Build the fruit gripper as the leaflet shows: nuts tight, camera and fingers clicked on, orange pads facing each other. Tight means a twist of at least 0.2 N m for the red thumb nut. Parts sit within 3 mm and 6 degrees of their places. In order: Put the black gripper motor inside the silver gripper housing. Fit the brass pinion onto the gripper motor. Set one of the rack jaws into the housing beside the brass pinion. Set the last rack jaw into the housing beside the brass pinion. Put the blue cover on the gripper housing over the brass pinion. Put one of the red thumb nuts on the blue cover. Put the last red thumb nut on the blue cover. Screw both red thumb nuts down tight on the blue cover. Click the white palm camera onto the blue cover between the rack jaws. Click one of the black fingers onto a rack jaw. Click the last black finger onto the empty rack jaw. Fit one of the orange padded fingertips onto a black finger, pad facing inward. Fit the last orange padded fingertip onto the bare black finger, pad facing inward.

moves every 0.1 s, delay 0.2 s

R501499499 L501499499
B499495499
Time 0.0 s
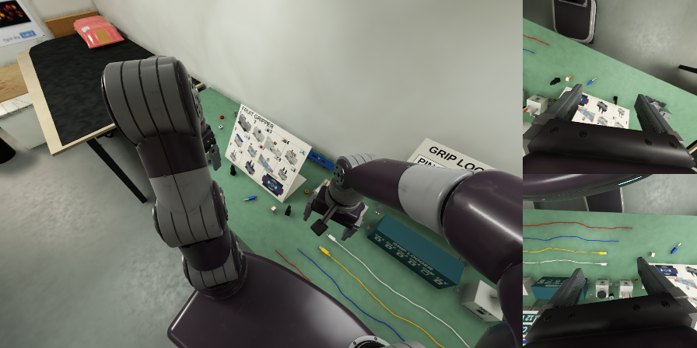C552 R542629306500600500415500552094e553532249 L454626362500600500415500552094e469534304

B496482496
R502500497 B493467493
B491459492
B491461493
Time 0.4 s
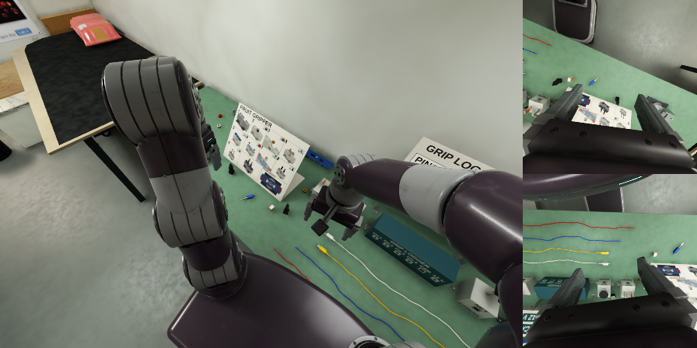C553 R544629305500600499415501552094e554532248 L456627361501600500415501552094e471533303

B494471494
B499487495
B510498488
B525500473
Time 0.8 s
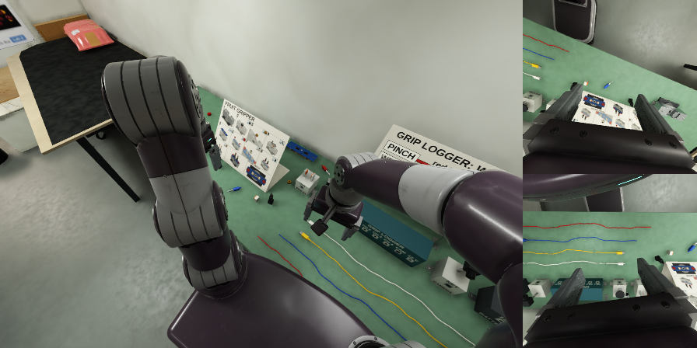C552 R541629307499600500415499552094e549533253 L454625363499600501415499552094e466534308

B539498459
B545497451
B544496451
B536497460
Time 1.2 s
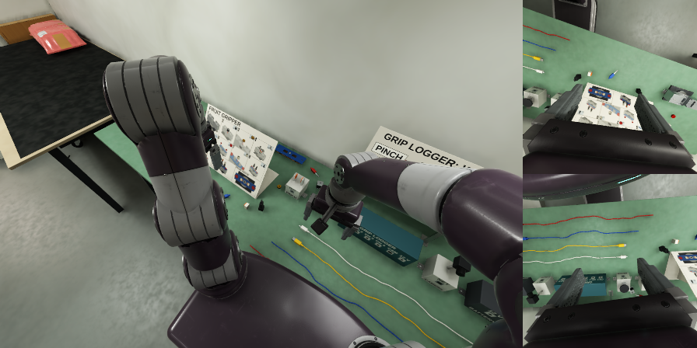C552 R544629306500600499415500552094e555533250 L456626363500600500415500552094e472534305

B521499477
hold
hold
hold
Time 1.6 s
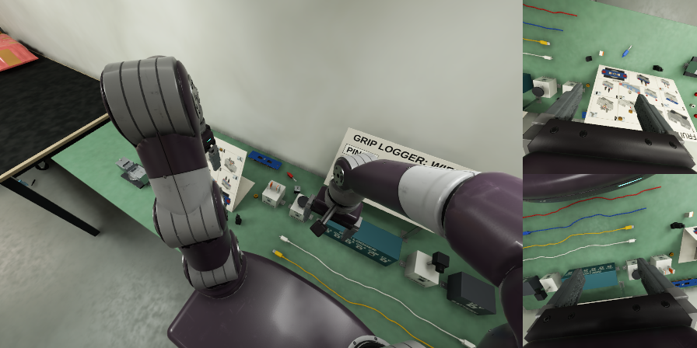C553 R541630304499600499415500552094e551532246 L453626361500600500415500552094e467533301

hold
hold
hold
hold
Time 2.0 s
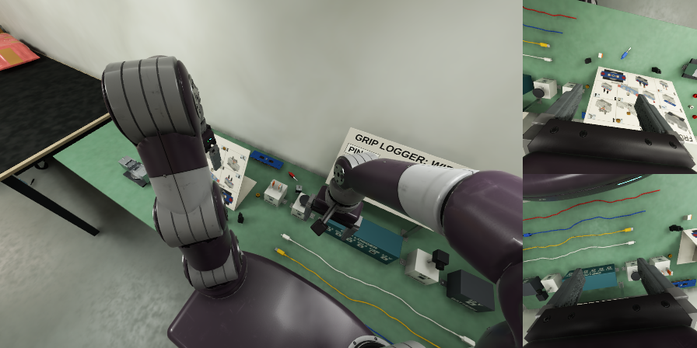C552 R543629306500600500415500552094e553532250 L455626363500600500415500552094e470534305

hold
hold
hold
L511505501500499500497
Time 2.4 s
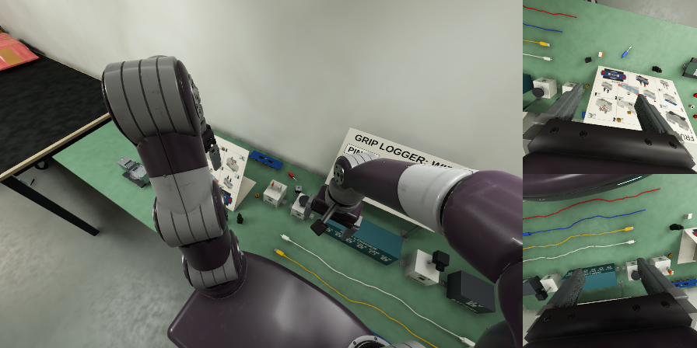C552 R542629306500600499415500552094e553532250 L455626362500600500415500552094e470534305

L522512504500498500492
L536521507500496500500
L548528509500494500494
L554532510500493500500
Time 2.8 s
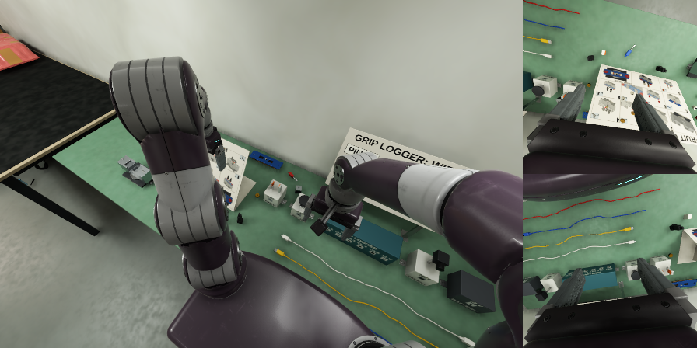C552 R542629306500600499415500552094e553532250 L463631364500600500413500550086e472535308

L555533510501493500495
L556534510501494499500
L556534510501494499494
L556534510501493499500
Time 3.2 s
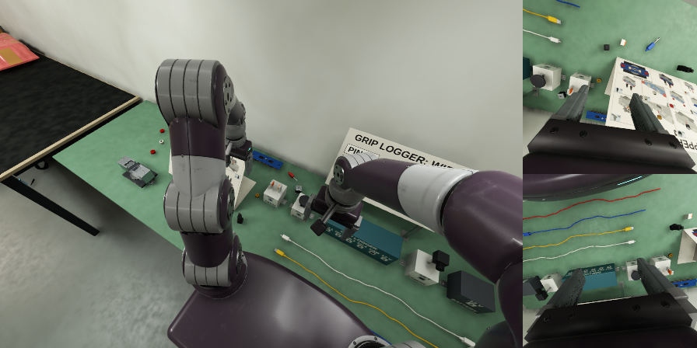C552 R542629306500600499415500552094e553532249 L483644368499600500409499542075e478539316

L555533510501493499495
L555533510501494499500
L556533510501494498494
L555533510501493498500
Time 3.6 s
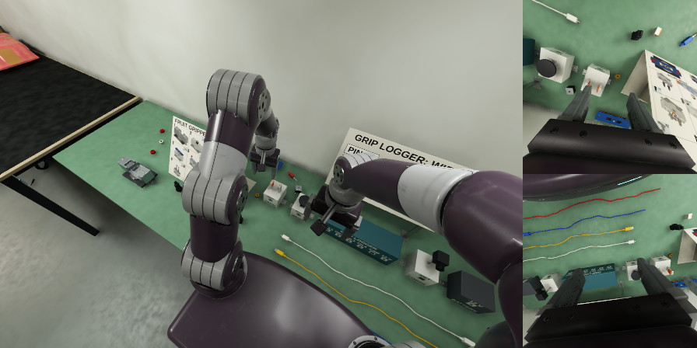C552 R542629306500600499415500552094e553532249 L510661374498600500405499531064e494552331

L554533511501493499495
L554534511501494499500
L551536509501494499500
L538539507501496498500
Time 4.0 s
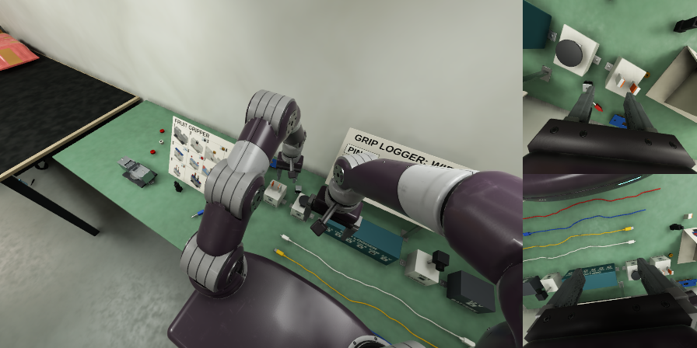C552 R542629306500600500415500552094e552532249 L531674378499600500403499523053e506563336

L524541504501498498500
L511532501501499499500
L503520500
L500509500
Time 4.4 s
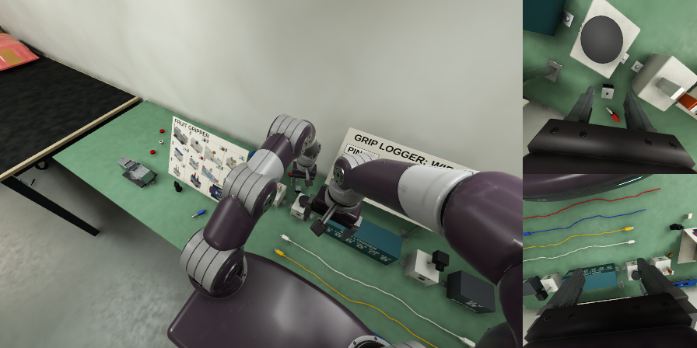C552 R542629305500600499415500552094e552532249 L545692380499600499402499517053e518584342

L499502499
hold
hold
hold
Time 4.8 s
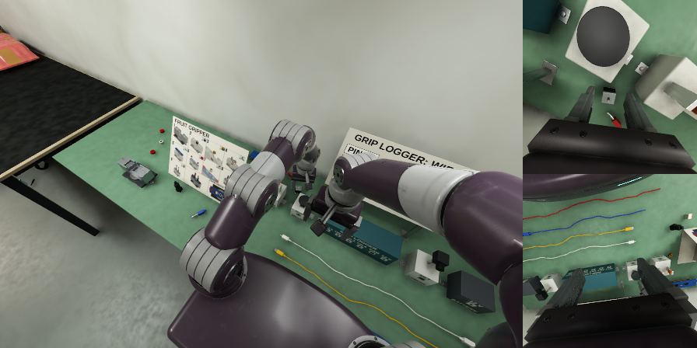C552 R542629305500600499415500552094e552532249 L545695381500600500402500517053e518586342

hold
hold
L500498499
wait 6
L500502502500499500500
L500507506
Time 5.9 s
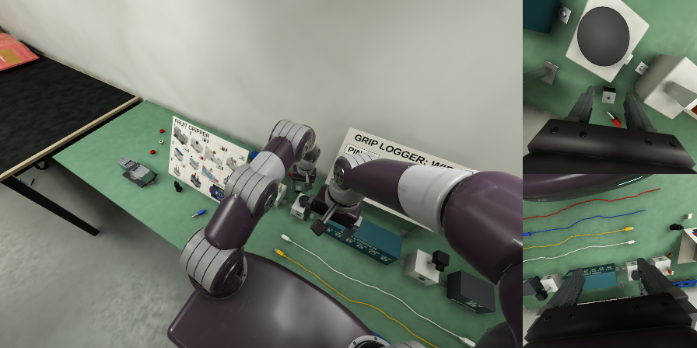C552 R542629305500600499415500552094e552532249 L545694381500600500402500517053e518586342

L500513509
L500517509
L501518508
L501517507
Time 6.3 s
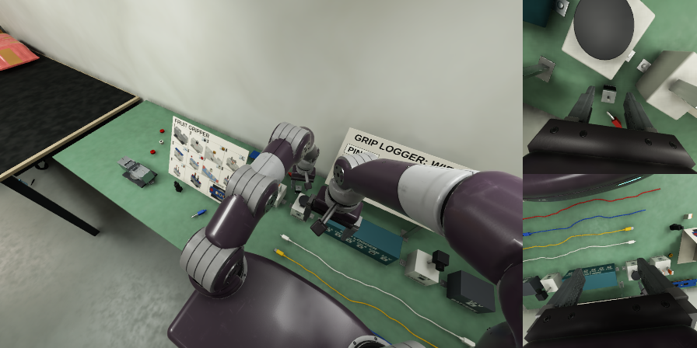C552 R542629306500600499415500552094e552532249 L545698383500600500401500517053e518590344

L500512504
L500506501
hold
hold
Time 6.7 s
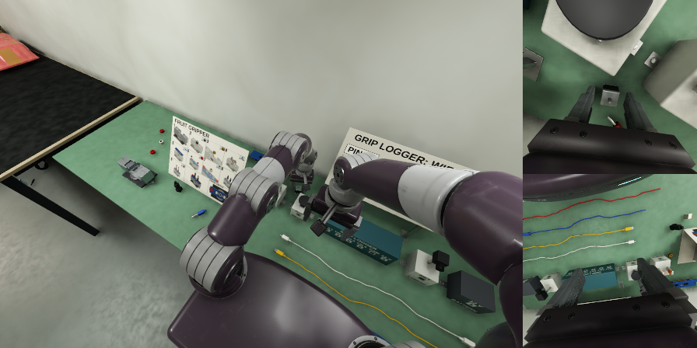C552 R542629305500600499415500552094e552532249 L545705386500600500401500517053e519599346

hold
L500499499500499500500
L500499499500499500460
L500499499500500500460
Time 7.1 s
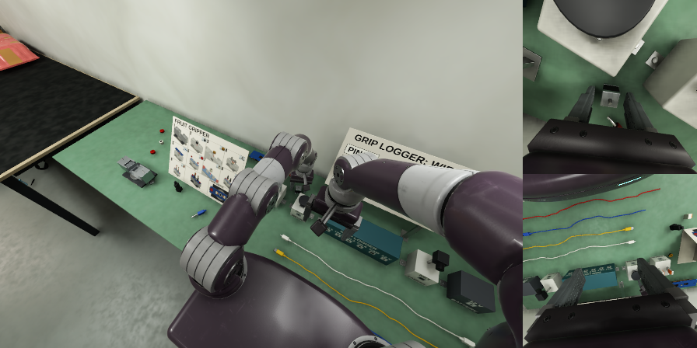C552 R542629305500600499415500552094e552532249 L546706387500600500401500516053e519599346

L500499499500500500461
hold
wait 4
L499492498500498500500
L497483496500494500500
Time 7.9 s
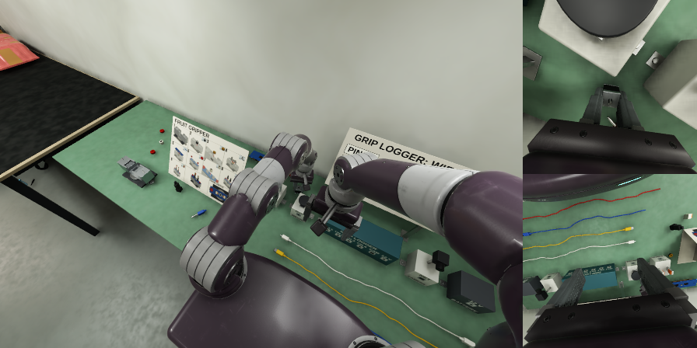C552 R542629305500600499415500552094e552532249 L546706387500600500401500516027e519599346

L492469490500483500500
L487458483500471500500
L483451479500463500500
L480451476499459500500
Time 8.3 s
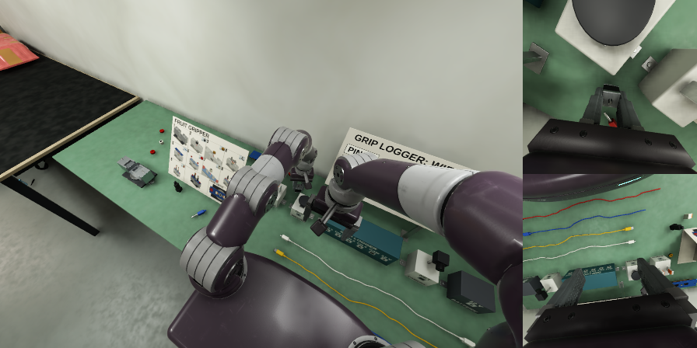C553 R542629305500600499415500552094e552532249 L544699384500600500400500503027e517591344

L477455472499456501500
L476462469499457501500
L474472467499463501500
L475482468499471501500
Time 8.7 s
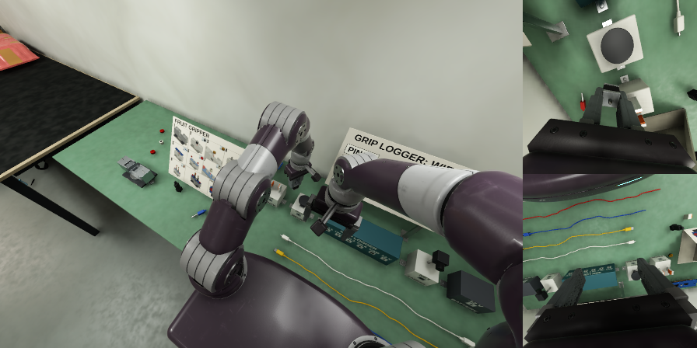C552 R542629305500600499415500552094e552532249 L534677373501600501420501440027e509564334

L482493477499482501500
L489500486499492500500
hold
L499500497
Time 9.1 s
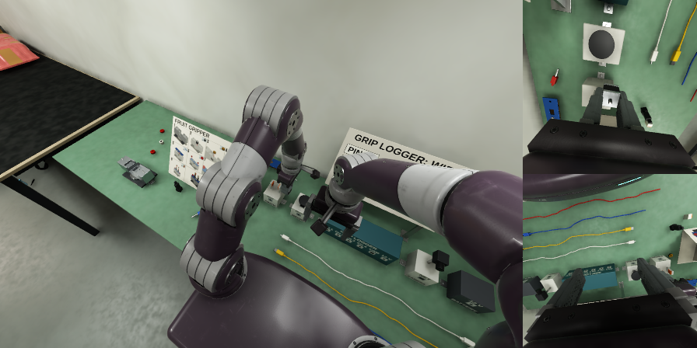C552 R542629306500600499415500552094e553532250 L526671363500600500446500416027e505557330

hold
hold
hold
hold
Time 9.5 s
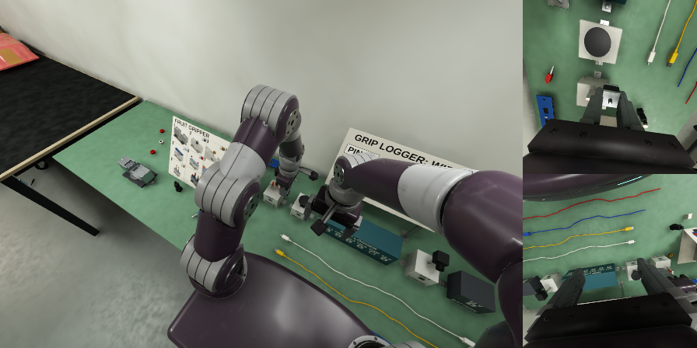C552 R542629306500600499415500552094e552532249 L525672362500600500447500415027e505556329

B497501500
B486502500
B472505500
B459507500
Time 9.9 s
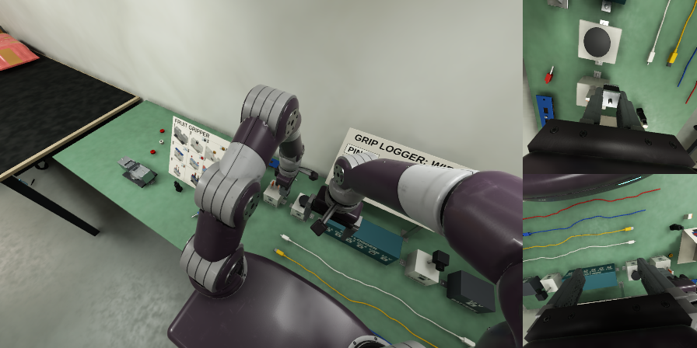C553 R542629305500600499415500552094e551532247 L525672361500600500447500415027e503556327

B449509500
L497498497 B443510500
B442510500
B446509500
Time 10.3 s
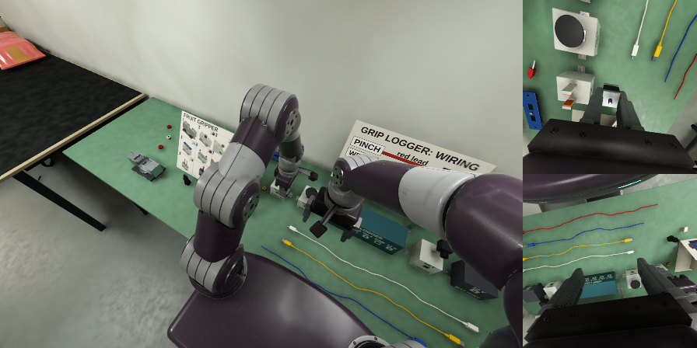C553 R541629304500600499415500552094e551532247 L524672361500600500447500415027e503556327

B454508500
B464506500
B477504500
hold
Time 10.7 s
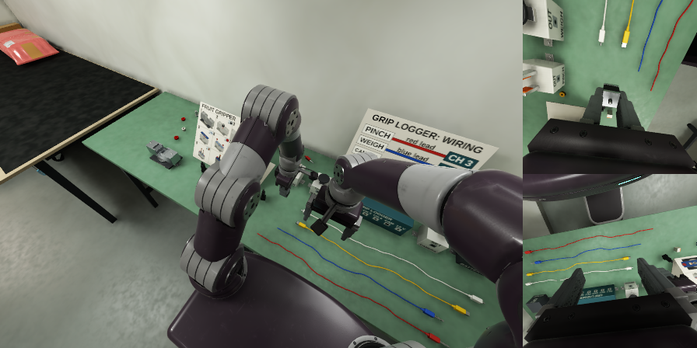C552 R543629306500600500415500552094e552532249 L525672362501600500447500415027e505557329

B499504500
B501511500
L500500501 B501518499
B500524500
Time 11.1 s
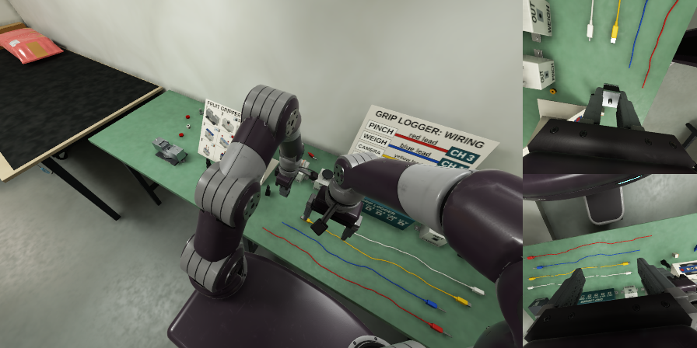C552 R542629306500600500415500552094e551533251 L525672362500600500447500415027e503557330

B500531500
B500537500
B500543500
B500548500
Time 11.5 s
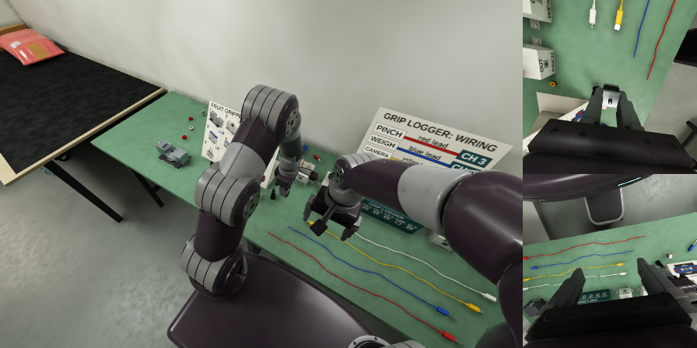C552 R542629306500600500415500552094e550532251 L525672362500600500447500415027e502556331

B500553500
B500558500
B500561500
B500564500
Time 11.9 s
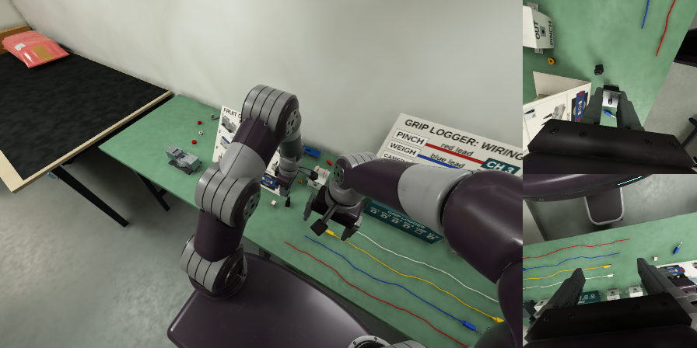C552 R542629306499600499415500552094e551532250 L524672362500600500447500415027e504557329

B500567500
B500569500
B500570500
B500571500
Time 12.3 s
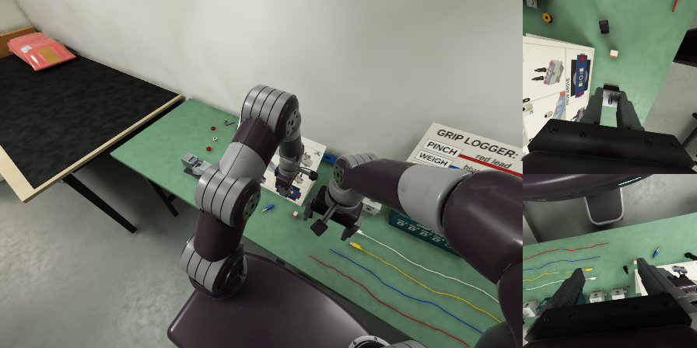C552 R542629306500600500415500552094e549532252 L525672362500600500447500415027e501557331

B500573500
B500571500
B500570500
B500568500
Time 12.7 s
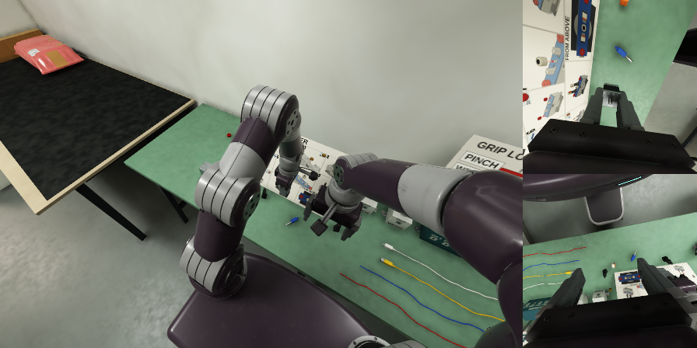C552 R542629306500600499415500552094e552532249 L525672362500600500447500415027e505557329

B500565500
B500561500
B500558500
B500554500
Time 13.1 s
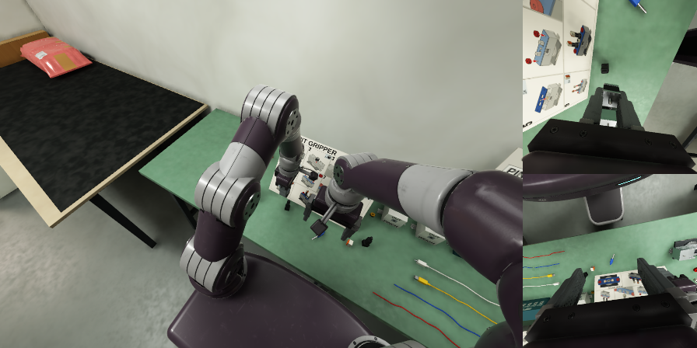C553 R542629305500600499415500552094e553532249 L525672362501600500447500415027e505557329

B500550500
B500544500
B500538500
B500532500
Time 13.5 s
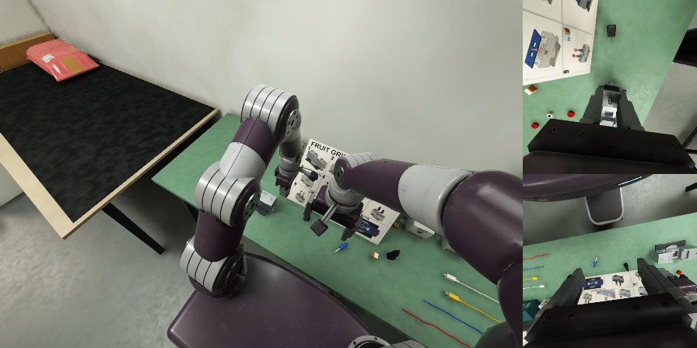C553 R543629305500600499415500552094e553532249 L525672362501600500447500415027e505556329

B500526500
B500519500
B500513500
hold
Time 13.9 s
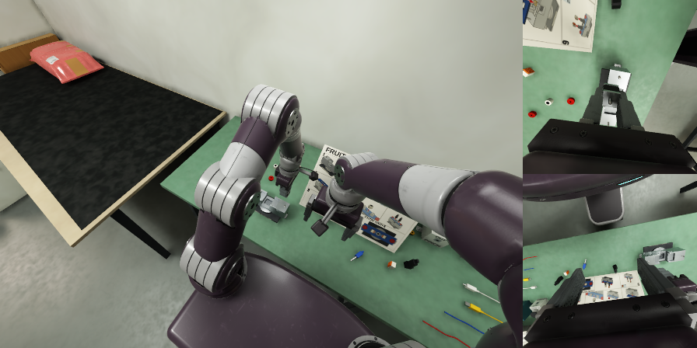C553 R543629305500600499415500552094e553532249 L525672361501600500447500415027e506556328

hold
hold
hold
hold
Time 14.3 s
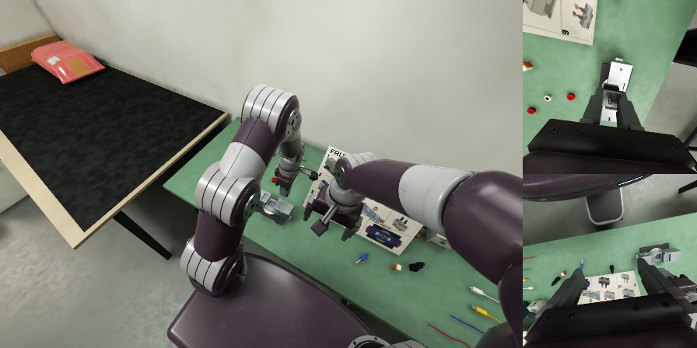C552 R543629305500600499415500552094e553532249 L525672362500600500447500415027e505556329

hold
L492506500
L485515500
L476524500
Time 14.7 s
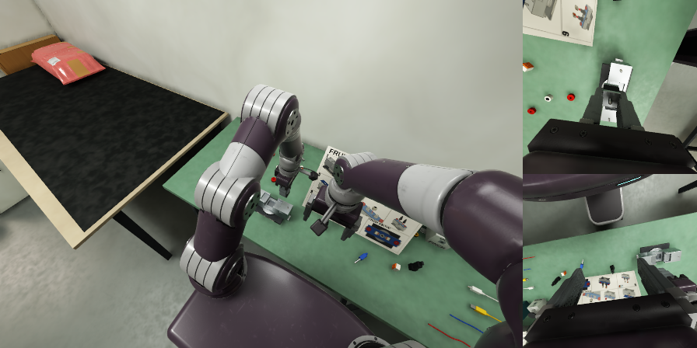C552 R542629306500600499415500552094e553532249 L525672362501600500447500415027e504557330

L471528501
L476522501
L486513500
L494505499
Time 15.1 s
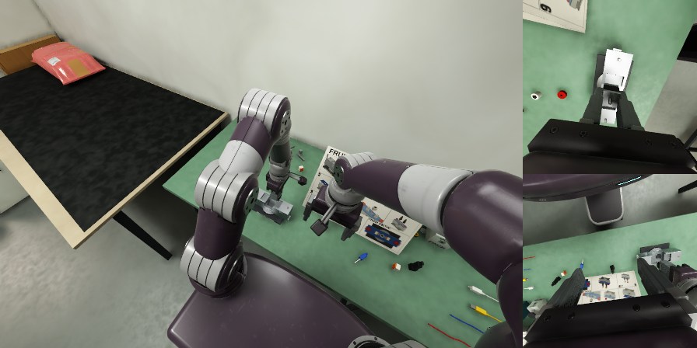C552 R542629306500600499415500552094e552532249 L515682363501600499447500415027e501562335

hold
hold
hold
hold
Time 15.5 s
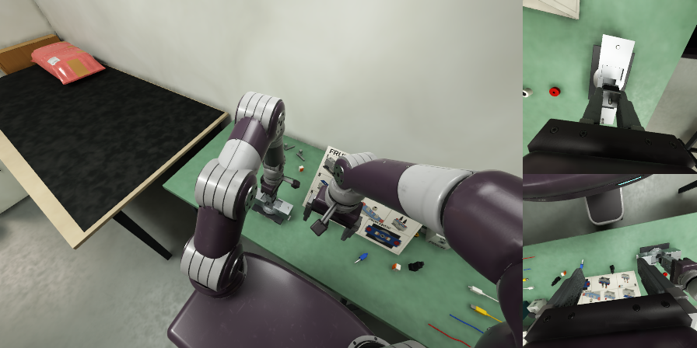C552 R542629306500600499415500552094e553532249 L512686363500600500447500415027e500564337

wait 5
L500499500
L500500501
L500502501
L500503500
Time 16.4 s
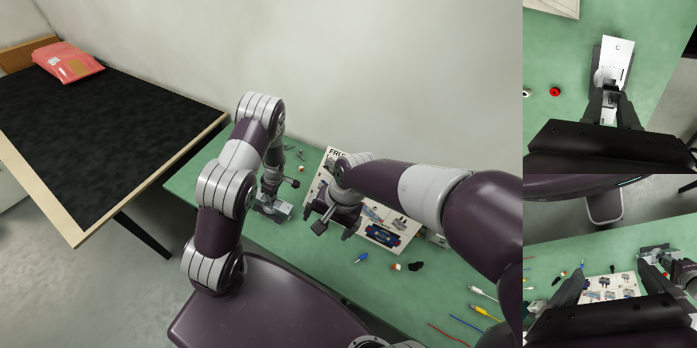C552 R542629306500600499415500552094e552532249 L512686363500600500447500415027e500565337

L500504499
L500505498
L500505498
L500504498
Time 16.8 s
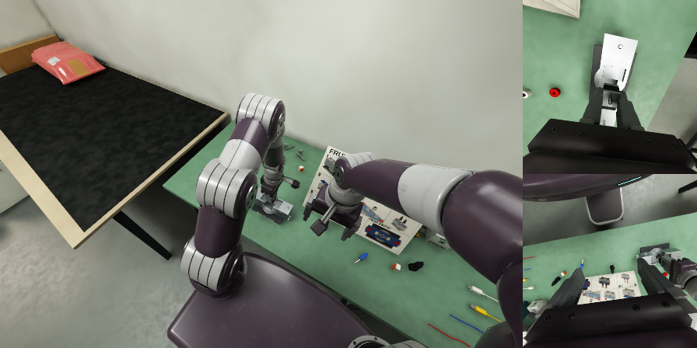C552 R542629306500600499415500552094e552532249 L512688364500600500447500415027e501567339

L500504499
L500504499
L500504499
L500504499
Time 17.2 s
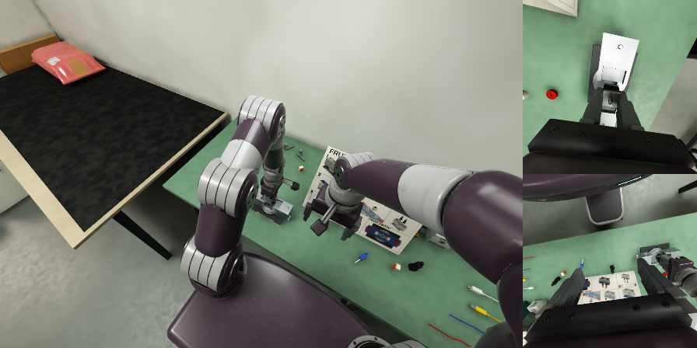C552 R542629306500600499415500552094e552532249 L512690364500600500447500415027e501569340

L500504499
L500504499
L500504499
L501503498
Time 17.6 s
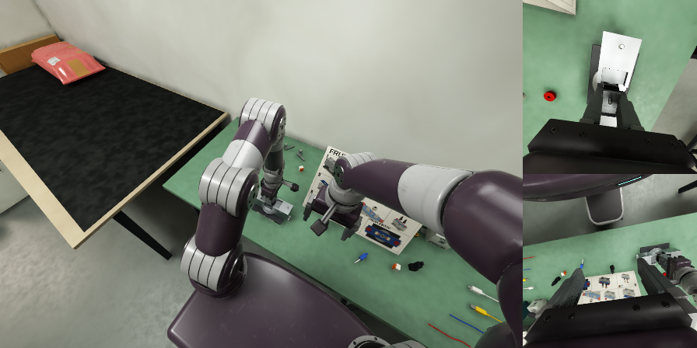C552 R542629306500600499415500552094e552532249 L512693364500600500447500415027e502571341

L501502499
L500501499
L500502499
L500503499
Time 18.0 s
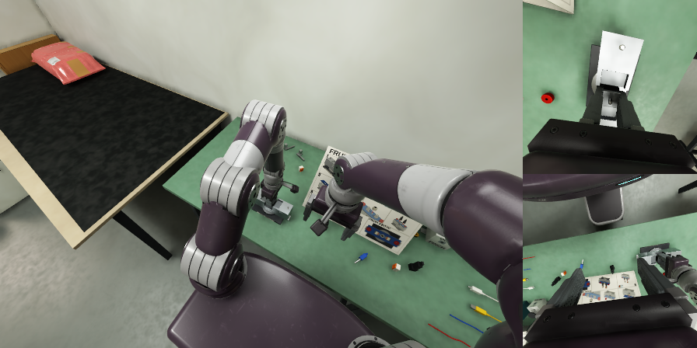C552 R542629306500600499415500552094e552532249 L512694364500600500447500415027e502572341

L500505499
L500506499
L500505498
L500504498
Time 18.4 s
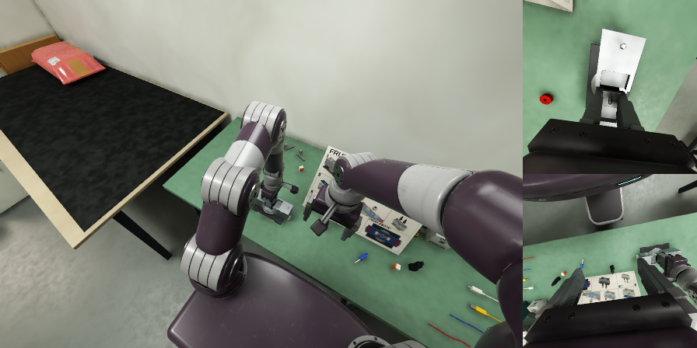C552 R542629306500600499415500552094e553532249 L512697364500600500447500415027e503574342

hold
hold
L501499499
hold
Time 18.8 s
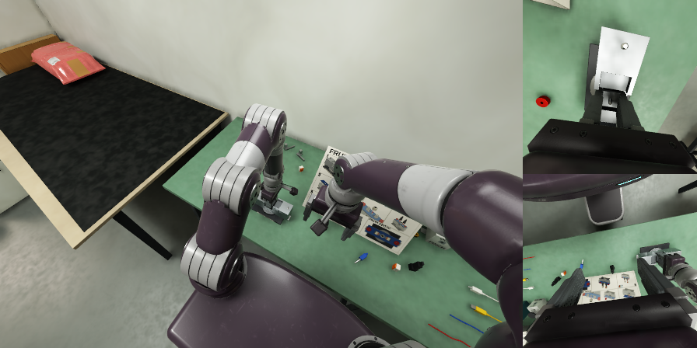C552 R542629306500600499415500552094e553532249 L512698364500600500447500415027e503575343

L500499499
hold
hold
hold
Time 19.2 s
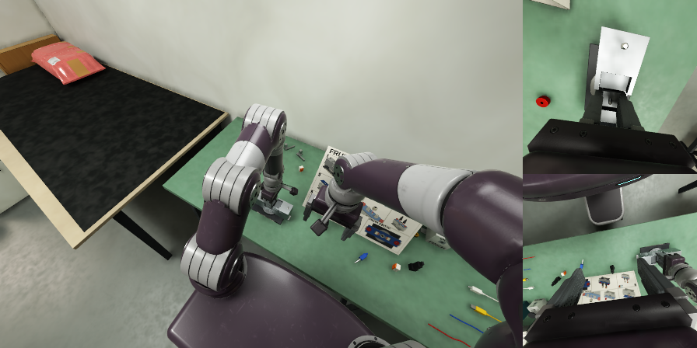C552 R542629306500600499415500552094e553532249 L512698364500600500447500415027e503575343

hold
L500499499500500500512
hold
hold
hold
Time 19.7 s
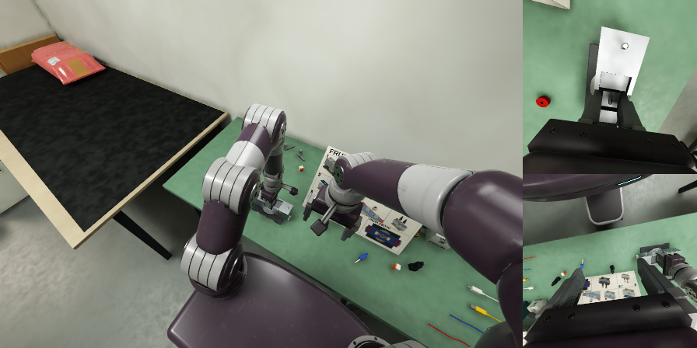C552 R542629306500600499415500552094e553532249 L512698364500600500447500415039e503575343

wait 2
L500493499
L501485499
L501476498
L500471498
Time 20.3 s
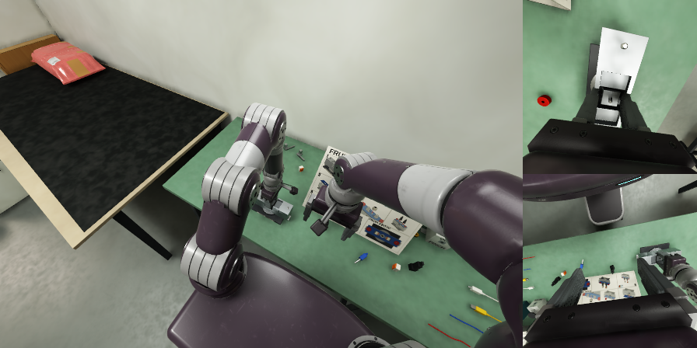C552 R542629306500600499415500552094e552532249 L512695364501600500447500415039e502573342

L500475499
L500483499
L500492499
hold
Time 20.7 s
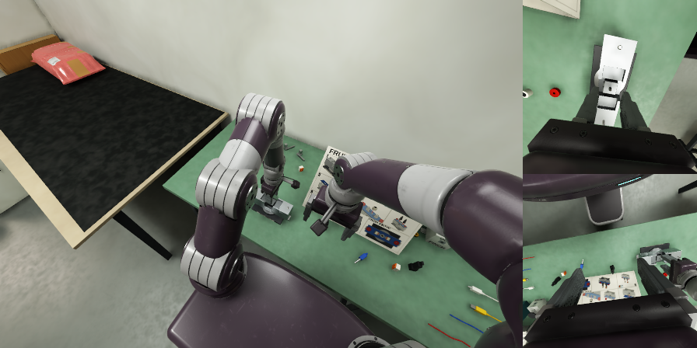C552 R542629306500600499415500552094e553532250 L512686364501600500447500415039e500565338

L500499499
hold
hold
hold
hold
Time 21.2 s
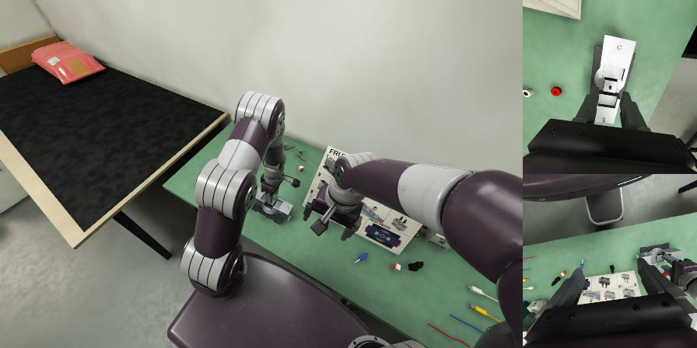C552 R542629306500600499415500552094e552532249 L512685364500600500447500415039e500564337

hold
hold
L500499498 B500504500
B500514500
B500524500
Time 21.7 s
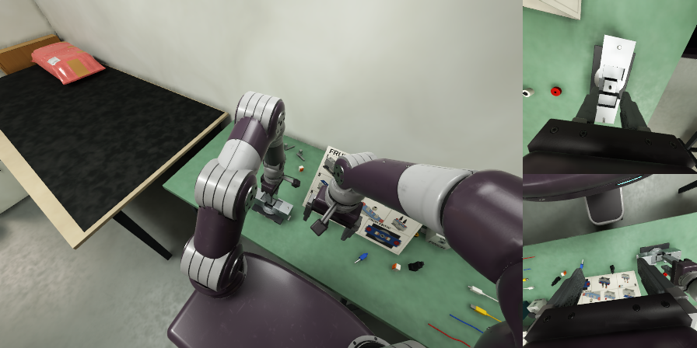C552 R542629306500600499415500552094e552532250 L512685364500600500447500415039e500564338

B500524501
B501514501
B506504500
B515500500
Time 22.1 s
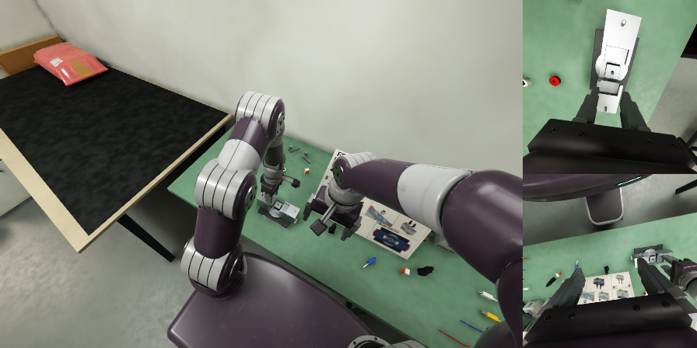C553 R543629305500600499415501552094e555532248 L513685363501600499447500415039e503564336

B527500500
B539500500
B548501500
B554501501
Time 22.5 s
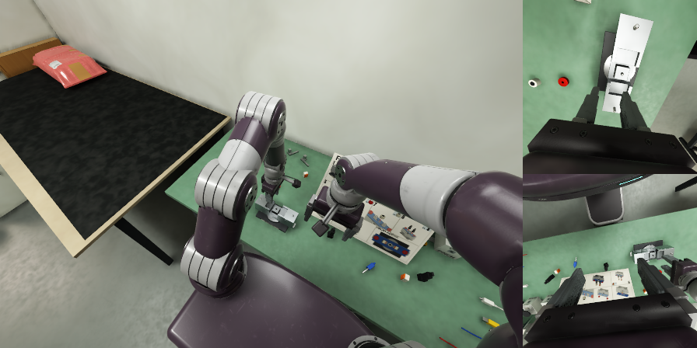C552 R542629307500600500415500552094e552533253 L512684365500600501447501415039e500564340

B559501501
B560501501
B558501500
B554501500
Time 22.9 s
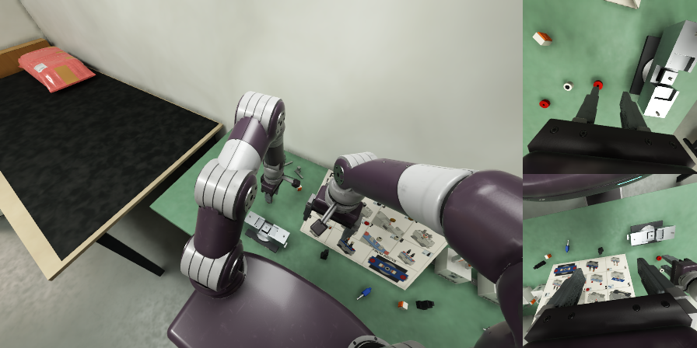C553 R542629306500600499415500552094e551532246 L512685363501600500447500415039e499564334

B547501500
B538501500
B527501500
B516501500
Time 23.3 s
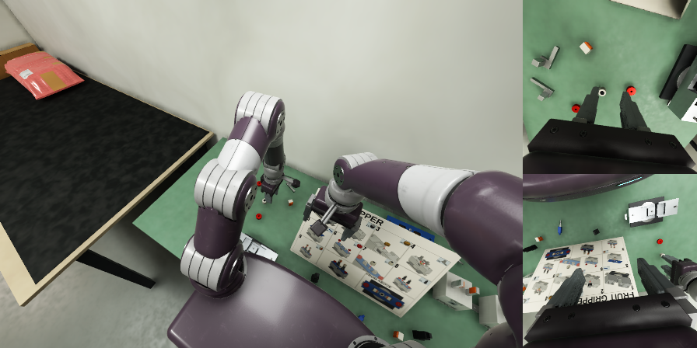C553 R542630305500600499415500552094e552532247 L511685362500600499447500415039e499564335

hold
hold
hold
hold
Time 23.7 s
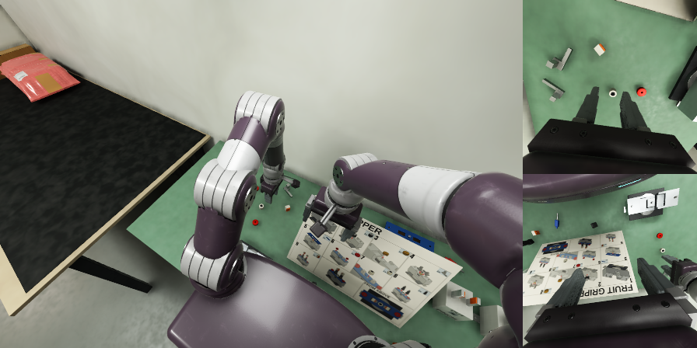C553 R542629305500600499415500552094e552532248 L512685363500600500447500415039e500564337

hold
L501500501
hold
hold
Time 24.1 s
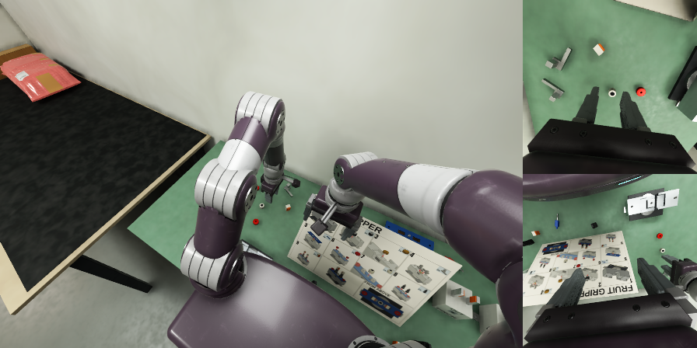C552 R542629306500600499415500552094e552532249 L512685363500600500447500415039e500564337

hold
hold
R509494501500497500500 L501502508500504500500
R519489502500492500493 L502505519500509500500
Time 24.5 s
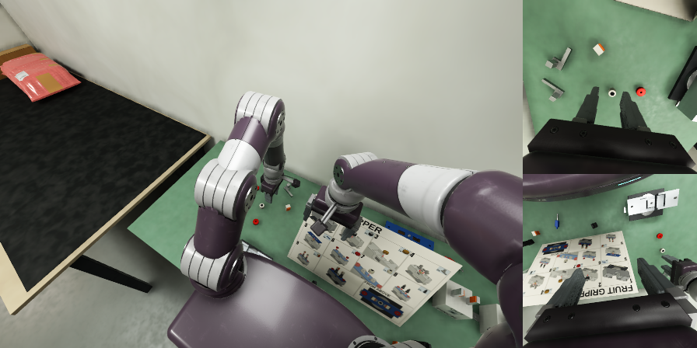C552 R542629306500600499415500552094e553532249 L512685364500600500447500415039e500564337

R532487495501487501500 L504509531500514500500
R542489485501483501495 L506513542500519500497
R547495472501481500500 L506514547501522500500
R548501463501480500495 L505514547502522500500
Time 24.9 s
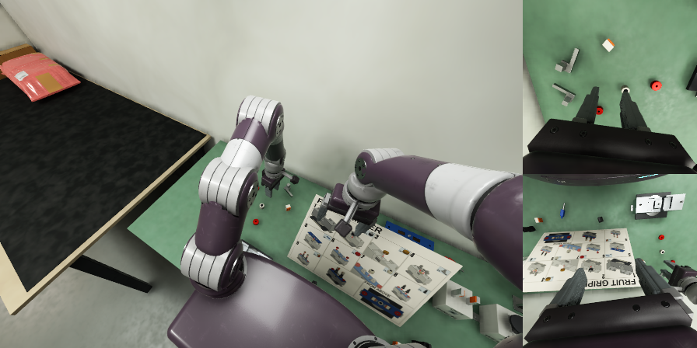C552 R552625305498600500408498539082e555532246 L513688374500600499434499425039e500569341

R547503458501480500500 L505513544501520499500
R547503458501480499495 L504512539501516499500
R547504458500480499500 L503508528501509500500
R548504458500480499495 L502504516
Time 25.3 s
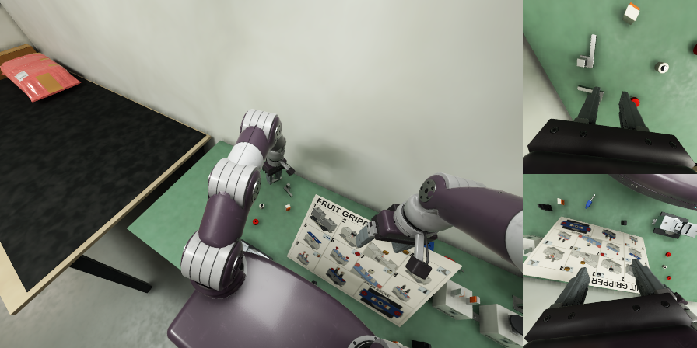C552 R573625290496600503401495510072e556530234 L516695394500600498414499448036e500583350

R549504458500480499500 L501501507502501500500
R548505457500480499495
R547505458500480499500
R547505459501480499495
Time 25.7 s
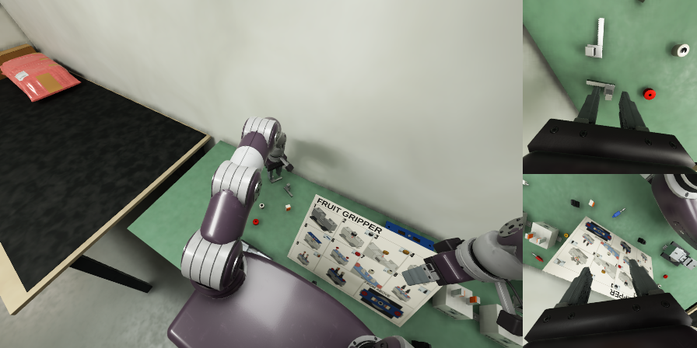C552 R596628270493600504403494476062e556531232 L516697400500600500411500453036e500591353

R547510466501480498500
R544517475500480498495
R540529491500480499500
R537540506501480499495e556516518
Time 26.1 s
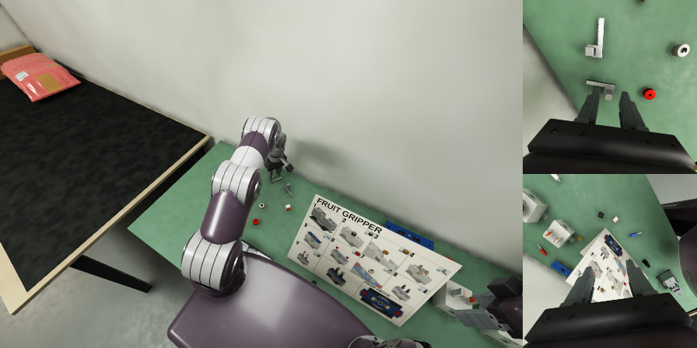C552 R615632257492600505414496449052e569532236 L516696400500600500412500453036e500591353

R535546514502480499500e557522520
R534548517503480498496e555529520
R533549518503481498500e550534520
R532548518502484498500e546537519
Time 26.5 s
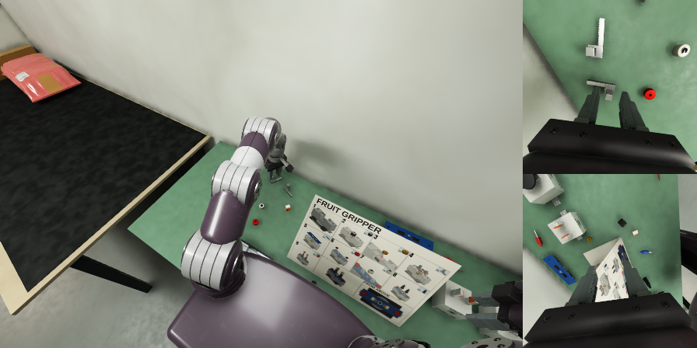C552 R629649260490599505431497428043e587539241 L516697400500600500412500453036e500591353

R528545517502490498500e539538518
R522539517502495498500e530534516
R511527513e518524513
R502515509e508513509
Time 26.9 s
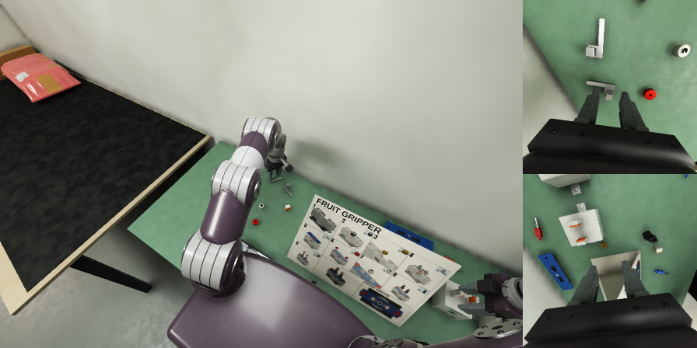C552 R642669268489599506446499416043e607554249 L516697400500600500412500453036e500591353

R498506504500500499500e502506505
Re501503503
hold
hold
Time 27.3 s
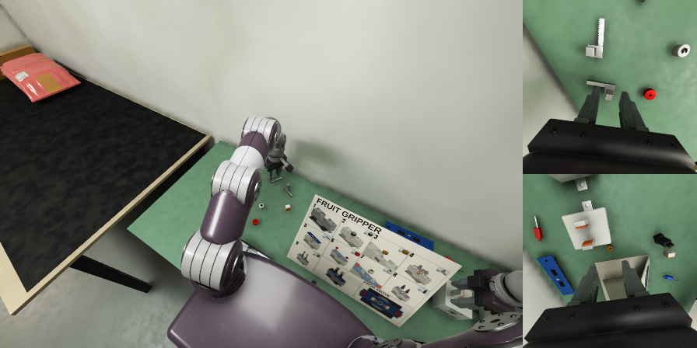C552 R644675271490599506447499415043e612561253 L516697400500600500412500453036e500590353

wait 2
L499499500
R498498499
L498499500
hold
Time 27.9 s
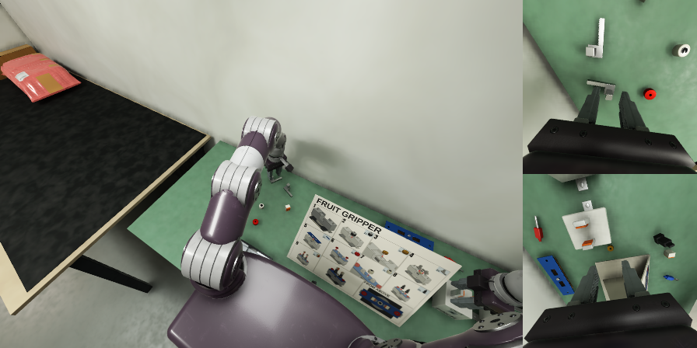C552 R644675271490599506447500415043e612561253 L516697400500600500412500453036e500591353

hold
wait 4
R498508500
R497519501
R496532501
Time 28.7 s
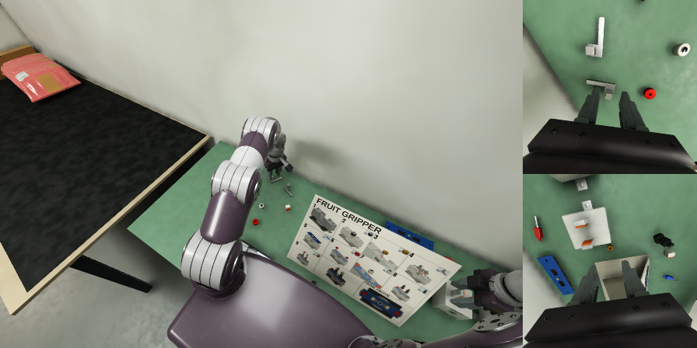C552 R644675271490599506447500415043e612561253 L516697400500600500412500453036e500591353

R495543502
R494545502
R494540501
R495528501501500499500
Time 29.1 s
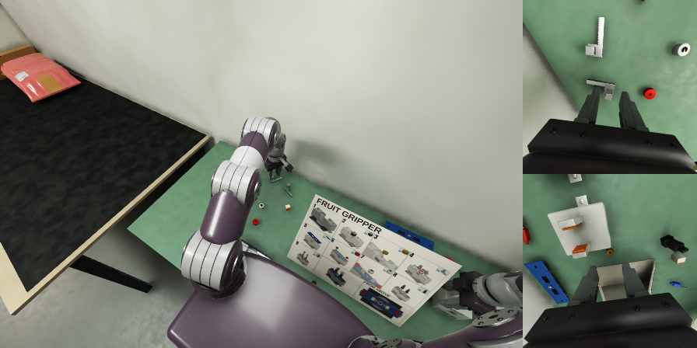C552 R642688272490599506447499415043e617570256 L516697400500600500412500453036e500591353

R496516500
R498506500
hold
hold
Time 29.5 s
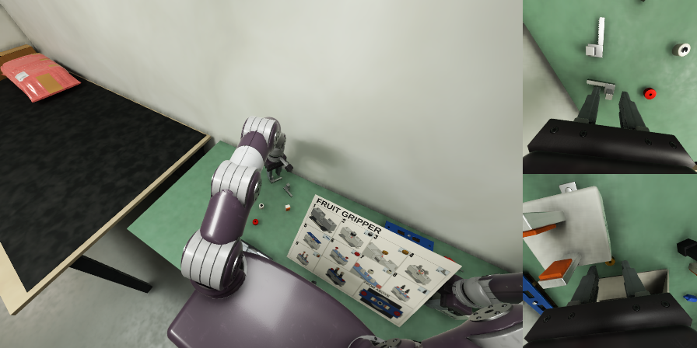C552 R640702272490599506447500415043e621580258 L516697400500600500412500453036e499591353

hold
R499499499
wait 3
R499503500
R498508500
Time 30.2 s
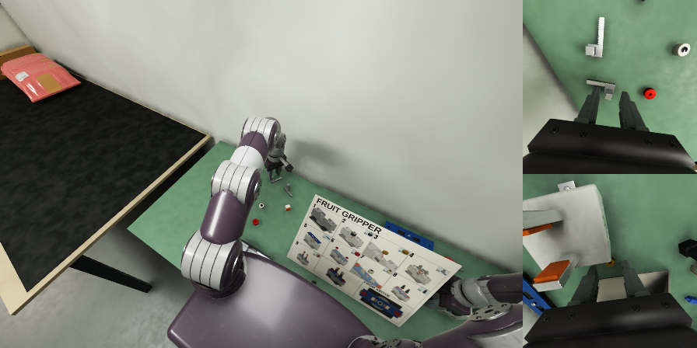C552 R640702273490599506447500415043e621580258 L516697400500600500412500453036e499591353

R497513500
R497515500
R498512500
R499507500
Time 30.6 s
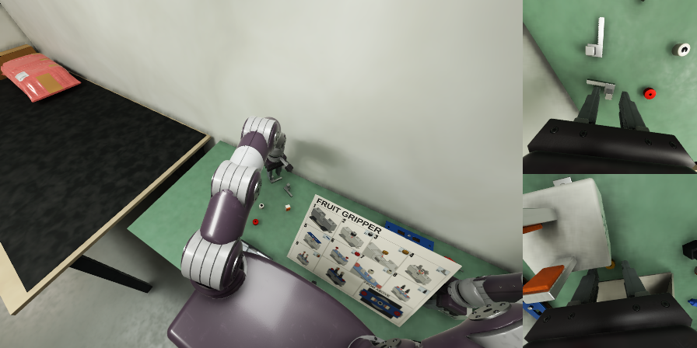C552 R640706273490599506447500415043e622583259 L516697400500600500412500453036e500591353

hold
hold
R499499500
R499499500500500499460
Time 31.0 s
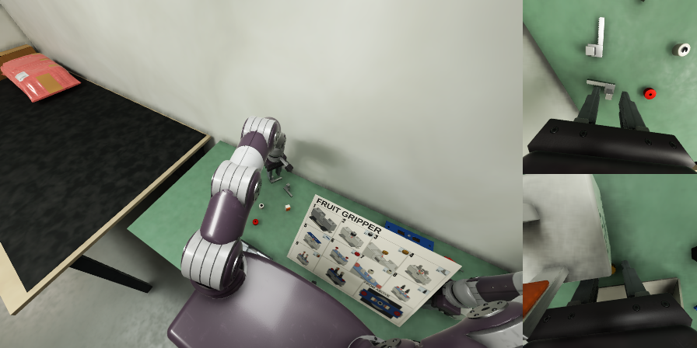C552 R640710273490599506447500415043e623587259 L516697400500600500412500453036e499591353

R499499499500500500460
R499499499500500500460
R499499499500500500482
hold
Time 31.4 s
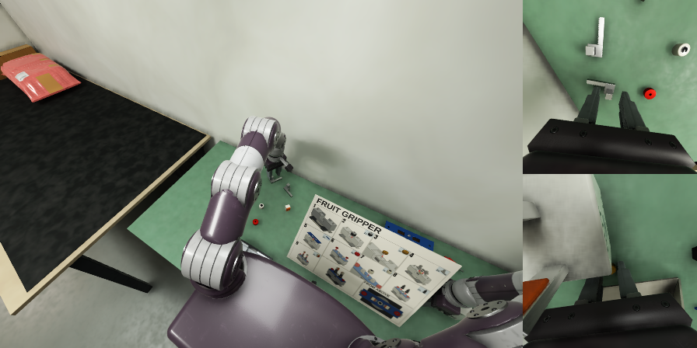C552 R640709273490599506447500415018e623587259 L516697400500600500412500453036e500591353

hold
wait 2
R500493499
R501484499 L500499499
R501474498
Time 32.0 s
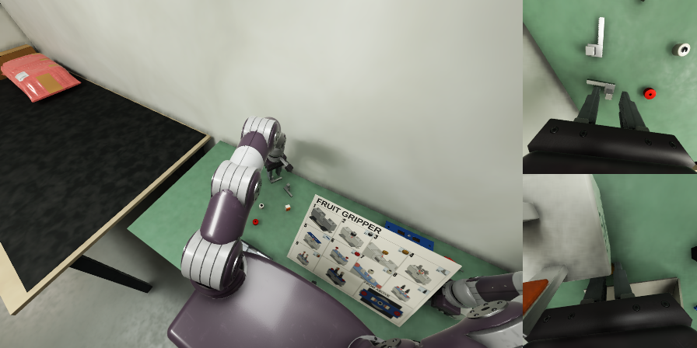C552 R639709273490599506447500415018e622586259 L516697400500600500412500453036e499591353

R502466497
R502461497
R502460497
R503461497
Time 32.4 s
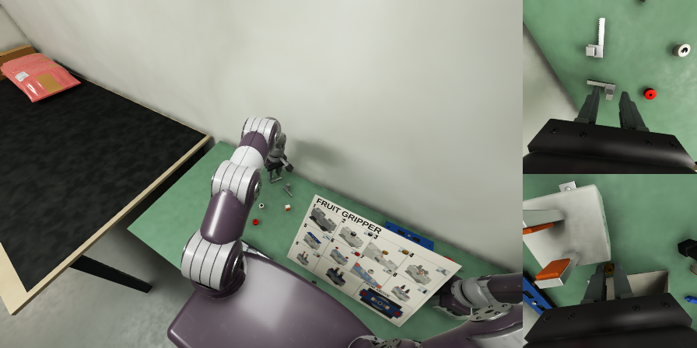C552 R641699272491599506447501415018e620578257 L516697400500600500412500453036e500591353

R504461494
R505463485
R507466476
R508474466
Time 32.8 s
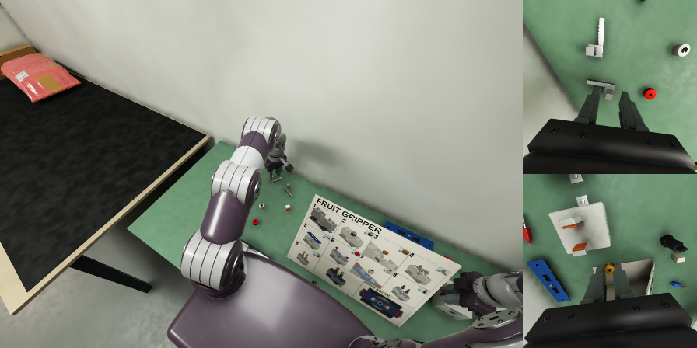C552 R643681270491599507447501415018e613562252 L516697400500600500412500453036e500591353

R509484462499500500500
R507494470
R503501483
R501502493
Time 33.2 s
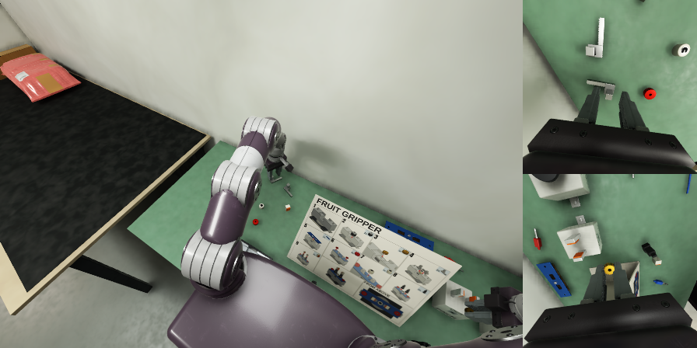C552 R646671257491599507447501415018e612558243 L516697400500600500412500453036e500591353

L499500500
R499499499
hold
hold
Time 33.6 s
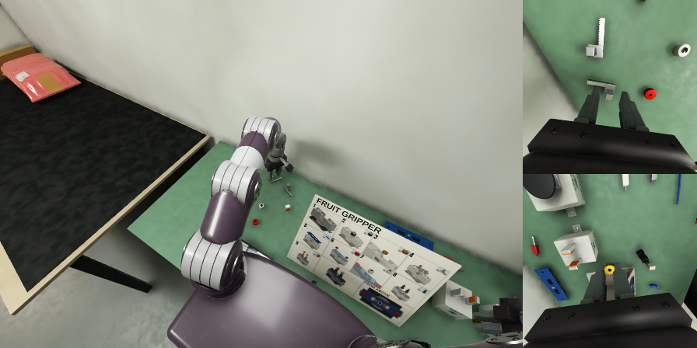C552 R647672254491599506447500415018e612558242 L516697400500600500412500453036e500591353

hold
hold
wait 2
L497505502
L495511505
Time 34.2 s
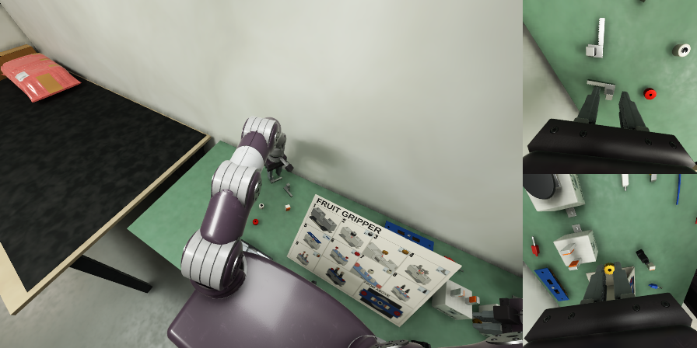C552 R647672254491599506447500415018e612558242 L516697400500600500412500453036e500591353

L494518506
L495522506
L496518504
L498510502500500499500
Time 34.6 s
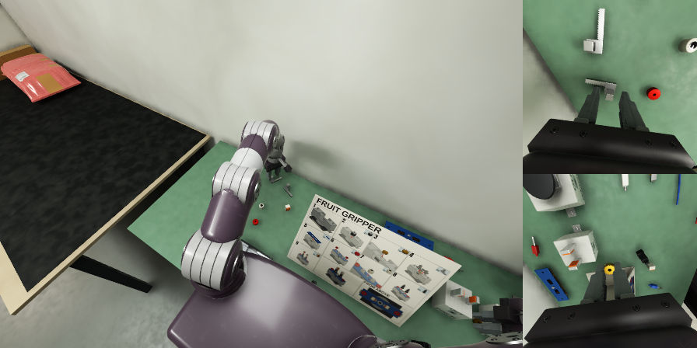C552 R647672254491599506447500415018e612558242 L515701403500600500412500453036e499596355

L499503501
hold
hold
L499499499500500500464
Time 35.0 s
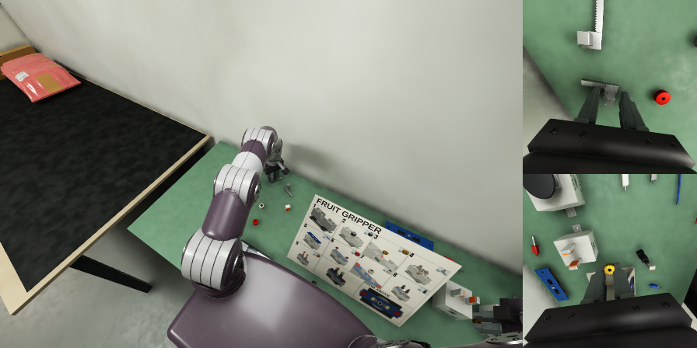C552 R647672254491599506447500415018e612558242 L514707404500600499412500453036e498602356

hold
hold
hold
hold
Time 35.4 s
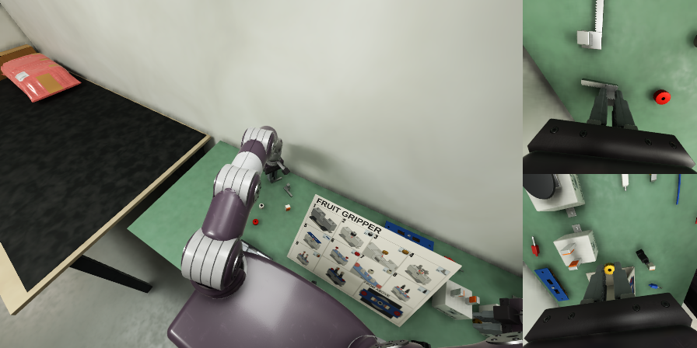C552 R647672254491599506447500415018e612558242 L514707404500600499412500453013e498602356

hold
L500493499500501500500
L501485497500504500500
L506475490500514500500
L512467482500524500500
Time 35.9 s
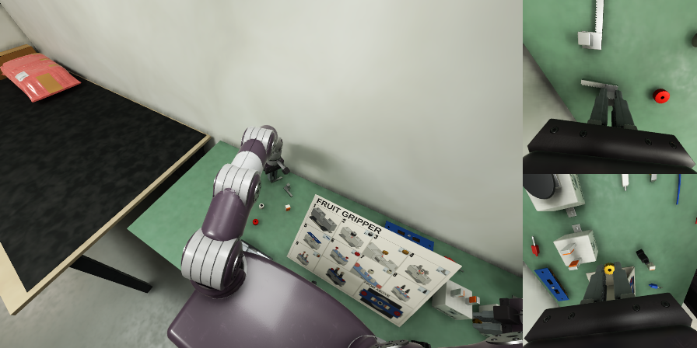C552 R647672254491599506447500415018e612558242 L514705404500600500411500455013e498601356

L516463476500532500500
L519464472499537500500
L522470468499539500500
L524476466499539500500
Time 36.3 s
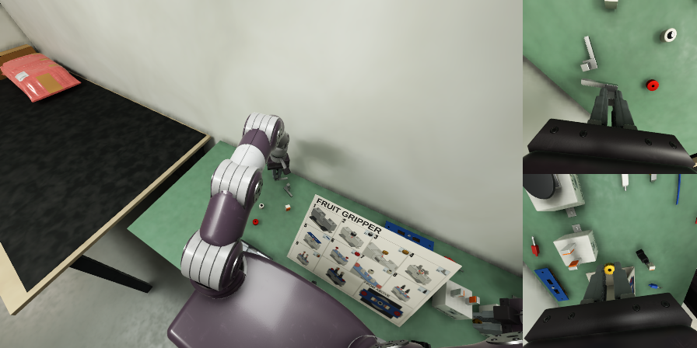C552 R647672254491599506447500415018e612558242 L521690394500600501400500499013e502582349

L524486465499534500500
L522495468499527500500
L515501477499517500500
L508503487499507499500
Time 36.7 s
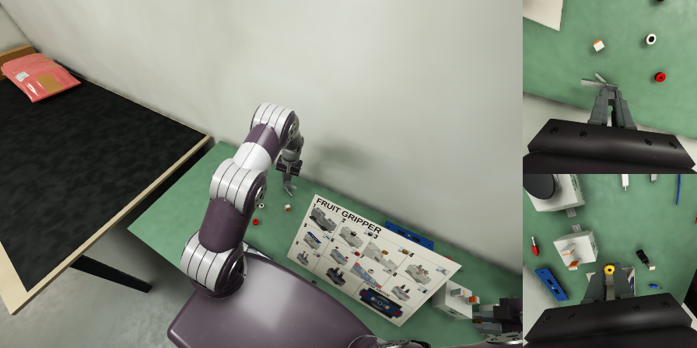C552 R647672254491599506447500415018e612558242 L531683380500600501412500547013e509573341

L503503495499502499500
L500501498
R498499499
hold
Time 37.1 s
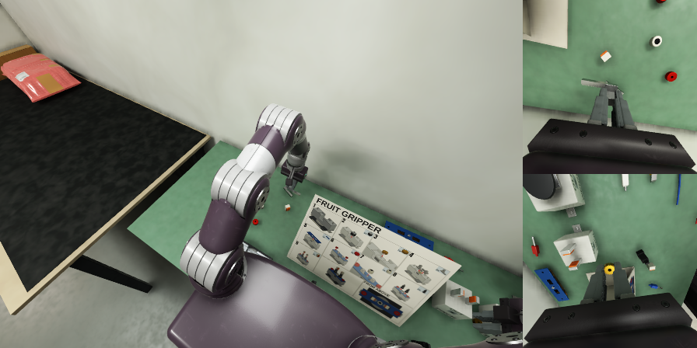C552 R647672254491599506447500415018e612558242 L534685377500600499415501553013e510573340

hold
B494503500
B483507500
B471512500
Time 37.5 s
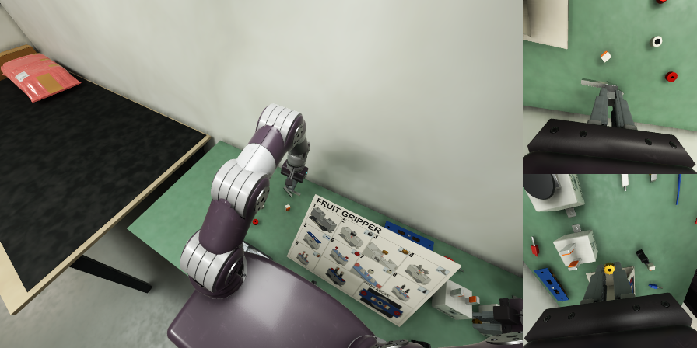C552 R647672254491599506447500415018e612558242 L534685377500600499415501553013e510573340

B461516500
L495496497 B453520500
B446523500
B442524500
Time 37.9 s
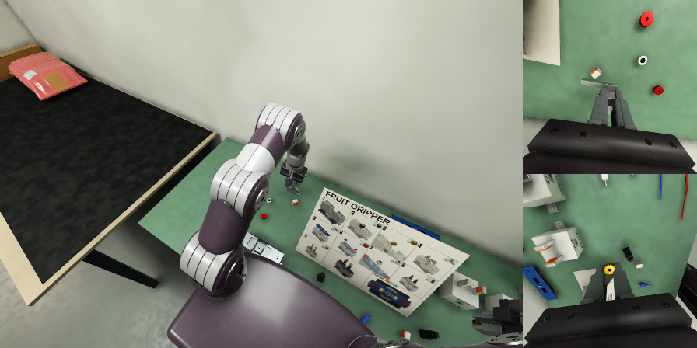C553 R646672253491599506447500415018e613558243 L533685376500600499415501553013e511573340

B442525500
B444524500
B448522500
B454519500
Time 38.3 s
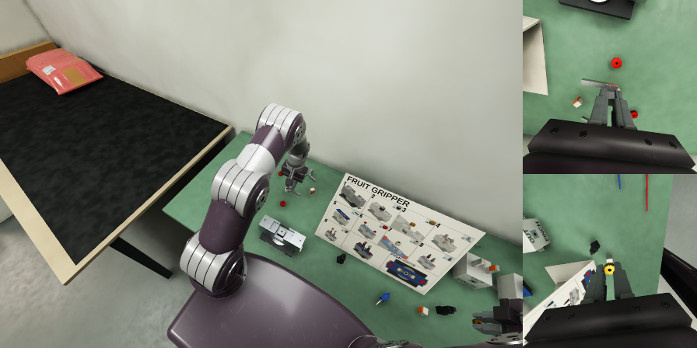C552 R647672254491599506447500415018e613558242 L534684377500600500415501553013e511573340

B463516500
B474511500
B486506500
hold
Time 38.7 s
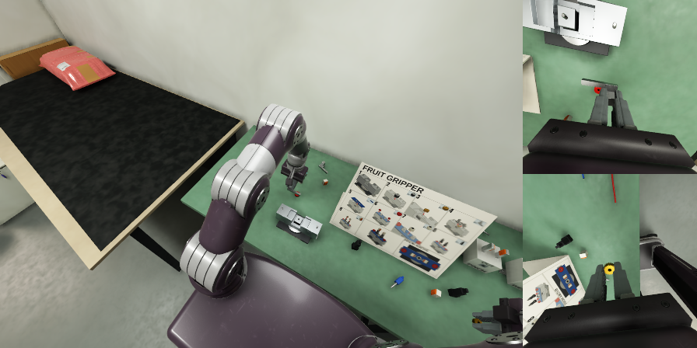C552 R648672255491599506447501415018e614558244 L535684378501600500415501553013e512573341

hold
hold
hold
hold
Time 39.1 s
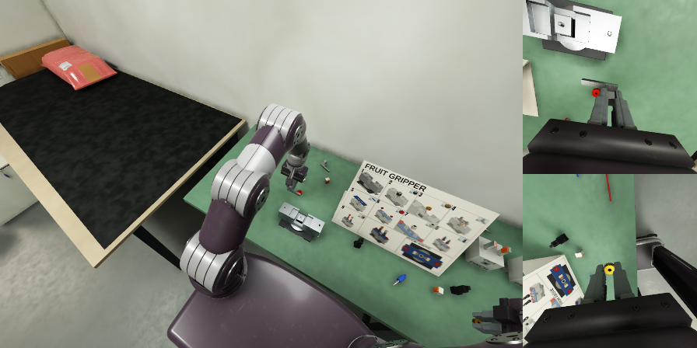C553 R647673254490599506447500415018e612558242 L533685377500600499415500553013e510574339

hold
hold
hold
R491500507500504500500 L489498498
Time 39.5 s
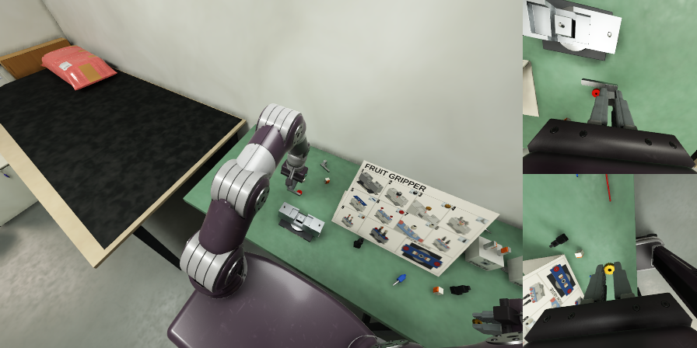C552 R647672254491599506447500415018e612558242 L534684377500600500415501553013e511573340

R481500515500508500500 L476497495
R468501526499514499500 L459495493
R457502536499519499500 L445494492
R453502541500521499500 L443497491
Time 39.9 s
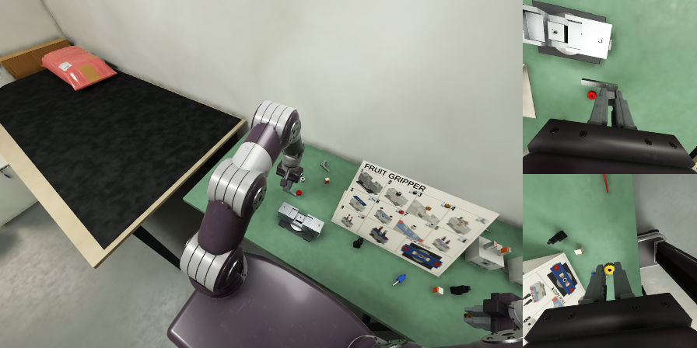C552 R639673260492599506437499422018e608556247 L524684375501600500415501553013e504570340

R452502542500522500500 L450501491
R452503542500522500500 L466504493
R453503542501522500500 L481504496
R453503541501522501500 L492503498
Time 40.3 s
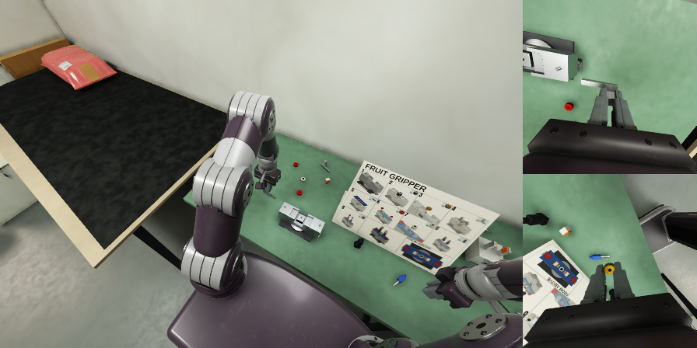C552 R620674278496600506416500446018e599553259 L504684372501600500415501553013e494566341

R452503542501522501500
R453503542501522500500
R452502542502522500500
R452502542502522501500
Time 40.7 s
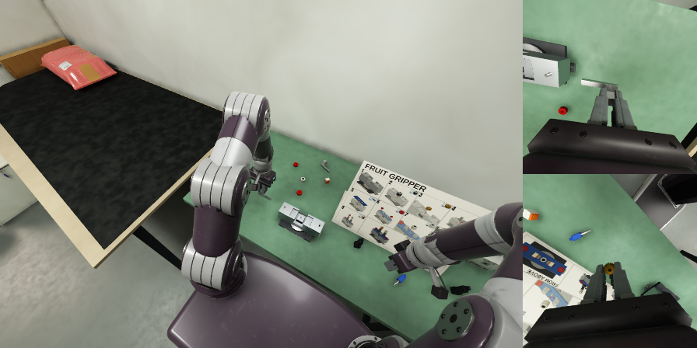C552 R602676294499600506404501473018e590553270 L502685372500600499415500553013e493566341

R452502542502522501500
R453502543502522501500
R453502543502522501500
R452502543502522500500
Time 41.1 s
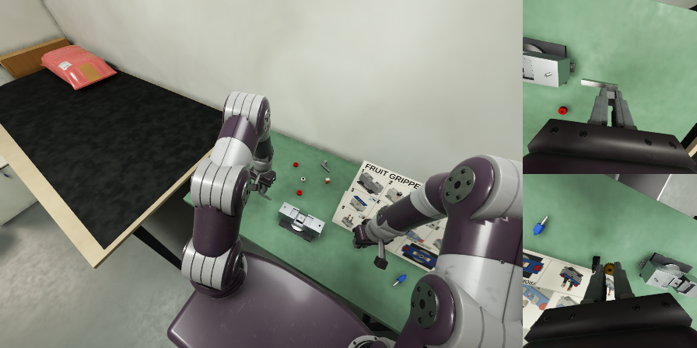C552 R580678314502600508401501510018e572555286 L502685372500600499415500553013e493566341

R451503542502522500500
R452505541502521501500
R455509539503519501500
R460516535503513501500
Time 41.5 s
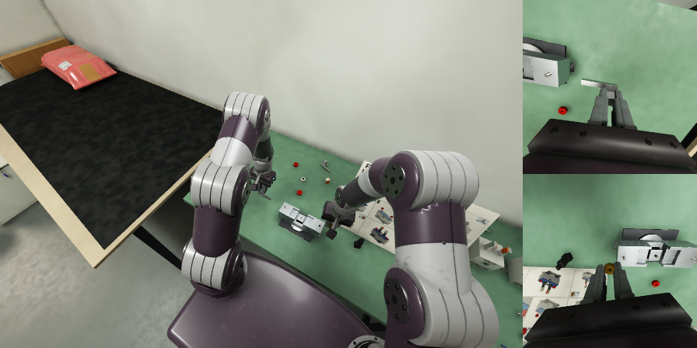C552 R559680332506600508409502542018e556561294 L502685372500600500415501553013e493566341

R466522530502507501500
R476518521
R486511512
R495504504 L500498498
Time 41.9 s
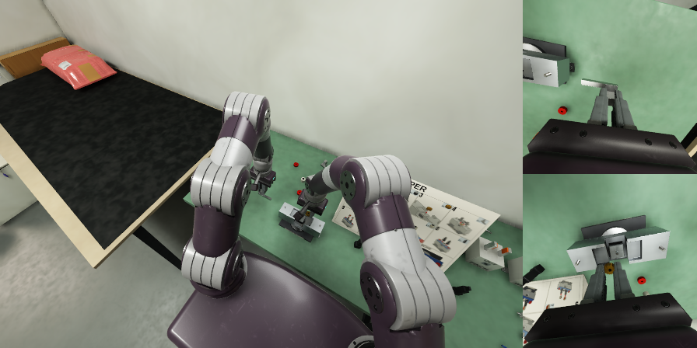C553 R545688345506599509415501553018e547573301 L502685372500600499415501553013e493566340

hold
hold
hold
hold
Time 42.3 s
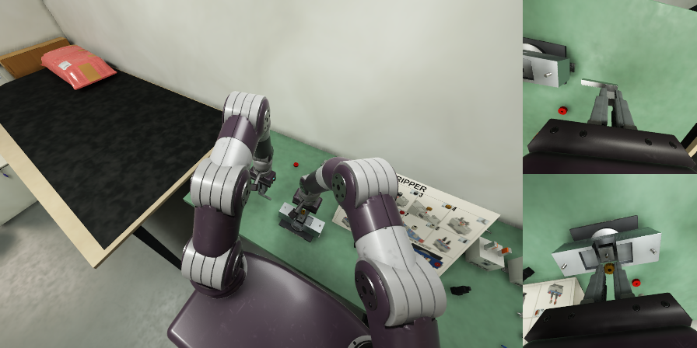C553 R543689347506599510415500553018e546574302 L502685372500600499415501553013e493566341

hold
R501500498
L501498498
R501499498
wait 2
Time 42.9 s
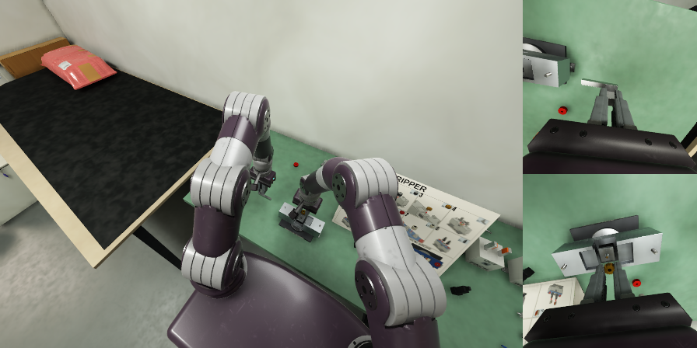C553 R544689346506599510415500553018e546574302 L502685372500600499415501553013e493566340

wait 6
R499499497
R498500495
R498500494
R498499493
R498499493
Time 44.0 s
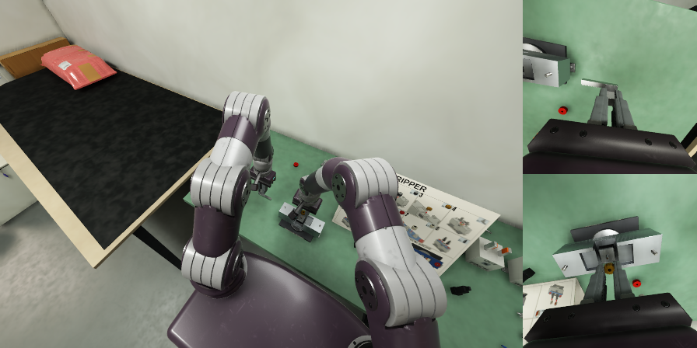C553 R543690345506599510415500553018e545574301 L502685372500600499415501553013e493566340

R497500494
R498501494
R499502496
R500502498
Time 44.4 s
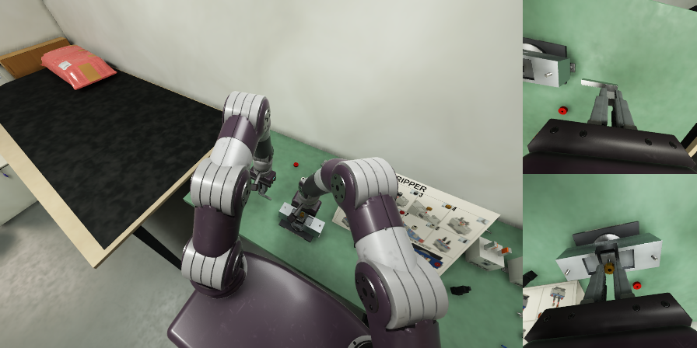C553 R542690344506599510415500553018e545573301 L502685372500600499415501553013e493566341

R500502498
R500502498
R500502498
R500502499
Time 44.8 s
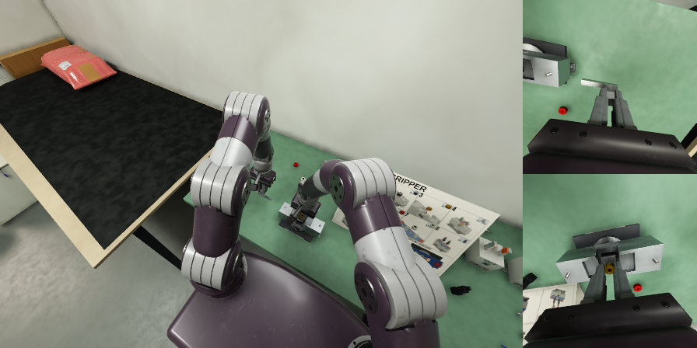C553 R542691343506599510415500553018e544574301 L502685372500600499415501553013e493566340

R501503499
R501504499
R500505499
R500504499
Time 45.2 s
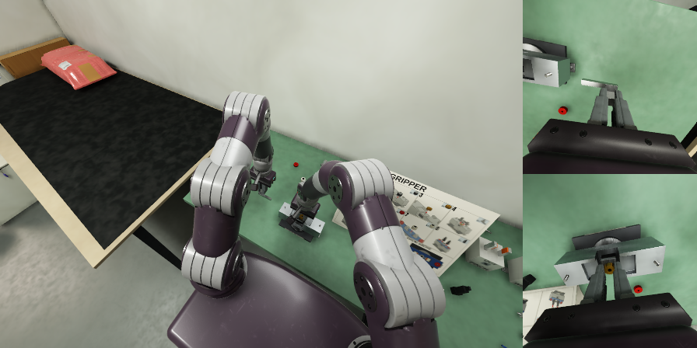C553 R542693343506599509415500553018e544576302 L502685372500600499415501553013e493566340

R500499499
hold
hold
hold
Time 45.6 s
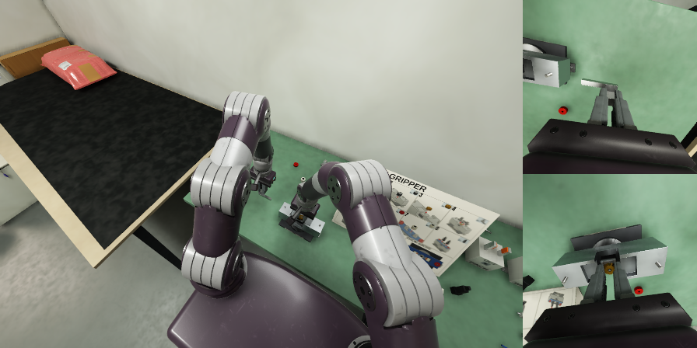C552 R542694343506599510415500553018e544576302 L502685372500600499415501553013e493566341

hold
hold
R501499498500500500510
R501499498500500500509
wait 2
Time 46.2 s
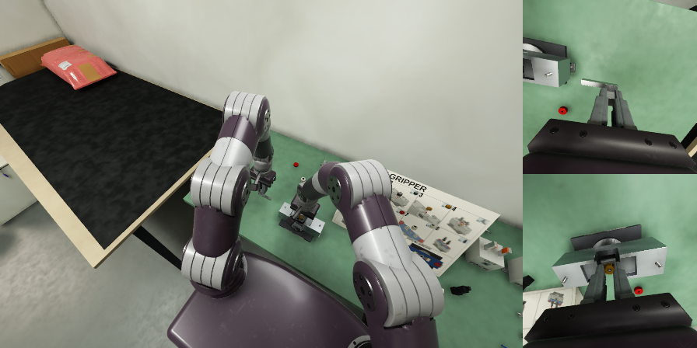C553 R542694343506599509415500553028e544576302 L502685372500600499415501553013e493566340

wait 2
R501494497
R503487492 L501498498
R510483479 L507493494
R518482464 L515487488
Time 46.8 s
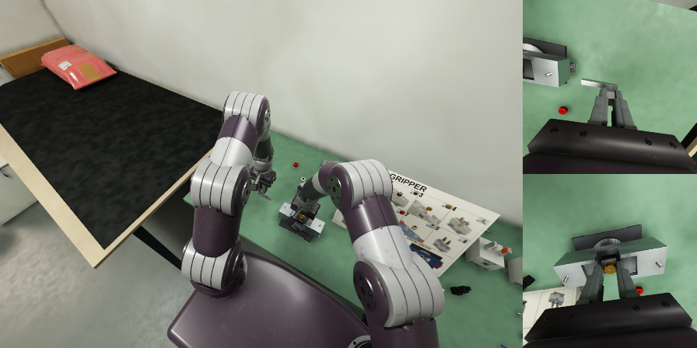C553 R542693342506599509415500553027e545575301 L502685372500600499415501553013e493566340

R523483453 L528484479
R526486447 L539485471
R526492449 L545491467
R522497455 L546499466
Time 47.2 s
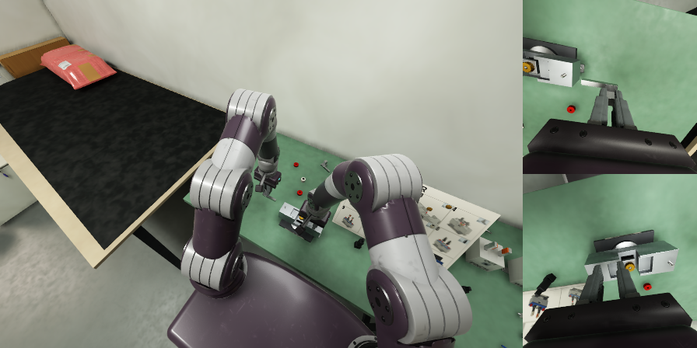C553 R549686329506599510415500553027e549564295 L509681367500600500415500553013e497562336

R515502469 L542508469
R508504482 L536514473
R503503491 L524514482
L513510490
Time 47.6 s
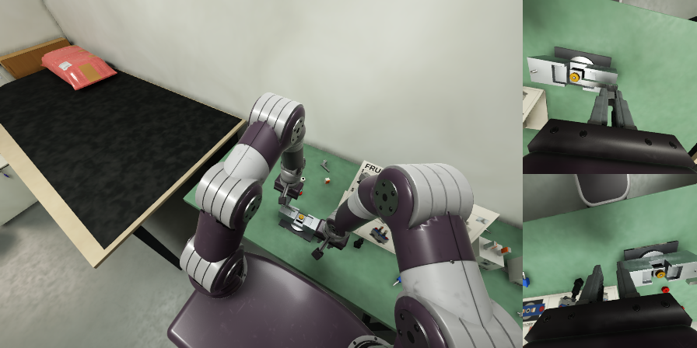C552 R557684311505599510415499553027e555560285 L530681353500600500415500553013e512562328

L505504495
L501500497500500500500
hold
L500499499
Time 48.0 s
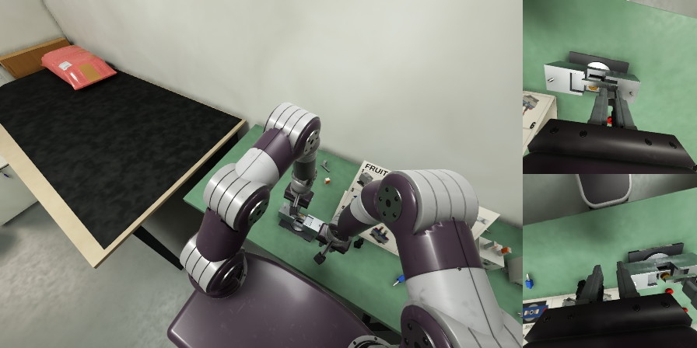C552 R558684310506599509415500553027e555560284 L535685348500600499415501553013e515564326

R500500499
hold
hold
hold
hold
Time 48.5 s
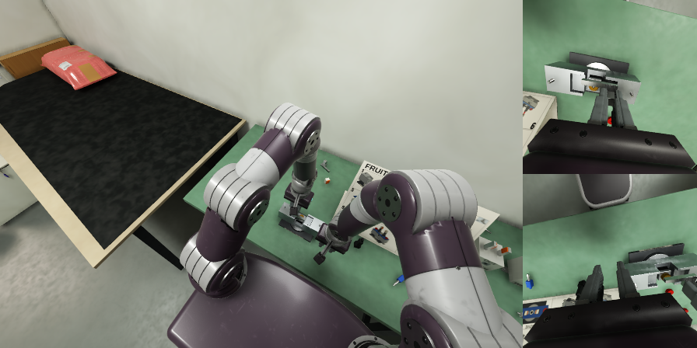C552 R558685310506599509415500553027e555560284 L535685348500600499415500553013e516565326

hold
L500499500501500500500
L500500500
L500501499
L500503499
L500505499
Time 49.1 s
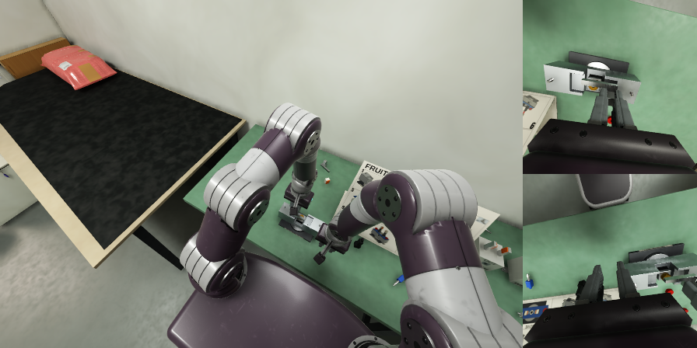C552 R558685310506599509415500553027e555560284 L535685349500600500415500553013e516565326

L499505499
L499504499
L500503499
L500502499
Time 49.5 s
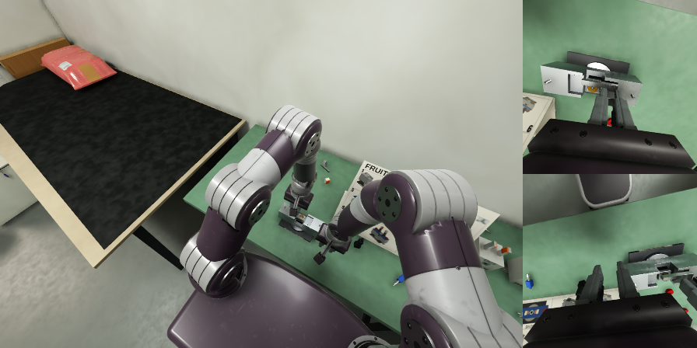C552 R558685310506599509415500553027e555560284 L535688349500600500415500553013e516567327

L500501499
L500502499
L500503499
L499504499
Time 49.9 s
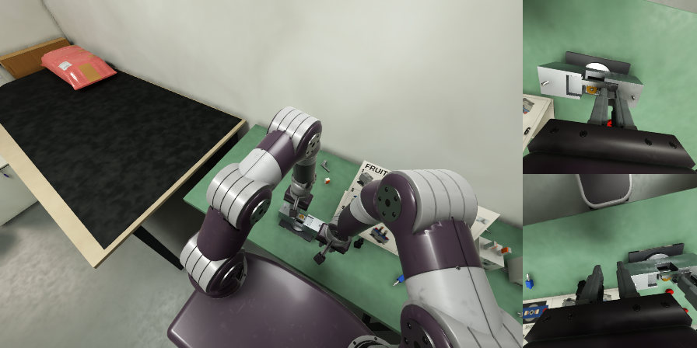C552 R558685310506599509415500553027e555560284 L535689349500600500415500553013e517568328

L499504499
L500503499
hold
hold
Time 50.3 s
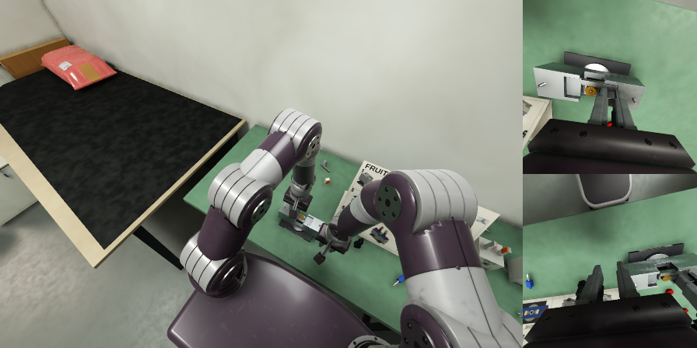C552 R558685310506599509415500553027e555560284 L535691349500600500415500553013e517569329

hold
L500499499
hold
hold
hold
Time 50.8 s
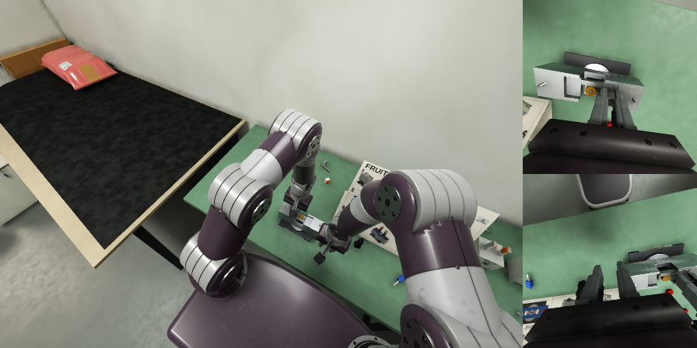C552 R558685310506599509415500553027e555561285 L535691349500600500415500553013e518569329

L500499499500500500512
hold
hold
hold
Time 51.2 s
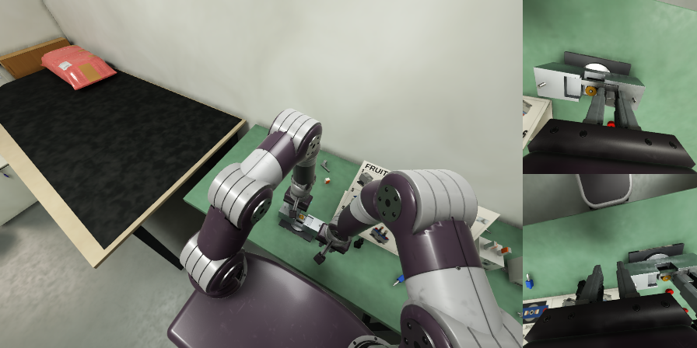C552 R558685310506599509415500553027e555560284 L535691349500600500415500553025e517569329

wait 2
R500494496500507501500 L499495499
R499487493500516502500 L500489501500502500500
R499478490500526503500 L501484510500509500500
R499472488500535504500 L502481521500517500500
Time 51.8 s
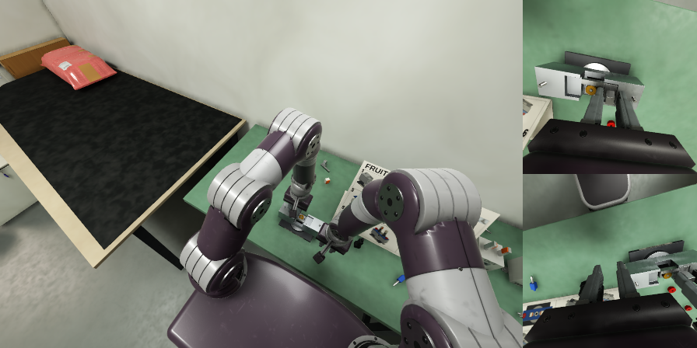C552 R558682309505599509422499562027e555558283 L535689349500600500416500554025e517568328

R499469486499539504500 L503483531500523500500
R499468485499540504500 L504489535500526500500
R499468486499541504500 L503494528501519500500
R499468485498542504500 L501496516501509500500
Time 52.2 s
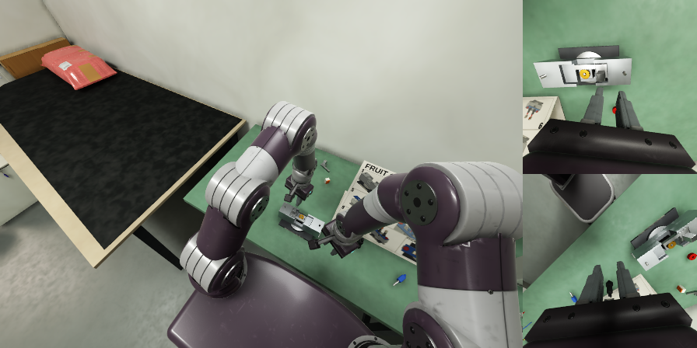C552 R558671304504600506459496591027e555549278 L536683359500600500433500574025e514566330

R499467485498541504500 L500497505
R499467485498540503500 L500498501
R499468486498535502500 L500499499
R500471487498528501500
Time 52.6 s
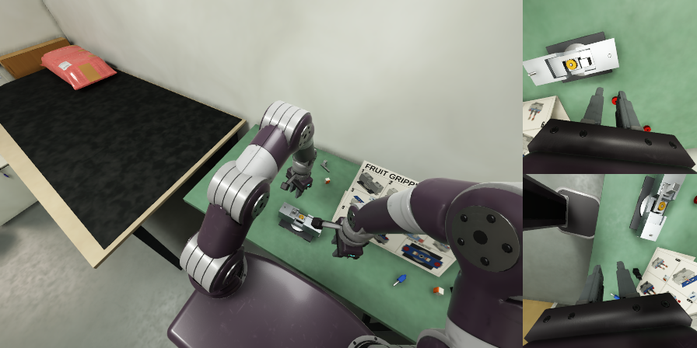C552 R557655298501600502527497596027e556537260 L537681366500600500443500582025e513567333

R500478490498517501500 L500499499500501500500
R500485494499507500500
hold
hold
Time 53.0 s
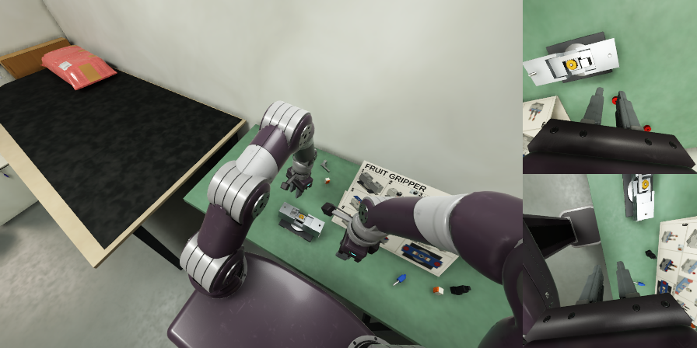C552 R557646294500600501552499585027e556534252 L537681366500600500444500583025e513567333

R499499499
hold
hold
B506500500
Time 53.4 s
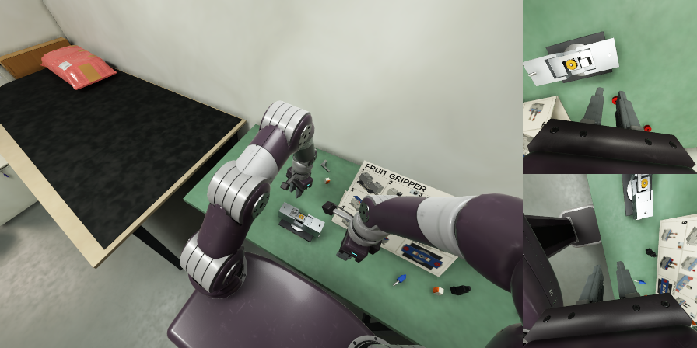C552 R557645294500600500553500585027e556533250 L537681366500600500444500583025e513567333

B515499500
B526498500
R503501503 L502502503 B536497500
B545496500
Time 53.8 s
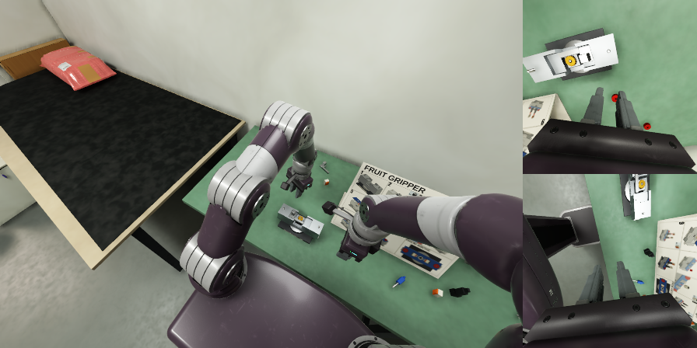C552 R558644295501600501553499585027e557533251 L538681367500600501444500583025e515567335

B552495500
B557495500
B560495499
B561495499
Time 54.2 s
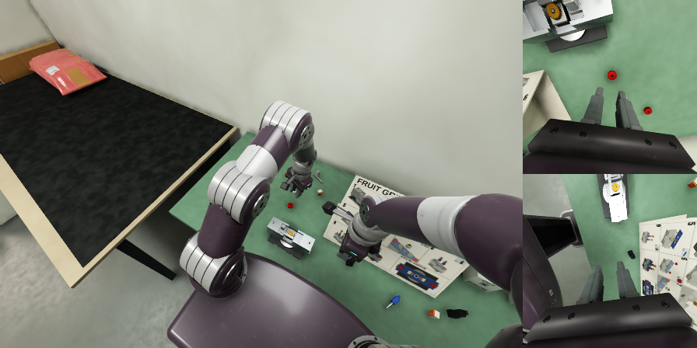C552 R557645294501600500553500585027e556533250 L537681366500600500444500583025e513568333

B560495500
B557495500
B553495500
B547496500
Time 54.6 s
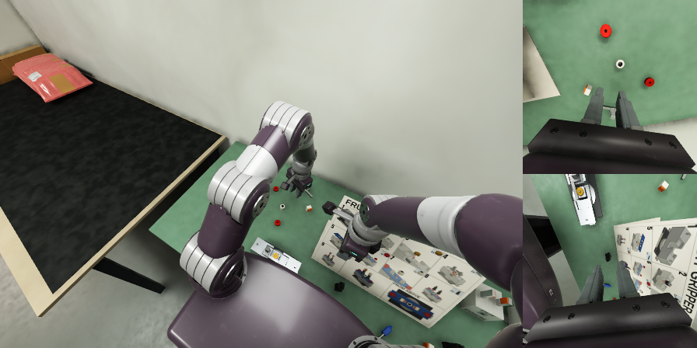C553 R557645294500600500553500585027e554533247 L537682366500600500444500583025e511568330

B539497500
B529498500
B518498500
hold
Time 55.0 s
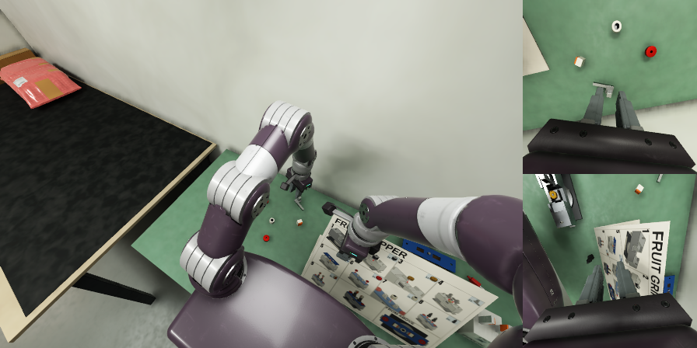C553 R556645293500600500553500585027e554533247 L536682365500600500444500583025e511567330

hold
hold
hold
hold
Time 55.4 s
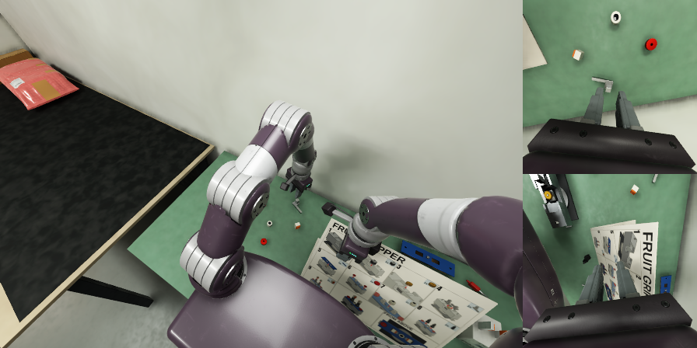C552 R557645294501600500553499585027e556533250 L537681366500600500444500583025e513567333

hold
hold
hold
hold
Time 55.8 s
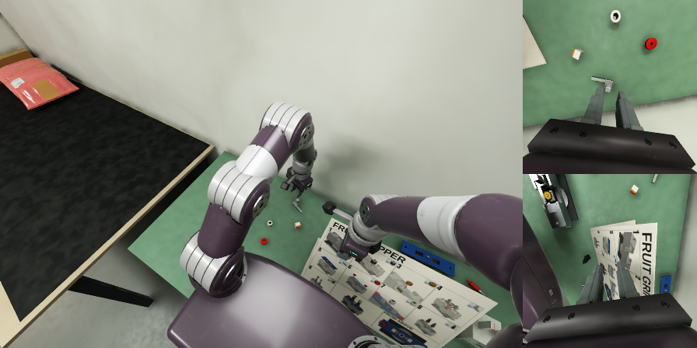C553 R557645294500600500553500585027e556533249 L537682366500600500444500583025e513568333

hold
R509494501500500500503 L500508500500500500505
R521488503500500500509 L501518501500500500512
R537487505 L502527501
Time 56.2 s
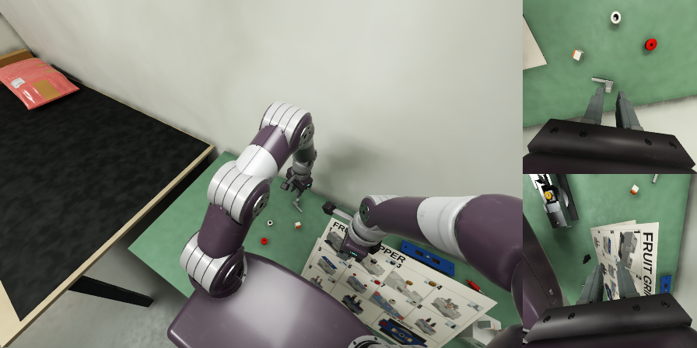C552 R559644294500600500553500585030e557533249 L537683366500600500444500583030e514569334

R551488506500500500505 L502531501
R559493507 L501525500
R562497508500500499506 L500514499
R564499508500500498500 L500506499
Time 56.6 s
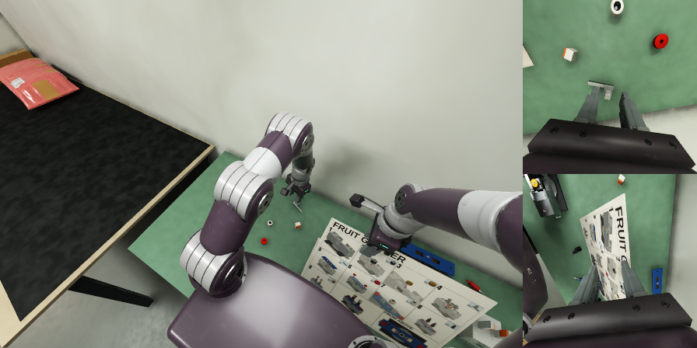C552 R578639297499600500553500585041e562533250 L538695367500600500444500583037e516578337

R563500508500500498506
R560506507
R557515507500500498506
R550530507
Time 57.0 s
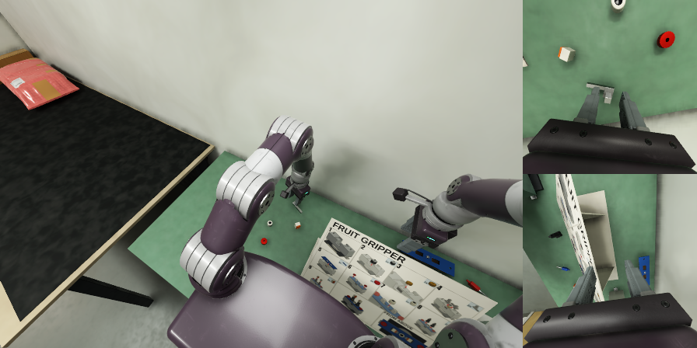C552 R605640301499600501553500585053e574537258 L538697367500600500444500583037e517579338

R544542506500500498506
R540548505
R538550505500500498505
R538550505
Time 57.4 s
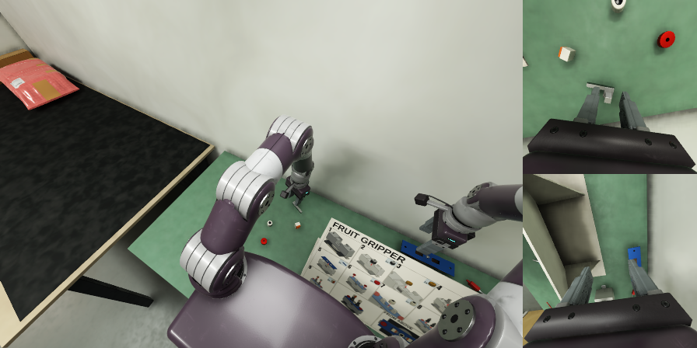C552 R625657304499600500553501585065e591550268 L538697367500600500444500583037e516579338

R538550505501501499506
R538551505 L499499499
R538551505
R536548505
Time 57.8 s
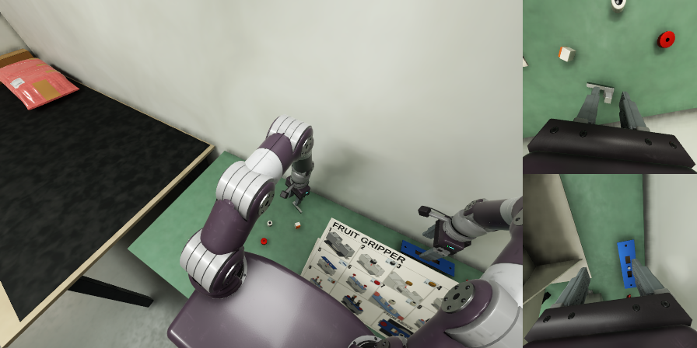C552 R641679306499600500553501585076e606569275 L537696366500600500444500583037e516579337

R531542504
R522530503
R513517502
R505506500
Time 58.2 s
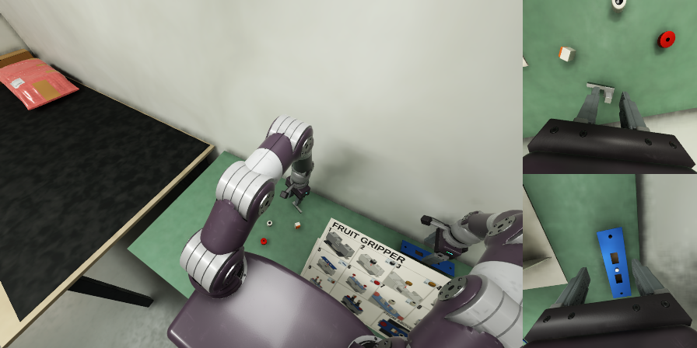C552 R654697308499600500553501585076e615590278 L537697366500600500444500583037e516579337

hold
R499499500
hold
hold
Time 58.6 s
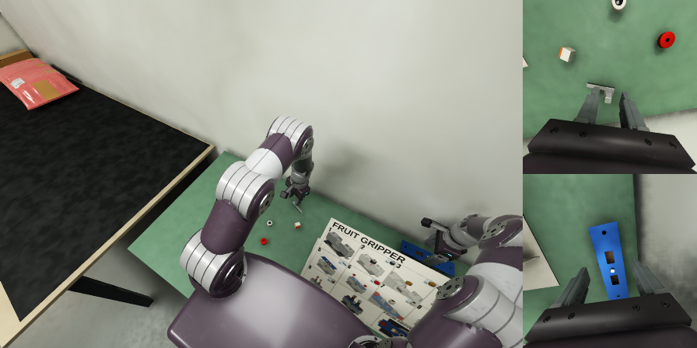C552 R656699308500600500553500585076e617592278 L537696366500600500444500583037e516579337

hold
R498499500
L498499500
hold
hold
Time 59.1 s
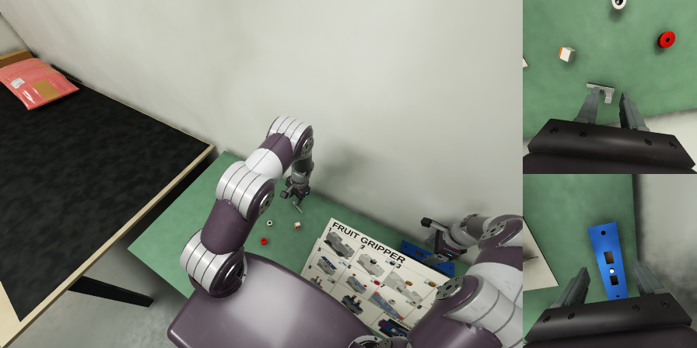C552 R656699308500600500553500585076e616592278 L537696366500600500444500583037e516579337

hold
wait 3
R502504498500499500500
R505510496
R507517494500499500500
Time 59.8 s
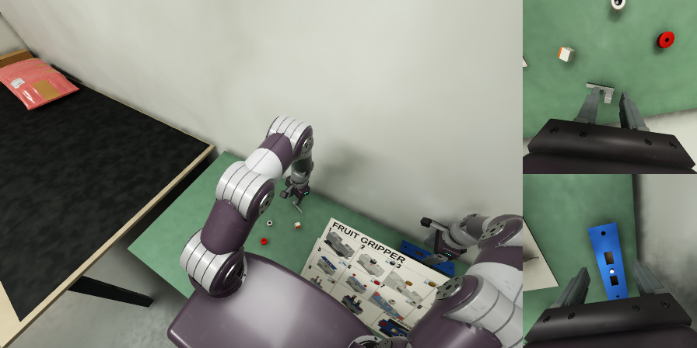C552 R656699309500600500553500585076e616592278 L537696367500600500444500583037e516579338

R508521494
R505517495
R502509497
R500503499
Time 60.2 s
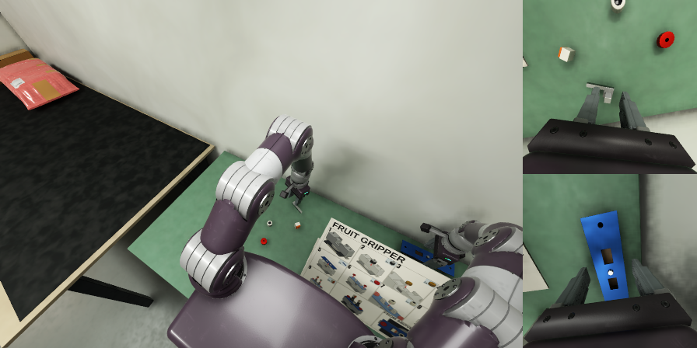C552 R659708306500600500552500585076e619601277 L537696367500600500444500583037e516579338

hold
hold
R499498500500499500460
R499499500500499500460
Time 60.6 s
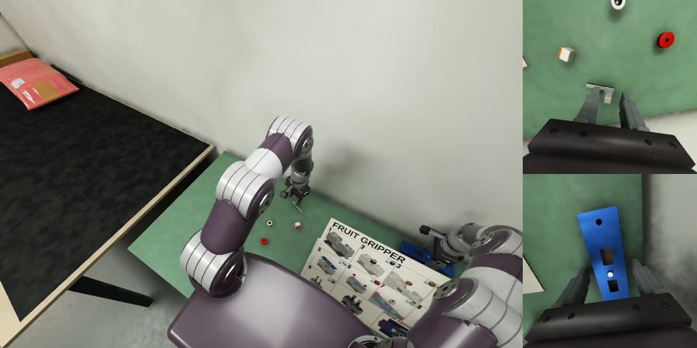C552 R660709306500600500552500585076e619602277 L537696367500600500444500583037e516579338

R499499499500500500460
R499499499500501500490
R499499499500500500490
R499499499500500499490
hold
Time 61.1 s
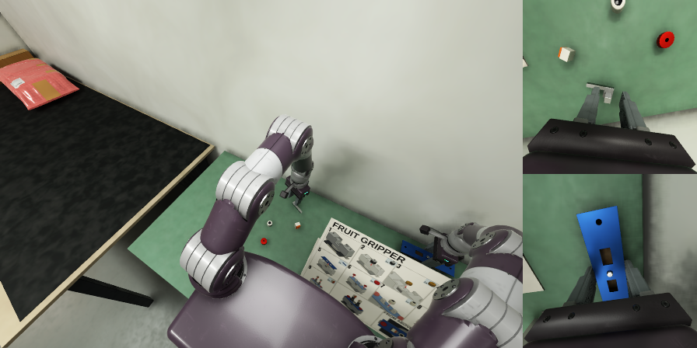C552 R660709306500600500552500586051e619602277 L537696367500600500444500583037e516579338

hold
hold
hold
R498493500
R497484500
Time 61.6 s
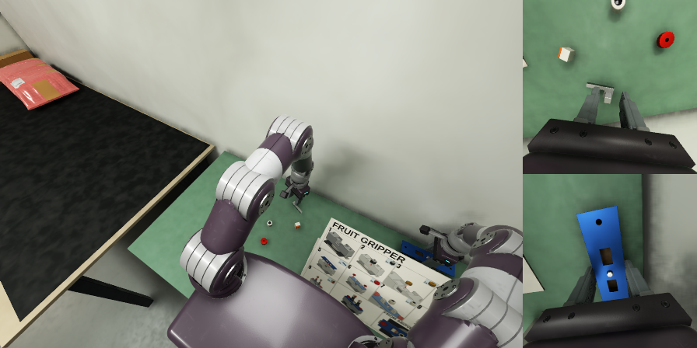C552 R660709306500600500552500586051e619602277 L537696367500600500444500583037e516579338

R491472501
R482463501
R471457502
R463458503
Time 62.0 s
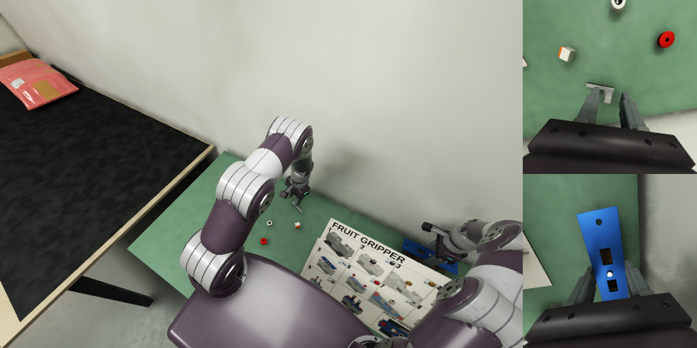C552 R656698307501600501552499586051e616590277 L537696367500600500444500583037e516579337

R460466503
R462477503
R472490502
R484499501
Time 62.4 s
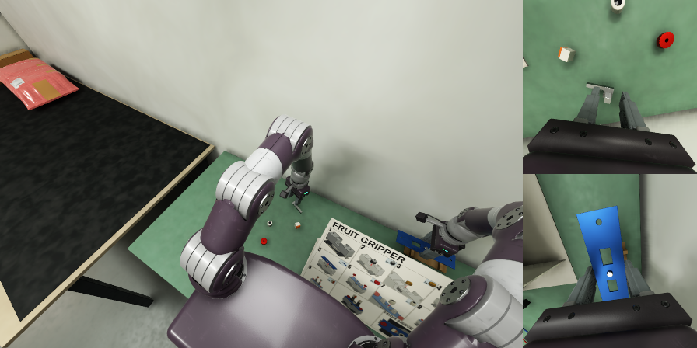C552 R643685308502600500552499586051e609576277 L537696367500600500444500583037e516579338

R493502500
R497500499500500501500
hold
hold
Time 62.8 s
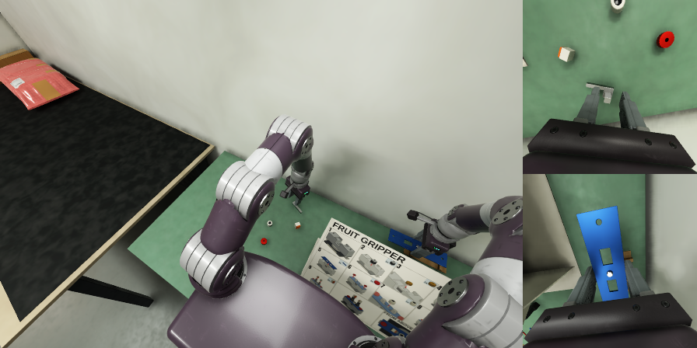C552 R637685308500600500552500586051e605572278 L537696367500600500444500583037e516579337

hold
hold
L499500499
hold
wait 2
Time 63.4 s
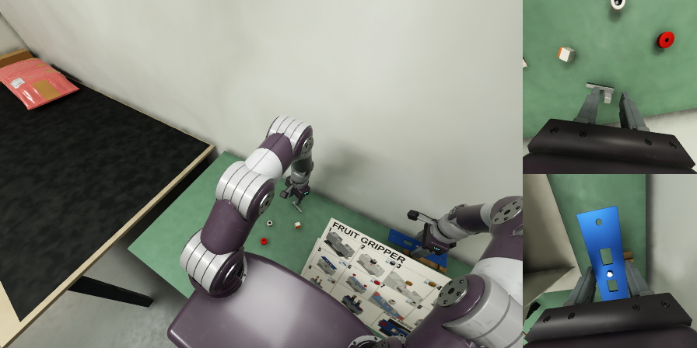C552 R637685308500600500552500586051e605572278 L537697367500600500444500583037e516579338

L502502502500501500500
L505506504500502500500
L507511505
L508515505500501500500
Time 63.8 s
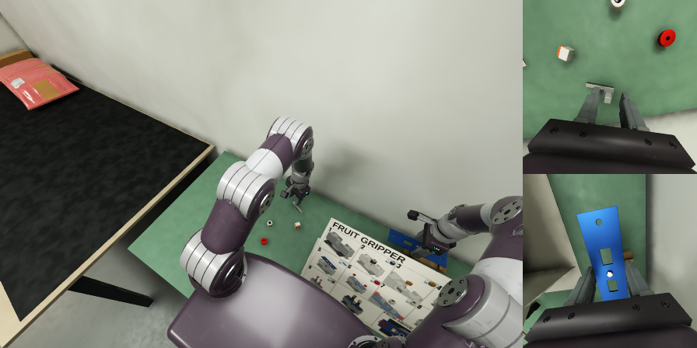C552 R637685308500600500552500586051e605572278 L538697367500600500445500583037e516580338

L507517504
L506515504
L503510502
L501505501
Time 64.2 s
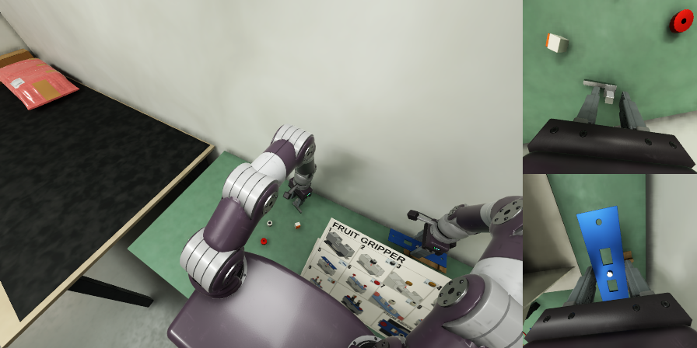C552 R637685308500600500552500586051e605572278 L542705370499600500446500584037e519589340

L500502500
hold
hold
L498499499500500499463
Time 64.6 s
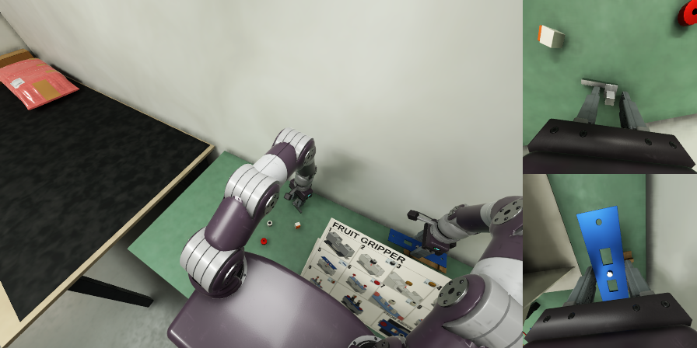C552 R637685308500600500552500586051e605572278 L543707370500600500446500584037e520591340

hold
L499499499500500500500
hold
hold
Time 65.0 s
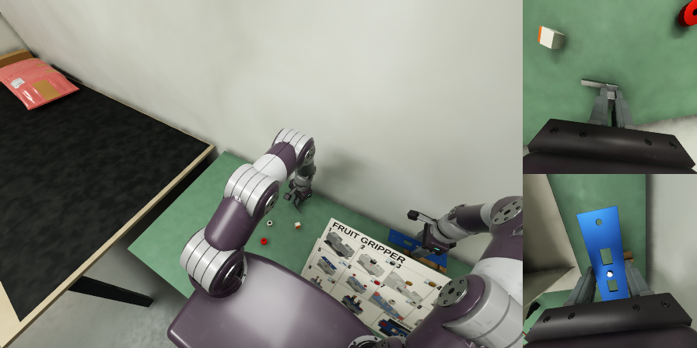C552 R637685308500600500552500586051e605572278 L542707370500600500446500584013e520590340

hold
R497490498 L499493500
R494478495 L499485500
R490463491 L499472499
R487452488 L499461499
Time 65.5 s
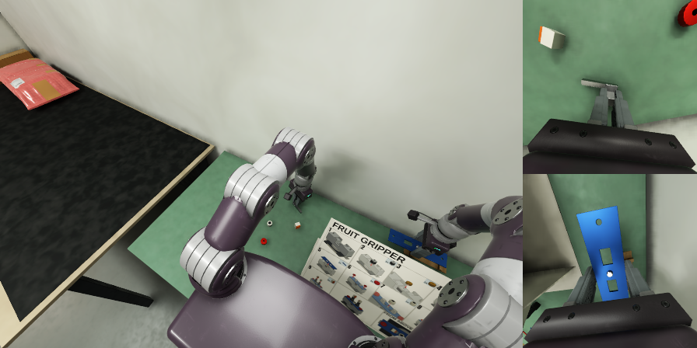C553 R636682308500600500552500586051e603568276 L542705370500600500446500584013e519588339

R486445487 L499457499
R485444486 L499461499
R486445487 L499472500
R487446488 L499484500
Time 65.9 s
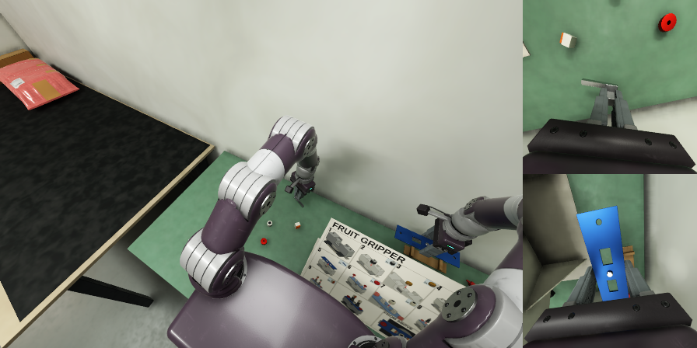C552 R631662303501600501552499586051e594552268 L542689370500600500446500584013e516575336

R487448488 L500493500
R488454489 L499497500
R491467492
R495480495
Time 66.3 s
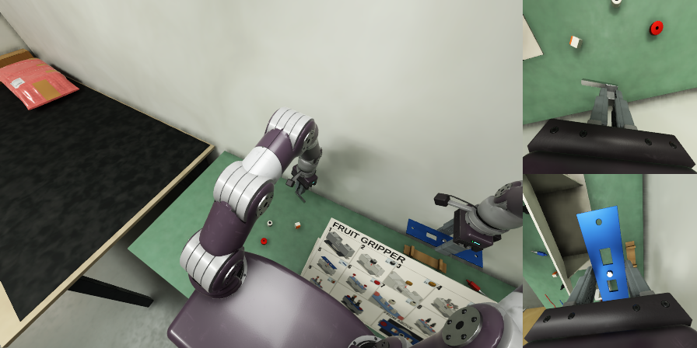C552 R626639298501600501552499586051e583541258 L543684370500600500446500584013e516572335

R497491498 L500499499
R499497499
hold
hold
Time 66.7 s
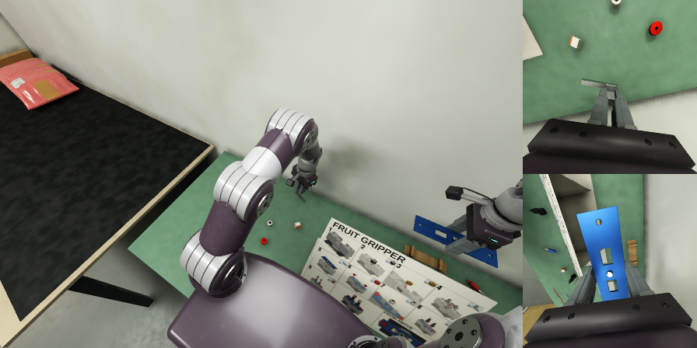C552 R624632297500600500552500586051e581539256 L543683370500600500446500584013e516572335

hold
B495505500
B486513500
B476522500
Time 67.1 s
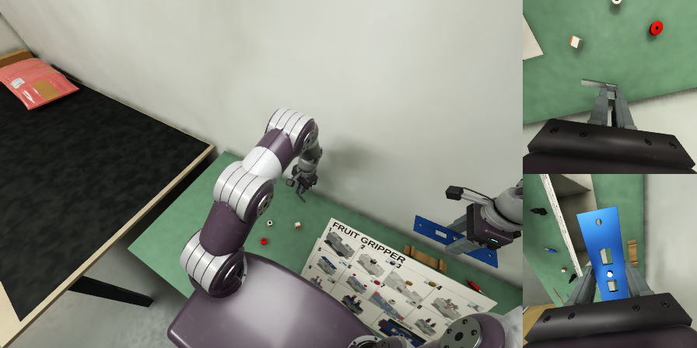C553 R624633297500600500552500586051e580539255 L542684370500600500446500584013e514572335

B468530500
B461537500
B457541500
B455543500
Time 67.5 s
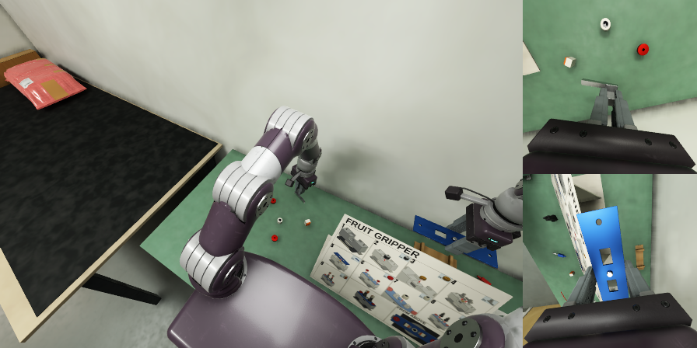C553 R623632296500600500552500586051e581538255 L541683370500600500446500584013e517572335

B456542500
B459539500
B463535500
B470528500
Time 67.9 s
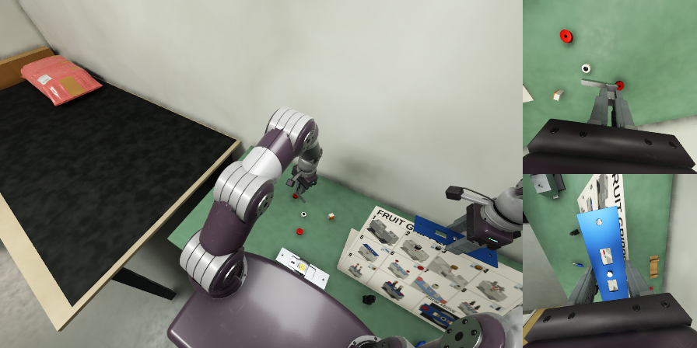C552 R624632297500600500552500586051e585539256 L543683370500600500446500584013e519572336

B478520500
B489511500
hold
hold
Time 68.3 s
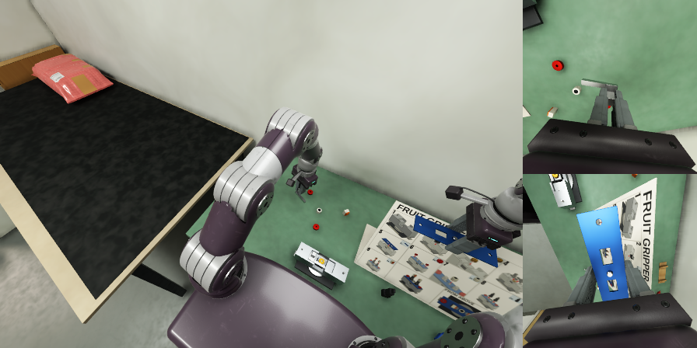C552 R625632297501600500552500586051e584539257 L544683371501600500446500584013e519573336

hold
hold
hold
R492506494 L499498492500508500500
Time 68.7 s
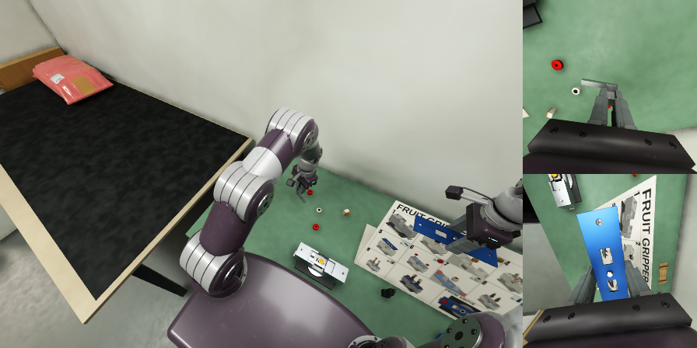C553 R624633297500600500552500586051e580539255 L542684370500600500446500584013e515573335

R490517491 L503499485500517500500
R485530485 L507499474500529500500
R480538480 L509498466500538500500
R478540478500501500500 L509497461499543500500
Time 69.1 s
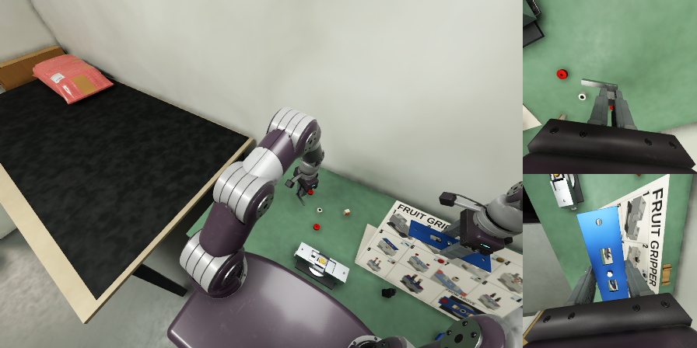C552 R622638294500600500552500586051e581539255 L544683366500600500461500592013e517571333

R479536479 L508497460499545499500
R484525485 L509498460499546499500
R491513492 L509498460499545500500
R496505497 L509498460500545500500
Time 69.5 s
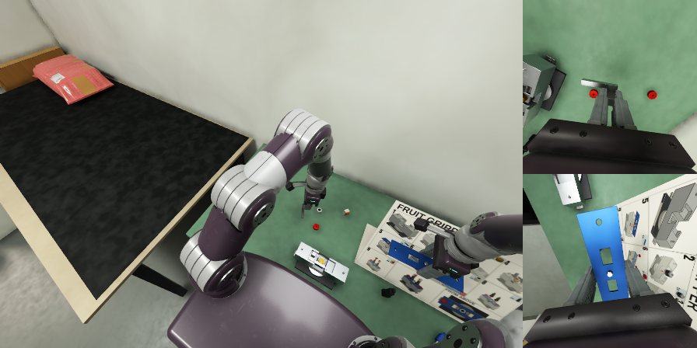C552 R613656286500600500552500585051e582542257 L548683347500600500534500594013e521566323

L509498460500545500500
L510498460499545500500
R498498499 L509498460499545499500
L509498461499545499500
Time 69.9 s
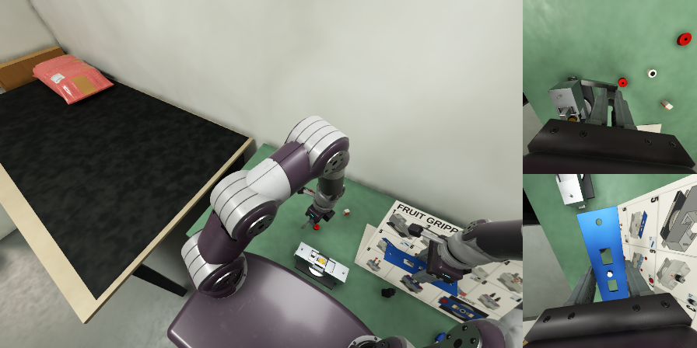C552 R612657285500600500552500585051e583542257 L553683330500600501586500551013e525563313

L509498460499545500500
L510498460499545500500
R499499500501500500500 L509498460499543500500
L509501461499536500500
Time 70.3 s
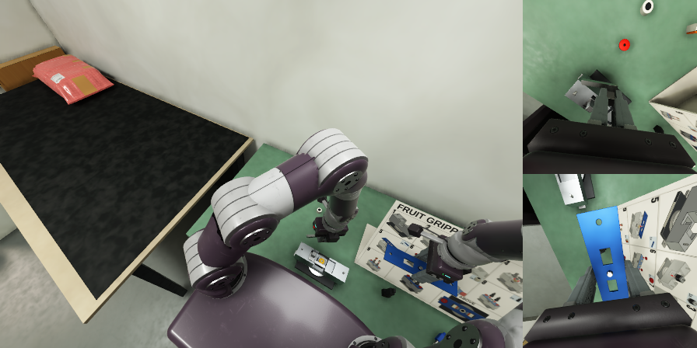C552 R612657285500600500552500585051e582542257 L556682315500600501600500494013e528562305

L508504463499526499500
L506506472499514499500
L503505484500505500500
L501503493
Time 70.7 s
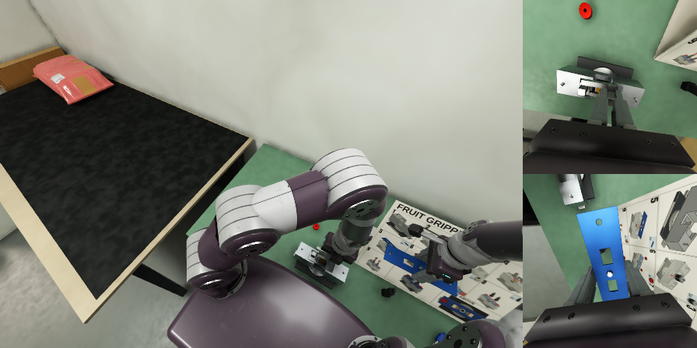C552 R612657285500600501552500585051e582542258 L561684298500600500585500448013e532563293

hold
hold
R499498499
hold
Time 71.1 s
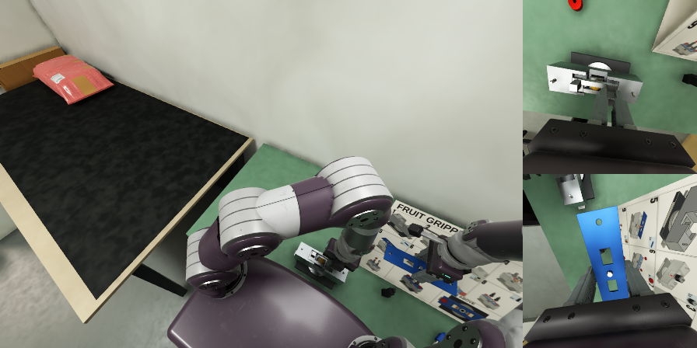C552 R612657285500600501552500585051e582542257 L561685296500600500585500447013e533564291

hold
hold
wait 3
L499499499
L501500498499500500500
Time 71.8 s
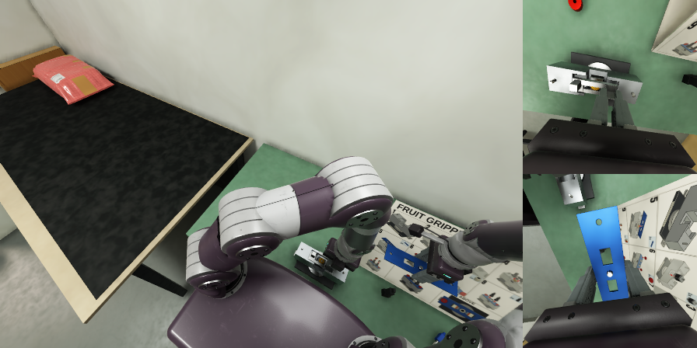C552 R612657285500600501552500585051e582542257 L561685296500600500585500447013e533564291

L501502499
L500504500
L498505500
L498504499
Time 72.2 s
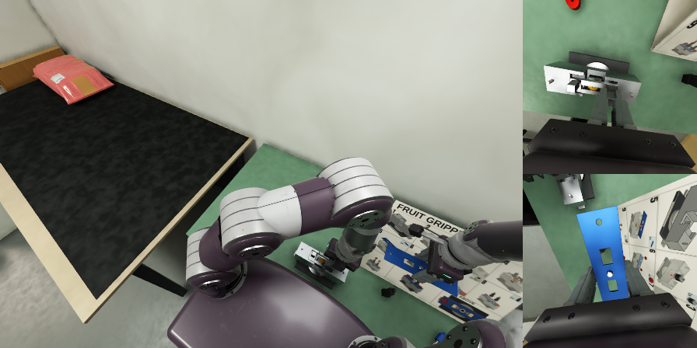C552 R612657285500600501552500585051e582542257 L562686296500600499585500447013e534565292

L498504499
L499503499
L499502500
L499501500
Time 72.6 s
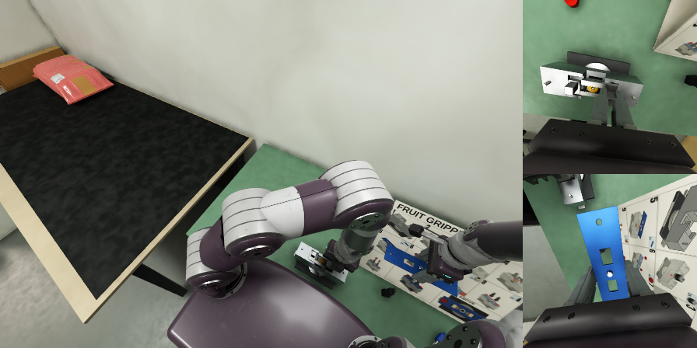C552 R612657285500600501552500585051e582542257 L562688296500600499585500447013e535566292

L498502500
L498504499
L499505499
L499504500
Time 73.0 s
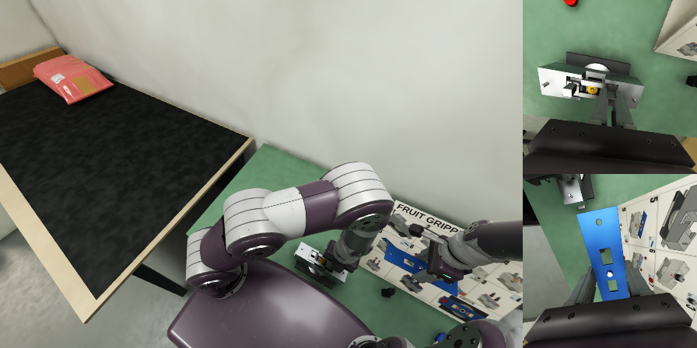C552 R612657285500600501552500585051e582542257 L562690296500600499585500447013e536568292

L498502500
hold
hold
L499499500500500500500
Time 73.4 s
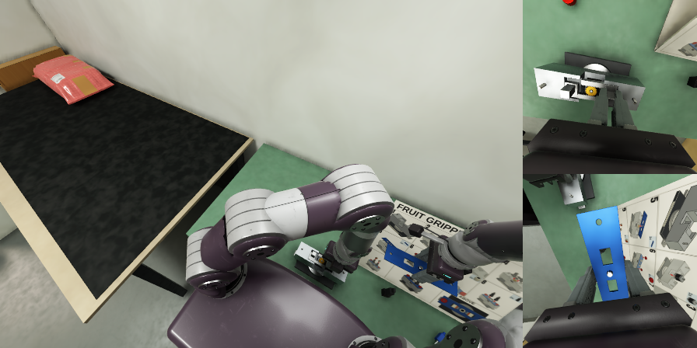C552 R612657285500600501552500585051e583542258 L562691296500600500585500447013e537569292

hold
hold
hold
L498499500500500500512
hold
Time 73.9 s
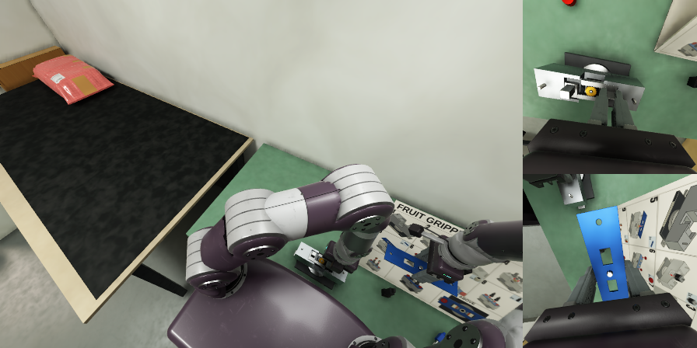C552 R612657285500600501552500585051e582542257 L562691296500600500585500447013e536569292

hold
hold
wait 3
L498494500500499499500
L498488502500498499503
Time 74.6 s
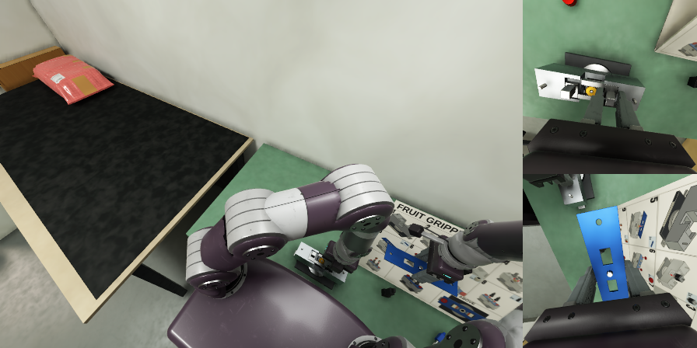C552 R612657285500600501552500585051e582542257 L562691296500600500585500447025e536569292

L497483513500492500500
L496482527500485500505
L495487542500478500500
R497500501 L494494552500473501503
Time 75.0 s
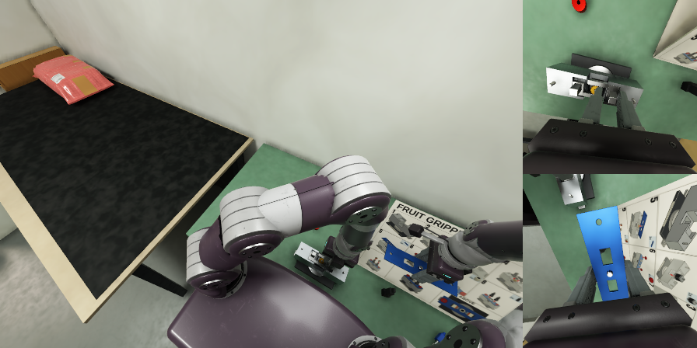C552 R612657285500600501552500585051e582542258 L561684302501600500591499458031e532564296

R490504505 L494499557500470501500
R479509509499500499500 L494500559501470500504
R464517516 L493500559501470500500
R452523522 L493499559501469500504
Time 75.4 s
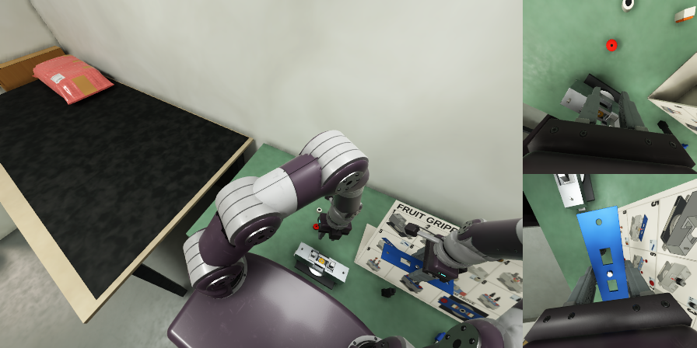C552 R609659286500600500553500585051e582542258 L560683323500600499600499494038e530564306

R446526526501500501500 L493500559501469501500
R445527526 L494501558501470501503
R445527525 L494504557501470500500
R445527525 L494510556501469500504
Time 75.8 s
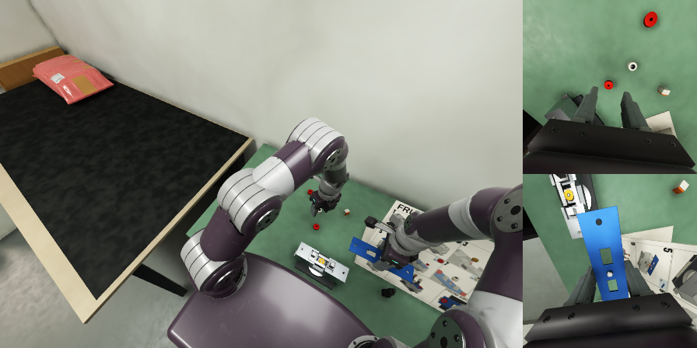C552 R590669296501600499553500585051e577547269 L558683348500600499592500538045e526569321

R447526524 L495520552501470500500
R453523521 L495529548502472500500
R466516515 L495532544502479500500
R481508508 L496529538501487500500
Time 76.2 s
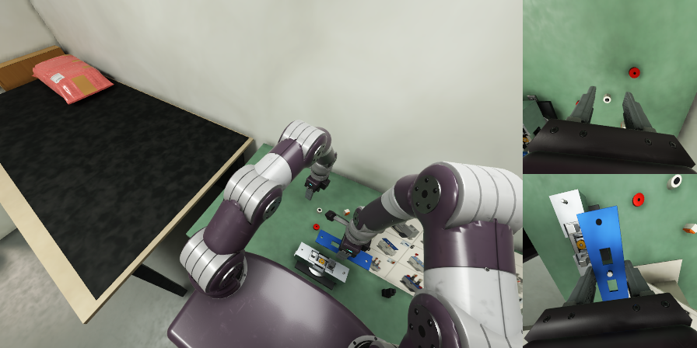C552 R568681307501600499553500585051e565556283 L556690371501600498567501575049e523580334

R491503502 L498520526501493500500
L499512514
L500505506
L500501501
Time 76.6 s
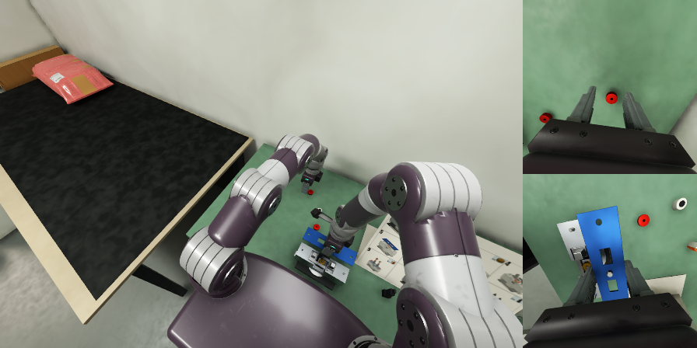C553 R560685310501600500553500585051e559561287 L555701386500600499552501585049e522600343

hold
hold
hold
hold
hold
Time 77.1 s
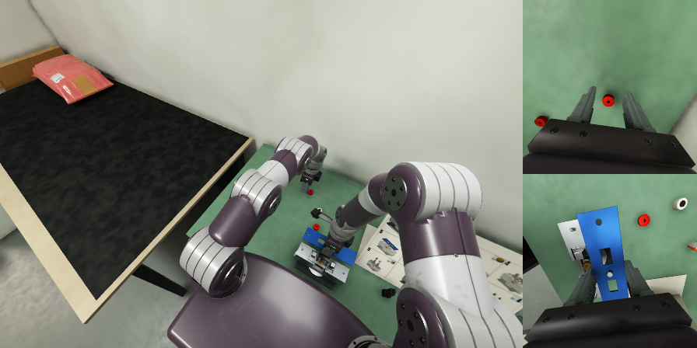C553 R560685310500600500553500585051e559561288 L555701386500600499553500585049e522600343

R501499498 L501498498
hold
hold
hold
hold
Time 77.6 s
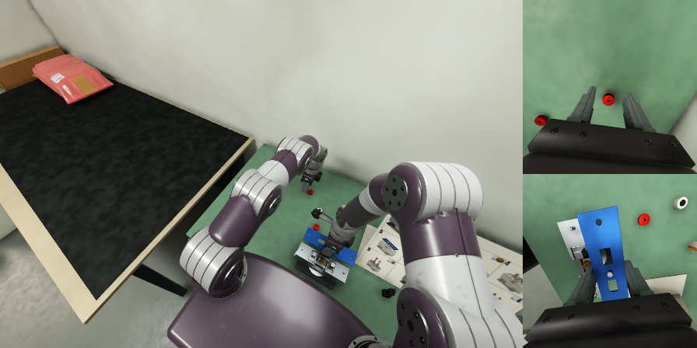C552 R560685310500600500553500585051e559561288 L555701386500600499553500585049e522600343

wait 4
R496500493
R492500487
R488501480
R486502476
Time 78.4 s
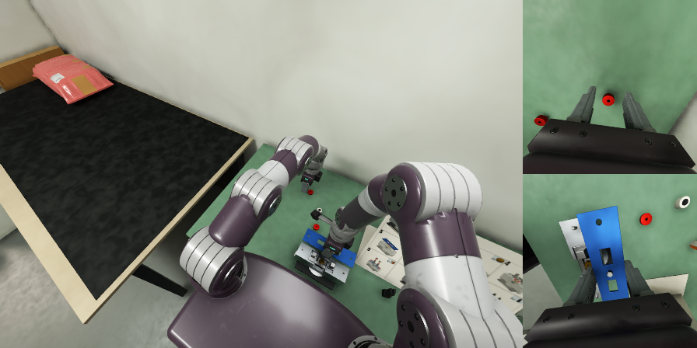C553 R559685308501600500553500585051e558561287 L555701386500600499553500585049e522600343

R488502480500501501500
R493503487
R497502494500500500500
R499500498
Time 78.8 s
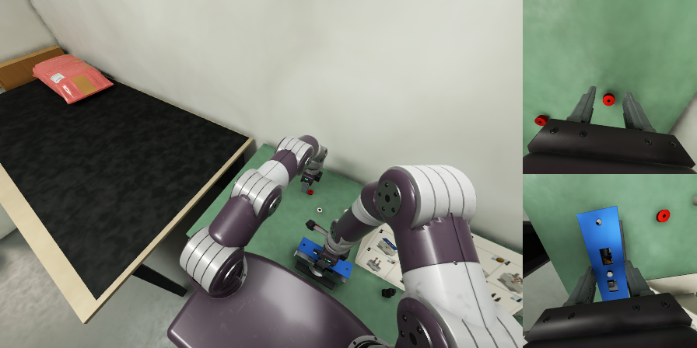C552 R555686300500600500553500585051e555560286 L555701386500600499553500585049e522600343

hold
hold
hold
hold
hold
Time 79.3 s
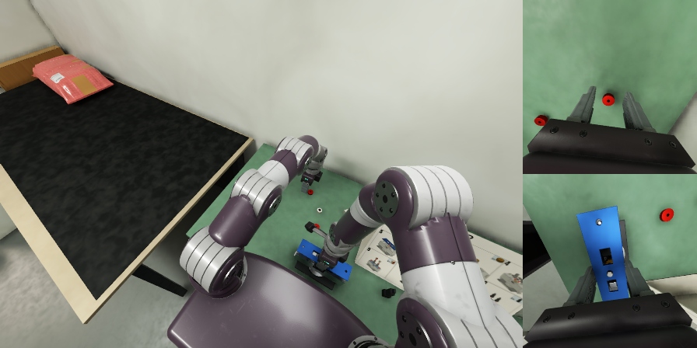C552 R554686299500600500553500585051e554560286 L555701386500600499553500585049e522600343

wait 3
R500500498
hold
R500501498
R500502499
R500503499e501504499 Le500500500
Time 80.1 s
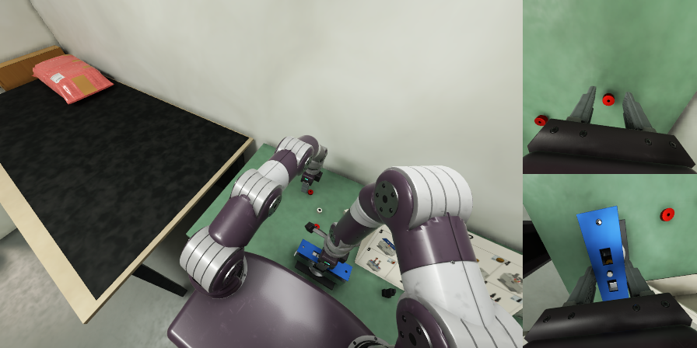C552 R554687299500600500553500585051e554561286 L555701386500600499553500585049e522600343

R500502499
R500502499
R499502499
R499503499
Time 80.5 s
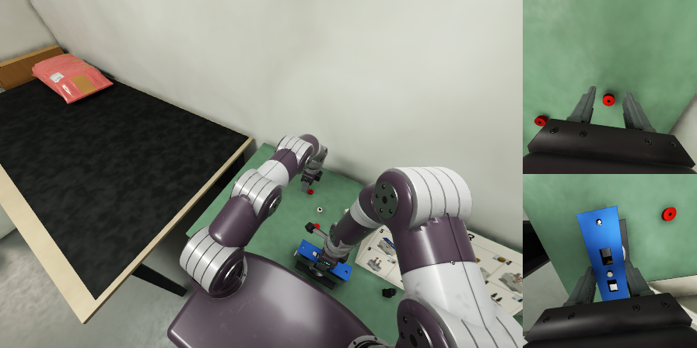C552 R554687299500600500553500585051e554561286 L555700386501600500553500585049e522599343

R500504499
R500505499
R500505499
R500504499
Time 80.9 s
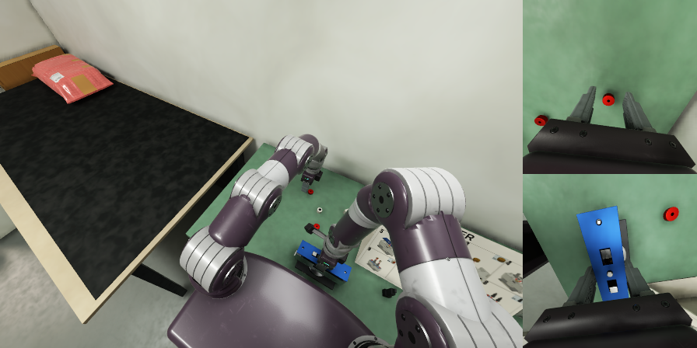C552 R554690299500600500553500585051e554563287 L555700386500600499553500585049e522599343

R500504498
R499505498
R499505499
R500504499
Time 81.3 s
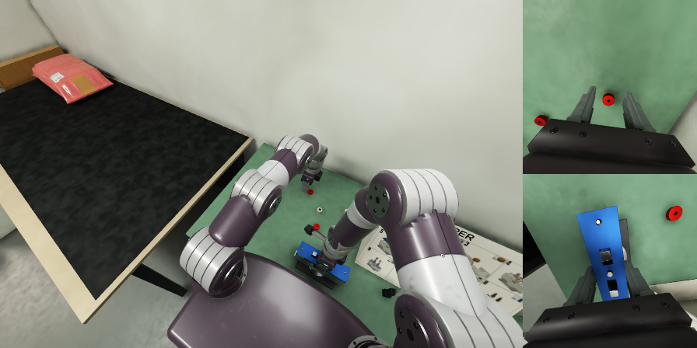C552 R554692299500600500553500585051e554565288 L555700386500600499553500585049e522599343

hold
hold
R500499499
hold
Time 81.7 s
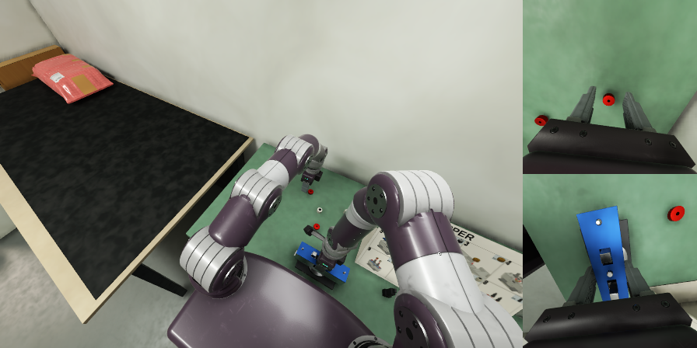C552 R554693299500600500553500585051e555566289 L555700386500600499553500585049e522599343

L500499499
hold
R500499499500500500512
R500500499
hold
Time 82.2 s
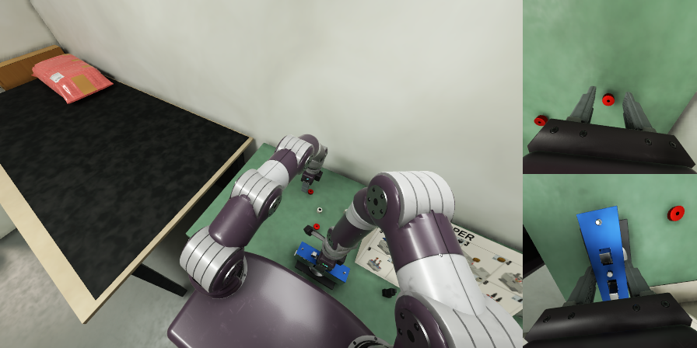C552 R554693299500600500553500585051e554566288 L555700386500600499553500585049e522599343

hold
hold
hold
R500494499 L500499498500492500500
R500488499500499500500e501489492 L500499496500482500500
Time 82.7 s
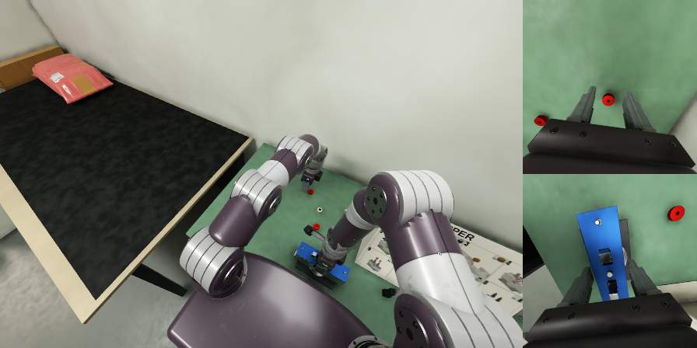C552 R554693299500600500553500585063e554566288 L555700386500600499553500585049e522599343

R500481501500494500500e501484488 L500499494501470500500
R500478505500488500496e501484487 L500499493501459501500
R501483512500477500500 L501498492500454501500
R503491518500467500500 L501499492500453500500
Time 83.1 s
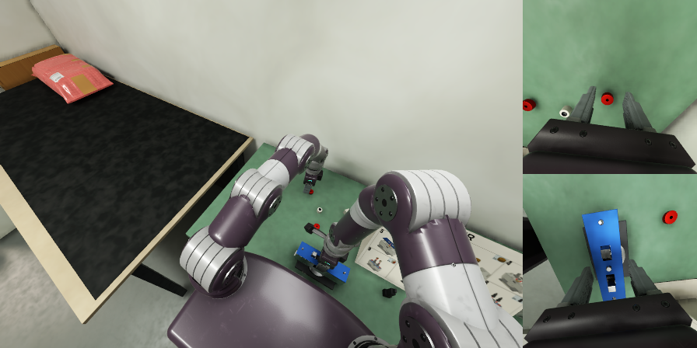C552 R554686300500600500545500589059e555560284 L555700385500600500512500599049e523598342

R503495522500462500500 L501499493500454500500
R503496522500460500495 L501500493500457500500
R503496522500459500500 L500499493500467500500
R503496521500458499500 L500498494500479500500
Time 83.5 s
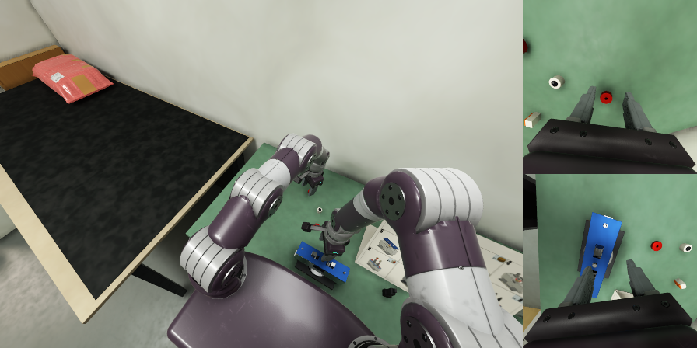C553 R556683309500600500493500600054e556560285 L556700382500600500447500585049e523596341

R503496522501459499500 L500499496500490500500
R503497522501460500496
R503500521500463500500
R502503518500469500500
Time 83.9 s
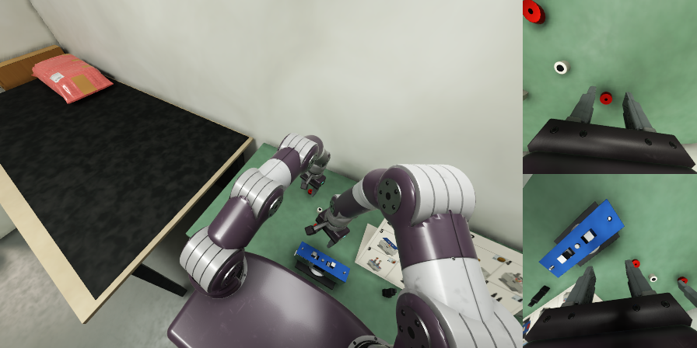C552 R557682318500600500442500581050e556561287 L556700380500600500431500572049e524595341

R502505514500481500500
R501505508501491500500
R500502503
R500500500
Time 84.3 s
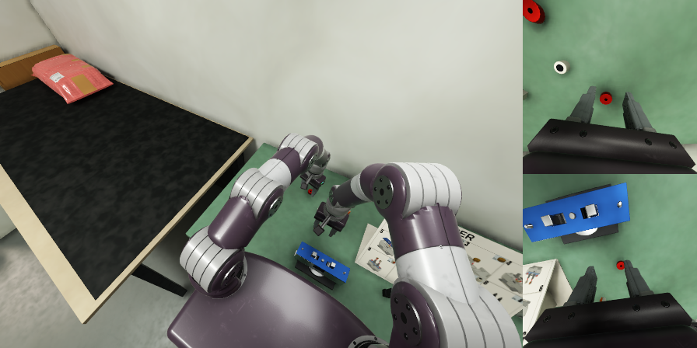C553 R558683325500600500416500554050e557564291 L556700380500600500431500573049e524595340

hold
hold
hold
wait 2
L504503501
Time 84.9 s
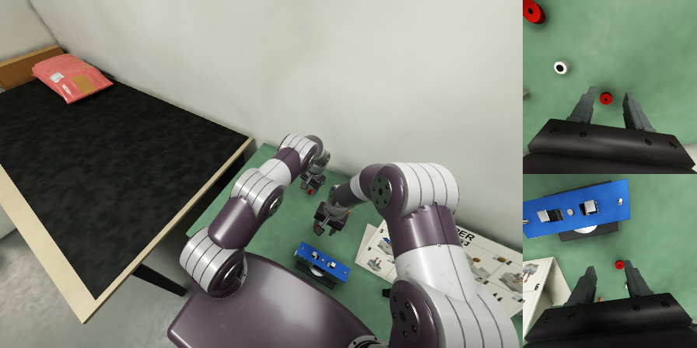C553 R558684326500600500415499552050e557565291 L556700380500600500431500573049e524595340

L508508503
L510514505
L510518506
L507514505
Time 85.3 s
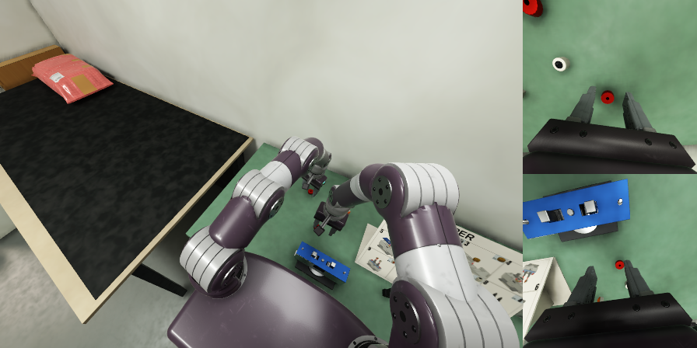C552 R558684326500600501415499553050e557565291 L558703382500600500431500573049e525599341

L503508502
hold
L500500499
L500499499
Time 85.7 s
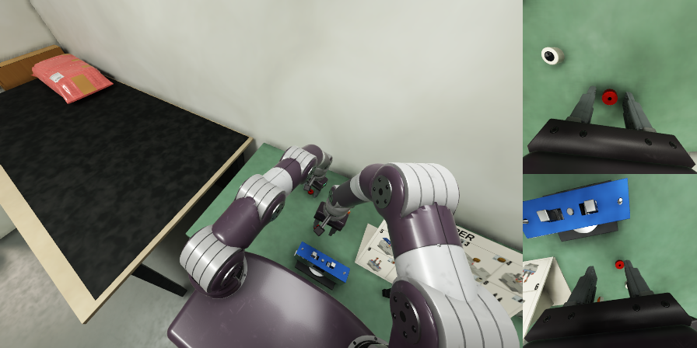C553 R558684326500600501415499553050e557565291 L561708383500600500431500573049e526608341

hold
L500499499500500500460
L500499499500500500460
L499499499500500500460
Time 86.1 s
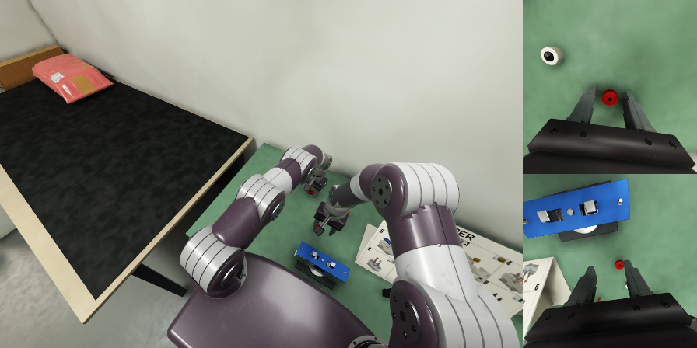C553 R558684326500600501415499553050e557565291 L561708384500600500431500573049e526608341

hold
hold
hold
R499508505 L500493499
R499519511 L500485499
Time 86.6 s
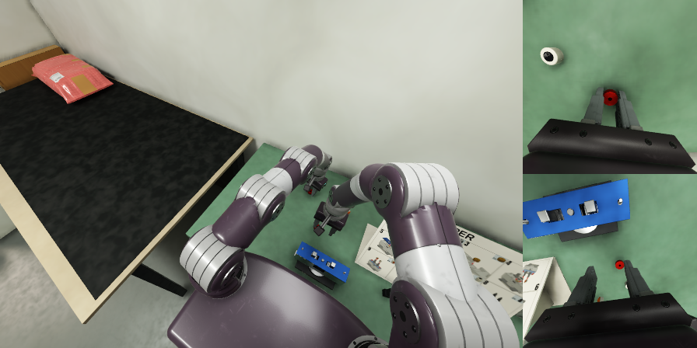C553 R558684326500600501415499553050e557565291 L561709384500600500431500573024e526608341

R498530517499500499500 L500473499
R498536521 L500462499
R498529516 L499458499
R499517508 L499460498
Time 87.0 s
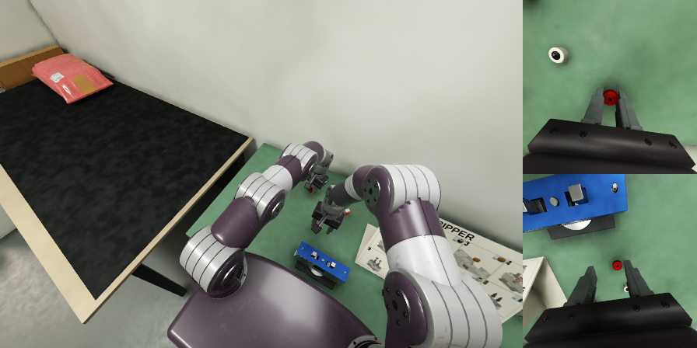C553 R557694332500600499415501553050e557577299 L561700384500600501431500573024e525599341

R500506503 L499470498
R500501500 L500482498
L500492499
hold
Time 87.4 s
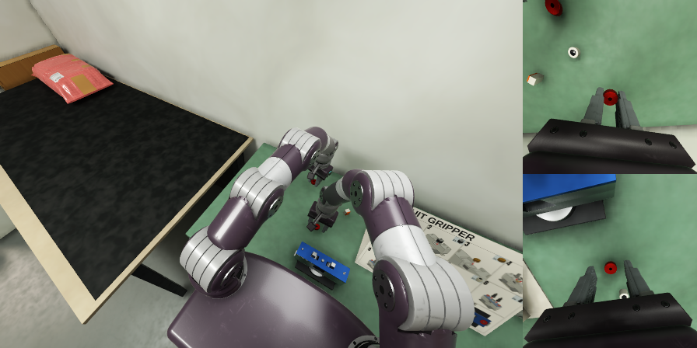C552 R557701336500600499415501553050e557582301 L560686384500600500431500573024e524589339

hold
hold
hold
hold
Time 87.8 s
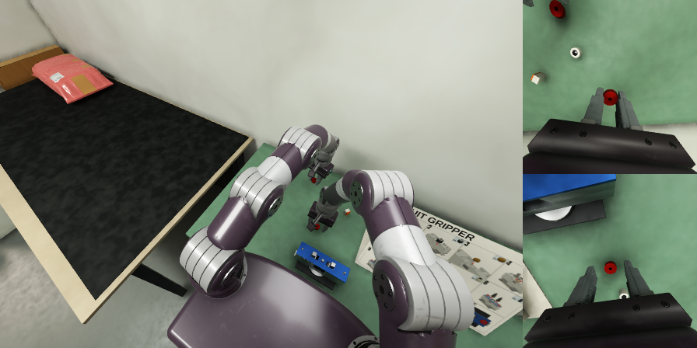C553 R557701336500600499415501553050e557582301 L560685384500600500431500573024e524589339

hold
R501504501
R503510503
R504516504501500500500
R504518504
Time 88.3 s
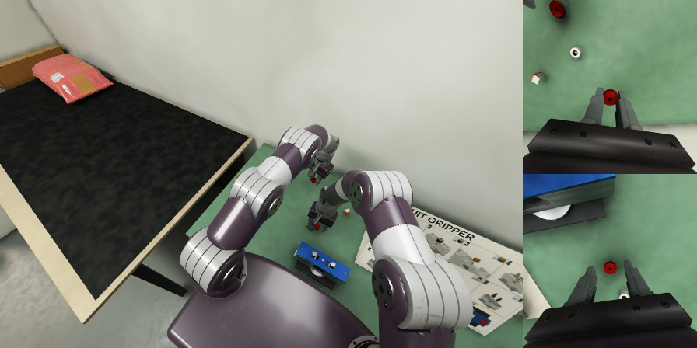C552 R558702336500600499415501553050e557583302 L561685384500600500431500573024e524589339

R502514502
R501507501
R500502500
hold
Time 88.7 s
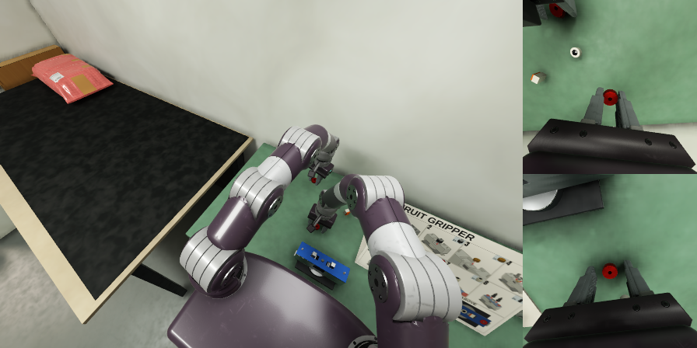C553 R559709338500600500415500553050e558590304 L560685384500600500431500573024e524589339

R500499499500500501460
R500499499500500501460
R500499499500500500461
hold
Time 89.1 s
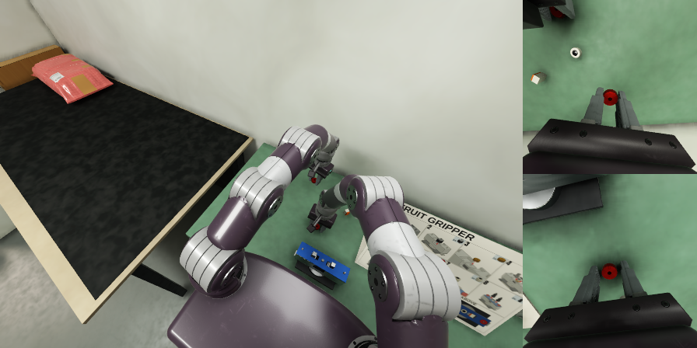C553 R559709338500600500415500553026e558590304 L561685384500600500431500573024e524589339

hold
hold
R501493498
R503485497
R508473493
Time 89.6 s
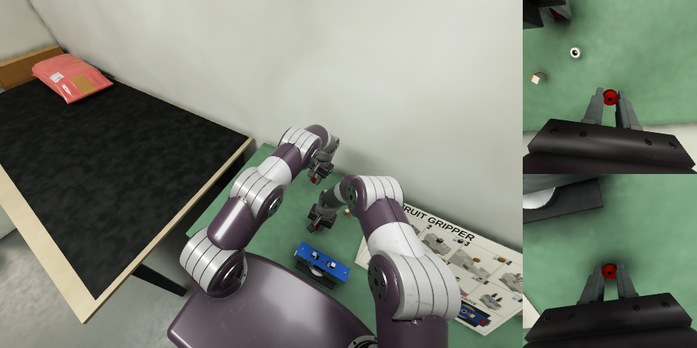C553 R559709338500600500415500552025e558589304 L561685384500600500431500573024e524589339

R513462488
R518455484
R521453482
R520456483499501500500
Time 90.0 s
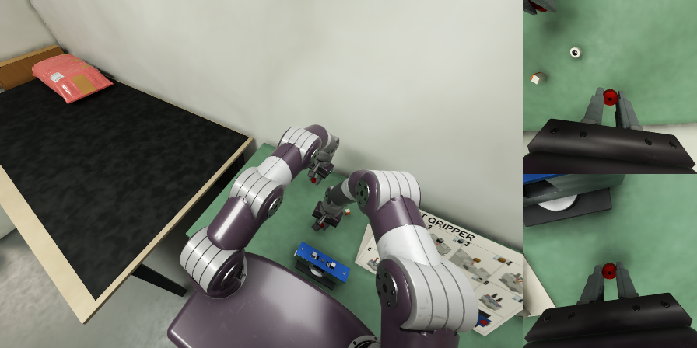C553 R562699336500600501415499552025e560580300 L560685383500600500431500573024e524589339

R518462485
R513473489
R507484493
R503493497
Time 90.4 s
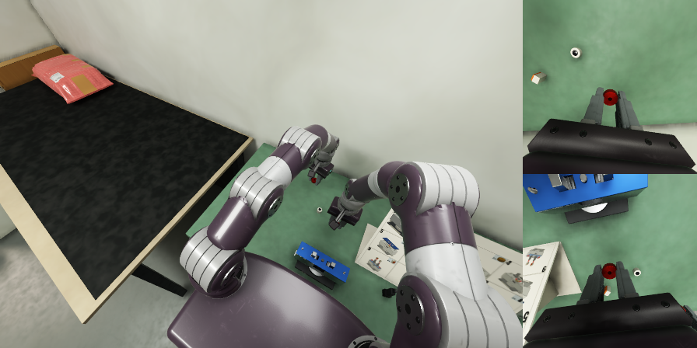C552 R571679329499600501415499553025e565562289 L560685384500600500431500573024e524589339

hold
R500499499
hold
B499499500
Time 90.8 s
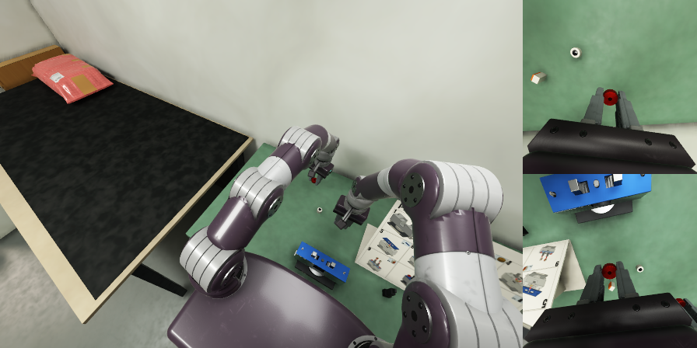C553 R573676328500600500415500553025e566561288 L561685384500600500431500573024e524589339

B493496500
B481489500
B467481500
B457475500
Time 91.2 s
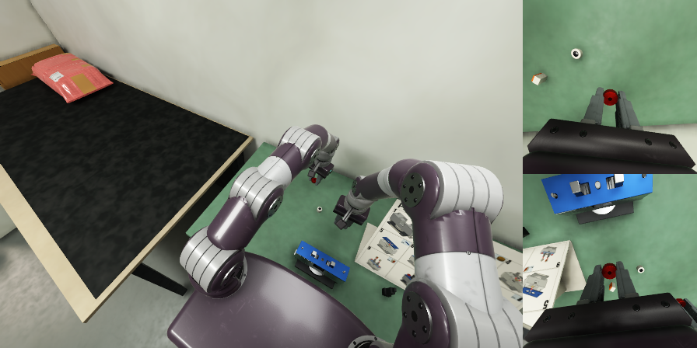C553 R572677326500600499415500553025e566561285 L560686382500600499431501573024e523589336

B453473500
B454473500
B459476499
B469482499
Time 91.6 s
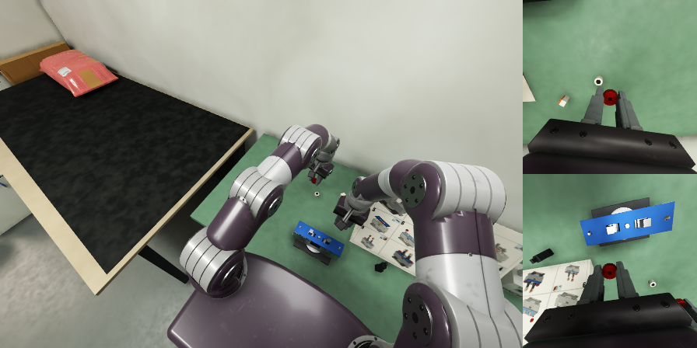C552 R573676328500600501415499553025e566561290 L561684384500600501431500573024e524589341

B482489500
hold
hold
hold
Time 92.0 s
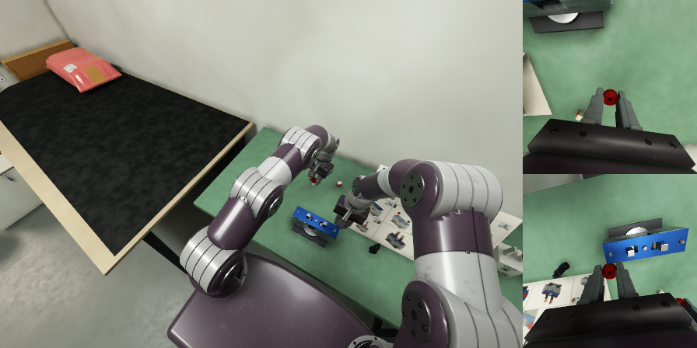C552 R573676329500600501415499553025e566561290 L561685385500600500431500573024e524589341

hold
hold
hold
hold
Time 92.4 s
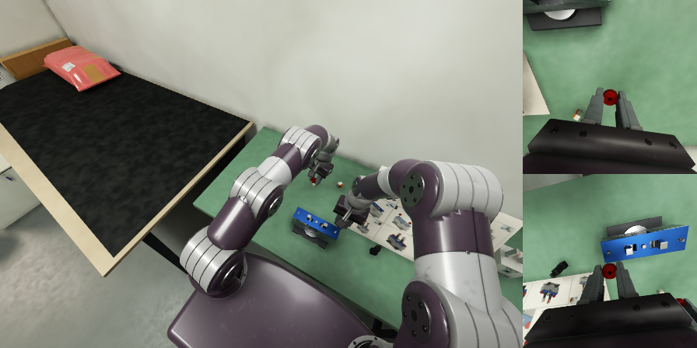C553 R573676327500600500415500553025e566561287 L560686383500600500431500573024e524589338

hold
hold
hold
R499507498 L495497490500498500500
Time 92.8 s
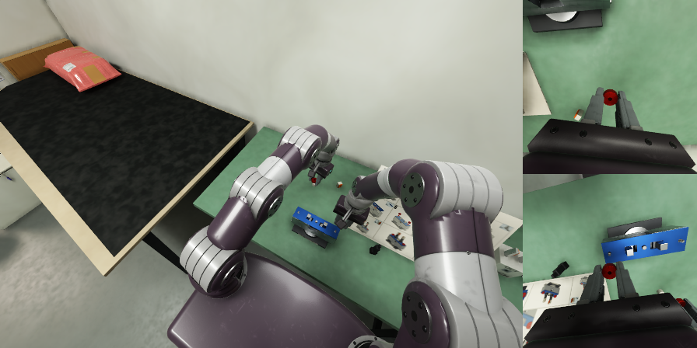C553 R573676328500600500415500553025e566561288 L561685384500600500431500573024e524589339

R500515498 L489495480500496500500
R500517499 L482493467500493500500
R500514499 L477492458500491500500
R499508499 L473491452500489501500
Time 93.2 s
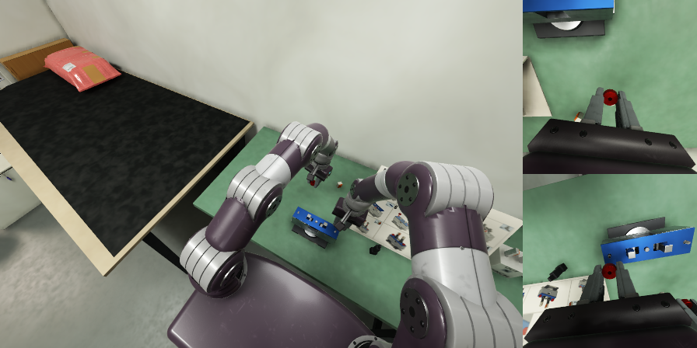C553 R573681328500600500415500553025e566565290 L556684376501600501427500568024e522581336

L472491451499489501500
L474495454499491501500
L478500460499493501500
L485504473499495500500
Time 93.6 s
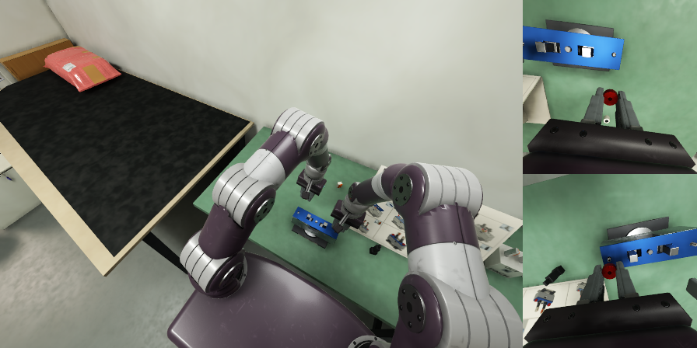C552 R573684328500600500415500553025e566566292 L546681359501600501418500558024e519569329

L492505485
hold
R500499499 L499500498
hold
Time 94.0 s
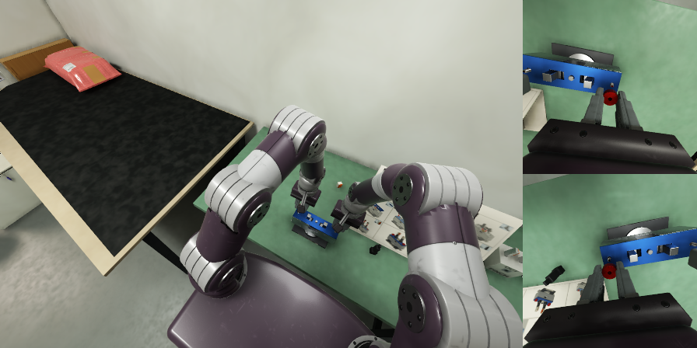C552 R573684328500600500415500553025e567567292 L541683349500600501415500553024e517565324

L499499498
hold
hold
hold
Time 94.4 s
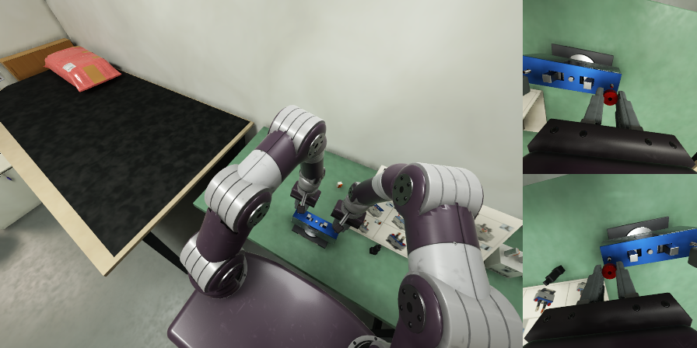C552 R573684328500600500415500553025e567566292 L541683349500600500415500553024e517565324

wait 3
L498500498
L496501496
L495501495500500501500
L497502496
L499503498
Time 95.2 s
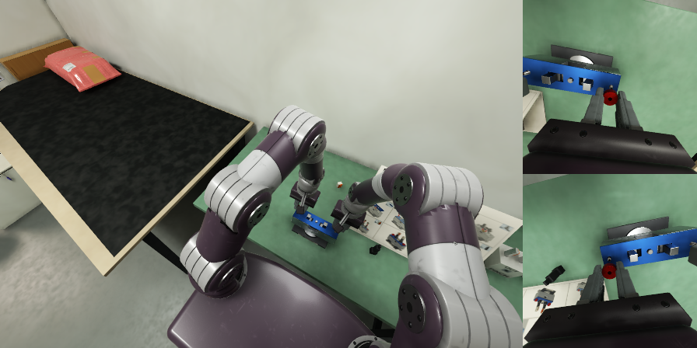C552 R573684328500600500415500553025e567566292 L540684348500600500415500553024e517565324

L500504499
L499505499
L499504499
L500502499
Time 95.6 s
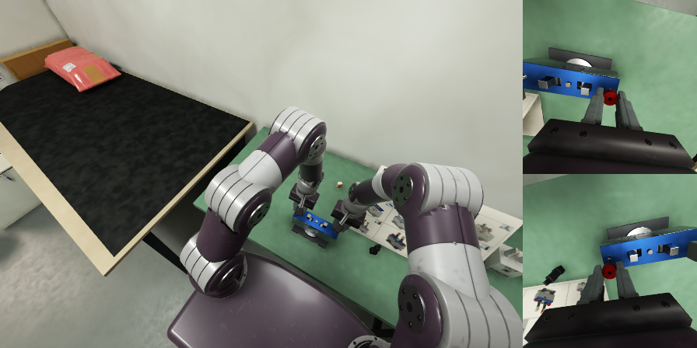C552 R573684328500600500415500553025e567566292 L539685348499600500415499553024e518566325

L500502499
L500502499
L500503500
L499504499
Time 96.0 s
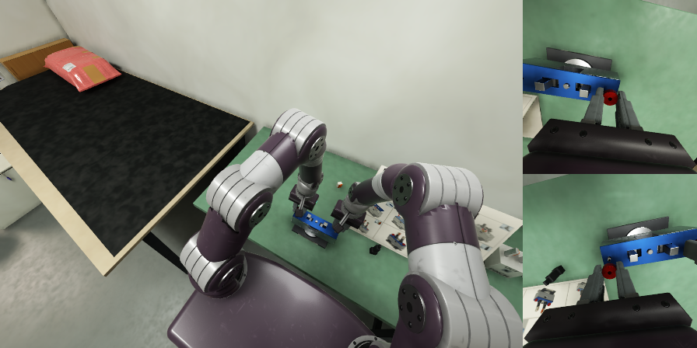C552 R573684328500600500415500553025e567566292 L539687347499600500415499553024e518567325

L499503499
hold
hold
hold
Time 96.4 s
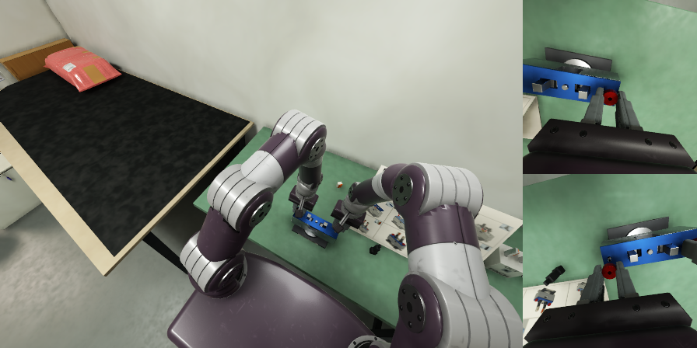C552 R573684328500600500415500553025e567566292 L539688348500600500415499553024e519568326

R498500498
R496501496
R496501495
R497502496
R498503498
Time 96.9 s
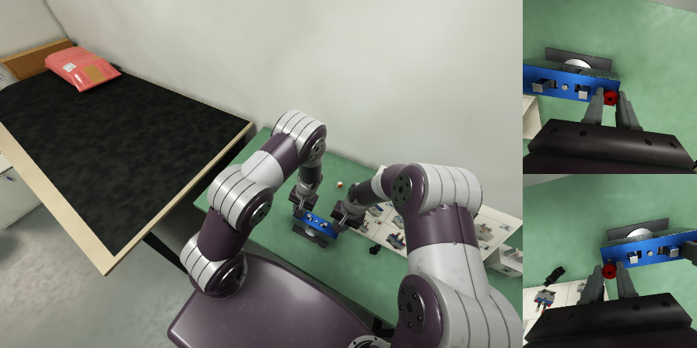C552 R572684327500600500415500553025e566566292 L539688348500600500415499553024e519568326

R499504499
R500505499
R500505499
R500503499
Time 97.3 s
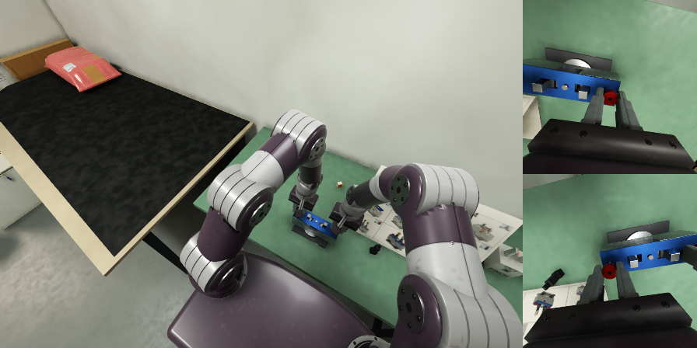C552 R571686327500600500415500553025e566568293 L539688348500600500415499553024e519568326

R499502500
R499502500
R500503500
R500504500
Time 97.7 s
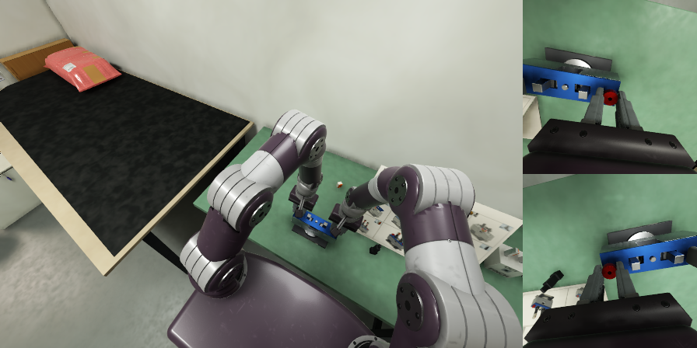C552 R571687326500600500415500553025e566569293 L539688348500600500415499553024e519568326

R500503500
hold
hold
R500501500500523500500 L500501499500523500500
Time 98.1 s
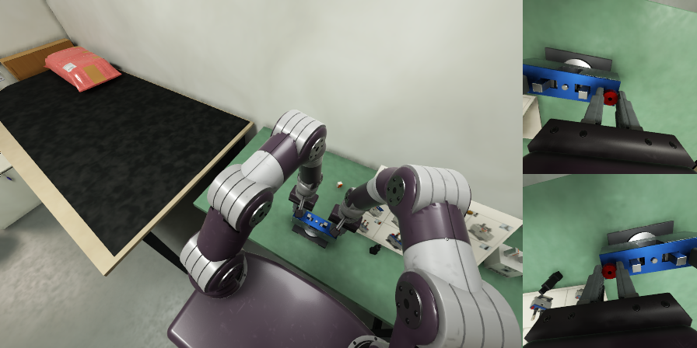C552 R572689327500600500415500553024e566570294 L540688348500600500415500553024e519568326

R500501500500546500500 L500501499499546500500
R500500500501555500500 L500501499499555500500
R499500500501556500500 L499501499500556499500
R499500500501556500500 L499501499500556499500
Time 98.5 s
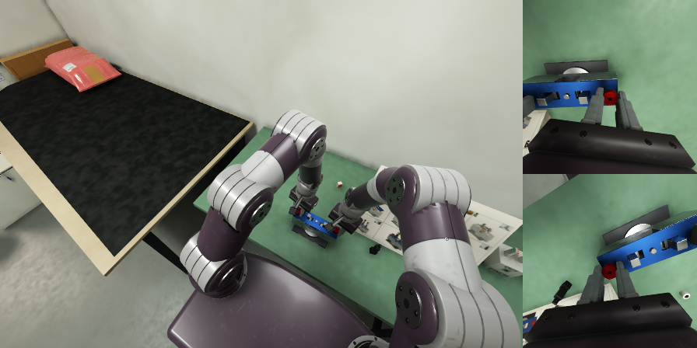C552 R572689326500600500446500584024e566570294 L540688348499600500445500584024e519568326

R499500500501555500500 L499501500500556500500
R499500501501556500500 L499501500500556500500
R499500501501556500500 L499500500500556500500
R499500501501556500500 L499500500500556500500
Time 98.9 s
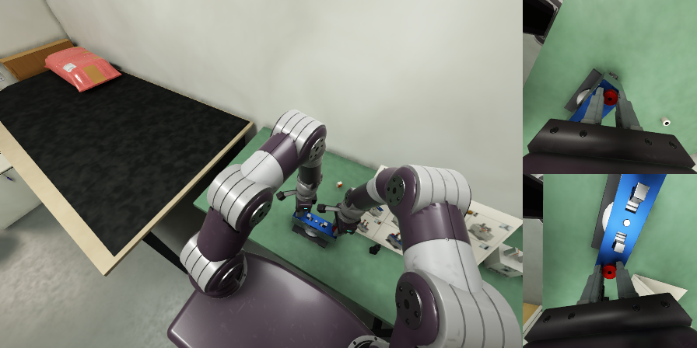C552 R571689326500600500516500599024e566570294 L539688348500600500516500599024e519568326

R500500501501556500500 L499500500500556500500
R500500502501556500500 L499500501500556500500
R500500502501551500500 L499500501500552500500
R500500502501532500500 L499500501500533500500
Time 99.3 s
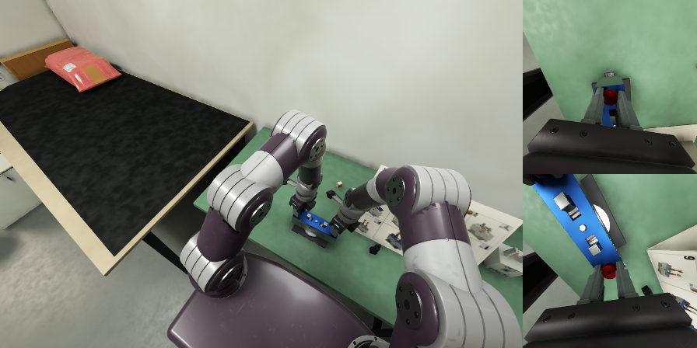C552 R571689326500600500584500554024e566570294 L539688347500600500584500555024e519568326

R500500502501512500500 L500500501500513500500
hold
hold
R500500500500500500500 L500500500
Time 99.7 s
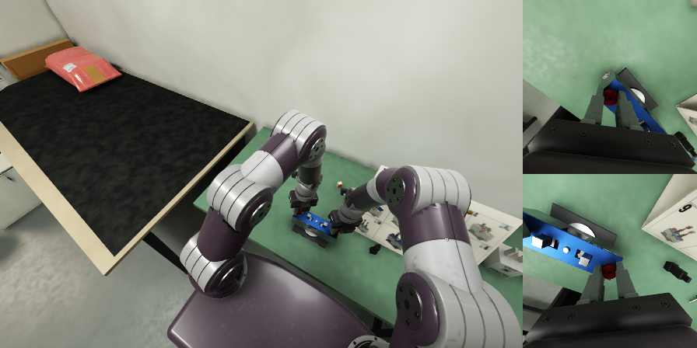C552 R571689326500600500600500508024e566570294 L539688348500600500600500508024e519568326

hold
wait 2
R500499499 L500499499
hold
hold
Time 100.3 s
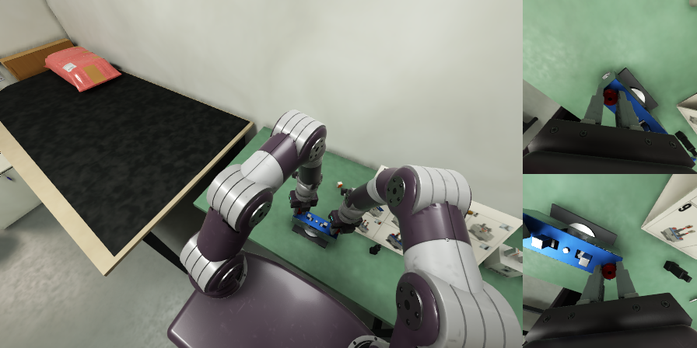C552 R571689326500600499600500507024e566570294 L539688347500600500600500507024e519568326

hold
R500499499500500500510 L500499499500500500510
R500499499500500500509 L500499499500500500509
hold
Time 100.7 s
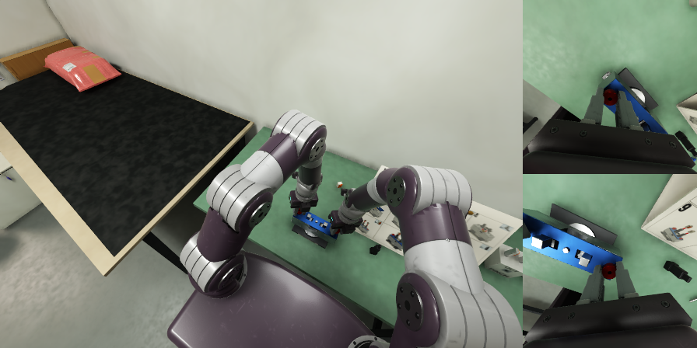C552 R571689325500600499600500507024e566569293 L539688347500600500600500508024e519568325

R500500500501484500500 L499500499500485500500
R500500501501460500500 L499500500500461500500
R500500500500446500500 L500500500500445501500
R500500500500442499500 L500500500500441501500
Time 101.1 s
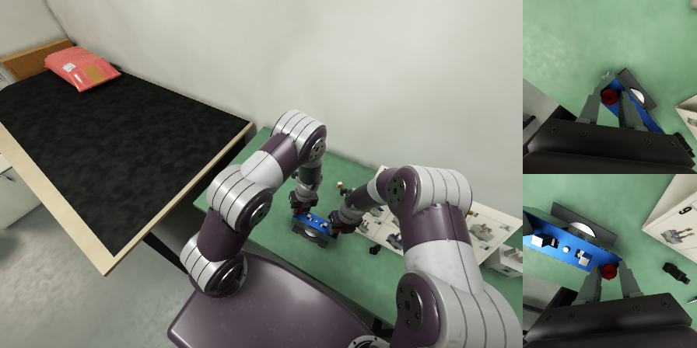C552 R571689326500600500597500525033e566570293 L539688347500600500597500524033e518568326

R500499500500441500500 L501500500501441500500
R499499499500441500500 L500499500501442500500
R499499499500441500500 L500499499500441500500
R500499499500441500500 L500499499500441500500
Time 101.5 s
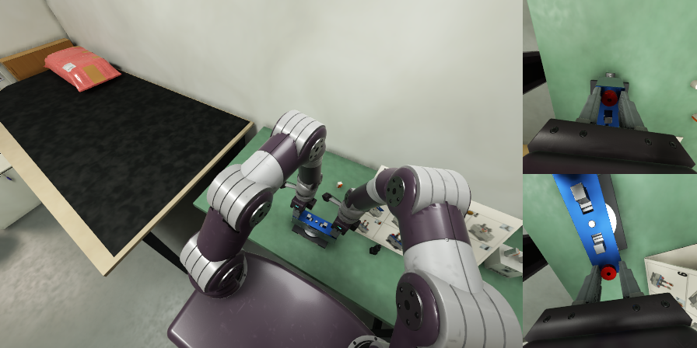C552 R572689326500600500543500590033e566570293 L539688347500600500543500590033e519568325

R500500499500441500500 L500499500500441501500
R499500499500441500500 L500499500500441501500
R499499499500441499500 L499500500501441500500
R499499499500441499500 L499500499501441500500
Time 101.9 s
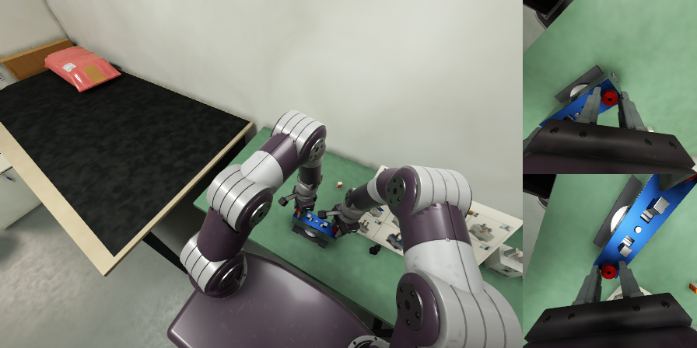C552 R572689326500600500468500595033e566570293 L540688347500600500468500595033e519568326

R499499499500441500500 L499499499500441500500
R500499499499442500500 L499499499500442500500
R500499499500442499500 L499499499500441500500
R499500499500441499500 L499499499501441500500
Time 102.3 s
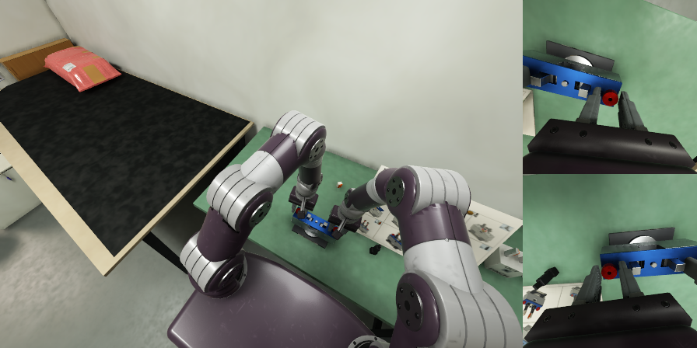C552 R571689326500600500406500535033e566570293 L539688348500600500406500534033e519568326

R499500499500441500500 L499499499501442500500
R500499499500442500500 L500499499500442500500
R500499498500442500500 L500499499500442500500
R499499498500441499500 L499499499500441500500
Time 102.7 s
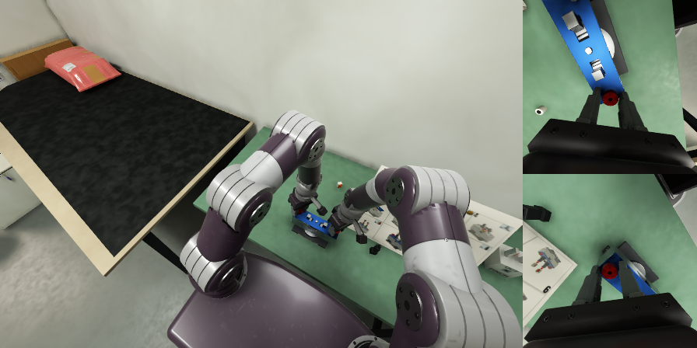C552 R571689326500600500420500440033e566570293 L539688348500600500420500440033e518568326

R499499499500441499500 L499499498501441500500
R500499499500442500500 L499499498501441501500
R500499499500457500500 L500499498500457501500
R500499499500481500467 L500499499500481500467
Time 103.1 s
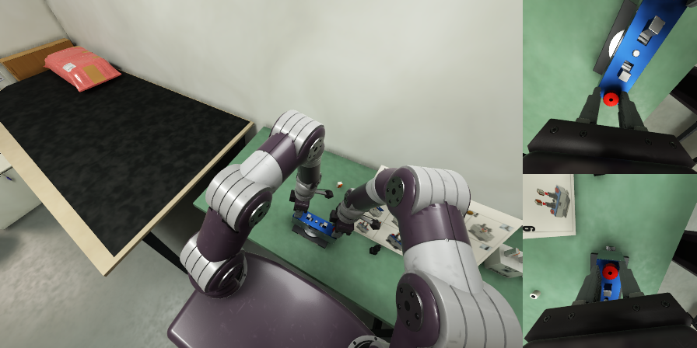C552 R571689326500600500496500400033e566570293 L539688347500600500497500400033e518568325

hold
hold
hold
hold
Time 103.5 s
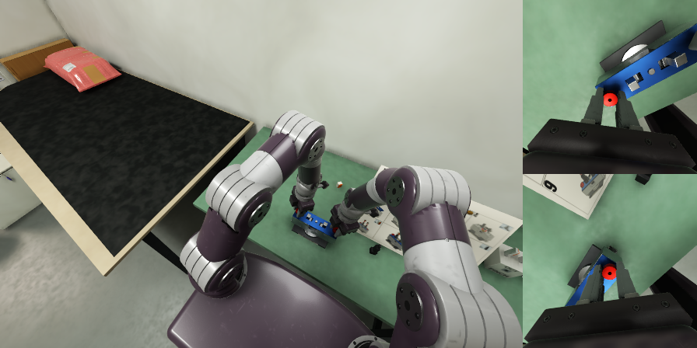C552 R571689326500600500524500403025e566570293 L539688347500600500525500403024e518568326

R500500500501515500500 L499500500500516500500
R500500500501539500500 L499500500500540500500
R500500500500554500500 L500500501500554500500
R500499500500558500500 L500499501500559499500
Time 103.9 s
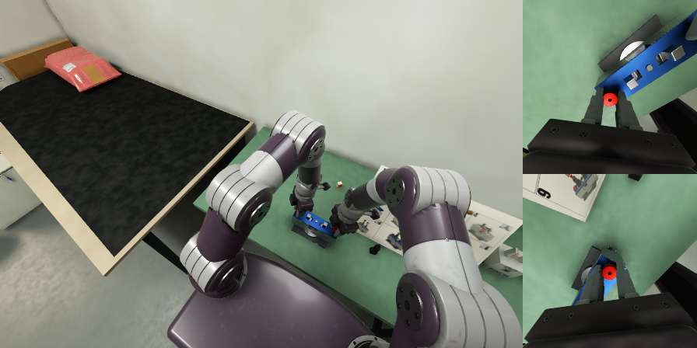C552 R571689326500600500507500400025e566570293 L539688348500600500507500400024e518568326

R500499501500559500500 L500499501500560499500
R500499501500559500500 L500499501500560500500
R500499501501559500500 L500499501500560500500
R500499501501559500500 L500499501500560500500
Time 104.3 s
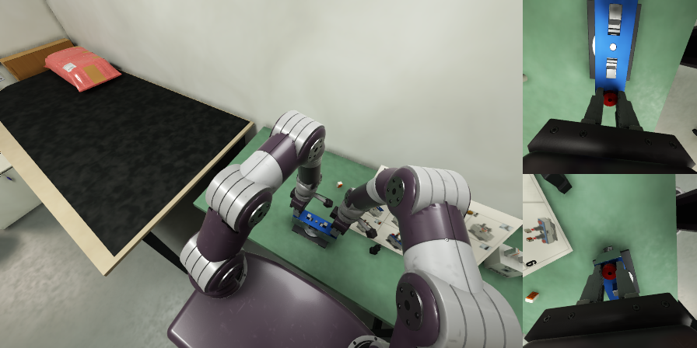C552 R571689326500600500428500431025e566570293 L539688348500600500429500430024e518568326

R500499501500559500500 L501499501500560500500
R500499501500558500500 L501499501500559500500
R500499501501559500500 L501499501500560500500
R500499501501559500500 L501499500500560500500
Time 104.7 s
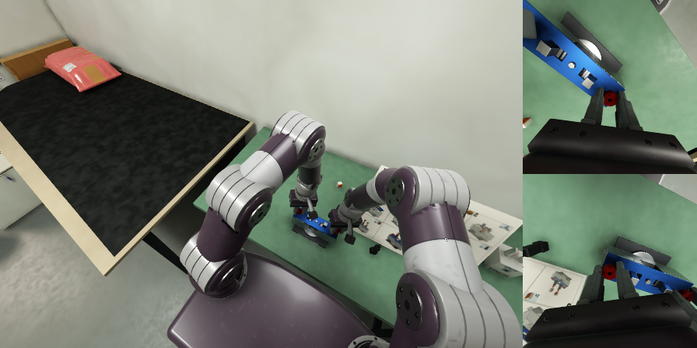C552 R571689326500600499403500523025e566570294 L539688348500600500402500521024e518568326

R500499501501559500500 L501499500500560500500
R501499501501559500500 L501499500500560500500
R501499501501559500500 L501499500500561499500
R501499501501559500500 L501499500499560499500
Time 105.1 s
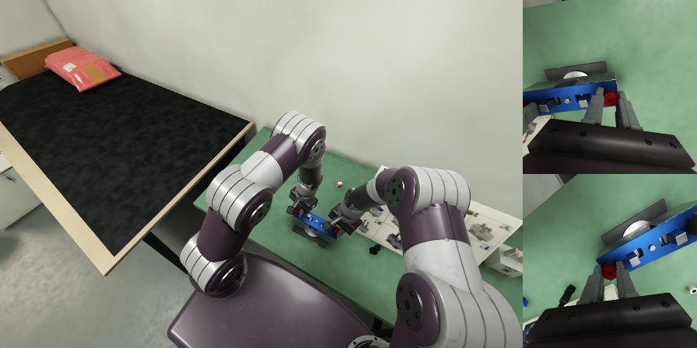C552 R572689326500600499456500590025e566570293 L539688348499600500455500589024e519568326

R501499501501559500500 L501499499500559500500
R501499500501559500500 L500499499500560500500
R501499500501559500500 L500499499500560500500
R501499500500559500500 L500499499500559500500
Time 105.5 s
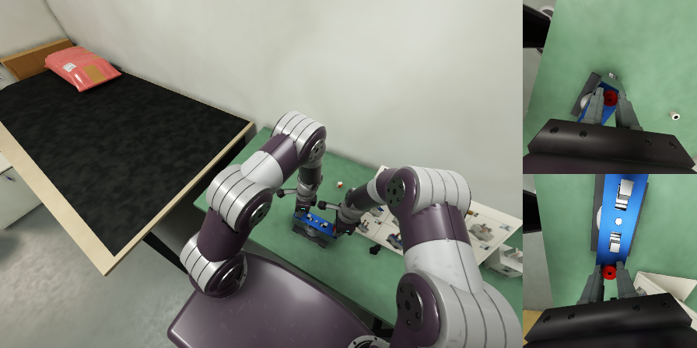C552 R572689326500600500542500591025e567570293 L540688347500600500542500591024e519568325

R501499500500559500500 L500499499499559500500
R500499500501558499500 L500499499499559500500
R500499500501544499500 L500499499500544500500
R501499500500520500500 L500499499500519500500
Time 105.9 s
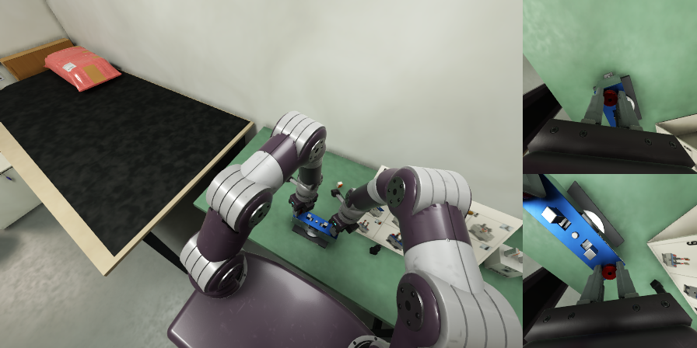C552 R572689326500600500597500524025e566570293 L540688347500600500597500524024e519568325

hold
hold
R501499500501499500510 L500499499500500500510
R501499500501499500509 L500499499500500500509
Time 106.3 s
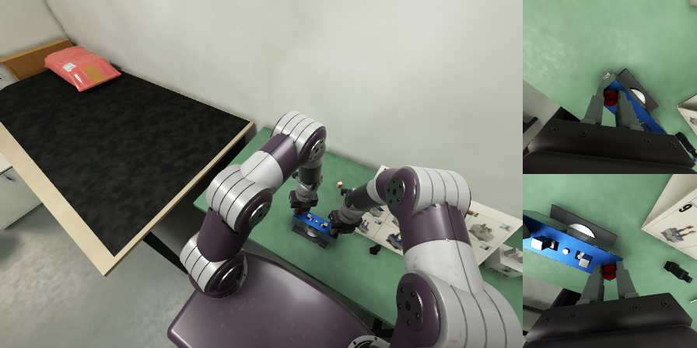C552 R572689326500600499600500507025e566570293 L539688347500600500600500508024e519568325

hold
hold
hold
R499499499500484499500 L499499499500485500500
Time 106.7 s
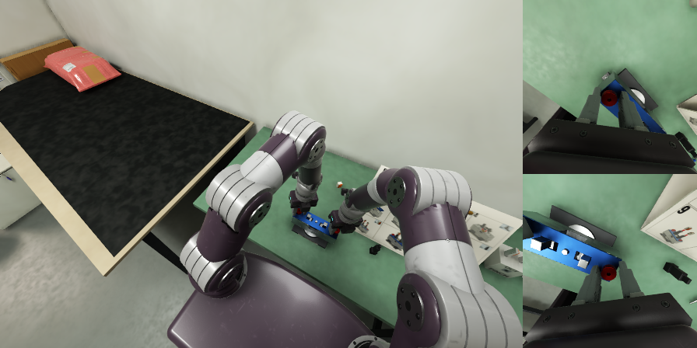C552 R571689326500600500600500507034e566570293 L539688347500600500600500508033e518568325

R499499499500461499500 L500499499500461500500
R500499499500446500500 L500499500500445500500
R500499499500442500500 L500499500501442500500
R500499499500441500500 L501499499501441501500
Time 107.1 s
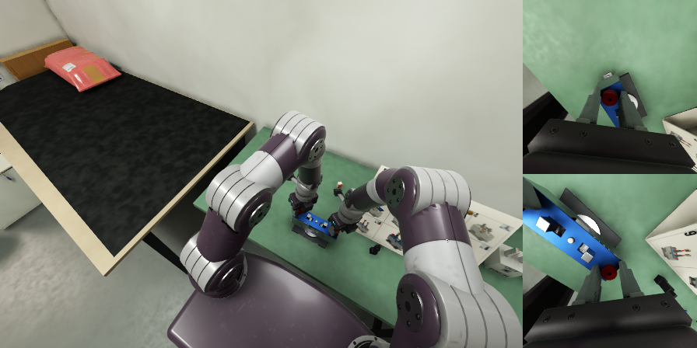C552 R572689326500600500585500553034e566570293 L539688347500600500584500554033e518568325

R500499499500440500500 L501499499500441501500
R500499500500440500500 L500499500500441500500
R499499500500441499500 L499499500501441500500
R499499500500442499500 L499499499501441500500
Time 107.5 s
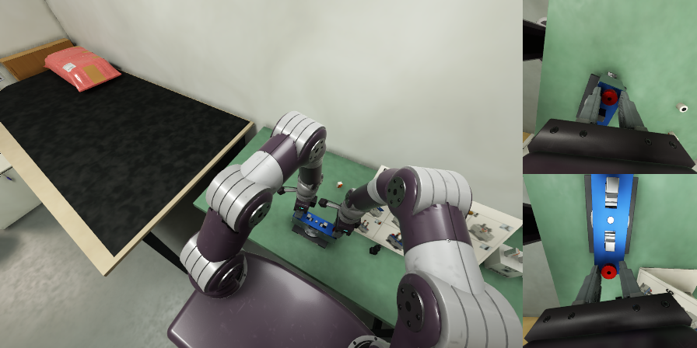C552 R572689326500600500511500599034e566570293 L540688347500600500511500599033e518568325

R499499499499442500500 L500499499500441500500
R500499499499441500500 L500499500500441500500
R500500500500441500500 L500499500500442500500
R499500499500441500500 L499499499500442500500
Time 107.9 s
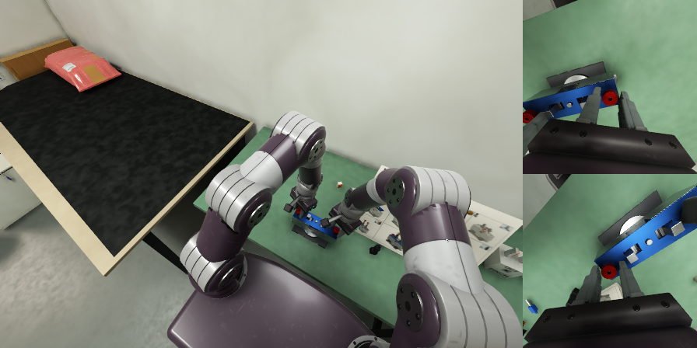C552 R571689326500600500439500579034e566570293 L540688347500600500438500579033e518568325

R499499499500442500500 L499499499501441500500
R499499499500441500500 L499499499501441500500
R500499499500441500500 L499500499500441500500
R500499499500442499500 L499500499500441500500
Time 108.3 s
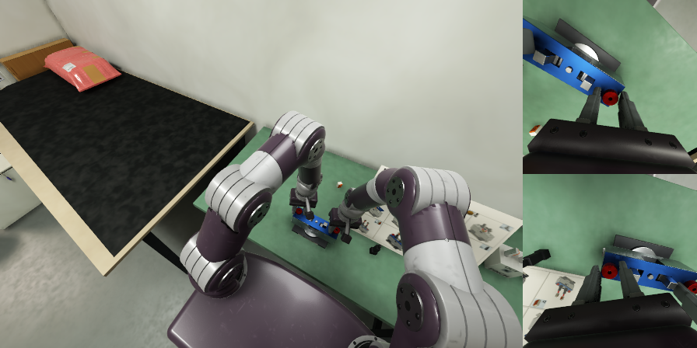C552 R571689326500600500400500491034e566570293 L539688348500600500400500491033e518568325

R499499499500441499500 L499499499500441500500
R499499498500441500500 L500499499501441500500
R500499498500441500500 L499499499501441500500
R500499499500441500500 L499499498500441500500
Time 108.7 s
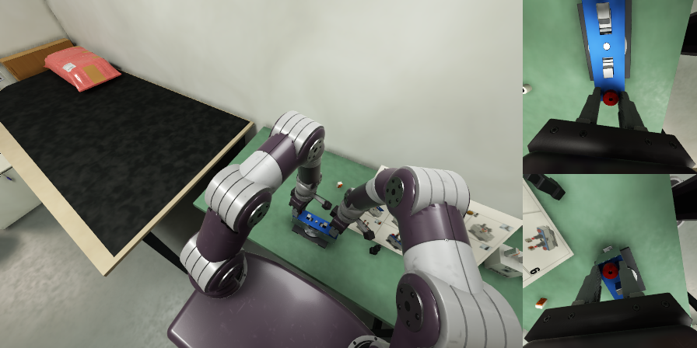C552 R571689326500600500435500424034e566570293 L539688348500600500435500424033e518568325

R500499499500441500500 L500499498500442500500
R500499499500457500500 L500499499500457501500
R500500499501481500466 L500499499500481500467
hold
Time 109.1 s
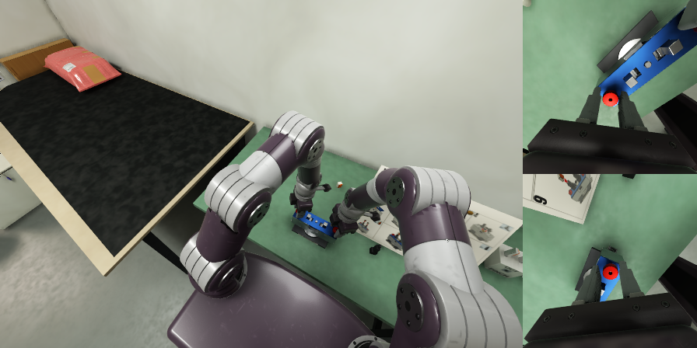C552 R571689326500600500515500401034e566570293 L539688347500600500515500401033e518568325

R499499500 L500499500501500500500
hold
hold
R499499500500516500500 L500499500500516500500
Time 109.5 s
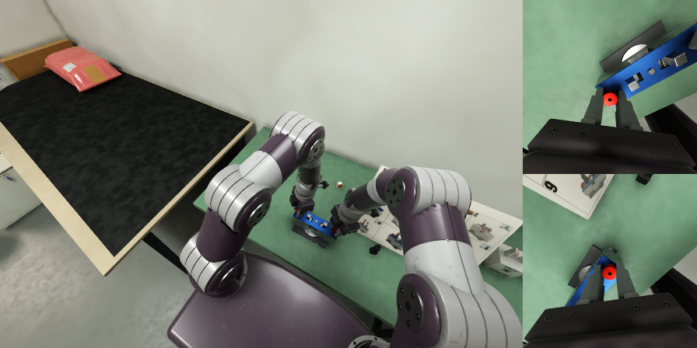C552 R571689326500600500524500403024e566570293 L539688347500600500524500403025e518568325

R499499500500540500500 L500499500500539500500
R499499500500554500500 L500499501500554499500
R499499500500558500500 L500499501500559499500
R499499501500560500500 L500499501500559500500
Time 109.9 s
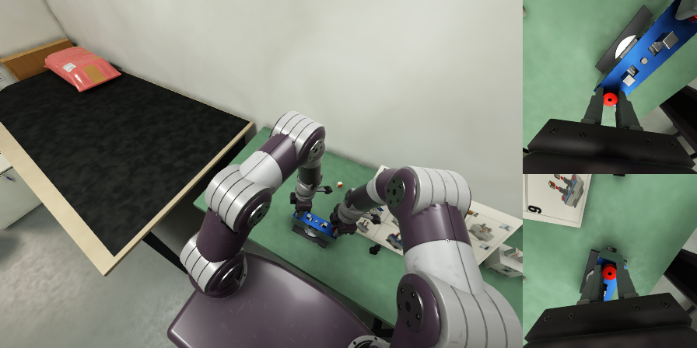C552 R571689326500600500476500403024e566570293 L539688347500600500476500403025e518568326

R499499501500559500500 L500499501500559500500
R499499501501559500500 L500499501499559500500
R500499501501560501500 L501499501499559500500
R500499502501560501500 L501499501500559500500
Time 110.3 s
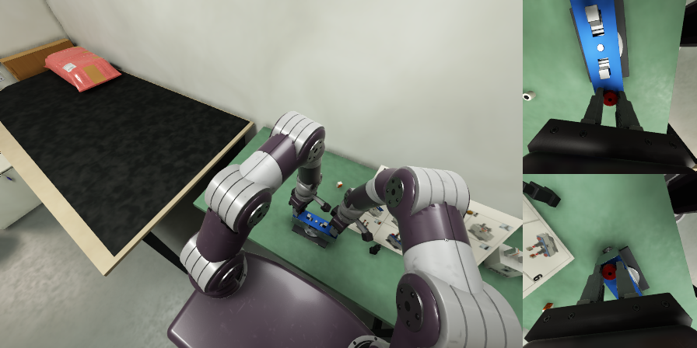C552 R571689326500600500410500457024e566570293 L539688348500600500410500457025e518569326

R500499502501559500500 L501499501500559499500
R500499502501559500500 L501499501500560499500
R501499502501559500500 L501499500500560500500
R501499502501559500500 L501499500500559500500
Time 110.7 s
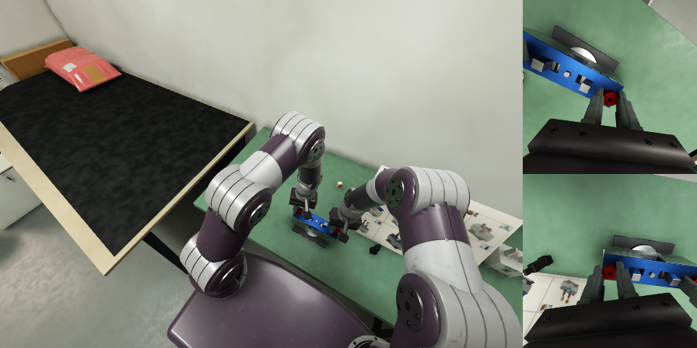C552 R571689326500600499410500543024e566570294 L539688348500600500410500544025e518569326

R501499501501560500500 L501499500500559499500
R501499501501560500500 L501499500500559499500
R501499501501560500500 L501499500499560500500
R501499501501559500500 L501499499500559500500
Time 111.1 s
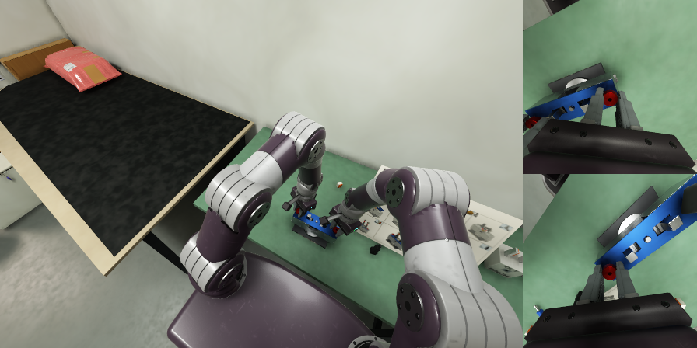C552 R572689326500600499466501594024e566570293 L540688348500600500466500594025e519569326

R501499501501559500500 L501499499500559499500
R501499500501560500500 L501499499499560499500
R501498500501559499500 L500499499500559500500
R501498500501559499500 L500499499500559500500
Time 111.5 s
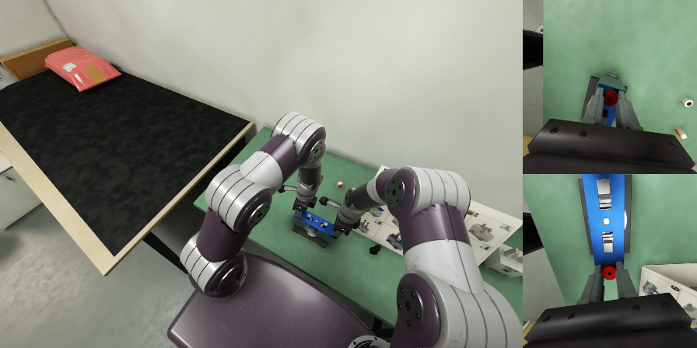C552 R572689326499600500561501579024e567570293 L540688347500600500561500579025e519569325

R501498500501559500500 L500499499500559500500
R501498499501543500500 L500499499500543500500
R501498499500520500500 L500499499500519500500
hold
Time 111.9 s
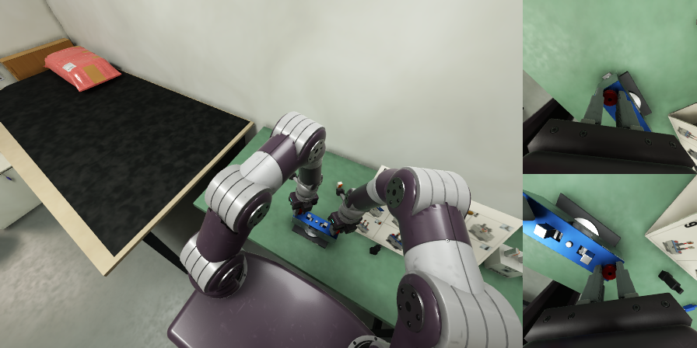C552 R571689326500600500599500517024e566570293 L539688347500600500599500517025e519569325

hold
R500499499500500500500 L500499499500500500500
hold
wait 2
R500499499500500500510 L500499499500500500510
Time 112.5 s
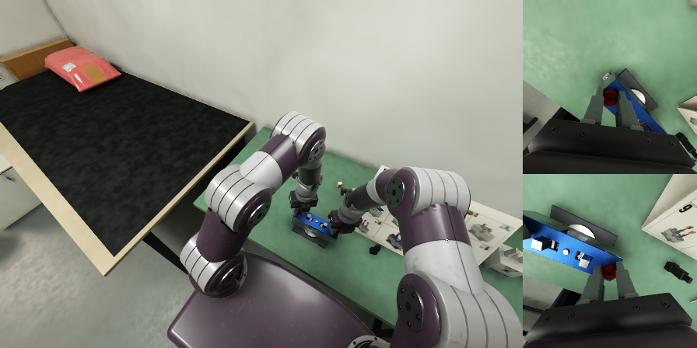C552 R571689326500600500600500507024e566570293 L539689347500600500600500508025e518568325

R500499499500500500509 L500499499500500500509
hold
L500499499
R500499499500497500500 L500499499500497500500
R500499499501477500500 L500499499500478500500
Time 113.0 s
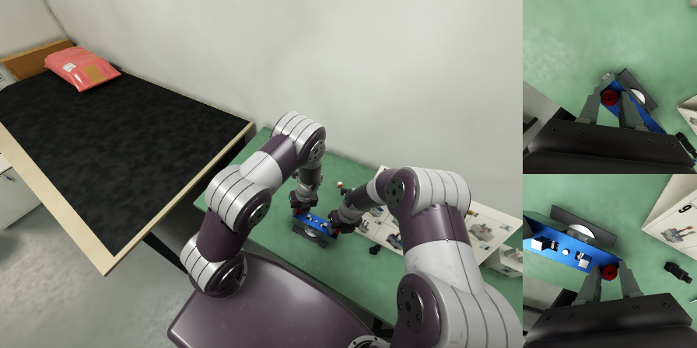C552 R571689326500600500600500507033e566570293 L539688347500600500600500508034e518568325

R500499499501455499500 L500499499500455500500
R500499499500443499500 L500499499500444500500
R500499499499441500500 L499499499500441500500
R500499500500441500500 L499499500500441500500
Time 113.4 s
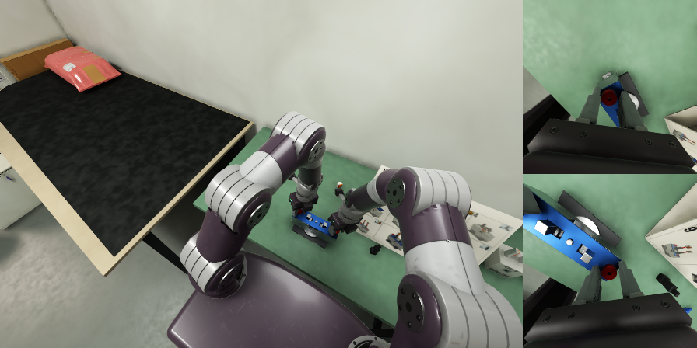C552 R571689326500600500587500549033e566570293 L539688347500600500587500550034e518569325

R500499500500441500500 L500499500501441500500
R500499499500441500500 L500499499501441501500
R500499499500441500500 L500500499500441501500
R499499499500441500500 L500500500500441500500
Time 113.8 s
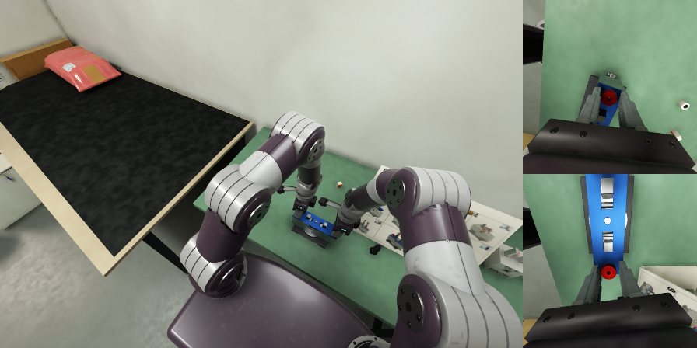C552 R572689326500600500516500599033e566570293 L539688347500600500516500599034e518568325

R499499500500441500500 L500499500500441500500
R499499500500442500500 L499499499500442500500
R499499499500441499500 L499499499501441500500
R499500499500441499500 L499499499501441500500
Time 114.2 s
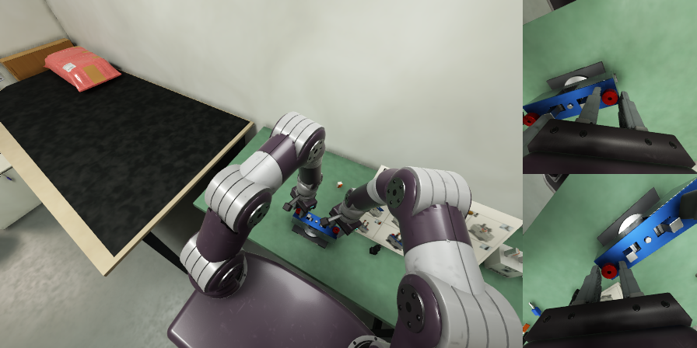C552 R571689326500600500434500575033e566570293 L540688348500600500433500575034e518569325

R500500499500441500500 L499499499500442500500
R500499499499441500500 L499499499500441500500
R499499499500441499500 L500499499500441500500
R499499499500441499500 L499499499500441500500
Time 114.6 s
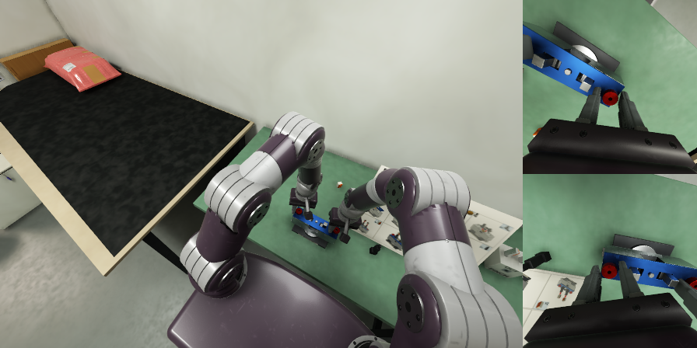C552 R571689326500600500400500507033e566570293 L539688348500600500400500507034e518569325

R500499498500441500500 L499499499501441500500
R500499498500442500500 L499499499501441500500
R500499499500442500500 L500499498500441500500
R499499499500441499500 L500499498500442500500
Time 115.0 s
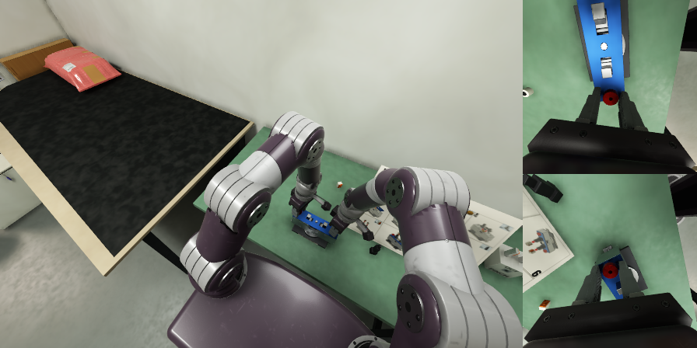C552 R571689326500600500441500420033e566570293 L539688348500600500441500420034e518569325

R500499499500443499500 L500499499501444501500
R500499499500463500500 L499499499501463501500
R500499499500487500467 L499499499500486500466
hold
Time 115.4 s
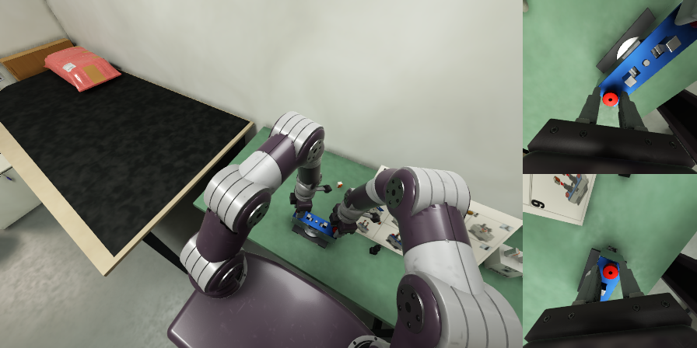C552 R571689326500600500519500402033e566570293 L539688347499600500519500402034e518569325

hold
hold
R499499500501503500500 L500499500500503500500
R499499500501522500500 L500499500500523500500
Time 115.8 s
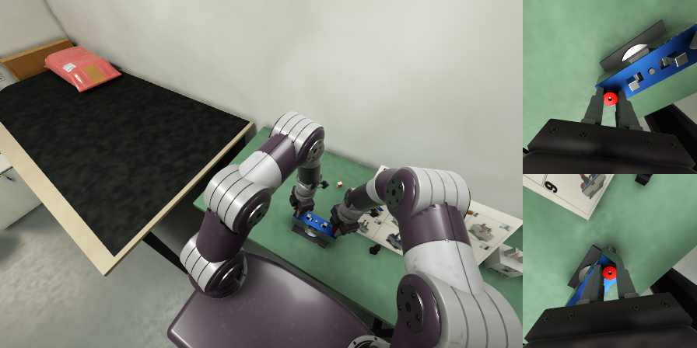C552 R571689326500600500524500403024e566570293 L539688347500600500525500403024e518569325

R499499500500545500500 L500499501500546499500
R499499500500557501500 L500499501500557499500
R499499501501559501500 L501499501500559499500
R499499501501559500500 L501499501500559500500
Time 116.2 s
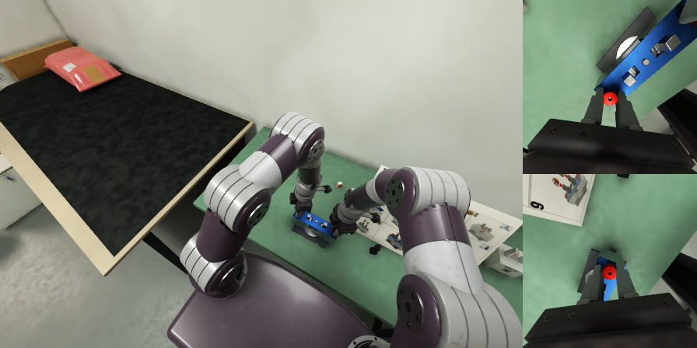C552 R571689326500600500480500402024e566570293 L539688348500600500480500402024e518569325

R499499501501560500500 L501499501500560500500
R500499501501560500500 L501499500499560500500
R500499501501559501500 L501499500499560500500
R500499501501559500500 L501499500500560500500
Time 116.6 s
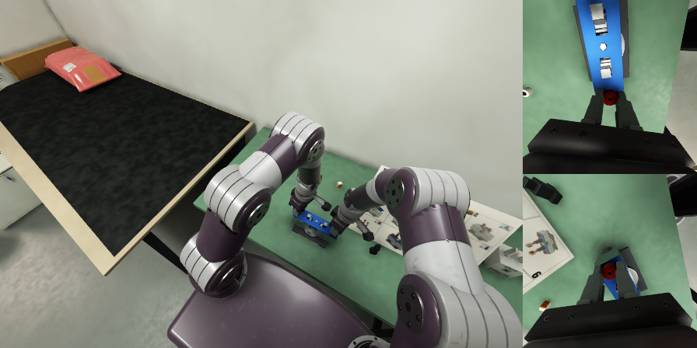C552 R571689326500600500417500444024e566570293 L539688348500600500417500444024e518569325

R500499501501559500500 L501499500500559499500
R500499501501560500500 L501499500500560499500
R501499501501559500500 L501499500500559500500
R501499501501559500500 L501499500500559500500
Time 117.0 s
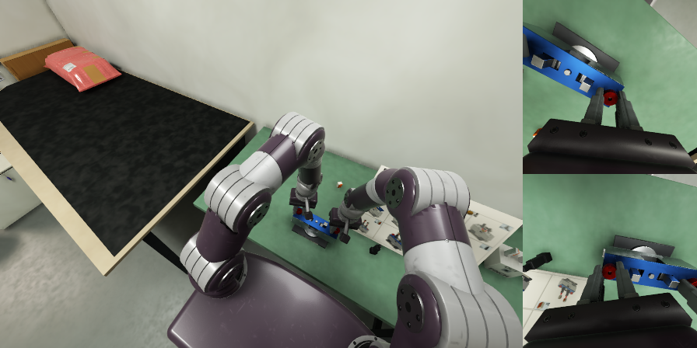C552 R571689326500600500408500539024e566570293 L539688348500600500408500539024e518569325

R501499501501559500500 L501499499499559500500
R501499501501559500500 L501499499499559500500
R501499501501560500500 L500499499499559499500
R501499501501559500500 L500499499500558499500
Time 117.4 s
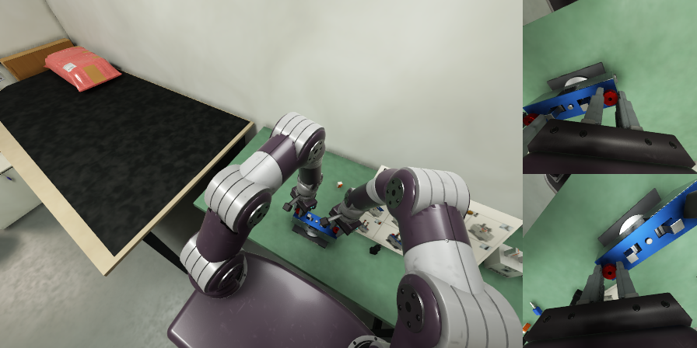C552 R572689326500600499473501596024e566570293 L540688348499600500473500596024e519569325

R501499500501560500500 L500499499500559500500
R501499500501559500500 L500499499500559500500
R501499500501559500500 L500499499500559500500
R501499500501559499500 L500499500500559500500
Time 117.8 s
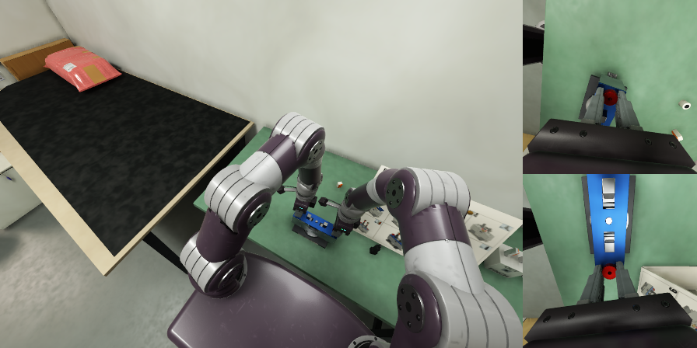C552 R572689326500600499548501588024e566570293 L540688347500600500548500588024e518569325

R501499500501557499500 L500499500500556500500
R501499500501537499500 L500499500500536500500
R501499500500514500500 L500499500500514500500
R501499500500503500500
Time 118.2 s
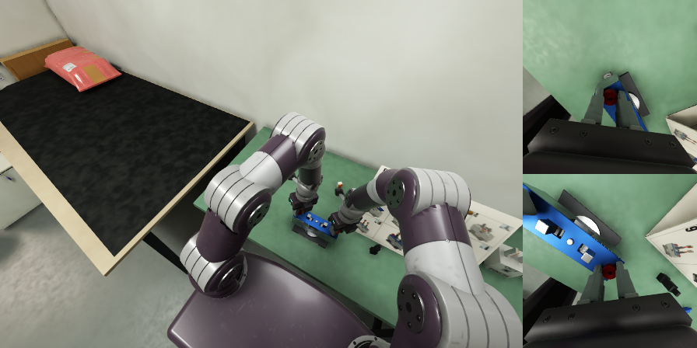C552 R572689326500600500599500513024e566570293 L540689347500600500599500513024e518569325

hold
R500499499
hold
hold
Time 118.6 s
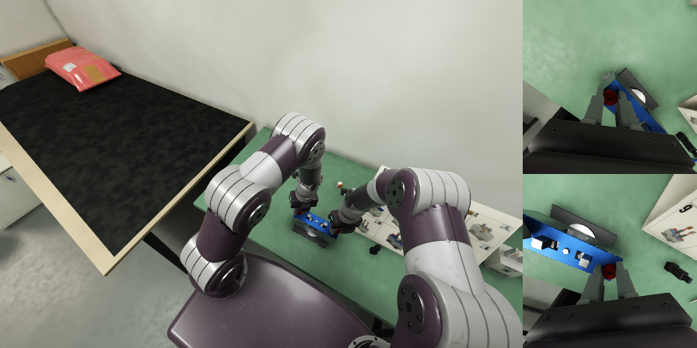C552 R571689326500600500600500507024e566570293 L539689347500600500600500507024e518569325

hold
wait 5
R500499499500500500510 L500499500500500500510
R500499499500500500509 L500499500500500500509
L500499499500499500500
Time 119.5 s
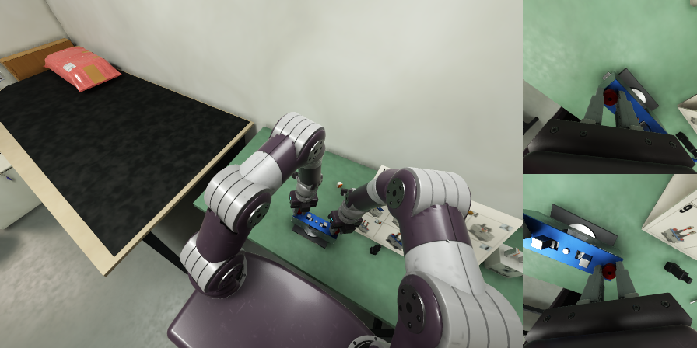C552 R571689326499600500600501507024e566570293 L539689347499600500600501507025e518569325

hold
R500499499501487499500 L499499499500486500500
R500499500501463499500 L499499499500463500500
R500499500500447500500 L500499499501447500500
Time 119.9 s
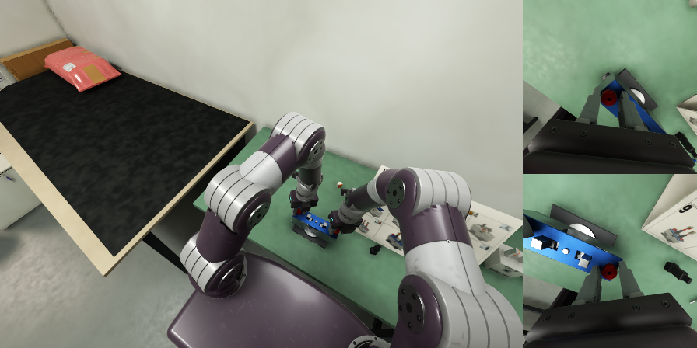C552 R571689326500600500599500515033e566570292 L539688347500600500599501515033e518569325

R500499500500442500500 L500499499501442500500
R501499500500441500500 L500499499500442500500
R500499499500441500500 L500499500500442500500
R500499499500441500500 L500499500500441500500
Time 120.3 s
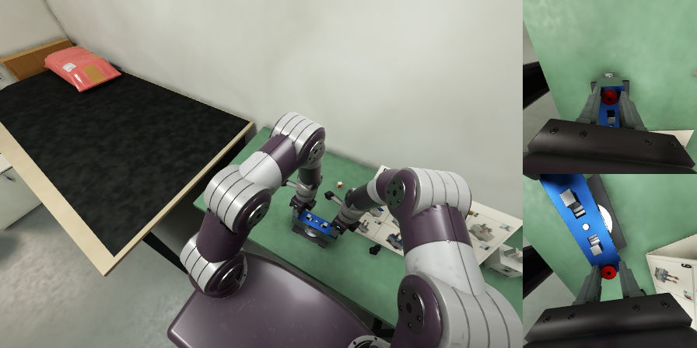C552 R572689326500600500555500584033e566570292 L539688347500600500555500583033e518569325

R499499499500441499500 L500499499500440500500
R499499500500442499500 L500499499500441501500
R499499500500441500500 L500500500500441501500
R500500499500441500500 L500500500501441500500
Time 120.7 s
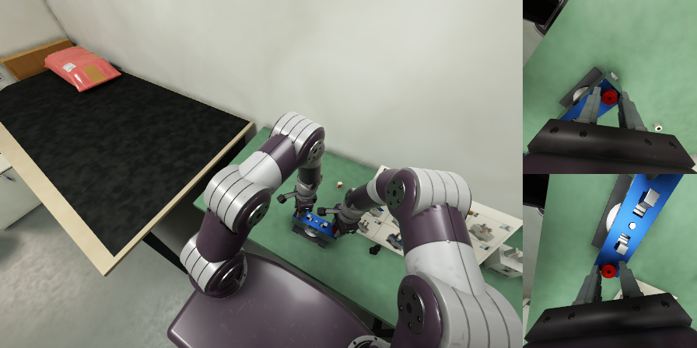C552 R571689326500600500481500598033e566570292 L539688347500600500480500598033e518569325

R500500499500442500500 L499499499501442500500
R499499499499441500500 L499499499500441500500
R499499499500441499500 L499499499500441500500
R499499499500442499500 L499499499500442500500
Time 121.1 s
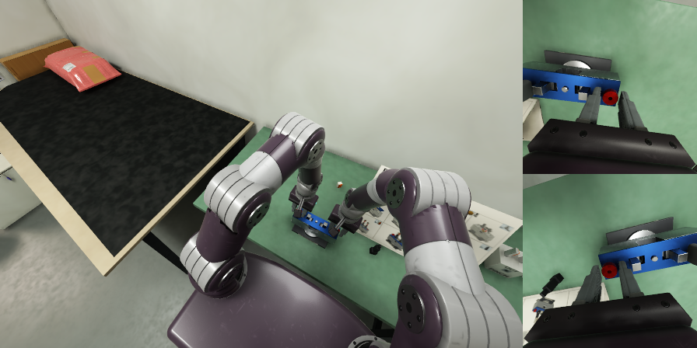C552 R571689326500600500407500537033e566570293 L539688348500600500407500536033e518569325

R499499499500441500500 L499499499501441500500
R500499499500441500500 L499499499501441500500
R500499498500442500500 L500499499500442500500
R500499498500442499500 L500499499500442500500
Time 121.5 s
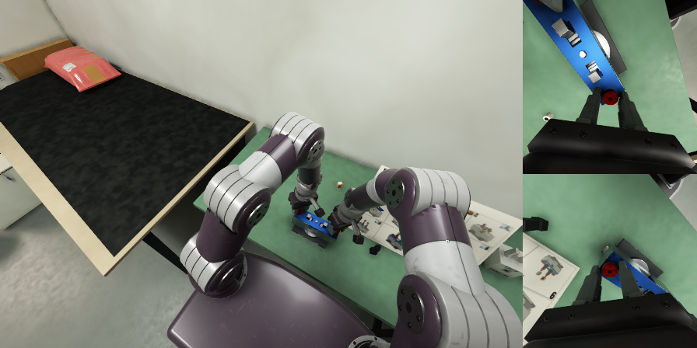C552 R571689326500600500413500451033e566570292 L539688348500600500413500451033e518569325

R499499499500441499500 L499499499500441500500
R499499499500441500500 L499499498501441500500
R500499499500441500500 L499499498501441501500
R500500499500454500500 L500499499500455500500
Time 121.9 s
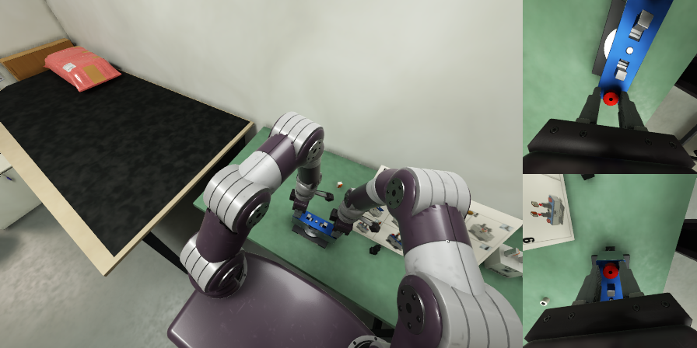C552 R571689326500600500483500402033e566570292 L539688347500600500483500401033e518569325

R500500499500478500500 L500499499500478500500
R500499499500495500467 L500500499500494500467
hold
L499499500
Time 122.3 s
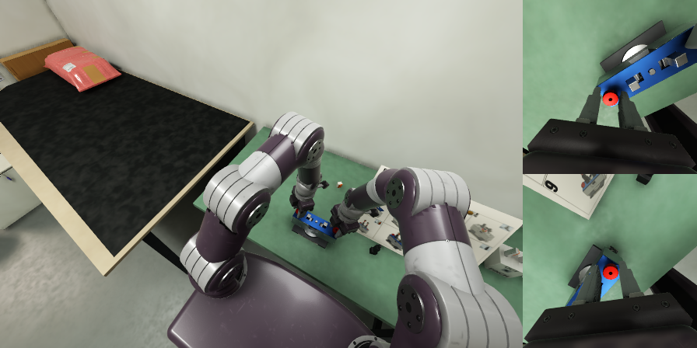C552 R571689326500600500525500403033e566570293 L539688347500600500525500403032e517569325

hold
R499499500501513499500 L499499500500514500500
R499499500501537499500 L499499500500537500500
R499499500501553500500 L500499500500553500500
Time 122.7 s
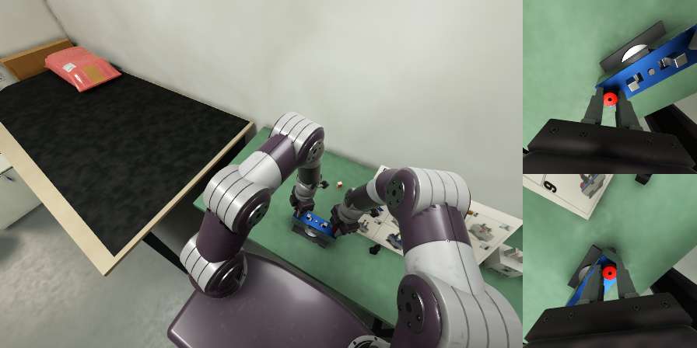C552 R571689326500600500517500401025e566570293 L539688347500600500517500401024e517569325

R499499501501558501500 L500499501500559499500
R499499501501559501500 L500499501500560499500
R499499501501560500500 L500499501500560500500
R500499502500560500500 L500499501500559500500
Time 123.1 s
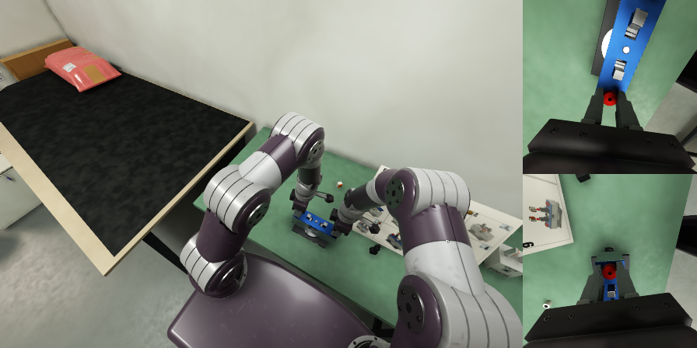C552 R571689326500600500438500421025e566570293 L539688348500600500438500421024e518569325

R500499502501559500500 L500499501499559500500
R500499502501559500500 L501499501499560500500
R500499502501559500500 L501499501500559500500
R501499502501559500500 L501499501500559500500
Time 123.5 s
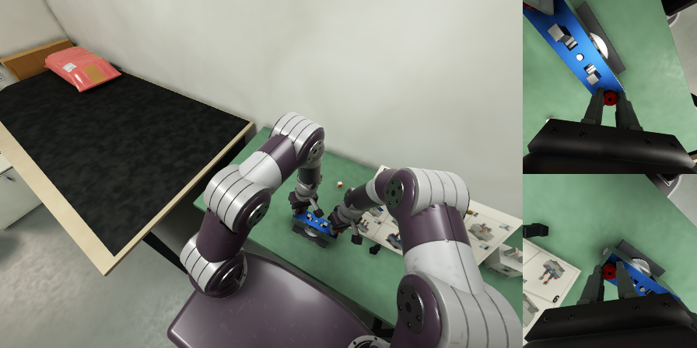C552 R571689326500600499401500488025e566570293 L539688348500600500401500487024e518569326

R501499502501559500500 L501499501500560499500
R501499502501559500500 L501499501500559499500
R501499502501560500500 L501499500500559499500
R502498502501560499500 L501499500500559500500
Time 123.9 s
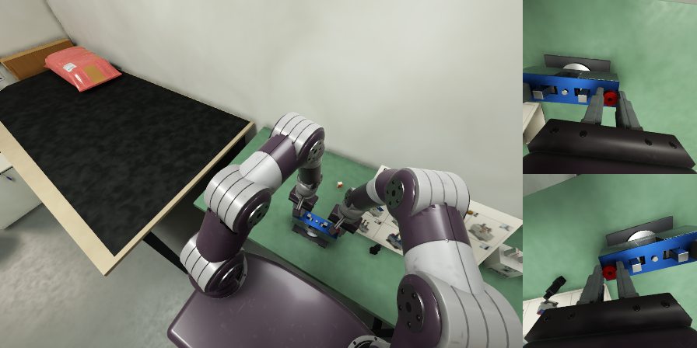C552 R571689326500600499435500576025e566571293 L540688348500600499435500576024e518569326

R502498501501559499500 L501499500500560500500
R502498501501559499500 L501499500500559499500
R502498501501559500500 L501499499500559499500
R502498500501559500500 L501499499500559499500
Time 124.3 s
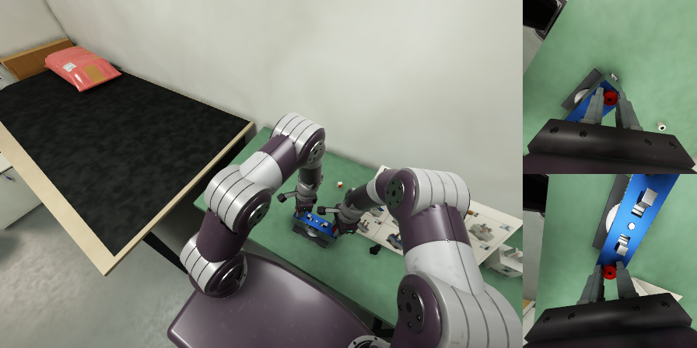C552 R572689326500600499519501598025e567571293 L540689347500600500519500598024e518569325

R502498500501559499500 L500498499500559500500
R502498500501559499500 L500498499500558500500
R501498500501559499500 L500498499500559500500
R501498500501546499500 L500498499500546500500
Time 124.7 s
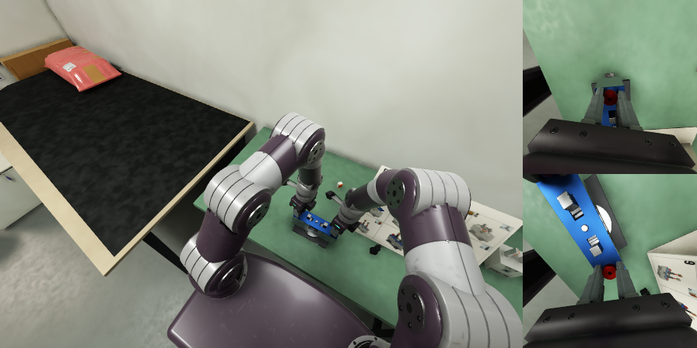C552 R571689326499600500582501557025e567570292 L540689347500600500582500557024e518569325

R501498500500522499500 L500498499500522500500
hold
hold
R501498500501500500510 L500498499500500500510
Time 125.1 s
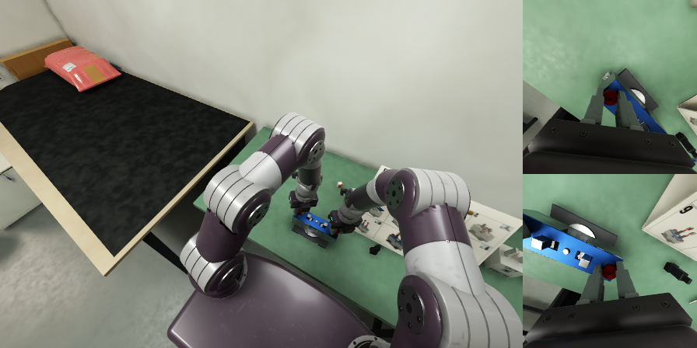C552 R571689326500600499600500508025e566570292 L539689347500600500600500507024e518569325

R501498500501500500509 L500498499500500500509
hold
hold
R500500498500496500500 L500500499500496500500
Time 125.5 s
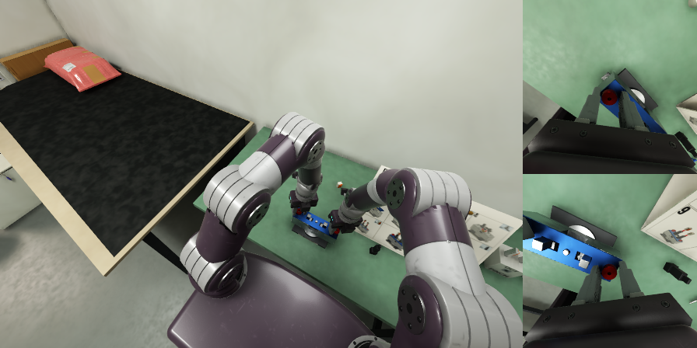C552 R571689326500600500600500507034e566570292 L539688347500600500600500507034e518569325

R500499498500475500500 L500500499500475500500
R500499499500453499500 L500499499500453500500
R500499500500443499500 L500499499500443500500
R499499499500442500500 L500499499500441500500
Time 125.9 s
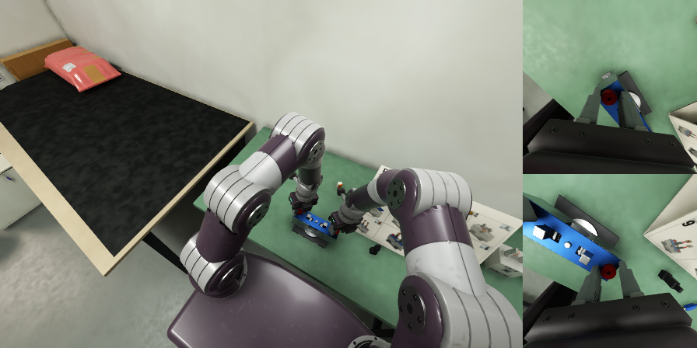C552 R572689326500600500591500542034e566570292 L539688347500600500591500542033e518569325

R499499499500442500500 L500499500500441501500
R500500500500441500500 L500499500500442501500
R500500500500441500500 L500499499501442500500
R500499499500441500500 L500499499501441500500
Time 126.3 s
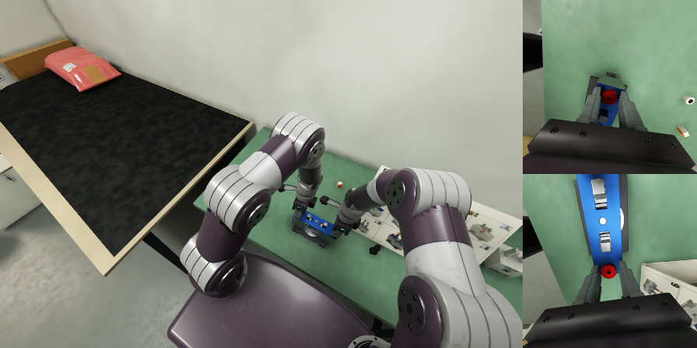C552 R572689326500600500535500594034e566570292 L540688347500600500535500594033e518569325

R499499499500441500500 L499499499500440500500
R499499499500441500500 L499499500500441500500
R499499499500441499500 L499499500500442500500
R500499499500442499500 L500499500500442500500
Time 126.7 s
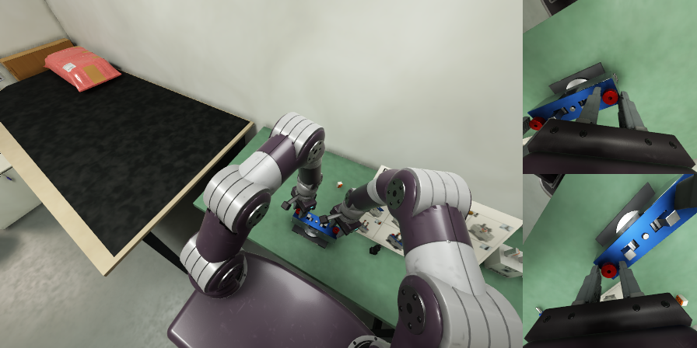C552 R571689326500600500450500586034e566570292 L539688347500600500449500586033e518569325

R499499499499441500500 L500499499500441500500
R499499499499441500500 L499500499500441501500
R499499499500442500500 L499500499500441501500
R500499499500441500500 L499499499501441500500
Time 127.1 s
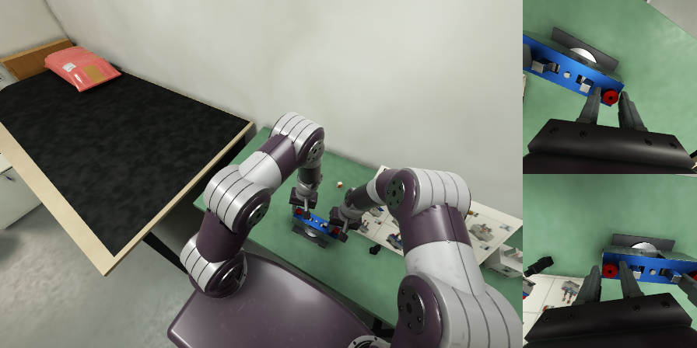C552 R571689326500600500400500505034e566570292 L539688348500600500400500505033e518569325

R500499499500441499500 L499499499501442500500
R499499499500441499500 L499499499501441500500
R499499499500441500500 L499499499501441500500
R500500499500441500500 L499499498500441500500
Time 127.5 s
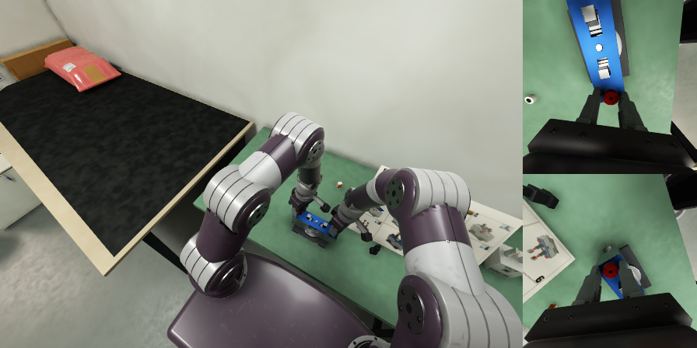C552 R571689326500600500426500433034e566570292 L539688348500600500425500433033e518569325

R500500498500442500500 L500499498500441500500
R500499498500445500500 L500499499501445500500
R500499499500465500500 L500499499501466500500
R500499499501488500466 L500499499500488500467
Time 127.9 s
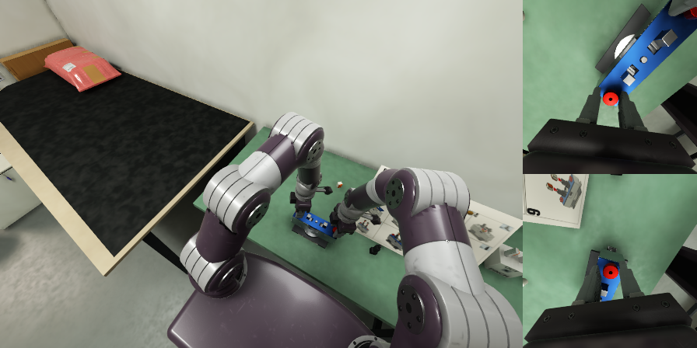C552 R571689326500600500514500401034e566570292 L539688347500600500514500401033e517569325

L500499499
hold
hold
R500499500500505500500 L499499500500504500500
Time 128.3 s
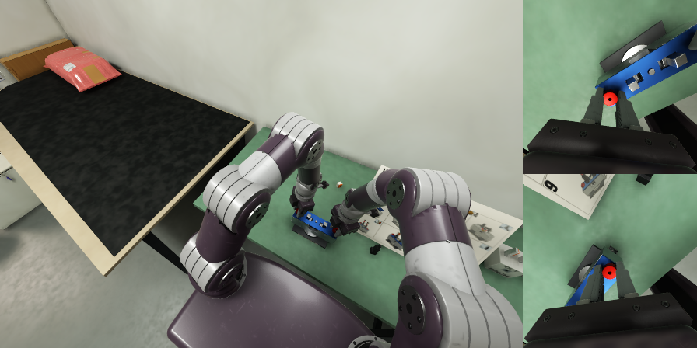C552 R571689326500600500525500403024e566570293 L539688347500600500525500403025e518569325

R500499500500524500500 L500499500500524500500
R500499500500545500500 L500499500500545500500
R500499500500555500500 L500499501500555500500
R500499501500556500500 L500499501500557500500
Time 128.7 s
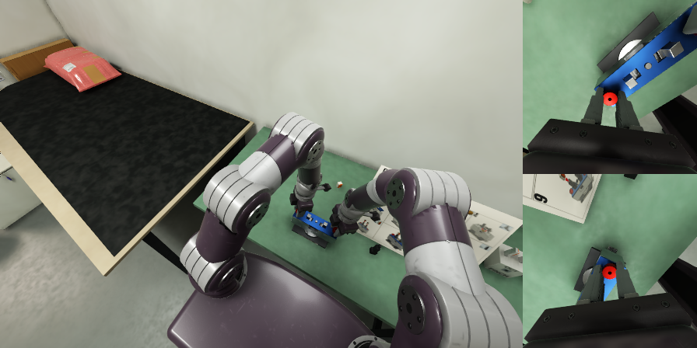C552 R571689326500600500490500401024e566570293 L539688347500600500490500400025e518569325

R500499501500557500500 L500499501500557500500
R500499501500557500500 L500499501499557500500
R500499501500557500500 L500499501499557500500
R500499501501557500500 L501499501499557500500
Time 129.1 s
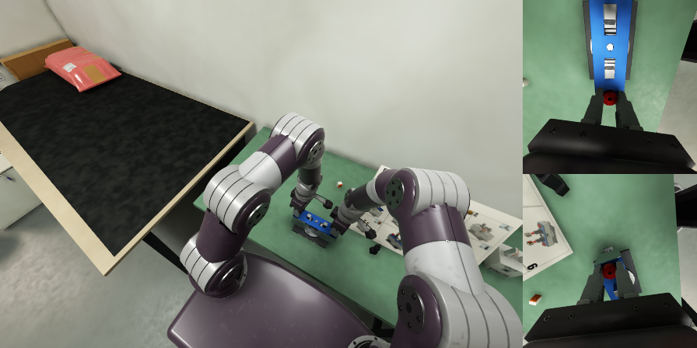C552 R571689326500600500419500442024e566570293 L539688348500600500419500442025e518569325

R500498502501557500500 L501499501500557500500
R500498502501557500500 L501499501500556499500
R500498502501557500500 L501499501500556499500
R501498502501558500500 L502499501500557499500
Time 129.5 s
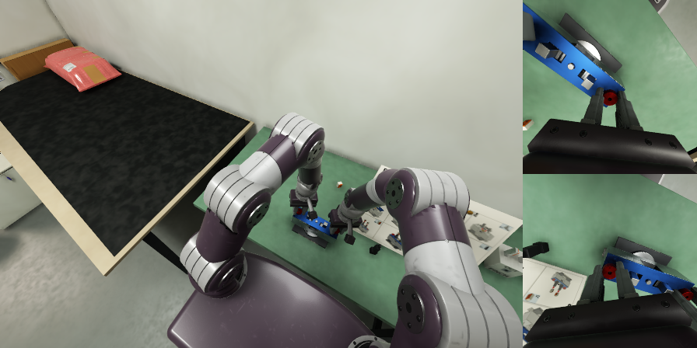C552 R571689326500600499403500522024e566571293 L539688348499600500403500523025e518569325

R501498502501558500500 L502499500500558499500
R501498502501557500500 L502499500500557499500
R501498501501557500500 L502499500500557499500
R501498501501557500500 L502499500500557499500
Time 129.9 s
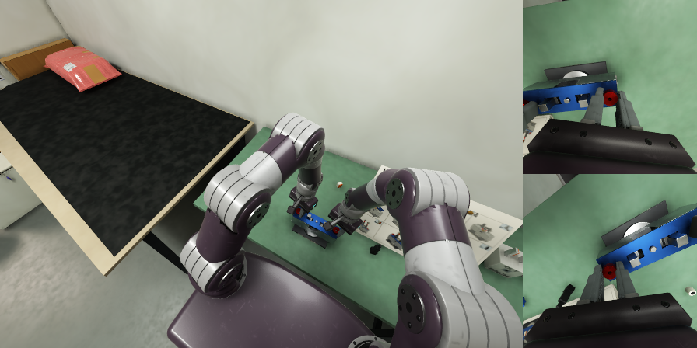C552 R572689326500600499444500583024e567571293 L540688348499600500444500583025e518569325

R501498501501557500500 L501499499500557499500
R501498501501554499500 L500499499500554500500
R501498501500535499500 L499499500500534500500
L499499500500513500500
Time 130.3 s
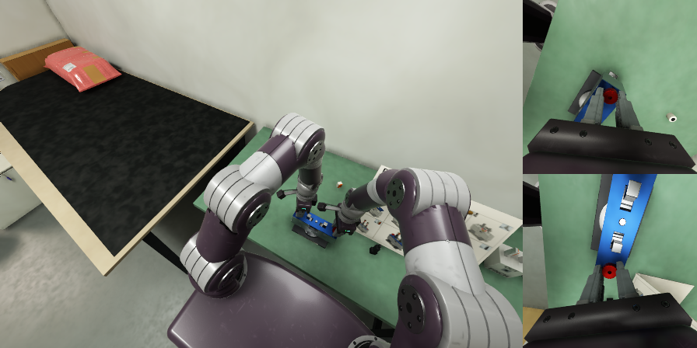C552 R571689326499600500524500597025e566571293 L540689347500600500524500597024e518569325

R499498502501503500500
hold
hold
R499498502501524500500 L499499500500524500500
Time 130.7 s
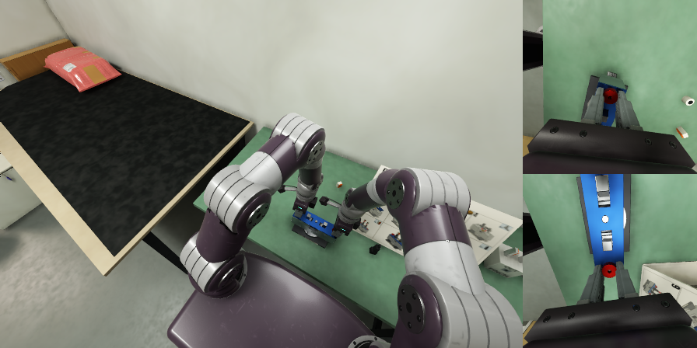C552 R572689326500600499543501590024e566570293 L540689347499600500543500590024e518569325

R499498501501545500500 L499499500500545499500
R500498502501534500500 L499499500500534499500
R500499501501513500500 L500499501500512500500
L500499500
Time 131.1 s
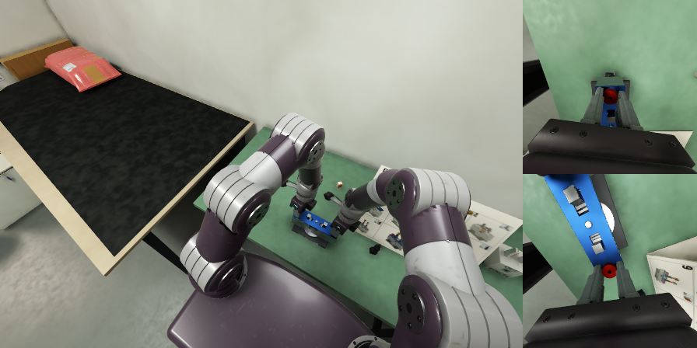C552 R572689326500600499574501567025e566570293 L540688347500600500574500567025e518569325

R501499501
R501499501500501499512 L500499500500500500512
hold
hold
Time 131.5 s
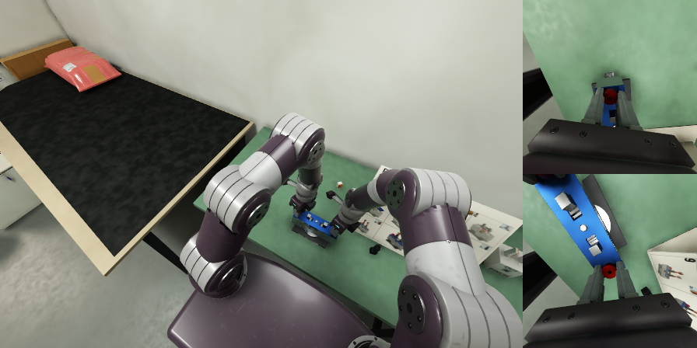C552 R572689326500600500577500563037e566570293 L540688347500600500577500563032e518569325

hold
hold
hold
hold
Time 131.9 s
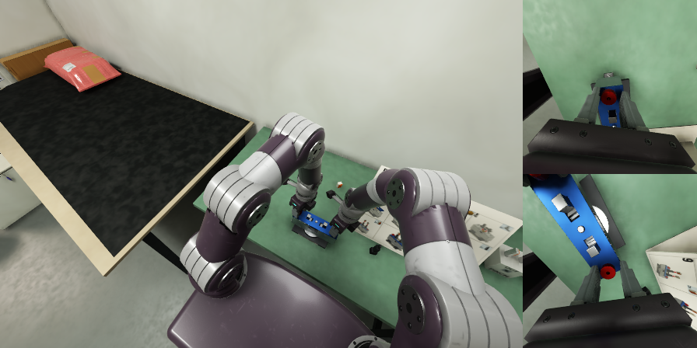C552 R572689326500600500578500563037e566570292 L539688347500600500577500563036e518569325

hold
R499500498
R498501497
R498500497
hold
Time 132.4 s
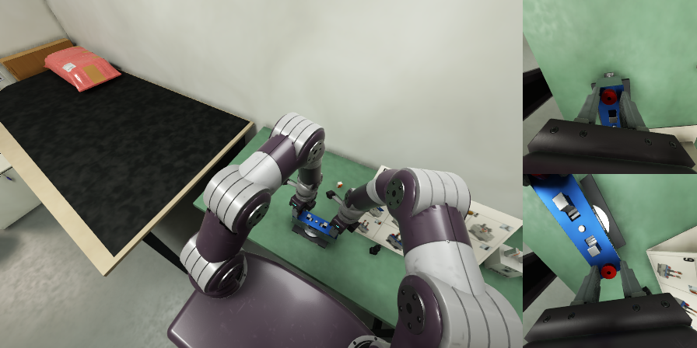C552 R571689326500600500578500563037e566570292 L539688347500600500577500563036e518569325

hold
R500500499500500500463
hold
hold
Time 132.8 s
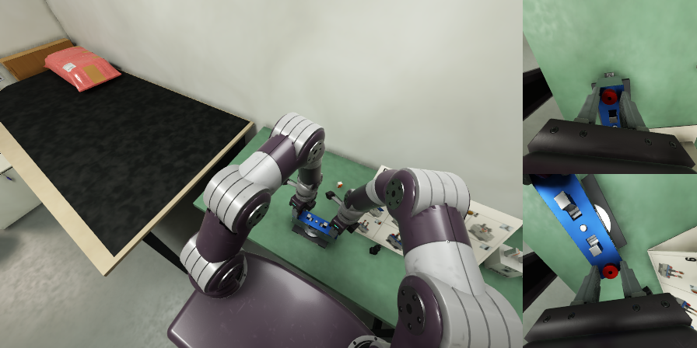C552 R571689325500600500578500563037e566570292 L539688347500600500577500563036e518569325

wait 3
R499499498500503500500
R499499498500506500500
R499499498500507500500
R499499498500507500500
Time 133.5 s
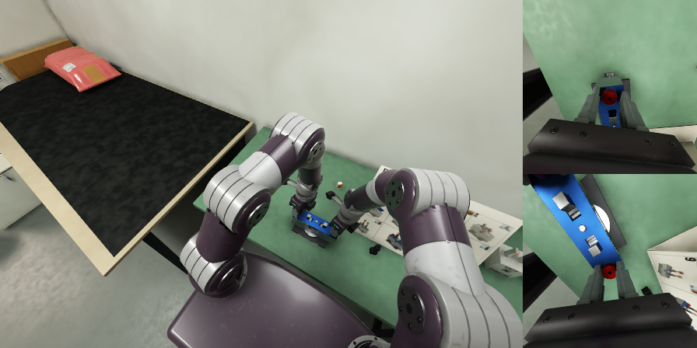C553 R571689325500600500579500561025e566570292 L539688347500600500577500563036e518569324

R499499498500506500500
R499499498500504500500
R499499498500503500500
hold
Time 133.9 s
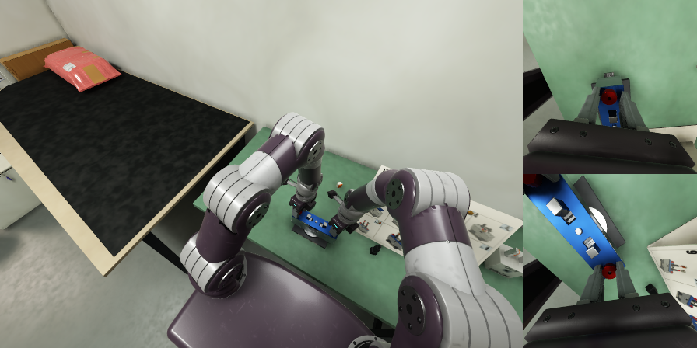C553 R571689325500600500584500554025e566570292 L539688347500600500577500563036e518569324

R499499498500502500500
R499499498500503500500
R499499498500505500500
R499499498500507500500
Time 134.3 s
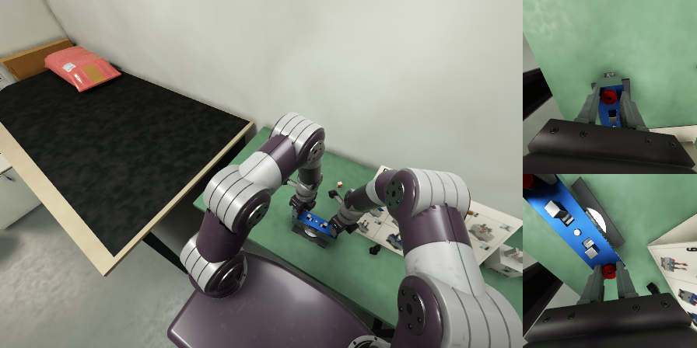C553 R571689325500600500585500552024e565570292 L539688347500600500577500563036e518569324

R499499498500508500500
R499499499500507500500
R499499499500506500500
R499499499500499500500
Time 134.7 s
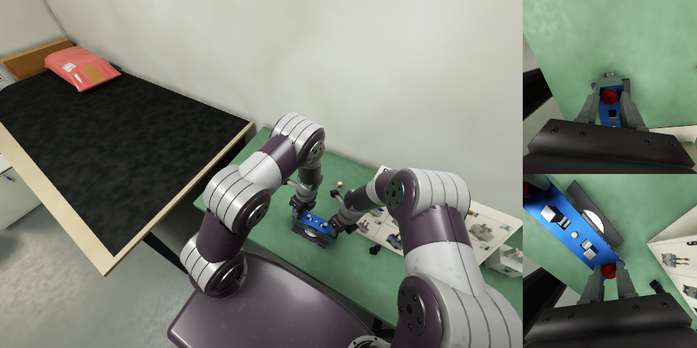C552 R571689325500600500590500544024e565570292 L539688347500600500577500563036e518569324

hold
hold
hold
hold
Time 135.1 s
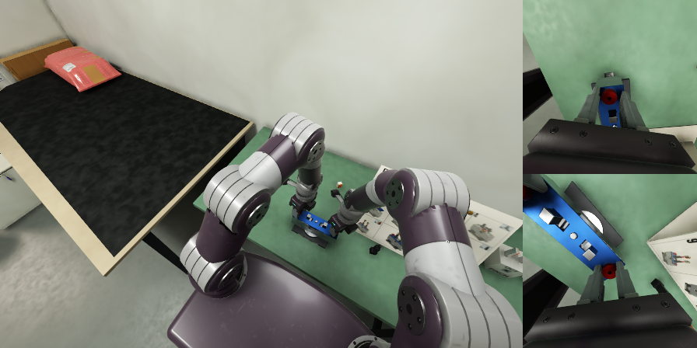C552 R571689326500600500590500543024e565570292 L539688347500600500577500563036e518569325

R499499498500504500500
R499499498500508500500
R499499498500510500500
R499499498500510500500
R499499498500511500500
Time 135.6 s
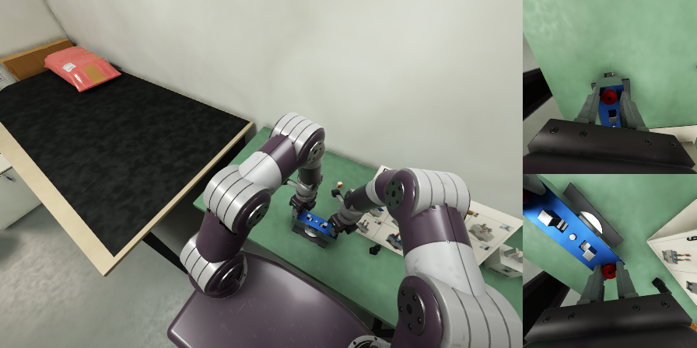C552 R571689325500600500592500539024e565570292 L539688347500600500577500563036e518569324

R499499498500510501500
R498499498500507501500
R499499498500503500500
hold
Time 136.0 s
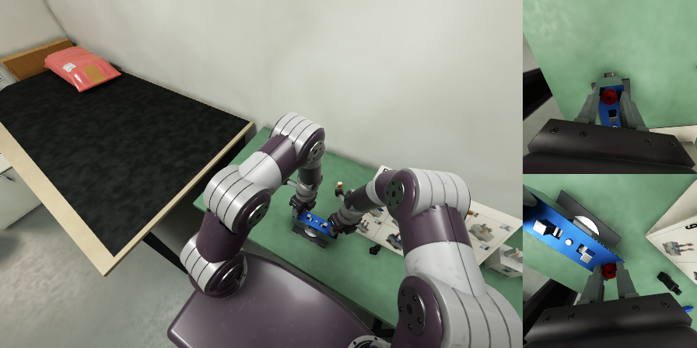C552 R571689325500600500596500527025e566570292 L539688347500600500577500563036e518569325

hold
R499499498500505500500
R499499498500508500500
R499499498500506500500
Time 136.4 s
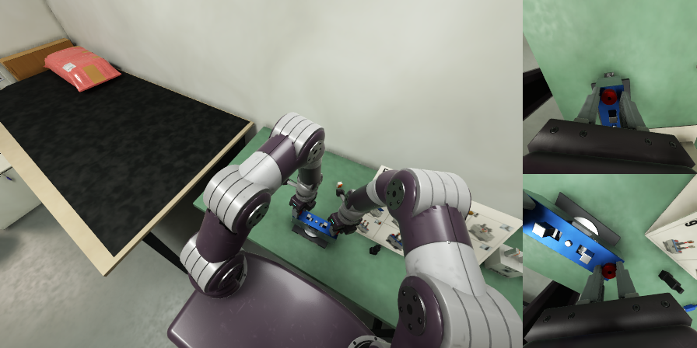C553 R571689325500600500597500522025e566570292 L539688347500600500577500563036e518569324

hold
hold
R499499499500505500500
R499499499500508500500
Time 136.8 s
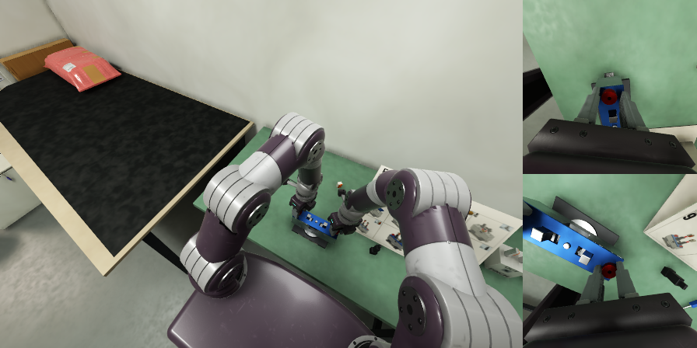C552 R571689325500600500598500518025e566570292 L539688347500600500577500563036e518569325

R499499499500506500500
hold
hold
R499499499500500500512
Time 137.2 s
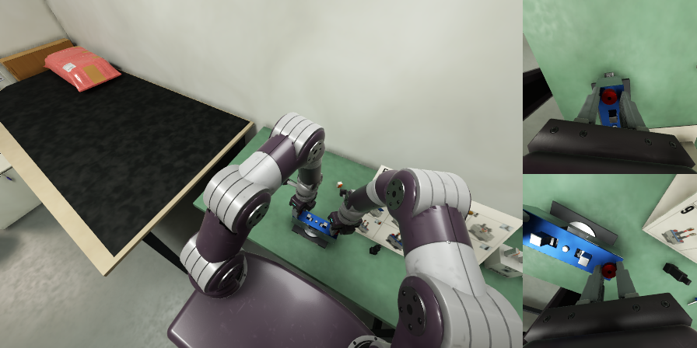C552 R571689325500600500599500510025e566570292 L539688347500600500577500563036e518569325

hold
hold
hold
R500495499 L500494499
R500488499 L500488499
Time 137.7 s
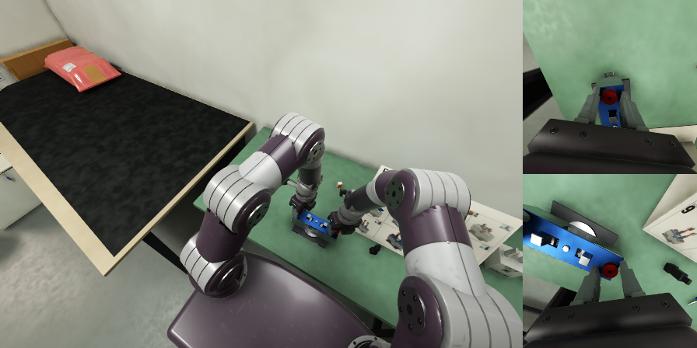C552 R571689325500600500599500510037e566570292 L539688347500600500577500563036e518569325

R499480499 L500481499
R499476499 L499477499
R499480499 L499480499
R500487500 L500487499
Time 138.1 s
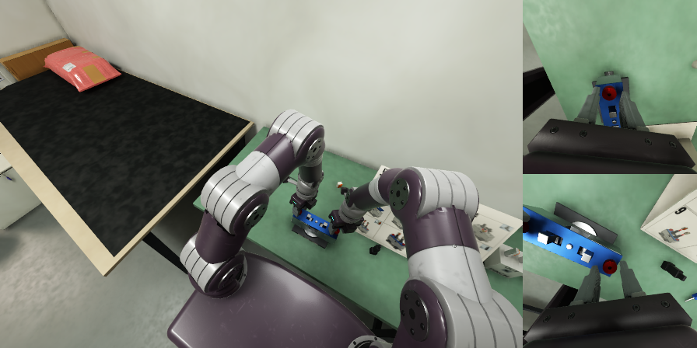C552 R571683325500600500599500510037e565565289 L539683347500600500577500563036e515563322

L500494499
R500498499
hold
hold
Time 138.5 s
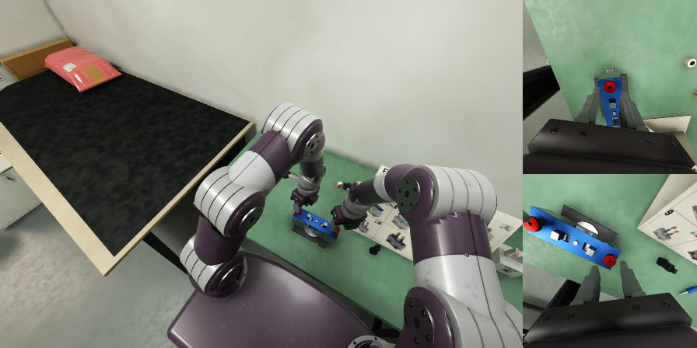C552 R571679325500600500599500510037e565563288 L540678347500600500577500563036e514561321

hold
hold
hold
hold
hold
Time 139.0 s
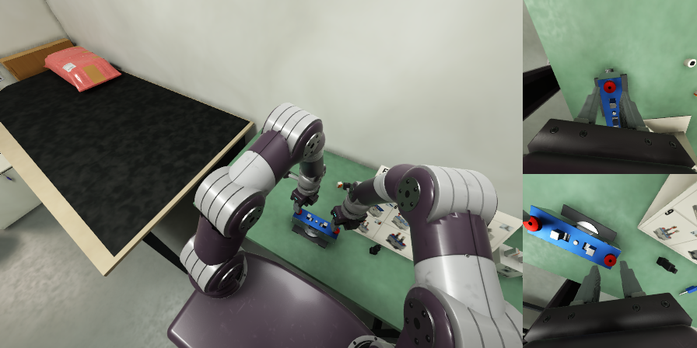C552 R571679325500600500599500510037e565563287 L539678347500600500577500563036e514561321

L499499499 B504500500
R500499499 B515498500
B528497500
B536496499
B534497499
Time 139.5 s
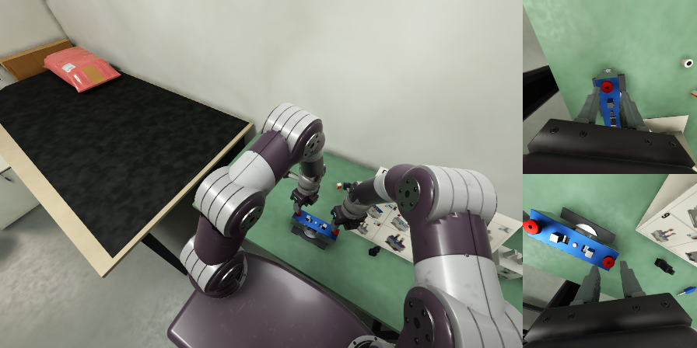C552 R572678326500600501599499510037e566563288 L540677348500600500577500563036e515561322

B523498500
hold
hold
hold
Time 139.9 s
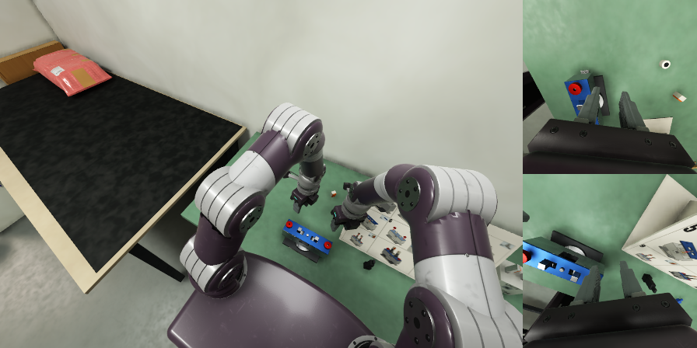C553 R570680323499600499599501510037e562562284 L538679345499600499577501563036e512561318

hold
hold
hold
L500500500
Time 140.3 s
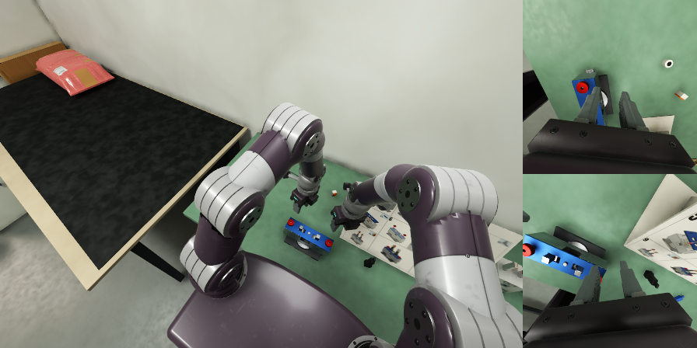C552 R571679326500600500599500510037e565563288 L540678348500600500577500563036e515561322

hold
R498498497
hold
R503500497500499500500 L501502503500499500500
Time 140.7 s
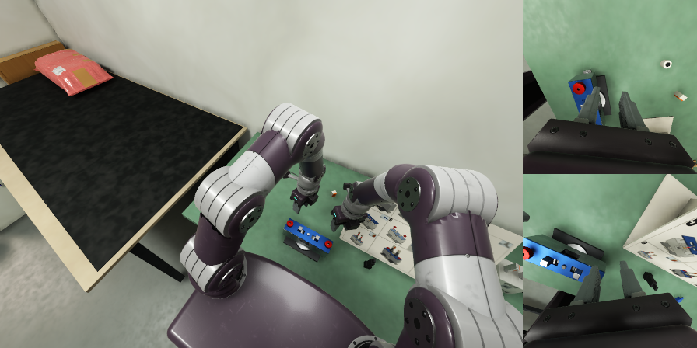C552 R571679325500600500599500510037e565563287 L539678347500600500577500563036e514561321

R511500490500495500500 L504506512500497500500
R521500480500489500503 L508512522500494500505
R534500468500483500500 L512519535500490500500
R544500459500478500500 L515525545501487500504
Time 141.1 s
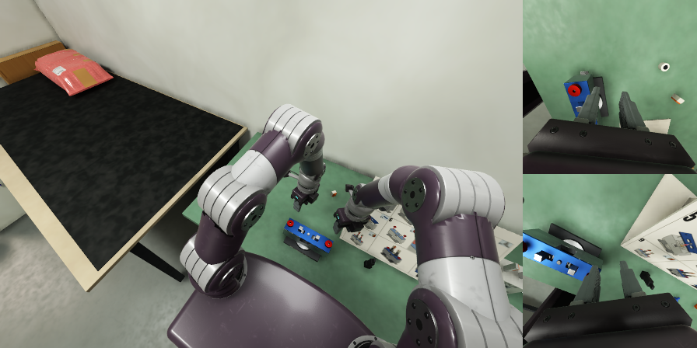C552 R574679322500600500599500516038e566562286 L541680351500600499575501566036e515563323

R548501455500476499500 L517528549501486500500
R548501454499476499500 L516528549501486500500
R548501454499476499500 L515526547501488499500
R548500454499476499503 L512521539502491499500
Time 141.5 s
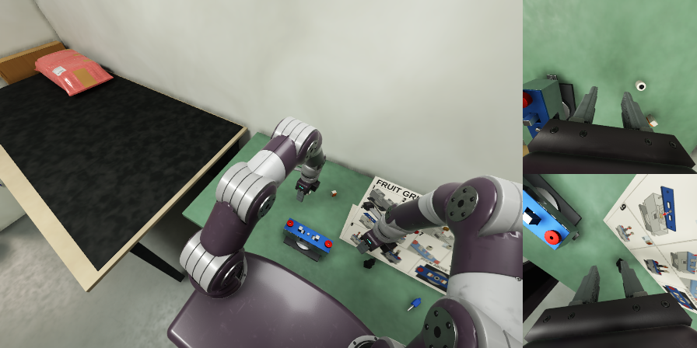C552 R595679303499600501586500550040e581559276 L548693373499600498560502580044e519584337

R548500453499476499500 L508514526502495499500
R548500453499476499500 L504506514
R548501454499476499500 L502501505
R549501454499476499503
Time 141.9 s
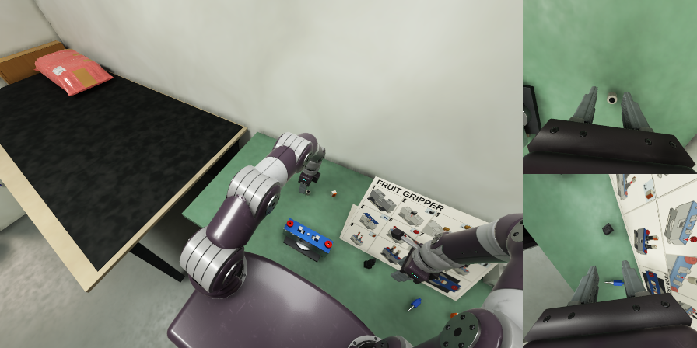C553 R616680283499600501563500578043e594559263 L552699385500600499553501585044e520597342

R548501453499476499500 L500499500
R547501455499478498500
R543503459498484498500
R535505466498490499500
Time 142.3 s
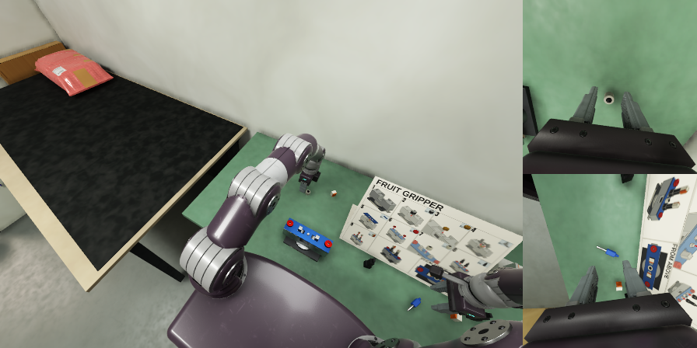C552 R636681264499600502533499595046e606562251 L552700386500600500553500585044e520598343

R523506478
R512505488
hold
hold
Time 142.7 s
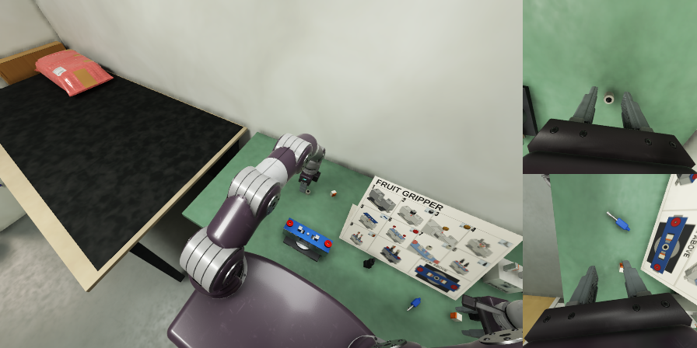C552 R647684254499600501524500597046e612566245 L552700386500600500553500585044e520598343

R499499500
hold
hold
hold
R498498500 L498499500
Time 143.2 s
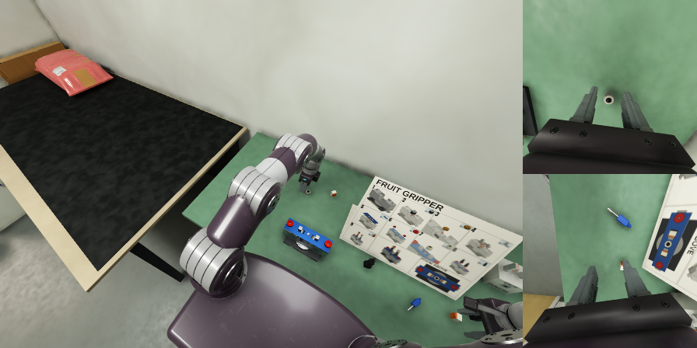C552 R648684254500600500524500597046e613566245 L552700385500600500553500585044e520598343

hold
R498499500
L499499500
hold
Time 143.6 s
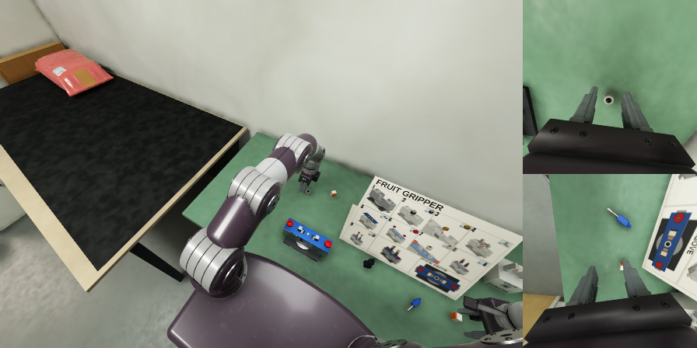C552 R648684254500600500524500597046e613566245 L552700386500600500553500585044e520598343

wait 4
L503504498
L507509495
L510514493
L511517493
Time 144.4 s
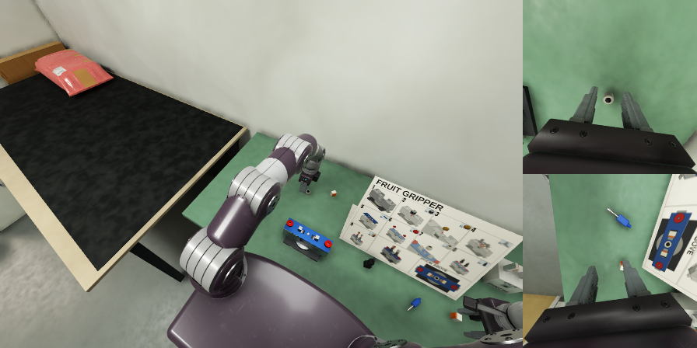C552 R648684254500600500524500597046e613566245 L553700386500600500553500585044e521599343

L507514495
L503508497
L500503499
hold
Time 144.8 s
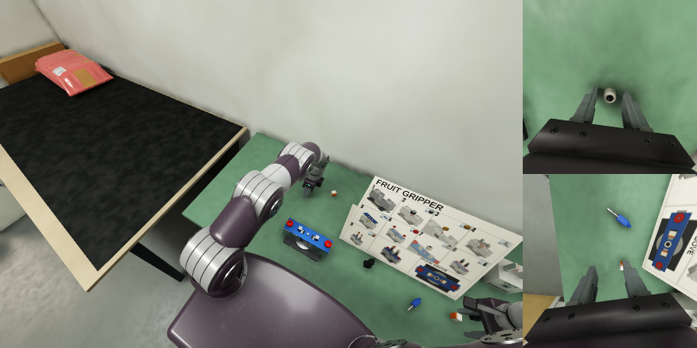C552 R648684254500600500524500597046e612566245 L557707383500600500553501585044e523605342

hold
L498499500500499500460
L498499499500499500460
L499499499500500500470
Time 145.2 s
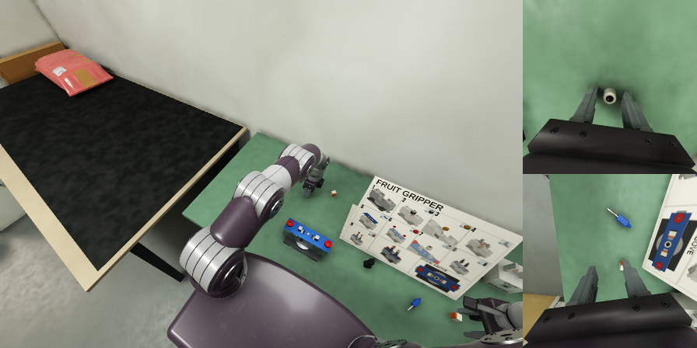C552 R648684254500600500524500597046e613566245 L557708383500600500553500585043e524606342

hold
hold
hold
R507498502 L498492498
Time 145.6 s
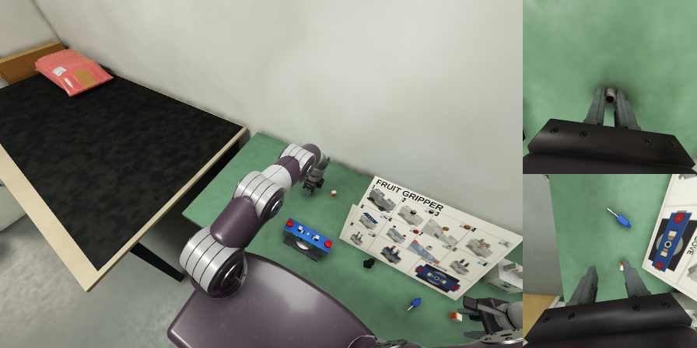C552 R648684254500600500524500597046e613566245 L557708383500600500552500585021e524606341

R517498504 L497484493
R529498507 L496474480
R539499509 L495465467
R540502510 L493462456
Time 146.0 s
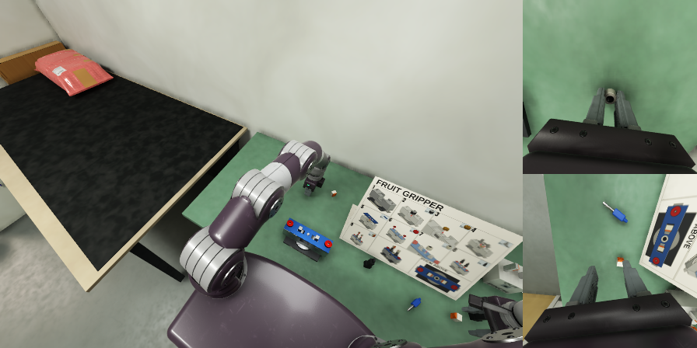C552 R653684255499600500524500597046e614568245 L557704380500600500552500585021e524602341

R534504508 L492464450
R523505506 L491470444
R511504503500500498500 L489478442
R504502502 L489483439
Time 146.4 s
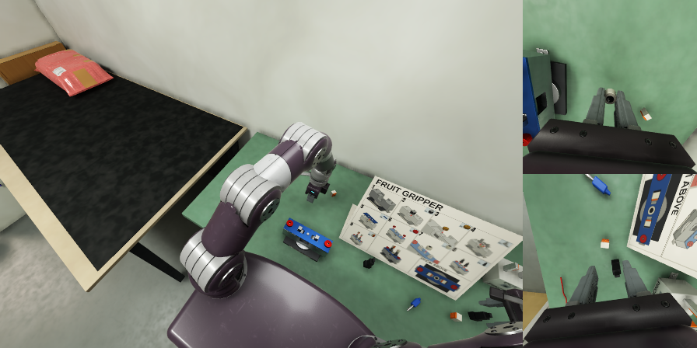C552 R670686260499600500524500597046e622578248 L554687359500600501552499585021e522575328

L489487439
L490492442
L492496449
L494501464
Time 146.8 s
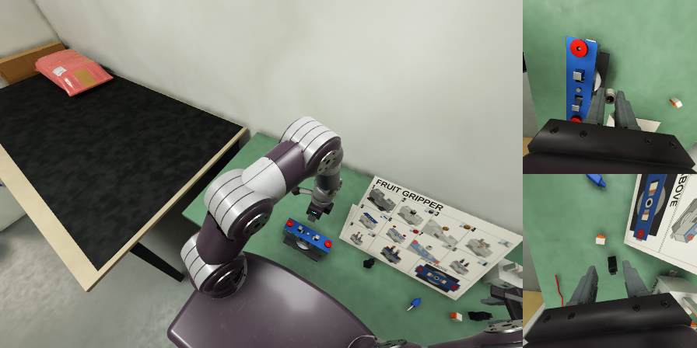C552 R671687260500600500524500597046e623580248 L550682336500600501552499585021e522566317

L495504480
L497503492
hold
hold
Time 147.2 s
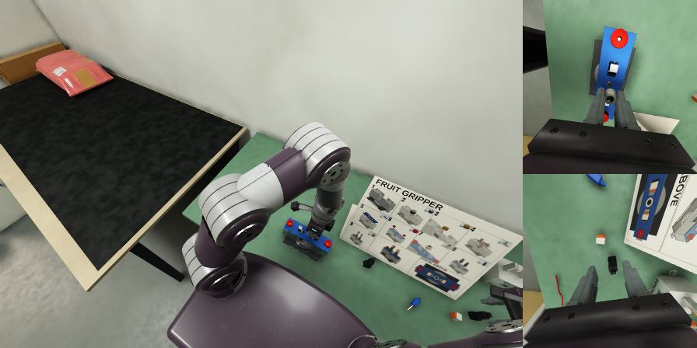C552 R671687260500600500524500597046e623580248 L548683323500600500552500585021e522562309

hold
hold
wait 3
R502503499500501500500
R506508499500502500500
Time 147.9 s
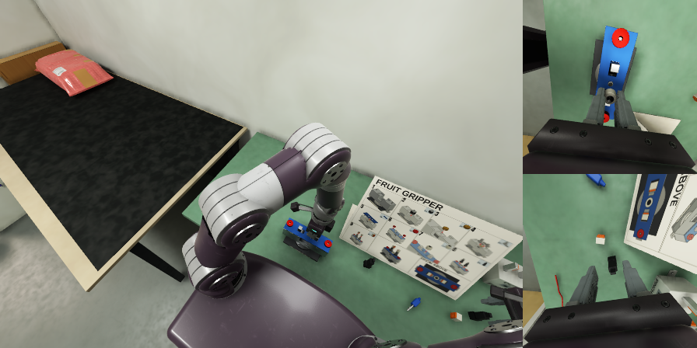C552 R671687260500600500524500597046e623580248 L548683323500600500552501585021e522562309

R507516499
R507523499 L499500499
R506526499
R504527499
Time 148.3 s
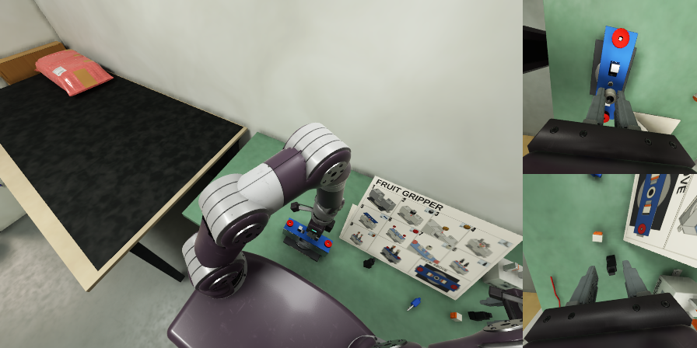C552 R674692260500600500526500597046e625584248 L548683323500600500552500585021e523562309

R503526499
R503524498
R502517498
R500509499
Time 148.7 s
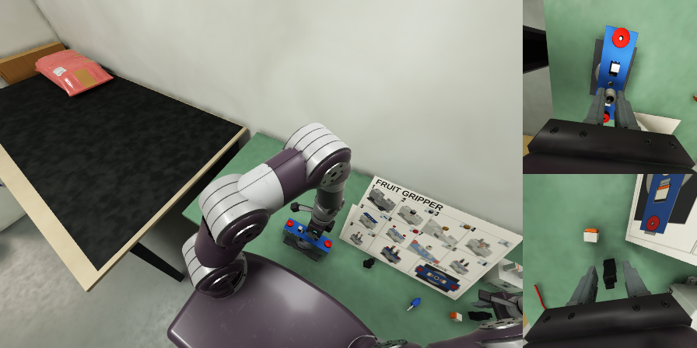C552 R677705260500600500526500597046e629598248 L548683323500600500552500585021e523563309

hold
hold
R499498500
hold
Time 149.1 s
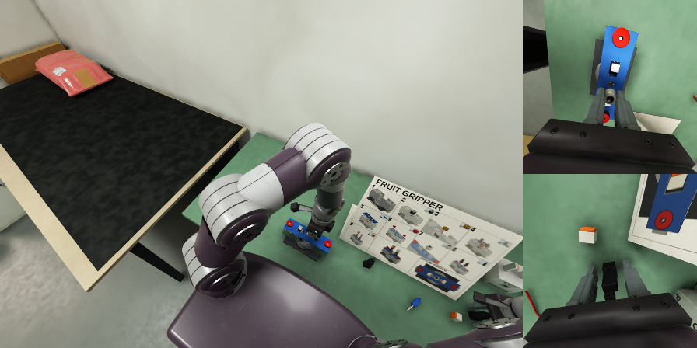C552 R677708259500600500526500597046e629600248 L548683323500600500552500585021e523563309

R499499500500500500460
R499499500500500500460
R499498500501500500462
hold
hold
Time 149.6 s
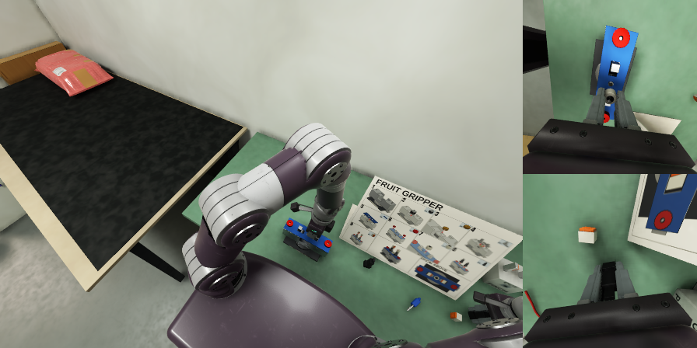C552 R677708260500600500526500597022e629601248 L548683323500600500552501585021e523563309

R498499499
hold
hold
hold
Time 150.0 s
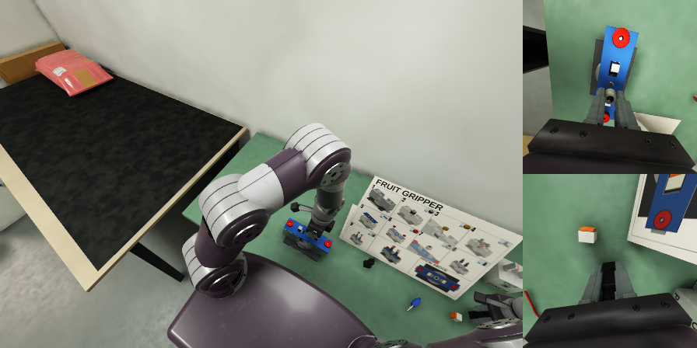C552 R677708260500600501526499597021e629601248 L548683323500600500552500585021e523563309

R496492501500501500500
R492483503
R480473509500502500500
R467465514500504500500 L498499500501501499500
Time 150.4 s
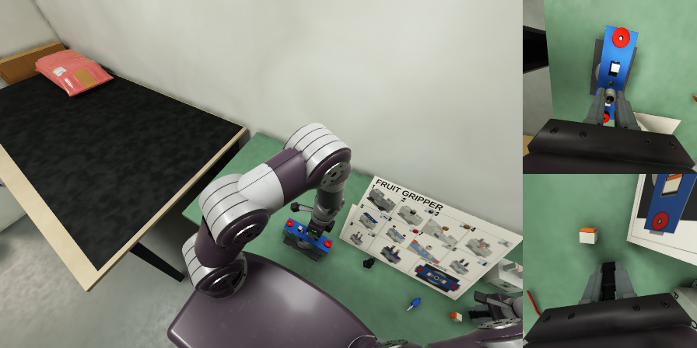C552 R676706260500600501527499596021e629599248 L548683323500600500552501585021e522563309

R457461518499505501500
R452464521500506501500
R448472523500506501500
R444481525500506502500
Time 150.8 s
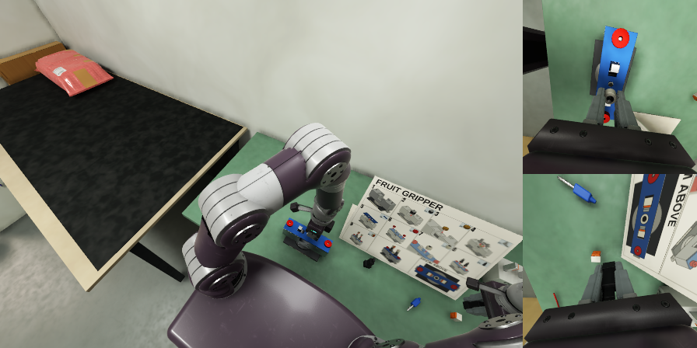C552 R663692266501600500532499595021e622582252 L548683323500600500553500585021e522562308

R442488526500506502500
R441492527501506501500
R439494527501505501500
R439494527500505501500
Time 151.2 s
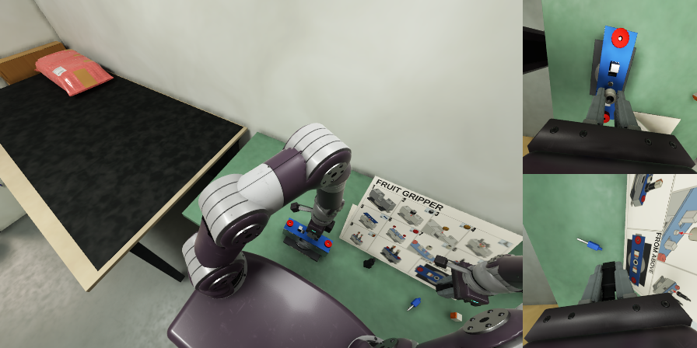C552 R639684277501600500541500591021e609568259 L548683323500600500553500585021e523562308

R440494527500506501500
R441494527501506502500
R445498524501504502500
R451501521501503501500 L499500499
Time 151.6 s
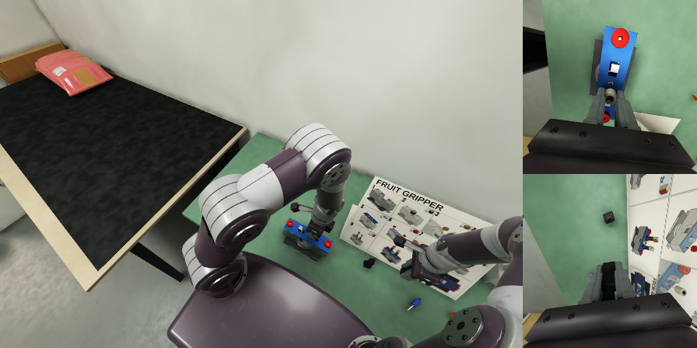C552 R614682289502600500549500587021e595561268 L549683323500600500553500585021e523562308

R465504515
R480505508
R491503503
R497501501
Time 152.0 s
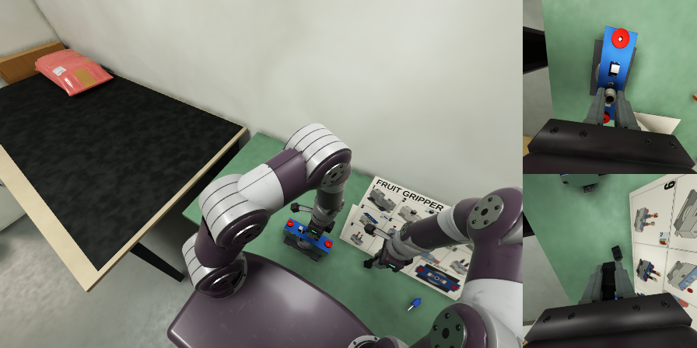C552 R597683297501600500552499586021e584560274 L549683323500600500553499585021e523563308

hold
hold
hold
hold
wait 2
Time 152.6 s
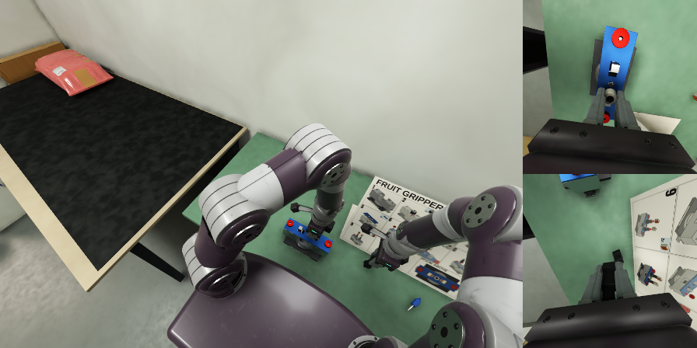C552 R596684297500600500552499586021e583561276 L549683323500600500553499585021e523563308

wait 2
L497500500
L495500502
L494500502
L494501502500499501500
L495502501
L497503501
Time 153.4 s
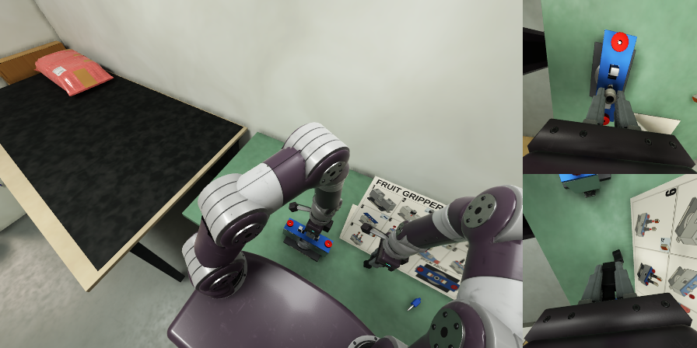C552 R596684297500600500552500586021e583561276 L547684324500600500553500585021e522563309

L499504500
L499505499
L499505499
L499503500
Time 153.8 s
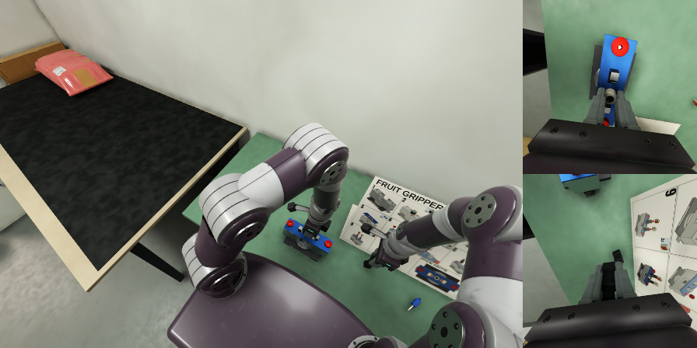C552 R596684297500600500552499586021e583561276 L546685324499600500552500585021e523564310

L499502500
L499502499
L499503499
L499504499
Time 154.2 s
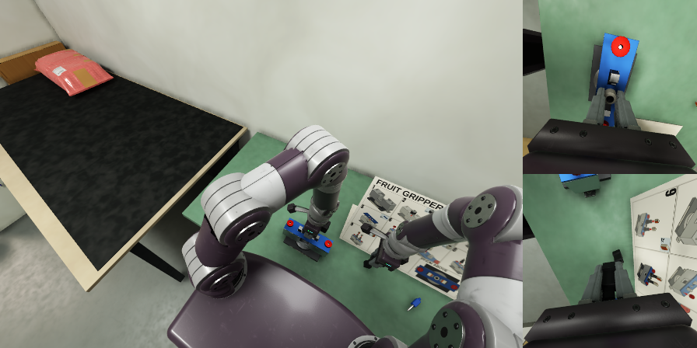C552 R596684297500600500552499586021e583561276 L546687324499600500552500585021e524565310

L499504500
L499505500
L499508499
L499509499
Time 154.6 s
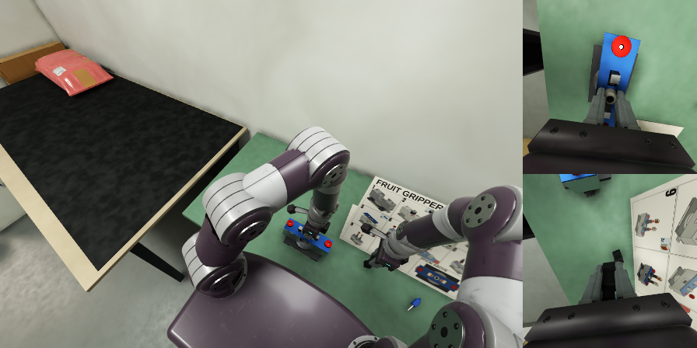C552 R596684297500600500552499586021e583561276 L546688324499600500552500585021e524566311

L499509499
L499508499499500500500
L500499500
L500499500500500500500
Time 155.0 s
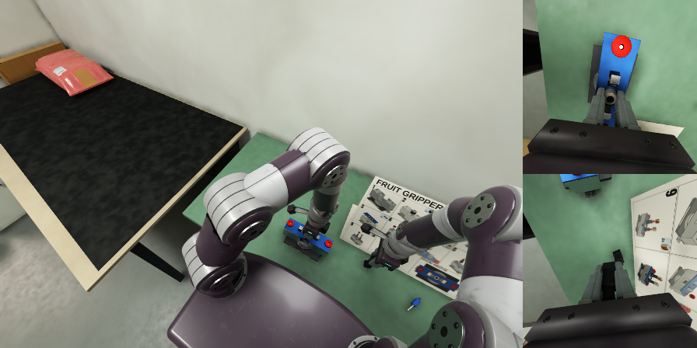C552 R596684298500600500552499586021e583561276 L547689325500600501552500585021e525567311

hold
hold
hold
hold
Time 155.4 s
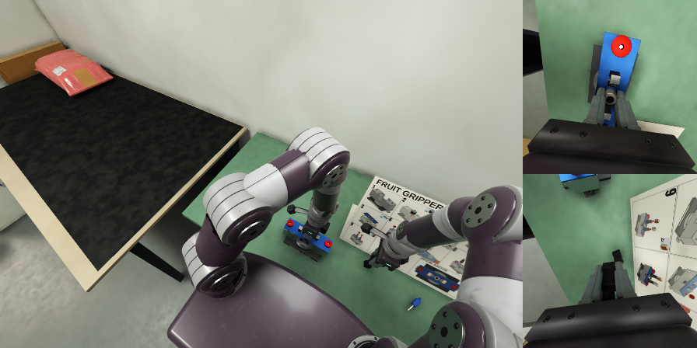C552 R596684298500600500552500586021e583561276 L546689324499600500552500585020e525567311

L500498500
L499497500
hold
L499496500
hold
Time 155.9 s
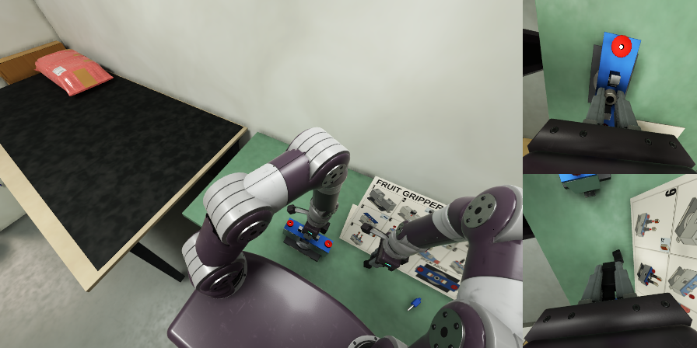C552 R596684297500600500552500586021e583561276 L546689324499600500552500585020e525567311

hold
L499499499
hold
hold
hold
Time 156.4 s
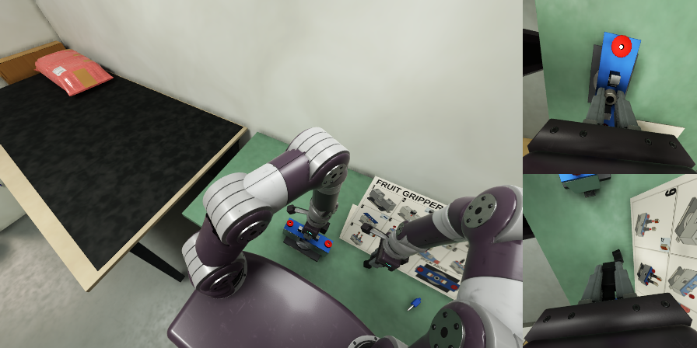C552 R596684297500600500552499586021e583561276 L546689324500600500552500585020e525567311

L499499499500500500512
hold
hold
hold
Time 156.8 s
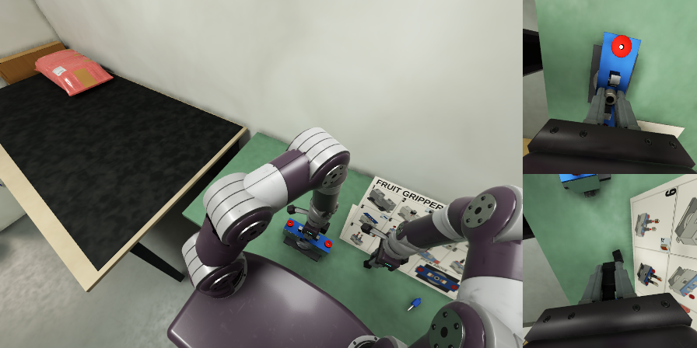C552 R596684297500600500552500586021e583561276 L546689324499600500552500585031e525567311

hold
hold
L500491502
L501481506500498500505
L504473518500494500500
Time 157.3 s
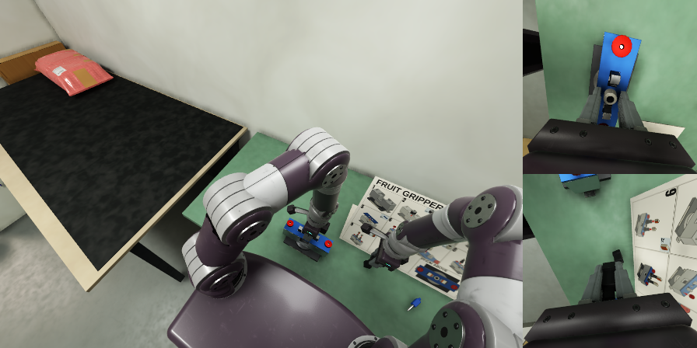C552 R596684297500600500552500586021e583561276 L546687324500600500552500585032e524566310

L508469531500491500510
L513470544500488500500
R498499501 L515475552500485500503
R490498504 L515483553500486500500
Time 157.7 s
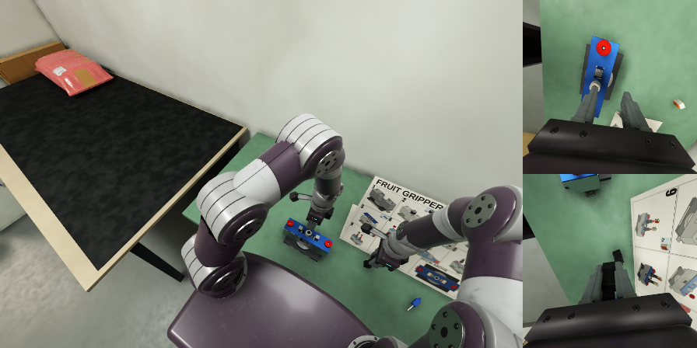C552 R596684298500600501552499586021e583561276 L550675337500600500541500591042e519560314

R478497509 L513490547500489500500
R463494517 L508497533501493500500
R450492523 L503502518
R443491525500500501500 L500503507501499500500
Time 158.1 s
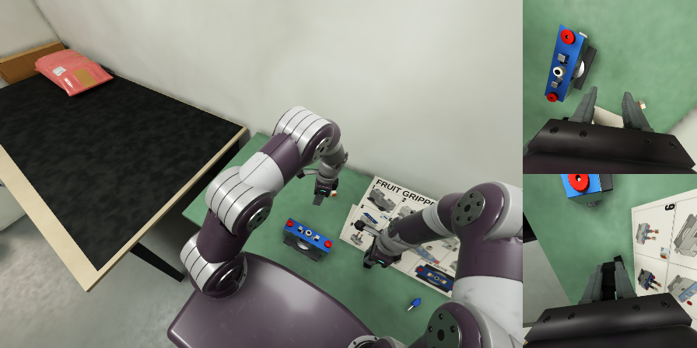C552 R587683302501600500552499585021e576560278 L556670356500600499526501597045e519564322

R442492526
R445496525
R452499522
R467503515
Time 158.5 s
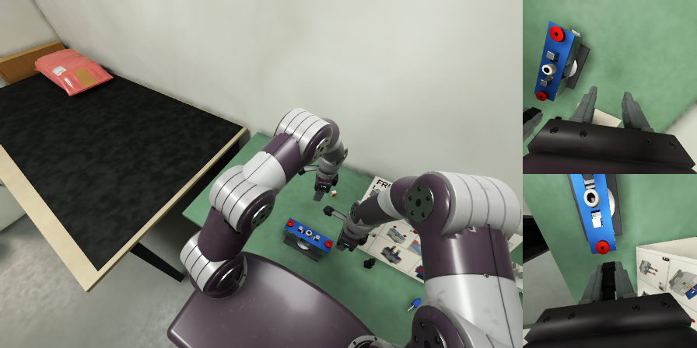C552 R567680312502600500552499586021e564559282 L556671358500600500525500597045e520566324

R481504508
R492503503
hold
hold
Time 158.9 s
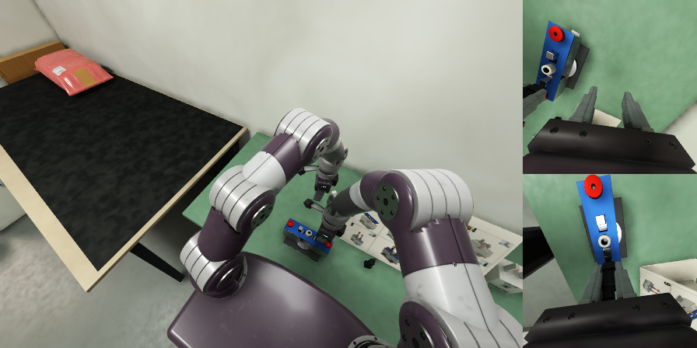C552 R554681318500600500552500585021e555562286 L556671358500600500525500597045e520566323

hold
L500499499
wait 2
L501499498
R500499498
hold
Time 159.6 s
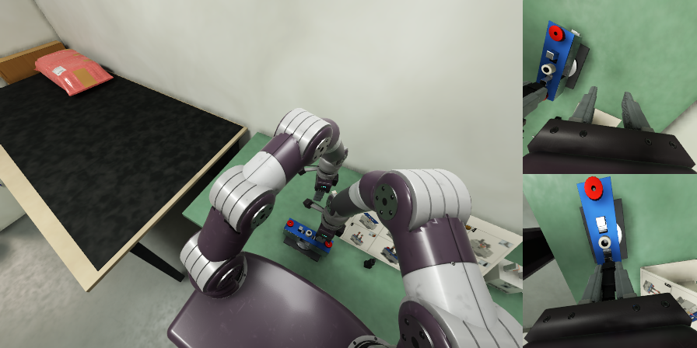C552 R554682318500600500552500585021e555562286 L556671358500600500525500597045e520566324

hold
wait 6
R499500500
R497500501
R495501501
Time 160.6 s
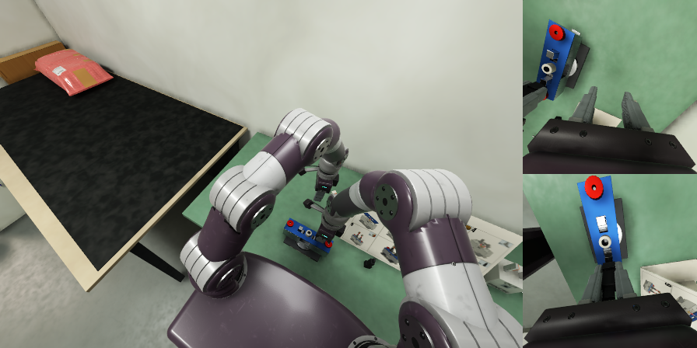C552 R554681317500600500552500585021e555562286 L557671358500600500525500597045e520566323

R495501502
R495501502
R497502501
R499503499
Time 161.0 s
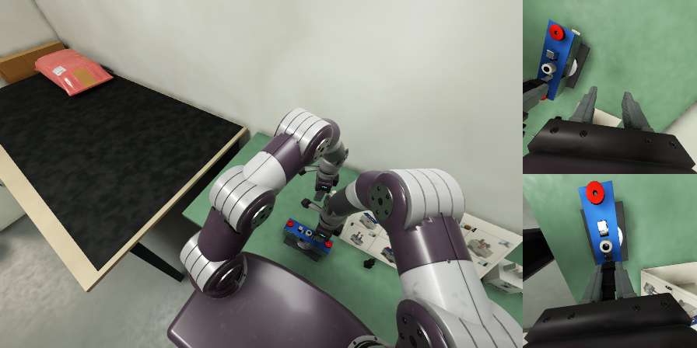C552 R552682319500600500552500585021e554563287 L557671358500600500525500597045e520566323

R500503499
R500503499
R500502499
R500502499
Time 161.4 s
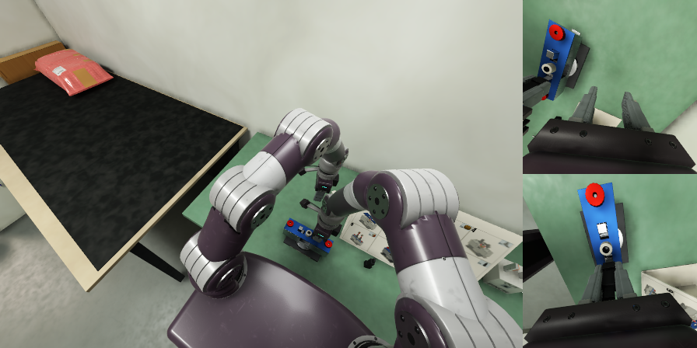C552 R552684319500600500552500585021e553564287 L557671358500600500525500597045e520566323

R500503498
R500505498
R499505499
R499505499
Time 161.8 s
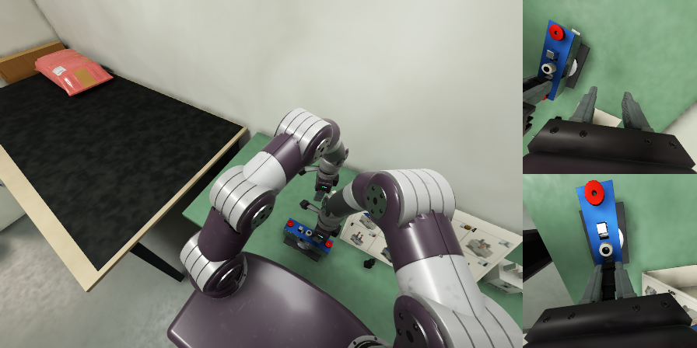C552 R552686319500600500552500585021e553565288 L557671358500600500525500597045e520566323

R500505499
R500505499
R500507499
R500509499
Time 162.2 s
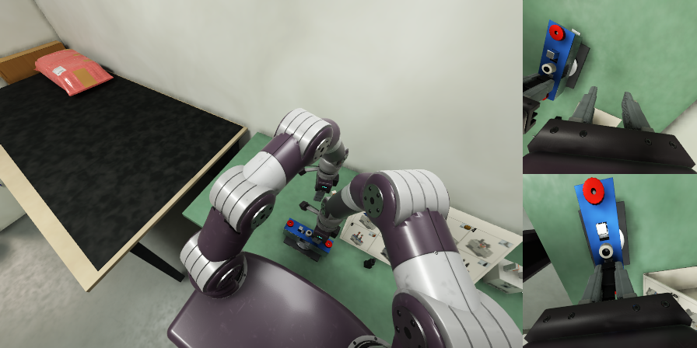C552 R552687319500600500552500585021e554566290 L557671358500600500525500597045e521566324

R500510499
R500500500
hold
hold
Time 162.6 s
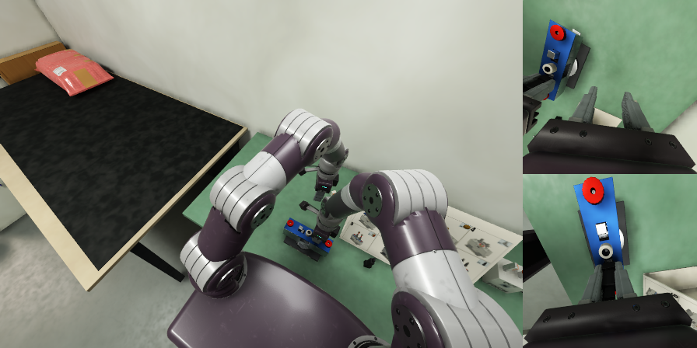C552 R553688320500600500552500585021e554567290 L557671359500600500525500597045e521566325

hold
hold
hold
R500498499
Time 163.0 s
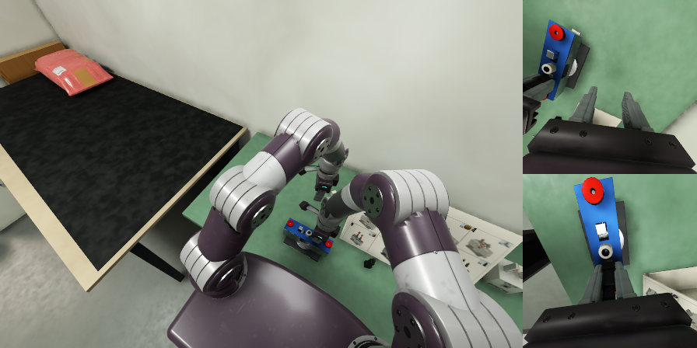C552 R552687319500600500552500585021e554567290 L557671358500600500525500597045e521566324

R500497499
hold
R499497499
hold
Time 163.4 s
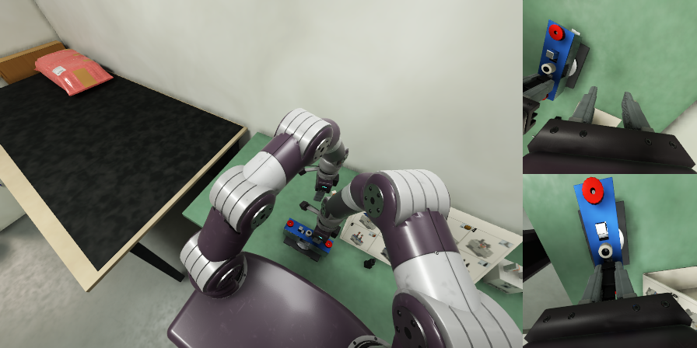C552 R552687319500600500552500585021e553566289 L557671358500600500525500597045e520566323

hold
R500499499
hold
hold
hold
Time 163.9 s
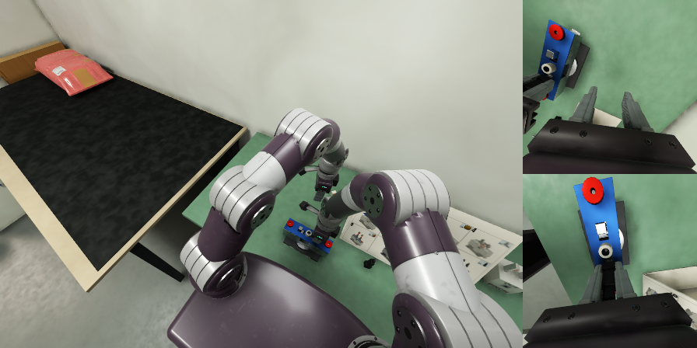C552 R552687319500600500552500585021e553566289 L557671358500600500525500597045e520566323

R500499499500500500512
hold
hold
hold
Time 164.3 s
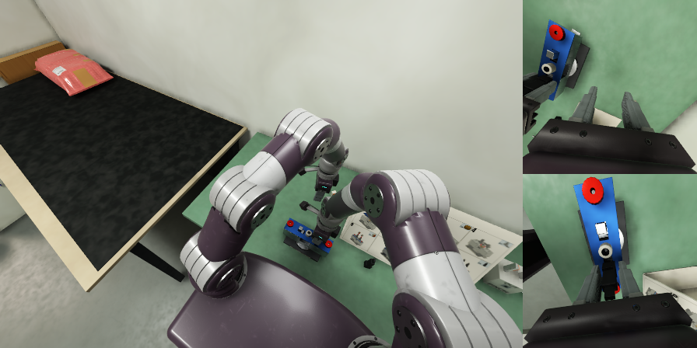C552 R552687319500600500552500585033e554566289 L557671358500600500525500597045e520566323

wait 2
R499492499
R499482499
R499472498
R501466498
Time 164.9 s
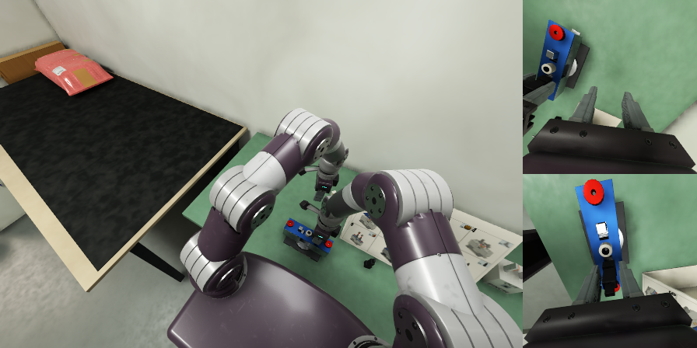C552 R552684319500600500552500585033e553564287 L557671358500600500525500597045e520566323

R507469495500501500500
R516477490500501500503
R531490482
R544502475
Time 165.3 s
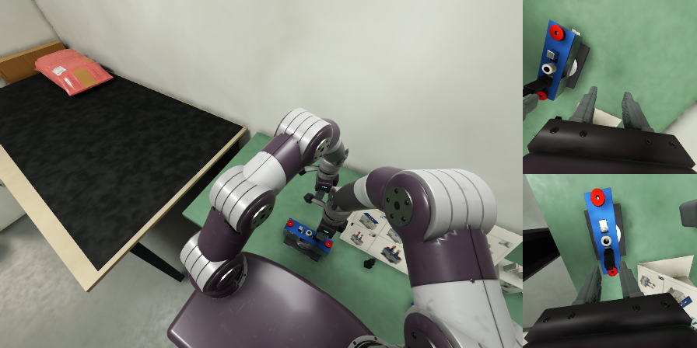C552 R556671317500600501553499585037e556554279 L557671358500600500525500597045e521566324

R551508472
R553510470499501499500
R552511470
R553511469499501499503 L500499498
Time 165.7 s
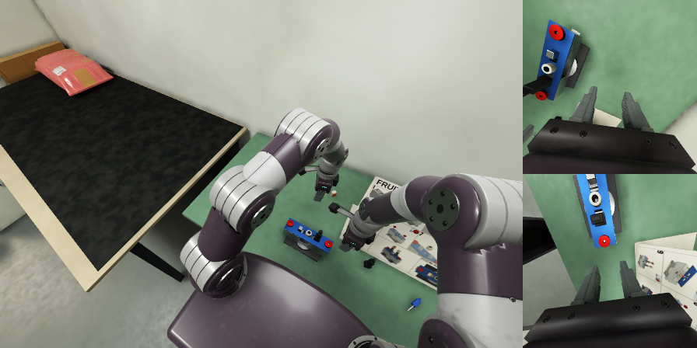C552 R573673307499600501553500585036e564553276 L557671358500600500525500597045e520566324

R553510469 L505501491
R552510469 L512503481500500500497
R553511469500501499500 L521506468
R553511470 L529508458
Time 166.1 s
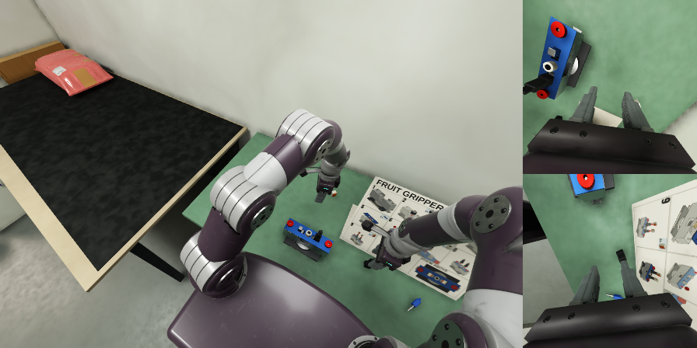C552 R596678294499600500554500584039e580555272 L558672355500600500525500597045e521566323

R553511469 L533510452
R553510469499501498503 L534510450500500500496
R553510469 L533510451
R552511470499500498505 L533510452
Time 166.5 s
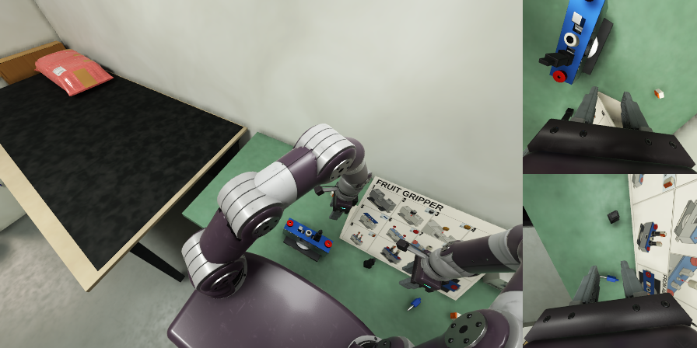C552 R621683281499600501555500584039e599562263 L573676335499600501525500597038e531569312

R551512471499501499500 L533510451499500499500
R550515471 L533510451499500499497
R544520474 L531511455
R537523478 L527513460
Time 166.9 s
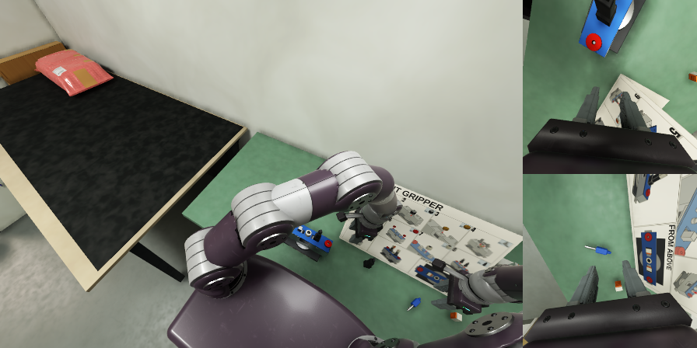C552 R643689268499600501556500583044e612570255 L587681314499600501525500597035e540575300

R525519485 L518511473
R513511491 L509507486
R505504497 L503503494
hold
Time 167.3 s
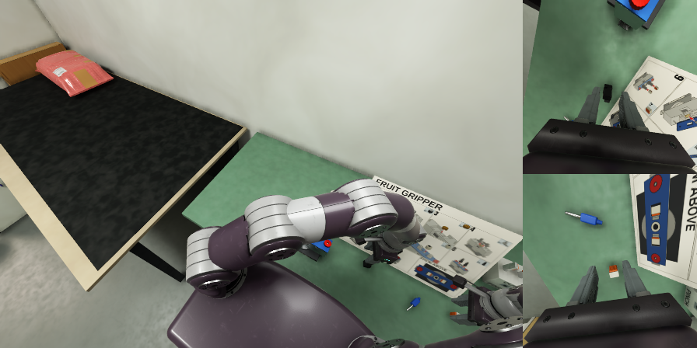C552 R654697262499600501556500583044e618579251 L595685302499600500525500597035e544581294

L498499500500500499500
hold
L499499499
hold
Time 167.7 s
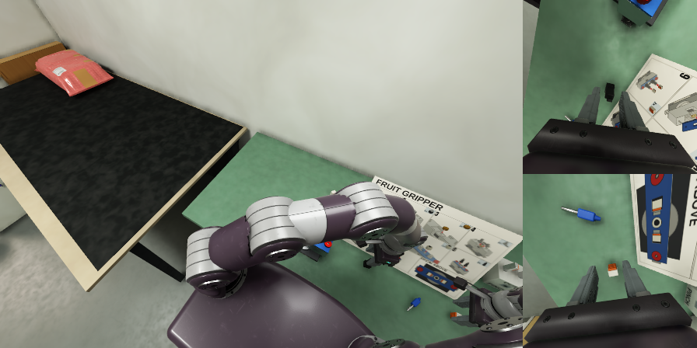C552 R656698262500600500556500583044e620581251 L596686301500600500525500597035e545582293

hold
R498498500 L498499501
L497499501
hold
hold
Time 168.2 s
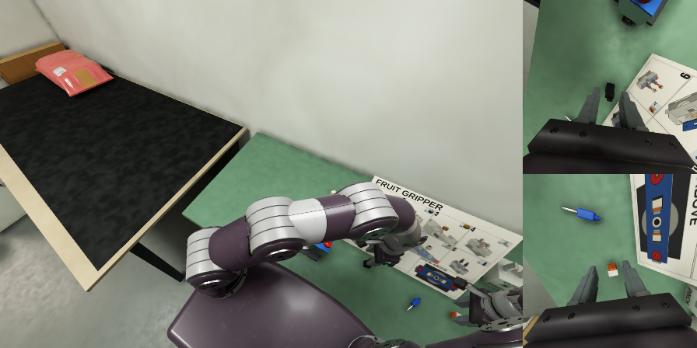C552 R655698262500600500556500583044e620580251 L596686302500600500525500597035e545582293

hold
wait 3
L502503500500503500510
L506509500500505500500
L508516500500504499500
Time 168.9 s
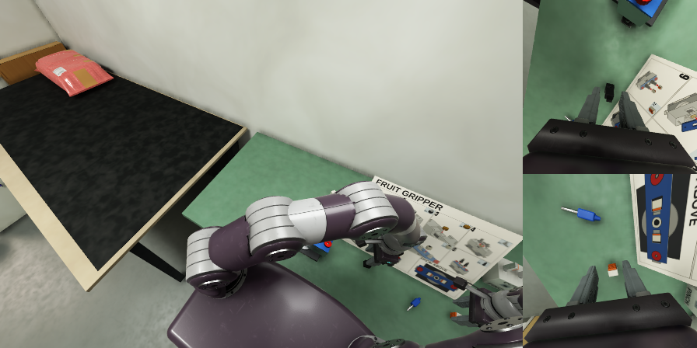C552 R655698262500600500556500583044e620580251 L596686302500600500525500597035e545582293

L508522499500502499500
L506526498
L505528498
L504527498
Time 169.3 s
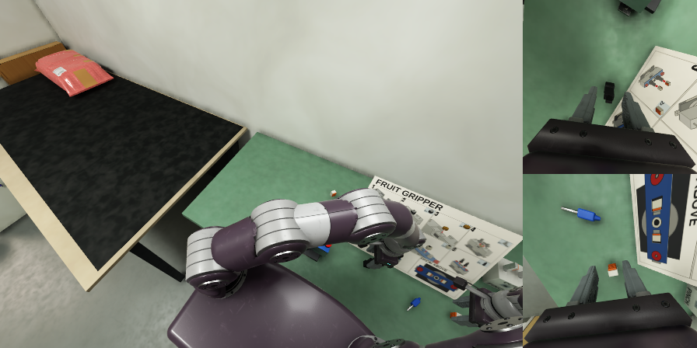C552 R655698262500600500556500583044e620580251 L600694301499600500530500595045e549593293

L503524498
L502517498
L500509499
L499503500
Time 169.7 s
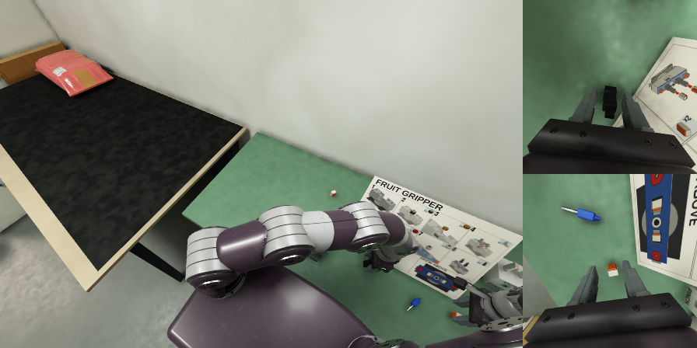C552 R655698262500600500556500583044e620580251 L602706301499600500530500595045e550603293

hold
hold
L499499499500501500460
L499499499500501500460
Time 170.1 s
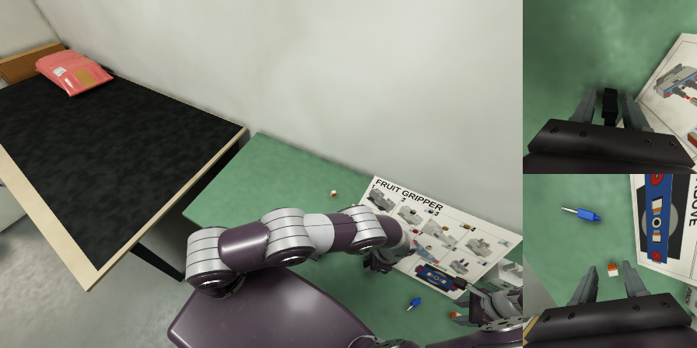C552 R655697262500600500556500583044e620580251 L602708301500600500530500595045e551604293

L499499499500500500460
L498499500
hold
hold
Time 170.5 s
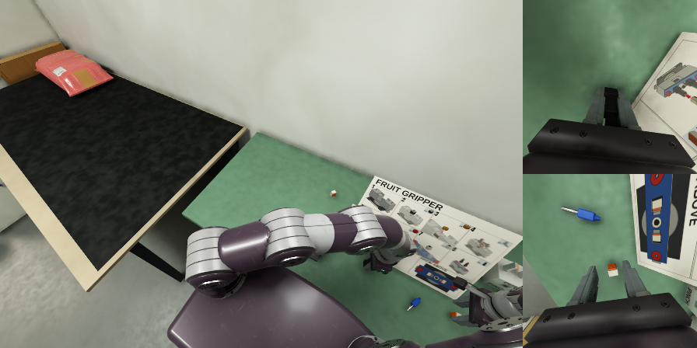C552 R655698262500600500556500583044e620580251 L602707301500600500530500595021e551604293

hold
L497492500
R498499500 L493482502500501500500
R498499500500500499500 L484469506500502500500
L474459510500503500500
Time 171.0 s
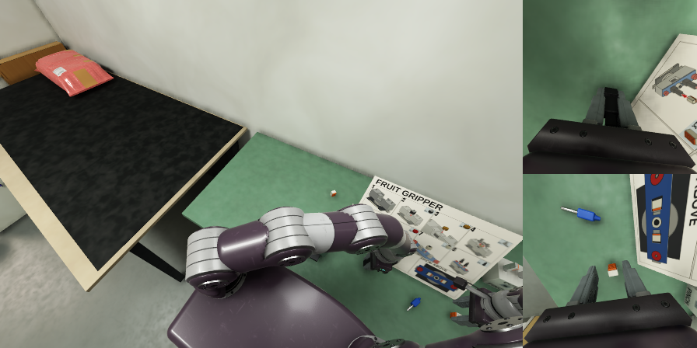C552 R655698262500600500556500583044e620580251 L601704301500600500531500595021e550600293

L467453513500504501500
L463450515500504501500
L461450516500504501500
L461452516500505502500
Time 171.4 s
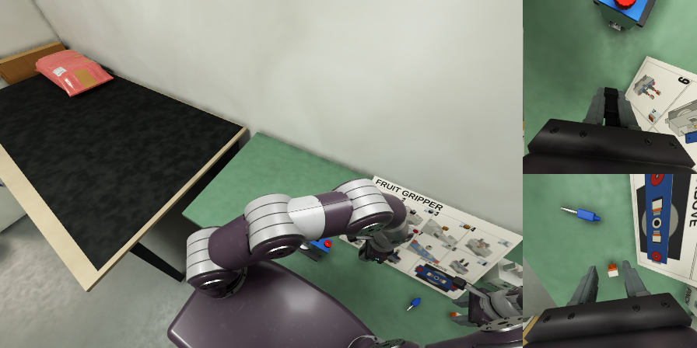C552 R655698262500600500556500583044e620580251 L589685307502600500536499593021e541577296

L459457517500505502500
L455464518500505502500
L449473521500505501500
L444480523500504501500
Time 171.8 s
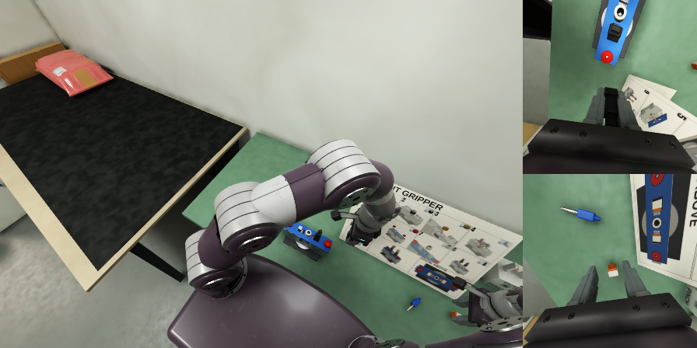C552 R655698262500600500556500583044e620580251 L572667314501600500543500590021e526558299

L443485523500504501500
L446490522500505502500
L457505517500505502500
L470523512501504501500
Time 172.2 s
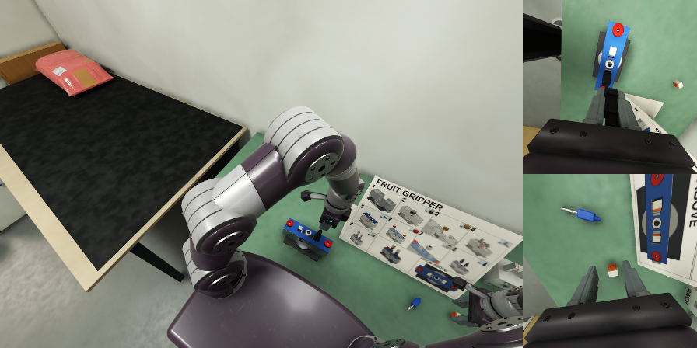C552 R656698262500600500556500583044e620580251 L552661323502600500548500588021e514550302

L485538506501503501500
R499499500 L494545502
L498536500501501500500
L498521500
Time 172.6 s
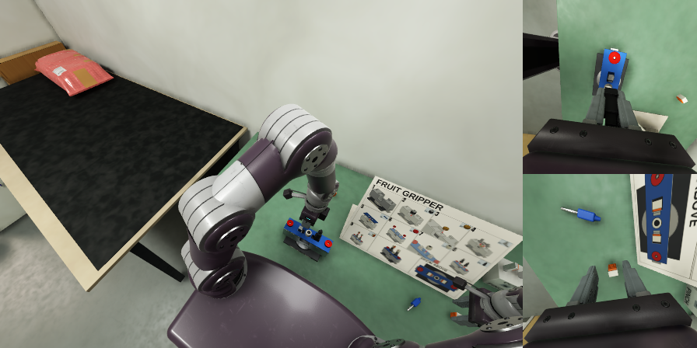C552 R656698262500600500556500583044e620581251 L541672327499600499553501585021e512553307

L498508499
L497502499500500499500
hold
L499500500
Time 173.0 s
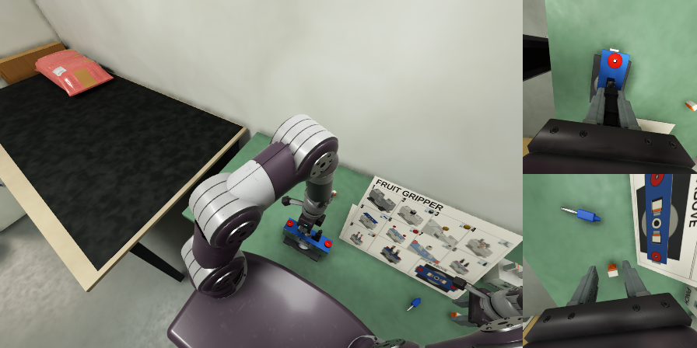C552 R655698262500600500556500583044e620580251 L541681327500600500553500585021e517560311

hold
hold
hold
hold
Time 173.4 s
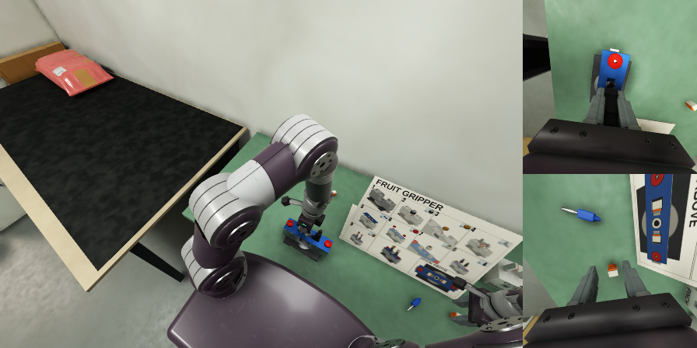C552 R655698262500600500556500583044e620580251 L541681327500600500553500585021e517560311

hold
R502502498500499500500
R506506497500498500500
R508511495500498500500
R508515495500498500500
R507517495
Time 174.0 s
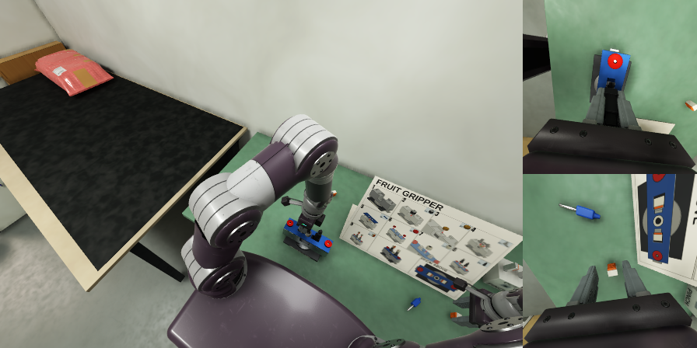C552 R658700261500600500554500584044e622584250 L541681327500600500553500585021e517560311

R506516496
R503511497
R500505498
R499501499
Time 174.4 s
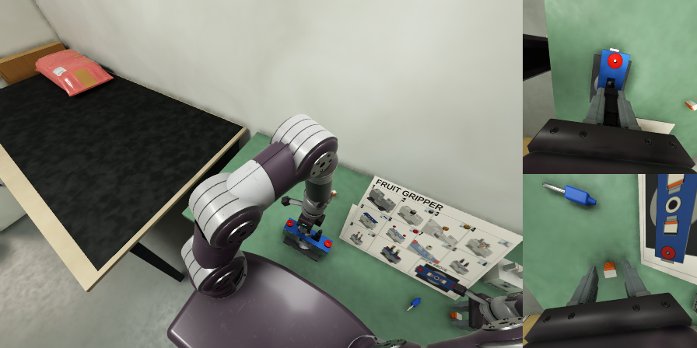C552 R660706259499600500553500585044e624590249 L541681327500600500553500585021e517560311

hold
hold
R499499500500500500460
R499499500500500500460
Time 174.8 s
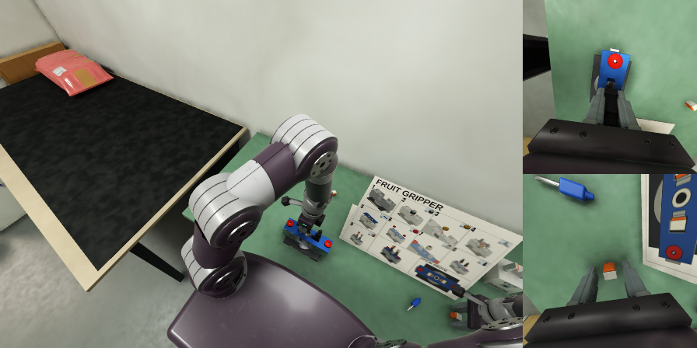C552 R661708259500600500553500585044e625591249 L541681327500600500553500585021e517560311

R499498500500500500460
hold
hold
hold
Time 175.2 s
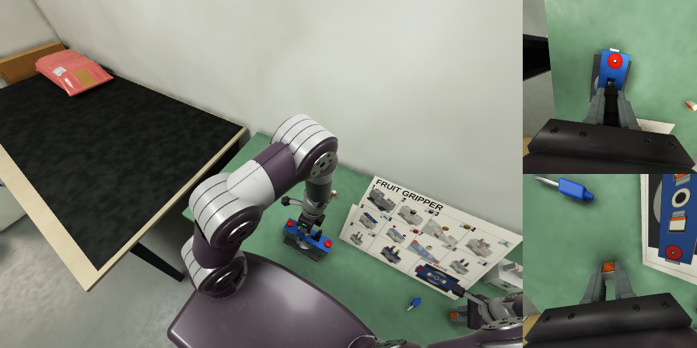C552 R661708259500600500553500585019e625591249 L541681327500600500553500585021e517560311

R497493500
R493485502 L499499500
R482474506
R470467510
R460463514
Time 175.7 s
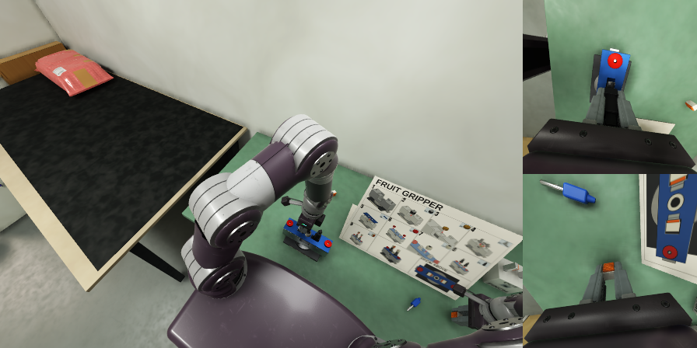C552 R659704260500600500553500585019e622585250 L541681328500600500553500585021e517560311

R454464516
R451469517
R448474518
R446479519
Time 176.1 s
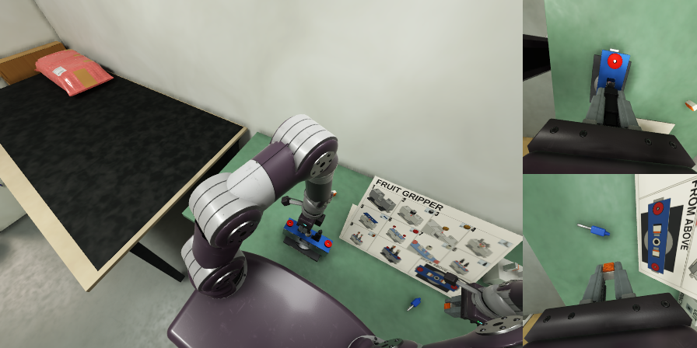C552 R643689266501600500553499585019e610568254 L541681328500600500553500585021e518560311

R444482520
R444484520
R443484520
R443484520
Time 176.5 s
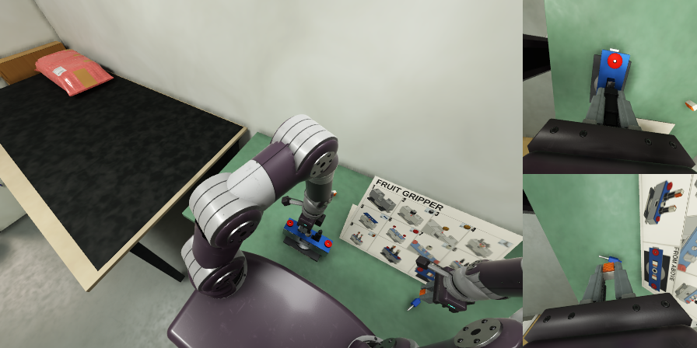C552 R620680274501600500553500585019e595557260 L541681328500600500553500585021e518560311

R443484520
R443484520
R444485520
R447490518
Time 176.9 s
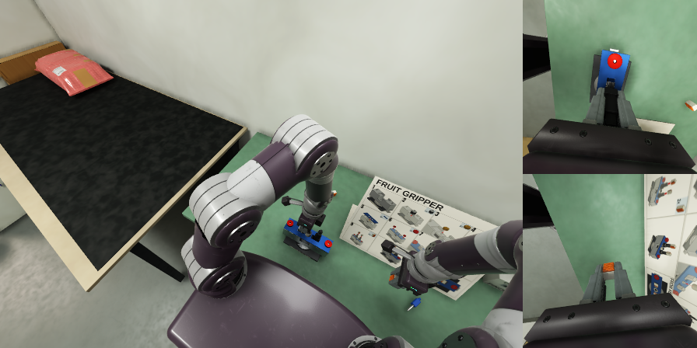C552 R599674282501600499553500585019e582552263 L541681327500600500553500585021e518560311

R454495516
R468500511
R481503506
R492503502
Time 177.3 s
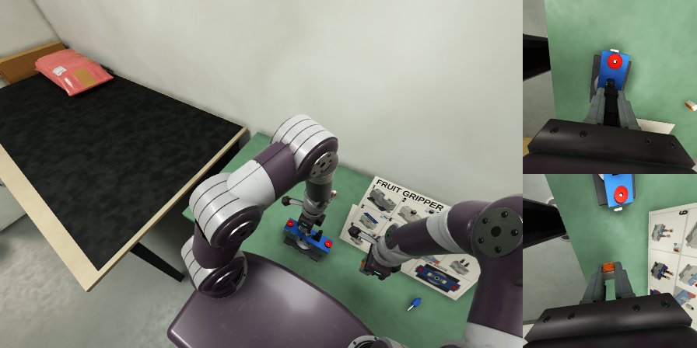C552 R577670290501600499553500585019e567548266 L542681328500600500553500585021e518560311

hold
hold
R499499499
hold
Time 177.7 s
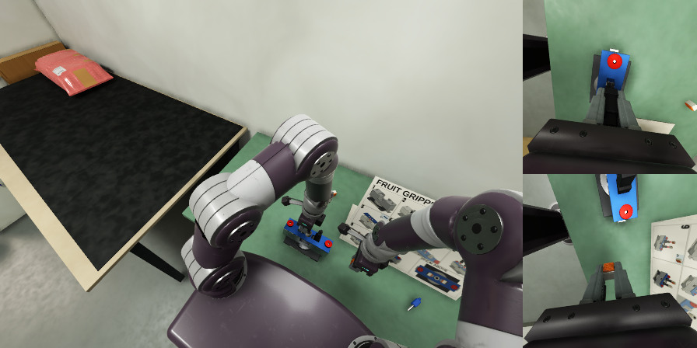C552 R573671291500600500553500585019e566549267 L541681328500600500553500585021e518560311

hold
hold
R500500499 L500499499
hold
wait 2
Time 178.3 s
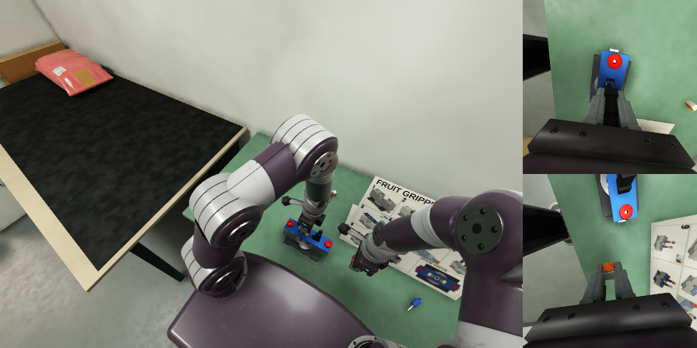C552 R574671291500600500553500585019e566549267 L542681327500600500553500585021e518560311

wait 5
L498500499
L496500500
L495500501
L494501501
L494501501
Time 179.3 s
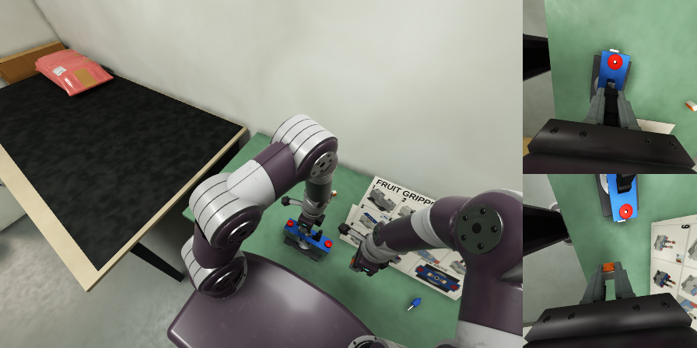C552 R574671291500600500553500585019e566549267 L541681328500600500553500585021e517560311

L496502501
L498503500
L499504499
L500503499
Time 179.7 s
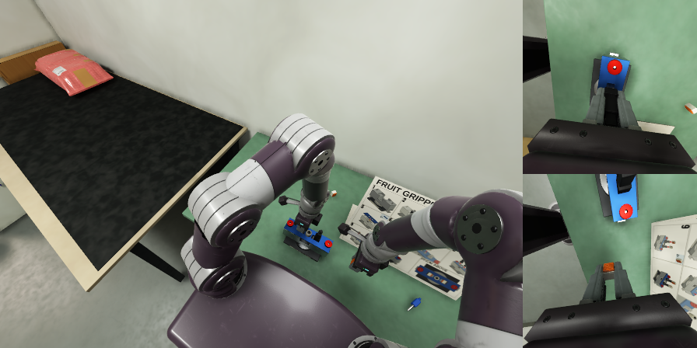C552 R574671291500600500553500585019e566549267 L539682329500600500553500585021e517561312

L500502499
L499502499
L499503499
L499505499
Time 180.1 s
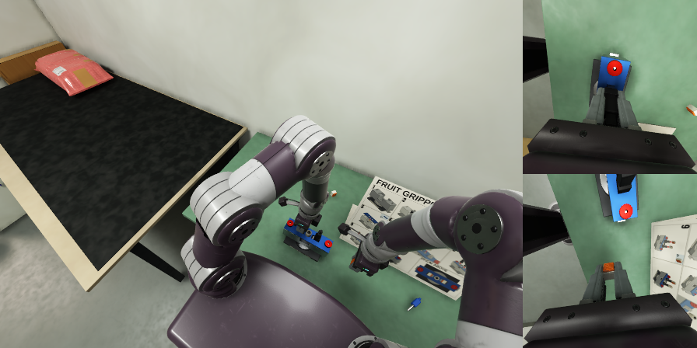C552 R574671291500600500553500585019e566549267 L539684328500600500553500585021e518562313

L498507499
L498510499
L498512499499500501500
L500500500499500500500
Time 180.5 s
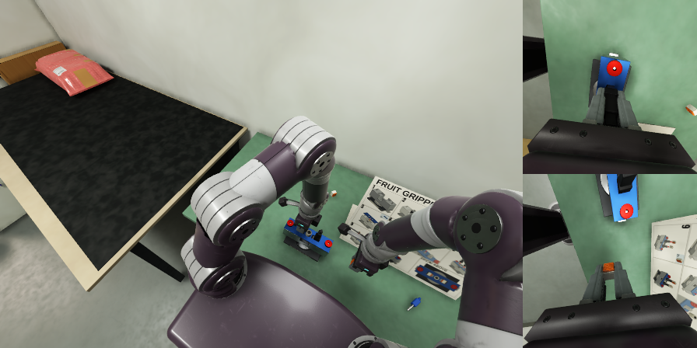C552 R574671292500600500553500585019e567549268 L540684329501600501553499585021e519562314

L499500500499500500500
hold
hold
L499500499
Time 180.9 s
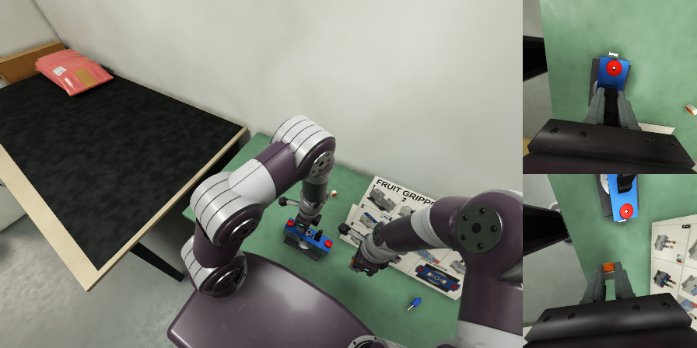C552 R574671291500600500553500585019e566549267 L539684329501600500553500585021e518562313

hold
L499500499
L499501499
L499502499
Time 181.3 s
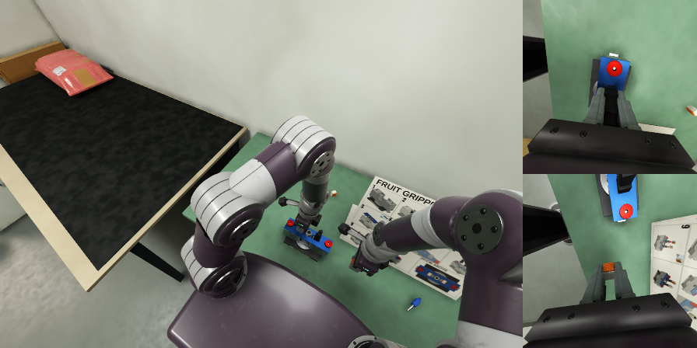C552 R574671291500600500553500585019e566549267 L539684329500600500553499585021e518562313

L499504499
L499505499
L499506499
L499508499
L499510499
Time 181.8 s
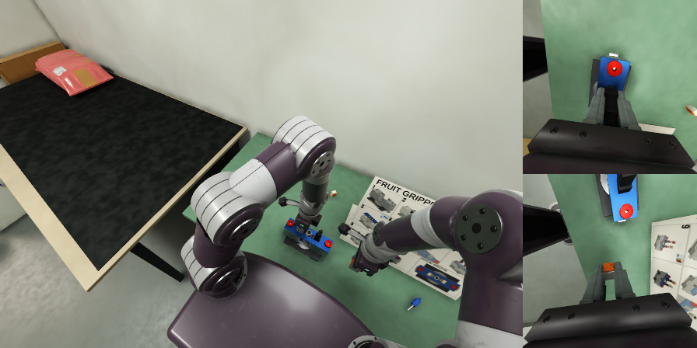C552 R574671292500600500553500585019e567549268 L540684329500600501553499585021e518562313

L499512499
L499513499499500500500
L499506500
L499506499
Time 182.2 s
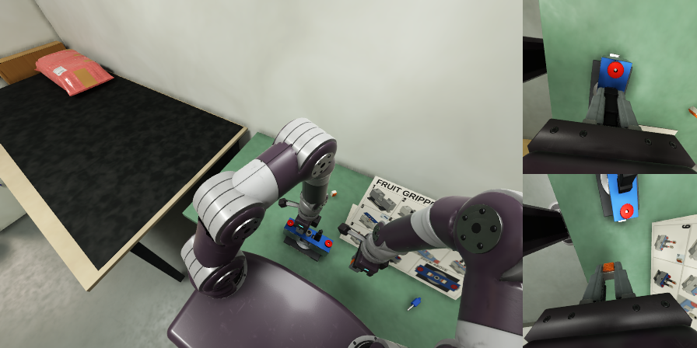C552 R574671291500600500553500585019e566549267 L539687329500600500553500585021e520565314

L499508499
L499509499
hold
L500500500
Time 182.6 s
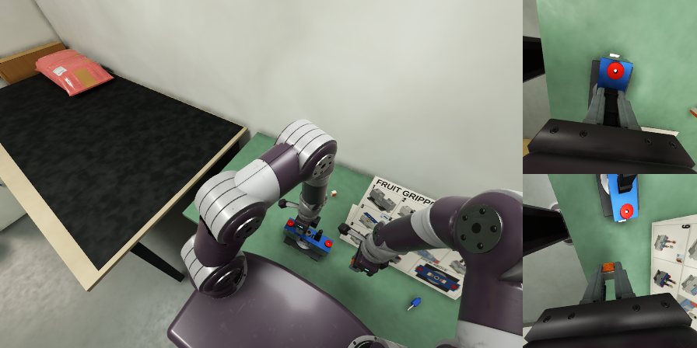C552 R574671292500600500553500585019e567549268 L540687329500600500553500585021e520565315

hold
hold
hold
hold
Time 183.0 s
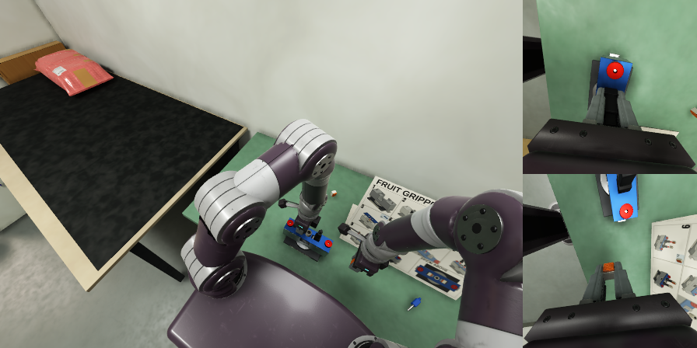C552 R574671291500600500553500585019e566549267 L539687329500600500553500585021e520565314

hold
L499499499
L499497499
hold
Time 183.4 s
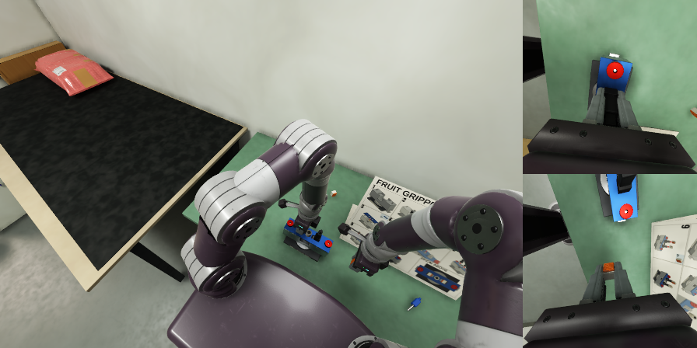C552 R574671291500600500553500585019e566549267 L539687329500600500553500585021e520565314

L499496499
hold
hold
L499499499500500500500
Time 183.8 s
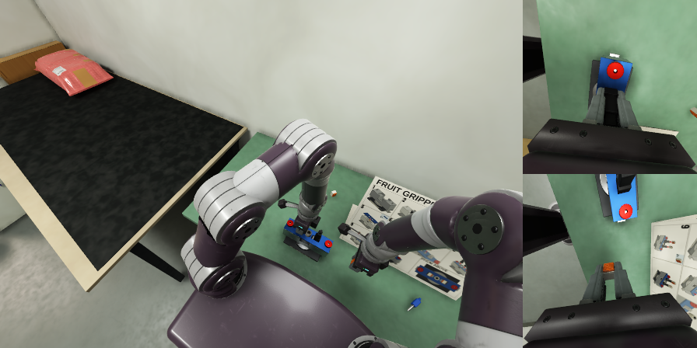C552 R574671291500600500553500585019e566549267 L539687328501600500553500585021e519564314

hold
hold
hold
hold
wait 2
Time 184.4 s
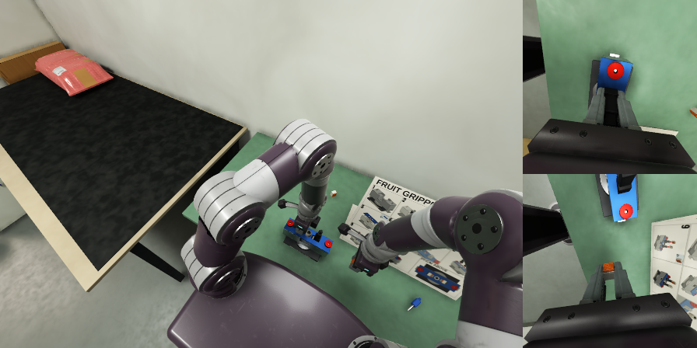C552 R574671291500600500553500585019e566549267 L539687328501600500553500585021e519564314

hold
L499499499500500500512
hold
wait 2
L500500500
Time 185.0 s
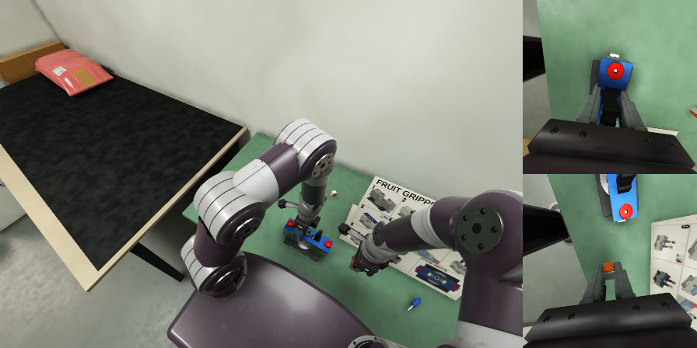C552 R574671291500600500553500585019e566549267 L539687328501600500553500585033e519564314

hold
hold
L499497499
L499490499
L499482499500500501500
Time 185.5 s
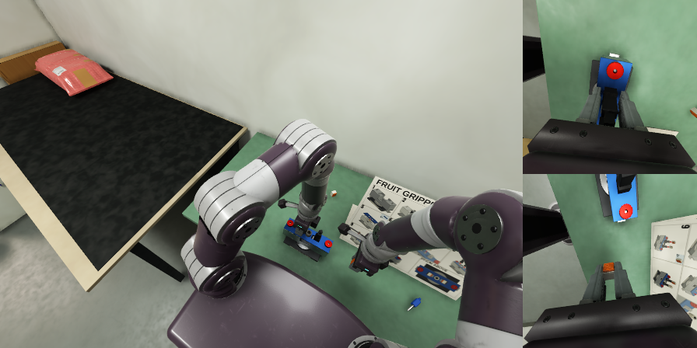C552 R574671291500600500553500585019e566549267 L539687329500600500553500585033e519564314

L499472499
L498467500
L493472505
R498499501 L484484512
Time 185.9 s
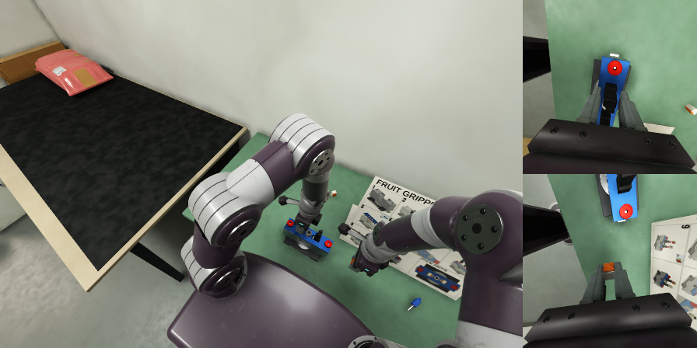C552 R574671291500600500553501585019e566549267 L539678328500600500553500585033e514556310

R493498508 L472502521
R486497518 L462518528
R477495531 L459524531
R469493541 L461523529
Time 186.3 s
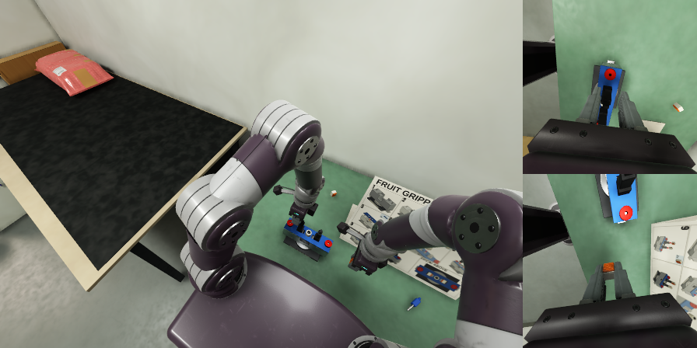C552 R572671293500600500553500585019e565549268 L532673334500600500553500585033e509554313

R467493543 L471517520
R470494538501500501500 L483509510
R478495526 L493504503
R488496514
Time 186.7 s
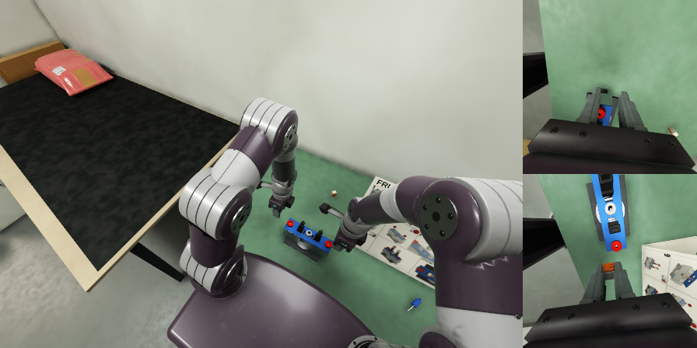C553 R562669308501600499553500585019e559551274 L518682345500600499553501585033e504560324

R495498506 L500499499
hold
hold
hold
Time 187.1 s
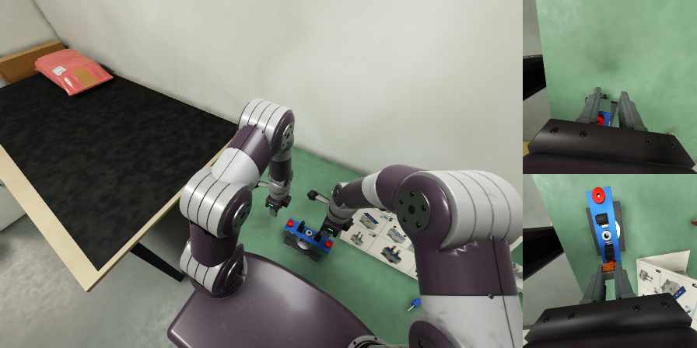C552 R555668317500600500553500585019e555552278 L516684347500600500553500585033e503561326

hold
hold
R501499498
L501499498
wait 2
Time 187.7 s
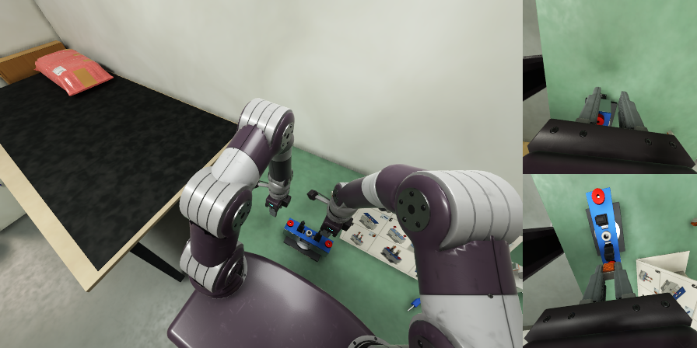C552 R555668317500600500553500585019e555552278 L516684347499600500553500585033e503561326

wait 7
R498500501
R496501502
R495501503
R495500502
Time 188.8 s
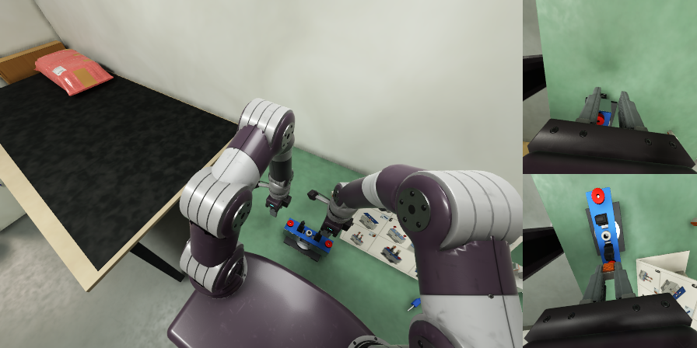C552 R555668318500600500553500585019e555553278 L516684347499600500553500585033e503561326

R496501501
R498502500501500500500
R500503499 L500499499
R500502499
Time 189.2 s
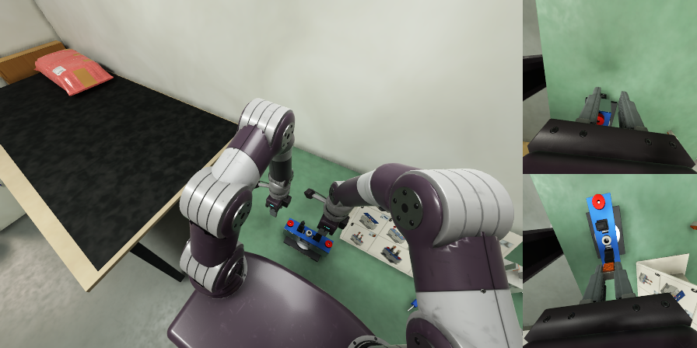C552 R553669319500600500553500585019e554554279 L516684347499600500553500585033e503561325

R500502499
R500502499
R500503499
R500504499
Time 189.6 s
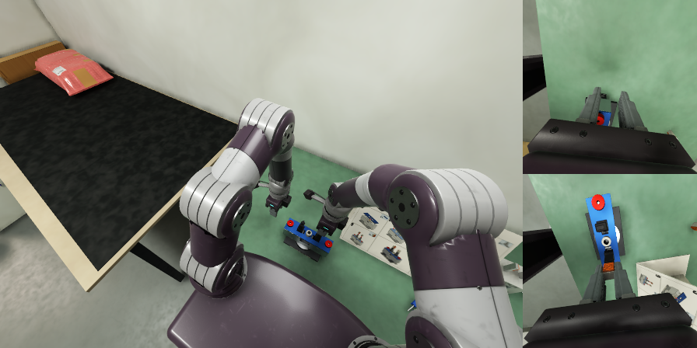C552 R553670319500600500553500585019e554554280 L516684347499600500553500585033e503561326

R500506499
R500505499
R500504499
R500505498
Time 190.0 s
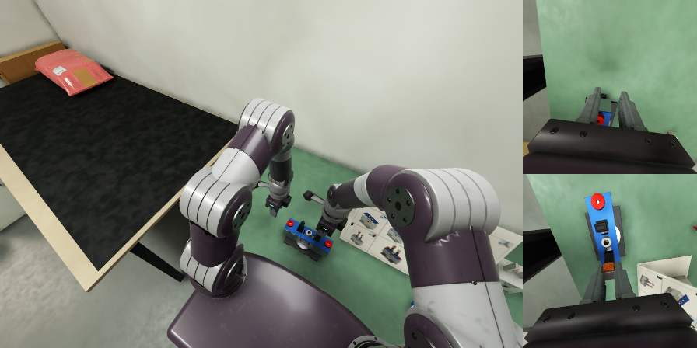C552 R553672319500600500553500585019e554556281 L516684347499600500553500585033e503561326

R500504498
hold
hold
R500500499500500500512
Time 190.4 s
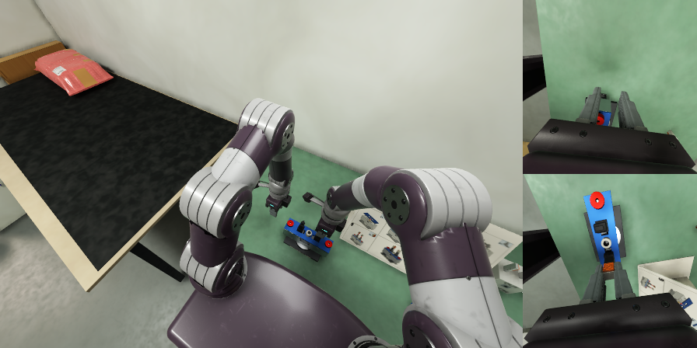C552 R553674319500600500553500585019e554557282 L516684347499600500553500585033e503561326

hold
hold
hold
hold
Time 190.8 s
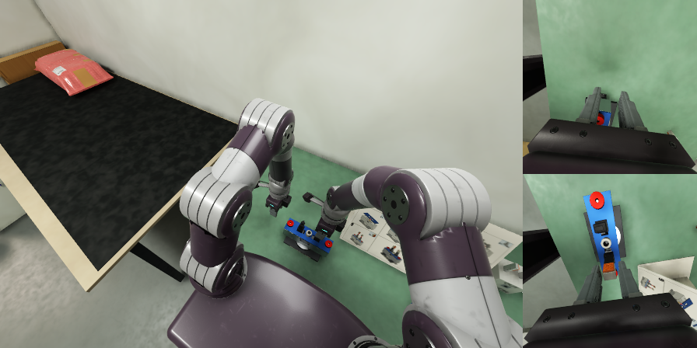C552 R553674319500600500553500585031e554557282 L516684347499600500553500585033e503561325

hold
R500494499
R500487499
R500479498
R500474499
R500478499
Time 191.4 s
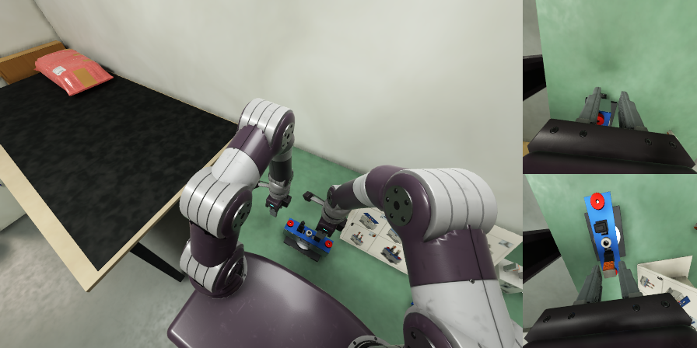C552 R553670319500600500553500585031e554554279 L516684347499600500553500585033e503561325

R501486498
R501493499
R500497499
hold
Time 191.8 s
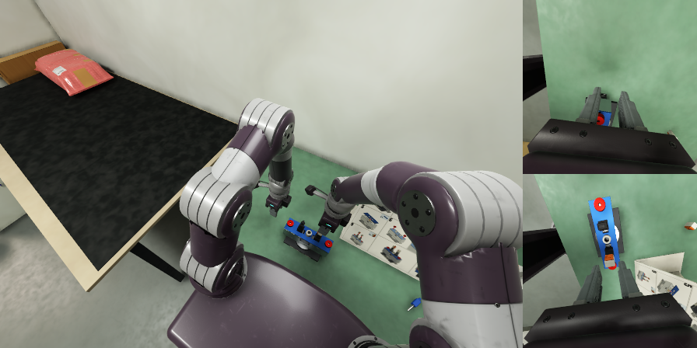C552 R553663319500600501553499585031e554550276 L516684347499600500553500585033e503561326

hold
B501501500
B507505500
B519512500
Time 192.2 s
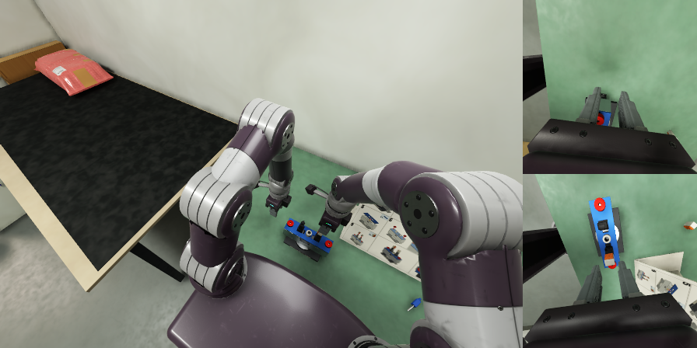C552 R553662319500600500553500585031e554550275 L516684347499600500553500585033e503561326

B532521500
B541527500
B544530500
B543529500
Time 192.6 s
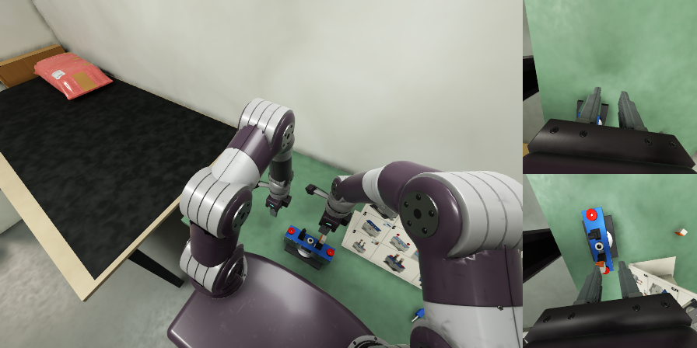C552 R553662320500600501553499585031e554550277 L516683348499600501553500585033e503561328

B538525500
B529519500
B515510500
hold
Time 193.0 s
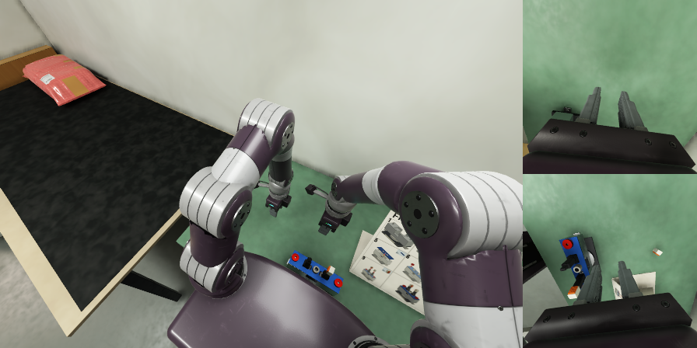C553 R553662317500600500553500585031e554549273 L516684345500600500553501585033e503561323

hold
hold
hold
R500501504
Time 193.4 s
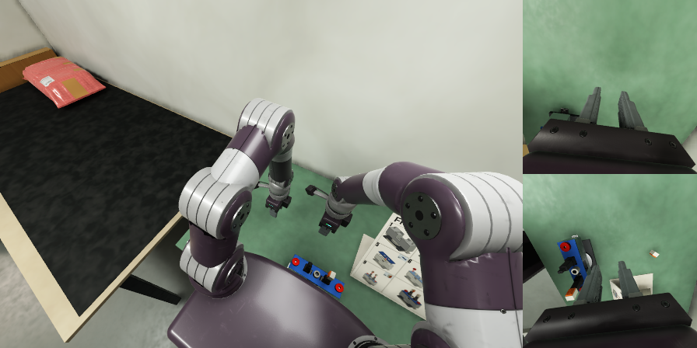C552 R553662318500600501553499585031e554549275 L516683347500600500553500585033e503561326

hold
hold
hold
R507502489
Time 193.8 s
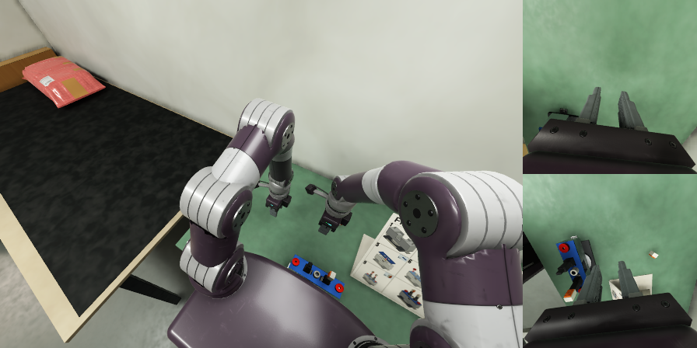C553 R553662318500600500553500585031e554550275 L516684346499600500553500585033e503561325

R515506480 L502500499
R525510467 L511501500500503500500
R533514456 L524501500500507500503
R535515452 L541502500500513500500
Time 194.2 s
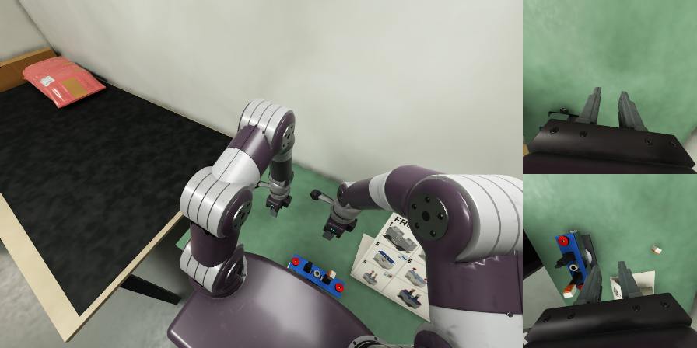C552 R557664313500600501553500585031e556549274 L517684347500600500554500584033e504561326

R532513455 L555503501500517500504
R523509467 L562504502500519500500
R514505481 L564504502500520499500
R506502492 L563504502500520498500
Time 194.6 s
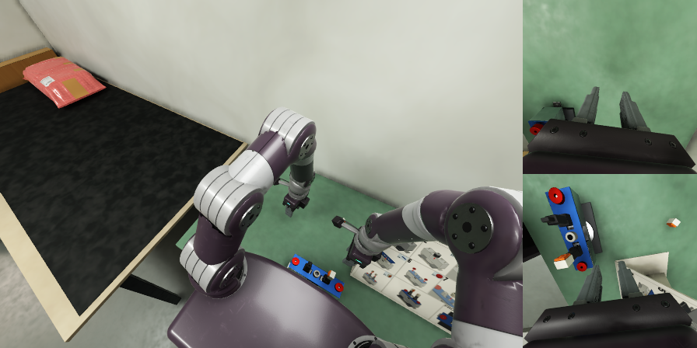C552 R572671294499600501553500585031e565549267 L539685348498600500572501569039e517567324

L563504502500520498504
L563506502500520499500
R499499499 L562509502500520499500
L556516501500516498500
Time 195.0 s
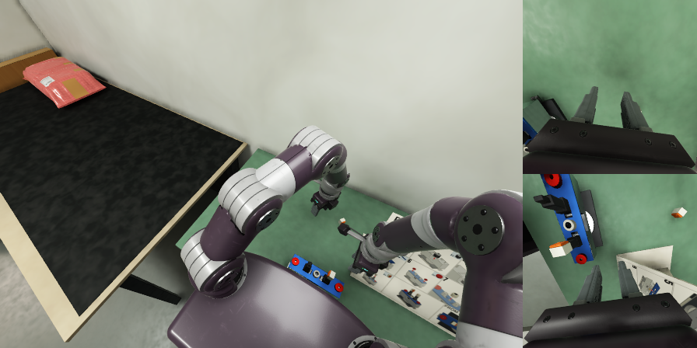C552 R573671291500600501553499585031e566549267 L563687348499600500588501548043e527575322

L547521501500512498500
L532519501
L518512501
L506505500
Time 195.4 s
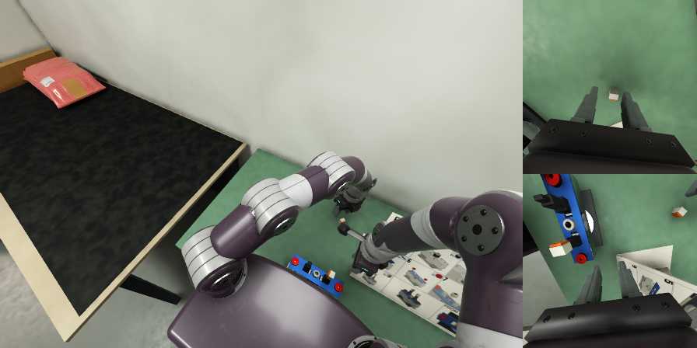C552 R573671291500600501553500585031e565549267 L586696349498600500596502527043e540596320

L501501500501501499500
hold
hold
hold
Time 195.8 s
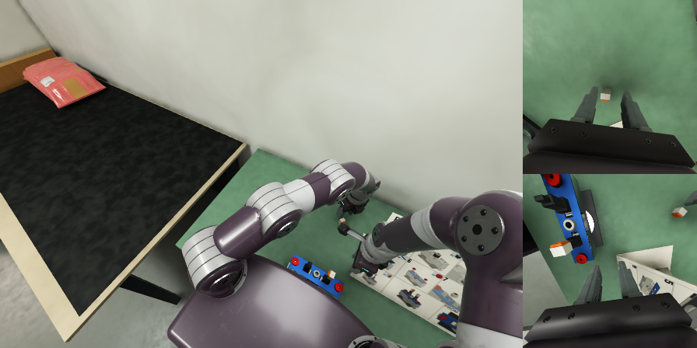C552 R573671291500600500553500585031e566549267 L589697349499600500596501527043e541598320

hold
R498499500 L498499500
hold
L498499500
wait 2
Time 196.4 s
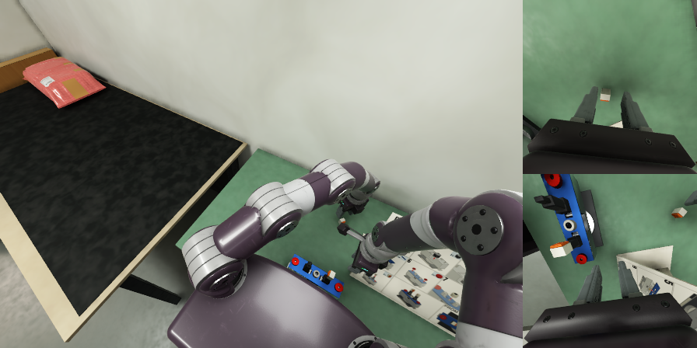C552 R573671292500600500553500585031e566549267 L588697349499600500596500527043e541598320

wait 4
L498502497500499500500
L497506493
L497511491500499499500
L498515491500499499500
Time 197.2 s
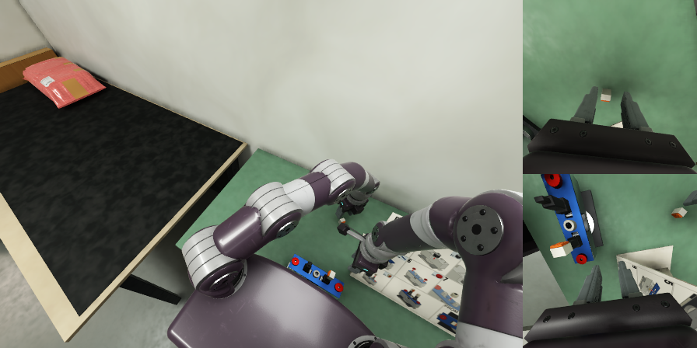C552 R573671292500600500553500585031e566549267 L588699348499600500596501528043e541599320

L499517491
L500516493
L501510496
L500505498
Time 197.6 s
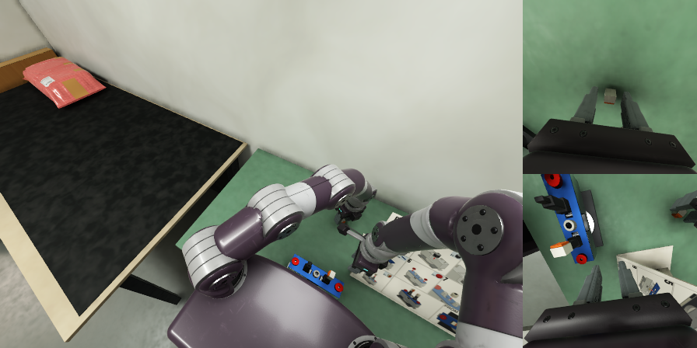C552 R573671292500600500553500585031e566549267 L588706345500600500596500528043e542603319

hold
hold
L499499500
L499499500500500500460
L499499500500500500460
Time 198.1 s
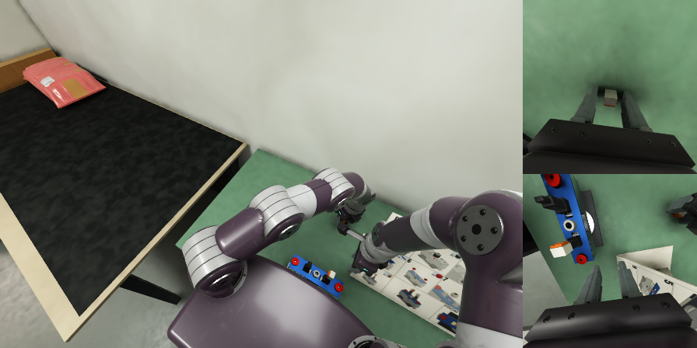C552 R573671292500600500553500585031e566549267 L588707344500600500596500528043e542604319

L499499500500500500469
hold
L499499499
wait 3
R508499494 L497493498500499500500
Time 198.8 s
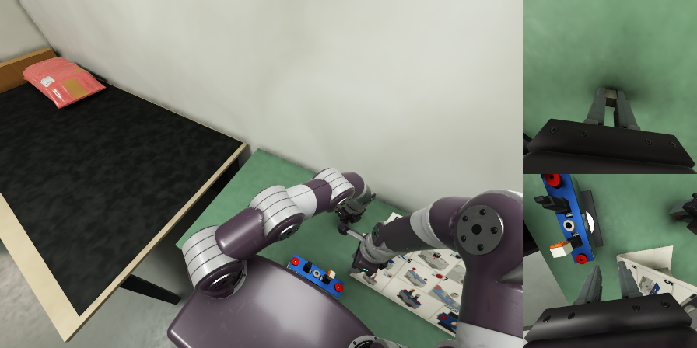C552 R573671292500600500553500585031e566549267 L588707344500600500596500528019e542604319

R519500487 L495484495500497500500
R533500478 L487473485500493500500
R544499472 L478465474500489500500
R547499469 L471461466499485500500
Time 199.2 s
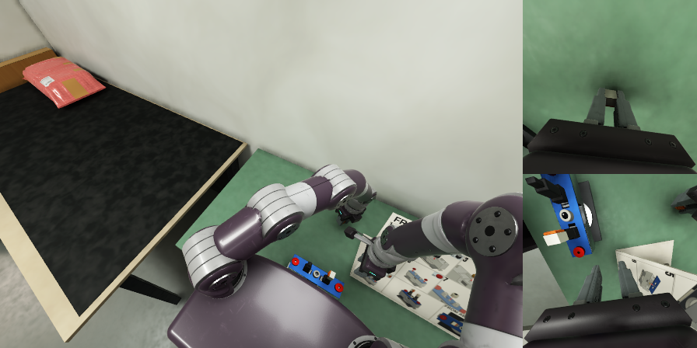C552 R579671288500600500553500585031e568548265 L587703343500600500595500532019e542601318

R542499471499500499500 L467462461499483501500
R530499480 L465464459499482502500
R518499488 L463467458499482502500
R508499494 L462469457499482501500
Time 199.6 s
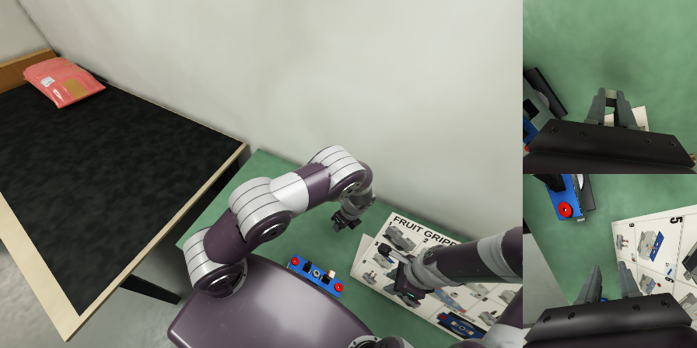C552 R597671277498600501553500585031e579548259 L574687328502600501585498552019e536578311

R502499498 L461470456499482501500
L461471456499482501500
L462472457499483501500
L464478459498486501500
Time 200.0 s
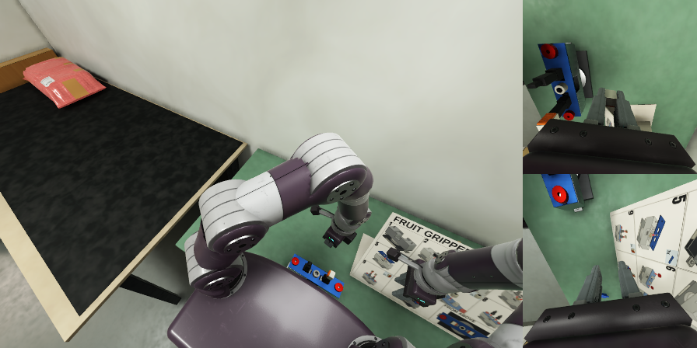C552 R601671274499600500553500585031e583549257 L557673308501600501566498575019e522556296

L468486464498490502500
L477494475499495502500
L487501486499498501500
L494502494
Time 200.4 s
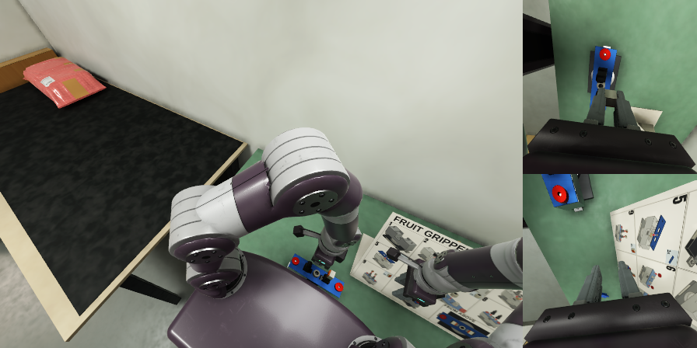C552 R601671275500600500553500585031e583549257 L545666294501600501554499584019e513548289

hold
hold
hold
hold
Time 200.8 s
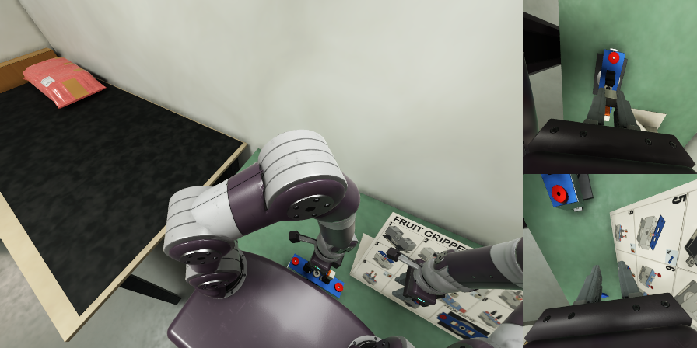C552 R601671275500600500553500585031e582549257 L543667292500600500553500585019e511548287

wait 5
L497500500
L495501501
L494501502
L494501503
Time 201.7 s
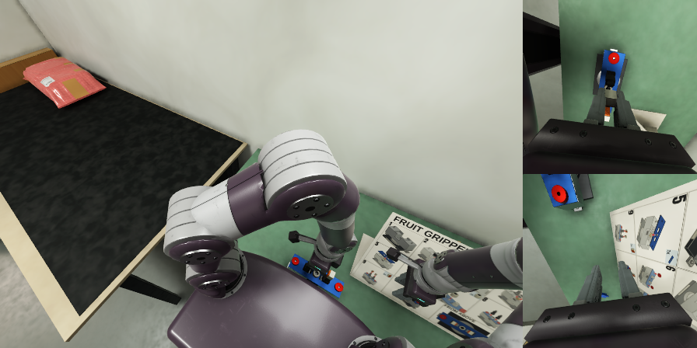C552 R601671275500600500553500585031e582549257 L542667292500600500553500585019e511548287

L494501502501501500500
L496502501
L498503500
L499504500
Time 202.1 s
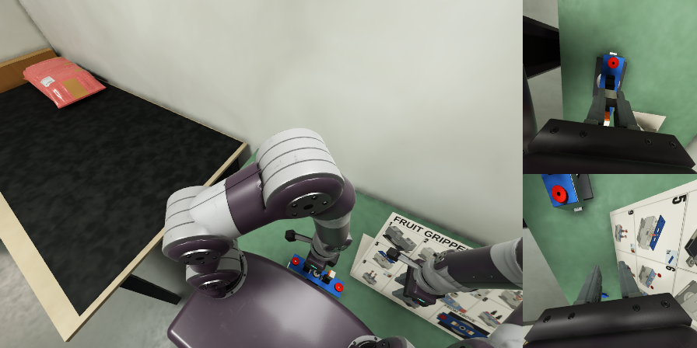C552 R601671275500600500553500585031e583549257 L540668293500600500554500584019e511548288

L500503500
L499502500
L499502500
L499504500
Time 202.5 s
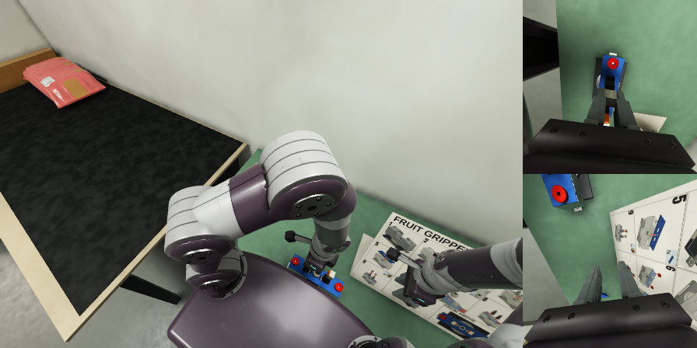C552 R601671275500600500553500585031e582549257 L540669293500600500554500584019e512549288

L499506500
L499505500
L499504500
L499505500
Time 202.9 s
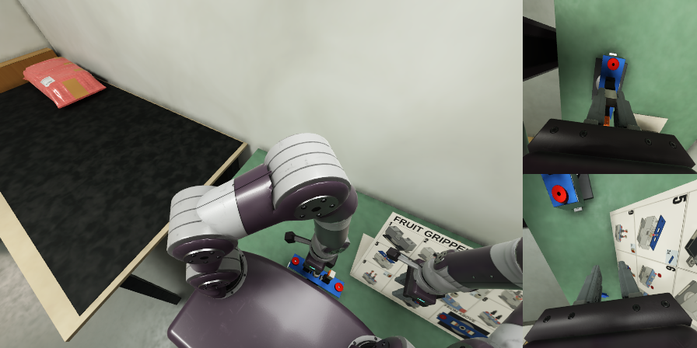C552 R601671275500600500553500585031e583549257 L540671293500600500554500584019e513550288

L499505500
hold
hold
hold
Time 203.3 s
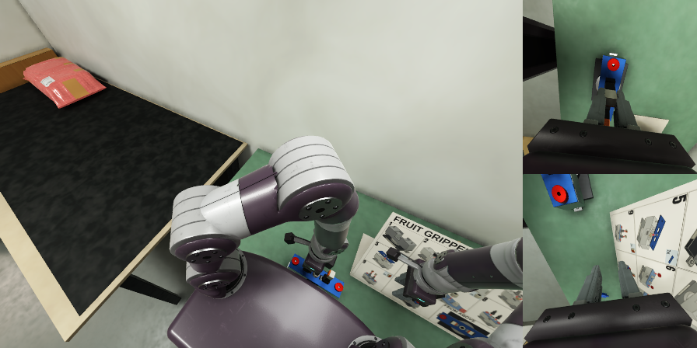C552 R601671275500600500553500585031e583549257 L540673293500600500554500584019e515551289

L499500500
hold
hold
hold
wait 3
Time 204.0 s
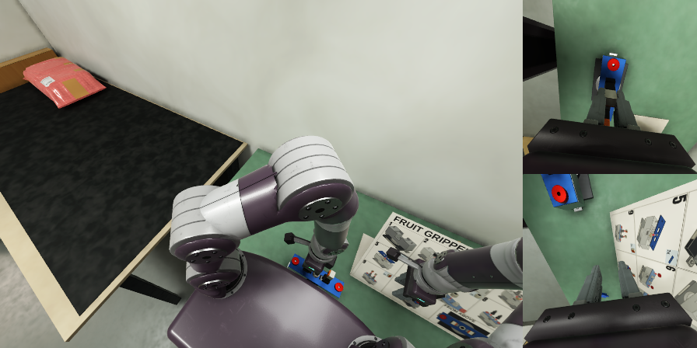C552 R601671275500600500553500585031e583549257 L540673293500600500554500584019e515551288

hold
L499499500500500500512
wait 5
L499495500
L498487501500500500513
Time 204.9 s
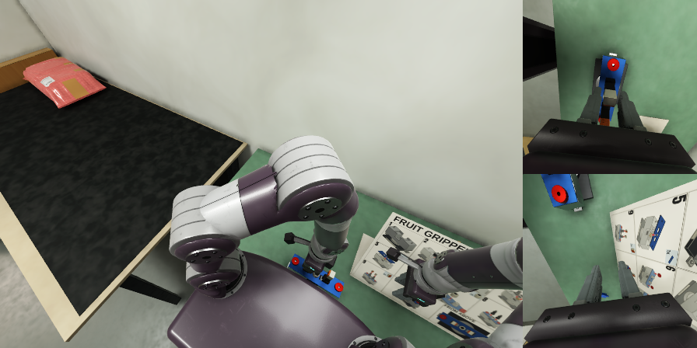C552 R601671275500600500553500585031e582549257 L540673293500600500554500584031e515551288

L492475504
L485466508500500500517
L478463512
Re499500500 L476465513e463477498
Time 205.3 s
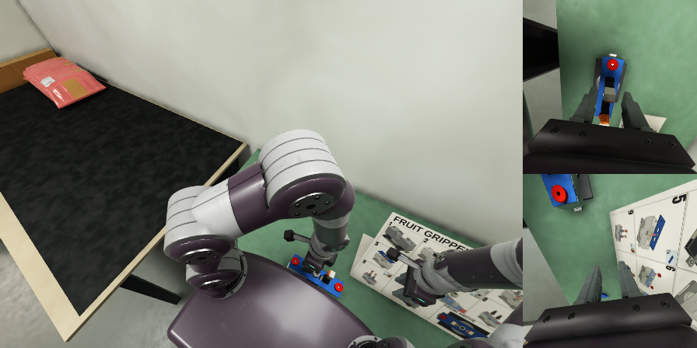C552 R601671275500600500553500585031e582549257 L539667294500600500554500584044e509547288

L481474510
L489486506
L495494503
hold
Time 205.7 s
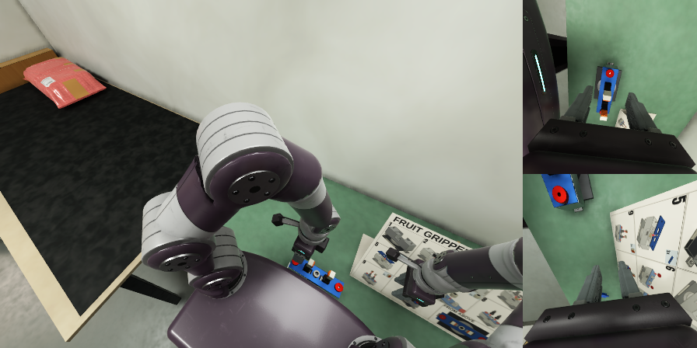C552 R601672275500600500553500585031e583550257 L531653299501600500554499584060e493538287

hold
hold
hold
hold
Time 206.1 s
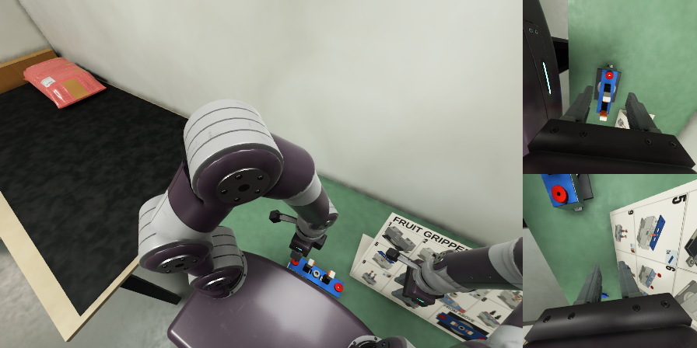C552 R601672275500600500553500585031e582550257 L530652300500600500554500584060e492538287

hold
hold
hold
hold
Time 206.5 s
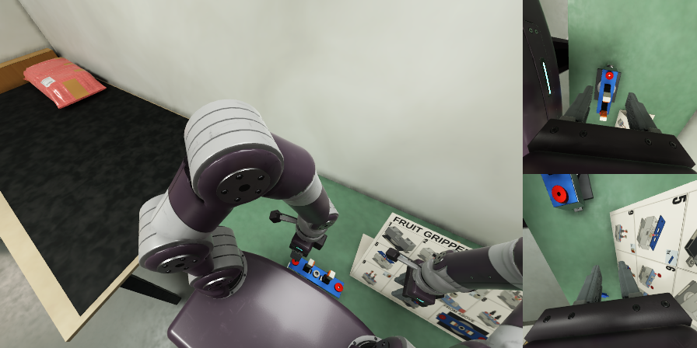C552 R601672275500600500553500585031e583550257 L530652300500600500554500584060e492538287

hold
hold
hold
hold
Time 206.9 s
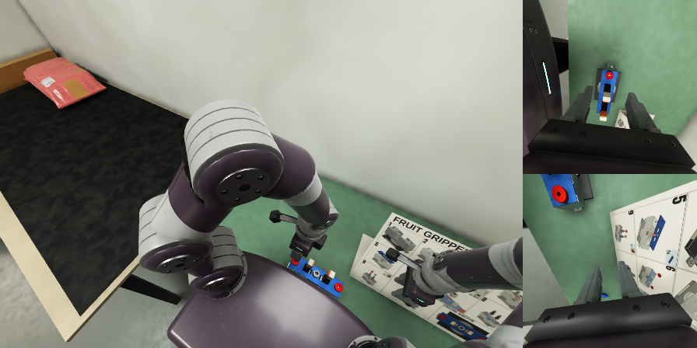C552 R601672275500600500553500585031e583550257 L530652300500600500554500584060e492538287

done
